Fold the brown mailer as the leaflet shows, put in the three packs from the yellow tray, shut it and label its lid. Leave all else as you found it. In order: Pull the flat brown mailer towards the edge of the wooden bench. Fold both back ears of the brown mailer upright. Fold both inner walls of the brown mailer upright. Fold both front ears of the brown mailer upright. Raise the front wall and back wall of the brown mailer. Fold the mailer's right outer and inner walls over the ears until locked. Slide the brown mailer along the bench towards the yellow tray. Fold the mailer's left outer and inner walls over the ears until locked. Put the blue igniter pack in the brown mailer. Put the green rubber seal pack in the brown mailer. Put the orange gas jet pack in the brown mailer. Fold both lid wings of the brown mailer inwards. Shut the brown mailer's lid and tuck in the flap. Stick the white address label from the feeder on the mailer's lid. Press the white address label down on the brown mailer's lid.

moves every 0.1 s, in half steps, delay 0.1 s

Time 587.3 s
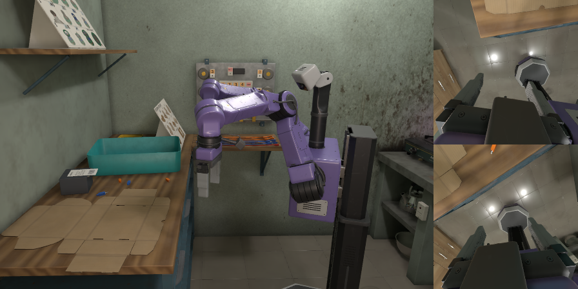C516 R494592582500600500532500595094e565558623 L495595468500600500532500595094e556543525

hold
R500494500 L500494500
R500480500e500482500 L500480500e500482500
R500462500e500464500 L500462500e500464500
R502446500e500448498 L502446500e500448498
R502440500e501448496 L502440500e502448498
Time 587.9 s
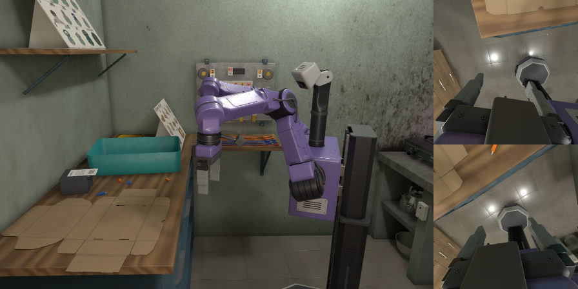C516 R494588582500600500532500595094e565555623 L494592468500600500532500595094e556540525

R500444500e501450496 L500444500e502450498
R500452500e500452500 L500452500e500452500
R500466500e498454508 L500466500e497454503
Re498470508
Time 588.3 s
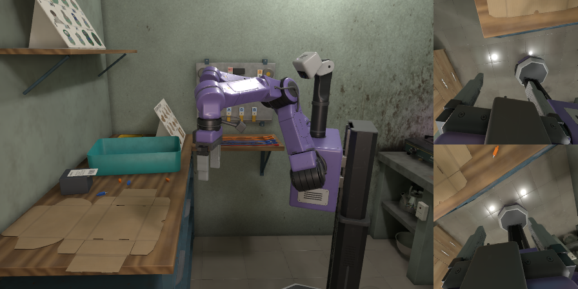C516 R494578582500600500532500595094e565546623 L495582468500600500532500595094e557531525

hold
hold
hold
R500498500
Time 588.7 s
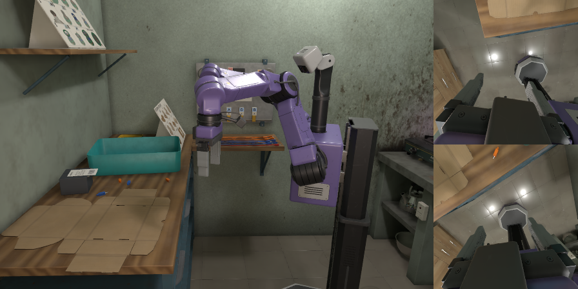C516 R494576582500600500532500595094e565542624 L495580468500600500532500595094e556527525

hold
hold
Le516490483
Le528482467
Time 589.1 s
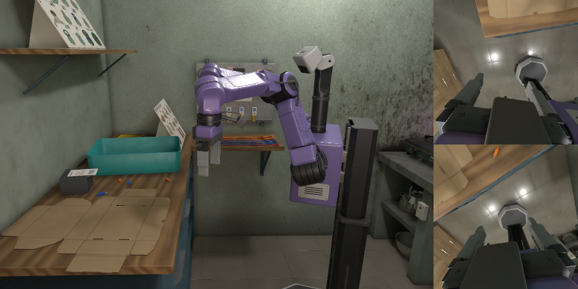C516 R494576582500600500532500595094e565542624 L495580468500600500532500595094e556527525

Le536478457
hold
hold
hold
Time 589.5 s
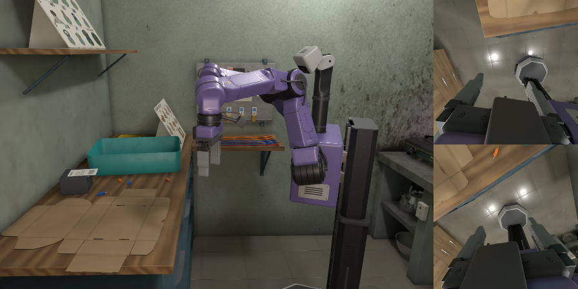C516 R495576582500600500532500595094e565542624 L495580468500600500532500595094e561524519

hold
hold
hold
B500500502
B500500510
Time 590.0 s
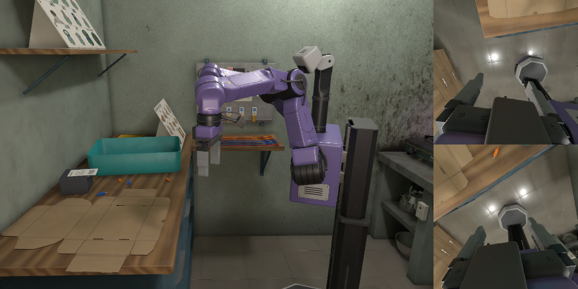C516 R494576582500600500532500595094e565542624 L495580468500600500532500595094e561524519

B500500523
R499500498 L500500498 B500500538
L501500494 B500500550
R500500494 B500500561
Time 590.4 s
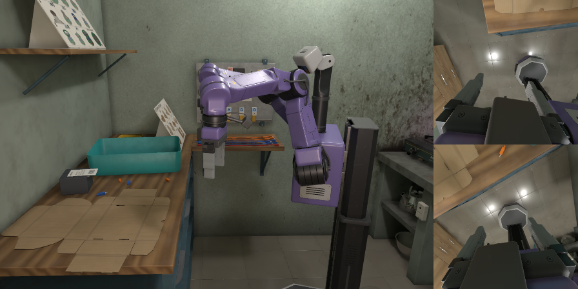C516 R493576576500600500526500597094e561542621 L500580462500600500526500596094e564524516

B500500569
L503500499 B500500575
B500500577
B500500578
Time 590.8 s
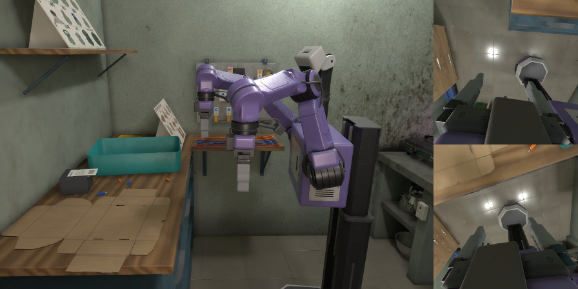C516 R491576552500600500507500600094e549542609 L520580441500600500507500600094e572524507

B500500576
B500500571
B500500563
B500500554
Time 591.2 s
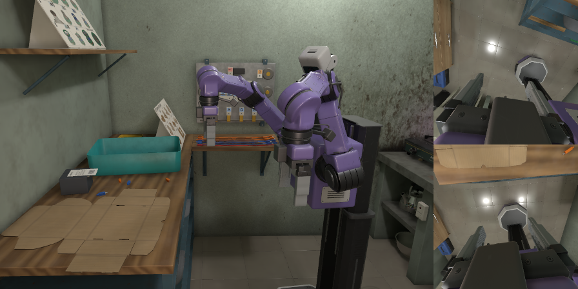C516 R495576525500600500485500599094e539542593 L547580423500600500485500599094e583524499

B500500543
L497498503 B500500529
B500500515
R497500506 L496498504 B504500501
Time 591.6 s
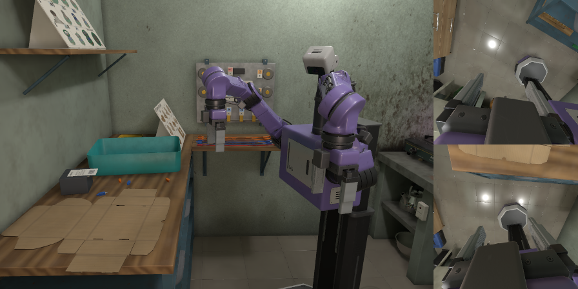C516 R500576509500600500472500596094e534542583 L565580416500600500472500596094e591524496

B516500490
B531499480
R490504498 B545499472
R487506498 L484504498 B555498466
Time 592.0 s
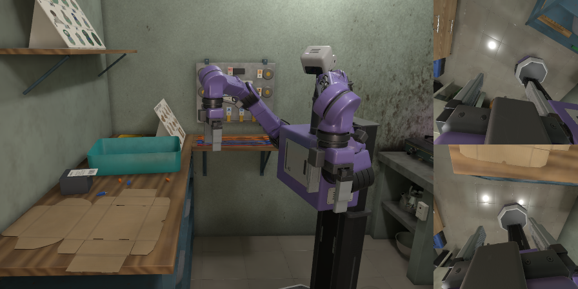C516 R494575511499600500474500597094e529542584 L558579416499600500474500597094e584524495

R492504500 L489502500 B559498464
B558498464
B552499469
B542499475
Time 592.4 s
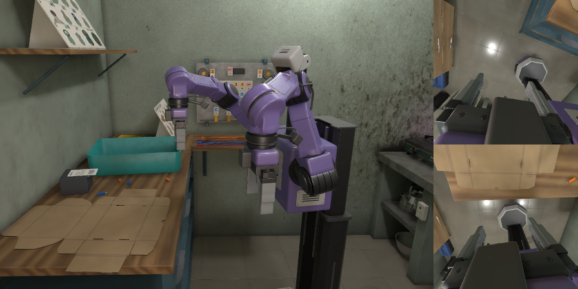C516 R465576517500600500484500599094e509542587 L518580416500600500484500599094e555524492

B528499483
L510498497
hold
R513494500
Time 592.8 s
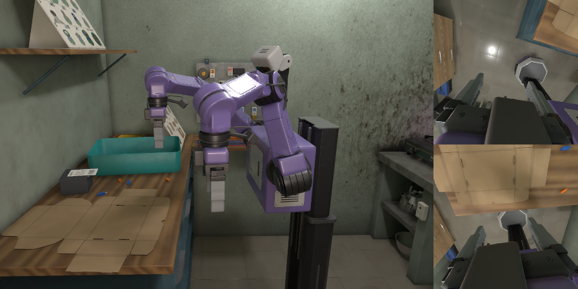C516 R450577522501600500490500599094e499542589 L498580418501600500490500599094e539524492

L507498500
R496502499
hold
hold
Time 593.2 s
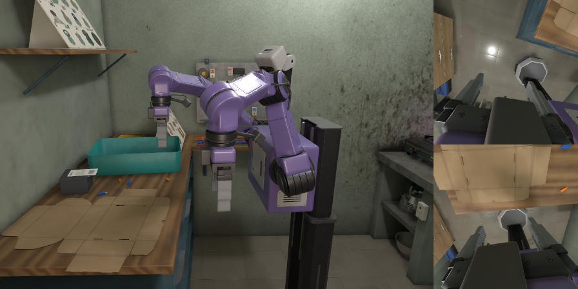C516 R453576522500600500489500599094e499542589 L501580418500600500489500599094e540524492

hold
hold
L500500500
hold
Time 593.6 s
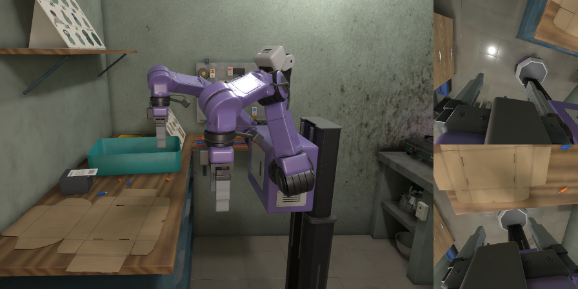C516 R453576522500600500489500599094e499542589 L501580418500600500489500599094e540524492

hold
E498500
E483502
E454504
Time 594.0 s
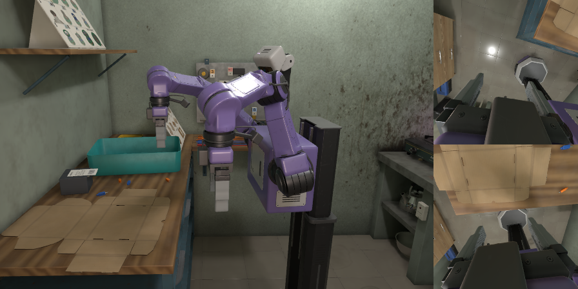C516 R452576522500600500489500599094e499542589 L500580418500600500489500599094e540524492

E419507
E388510
E369512
E364512
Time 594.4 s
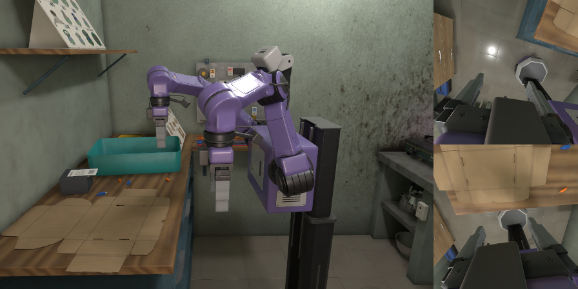C516 R452576522500600500489500599094e499542589 L500580418500600500489500599094e540524492

E376511
E403509
E440505
hold
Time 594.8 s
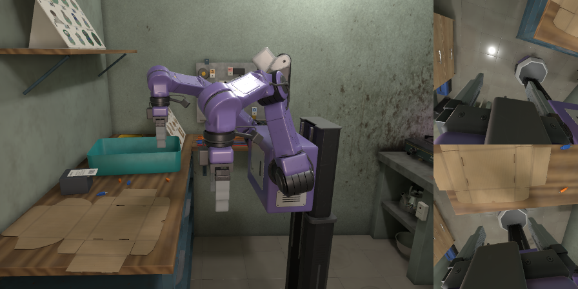C516 R452576522500600500489500599094e499542589 L500580418500600500489500599094e540524492

hold
hold
hold
hold
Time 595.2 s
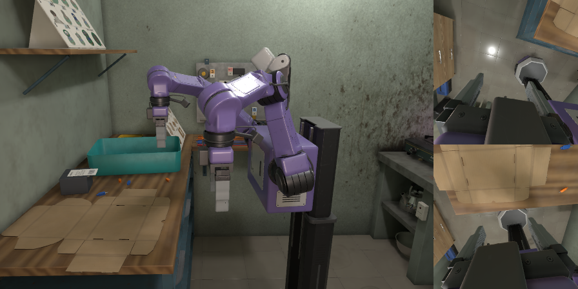C516 R452576522500600500489500599094e499542589 L500580418500600500489500599094e540524492

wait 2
R498500500500500502500
R490504502501500506500
R478506504503500512500
R464510505503502518500
R452512506504502524500
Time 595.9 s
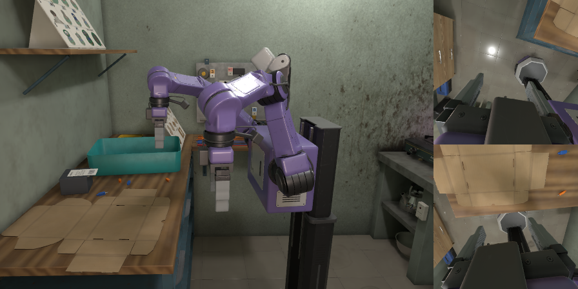C516 R450577522495600501489498599094e499542589 L500580418500600500489500599094e540524492

R442512507506500531500
R430510508506498538500e489508507
R420506504505498544500e488510511
R409500501505496550500e487510512
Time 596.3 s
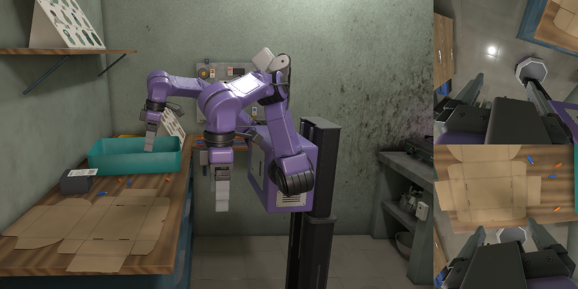C516 R439579523476597504490493599094e498543589 L500580418500600500489500599094e540524492

R404492496502492557500e488506511
R401482486501488562500e489508513
R403472475498482565500e487510514
R409460461497476569500e487510514
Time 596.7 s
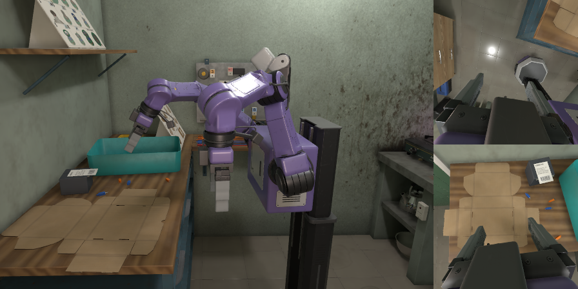C516 R422577522444583504489488599094e496545591 L500580418500600500489500599094e540524492

R420452446493468570500e486512518
R436442428489460571500e486512518
R456436410487452569500e484514519
R481434395484446566500
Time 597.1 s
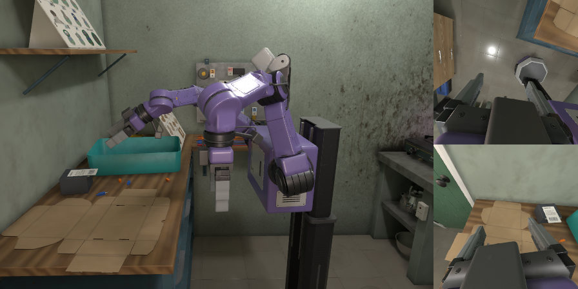C516 R407568512415552486475484595094e494547593 L500580418500600500489500599094e540524492

R510436386480438559500
R536440381474432552500e485516520
R557450384471428539500e484516519
R573464397469426524500e486516516
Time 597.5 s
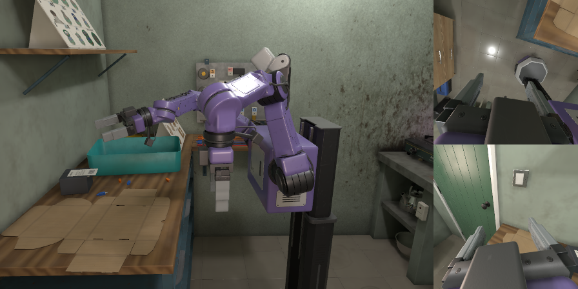C516 R409557491415516449447482583094e490550596 L500580418500600500489500599094e540524492

R578480412470426506500e484520517
R578498432475430490500e486520516
R570514453481436476500e485520514
R561530472489442464500e487518512
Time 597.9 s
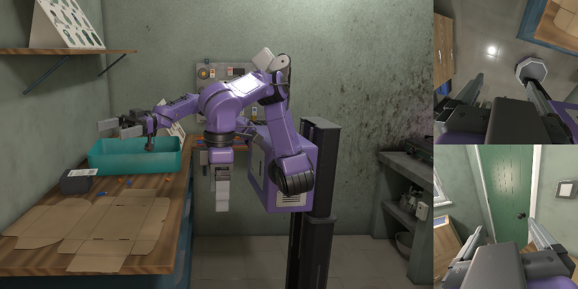C516 R423554476445502416417493555094e488552598 L500580418500600500489500599094e540524492

R550544487499448455500e488518509
R542556502508456450500e488516509
R533572514519466446500e490516509
R525580526529474443500e490516509
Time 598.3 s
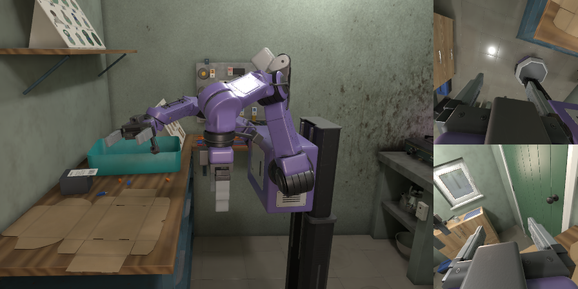C516 R432562474475513404405518527094e486555600 L500580418500600500489500599094e540524492

R518592539537482443500e491516506
R512596553543492443500e491514506
R502602565550500446500e493514506
R495600576553510449500e493512506
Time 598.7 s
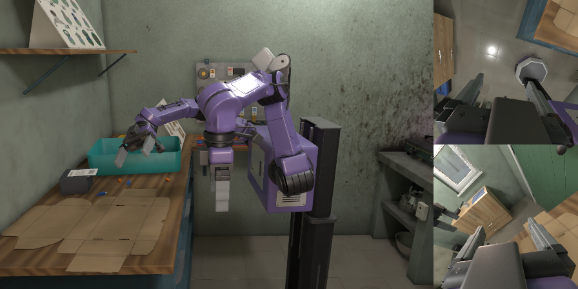C516 R435579481494540409414545525094e484558602 L500580418500600500489500599094e540524492

R487598584556518453500e493512504
R480594592557524456500e493514504
R476588599558530460500e495512503
R473582604557536467500e495510503
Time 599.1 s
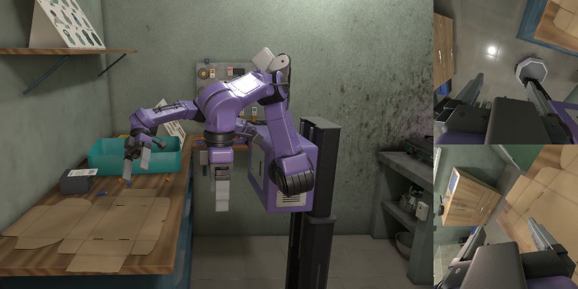C516 R433597497501569428434554551094e483561603 L500580418500600500489500599094e540524492

R470572607555540473500e497506503
R468562607552542478500e495510503
R467552606549542483500e497510503
R468542601546542488500e494510501
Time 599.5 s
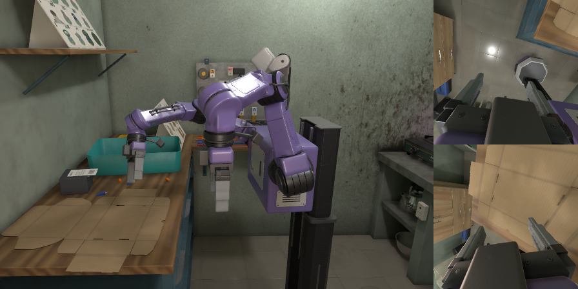C516 R427610516500589455459541581094e482563605 L500580418500600500489500599094e540524492

R471534594544540493500e496508501
R472524586538538496500e496506501
R477520578534534497500e498506499
R479514570529530499500e498504499
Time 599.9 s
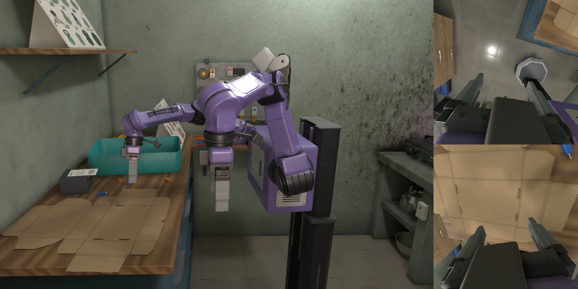C516 R422616533496598480483519597094e481564605 L500580418500600500489500599094e540524492

R482510560525526500500e498506500
R484506550521522501500e500504500
R489504538517518502500e498504500
R492502527511512503500
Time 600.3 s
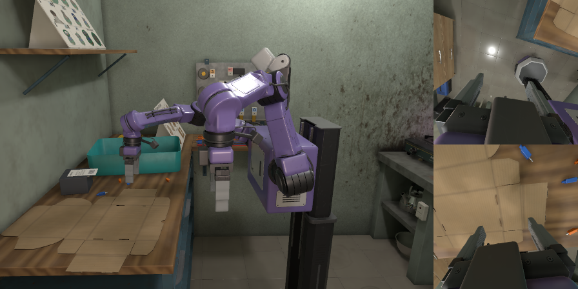C516 R418618544494600496499504600094e481565606 L500580418500600500489500599094e540524492

R495502514507506502500
hold
hold
hold
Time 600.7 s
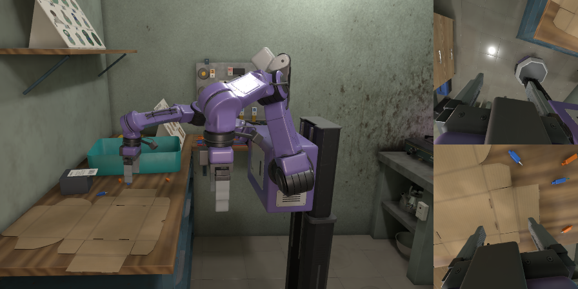C516 R417618546493600500503500600094e481565606 L500580418500600500489500599094e540524492

hold
L496502501500500498500
L489510505500504494500
L477520508500506485500e485506489
R500500500 L466532511499510480500e479506483
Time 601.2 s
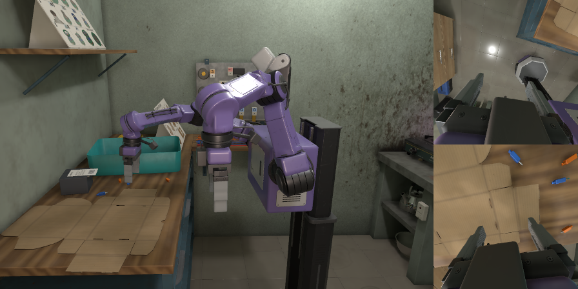C516 R418618546493600500503500600094e481565606 L499581419502600500491500600094e539524492

L455544516497512474500e473508476
L444554523496516470500e464512474
L435564529496520468500e457518468
L425570536495524466500e450522465
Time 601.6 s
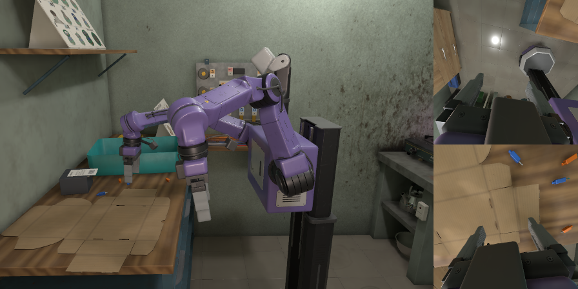C516 R418618546493600500503500600094e481565606 L491589422519598498499503600094e534526488

L416578544494526469500e447526462
L411582554493528471500e444530459
L405586566492530477500e443536457
L400586577492532484500e445540456
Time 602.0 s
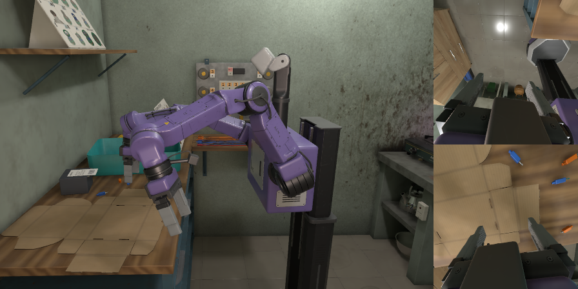C516 R417618546493600500503500600094e481565606 L476603430538592489516505599094e524530481

L398584586492530492500e447546454
L396576595494528501500e449550453
L397566599498524509500e453552452
L400554600502518516500e457554453
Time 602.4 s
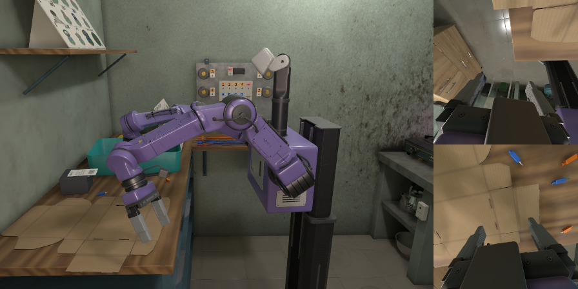C516 R417618546493600500503500600094e481565606 L457618446539589477535508593094e514539473

L403540597506512523500e461556452
L405526588509504529500e467556453
L410510577512496532500e473554453
L417498561515488533500e478552456
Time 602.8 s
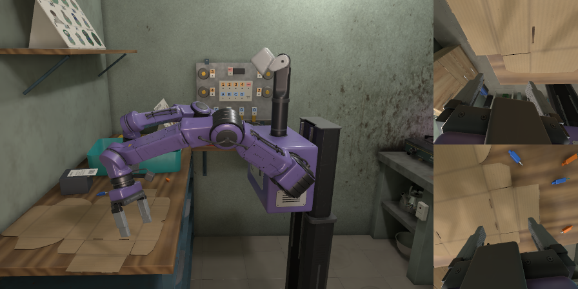C516 R417618546493600500503500600094e481565606 L439625463526594478539511591094e506549465

L422488543515482533500e483550457
L430482526516478531500e488548460
L437478510516474529500e491544463
L446478497515472525500e495540466
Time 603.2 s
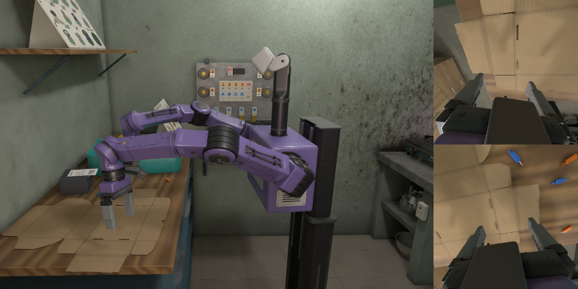C516 R417618546493600500503500600094e481565606 L426623471509599489527508596094e502558458

L453478487514472521500e497534472
L464482482513476517500e499530473
L473486482510480514500e500524477
L480488485507484511500e502518483
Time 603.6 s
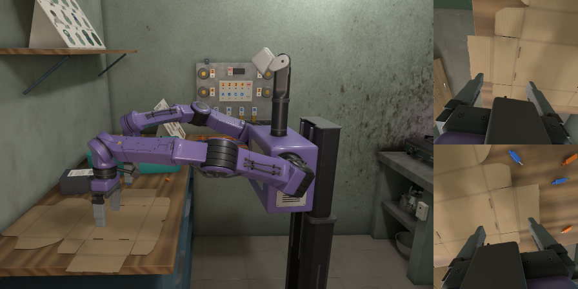C516 R417618546493600500503500600094e481565606 L417619468497600498510502600094e501565453

L486492487504488507500
hold
hold
hold
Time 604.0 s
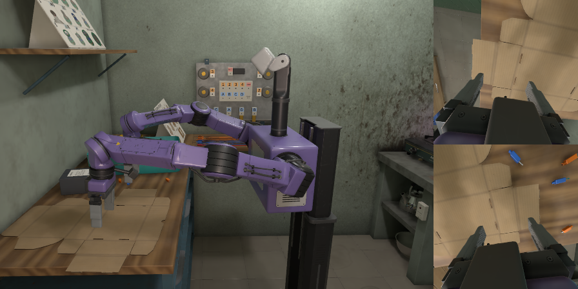C516 R417618546493600500503500600094e481565606 L415618466493600500503500600094e501568451

R500524500500500500471 L500524502500500500471
R500552500500500500460 L500552500500500500460
R500576502500500500460 L500576500500500500460
R500584500500502498460e488536509 L498584499500500500460
R500582500500502498467 L500582502502500500460
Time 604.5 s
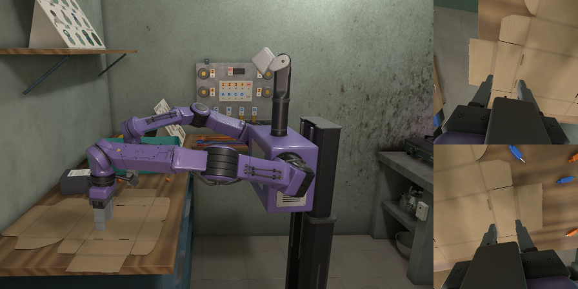C516 R418625546493600500503500600040e480568606 L415625466493600500503500600054e501570450

R500578500500500500486 L500578502502500500474e495538489
R500566500 L500564500
R502552500 L500552500
R502530500 L500528500
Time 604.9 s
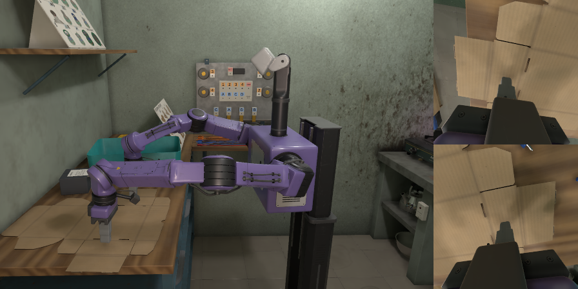C516 R417640546493600500503500600000e478574607 L415640467494600501503500600000e500576448

R504512501 L504512501
R519502501 L523502502
R536504503500498500500 L544502503500498500500
R549504504500496498500e505488536 L561502503500496500500
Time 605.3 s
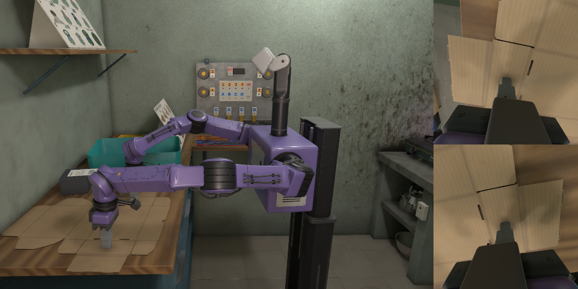C516 R418643546493600500503500600000e478575608 L416643467493600501503499600000e501577447

R553504505500494498500 L567502503500494500500
R553504505500494498500 L567502505500494500500
R549502504500494500500 L563502504e541488458
R534502504 L542504504500498498500
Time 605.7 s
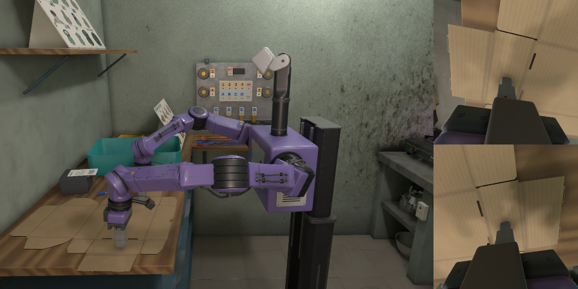C516 R427643547493600500500500600000e479572614 L427643467492600500500500600000e508572438

L521502501
R504492501 L504492499
R492482502500500500500 L493482496500498500500
R458472513501500510500 L457472484501498512500
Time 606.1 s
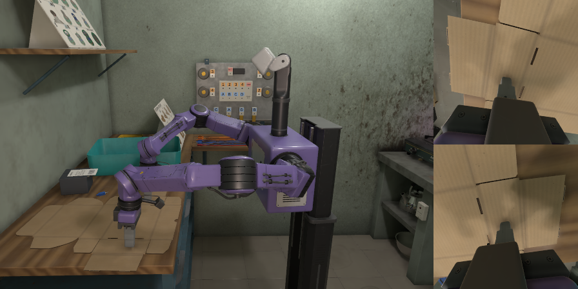C516 R431643548493600499498500600000e480570617 L433643468493600500499500600000e512571435

R416468528500500523500e499504504 L418468470500500523500
R380466539500500533500e497510505 L382466458500500533500
R369470546499500535500e498512507 L370468451499500535500
R386482548500500531500e498512509 L388480448500500531500
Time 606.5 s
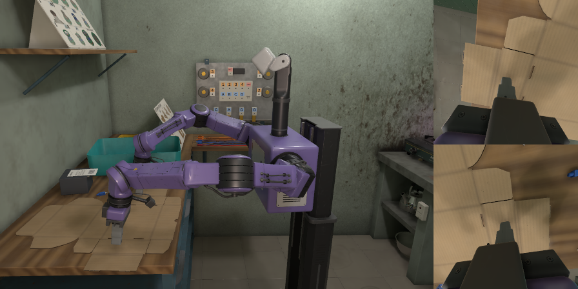C516 R419638551482598499498500600000e480570617 L421638463482598500498500600000e509571437

R417494546500500525500e500512515 L419494451498500525500
R455500532 L456502466
R482500517500500508500 L480500485
hold
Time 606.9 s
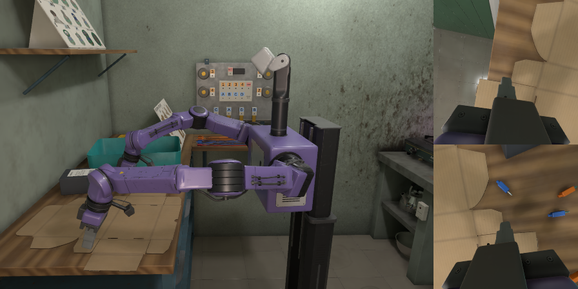C516 R403636559467594499498500600000e480572619 L405636455467595500498500600000e505575441

hold
R500500500 L500500500500500502500
hold
hold
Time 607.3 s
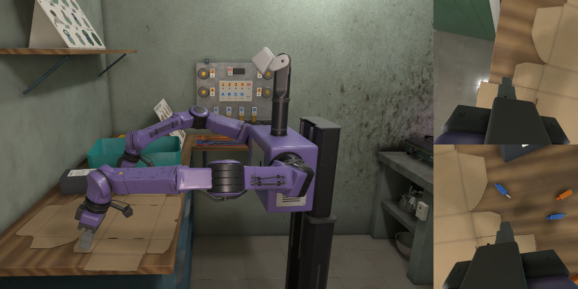C516 R402636560466594499498500600000e480572619 L404636455466594499498500600000e505576441

R493514504500504500500 L477510506500504500500
R486528508500508500500 L457522511500508500500
R483540506500508500500 L458538513500508500500
R490542501 L474544511
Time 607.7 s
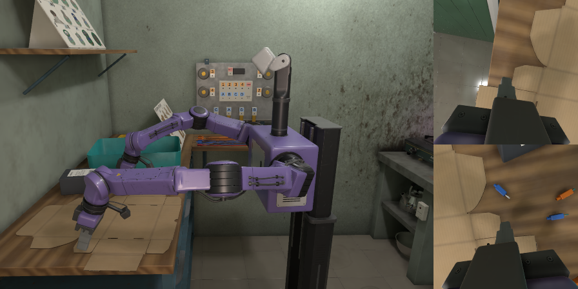C516 R401638560466594500501500600000e479573618 L401637455466594501500500600000e502578444

R498526492 L492532510
R503510487 L501512512
R503500487 L503500512
R499498490 L501498510
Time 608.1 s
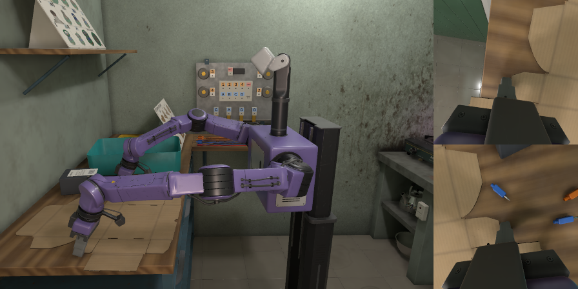C516 R400643560466594501502500600000e478575616 L397643457466594501502500600000e499581447

R499492494 L498492507
R500482492 L500482508
R502472491e501496498 L501474510e500494500
R505470488 L505472513e505494495
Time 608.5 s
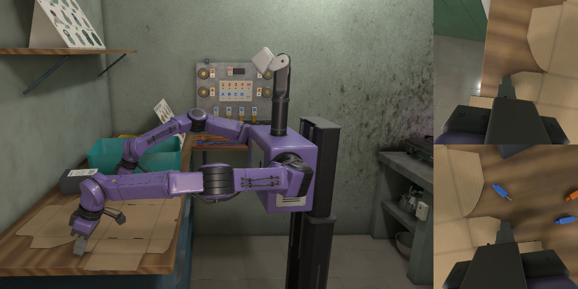C516 R399642559466594502502499600000e478575615 L397642458466594500502500600000e499580448

R520478489 L520478513
R535486491 L538486513502500500500
R548492494498498499500 L555492513502498500500
R554492494 L561494513
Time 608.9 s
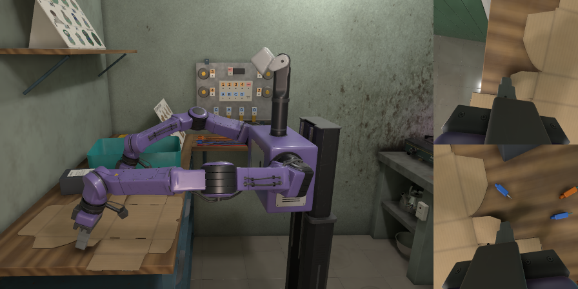C516 R402638559466594502503499600000e479573617 L400638459466594500502501600000e502578444

R555494496498496499500e513484534 L561494513
R552494495e512486532 L559496512
R552494495e512488530 L559496512504498499500
R552494495498498499500 L559496512
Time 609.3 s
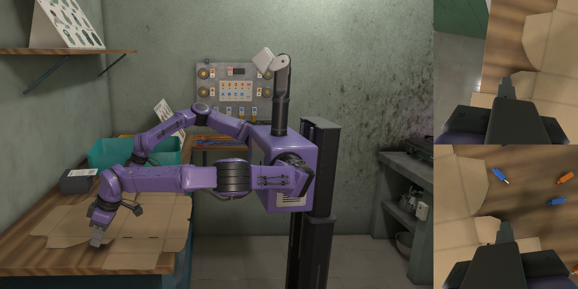C516 R411637559466594501501499600000e482569622 L411637460465594499501501600000e509573436

R554494494 L561496513
R554494494498498499500 L561496513501498498500e540494469
R554494494498496499500 L559494514
R552494493 L557496512501498498500
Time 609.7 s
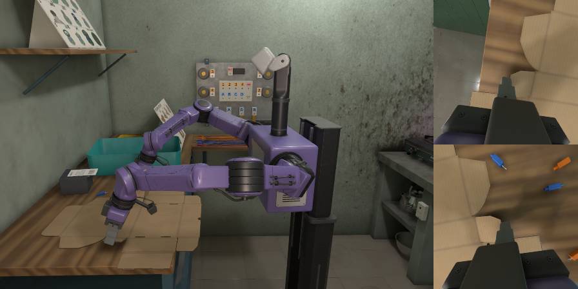C516 R420636559466594501500499600000e484566627 L421636461465594499499501600000e517570430

R537492492 L540494512
R521494493 L521494509
R506502509 L506504492
R500516525 L502518475
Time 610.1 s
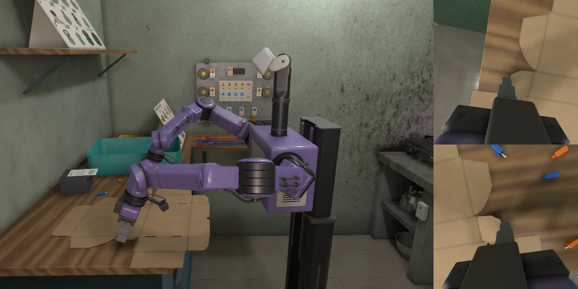C516 R427634558466594500499499600000e486563629 L429634462465594498498501600000e522569427

R499534527e501520527 L501536473
R502544516e496524516 L500544484
R501542506e493520504 L501542496
R500532502e494514500 L500532498
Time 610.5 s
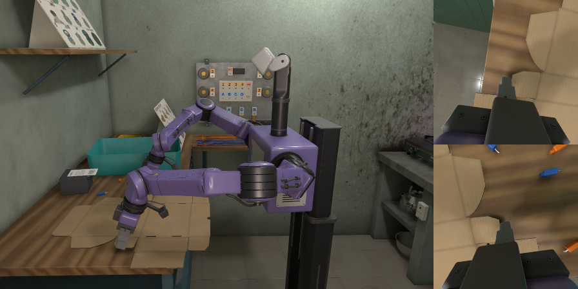C516 R427639562466594499498500600000e486566633 L429639458466594499499500600000e523572425

R500516500 L500516500
hold
hold
R500500492 L501500510
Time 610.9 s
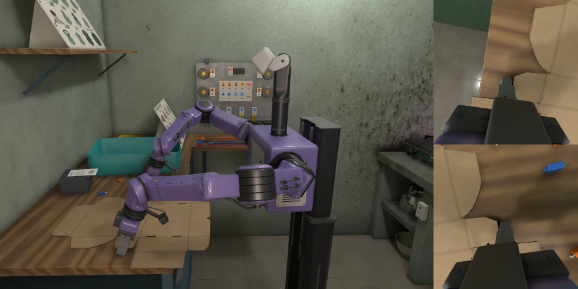C516 R427643562466594499498500600000e486568633 L429643458466594499498500600000e522573425

R500498485 L500496516
R500490484 L499490519
R499480490 L497480511
R500462485 L500464516e500494502
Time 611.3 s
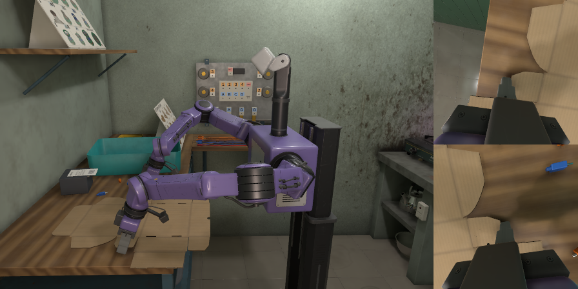C516 R427643561466594500498500600000e485567631 L429642460466594499498500600000e522572426

R500450477 L500448525
R501442465 L499442537
R500444452e497480466 L498444548
R500452442 L498454558
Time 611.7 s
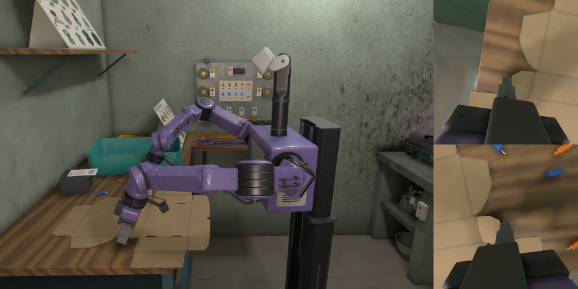C516 R427635558466594500498500600000e486563629 L429635463466594499498501600000e522570427

R500464434 L499464566
R500478430 L498478571
R500488428e488498439 L498488571
R503502431e487506441 L499502568
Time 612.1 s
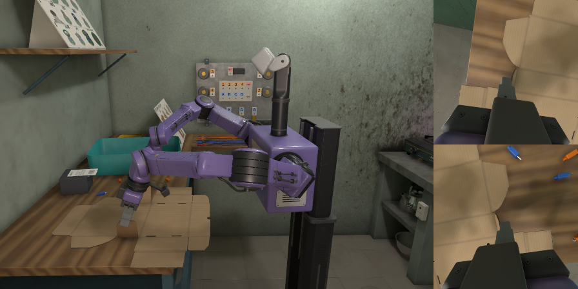C516 R427628547466594500499500600000e485560620 L428627474466594499498500600000e518565432

R501514434e487512443 L499514566
R501526440e490514447 L499528560
R501536446e489520451 L499538554
R501546456e490522459 L501546543
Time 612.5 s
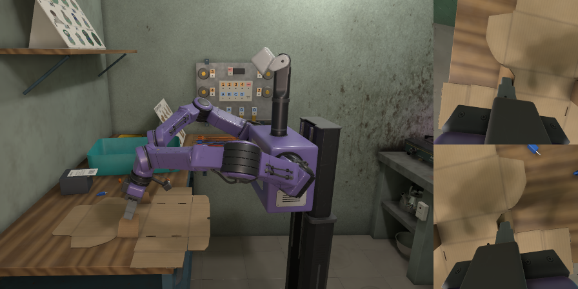C516 R427629535466594500499500600000e482562609 L428629486466594499498500600000e513562438

R501550465e489524466 L501550535
R500542477e492520477 L500544523
R501530487e495516487 L499530513
R499516496 L500516506
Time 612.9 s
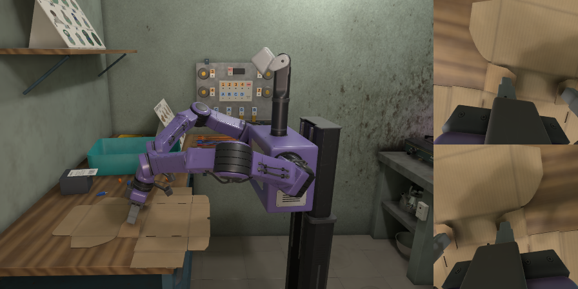C516 R427638528466594499499500600000e481566602 L428638493466594499498500600000e509564442

R500502502 L500500500
R500474515 L501472487e511498487
R499446529 L501446471
R500434548 L502434452
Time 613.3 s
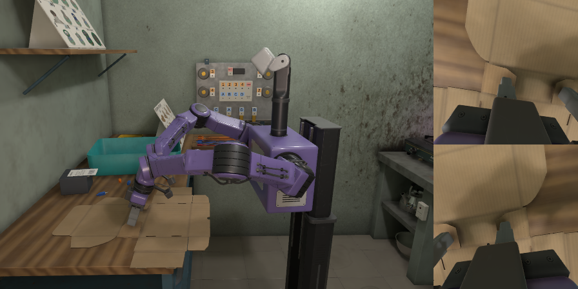C516 R427638528466594499498500600000e481566602 L428638493466594499498500600000e509565441

R502440564e516472562 L502442437
R500462581e516482577 L502460421
R503480592e516490585 L506480410
R531498595500500492500e521492590 L534498407500500492500
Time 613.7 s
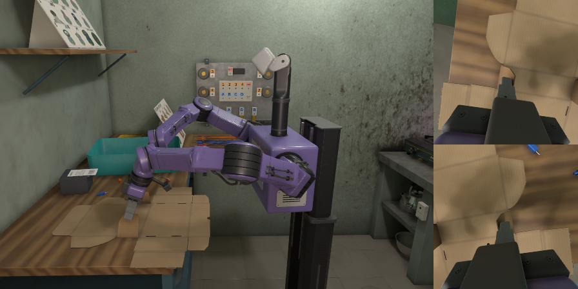C516 R427628538466594499498501600000e483561613 L428628482466594500499500600000e515563436

R565508593502500483500e528494594 L567510408500500484500
R596514591502500477500e537496594 L599514412500500477500
R612514589502500475500e543498594 L614512413500500475500
R618514587501500473500e549500593 L619512418499500473500
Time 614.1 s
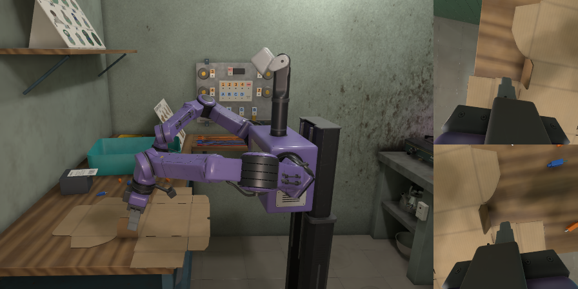C516 R436628555473596499498501600000e488560630 L438629466473596500499500600000e526566425

R621514585501502471500e552506590 L622514419501500471500
R623516586503502470500e556514589 L626518420500500469500
R623522586503500470500 L626522418501500471500
R605538578502500477500 L605538426498500478500
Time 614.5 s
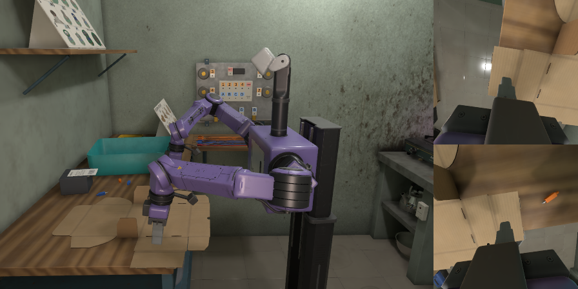C516 R458631571489599499499501600000e498561647 L460631451489599501499499600000e542573416

R579550566500500484500 L579550436498500484500
R544542542 L543542460
R518524520 L518522483
hold
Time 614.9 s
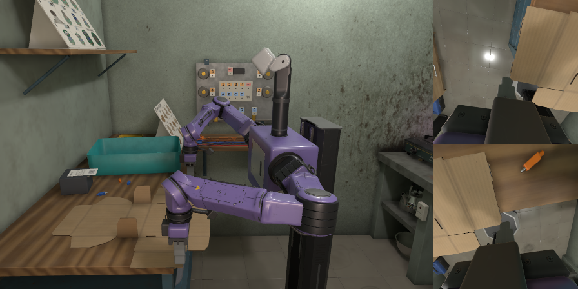C516 R473638583499600499499501600000e507567659 L475638439499600501499499600000e555584411

hold
R500500500502500500500
hold
hold
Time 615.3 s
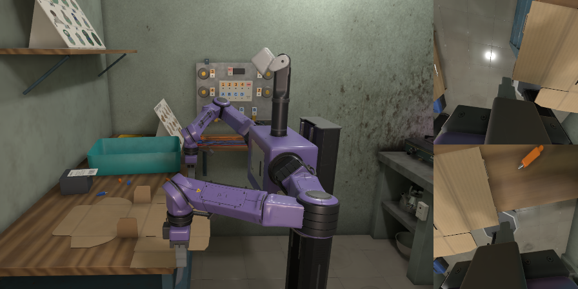C516 R474639584500600499499501600000e507567659 L476639438500600500499500600000e555585411

E502501
E519507
E547517
E577527
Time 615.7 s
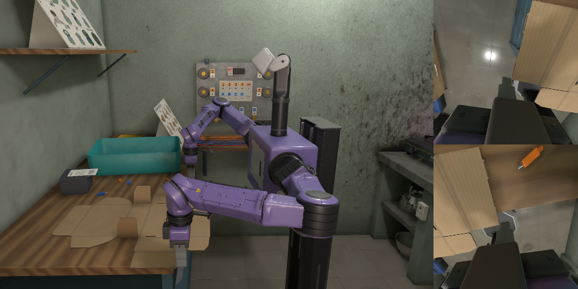C516 R474639584500600500499500600000e506567659 L476639438500600500499500600000e555585411

E592532
E586530
E560520
L500500500
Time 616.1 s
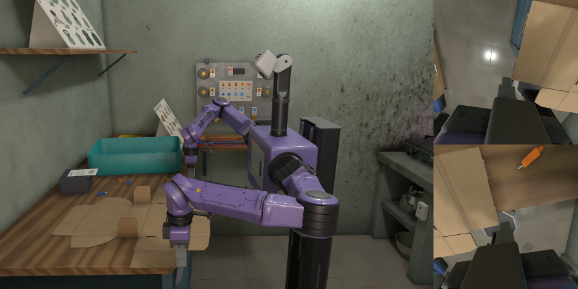C516 R474639584500600500499500600000e506567659 L476639438500600500499500600000e555585411

hold
hold
hold
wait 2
R502528498 L500528500
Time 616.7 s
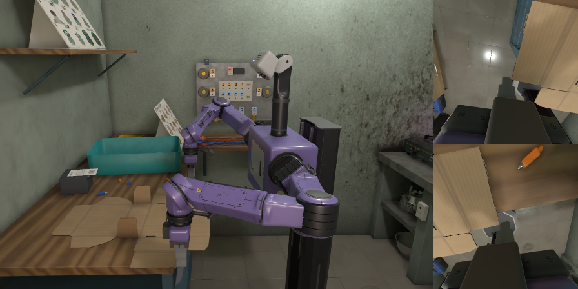C516 R474639584500600500499500600000e506567659 L476639438500600500499500600000e555585411

R505552497e484520497 L502552502
R504550489e478516489 L502550511
R502522480e481504486 L500522518
R500492482 L500492518
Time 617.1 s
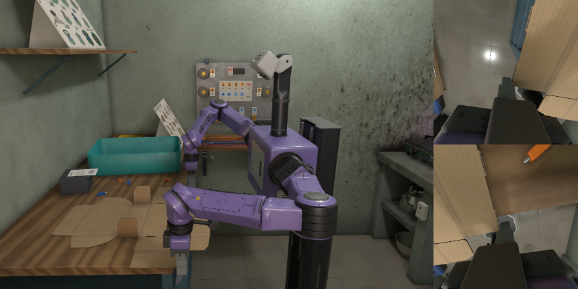C516 R474646582500600500499500600000e504569658 L476646439500600500499500600000e555586411

R499474487 L499474514
R491460486 L490462516
R478454479 L479456520
R465452472 L466454524
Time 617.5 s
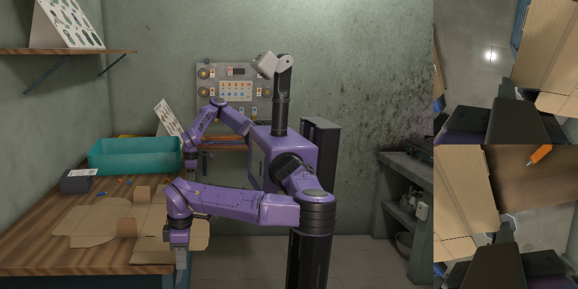C516 R473642581500600501499499600000e503567656 L475641441500600498498502600000e554584411

R457454462 L458454532
R457454450e473476455 L458454544
R463456443e471478453 L465458552e457460520
R477472456 L475474540
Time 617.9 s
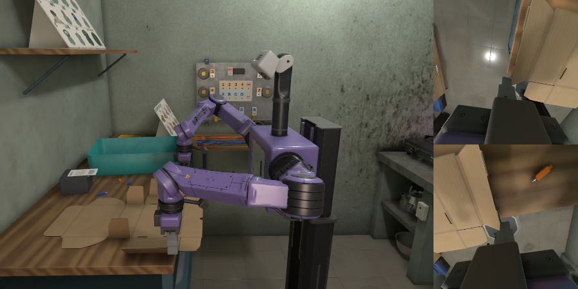C516 R466632575500600501499499600000e500562651 L469632446500600499498501600000e547575414

R487488475 L487490522
R496498491
hold
hold
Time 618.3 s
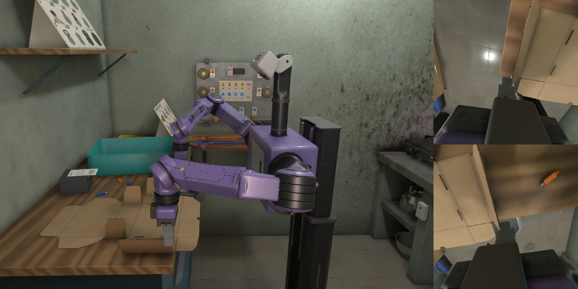C516 R464630570500600500499500600000e498560646 L466630450500600500499500600000e543572416

hold
R499492475 L500492529502498500500
R500484451 L499482555
R500476431 L499476573
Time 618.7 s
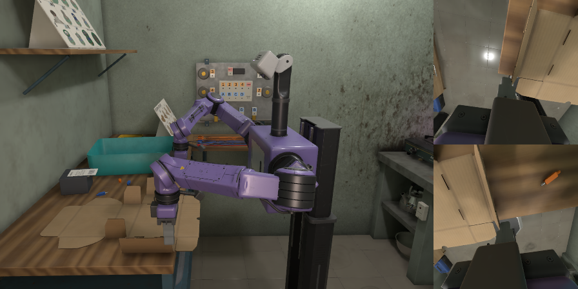C516 R464629568500600500499500600000e497560645 L466629452500600500498500600000e543572416

R502472425e476476438 L498474575
R500468422e479478436 L498470575
R500468422e481480435 L498466577
R500474422e484482431 L498472579
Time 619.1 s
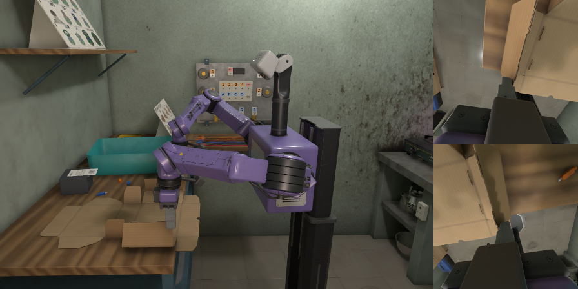C516 R464624555500600500499500600000e493555634 L466624466500600500498500600000e538565420

R500482420e484486429 L499482582
R502496421e482494429 L499496582
R502508423e482500429 L498508579
R501518429e483506435 L497518571
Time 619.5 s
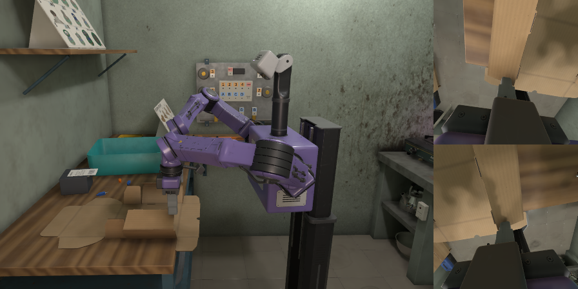C516 R465621541500600500499500600000e490552621 L466621480500600500498500600000e531558427

R502524443e486510448 L498524557
R501522486e492510490 L499522512
R499520533e499508533 L501520467
R499522561e502510558 L501522439
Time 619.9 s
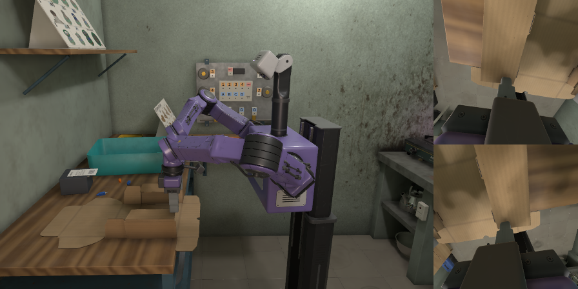C516 R465625533500600500499500600000e488553611 L465625487500600500498500600000e526556431

R499524565 L501522437
R499498555 L501498445e526522473
R498464549 L500462451e528508481
R498442551 L501444447e532502484
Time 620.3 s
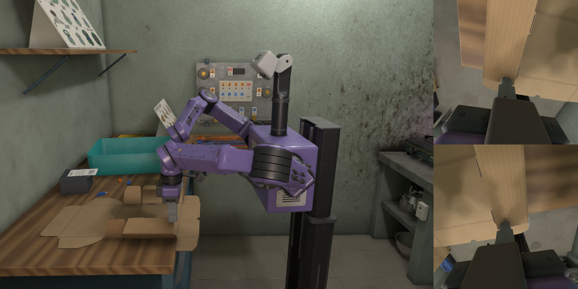C516 R465626544500600499499501600000e489554622 L466626477500600501498499600000e531561425

R499444561 L502446441e534502485
R499460571 L502462431e535510481
R505478575502500502500 L507476428498500502500e538522473
R532496562501498516500 L536496438499500516500
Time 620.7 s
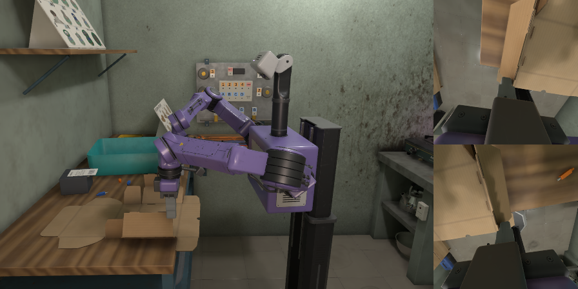C516 R465618555500600499499501600000e494552632 L466618466500600501498499600000e537562422

R562514544502500531500 L566514457498500530500
R570540527501500535500e535498546 L571542474498500536500
R552564515500500529500e511510525 L552566486500500531500
R515592507500500518500e483526505 L515594495500500518500
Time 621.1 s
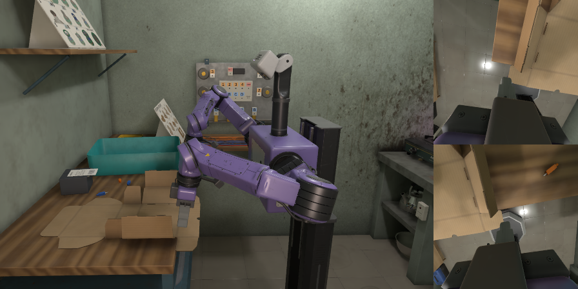C516 R474621563483598499498500600000e502551643 L476621458482598500498500600000e553576413

R489606502500500510500e468530489 L489606502498500510500
R485578501 L485578503
R496536499 L496536501500500502500
hold
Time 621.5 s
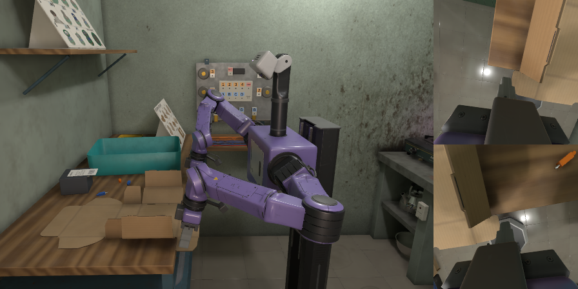C516 R473637563477597499498500600000e498556642 L475638458476597499498500600000e558588411

hold
hold
hold
hold
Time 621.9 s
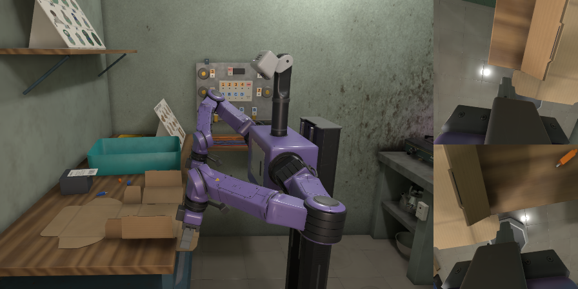C516 R474637563476597499498500600000e497556642 L476637458476597500498500600000e559588411

R500500502
R498500502
hold
R498500500
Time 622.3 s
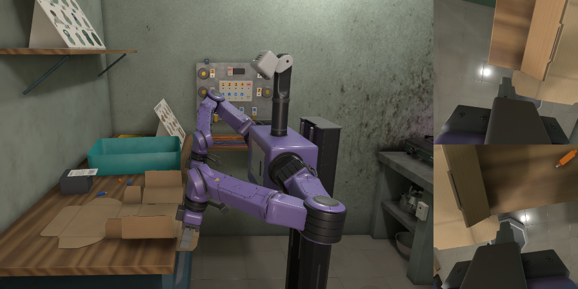C516 R474637564476597499498500600000e498556642 L476637458476597500498500600000e559588411

hold
hold
R500530498 L500530502
R501554496 L499556504
R501554488e472518478 L499554512
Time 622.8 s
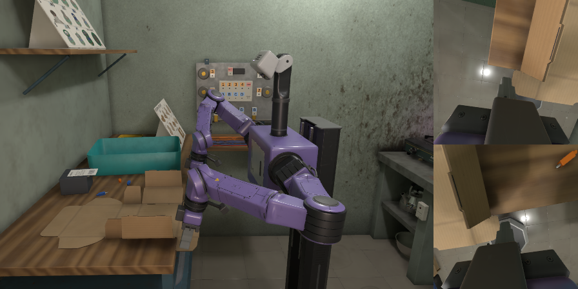C516 R474638563476597499498500600000e497556642 L476638458476597500498500600000e559588411

R500524482e480508477 L500524518
R501492484e495496487 L501492516
R502472490e505488495 L500472510
R497460487e509486498 L495460513
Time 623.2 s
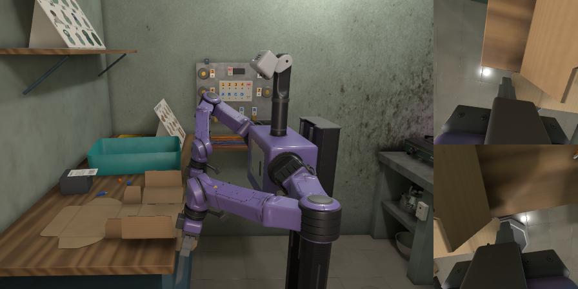C516 R474645561476597500499500600000e493558638 L476645459476597499498500600000e557587411

R488454481 L488454516
R479452473 L479454522
R476452466 L474452527
R478454459 L476456536
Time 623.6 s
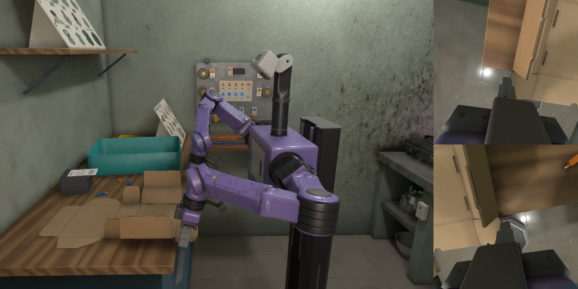C516 R472637559476597500498500600000e495555637 L474637461476597499498501600000e554583411

R480460451e492486461 L479462543
R486468442e488486452 L485468554
R491476435e485486444 L489476561
R498484434e487486438 L494482566
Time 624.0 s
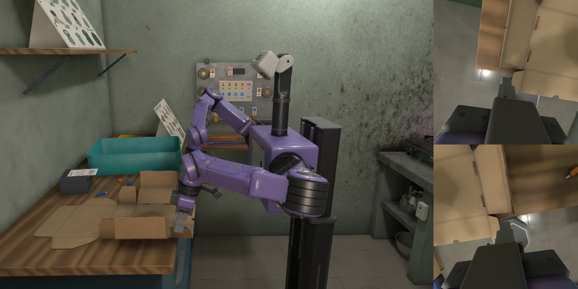C516 R469629551476597500499500600000e494551630 L471630468476597499498500600000e547573415

R502490433e487492438 L500490567
R503502435e487498438 L502502566
R501514439e484504439 L499514561
R499526445e483508443 L499528555
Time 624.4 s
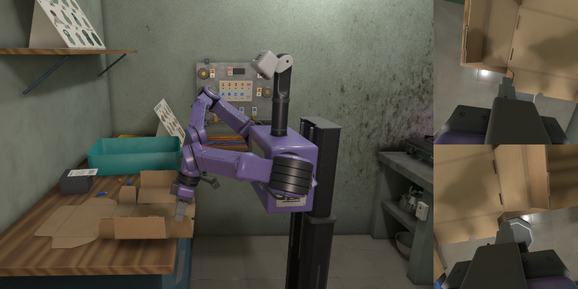C516 R469628539476597500499500600000e491550619 L470628480476597499498500600000e540564420

R501536449e483514447 L498536551
R501548457e482520451 L501548543
R501554465e482524457 L501554535
R501546478e486520470 L501546523
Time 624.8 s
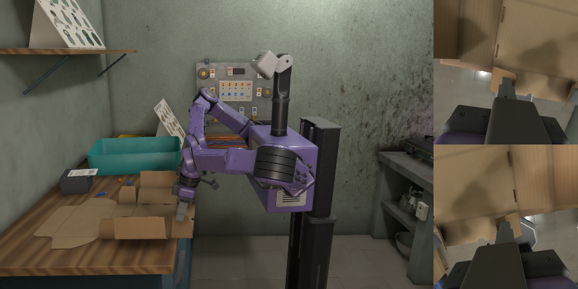C516 R469634529476597500499500600000e488552608 L469634490476597499498500600000e532561425

R501530488e491514484 L499530512
R501512496
R502498502 L500498498
R501472515 L501472488
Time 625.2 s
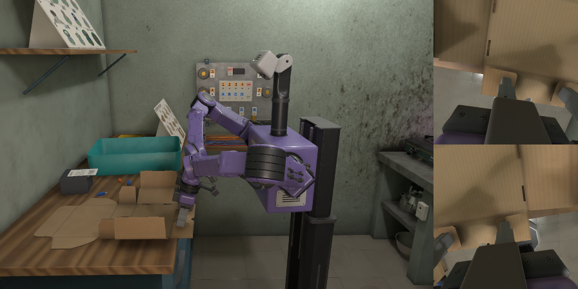C516 R469640526476597500498500600000e486555604 L469640493476597500498500600000e528561427

R500446529 L502446472
R498434547e522474560 L502434453
R501442564e524480572 L503440437
R500462580e521490584 L500462420
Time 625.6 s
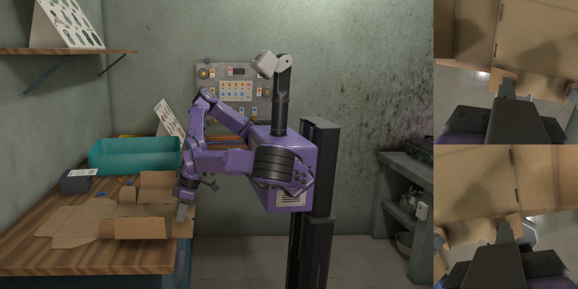C516 R469633531476597499498501600000e489551610 L470633488476597500498499600000e534561424

R500474586502498500510e523494585 L502472415498506500511
R508464561511484504500e523488554 L506448434492528498500
R516446522522466511516e523474507 L508410461484556499513
R527448471533444519500e515466448 L499392484480574500500
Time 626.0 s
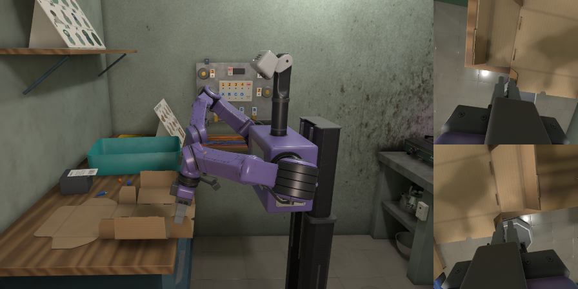C516 R469626544475597499496499600010e493549625 L470625475476597501504500600011e545568417

R534466436540432523512e505470407 L483404494480580500515
R536490418542428523500e499480387 L451434502480582500500
R533506413541430521510e498490385 L421462506478584499516
R531518419539430520500e500500392 L399484511478584499500
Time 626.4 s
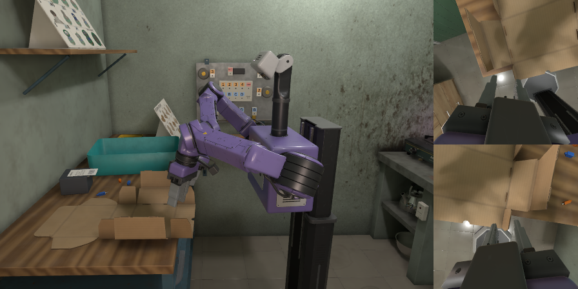C516 R474619536461592509460475588036e495544612 L468608473476597500549512586038e544564419

R533526423536432522510e501510396 L388496515480582500513
R536536426538430522500e503520400 L382502516481576502500
R538546426538428522508e502528402 L379502513483568503511
R530556427538430522500e501538406 L373504510485558503500
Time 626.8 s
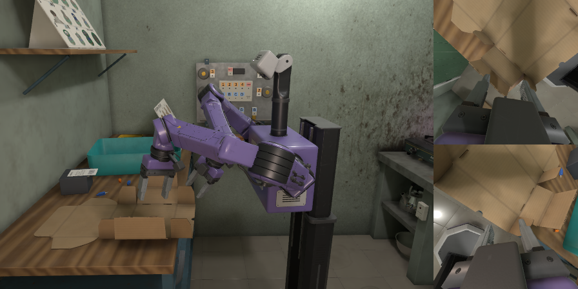C516 R480623521445583510434449555056e495545592 L448606475477597500585520549067e529560427

R516560426534434522500e499546416 L369504509487550501511
R491564429529444518500e493558429 L365506510489546502500
R473562435522456513500e487562446 L371506510489542502500
R472544457513474507500 L411506506493530503500
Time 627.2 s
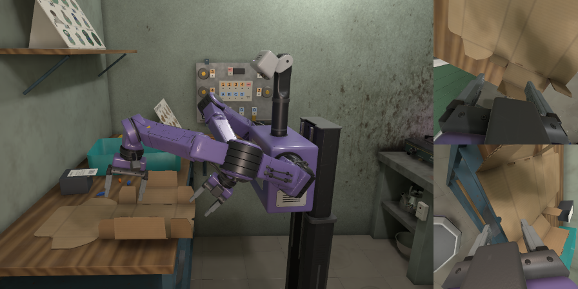C516 R484633508432573503428432511064e495553576 L425606477477597500596523515089e512562439

L456502503
R497504495 L490498500
hold
hold
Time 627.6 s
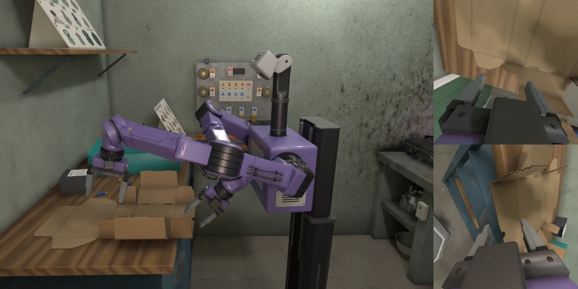C516 R480639502430571499429430499064e494559571 L414607478477597500597523501089e504565448

R479516502500500500493
R461532500500500500482
R453540500
R459534500e483528503
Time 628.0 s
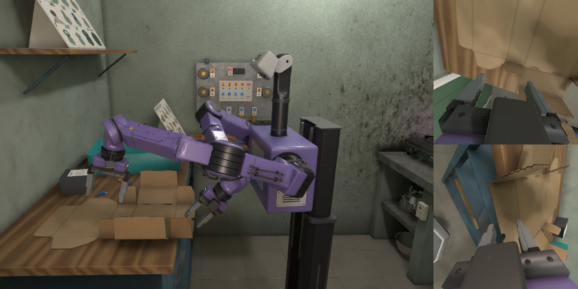C516 R478642502429571499429429499046e493560572 L414607478476597500597524502089e505565447

R475520501e487520503
R490508500500500500460
R498500500500500500460
R502504500500500498490
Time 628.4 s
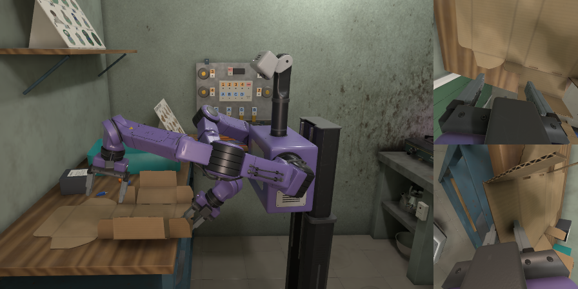C516 R472646502429570499430429499031e491564572 L414607478476597500597524502089e505565447

R502508500501500496490
R502506500500500492490
R504492501501500478490
R504478501500500461500
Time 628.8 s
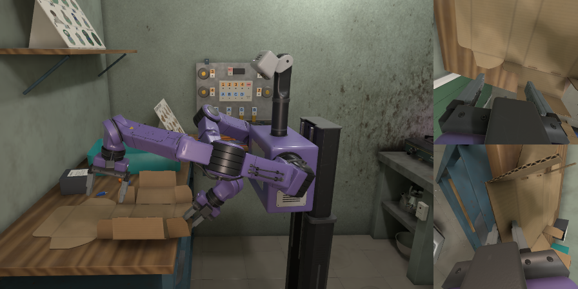C516 R472645502428570499430428499027e491564572 L414607478476597500597524502089e505565447

R500466500501500449500e465514560
R494462501499500447490e465520558
R485464501499500445490e467530550
R477468501499500447490
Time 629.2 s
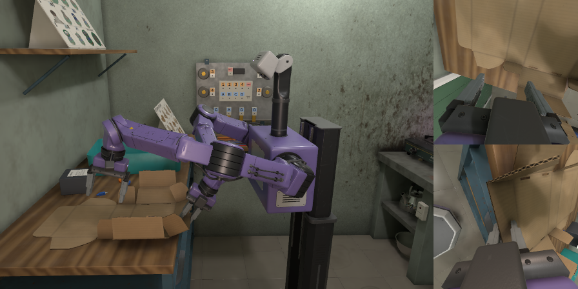C516 R472640502447585499415447499022e486565580 L414607478476597500597524502089e505565447

R471472500501500447490
R467476499501500447491
R464484498501500447491e486542499
R464490498500502451492e489544492
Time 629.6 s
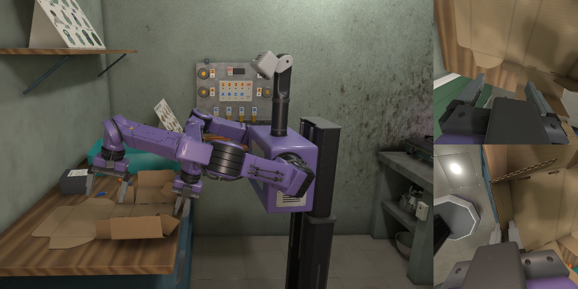C516 R467634502477597500403477498016e482570585 L414607478476597500597524502089e505565447

R475496501499500465494
R489500502500500482495
hold
hold
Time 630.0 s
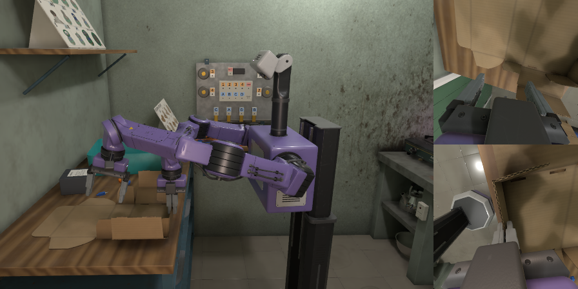C516 R462633502500600500400500498007e481576584 L414607478476597500597524502089e505565447

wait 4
R502502498
hold
hold
R502506500 L500550500499500494500
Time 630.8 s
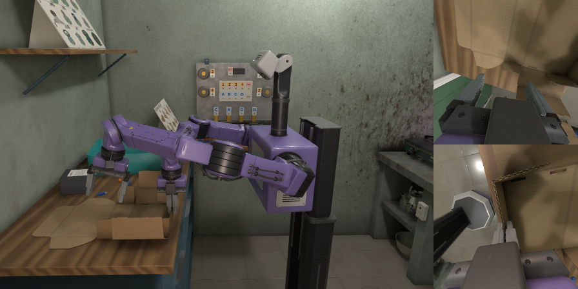C516 R463633502500600500400500499007e481576584 L414607478476597500597524502089e505565447

R500512500 L500598500499500487500e482544500
R500512500 L500630500499500484500
L498626502501500486500
L498608500
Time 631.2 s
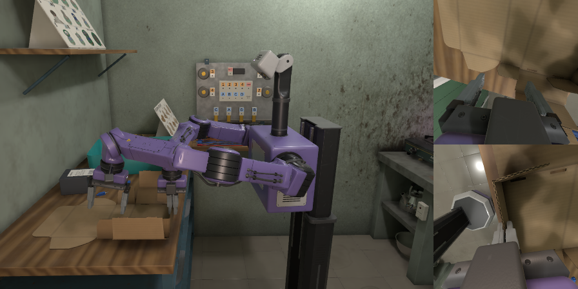C516 R463633502499600500400499499007e481576584 L414620478482598500598518502089e502571448

L500584500501500496500
L511550498500500498500
L520518500
L531486500501500496500
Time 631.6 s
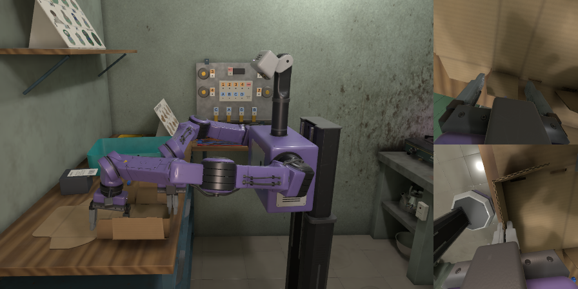C516 R463633502499600500400499499007e481576584 L415636478486599500599514502089e500577447

L537462500499500494496
L545454499500500490500e521478480
R498512500 L551456501500500490493
L555466499501500488500
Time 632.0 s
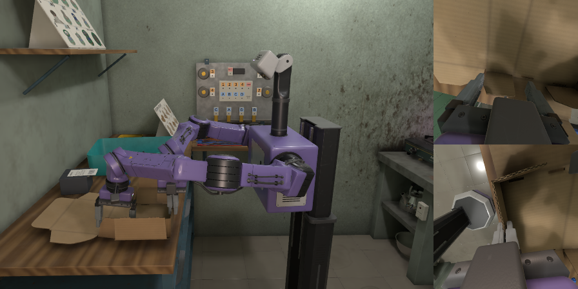C516 R463633502500600499400500498007e481576584 L420632478488599500599512502091e503573444

L561474501501502488500
L566486500501502486500
L567498500501500486494
L566512500501500486500
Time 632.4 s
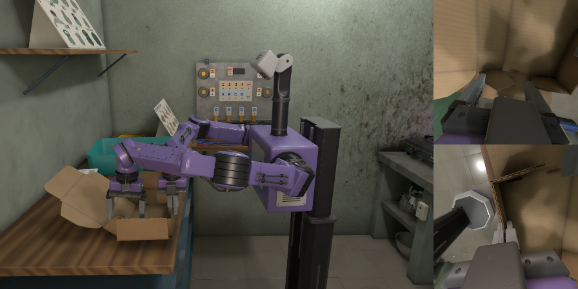C516 R463633502500600499400500497007e481576584 L430625478492600500600508501086e509569439

L560522498501500486500e521504476
L541524498501500488500e512508484
hold
L502518498500500492500
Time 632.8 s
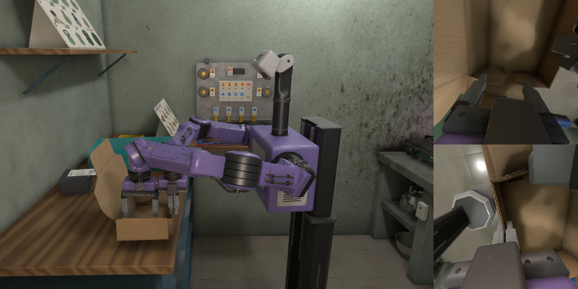C516 R464633502500600500400500497007e481576584 L441625478496600500600504501080e514568434

L498516498
hold
R492510498500504500505 L498516498501500494495
L498520498
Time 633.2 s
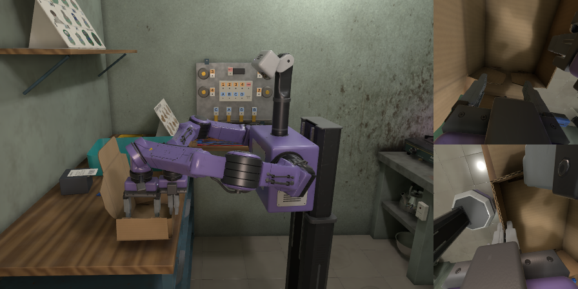C516 R464633502500600500400500497007e481576584 L442626478498600500600502501079e514568434

R492508498500502500518 L502522498501500494488
L509524498
R498494500500502498508 L511522498
R498460502 L511522498
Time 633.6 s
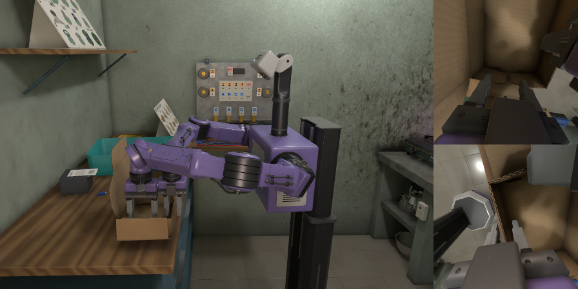C516 R463635502500600499400500498030e481577584 L442626478498600500600502501062e514568434

R495420505498508498512
R488398520491526496500e506452532
R478398536484548490512e500456559
R466410554476568487500e495462591 L504522499
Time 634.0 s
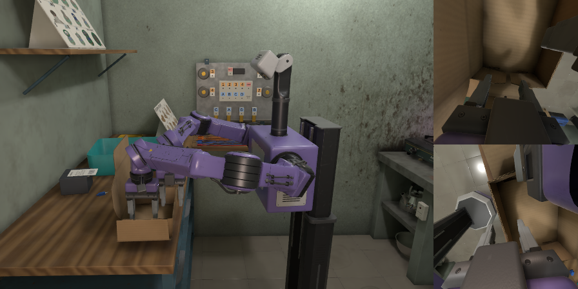C516 R462623503501600498400501504050e482570586 L443627478499600500600501502061e514568434

R458418565471580482510e498464606
R456432572469584481500e503472619
R457446579469584481507e509482622
R457464587471582482500e516492628
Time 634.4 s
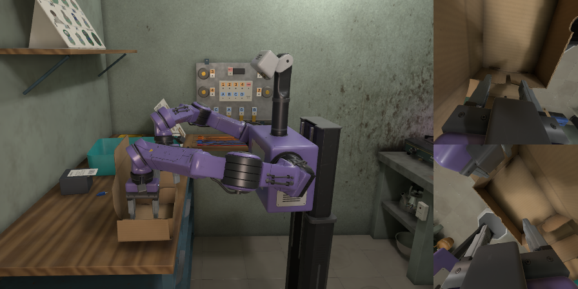C516 R456608514505598479413515548072e481564604 L443627478499600500600501502061e514568433

R455476595473580482508e524502630
R453488605473580482500e534510630
R453494609471580482506e544518630
R453500615467576481500e552530630
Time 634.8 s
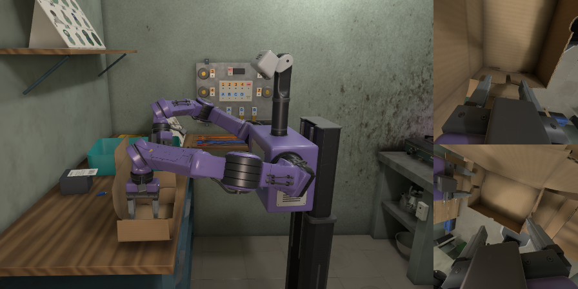C516 R448602532499592460450534579087e485564628 L443627478499600500600501502061e514568433

R457508618463568482500e561544627
R467522609458546485500
R479542592457526489500
R489572551466510495500
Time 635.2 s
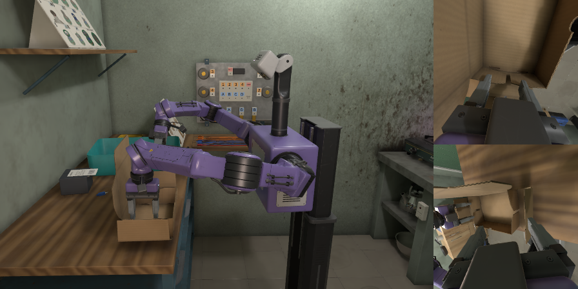C516 R441603553488581442491557582093e496571651 L443627478499600500600501502061e514568434

R495590513480502498500
R500572492492500498500
hold
R498508498500500500500
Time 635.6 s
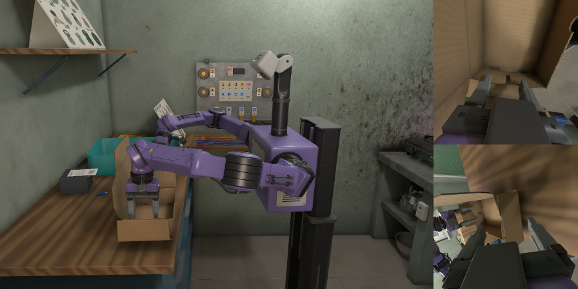C516 R440616559487571430496570571093e502581660 L443627478499600500600501501061e514568434

hold
hold
R503524476504500501500
R509546455506502499500e476502479
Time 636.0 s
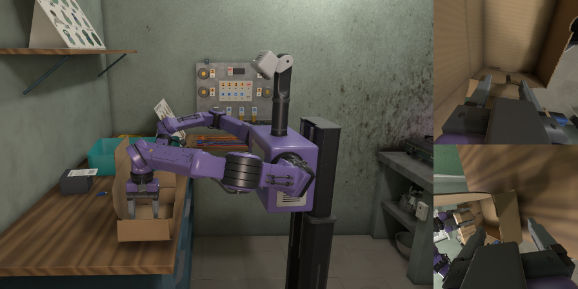C516 R440617559487570430496570571093e502581660 L443627478499600500600501501061e514568434

R511570447506500499500e470512475
R506572454e472516476
R503554447502500500500e468512469
R501524439e467500464
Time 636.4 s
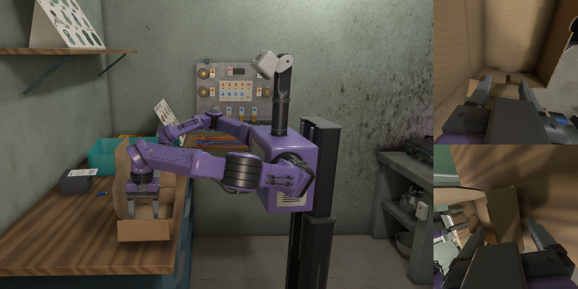C516 R441627551487573432496568573093e497583656 L443627478499600500600501501061e514568434

R498488453494500501500e480496477
R494464478486500499500
R492454490480500498500
R491454484478502499500
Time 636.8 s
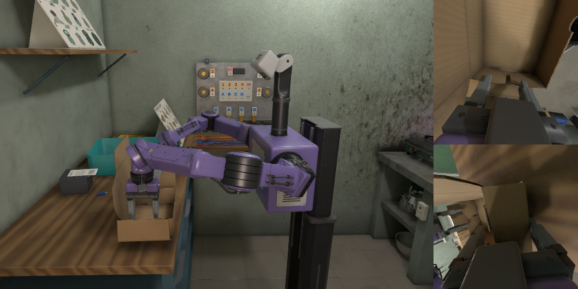C516 R441628543487570430496570571093e493583652 L443627478499600500600501502061e514568434

R492460470480500500500
R493464464480500500500
R493470458480500498500
R493478458480500498500
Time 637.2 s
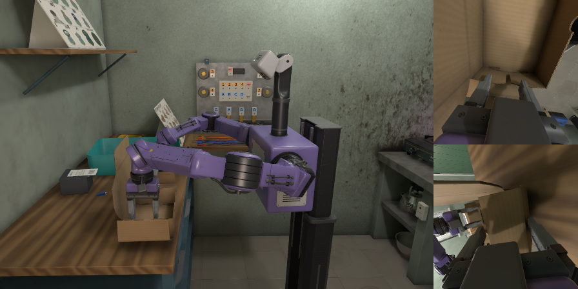C516 R440620539487561422496579562093e493584652 L443627478499600500600501502061e514568434

R494488468486500499500
hold
hold
hold
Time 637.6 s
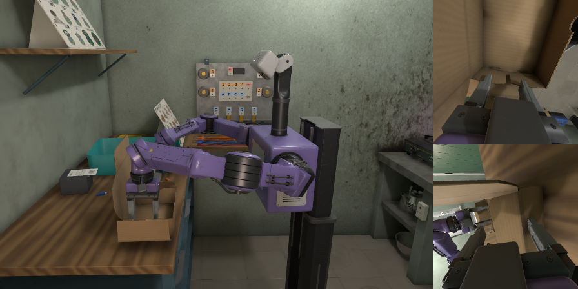C516 R440617534488554417497584554093e491585650 L443627478499600500600501502061e514568434

hold
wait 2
R495504495
hold
hold
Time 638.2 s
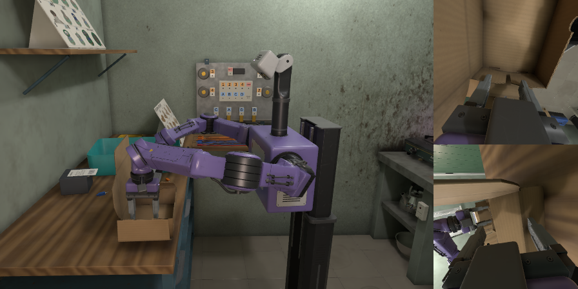C516 R440617534488554416497584554093e491585650 L443627478499600500600501502061e514568434

hold
R497510504
R498520510500500500477
R497528514502500500500e506516509
R498528512506500499466e505510507
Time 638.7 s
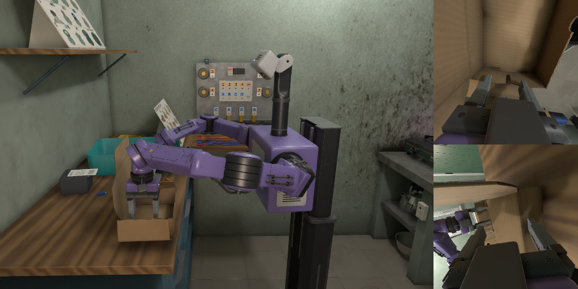C516 R439618535488554417497584554080e492586651 L443627478499600500600501502061e514568434

R499524504520502502500e494486491
R499516494536504504500
R499514485555506510500
R497518485568508514500
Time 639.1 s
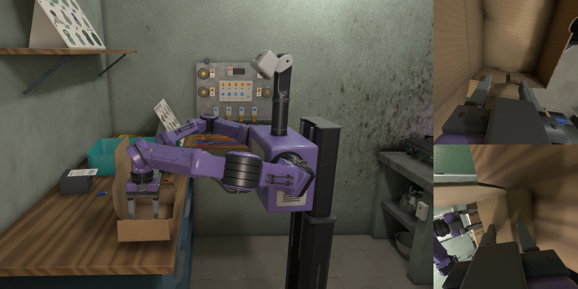C516 R440623536486562423496578563046e491584650 L443627479499600500600501501061e514568433

R497522487578510518500e477390397
R499526487581512523500e483396378
R496530491580510527500e490408365
R495528493575508530500e498424365
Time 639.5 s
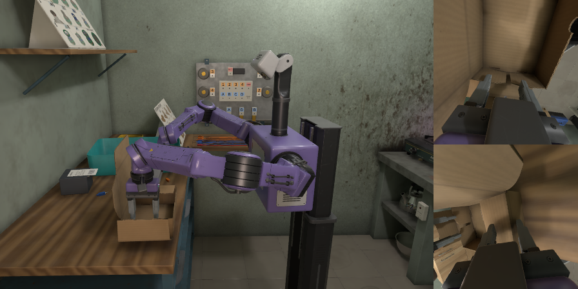C516 R440626535475587458494542591046e487566633 L443627479499600500600501502061e514568434

R495520495550504523500
R496510497526502512500
hold
R496504499
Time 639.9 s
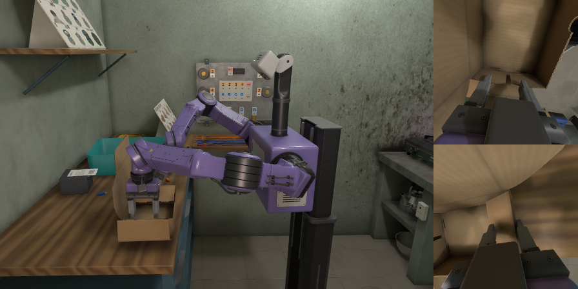C516 R440629534461592490494508599046e487556615 L443627479499600500600501502061e514568434

hold
hold
R494514499508500510500 L504522499500500498497
R494524501512500519490
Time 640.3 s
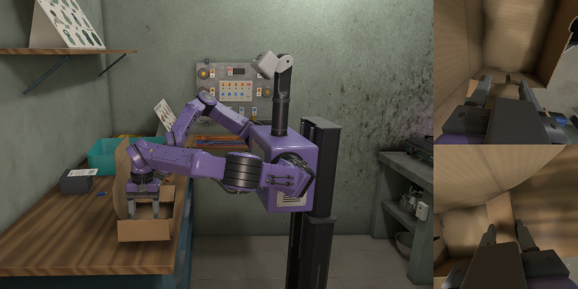C516 R440630534461592491494507600046e487555615 L443627479500600500600500502061e514568434

R495532503511500525490
R497534505505500524484 L505522497500500498500
R496536509501500516500
R498530510500500510490
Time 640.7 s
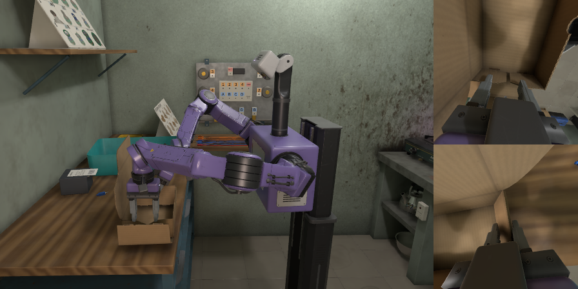C516 R439634536448585496493500600029e488553611 L444627479499600500600501501057e514569433

R498528510502500502490 L501520496500500498503
R497520504502500500490
R498516502502502498490
R498512500502502498491
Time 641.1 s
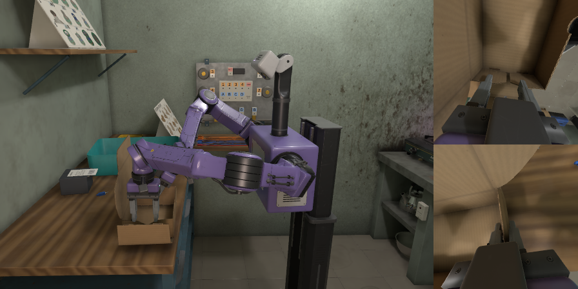C516 R439636537445584495493501600016e488553612 L444627479499600500600501502057e514569433

R498512498502502498492
R496512497502500498492
R496512497502500498493
hold
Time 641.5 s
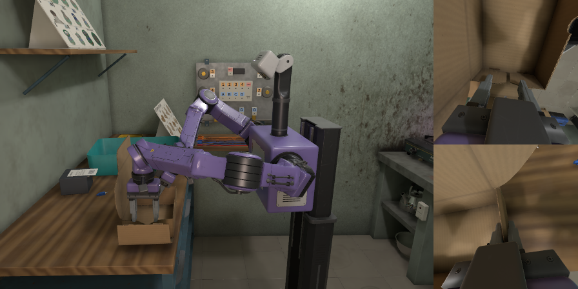C516 R439636537445584496493501600014e488553612 L444627479499600500600501501057e514569433

hold
hold
hold
hold
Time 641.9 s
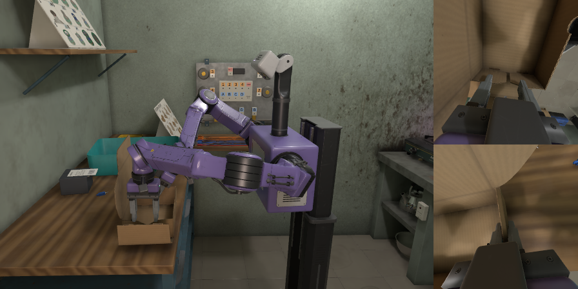C516 R439636537445584496493501600014e488553612 L444627479499600500600501501057e514569433

hold
hold
hold
R496520497500498498508e491514502
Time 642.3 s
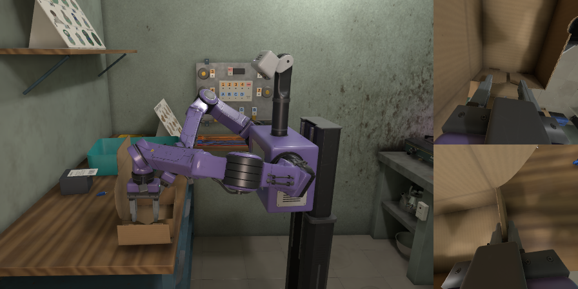C516 R439636537445584496493500600014e488553612 L444627479499600500600501501057e514569433

R495530497e487518501
R495540497e486522497
R494544499500498500500
R496544499
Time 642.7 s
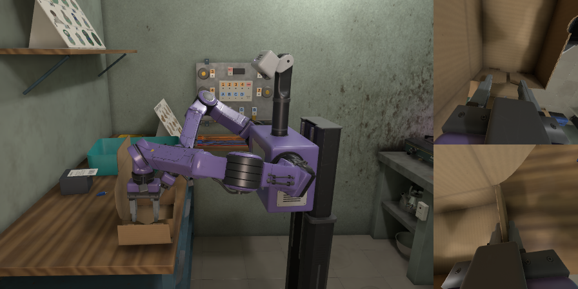C516 R439639537446584495492501600016e487554612 L444627479499600500600501502059e514568433

R496544499
R496544499
R495544497
R492536498
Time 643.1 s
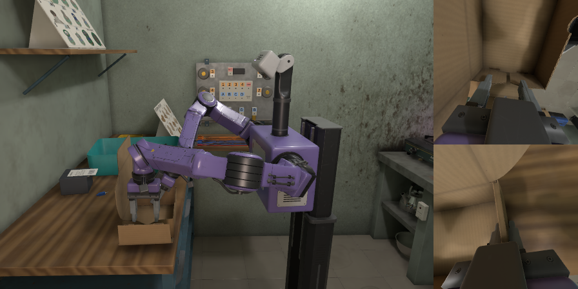C516 R439640537448585496493501600016e486556611 L444627479499600500600501502059e514569433

R492530498
R492516498
R493500496501498506515
R494482491496498499500
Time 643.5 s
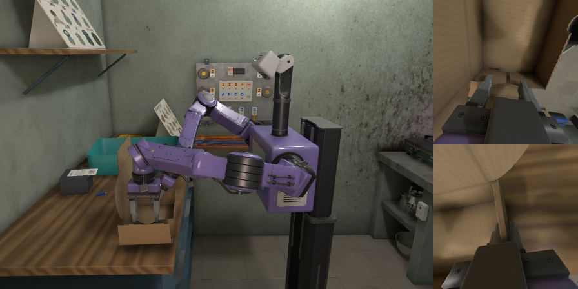C516 R439641537448586496493501600016e486556612 L444627478499600500600501502059e514569433

R493466484494498491517e501498515 L498520498
R494448478492500480500e498502518
R496444479491498474500
R497458485494498480500
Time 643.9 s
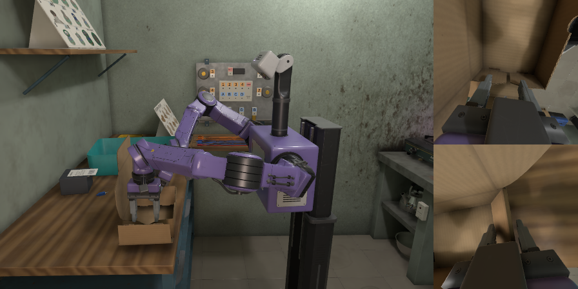C516 R439634535456589492492505600046e486555613 L444627478499600500600501502059e515568433

hold
R497498495
hold
R496502497
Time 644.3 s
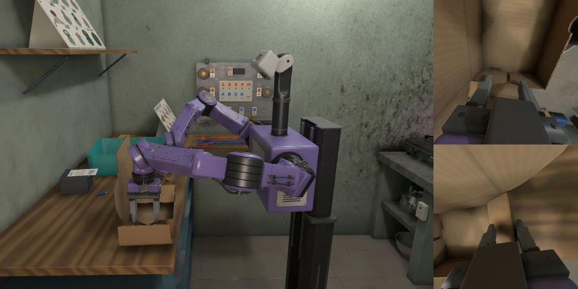C516 R439630533462592490492507599046e486555615 L444627478499600500600501502059e515568433

hold
hold
R496502499
R494504501
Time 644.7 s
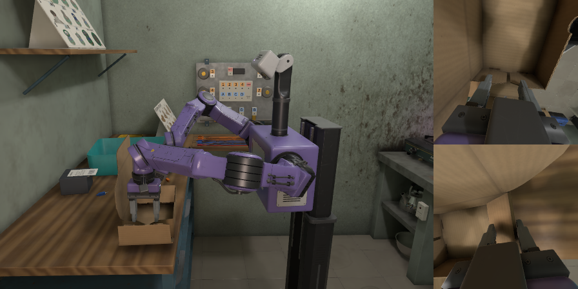C516 R439630534461592490492507599046e486555615 L444627478499600500600501502059e515568433

hold
hold
hold
R496512497506502509500
R498524500512502519490
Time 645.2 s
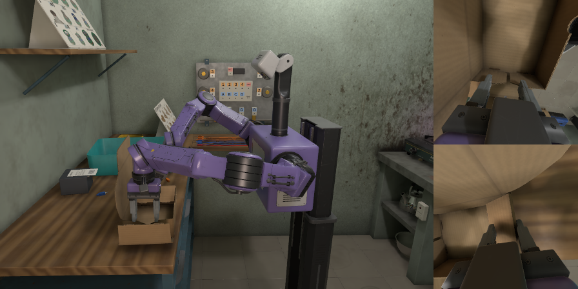C516 R439630534461592490492507599046e486555615 L444627479499600500600501502059e515568433

R500534502511502525490
R501542506506500522488
R498540510501500516500
R498530510500500510471
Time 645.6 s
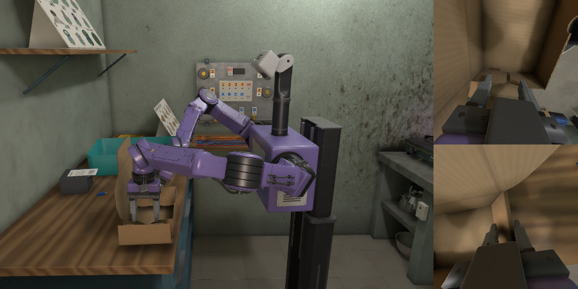C516 R439633535450586496493500600029e488553611 L444627478499600500600501502059e515568433

R496520507e496508507
R497516504500500500500e495510505
hold
hold
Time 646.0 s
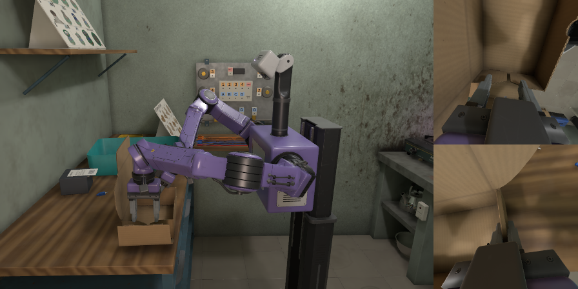C516 R439635536445584495492500600013e488553611 L444627478499600500600501502059e515568433

hold
R496526501500498498504
R496536499
R496546499
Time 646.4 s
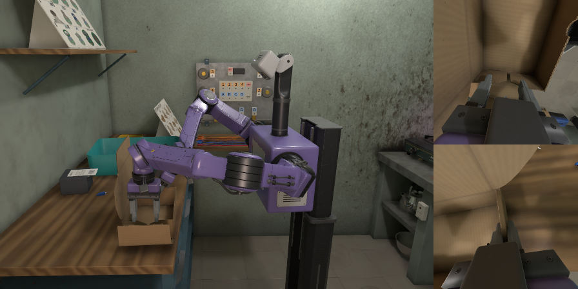C516 R439635536445584495492501600013e488553611 L444627478498600500600502502059e515568433

R496548499500498498504
R494544499500498500500
R494534499
R494532499
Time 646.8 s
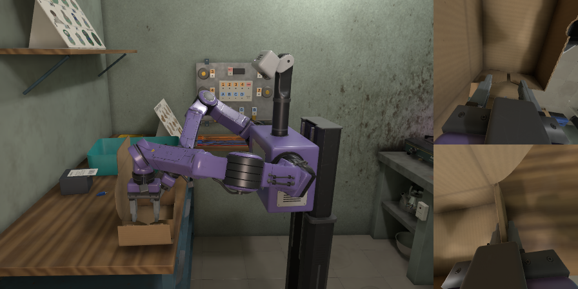C516 R439639536446584496492500600014e487554610 L444627478499600500600501502059e515568433

hold
R494530499
hold
hold
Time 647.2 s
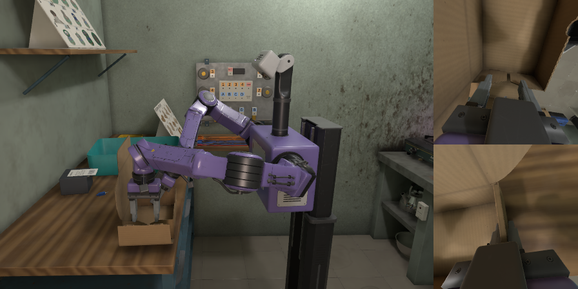C516 R439640536446584496492500600014e487554610 L444627478499600500600501502059e514569433

hold
hold
hold
hold
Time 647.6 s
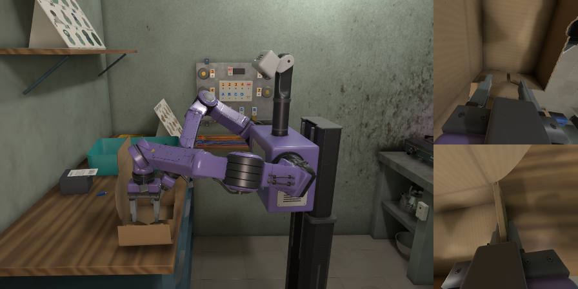C516 R439640536446584496492500600014e487554610 L444627478499600500600501502059e514569433

hold
hold
hold
hold
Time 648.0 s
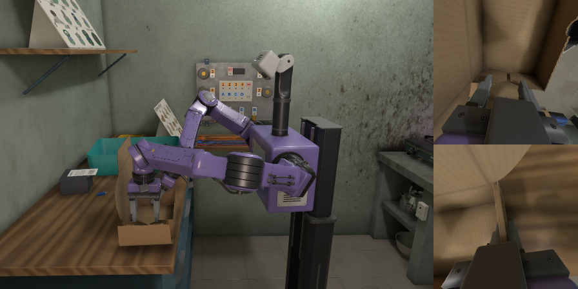C516 R439640536446584496492500600014e487554610 L444627478499600500600501502059e514569433

hold
hold
hold
hold
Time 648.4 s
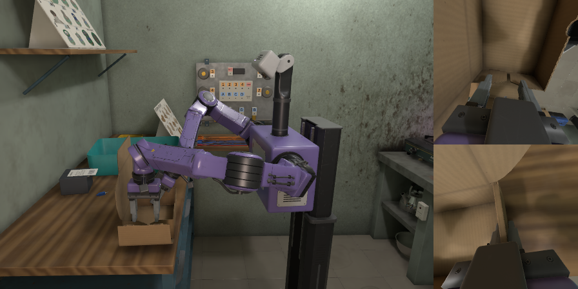C516 R439640536446584496492500600014e487554610 L444627478499600500600501502059e514569433

hold
R494532499
R494538499
R494540499
R494542499
R492536498
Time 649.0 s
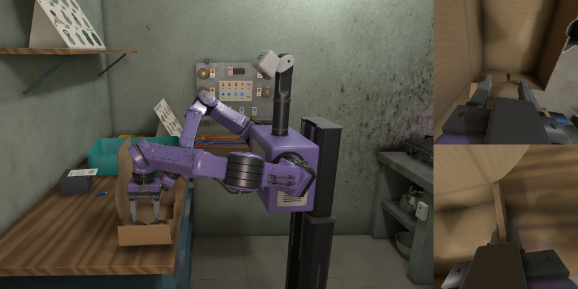C516 R439640536447585496492500600014e486555610 L444627478499600500600501502058e514569433

R492528498
R492514498e498506502
R492500498e501500506
R492496498
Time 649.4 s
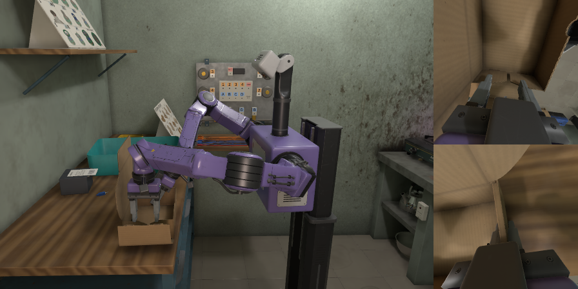C516 R439641536448585496492500600014e487555610 L444627478499600500600501502058e514569433

hold
hold
hold
hold
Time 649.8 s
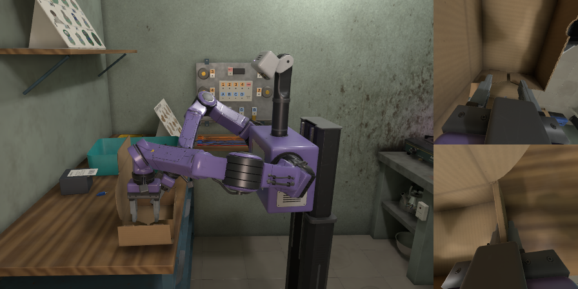C516 R439640536448585496492500600014e487555610 L444627478499600500600501502058e515568433

R494500499499498504510
R494502499499498504506
hold
hold
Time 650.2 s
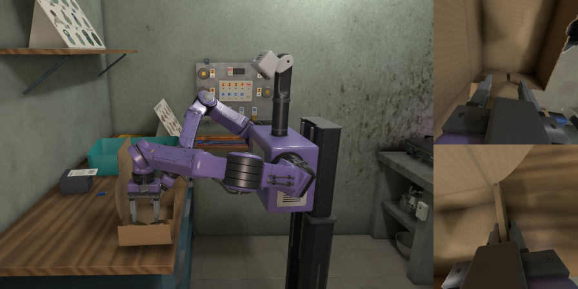C516 R438640536446584496492500600020e487555610 L444627478499600500600501502058e515568433

R496502497498500500510
R498488491495500493500
R497470485493500484523
R498452479493500476500
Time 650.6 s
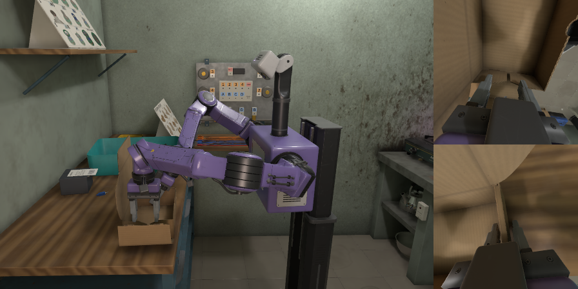C516 R439638536448585494492502600043e487555611 L444627478499600500600501502058e515568433

R498448479492498472500e497506516
R497462483494498478500e496508511
hold
hold
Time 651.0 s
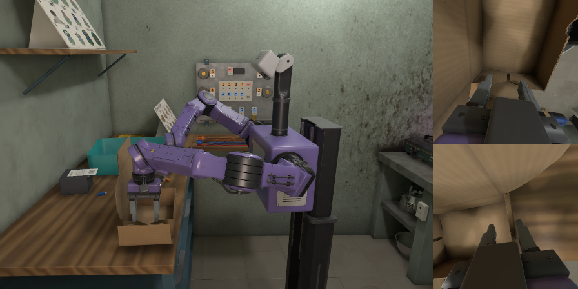C516 R439630533461592490491507599046e487555614 L444627478499600500600501502058e515568433

hold
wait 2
R495510515507500504480 L498474500
R494516529515500507466 L498432500
R494516527513500507500 L497412505505492497500e505466513
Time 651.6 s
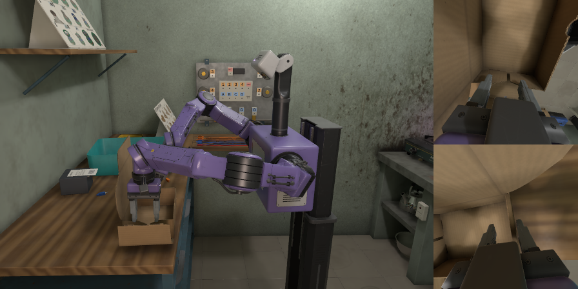C516 R439630533461592491491506599045e487555613 L444626478500600500600500502060e515568433

R501510515 L499426512507482495500e501474515
L499454514509474496500
R499508506 L495470513511468494503
R495508523 L493472523518450492500
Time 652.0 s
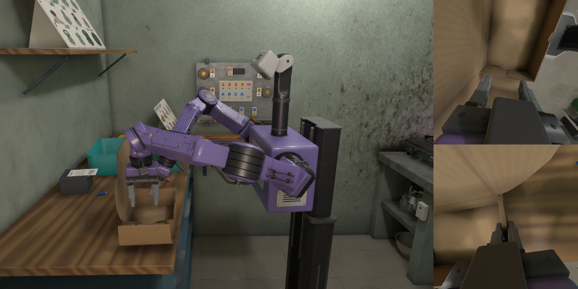C516 R438631536458591496491501600014e487554613 L444613480501600504599498511060e515563436

R492506545500502500500e504504538 L489466541525428487509
R491506563500504500500e508504549 L486462558532412482500
R489506569500504500500e509506553 L482458564537404481511
R490506567500504500500e512504552 L483466554537408481500
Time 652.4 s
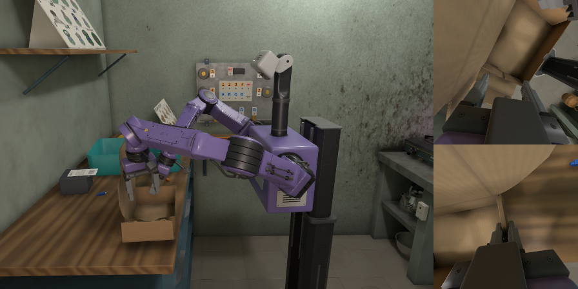C516 R437632542458591496492501600014e488554619 L442607486504598519587487548072e515559439

R490504565502504500500e512506552 L484474537536416483506
R492504566502504500500 L488488520536428483500
R490504567502504500500 L489496506536434483504
R490504567500504500500 L492508490538440484500
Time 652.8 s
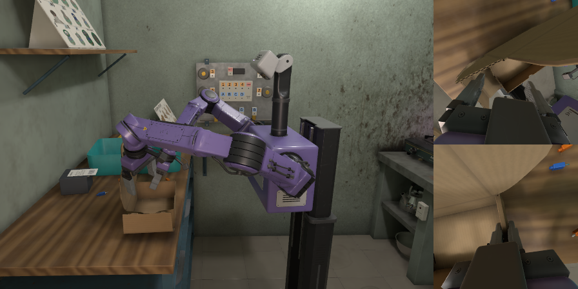C516 R436632554458591497494500600014e491555628 L439602494498591542548464580089e517558437

R490502565500506500500e518512551 L493518476540444484500e538540445
R490502565 L496534469542448484500
R492502560500504498500 L496548471540454486500
R493502542 L496568489528468492500
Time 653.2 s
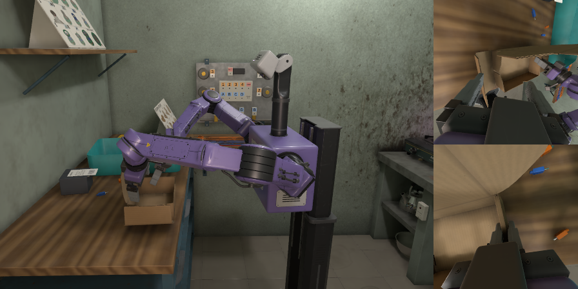C516 R434632566458591498497501600014e494556638 L438604491488579561513441579093e523564429

L498576508515482495500
L499558514
L498530508502498500500
L500506502
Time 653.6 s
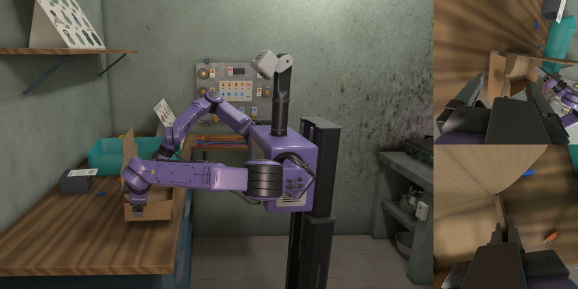C516 R433632571458591498498501600014e496557642 L438617490482571568499430572093e526570424

hold
hold
L516528522500494500500
L530558541500488500500
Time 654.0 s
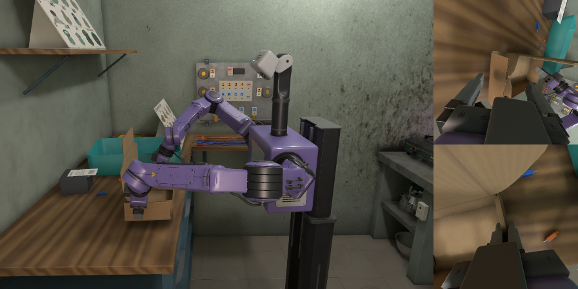C516 R433632571458591499498501600014e496557642 L438617491481570569499430571093e526570424

L531580547500488500500
L516578542
L501556551e470512514
L495524562
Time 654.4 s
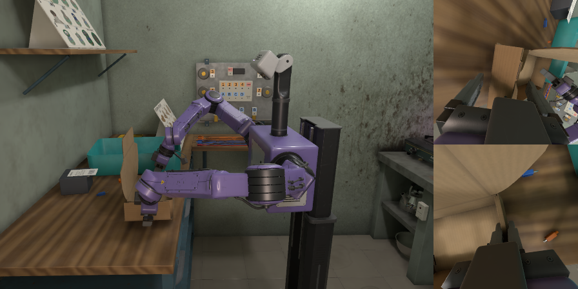C516 R433632571458591499498501600014e496557642 L442629498477570567495430571093e527572423

L492486545506500499500
L494460517512500501500
L493448505518500502500
L493446513518500502500
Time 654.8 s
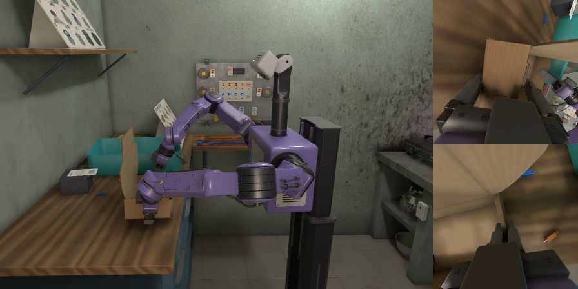C516 R433632572458591499498501600014e496557642 L441630506477568569494428569093e523572425

R500500500 L490452529518500502500
L487456540518500502500
L488466547518500502500
L490474547516500501500
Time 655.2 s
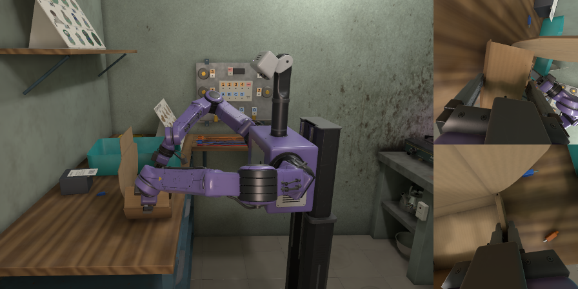C516 R433632571458591499498500600014e496557642 L439621510477560577495421561094e523573425

L495484534512500501500
hold
hold
L500500502
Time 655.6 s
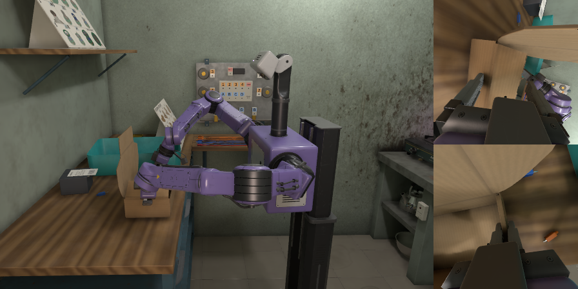C516 R433632572458591499498501600014e496557642 L438617516476554581496416555093e520574426

L500500502
L500502502
L495508495500504500500
L492516488500508500477
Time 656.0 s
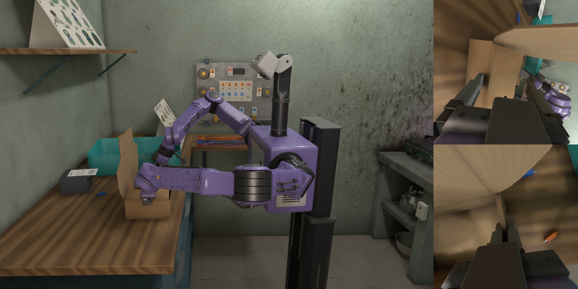C516 R433632571458591499498500600014e496557642 L438617516476554581496416554093e520574426

L491524484
L497530485494504501460
L499524494480500500475
L501516504463498502500e490450527
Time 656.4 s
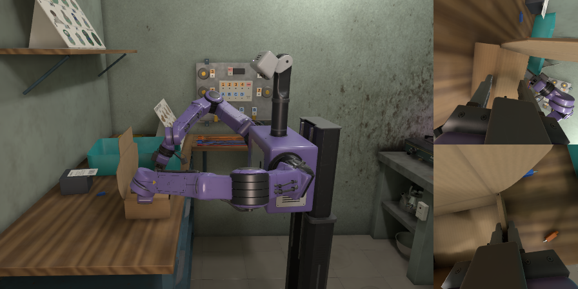C516 R433632572458591499498500600014e496557642 L437621513479554581498417555050e519576427

L500512510444494505500e485414550
L501514513431490508500e484388576
L499520512422488512500e486368607
L500524510417488515500e490368637
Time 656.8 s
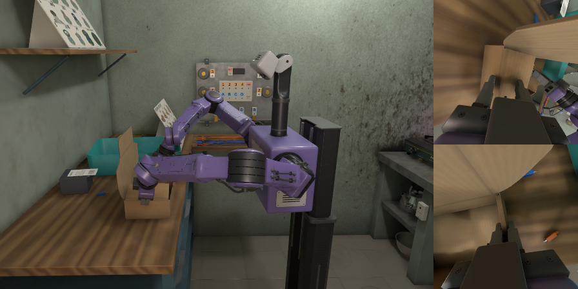C516 R433632571458591499498500600014e496557642 L437624515476576561498437577046e517563434

L499530506416490519500e495380660
L499530504422492520500e502404666
L498522500448496516500e505442622
L498510498474498509500e505474562
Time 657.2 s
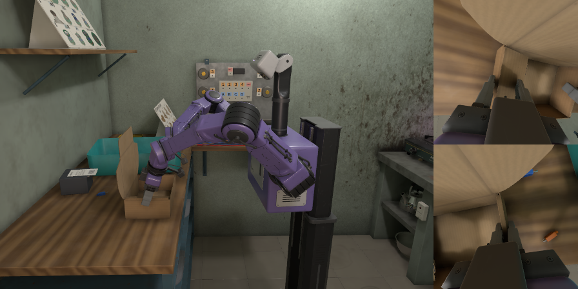C516 R433632572458591499498500600014e496557642 L437628516464592516497482598046e515541460

hold
hold
hold
hold
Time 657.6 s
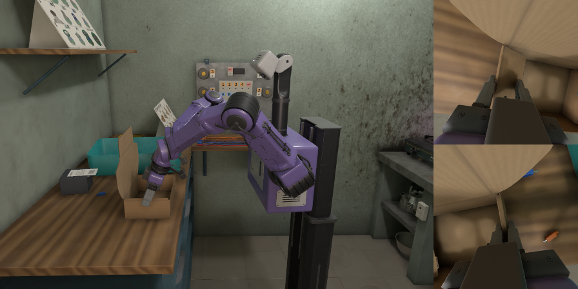C516 R433632571458591499498500600014e496557642 L437629516461592505496493600045e516538468

L496512499492500509500
L493522496486500519492
L493530494487500524500
L496530491491500523481
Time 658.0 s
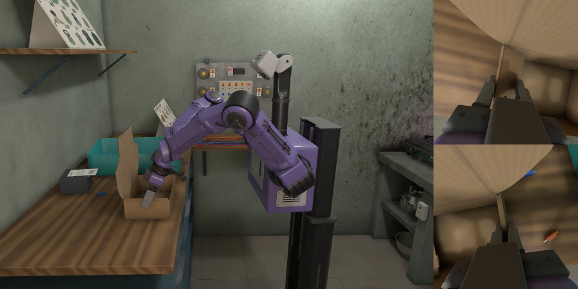C516 R433632571458591499498500600014e496557642 L436631515456590501496497600045e517537472

L499532487497500516500
L501532488500500510490
L500526490501500504490
L501520494500500500490
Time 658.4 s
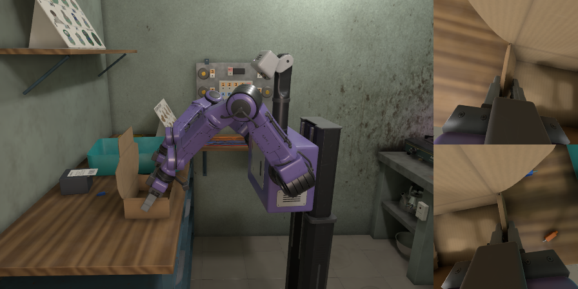C516 R433632572458591499498501600014e496557642 L435635513446584499497500600024e520533482

L498514498498500500490
L500510500498500500491
L500510502498498500491
L500510502498498498492
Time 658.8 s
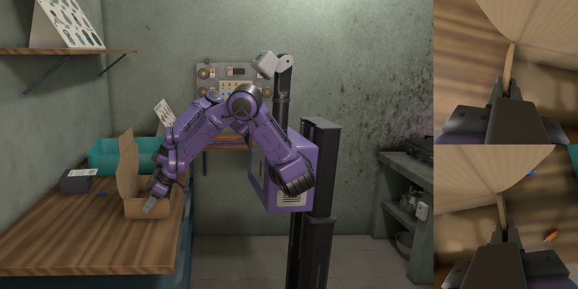C516 R433632571458591499498500600014e496557642 L436636512445584499498499600016e520533483

L499508504498498498492
L499508504498500500493
hold
hold
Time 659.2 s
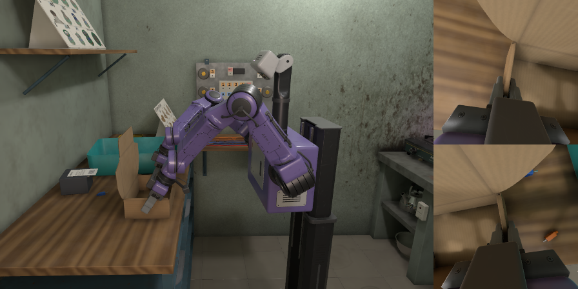C516 R433632572458591499498500600014e496557642 L436636512445584499497499600014e520533483

hold
L499508504
hold
hold
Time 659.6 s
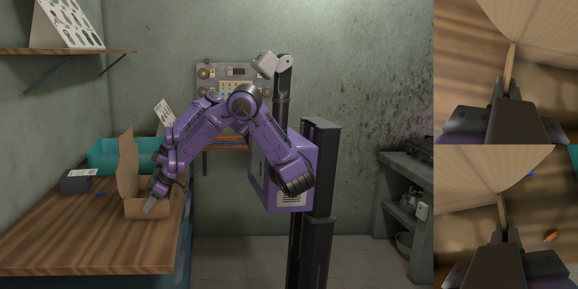C516 R433632572458591499498500600014e496557642 L436636512445584499497500600014e520533484

hold
hold
L500502502
L502496502500502500500
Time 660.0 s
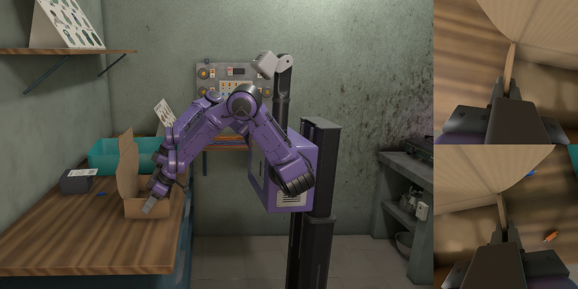C516 R433632572458591499498500600014e496557642 L436636512445584499497500600014e520533484

hold
hold
hold
L498502498496502499504
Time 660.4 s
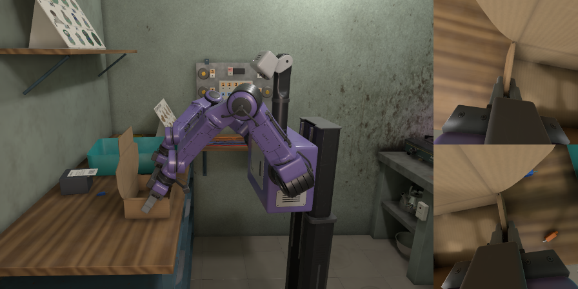C516 R433632572458591499498500600014e496557642 L436636512445584499498500600014e520533483

L495510495492502498500
L495520495e487510514
L499530496e485510521
L498540498e486512530
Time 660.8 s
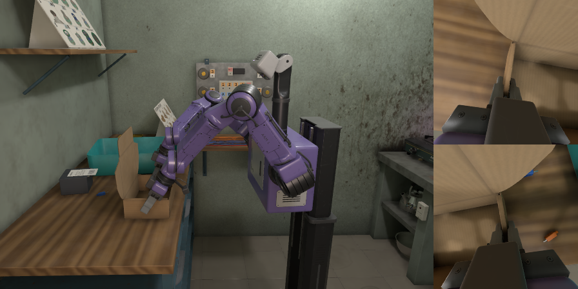C516 R433632572458591499498501600014e496557642 L435636512445584498499502600014e520533484

L499548496496500499504e484514539
L498546498
L498544498
L496544499
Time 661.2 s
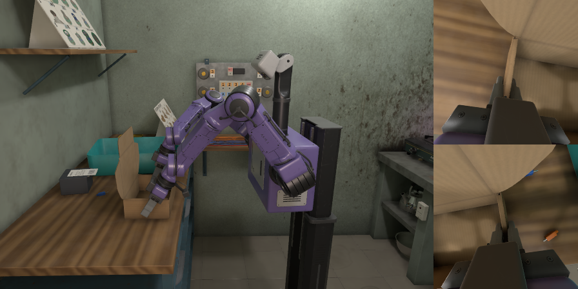C516 R434632571458591499498501600014e496557641 L436639511446584497499503600014e518535485

hold
L492530498498500508500
L492522498
L492508498
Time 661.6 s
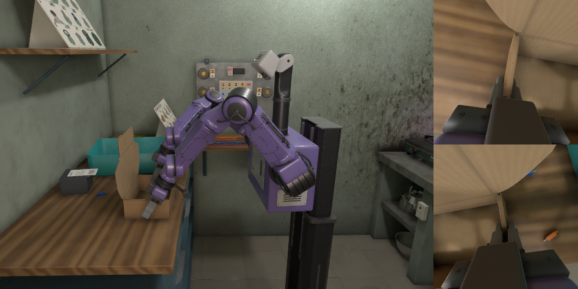C516 R434632571458591499498501600014e496557641 L436641511449586497499502600014e516536482

L492494498
L492492498
hold
hold
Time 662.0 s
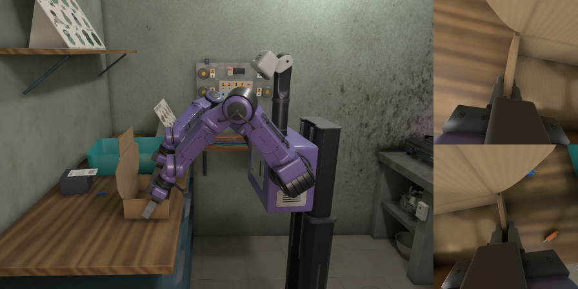C516 R433632571458591499498500600014e496557642 L436640511448585497498502600014e517535484

hold
hold
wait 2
L496498499
L494498499
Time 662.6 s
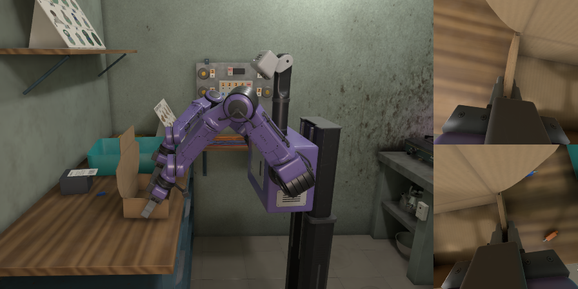C516 R433632571458591499498501600014e496557642 L436640511447585497498502600014e518535485

hold
hold
hold
L498500500497500504510
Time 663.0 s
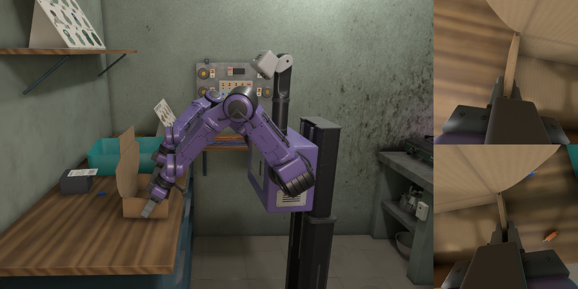C516 R433632571458591499498501600014e496557642 L435640511447585497499502600014e517535484

L498500500497500504506
hold
hold
L500498502502500500510
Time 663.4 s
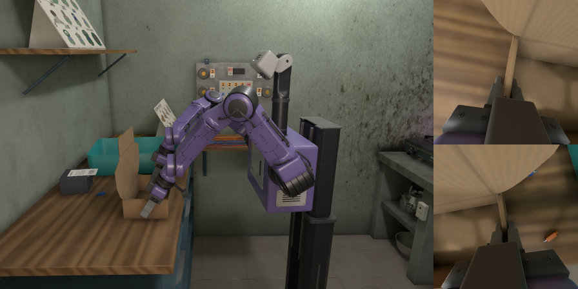C516 R433632572458591499498501600014e496557642 L435640511446584496499503600020e518535485

L500486510508498493500
L498468518515498487526
L497450522517500477500
L498442520516502473500
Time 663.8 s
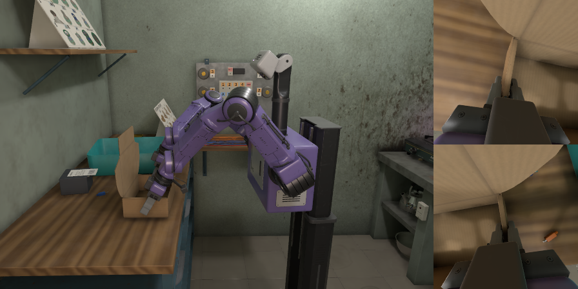C516 R433632572458591499498500600014e496557642 L435636513451587500498498600021e517535479

L500456518510502480500
hold
hold
hold
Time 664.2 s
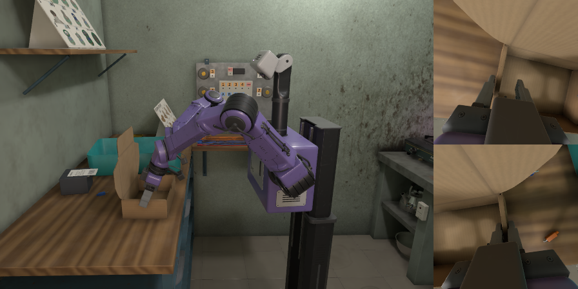C516 R433632571458591499498500600014e496557642 L435630515461592506498493600046e515539468

hold
L500500498
hold
hold
hold
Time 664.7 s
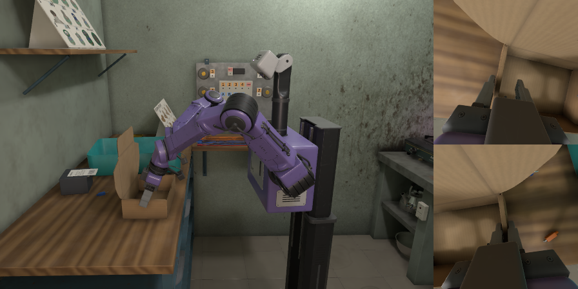C516 R433632571458591499498501600014e496557642 L435630515460592506498493600046e515539468

hold
hold
L502500500
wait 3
R502498500500504500516 L502472500500500498503
R506488501502506500533 L502448498500500498505e514494481
R516458501 L505438487498500498500e522492474
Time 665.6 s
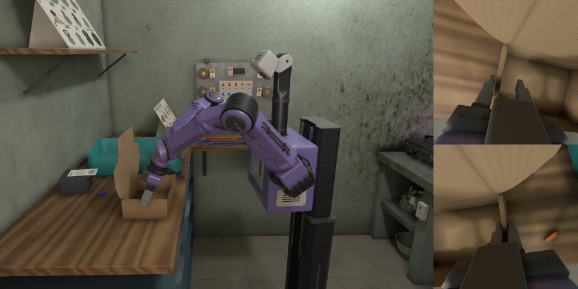C516 R433632571458591499499501600024e496557642 L435629515461592506498493600049e516538468

R535428499502498500503 L511454470497498495503
R570424498502490500500e545474530 L515472446497496493500
R603440497504484499500e551476537 L520488433498494489500
R623464489507480497500e547478530 L523498421496494489500
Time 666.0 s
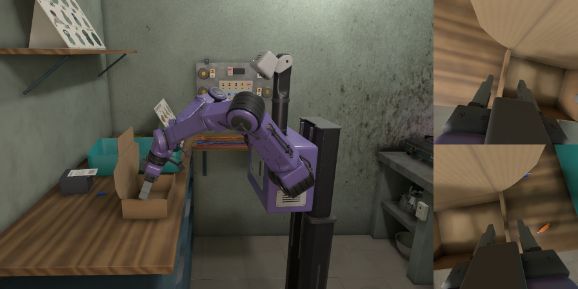C516 R439622571458591500499500600050e501553643 L436620511463593504497494600054e520537462

R624478473507480495500e537474510 L521502419494494489504
R615490449507480495500e519464479 L522502417494494489500
R604496426505482495500e502456449 L521502419496494489500
R594502405505482495500e488450420 L521500419496494489500
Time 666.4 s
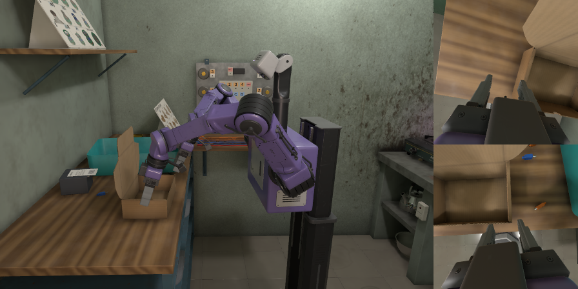C516 R461617567459591498486496599050e508548646 L441619496469595501493497600058e524538454

R588504394505484497500e484450401 L520502423496494489500
R585504389505484497500e485454388 L515502446496496491500
R585504387505484497500e489462385 L507502475499498496503
R585504387505482497500e494470382
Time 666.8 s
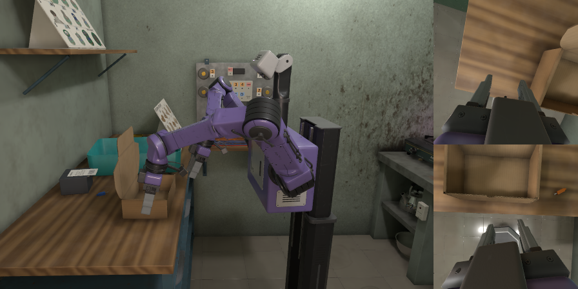C516 R477617549461592497476493597050e506539630 L444619483475597498489499599058e528539447

R580504394503482496500e499478387 L500500502
R556504426e502486425
R528502463500494498500
R508502491
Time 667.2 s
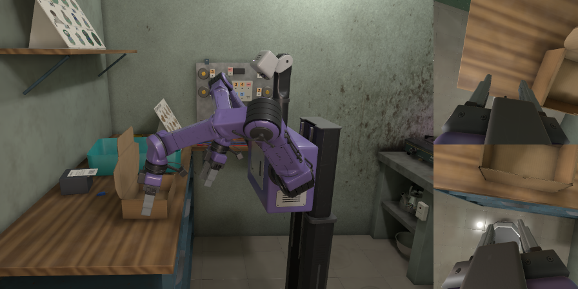C516 R490618531462593496467490594050e506534611 L444620482476597498489499599061e528539447

hold
hold
hold
hold
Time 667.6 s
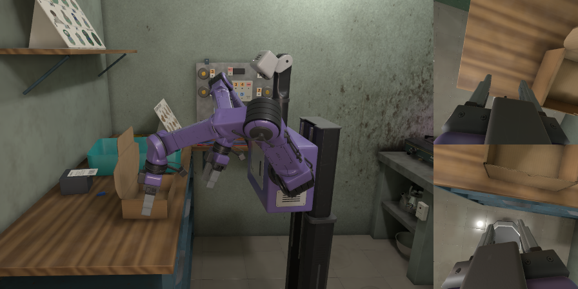C516 R491618530463593496466490594050e506534609 L444620483476597498489499599061e528539447

hold
hold
R504498501
R504496501
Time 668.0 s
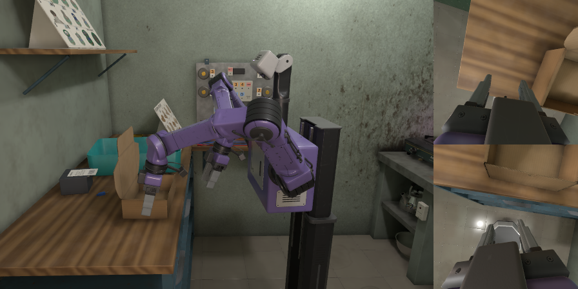C516 R491618530463593496466490594050e506534609 L444620482476597498489499599061e528539447

hold
hold
hold
R500498500 L500498500
R500492500e498492502 L500490500e500492500
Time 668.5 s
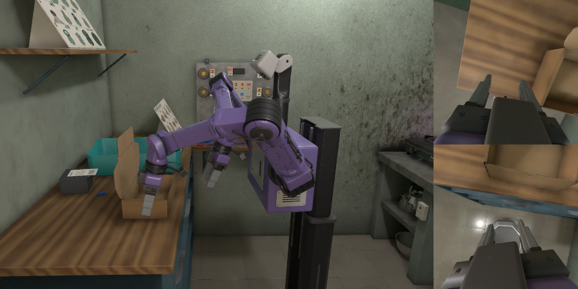C516 R492617530463593496466490594050e506534610 L444620482476597498489499599061e528539447

R500478500e498480502 L500478500e500478500
R500464500e498464500 L500464500e500464500
R500452500e500454500 L502452500e500454500
R500442500e504448503 L502440500e502448500
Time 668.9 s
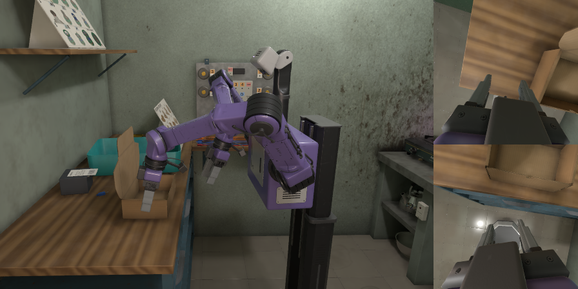C516 R492613530463593496466490594050e506531610 L444615482476597498489499599061e528536447

R500440500e504448503 L500440500e502448500
R502444500e502450502 L500446500e500450502
R502450500e500452500 L500450500e500452502
R500452500e500452500 L500452500e500452502
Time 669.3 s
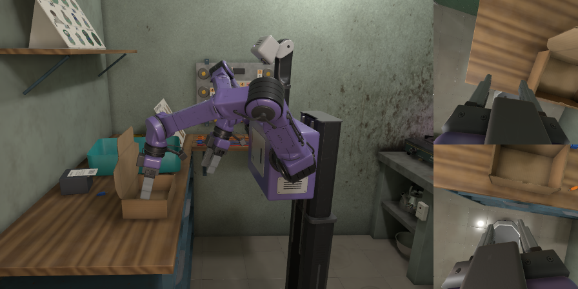C516 R492602530463593496466490594050e507521610 L444605482476597498489499599061e529526447

R500454500e500452500 L500452500e498452500
R500454500e500450500 L500452500e498452500
R500452500e500450500 L500452500e498452500
R500452500e500450500 L500452500e500450502
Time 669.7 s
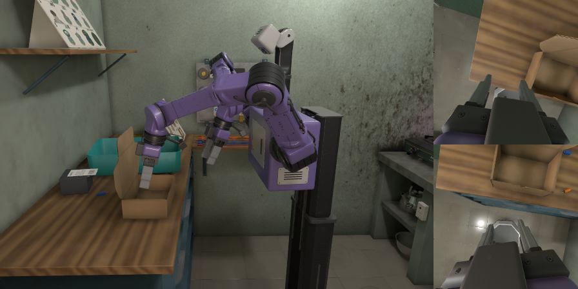C516 R492594530463593496466490594050e507512610 L444596482476597498489499599061e529518447

R500452500e500452500 L500452500e500450502
R500452500e500452502 L500450502e500452500
R500450502e500452502 L502450502e500452500
R500450500e500450502 L500450500e498452500
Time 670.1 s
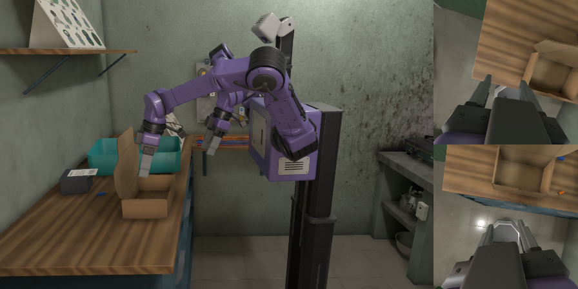C516 R492585530463593496466490594050e507504610 L444587482476597498489499599061e529509447

R500450500e500450500 L500452500e500450500
R502456500e498452498 L500456500e498452500
R500466500e495454495 L500466500e494454499
R500480500e495468497 L500478500e496470499
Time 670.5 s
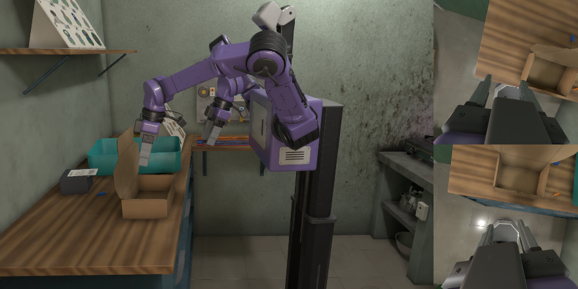C516 R492576530463593496466490594050e507495610 L444578482476597498489499599061e529500447

L500492500
R500498500
hold
hold
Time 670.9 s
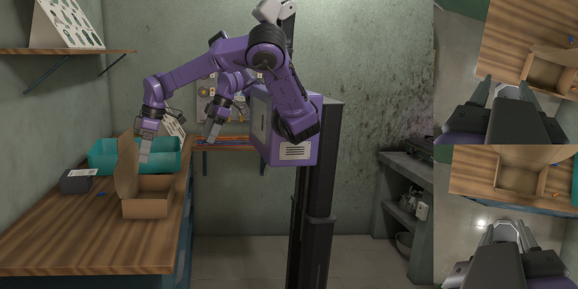C516 R492575530463593496466490594050e506491609 L444577482476597498489499599061e528496447

hold
hold
B500500497
B499500490
B498500482
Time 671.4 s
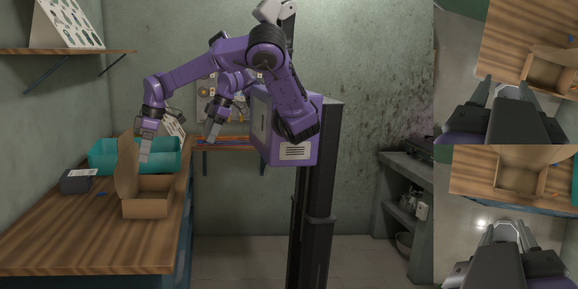C516 R492574530463593496466490594050e506491610 L444577483476597498490499599061e528496447

B497500474
B496500467
B495500461
L500498502 B495500454
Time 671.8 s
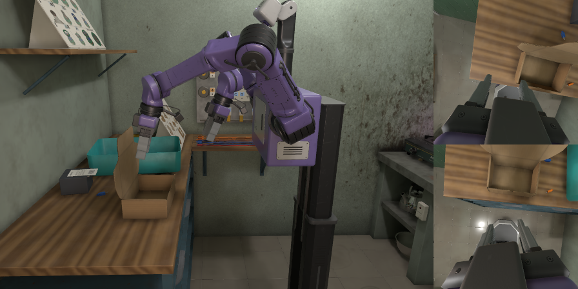C516 R492574537463593499474490596050e511491614 L441577493476597500497499600061e523496450

R500500502 B494500448
B493500442
L500500502 B492500436
B492500430
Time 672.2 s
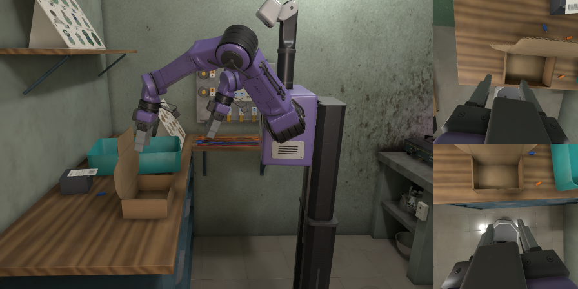C516 R494575549463593505488490599050e524491622 L437577513476597504512499599061e512496459

R502498502 B492501426
L500498502 B491501422
L500500502 B490501418
B490501415
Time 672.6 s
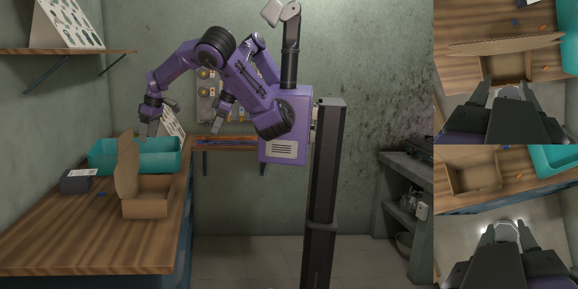C516 R499574566465593512509490599050e544491630 L436577543477597508533499595061e499496473

B490501412
R503500501500502500500 L503498501498502501500 B489501410
B489501409
R502500499 B489501408
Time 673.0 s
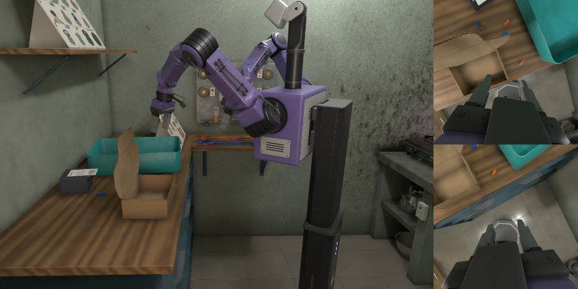C516 R511574583469593521534490594050e569491635 L444577576480597513555500583061e487496493

B489501408
B489501409
B490501410
B490501412
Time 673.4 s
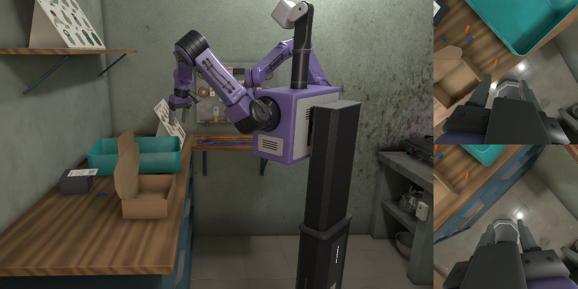C516 R526574597475593528557490582050e596491632 L460576608484597518575500566061e481496517

B490501415
B490501418
B491501422
B491501426
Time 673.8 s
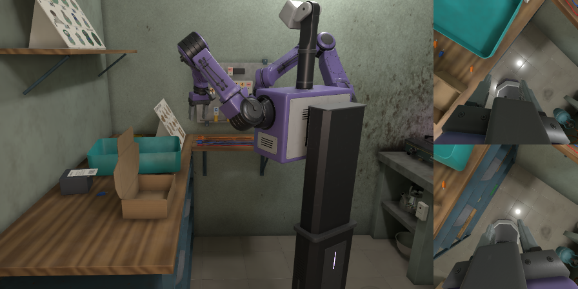C516 R544574607483593533574490566050e620491624 L482576633489597521589500547061e480496539

L498500499 B492500432
B493500437
B493500442
L498500499 B494500448
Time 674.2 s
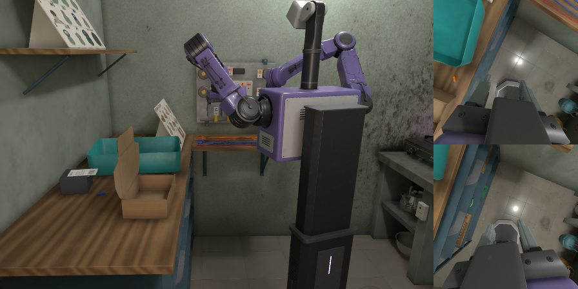C516 R559574611489593536586490551050e637491613 L503576649493597523596500529061e484496558

R498500499 B494500455
B495500462
R498500499500498500500 B496500469
B497500475
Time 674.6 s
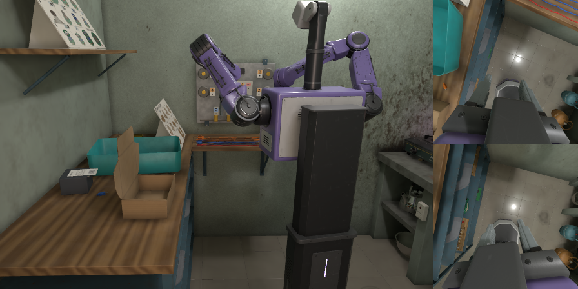C516 R569574612494593537591490539050e648491604 L518576656496597524599500516061e488496570

L498500499 B498500483
R498500500 L496500499500498498500 B499500491
hold
hold
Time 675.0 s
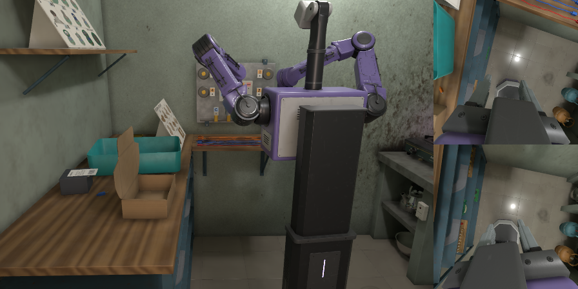C516 R573574612495593537593491536050e652491600 L524576659497597524599500513061e491496574

hold
hold
hold
L452520505499492498500
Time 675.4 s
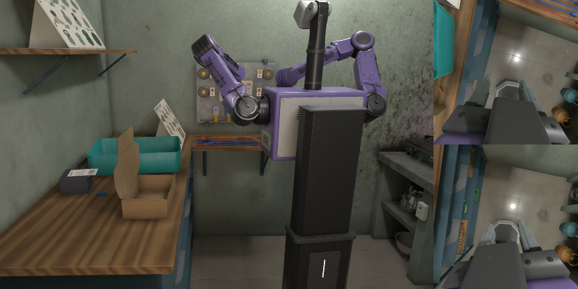C516 R572574612495593537593490536050e652491600 L523576659498597524599499513061e490496574

L399540509497486497500
L360556510495480495500e442544495
L352558510495478495503e443548497
L354558509495478497500e447550498
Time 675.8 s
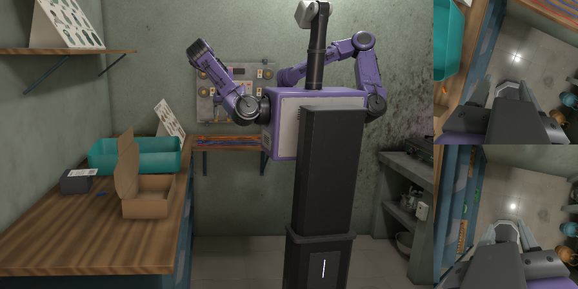C516 R572574612495593537593491536050e652491600 L506583660498598522598497522061e484500573

L359552506495478497500e455548500
L363548497495480497500e456546494
L363544488495480497500e458546488
L364542476497482497500
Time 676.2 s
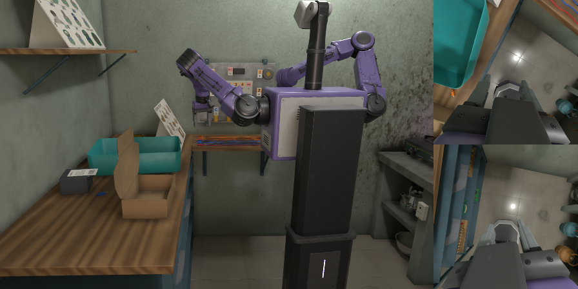C516 R573574612495593537593491536050e652491600 L480593661498598518594496535064e475509573

L364538466497482497503
L365532454496482499500
L369524445496482499500e464536461
L374518433496484499500e462538452
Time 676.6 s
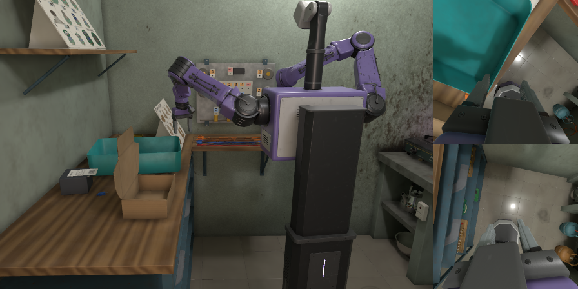C516 R572574612495593537593490536050e652491600 L455600654498599515589495545067e468516568

L375516421496484499500e464536444
L374514415496486499500e468534443
L375514411496486499503e472538446
L375512411497486497500e476540453
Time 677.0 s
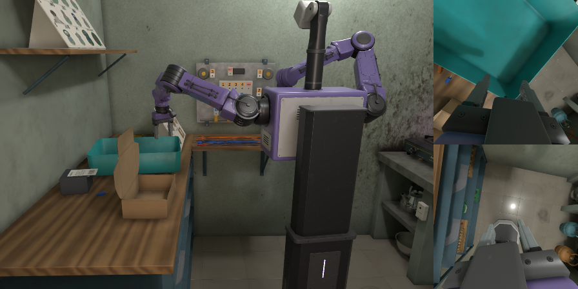C516 R572574612495593537593491536050e652491600 L432603640498599513584495554067e461523559

L384510415497486497500e482536465
L419506442496490499500e490524479
hold
L493498494
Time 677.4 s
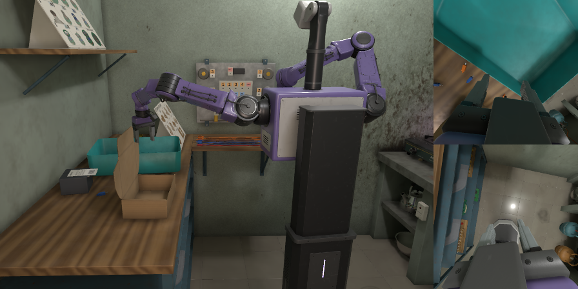C516 R572574612495593537593490536050e652491600 L414605626500599511580494560070e457530552

hold
hold
hold
hold
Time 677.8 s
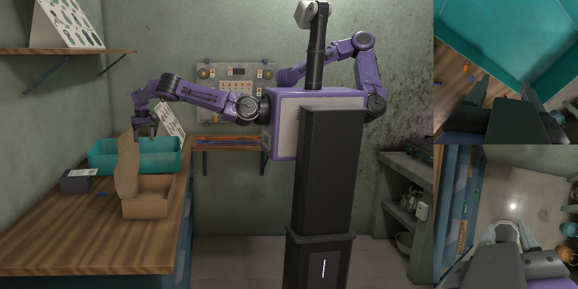C516 R572574612495593537593490536050e652491600 L414605626499599510580495560070e457530551

hold
B503500500
B509500501
B516500503
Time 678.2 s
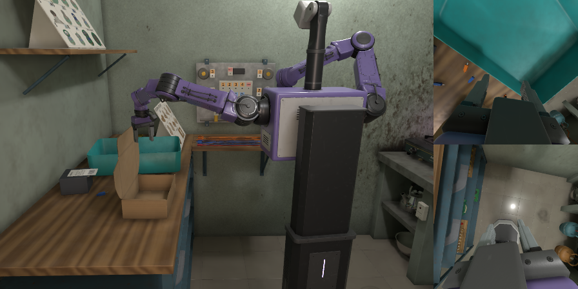C516 R572574612495593537593490536050e652491600 L414604627499599510580495560070e457530552

B523500506
B529500508
B535500509
B541501510
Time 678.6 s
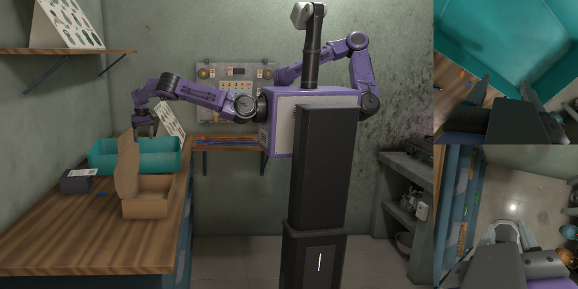C516 R570574623495593537592490537050e650491609 L411605635499599510579495561070e456530559

B547501511
B552501510
L499502504 B556501509
B560501511
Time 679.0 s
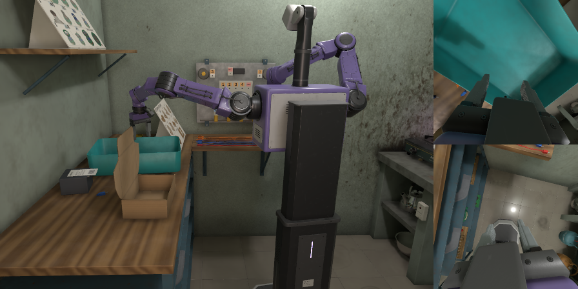C516 R564574641494593537591490540050e645491630 L405604649498599510577495563070e453530574

B565501512
B568501512
B571501513
B573501514
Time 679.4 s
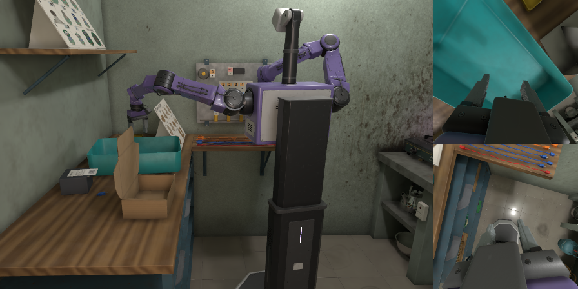C516 R556574668492593537590490543050e638491658 L397604669498599510575495566070e447530596

B575501514
B576501514
B577501514
B576501515
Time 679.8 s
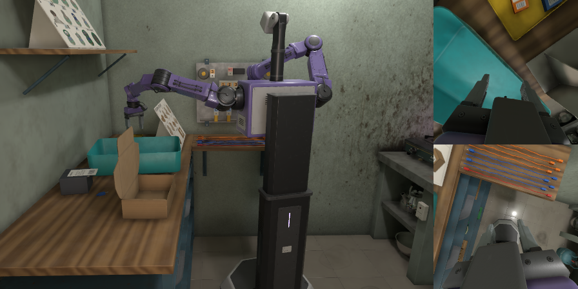C516 R546574697491593536588490547050e628491690 L387605693498599510572495569070e440530620

B575501515
B574501514
B573501513
B570501513
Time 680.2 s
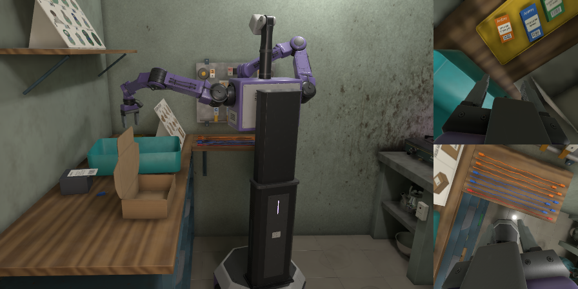C516 R534574726489593536586490551050e617491723 L375605715497599510569495572070e432530645

B567501513
B564501512
B560501511
B555501510
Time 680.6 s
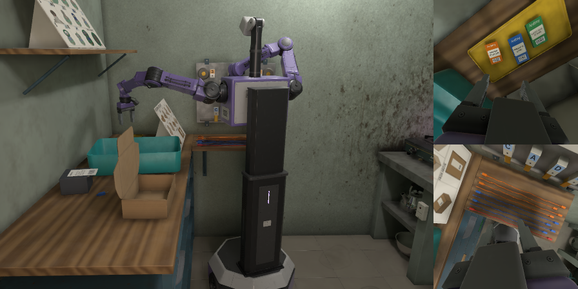C516 R523575752488593535584490554050e605491752 L365605734497599510566495575070e423530667

B550501509
B545500507
B539500506
B533500506
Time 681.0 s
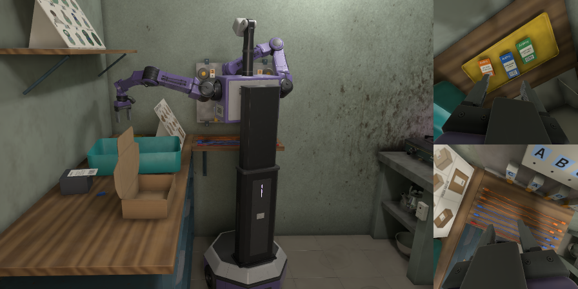C516 R514575770487593535582490556050e596491774 L356605749497599509565495576070e417530684

B527500507
B520500505
B513500503
B507500502
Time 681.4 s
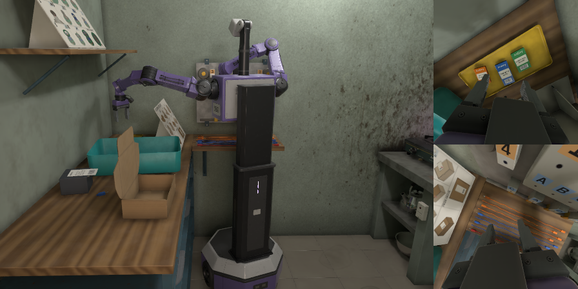C516 R509575780487593535581490557050e590491785 L352605756497600509563495577070e413530693

hold
hold
hold
hold
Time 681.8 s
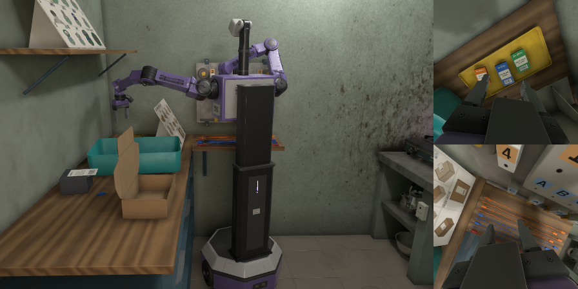C516 R509574780486593535581490557050e589491787 L351605756496599510563495577070e412530694

hold
L527532496497470501500
L553564489495442504500
L571590485495424504500
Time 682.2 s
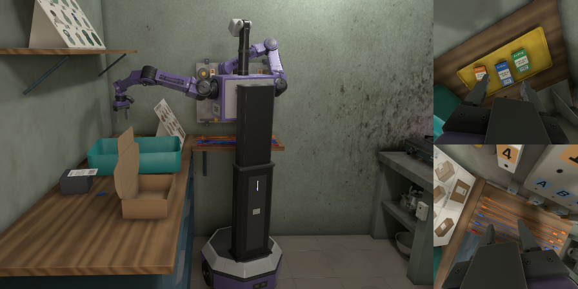C516 R509575780486593535581490557050e589491787 L354608755495600508555496583070e412530693

L566596485495424504500e507476513
L548596489496440503500e500494527
L528586494497460501500e493512530
L510556498499480502500e494514521
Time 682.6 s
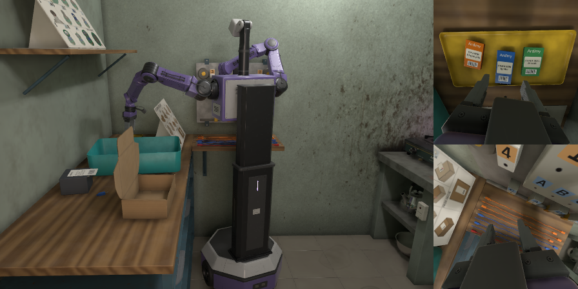C516 R509574780486593535581490557050e589491787 L364625753490599502516500599070e413526694

L503526499500492500500
hold
hold
hold
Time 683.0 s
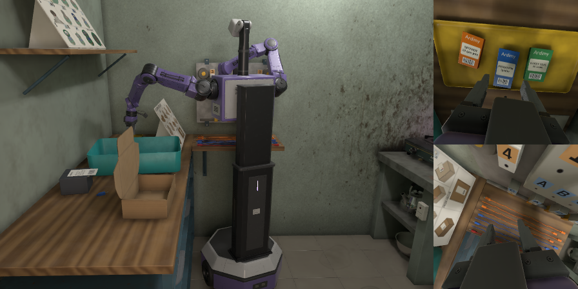C516 R509574780486593535581490557050e589491787 L365630753490599501510500600070e412528697

hold
hold
L479524501500502500500
L463548501
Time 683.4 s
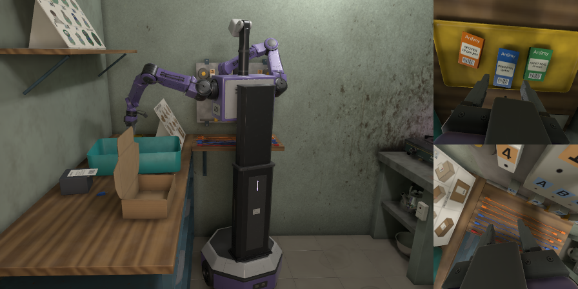C516 R509574780486593535581490557050e589491787 L365630753490599501510500600070e412528697

L464566500500502500500
L479564501
L494544499
L500520500500500500476
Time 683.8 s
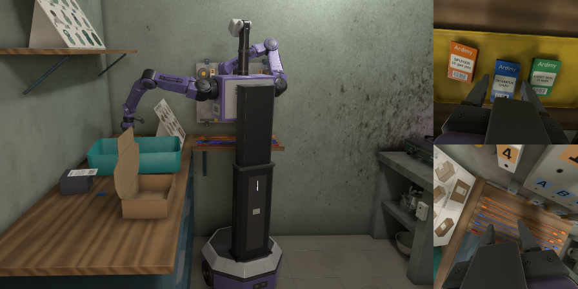C516 R509574780486593535581490557050e589491787 L360641753490600501511500599070e410535702

hold
hold
hold
L500496500
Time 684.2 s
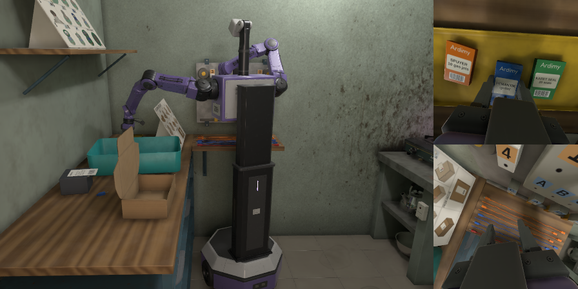C516 R509574780486593535581490557050e589491787 L360642753490600501511500599049e410537703

L500476500
L502452501501502503500e504480471
L505428503502510501500
L514418507500522500500
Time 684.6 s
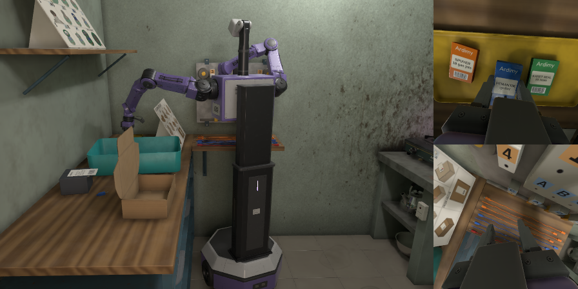C516 R509574780486593535581490557050e589491787 L360637753489599501512500599049e410535701

L533414519498550499500
L553420532498578499500e510476458
L566428538498600499500e509490453
L571436541500606500500e508488466
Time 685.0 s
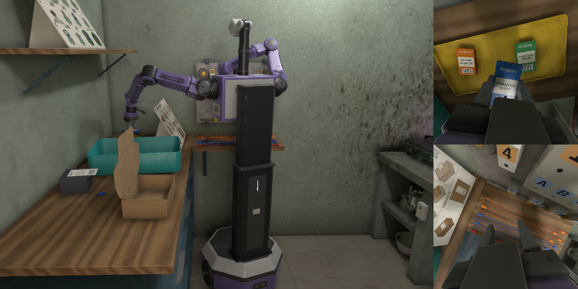C516 R509575780486593535581490557050e589491787 L366622757491599505544500590049e412529693

L572442539500608500500e514464491
L570444538500606500500e518446509
L570444538498606499500
L567448536498600499500
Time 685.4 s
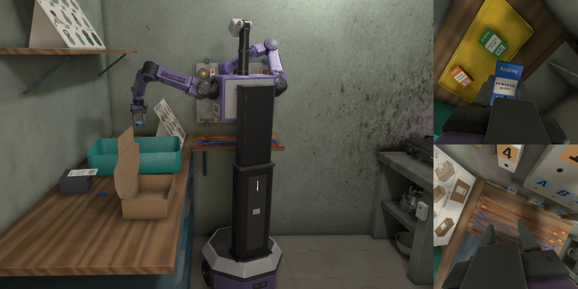C516 R509574780486593535581490557050e589491787 L379612764495599510591500542049e415524690

L546464524500568500500
L521484511
L505496503501508498500
hold
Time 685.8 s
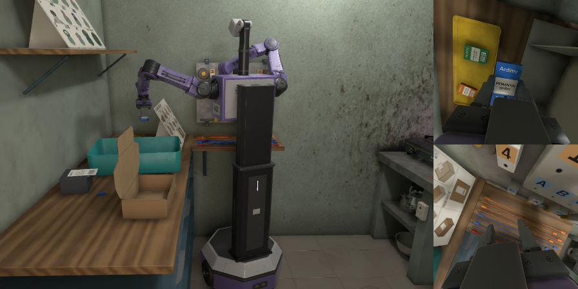C516 R509574780486593535581490557050e589491787 L386606768499599511600500505049e415522689

hold
L500500500 B499500501
B495500506
B487500516
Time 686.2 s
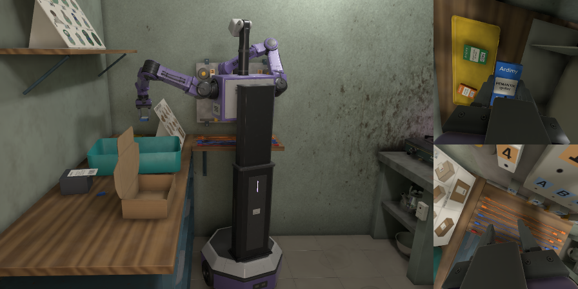C516 R509575780486593535581490558050e589491787 L386606768500599510600500505049e415522689

B477499530
L500496491 B468499542
L501496487 B459498552
R501496491 B452497561
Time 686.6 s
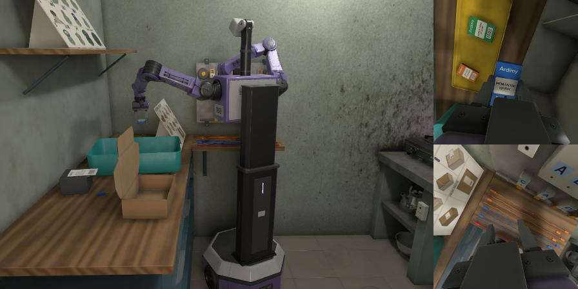C516 R506575767483593533576491565050e586491783 L385606744499599510599499514049e420522672

B446497569
R502498497 L502496497 B441496573
B438496577
B436495581
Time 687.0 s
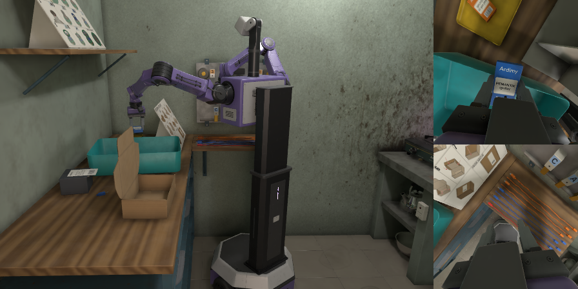C516 R505575737477593529561490579050e581491769 L391606689497599510594499534049e439522629

B436495580
R503500500 L503498500498498501500 B437495578
B441496573
B446496568
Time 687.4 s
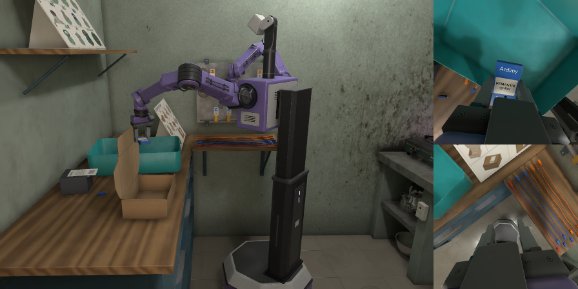C516 R512574702471593523541490591050e578491752 L412606629494599509583500556049e473522582

B452497561
L498500505 B458497552
L498500505 B466498540
R498502505 L498500505 B476499529
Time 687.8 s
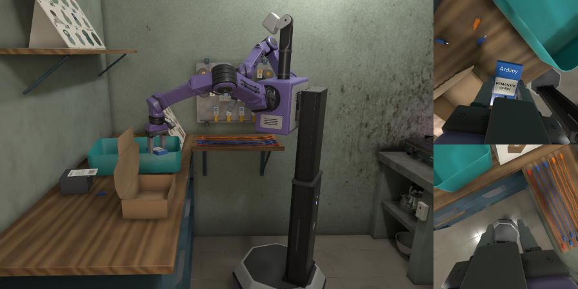C516 R522574679467593518525490596050e578491739 L437606590493599507572500569049e507522553

L497500508 B486499516
R495502510 L493500511
L493502509499502498500
hold
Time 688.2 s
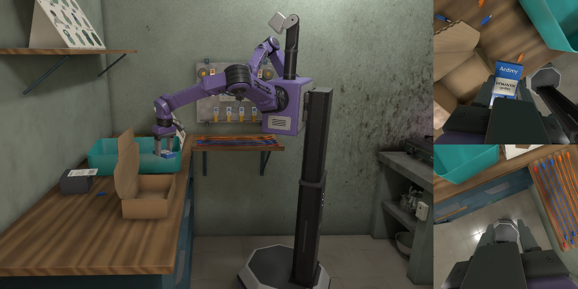C516 R526574675466593516521490597050e579491734 L443606583492599507569500572049e518522545

hold
L503498497501500502500
hold
hold
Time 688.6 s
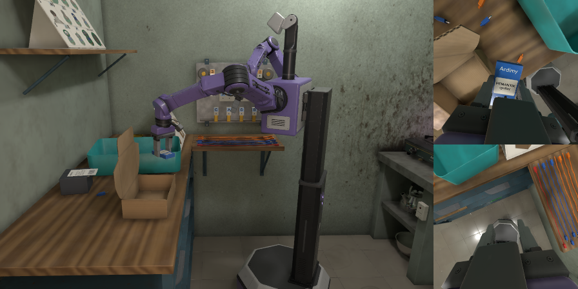C516 R525574675466593516521490597050e579491735 L443606582493599507570500572049e518522545

hold
hold
hold
hold
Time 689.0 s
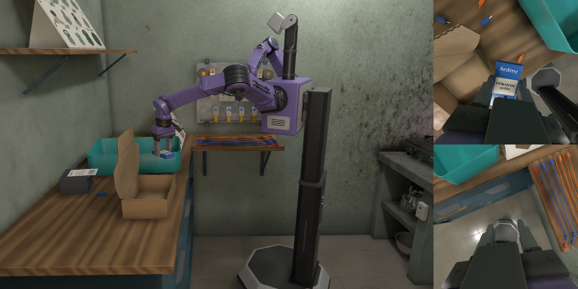C516 R525575675466593516521490597050e579491735 L443606583492599507570500572049e518522545

L494510466500470500500e499474515
L487520435500440500500e494450536
L477530408500418500500e486442550
L476534404500414500500
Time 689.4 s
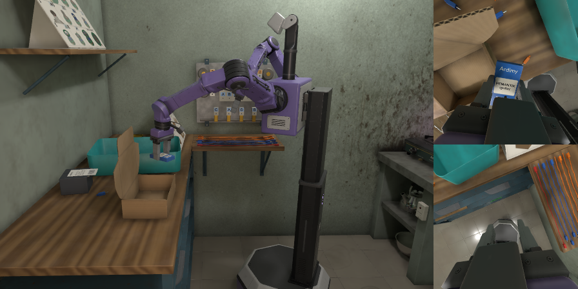C516 R525574675466593516521490597050e579491735 L442609575491599506552500585049e518518547

L479546414500422500500
L485560429500436500500
L489580451498458501500
L494596472498476501500
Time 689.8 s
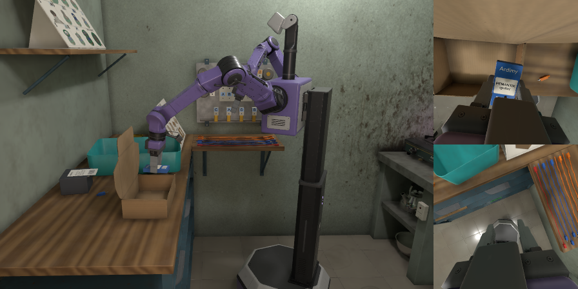C516 R525574675466593516521490597050e579491735 L438618560490599501508499600049e514516553

L498604490e466558500
L501600497
L503584501501500502500
L501562502
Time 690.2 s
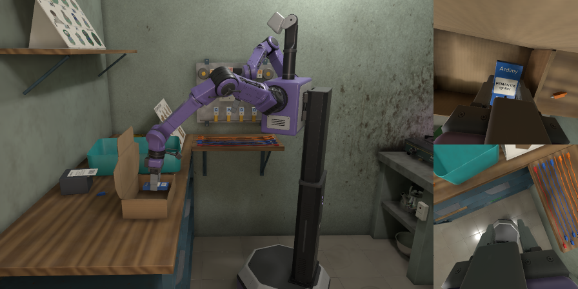C516 R525574675466593516521490597050e579490735 L437636558490600500500500600049e507525554

L501536502
L501514502500500500510
L501502502500500500508
hold
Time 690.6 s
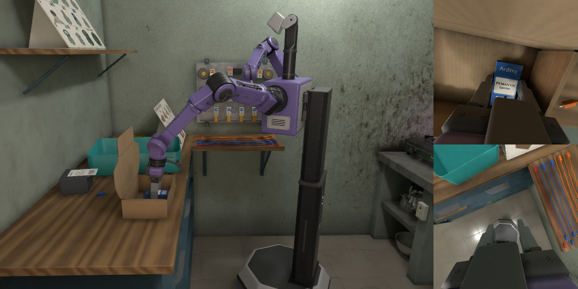C516 R525574675466593516521490597050e579490735 L437643558490599500500500600058e504530554

hold
L500494500
L500470500
L501438502
L501396504500502500500
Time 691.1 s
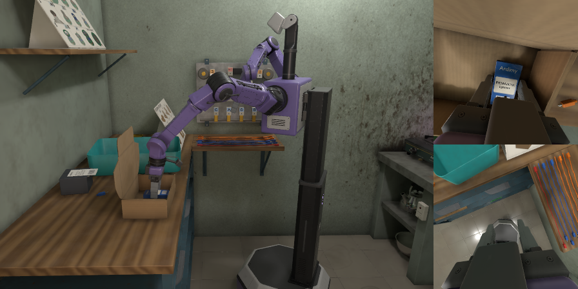C516 R525574675466593516521490597050e579490735 L437641558490599500500500600057e505529554

L502370506500504500500e546430492
L506372521500518500500e548436491
L512394540499536498496
L516424569499562498500
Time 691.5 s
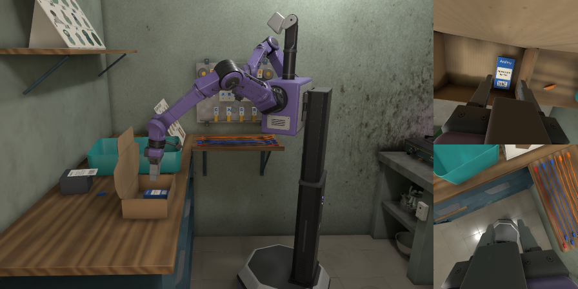C516 R525575675466593516521490597050e579491735 L437620559489599501504500600057e512518553

L520446589499582498497
L522460603499594498500e515498488
L524466600500590500500e509506488
L518478568500562500500e503508490
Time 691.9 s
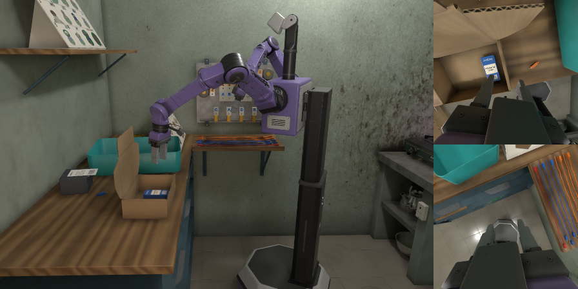C516 R525574675466593516521490597050e579491735 L441609574491599505548500588050e517513552

L510490533
hold
hold
hold
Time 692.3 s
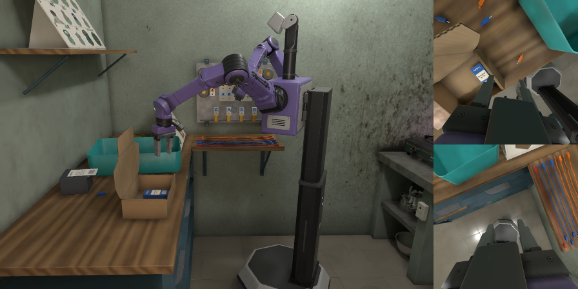C516 R525574675466593516521490597050e579490735 L443606583492599507570500572050e517514551

B501500499
B505500494
B513500484
B522500473
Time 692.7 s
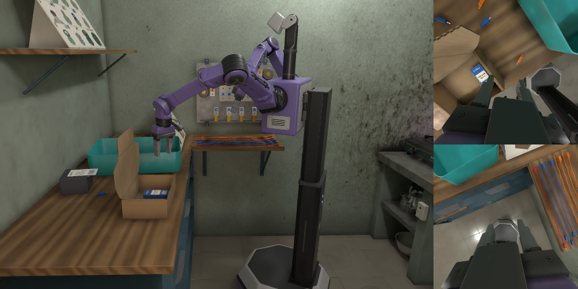C516 R525574675466593517521490597050e579490735 L442606584492599507570500571050e516514552

B531499466
L493504509 B539499458
R496502506 B547499448
L498500505500502500500 B552498439
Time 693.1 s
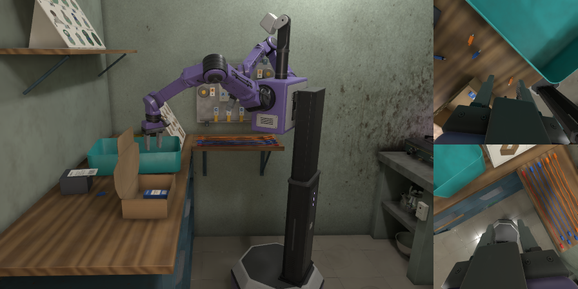C516 R519574690469593521533490594050e580490743 L425606609493599508578500562050e495514569

B556498431
B559497426
B561497423
L501500504 B561496420
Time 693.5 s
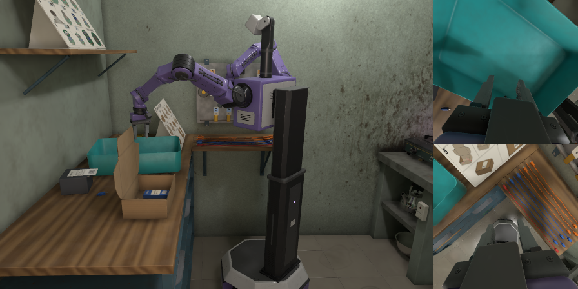C516 R509574718473593526551490586050e580490758 L402606658495599510589500545050e462514604

R503500503 B560497422
B557497425
B553497431
B547498436
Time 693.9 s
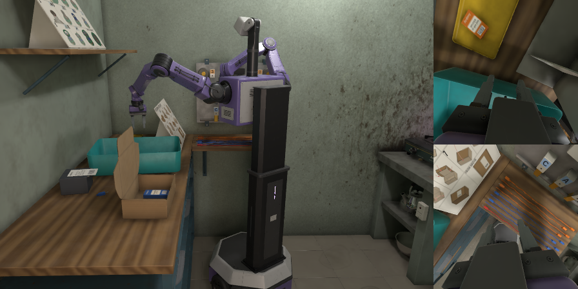C516 R506575752480593531569490572050e584491774 L388607717498599510597500524050e434514650

L503496495 B540498447
B532499457
B524499468
B515500481
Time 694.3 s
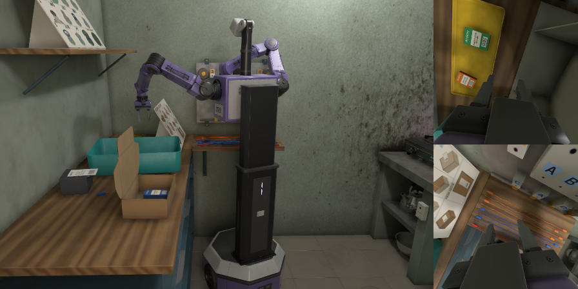C516 R510575775485593534580491560050e590491783 L387606759499599510600500508050e422514686

R499498493 L499498493 B506500491
L500498491
hold
R500498496
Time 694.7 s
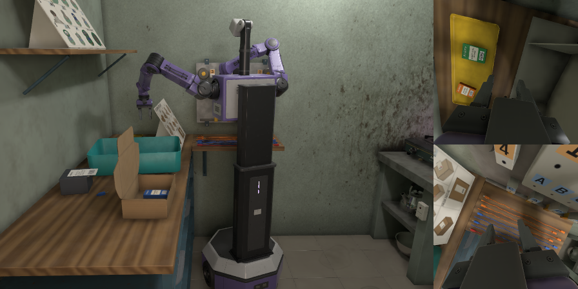C516 R510575779486593535581491558050e591491786 L387606767499599510600500505050e420514693

hold
hold
L499500502
hold
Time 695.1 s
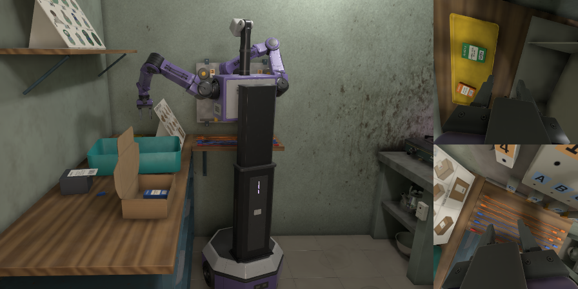C516 R511574779486593535581490557050e591490785 L388606767499599511600500504050e420514693

hold
hold
hold
L496502503500496500506
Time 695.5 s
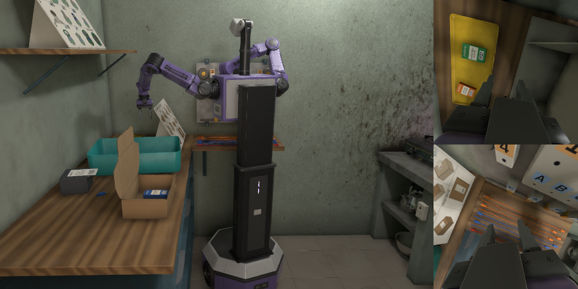C516 R511574778487593535582490557050e591490785 L388606767499599511600500504050e420514693

L479512505500470500500
L459522510500442500508
L444530512500422500500
L439534514500416500506e497506563
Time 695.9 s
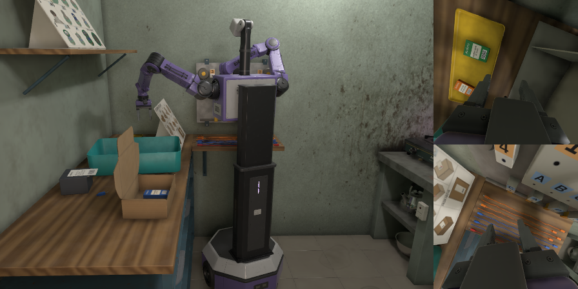C516 R511574778486593535582490557050e591490785 L384608768498599510598500520063e420513697

L438534516500416500500e497514563
L438534516500416500508e498520566
L436536515500408500500e500526576
L434540516499402502505e499538580
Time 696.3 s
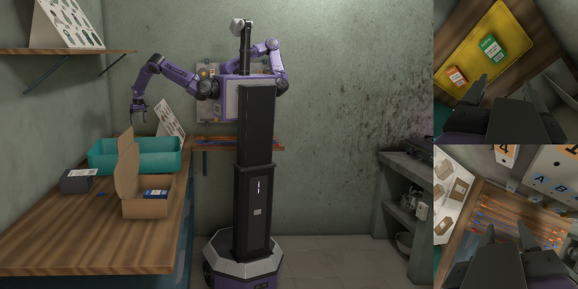C516 R511574779486593535581490557050e591490785 L373614771494600507574500567077e420516709

L439544514501408503500e500544574
L452548511501422503500
L470554507502438501500
L483558503500452500500
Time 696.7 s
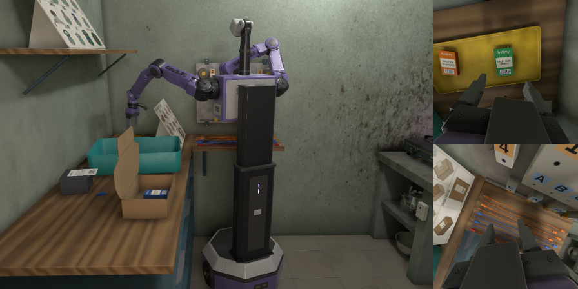C516 R511575779486593535581490557050e591491785 L362622773490599502526500596082e420523722

L494542499500472500500
L498520499
hold
hold
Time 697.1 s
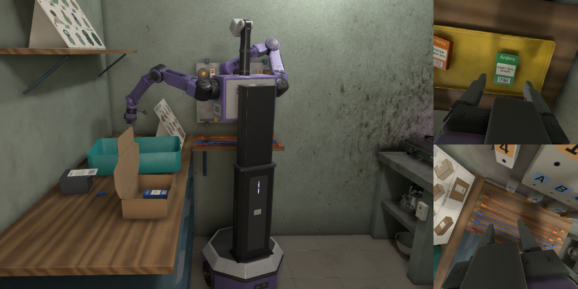C516 R510574779487593535582490557050e591491785 L360630773490600500504501600082e419529728

hold
hold
L482526500500498500500
L469550500500496500500
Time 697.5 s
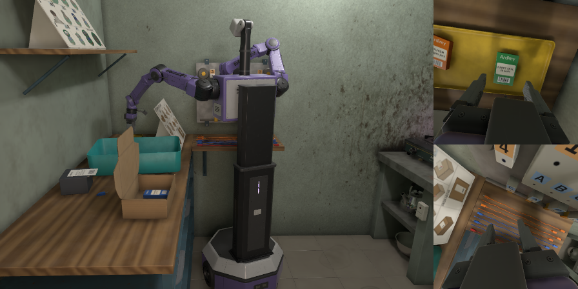C516 R511574779486593535582490557050e591491785 L360630773490599500505500600082e420529728

L470568498
L482564500
L496542500
L500518500502500501469
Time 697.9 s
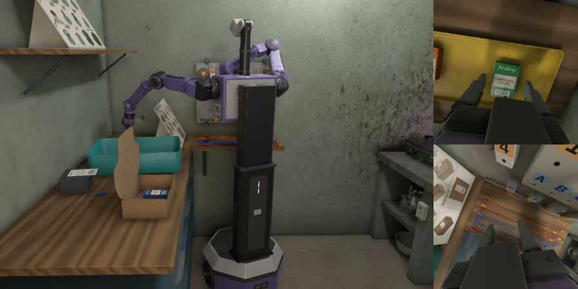C516 R510574779487593535581490557050e591491785 L356640773490600500503501600082e418541731

hold
hold
hold
L500496500
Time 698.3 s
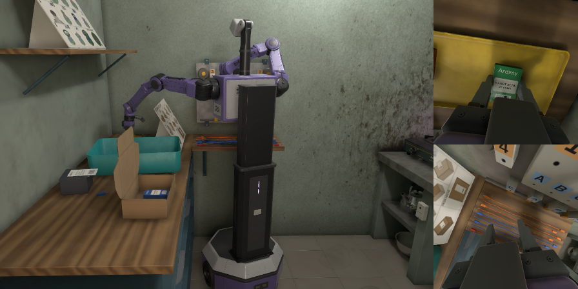C516 R511574779486593535582490557050e591491785 L356642773490599500503500600054e418542731

L500476500500500500497
L502450501500502500497
L509426500500510500497
L520414497500524500500
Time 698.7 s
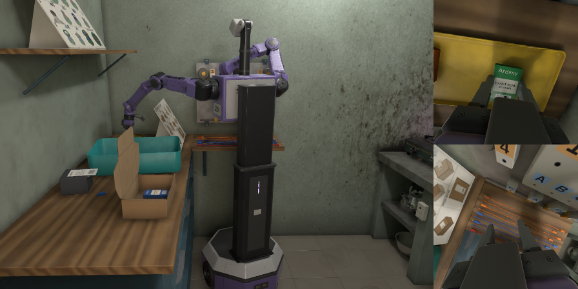C516 R510574779487593535581490557050e591491785 L355639774490599501503500600054e418539730

L542414492500558500500e502410443
L564418490500590500500e501410422
L578430488500610500500e501424409
L581438487498612499500e503444410
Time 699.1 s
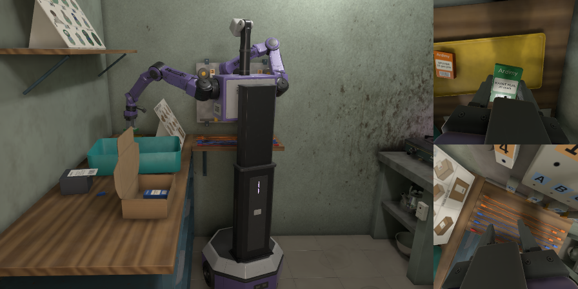C516 R511574779487593535582490557050e591490785 L362624773490599504533499594054e419524721

L581444485498612499500e502464411
L579446486498612499500e502476411
L581448487500612500500e501488413
L576450487500604500500e500496424
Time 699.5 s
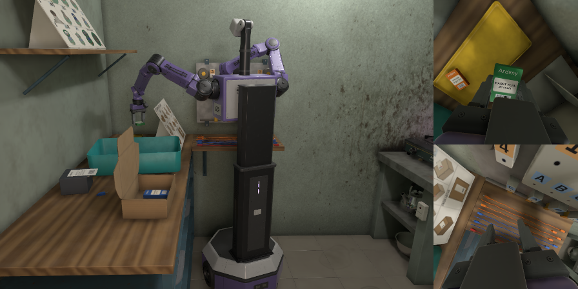C516 R511575779487593535581490557050e591491785 L376613770495599509586500551054e419515705

L554466491498572499500e500502451
L525484495498536499500e499502479
Le499502497
hold
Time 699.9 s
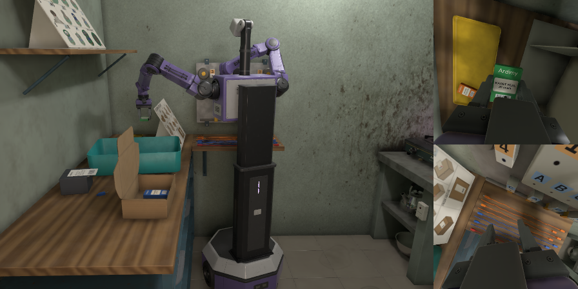C516 R511574778486593535582490557050e591491785 L386606768499599511600500504054e419515694

hold
hold
B495500506
B487500516
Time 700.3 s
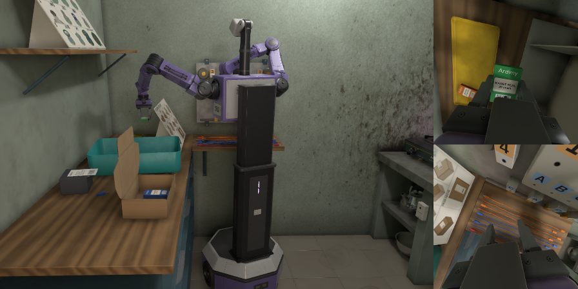C516 R511574779487593535581490557050e591491785 L386606768500599510600500504054e419515694

B477499530
L501496489 B468499541
R500496488 L501496487 B459498551
B451497560
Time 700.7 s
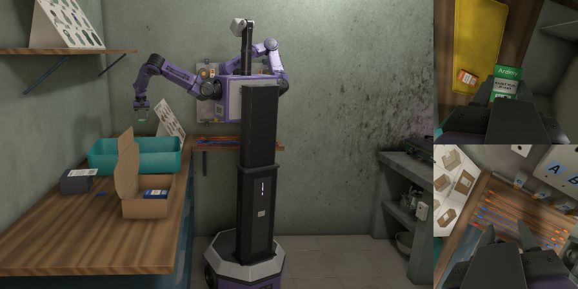C516 R508575769484593533577491563050e588491781 L385606749499600510599500511054e424515677

B445497569
L502496497 B441496573
B437496577
R504500498 B435495580
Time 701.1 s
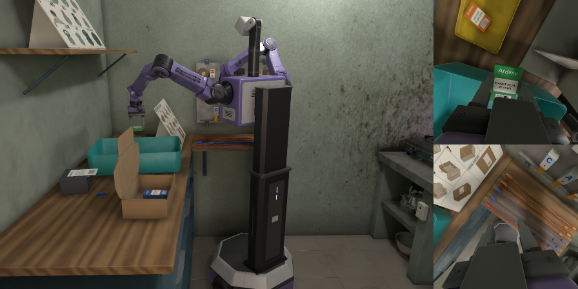C516 R506574740478593530563490577050e583490767 L390606697497599510595500530054e442515634

L504498499 B435495580
B437495579
B440496574
B444496569
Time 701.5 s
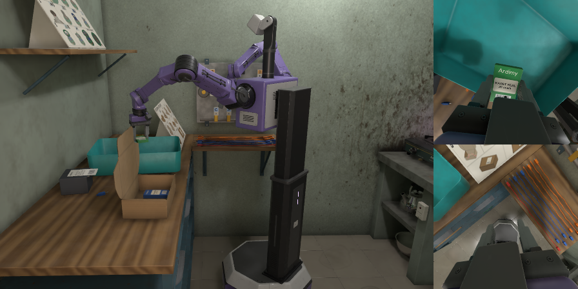C516 R512574704471593524544490589050e580490750 L409606635495599509586500552054e474515587

B449497563
B456497554
B464498544
L496500506 B473498533
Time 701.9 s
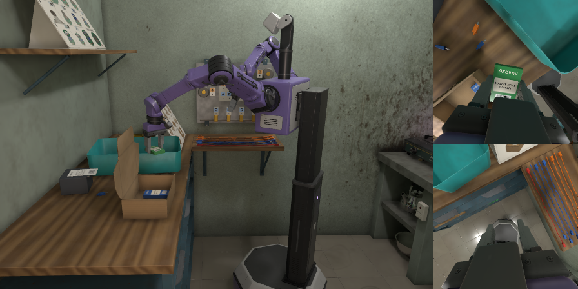C516 R523574679467593518526490596050e580490736 L434606591493599508575500567054e507515556

B482499520
R495502508 B492499509
L494502508
hold
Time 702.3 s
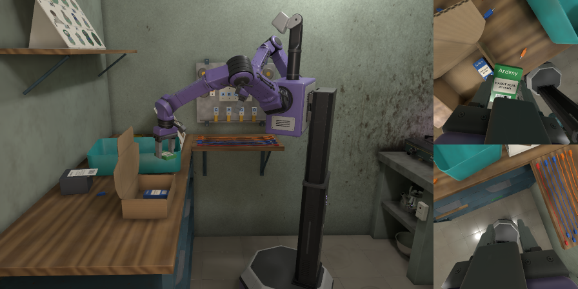C516 R529574670466593516520490598050e582490731 L446606577492599508570500571054e521515547

hold
hold
hold
hold
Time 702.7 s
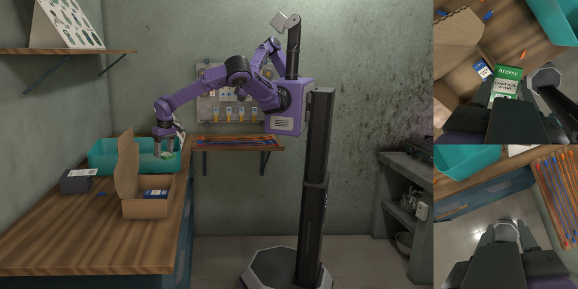C516 R528575671466593516520490598050e582490731 L445606578493599507570500572054e520515547

R501500502
hold
hold
hold
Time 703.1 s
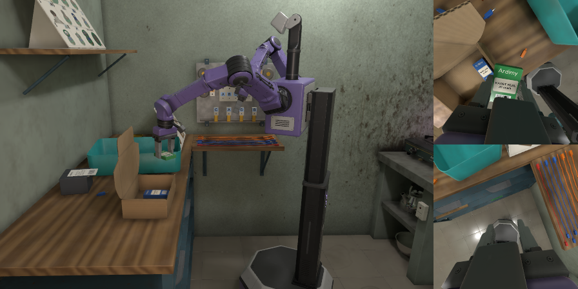C516 R528575671466593516519490598050e582490731 L445606577493599507570500572054e520515547

hold
L490510453500472500500 B500500500
L478520406500442500500
L469526369500420500500e499512492
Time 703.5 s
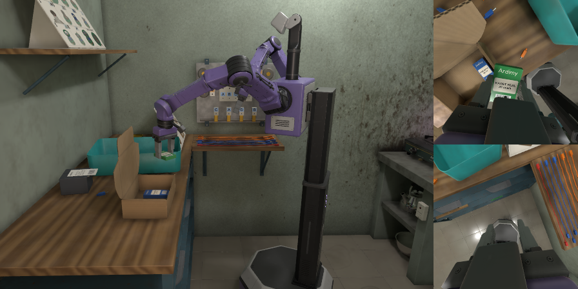C516 R528574671466593516519490598050e582490731 L445606576492599507567500574054e520515547

L471530364500418500500e493520492
L475540373500424500500e485528495
L477554392498436501500e476538498
L484578423498454501500
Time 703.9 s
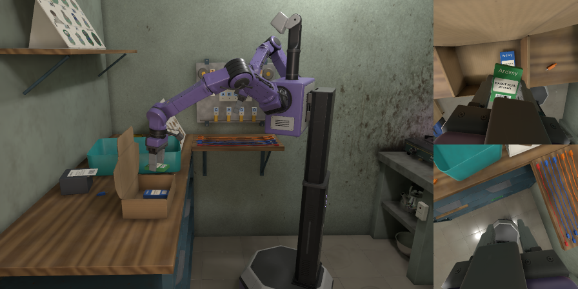C516 R528574670466593516519490598050e582490731 L440612552490599503524499597054e519518545

L490600455498472501500
L495612480498486501500
L497608492
L499590498
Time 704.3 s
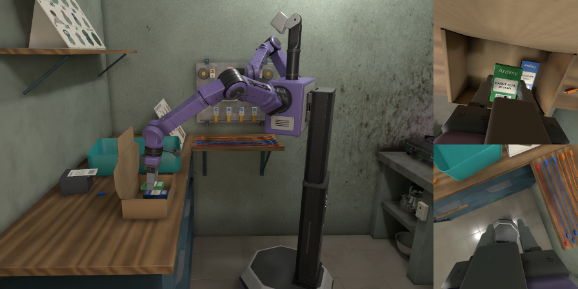C516 R528574671466593516519490598050e582490731 L437628541490600500501500600054e513528546

L501566502
L501538504
L501516504501502502508
hold
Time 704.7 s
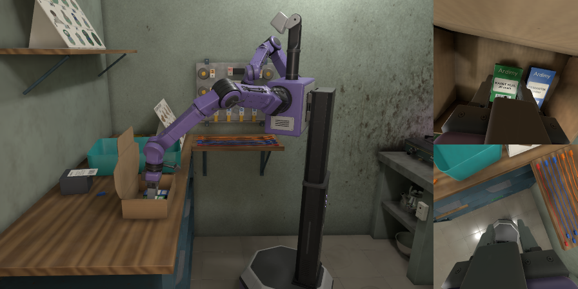C516 R528574670466593516519490598050e582490731 L437642541490600500501500600054e509536547

hold
hold
L500496500
L500478500e510490492
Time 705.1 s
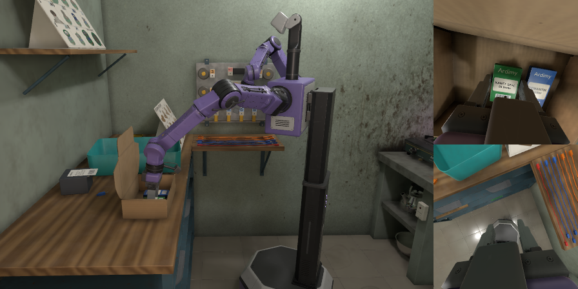C516 R528574670466593516519490598050e582490731 L437642541489599500501500600062e509536547

L500452500e517478488
L501412502
L501384504500500500497
L503376516500506500500
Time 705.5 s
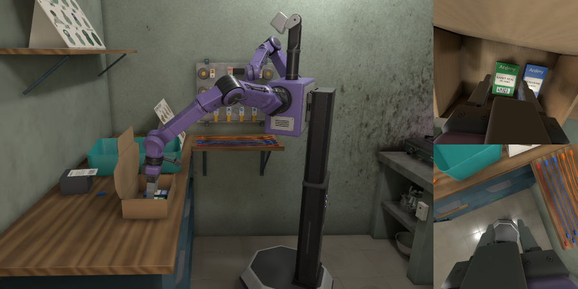C516 R528575670466593516519490598050e582491731 L437632541489599500501500600061e512532546

L509390531499518498493
L517416560499536498500e530450500
L522440586499554498492e523456505
L528460609499566498500
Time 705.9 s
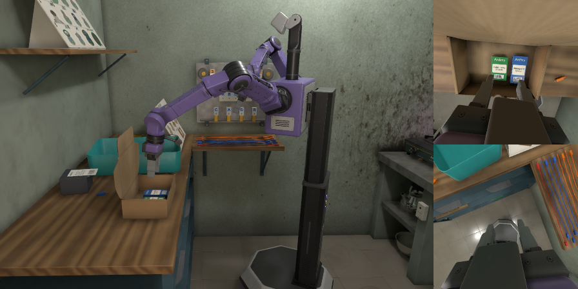C516 R528574671466593516519490598050e582491731 L439613548489599501515500599044e518520545

L530468621499572498491
L532474629501576497500
L530474621502572499500e503492503
L520484582502550499500
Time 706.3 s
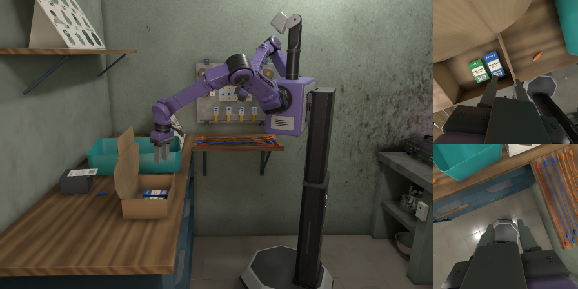C516 R528574671466593516519490598050e582490731 L444608570491599506557500582035e521514547

L509492539
hold
hold
L500500500500500500500
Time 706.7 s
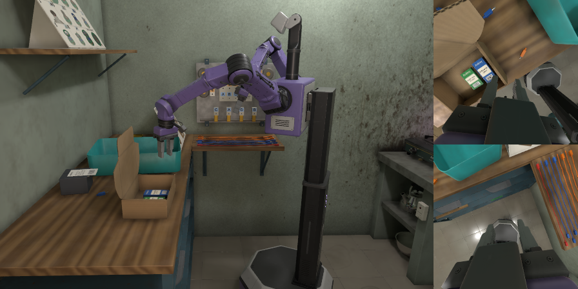C516 R528574670466593516519490598050e582490731 L446606577492599507569500572035e521514547

hold
B506500493
B516500482
B528499469
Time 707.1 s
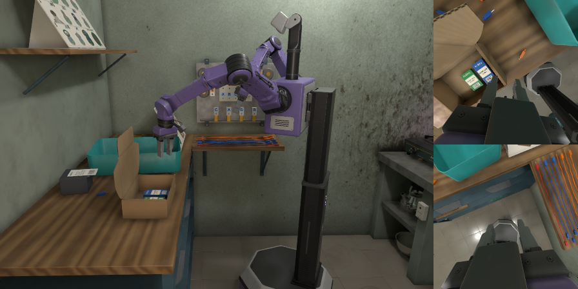C516 R528574672466593517521490597050e581490731 L445606580492599508571500571035e519514548

B538499459
R491504510 L491504510499502498500 B548498449
B556497440
B562496431
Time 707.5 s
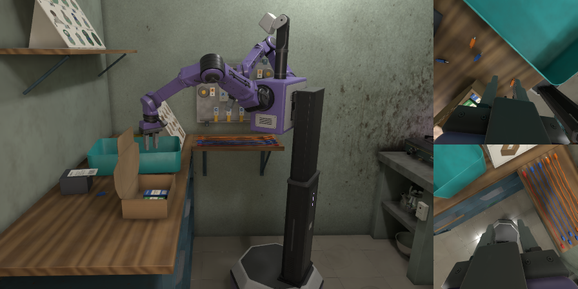C516 R517574690469593521534490594050e579490740 L422606610494599509580500560035e496514566

L500498504 B566496426
B569495423
B569495422
R501500504 L501500504 B567495424
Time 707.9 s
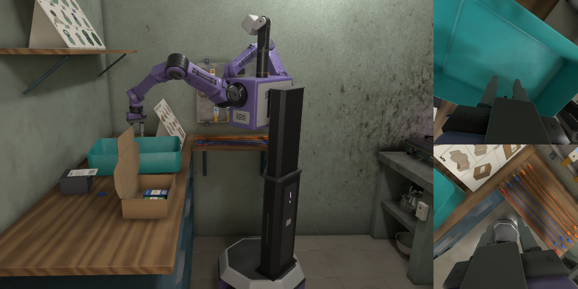C516 R506574723474593527553490584050e577490758 L396606666496599510591500541035e459514605

B563496430
B558496436
B550497444
L504496495 B541498453
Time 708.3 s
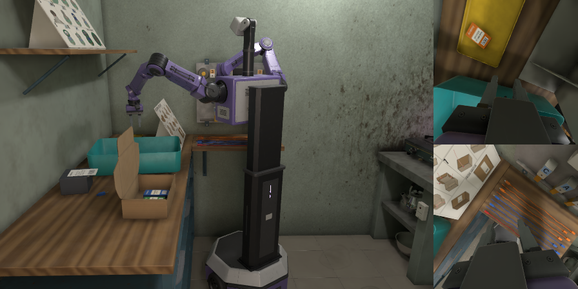C516 R502575756480593531569490572050e579490775 L382606722498599510598500522035e431514651

B530499466
R503498492 L503496492 B519499478
L502496489 B508499490
R502498489 L500496488
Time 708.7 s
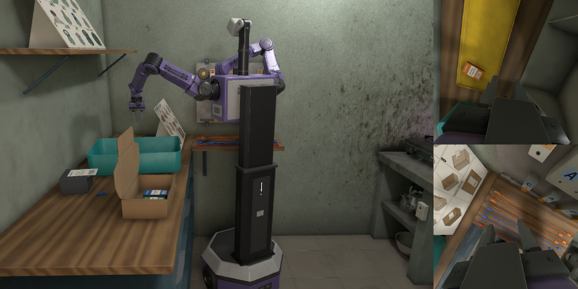C516 R502575770483593533575491565050e582490784 L380606747499600510599500513035e421514676

R501498491
hold
L501500503500498500500
hold
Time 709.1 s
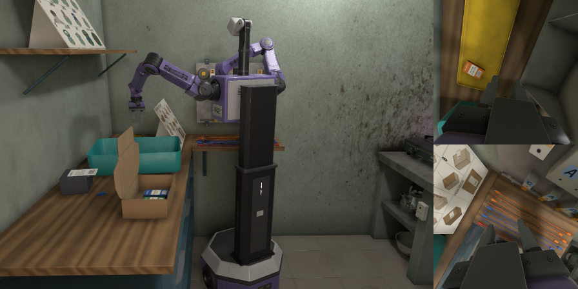C516 R502574768483593533575490565050e581490784 L380606745499599511599500513035e421514676

hold
L501500498
hold
hold
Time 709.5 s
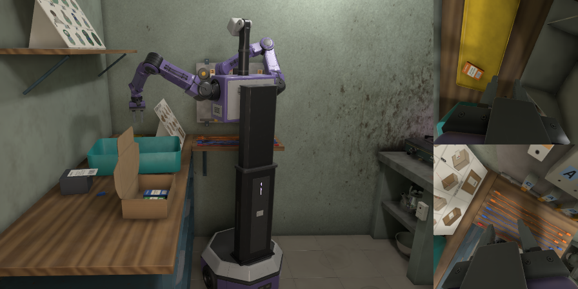C516 R502575769483593533575490565050e582490784 L380606746499599510599500514035e421514676

hold
hold
L475514487500470500510 B500500500
L452528471500440500520
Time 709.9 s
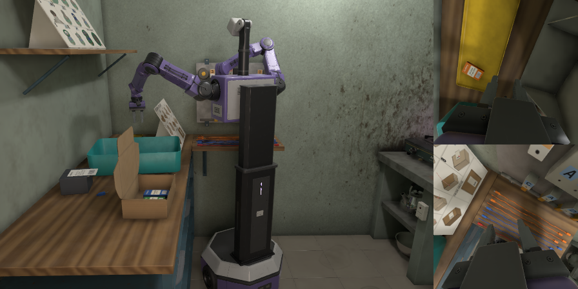C516 R502575769483593533575490565050e582490784 L380606746499599510599500514035e421514676

L433540460500418500500
L430542457500412500512e493506529
L428544456500408500500e489514531
L427546455499406502508e488520537
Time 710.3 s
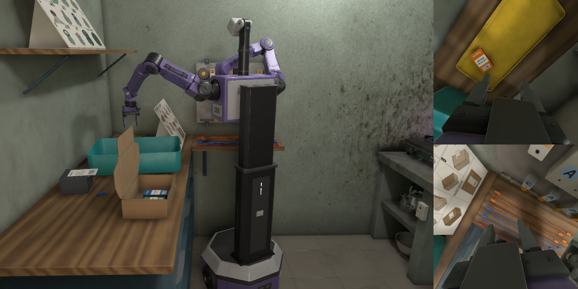C516 R502575769483593533575490565050e582490784 L369613739494599508580499560067e420514681

L433548457499410502500
L441552462499418502500
L461562475499434502500
L478566486499452502500
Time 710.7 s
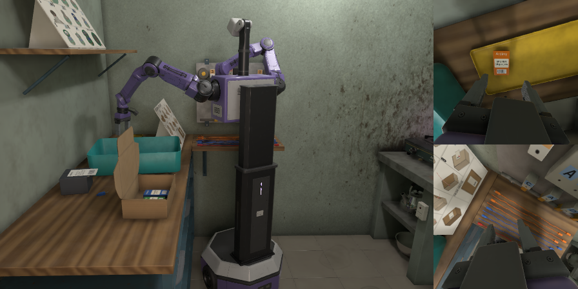C516 R502575769483593533575490565050e582490784 L357622731491600503536500593075e418518688

L493548496502474501500
L498522499502488501500
hold
hold
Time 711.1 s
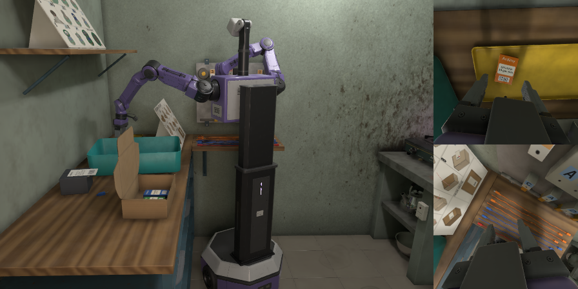C516 R502575769483593533575490565050e582490784 L355630730490599502520500598075e416523693

hold
hold
hold
L482524505500504500500
L469548508
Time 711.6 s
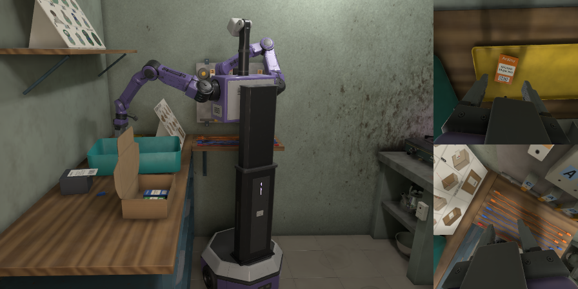C516 R502575769483593533575490565050e582490784 L355630730490599502520500598075e416523693

L471566505
L485564502500502500500
L496544500
hold
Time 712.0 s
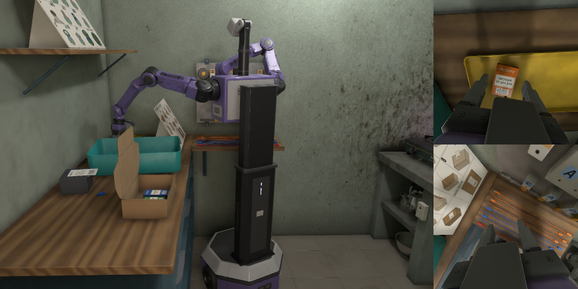C516 R502575769483593533575490565050e582490784 L351640731490600502521500598075e413533697

hold
hold
hold
L500500500500500500469
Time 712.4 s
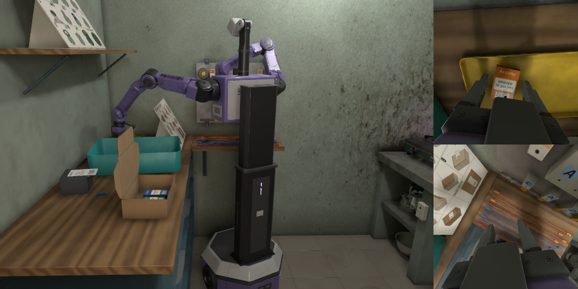C516 R503575769483593533575490565050e582490784 L351642731490599502522500598075e413535697

L500500500
hold
hold
L500496500
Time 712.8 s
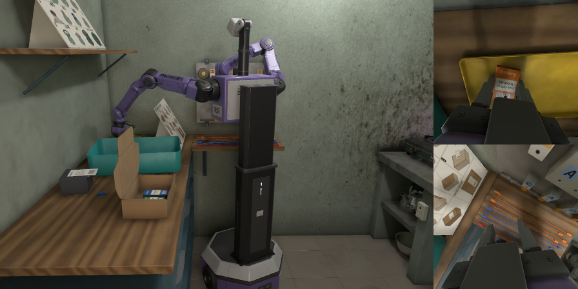C516 R502575769483593533575490565050e582490784 L351642731490599502522500598047e413535697

L500482500
L499464502
L502438501e507460481
L503414502500502500500e512448474
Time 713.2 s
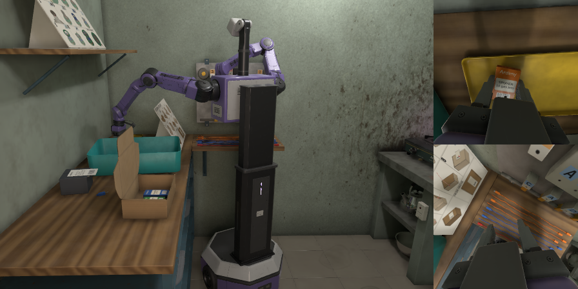C516 R502575769483593533575490565050e582490784 L350640731490599502522500598047e413533697

L506392502500508500500e519436467
L511380502498514499500e524432466
L512376503498520499500
L514384504498522499500
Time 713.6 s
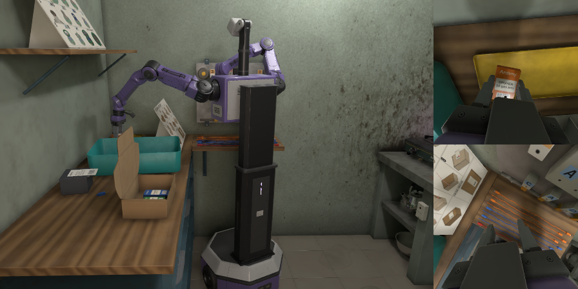C516 R502575769483593533575490565050e582490784 L351622732490599503526500597047e416522691

L511422502498516499500
hold
hold
hold
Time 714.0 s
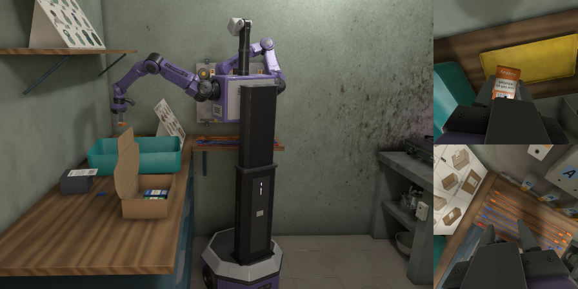C516 R503575769483593533575490565050e582490784 L353606732490599503535500594047e420514687

hold
L500498500
B499500500
B494500499
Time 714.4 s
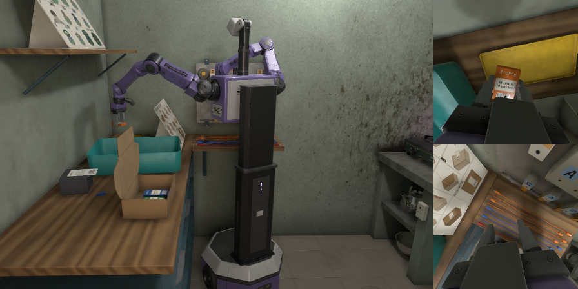C516 R502575769483593533575490565050e582490784 L353607732491600503535500593047e420514687

B487500497
B480500494
B474500492
B467500490
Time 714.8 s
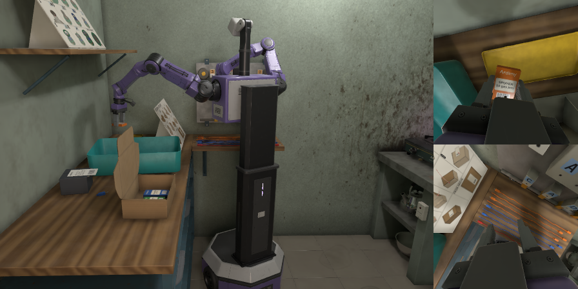C516 R504575766483593533575490565050e584490779 L355607729491600503536501593047e422514683

B461501488
B455501487
B450501488
L502498497 B445501489
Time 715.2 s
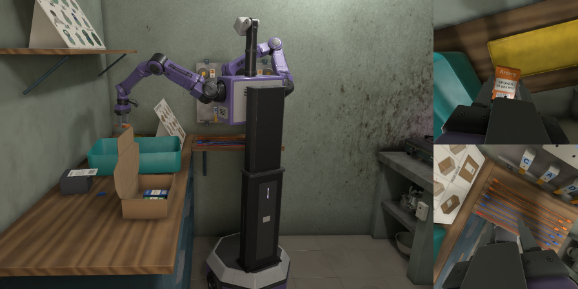C516 R514575753484593534577490563050e593490764 L363607721491600503538500592047e428514673

B441501487
B436501486
B433501485
B430501485
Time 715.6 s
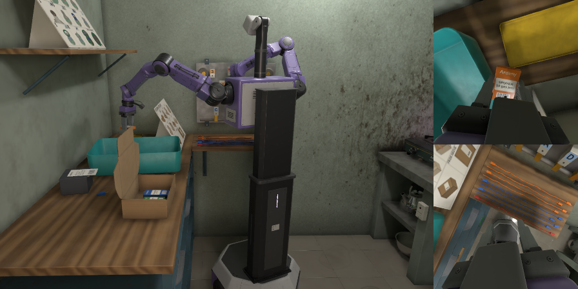C516 R526575731485593534580490560050e606490741 L375607705491600504542500591047e438514655

B427501485
B425501484
B424502483
B424502483
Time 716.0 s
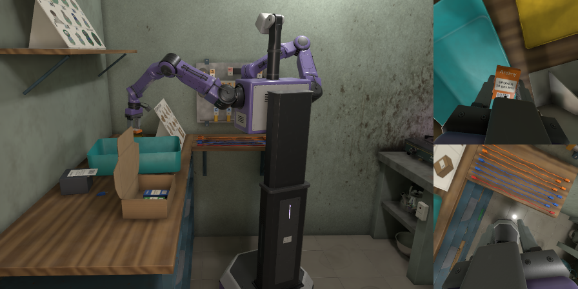C516 R541575705487593535582490556050e621490711 L388607686491600504546500589047e449514633

B424501485
B425501486
B426501484
B427501483
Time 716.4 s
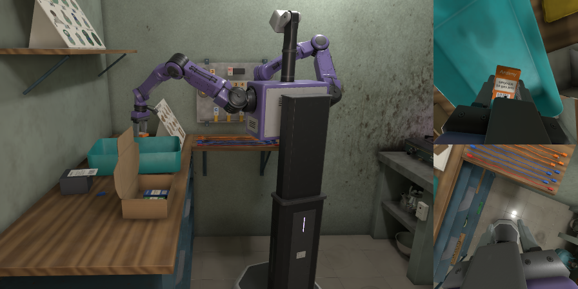C516 R555575677489593536585490552050e635490678 L401606664491599505550500587047e460514609

B430501485
B433501486
B437501487
B441501488
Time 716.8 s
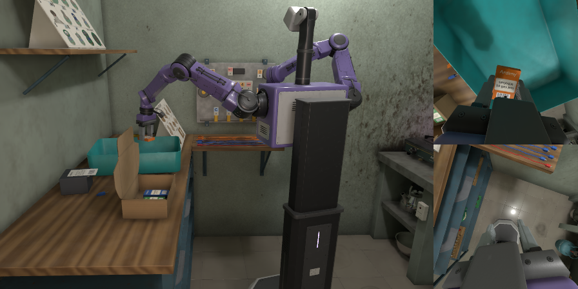C516 R567574649490593536587490548050e647490648 L413606644491599505554500584047e469514587

B446501488
B451501490
B457501492
B463501493
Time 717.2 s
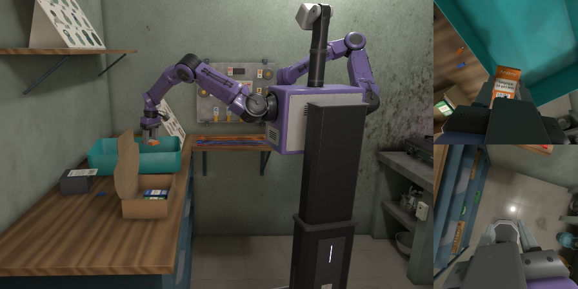C516 R575574628492593537589490545050e655490623 L421606628492599506557500582047e475514569

B469500494
B475500496
B482500497
B489500497
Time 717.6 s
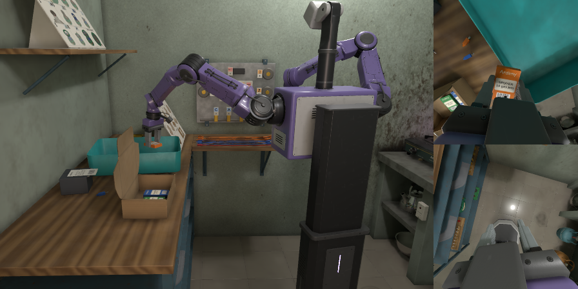C516 R579574615492593537590490543050e659490609 L426606618492599506558500581047e478514558

B495500498
hold
hold
hold
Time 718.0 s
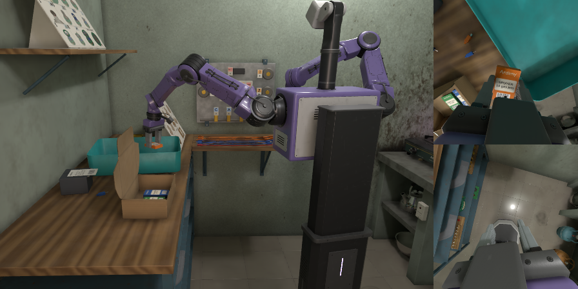C516 R580575612492593537590490543050e660490606 L427606616492599506559500581047e479514555

hold
hold
R521494513496496499500 L542476532501508498500
R539488529490494497497 L584452566503518499500
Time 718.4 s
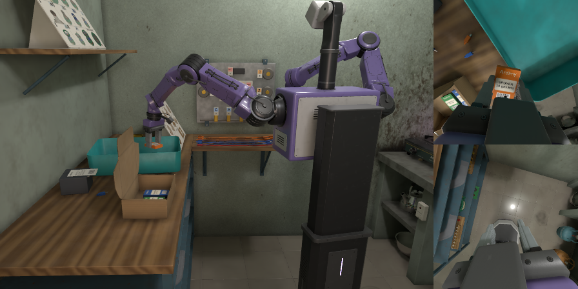C516 R580575612492593537590490543050e660490606 L427607617492599506559500581047e479514556

R555484540487492496500 L618432591503524499500
R562484542487492496500e574530523 L628428594503526497500e540458525
R561482540487490496500e571532520 L628432588501526496500e536466524
R555482538489492495500e569534515 L622438578501526496500
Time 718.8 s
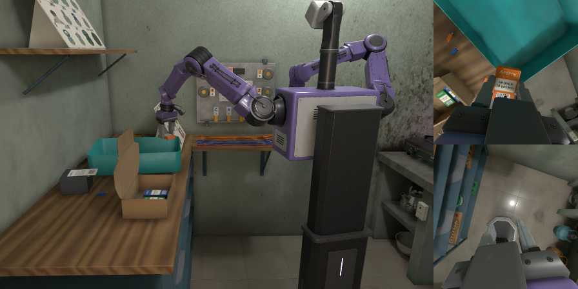C516 R588572618493595530588492547047e672494609 L444597630493599508569499573047e485506560

R549482536489492495500 L624442566501526496500
R551482537489492495497 L631444558503526497500
R555482538487490496500 L641446546503526499500
R559482539487490496500 L648448536500526500500
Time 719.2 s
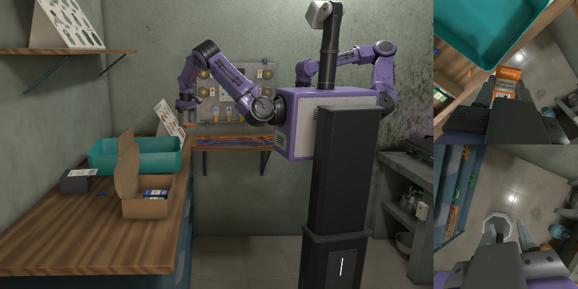C516 R598569625494597522585493553044e684500611 L466586643497599510580497561047e493500563

R557482539487492494500e546528502 L653452521500526500500e548462500
R555480540487492494500 L654454510500526500500e547464496
R551480539487492494500 L654458502500526500500e550464493
R551482537489492495497 L656460498499526502500e556466496
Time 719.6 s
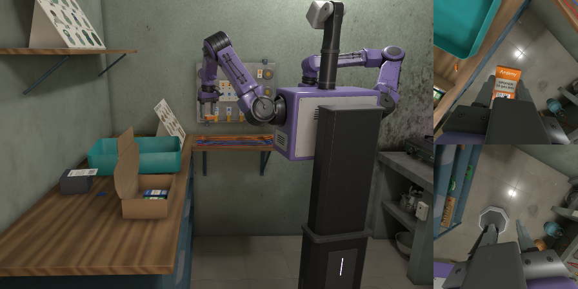C516 R608565633496599514581496558044e693505611 L494577648497599511588498547047e502493564

R555482538489492495500 L658460497499528502500
R557482539489490496500 L661462496499528502500
R556480541487490496500 L661460496497528501500
R551482537489492496500 L650464497497524501500
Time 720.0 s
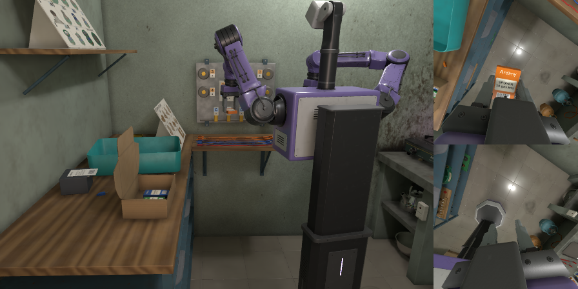C516 R618562640498600506578498563041e699509610 L522570648497599511595499531047e513487564

R534488525493496496500 L604474497498516499500
R515494511497498497500 L549488498501508498500
hold
hold
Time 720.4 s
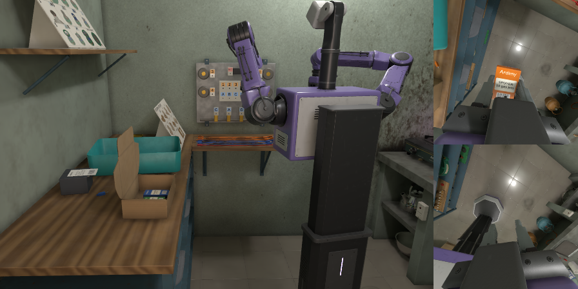C516 R626560645499600500575501566041e701511610 L543565647497599510598501520047e522484565

L496498501
hold
hold
R504500501 L504498501
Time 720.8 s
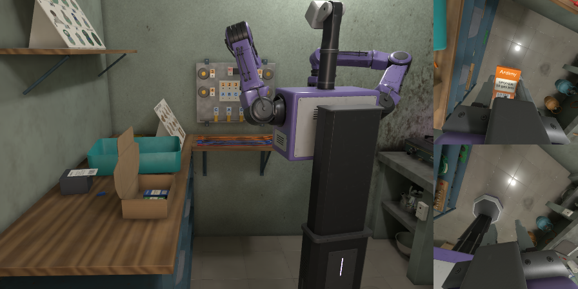C516 R625560645500600500575500566041e701510610 L543565647498599510598500520047e522484565

R502500501 L502498501
hold
R501500498 L500500500
hold
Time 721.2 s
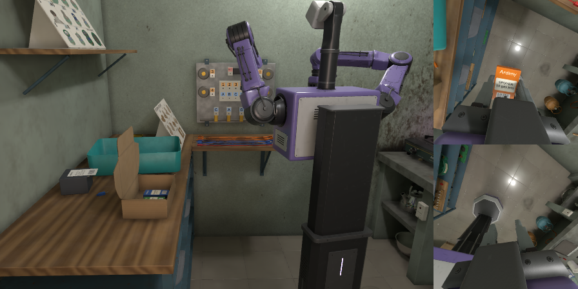C516 R625560645500600500575500566041e701510610 L543565647498599510598500520047e522484565

hold
hold
L500498500 B500500501
B501500505
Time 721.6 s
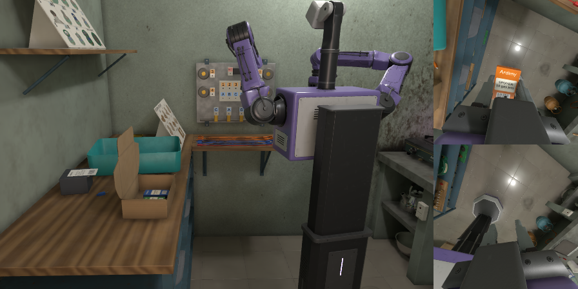C516 R625560645500600500575500566041e701511609 L543565648498599510598500520047e522484565

B503500513
B506500522
B508500530
R495502502 L496502501 B510500536
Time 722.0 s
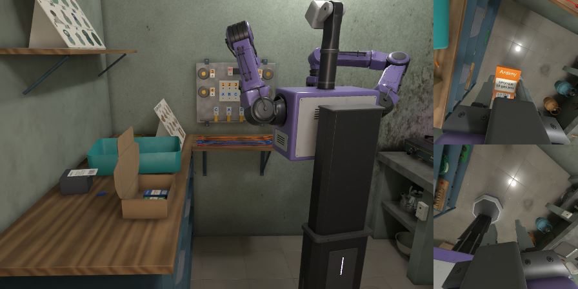C516 R622560646500600500573500568041e699511614 L540564646498599510597500523047e521484563

B512500543
B513501550
B515501557
B516501562
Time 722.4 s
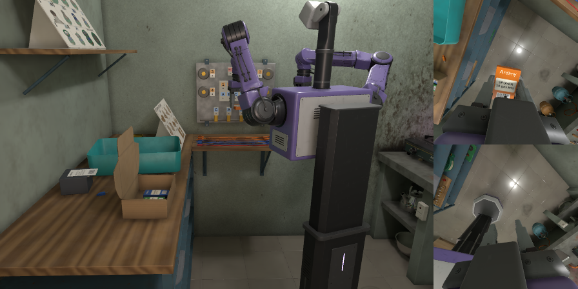C516 R606560652500600500564500577041e687510629 L525565643496599510594500534047e517484558

B518501567
R497500501 L497500501 B519501572
B520502577
L497500498 B521502580
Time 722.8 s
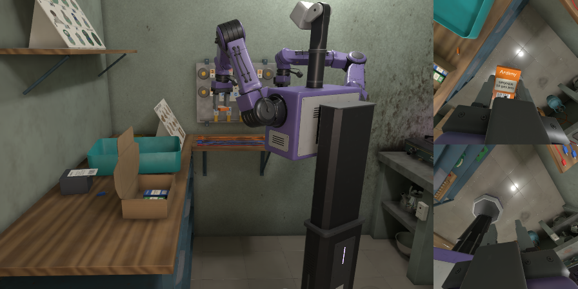C516 R582560658500600500548500588041e665510650 L504565632495599509586500552047e512484548

B522502582
B523502583
B523502586
B523502587
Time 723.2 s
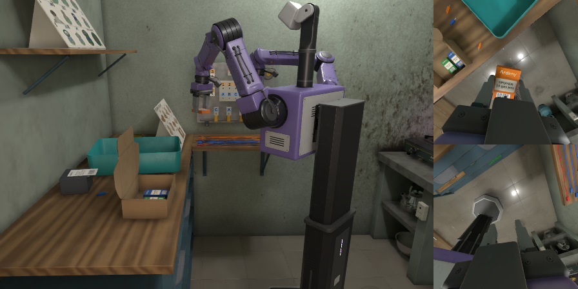C516 R550560658500600500526500597041e633510670 L480565614493599508571500571047e508484534

R499498498 B523502587
B523502586
B522502584
B521502582
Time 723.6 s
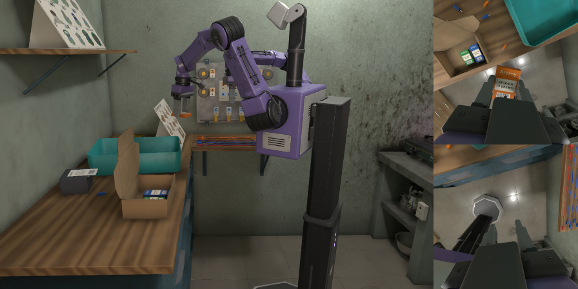C516 R517560649500600500501500600041e594510682 L461565590491599505551500586047e508484519

R502500499 B521502579
B520502576
B519502571
B518502567
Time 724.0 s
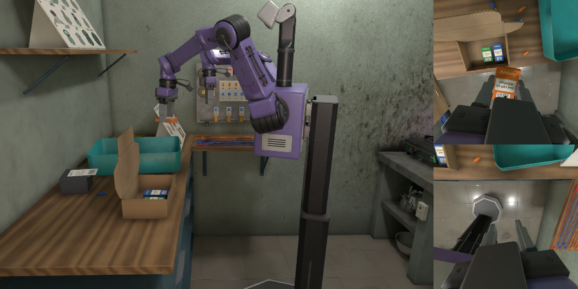C516 R490560634500600500477500597041e557510684 L449565563490599503529500596047e512484506

B517502561
B515501555
L502498502 B513501549
B511501543
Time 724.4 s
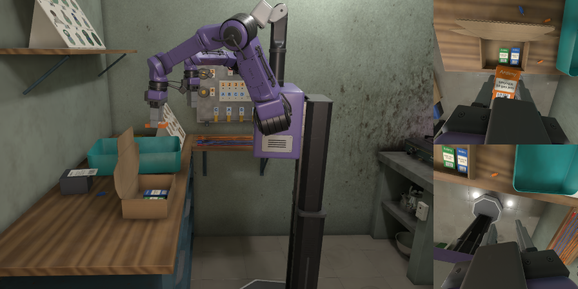C516 R471560618500600500460500592041e528510680 L444565541490599501511500599047e516484496

R504498502 B509501537
B507501529
B505501522
R502500502 L500500502 B503501514
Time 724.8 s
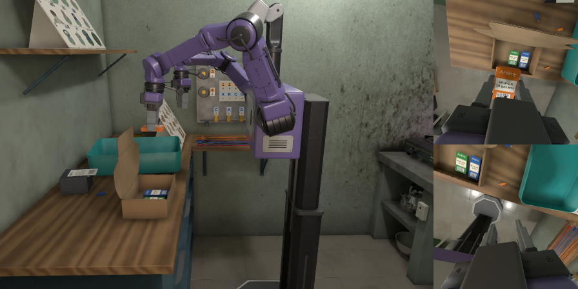C516 R462560608500600500450500587041e512510675 L443565528490599500500500600047e520484491

R502500504 L500500504
hold
L502498502
hold
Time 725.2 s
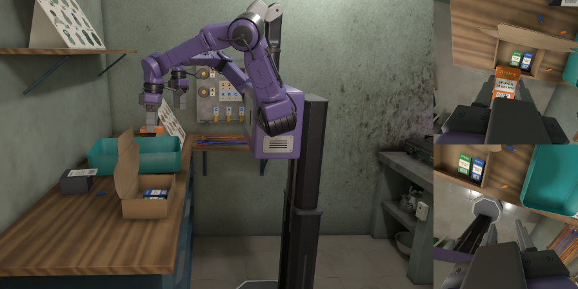C516 R460560606500600500448500586041e509510674 L443565525490599500498500600047e521484490

hold
hold
hold
hold
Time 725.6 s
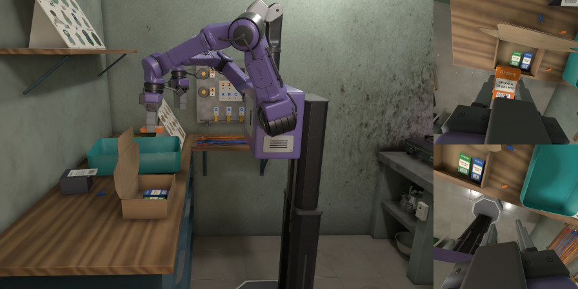C516 R461560606500600500448500586041e509510674 L443565525489599500498500600047e521484490

hold
R500502500 L500502500 B500500500
R500510500e500510500 L500510500e500510500
R500522500e500522500 L500522500e500522500
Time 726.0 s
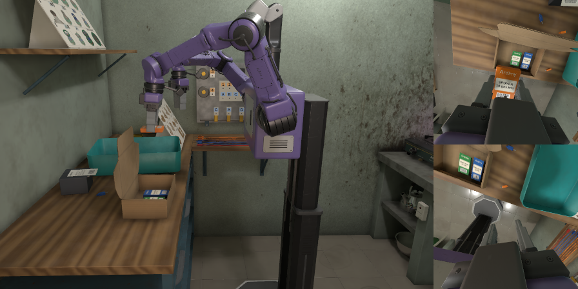C516 R461560606500600500448500586041e509511674 L443565525489599500498500600047e521484490

R500536500e500538500 L500536500e502538500
R500546500e500546500 L500546500e500546500
R500556500e500552502 L500556500e498550500
R500560500e498552502 L500560500e498550500
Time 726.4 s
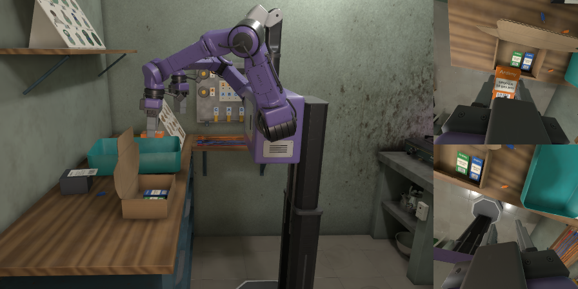C516 R460566606500600500448500586041e509516674 L443571525489599500498500600047e521490490

R500556500e500552502 L500556500e498550500
R500552500e500550500 L500550500e500550500
R502548500e500550500 L500548500e502550500
R502550500e500550500 L502548500e500550500
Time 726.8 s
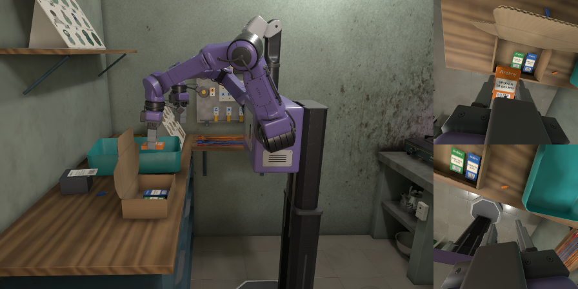C516 R460576606500600500448500586041e508526674 L443581525489599500498500600047e520499490

R502546498e500548500 L502548500e502548500
R500548500e500548500 L500548500e500548500
R500546500e500546498 L500546500e500548500
R500548500e500548500 L500546500e500548500
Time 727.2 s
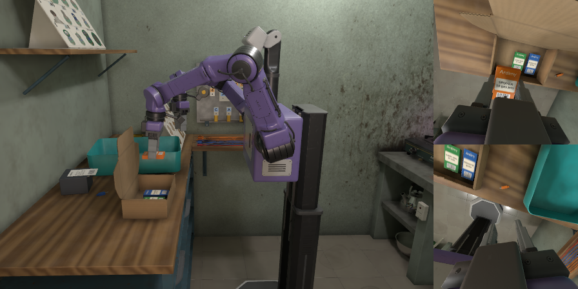C516 R461585606500600500448500586041e509535674 L443590525489599500498500600047e520508490

R500546500e500548500 L500546500e500548500
R500548500e500548500 L500548500e500548500
R500546500e500548500 L500546500e500548500
R500546500e500548500 L500546500e502548500
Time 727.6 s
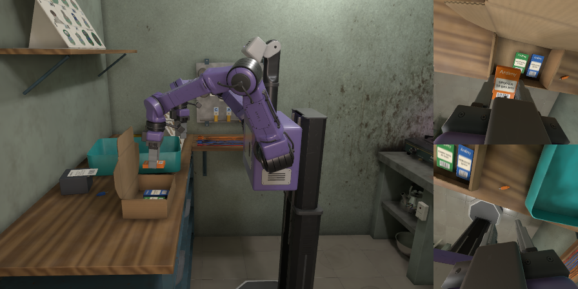C516 R461594606500600500448500586041e509543674 L443599525489599500498500600047e520517490

R500548498e500548500 L500546500e502548500
R500548500e500548500 L500548500e500550500
R500546500e500548500 L500546500e500550498
R500540500e502546498 L500540500e502548498
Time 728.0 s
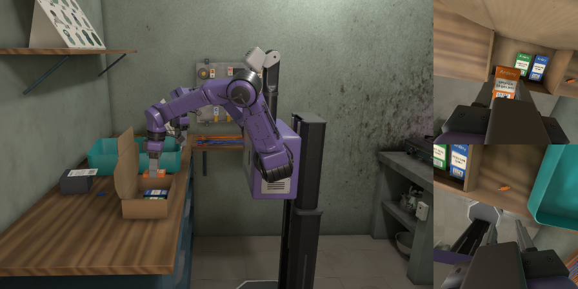C516 R460603606500600500448500586041e508552674 L443608525489599500498500600047e520525490

R500528500e502538498 L502528500e504540499
R502516500 L502514500
R502504500
hold
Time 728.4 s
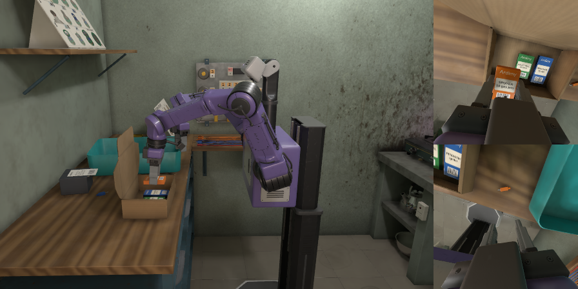C516 R460608606500600500448500586041e509559674 L443613525489599500498500600047e521533490

hold
hold
L476548497500504500500
L458594495500506500500
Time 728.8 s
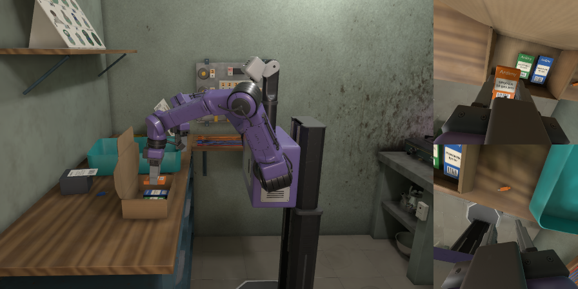C516 R461608606500600500448500586041e509559674 L443613525489599500498500600047e521533490

L458628495
L474626497
L492606499
L502578498
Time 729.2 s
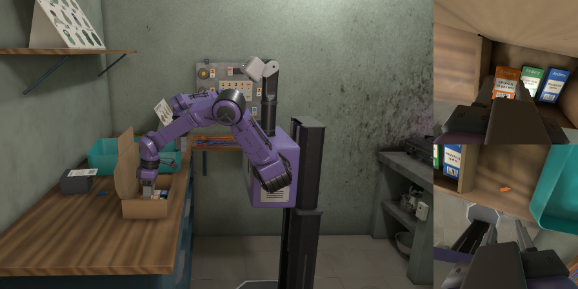C516 R460609606500600500448500586041e509559674 L437635525490600500500500600047e510538492

L504546501
L500520500500500500510
L500506500500500500508
hold
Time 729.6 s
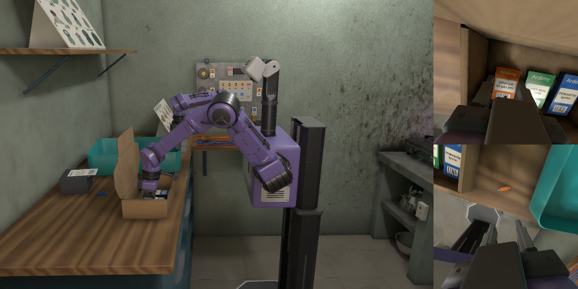C516 R461608606500600500448500586041e509559674 L437643524490599500501500600057e506541494

hold
L500494500
L500472500e509496489
L498440500
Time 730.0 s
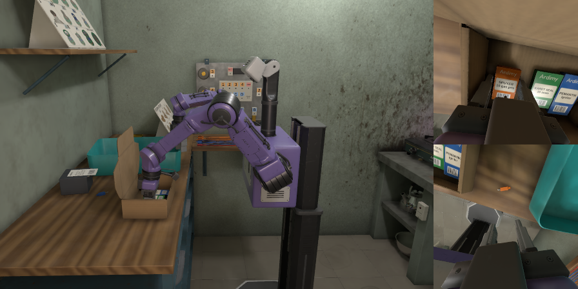C516 R461608606500600500448500586041e509559674 L437642524490599500501500600055e506541494

L500400500
L500374498500502500497
L497370492500514500500
R495496495500496500497 L490382481502530500496
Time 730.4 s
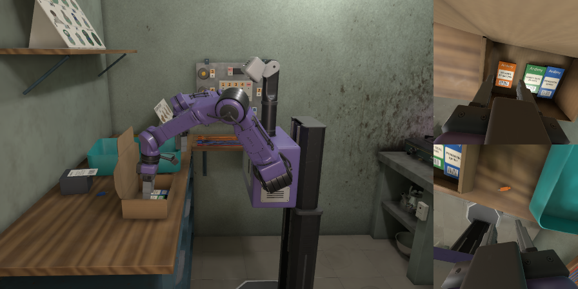C516 R461608606500600500448500586041e509559674 L437624524489599500501500600052e512537491

R467478478494478503500 L482398464506554503500
R433456453489456505500 L476412449508574503495e505524414
R413440439485440506500 L474422438507586505500e495536411
R408436434485436508497 L474426436507590505495e488542422
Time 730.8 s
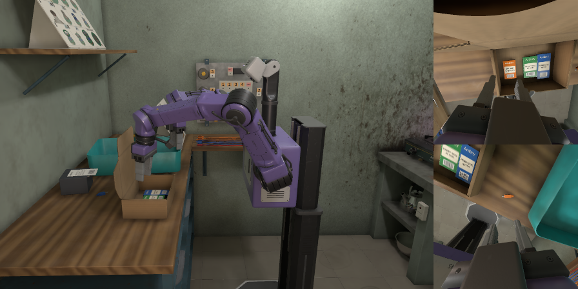C516 R453603601499600496435502576038e506559671 L434605518489599508536497593043e516538482

R408434434483434508500 L474428436507590505500
R405434436483434508500 L473428440509590505496
R403440439481434508500e437516409 L467434445509592505500
R396452445483434510500e438526401 L454446450509594505500
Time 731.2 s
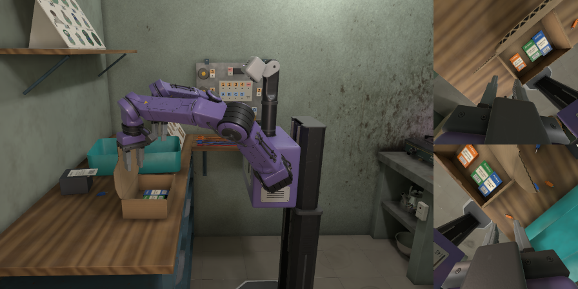C516 R437591589499599485410506542035e494559658 L429592506493598519581495559034e513545470

R394476458483440508500e442534400 L433472469507590507500
R396498475485446508500e451536397 L419498490507582505500
R427510489489464505500e469530426 L435510504503556504500
L465510508502528502500
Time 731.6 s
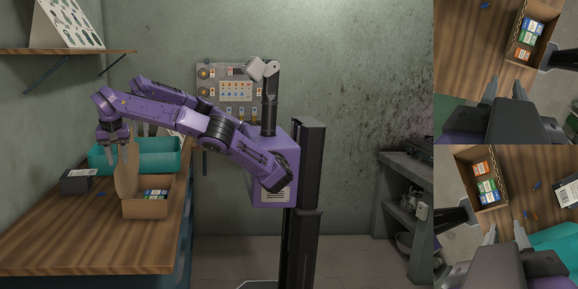C516 R418587582503597475400505506035e484564639 L418587500502597526600496508034e499554474

hold
hold
hold
hold
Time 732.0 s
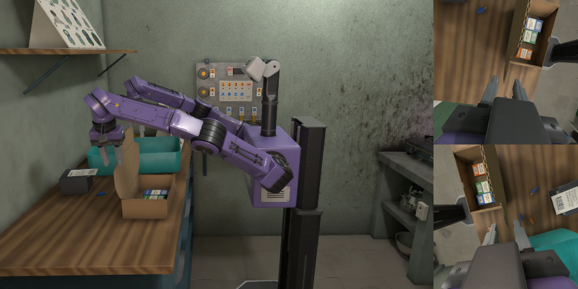C516 R416587582503597474400503502035e482566634 L416588501503597526600497501034e494558479

hold
R498502500 L500502500
R498500498 L500502498
L500502498
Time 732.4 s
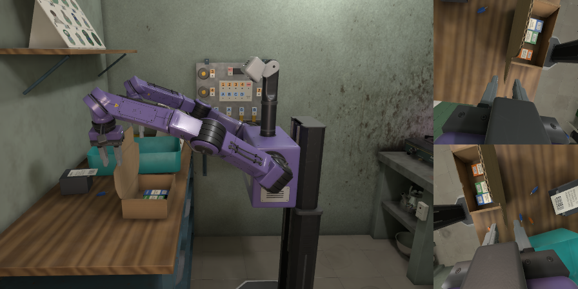C516 R415588582503597474400504502035e482566634 L415588501503597526600497501034e494558479

hold
hold
hold
hold
R501524494500498500487 L499524506500502498488
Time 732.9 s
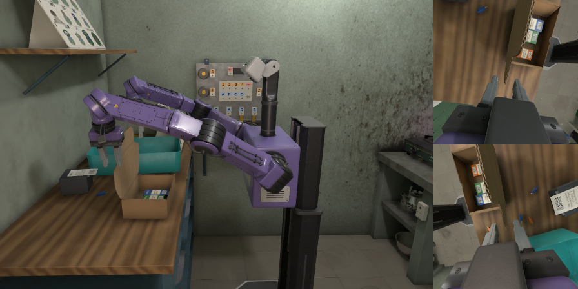C516 R415588581503597474400504502035e482566634 L415588501503597526600497501034e494558479

R500548488500496498479 L498546512501504496480
R500560486 L498560516
R500550486 L498552514
R501530492 L501532508
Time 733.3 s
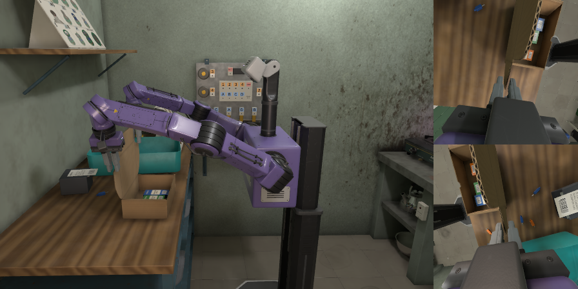C516 R415595580504597474400504501014e481569635 L415595503505596526600495499014e493560478

R502512496500500500486 L503512504500500500486
hold
R502502500500504500500 L502502500500496500500
R508502499500522500500 L508502501500478502500
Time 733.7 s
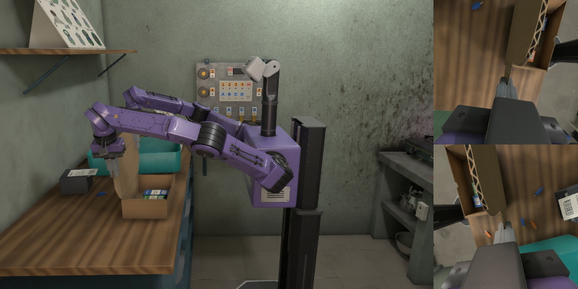C516 R415598579504597474400504501003e480570636 L415599504505596526600495499002e494560477

R516502498502546502500e515490544 L518500502498454504500
R527502493501570504500e523480557 L528500506498430504500
R534502490501586506500e530466552 L533502508498414504500
R534502484501594506500e536456537 L532502514499406506500
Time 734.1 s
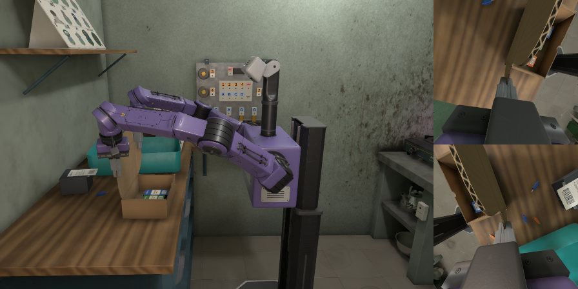C516 R418598579496597475403503524002e483568643 L418598504496597525597498523002e500555471

R533502480501598504500e536448515 L534502518499402506500
R529504475499600504500e533444494 L529502524501400504500
R526504471499600504500e532440474 L525504525501400504500e556442535
R522504469499600506500e530442457 L521504529503402504500e546444554
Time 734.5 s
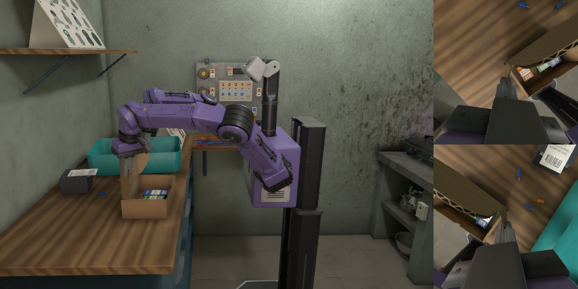C516 R424598576479596482434499575002e489559648 L424599507479596518567501574002e514545469

R518504468497596506500 L517504528503404504500e537448571
R512504469497588506500 L511504528503412504500
R507504473495576505500 L509504523503424504500
R514510482496550518500 L516510514504450517500
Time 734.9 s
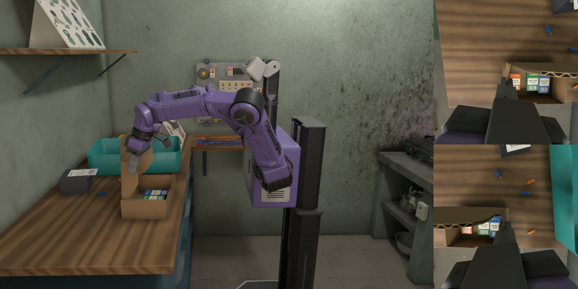C516 R428599570469595497489500599002e495550640 L427599512468595503512501599002e522535480

R525516491498524530500 L528518504502476529500e557482495
R535524496501504542500 L539526497501496538500e551512412
R540528501502496547500e545468526 L543530493499504542500e532546359
R538534503504494549500e548468518 L539534493498508546500e520570345
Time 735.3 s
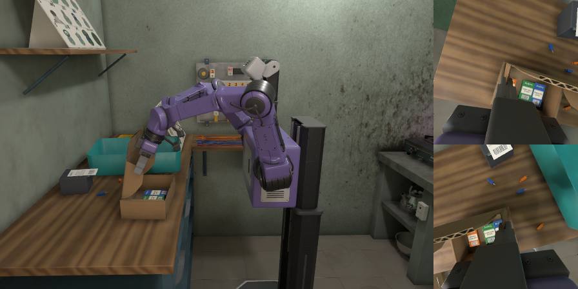C516 R432601568453588503510502599002e501543637 L432601514453588497491499600002e531532481

R538538505504492551500e548468500 L537538495498510548500e513580365
R536538505504492547500e546468484 L533536498498510546500e509574398
R526528505502496533500e531478482 L522524501500506530500e504548440
L510512501
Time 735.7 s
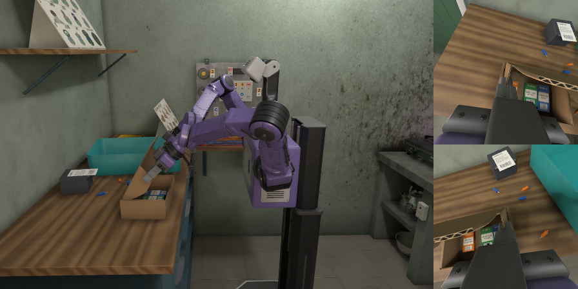C516 R439607568428569502504502600002e510537638 L439608513427569499497498600002e535544457

L502502502500500502500
R498502502500500500500
hold
hold
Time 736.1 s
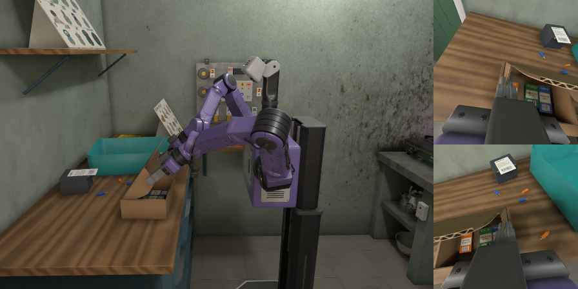C516 R441609569423564501504502600002e512535637 L440609513423564500498498600002e535546454

L498502500
R498502502500500500516
hold
hold
R510488499
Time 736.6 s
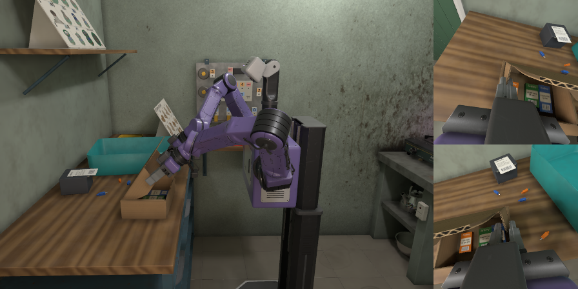C516 R441609569423564502504502600018e512536637 L440609513423564500498498600002e535547454

R530474500500500502510e510498519
R541464513507488505500e509508554
R538468531515468508511e497532600
R522476547523450511500e496554630 L500500502
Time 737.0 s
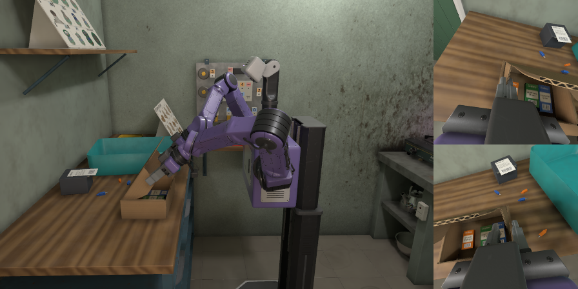C516 R445605569423563501502501600028e513535641 L440609513423564500499498600002e535546454

R510486552529438514517e499570639
R498492544532432516500e506582632
R490498531536424517522
R484502518538418517500
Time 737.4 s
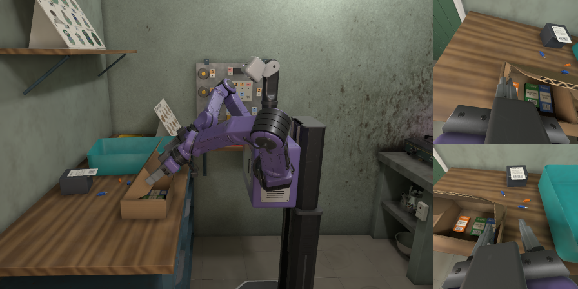C516 R448602578421558483467484593056e513547665 L440609513424564500498498600002e535546454

R477504507540412519500
R476506501542412519514
R477504493540414519500
R482504486538420519500
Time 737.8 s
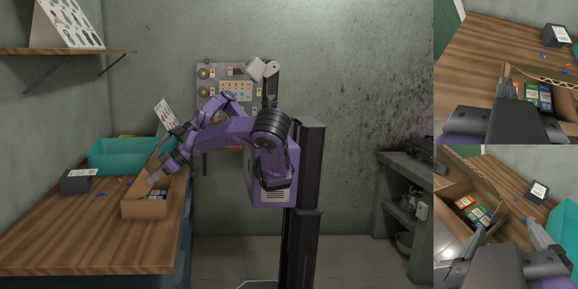C516 R444603580431558457429459558092e515562680 L440609513424564500498498600002e535546454

R487504472530432516500e474524501
R491510463525446513497
R484524452517464508500
R475538444511476505495
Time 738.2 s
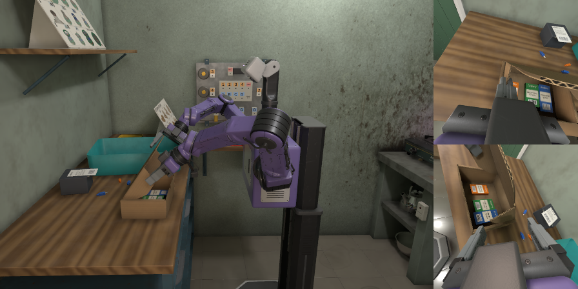C516 R441604576448562442418444513089e511567681 L440609513424564500498498600002e535546454

R467546445
R468544454
R479530473
R491514489500500502477
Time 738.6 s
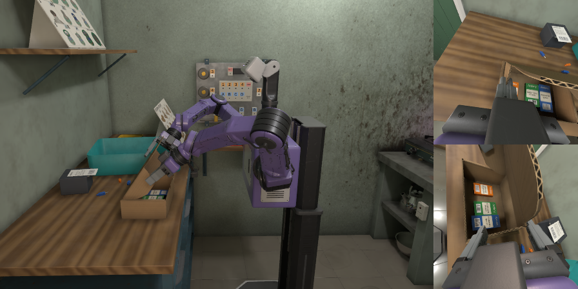C516 R436611566453564440418442502084e502565673 L440609513424564500498498600002e535546454

hold
R502502500500500500500
hold
R502502500500500500493
R502502500500500500504
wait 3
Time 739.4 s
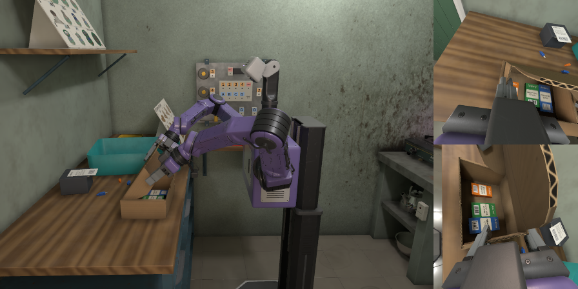C516 R435613565453564440419442502067e500565671 L440609513423564500499498600002e535546454

hold
L500498500500500500516
hold
hold
hold
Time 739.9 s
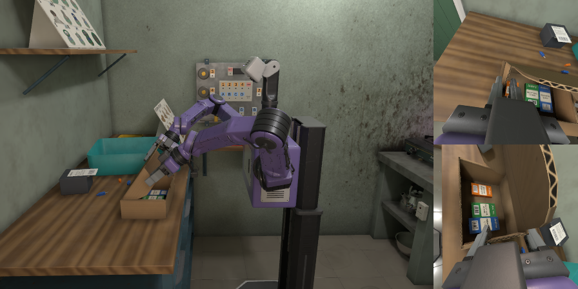C516 R435613565453564440419442502067e500565671 L440609513423564500499498600018e535546454

L506496499e501510490
L521480495502498500500e509536463
L534462486498502498505e516564438
L534450470487518492500e522590422
L526446457476540485509e519602426
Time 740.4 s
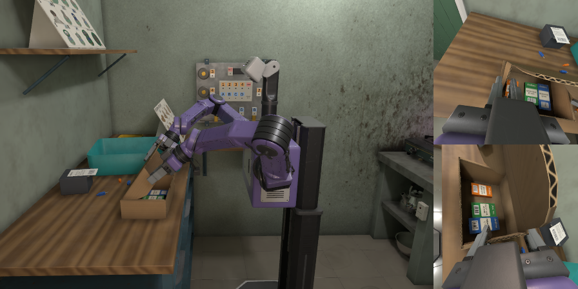C516 R435613565453564439419442502067e500565671 L443606512423564500498498600021e536552449

L510446451464556479500e508596440
L498446453459566477508e488570466
L482444467455570476500e463530493
L470440484453572476509e447488518
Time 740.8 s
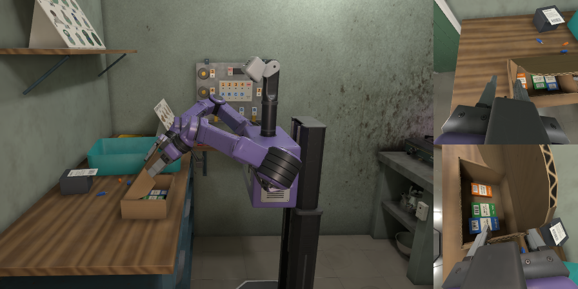C516 R435613565452564440419442502067e500565671 L446596504432573508528515595038e538569438

L460440501453572476500e436454540
L454440510455574476509e430436560
L451438518455574474500e426432573
L455442524455572476504e423436585
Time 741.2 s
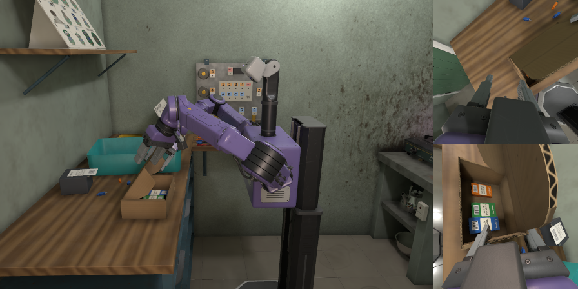C516 R435613565452564440419442502067e500565671 L440585503450586512570531565056e527563443

L462454544460564479500
L476470565466554484500
L488488597471544486500
L497504621477536489500e448470594
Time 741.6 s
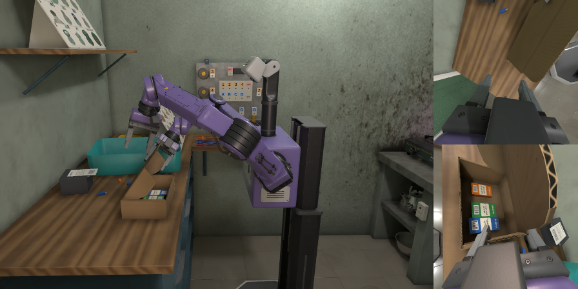C516 R435613565452564440419442502067e500565671 L433577510468594506593530522060e514552459

L502520631483526492500e452480589
L506530616491516495500
L519532573496508499500
L530536530
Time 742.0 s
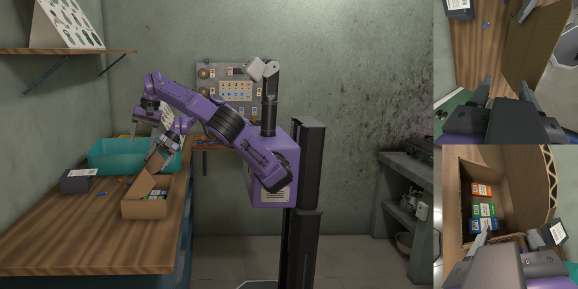C516 R435613565453564440419442502067e500565671 L433579532474597500597526500060e505548476

L536538503
L533546496
R500500500 L527556497500500502500
L519564496e500520470
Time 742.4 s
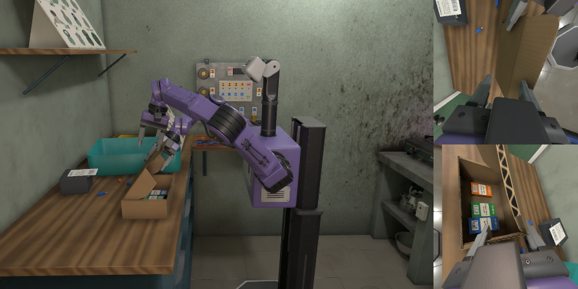C516 R435613565452563440419441502067e500565671 L438585536473596500596527499059e507548473

L508568497
L496566498500500502500
L484558498
L478550497500500502497
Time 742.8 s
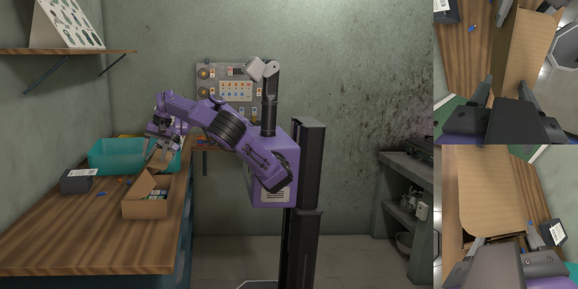C516 R435613565452563440420441502067e500565671 L441596536472596500596528499059e506551469

L474540497
L476530497500500502481
L478520497
L480510497500500502487
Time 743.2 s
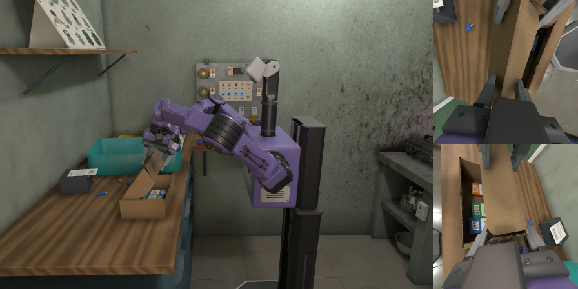C516 R435613565452564440419442503067e500565671 L437603536472596500596528499038e504553469

hold
hold
hold
hold
hold
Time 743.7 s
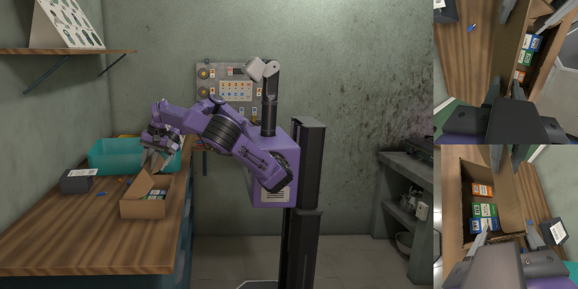C516 R435613565452564440419442503067e500565671 L435603536471596500596529499026e503554470

R502500498502498500527
hold
L496504498
hold
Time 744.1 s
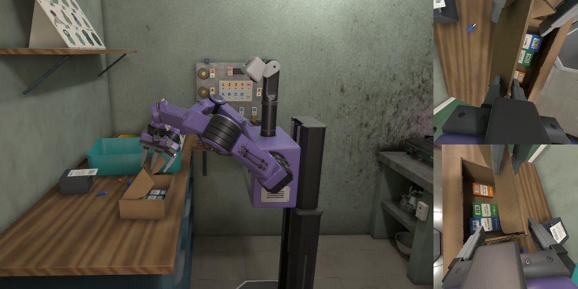C516 R435613565452564440419442502094e500565671 L435604536471596500596529499026e503554470

R505494509
R518474531500498502500
R531454554501498504496 L500508498501498506500
R535448577503500506500e564524567 L512522500501500526500e516508468
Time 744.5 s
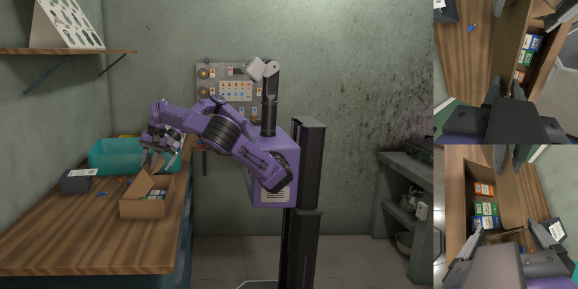C516 R437610568452564440419441502093e502565673 L435604536471596500596529499027e503554470

R527458586509504507490e563528560 L524536501500500544500e528510451
R504478583513508508500 L528546500501500553500e533512448
R469494567519510510490 L526548499502500551500e529510459
R423510535521510511500 L524550499502502549500e520510470
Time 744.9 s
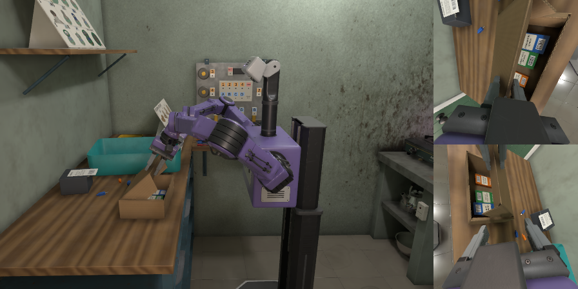C516 R441603582447564444422437501070e513569684 L439609536447585500585553499027e507555463

R387516504521512511492 L520550499502502549500e510510481
R368520477521512511500 L518552498502500549500e497510492
R363518467519510510492 L516548498501500536500
R364518463517510510500 L514532498500500498500
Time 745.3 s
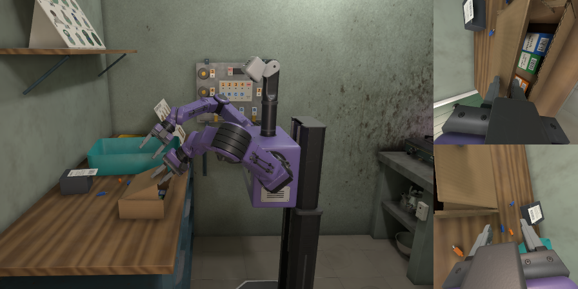C516 R421606583440567457426432497054e506566677 L443618536423564501564577499027e509557459

R365516465517510510492 L514516498499500460505
R365516465517510512500e427504394 L516502498498500433500e501494504
R367516465517510512493e431518392 L518500500499500427510e491498511
R373518468517510512500e437530393 L522500501501500428500e482502518
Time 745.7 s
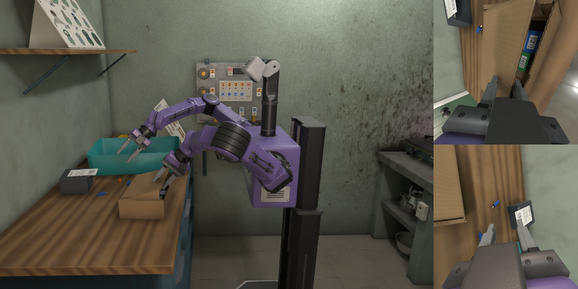C516 R397609577434568468430429494039e492563658 L446621536440580500580560498045e509556460

R386522479517510512497e448534401 L522502501501500432512e477502523
R413526499517510510500e465530429 L524506501500500439500e472504527
R441530521515510510500 L520512503500500450508
R470536543513508510500 L516522502500500466500
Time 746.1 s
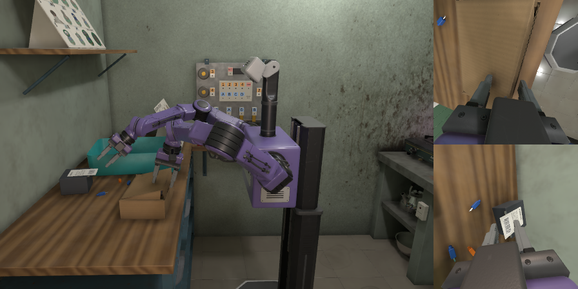C516 R378613574429567479434426490036e482569641 L450621536477597500597523498066e505557463

R488538549511506509500 L510528501499500478500
R497524536 L506528499
L504526499
L502522498
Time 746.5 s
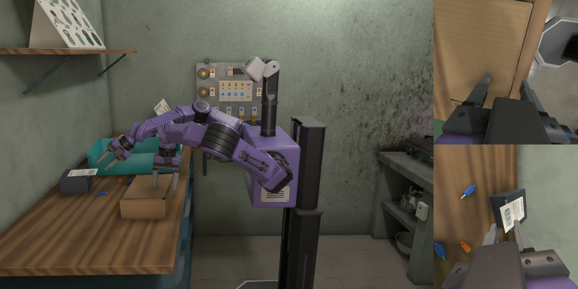C516 R375619581425564485437423487036e481570641 L451625536490599500599510498067e502558466

L502520498
R500500500 L500514500
L500506500
L500490500
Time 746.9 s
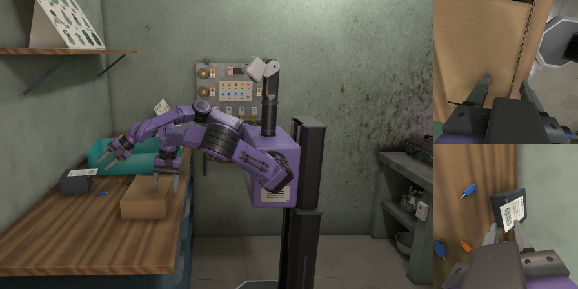C516 R376619581425564485437423487036e482570641 L451627536489599500599511498067e501559466

L499470496500500498497
L490444487500500498500
L474432466500500498493e513492492
L448442435501500496500e506508483
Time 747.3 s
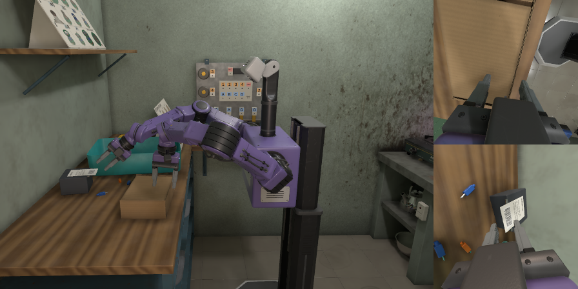C516 R375619581425564485437423487036e481570641 L450621534490599500599510498058e503557466

L425462408499500494494e499520480
L413478392499500492500e492524485
L413482392499500492495e487524492
L415482394499500494500
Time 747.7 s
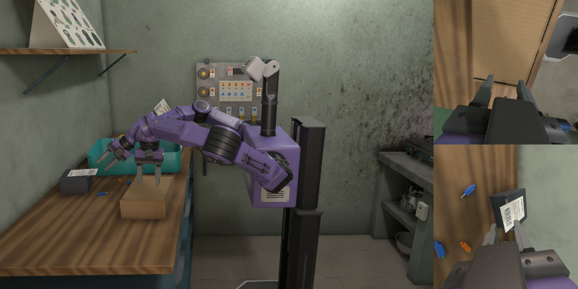C516 R375619581425564485437423487036e482570641 L437614518494600500600506498047e503559463

L425486408499500494500
L451492439
hold
hold
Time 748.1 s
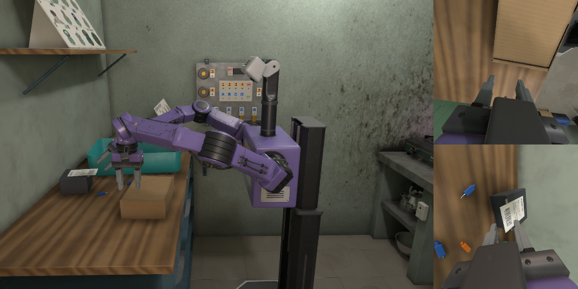C516 R375619581425564485437423487036e482570641 L425611504498600501600502498047e500563463

hold
hold
hold
hold
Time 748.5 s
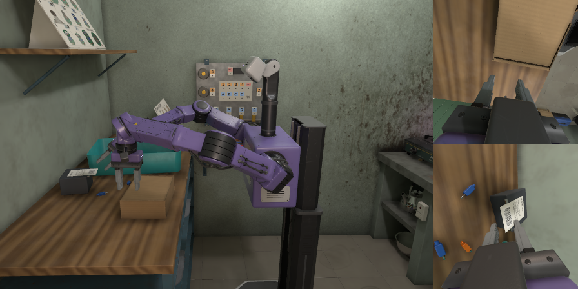C516 R375619581425564485437423487036e482570641 L425611504498600500600502498047e500563463

R502498498 L500498500
L502498500
hold
hold
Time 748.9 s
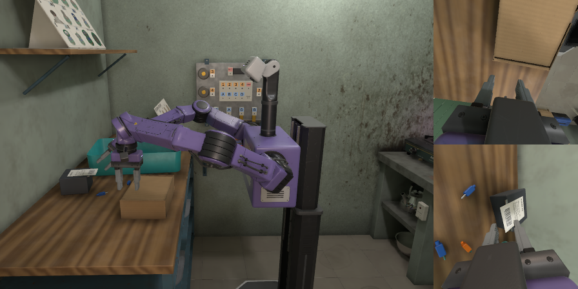C516 R376619581425564485437423487036e482569641 L425611504498600500600502498047e500563463

hold
R480516496
R463530491
R453542490
R457536492 L498500498
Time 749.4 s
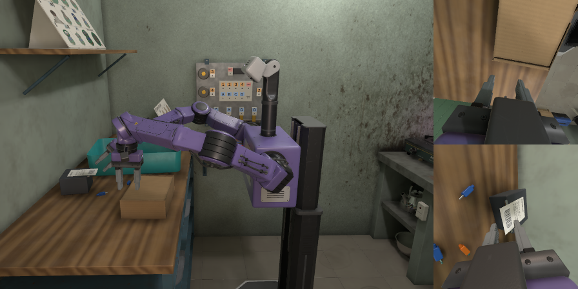C516 R373621580425564485437423487036e480572639 L426611504497600500600503498047e500563463

R472524496
R488508498500500500464 L502498500
hold
hold
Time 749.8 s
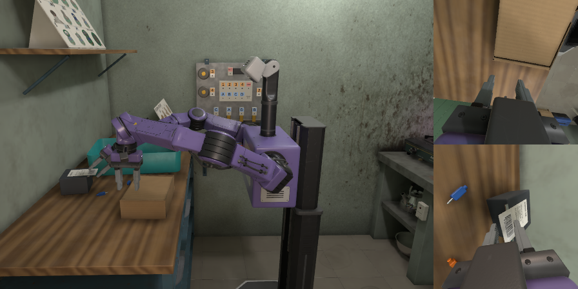C516 R367626579425564485437424487036e477577634 L425611503498600500600502498047e500563463

hold
hold
hold
hold
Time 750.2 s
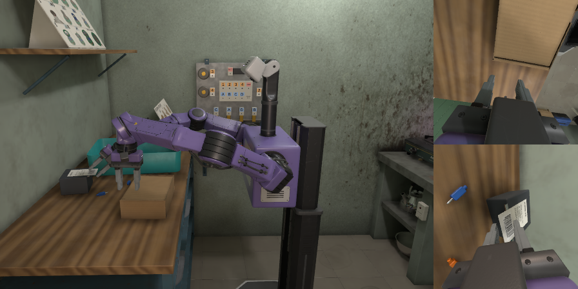C516 R367626579425565485437424487019e477577633 L425611504498600500600502498047e500563463

hold
R500512500
R500502500
R500486500
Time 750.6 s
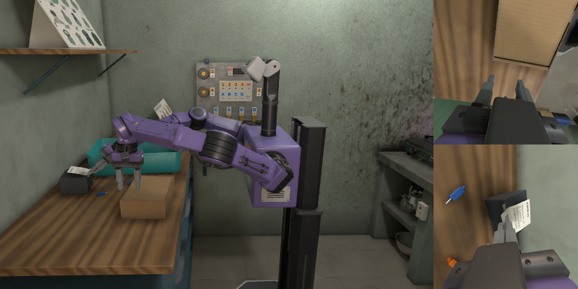C516 R367624579424563485438423488006e477577634 L426611504497600500600503498047e500563463

R496462499e501498496
R494438497e501496490
R492406497500502498500
R497388494
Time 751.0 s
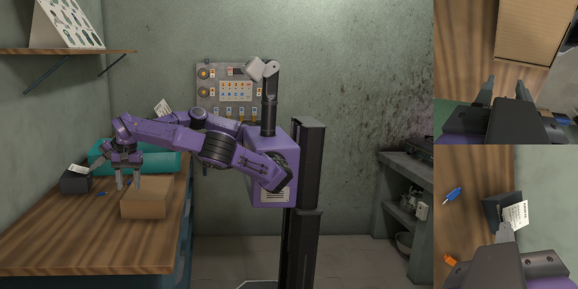C516 R366618579425564485437423487000e478576633 L425611503498600500600502498047e500563463

R528402489500504500500
R567430482500506500500
R605462481500508500500e544424554
R630482478500510500500e552422555
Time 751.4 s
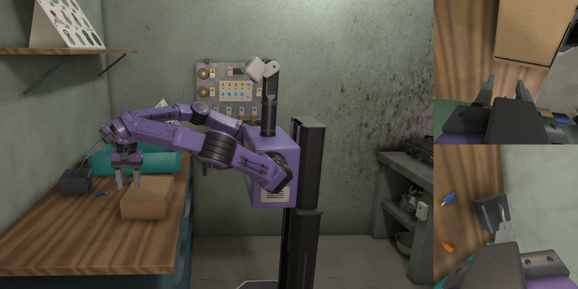C516 R370601577424564487437423489000e481568632 L425611503498600500600502498047e500563463

R642496478500510500500e556426547
R644500476500512498500e560428532
R644502476500512498500e560434520
R644500474500512498500e559438510
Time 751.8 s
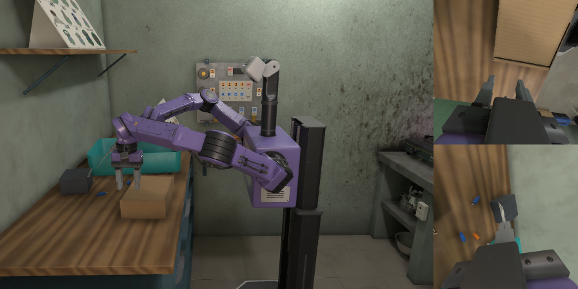C516 R394598573423564491437423493000e491554641 L425611504498600500600502498047e500563463

R646500476500510498500e560442502
R642500474500510498500e562444492
R631502470500510498500e557450479
R612504460500510498500e547458464
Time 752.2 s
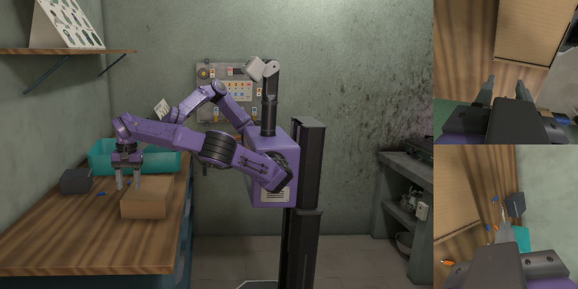C516 R420598568423564496436423497000e502543642 L425611504498600500600502498047e500563463

R582508440e527470443
R554510420500504498500e510482423
R526514405e495496409
R510514403e487506408
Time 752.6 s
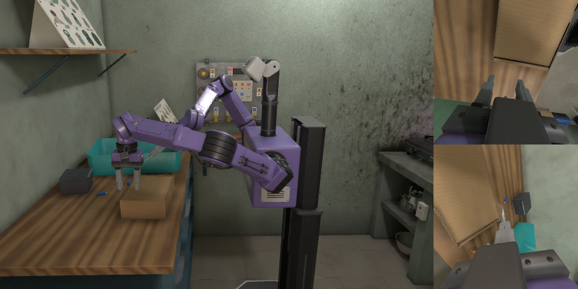C516 R437599559423564500436423500000e508537633 L426611504498600500600502498047e500563463

R503510432
R500504466
hold
hold
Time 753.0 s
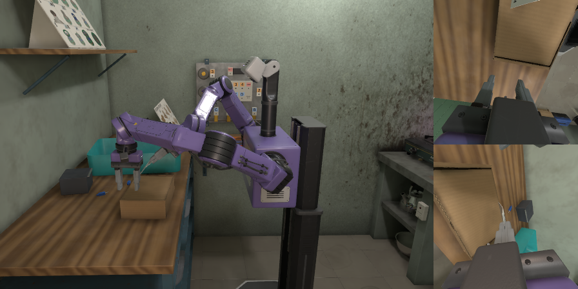C516 R438601545423564501436423500000e506538620 L425611503498600500600502498047e500563463

hold
R498514498
R498526498
R498532498
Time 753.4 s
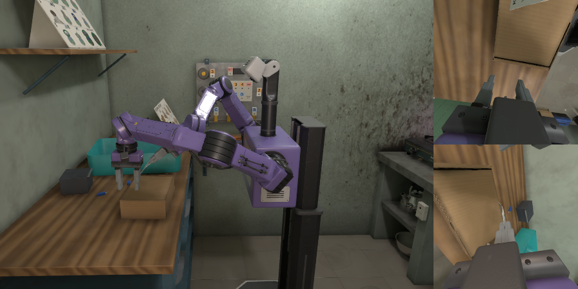C516 R438601545423564500436423500000e506538620 L425611504498600500600502498047e500563463

R502530500
R514534500
R526542501e501502490 L501500508500500500490
R534552500e502502484 L502506547
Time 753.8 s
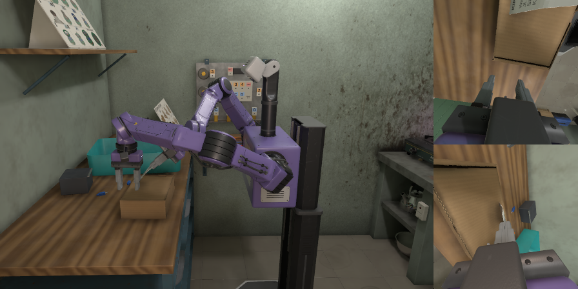C516 R438607545423564500436423500000e506539618 L425611504498600500600502498047e500563463

R534558500e501504480 L502514593500498500489
R526556501e499504478 L502518627
R516548502e497506479 L503520637500498500489
R510536501e496506485 L502522641
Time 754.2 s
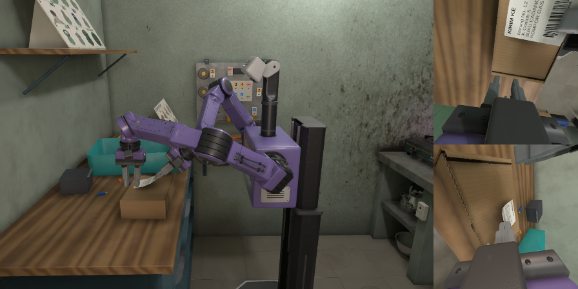C516 R444617545423564500436423500000e506539615 L426613517498600500600502499027e496561470

R506528501 L503528637500500500496
R504516501 L502544611
R500506500500500500512 L502558577e475522541
R498498500 L501558536
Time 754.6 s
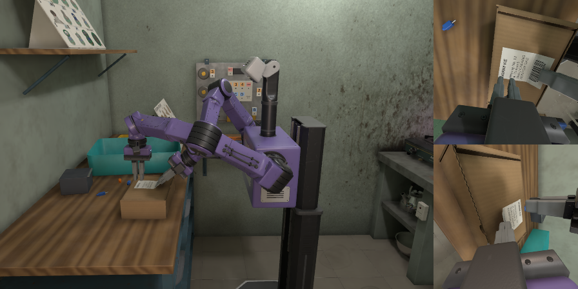C516 R445622545423564500436423500000e505540612 L426618541498600499600502499012e490561486

R492490499500500498506 L500544512502500502500
R492486499 L498522500
L500512500
R504496501
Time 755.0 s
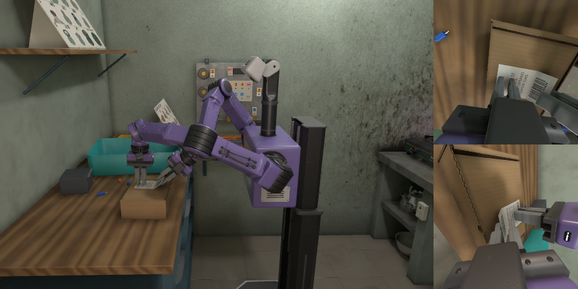C516 R445621545423564500436423500016e505540613 L426625546497600500600503499012e488564487

R516500500 L500512500500500498500
R534498500
R544492506500500500503e523486507
R534470537e525478543
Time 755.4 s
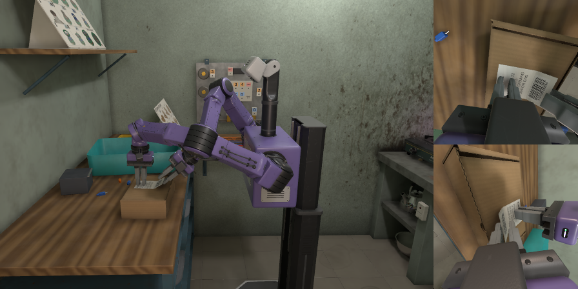C516 R447620545424564500436424500016e507539613 L426625546497600500600503499012e488564487

R513448576500502500522e525476588 L500510500
R488436611e524480628 L500502500
R474438630500500500520e506506658 L508494499
R463442634e503526666 L534494500
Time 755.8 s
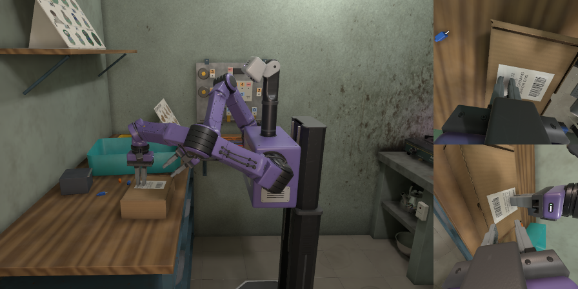C516 R451613556423564500436423501038e511535626 L426625546497600500600503499012e488564487

R459448634500500500521e510538657 L561496500
R459448632e526544642 L557506499
R462452622502502500500e519560633 L533514496
R473468585e509554592 L508516497
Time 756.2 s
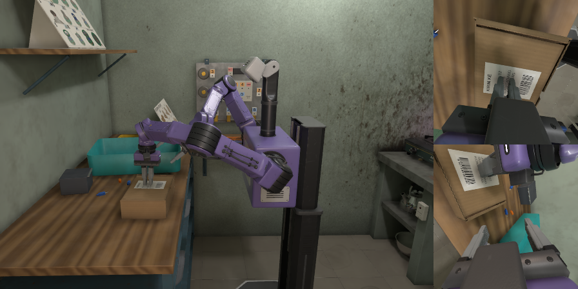C516 R444603580423564499436423500080e514540655 L434625546497600500600503499012e491561483

R482488544 L500510500
L500502500
R496500499 L506494499
L534492498
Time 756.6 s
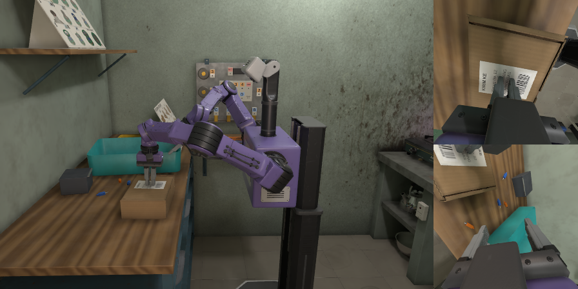C516 R441599590423564500436423500080e515547667 L435626546497600500600503499012e491561482

L561496500
L557506499
L532516500
L508516499
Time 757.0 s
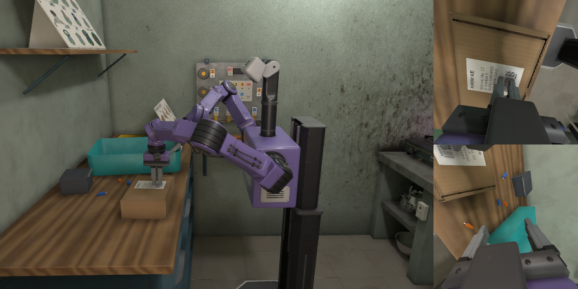C516 R441599591423564500436423500080e515547666 L443625546497600500600503499012e494558479

L500510500
L500500500
L500486498500500500506
L500460484504500501500e513494479
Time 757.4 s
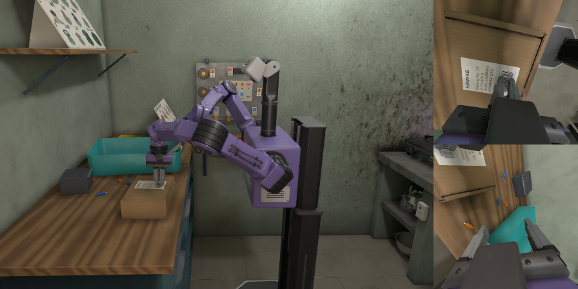C516 R441599591423564500436423500080e515547666 L444626545497600500600503499012e495558478

L499436462507498505523e528492455
L500430421517498508500
L500440387523498513515
L500450369529498514500
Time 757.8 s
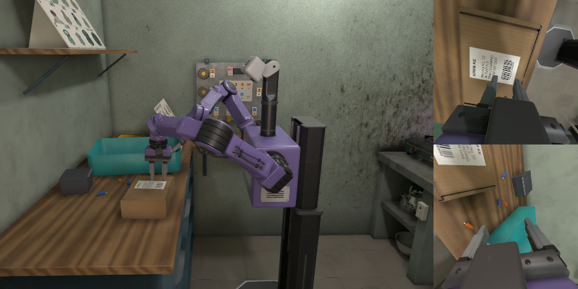C516 R441599591423564500436423500080e515547666 L444617539495600504600505500035e499557471

L501456367528498516515e586556378
L500458369526496515500e584566392
L500460371526496515515
L500458371527496513500
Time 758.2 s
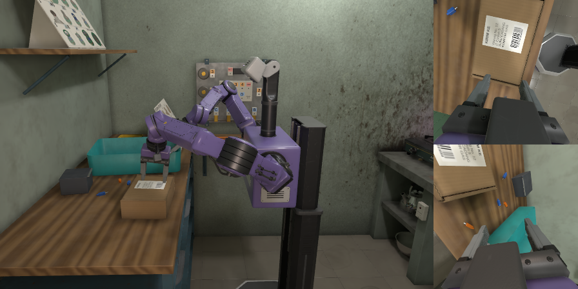C516 R441599590423564500436423500080e515547666 L444608516485596522599515504065e515566448

L499462377525498513500
L499474415517498508500
L499488460
L499498492500500500500
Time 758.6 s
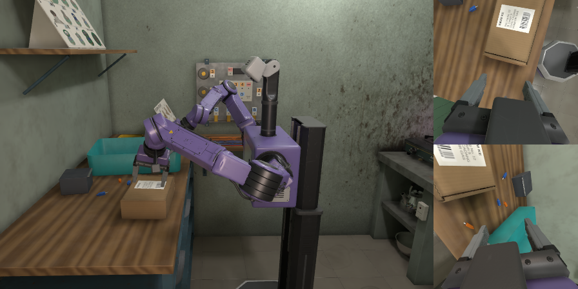C516 R441599590423564500436423500080e514547666 L444601494476590536597522508080e528577437

hold
hold
hold
hold
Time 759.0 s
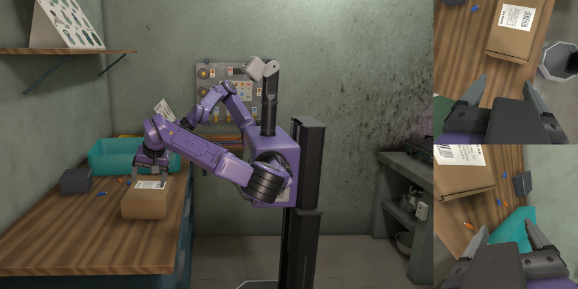C516 R441599591423564500436423500080e514547666 L444601493476590536597522508080e529577437

L500498500
R500498500
hold
hold
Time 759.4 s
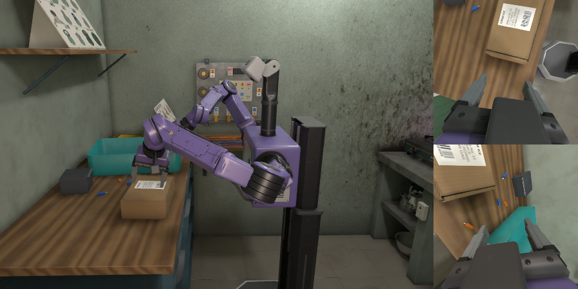C516 R441599591423564501436423500080e514547666 L444601493476590536597522508080e529577437

hold
hold
hold
hold
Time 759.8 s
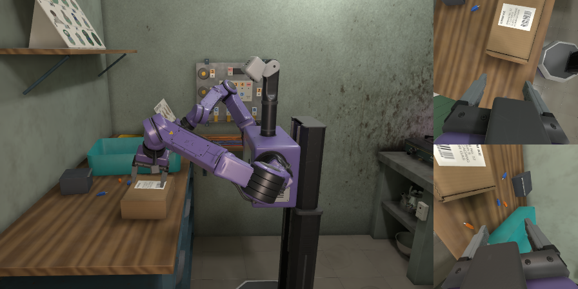C516 R441598590423564501436423500080e515547666 L444601493476590536597522508080e528577437

hold
hold
hold
hold
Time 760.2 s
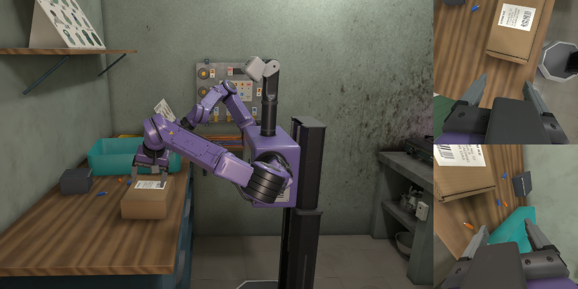C516 R441598590423564501436423500080e515547666 L444601493476590536597522508080e528577437

done
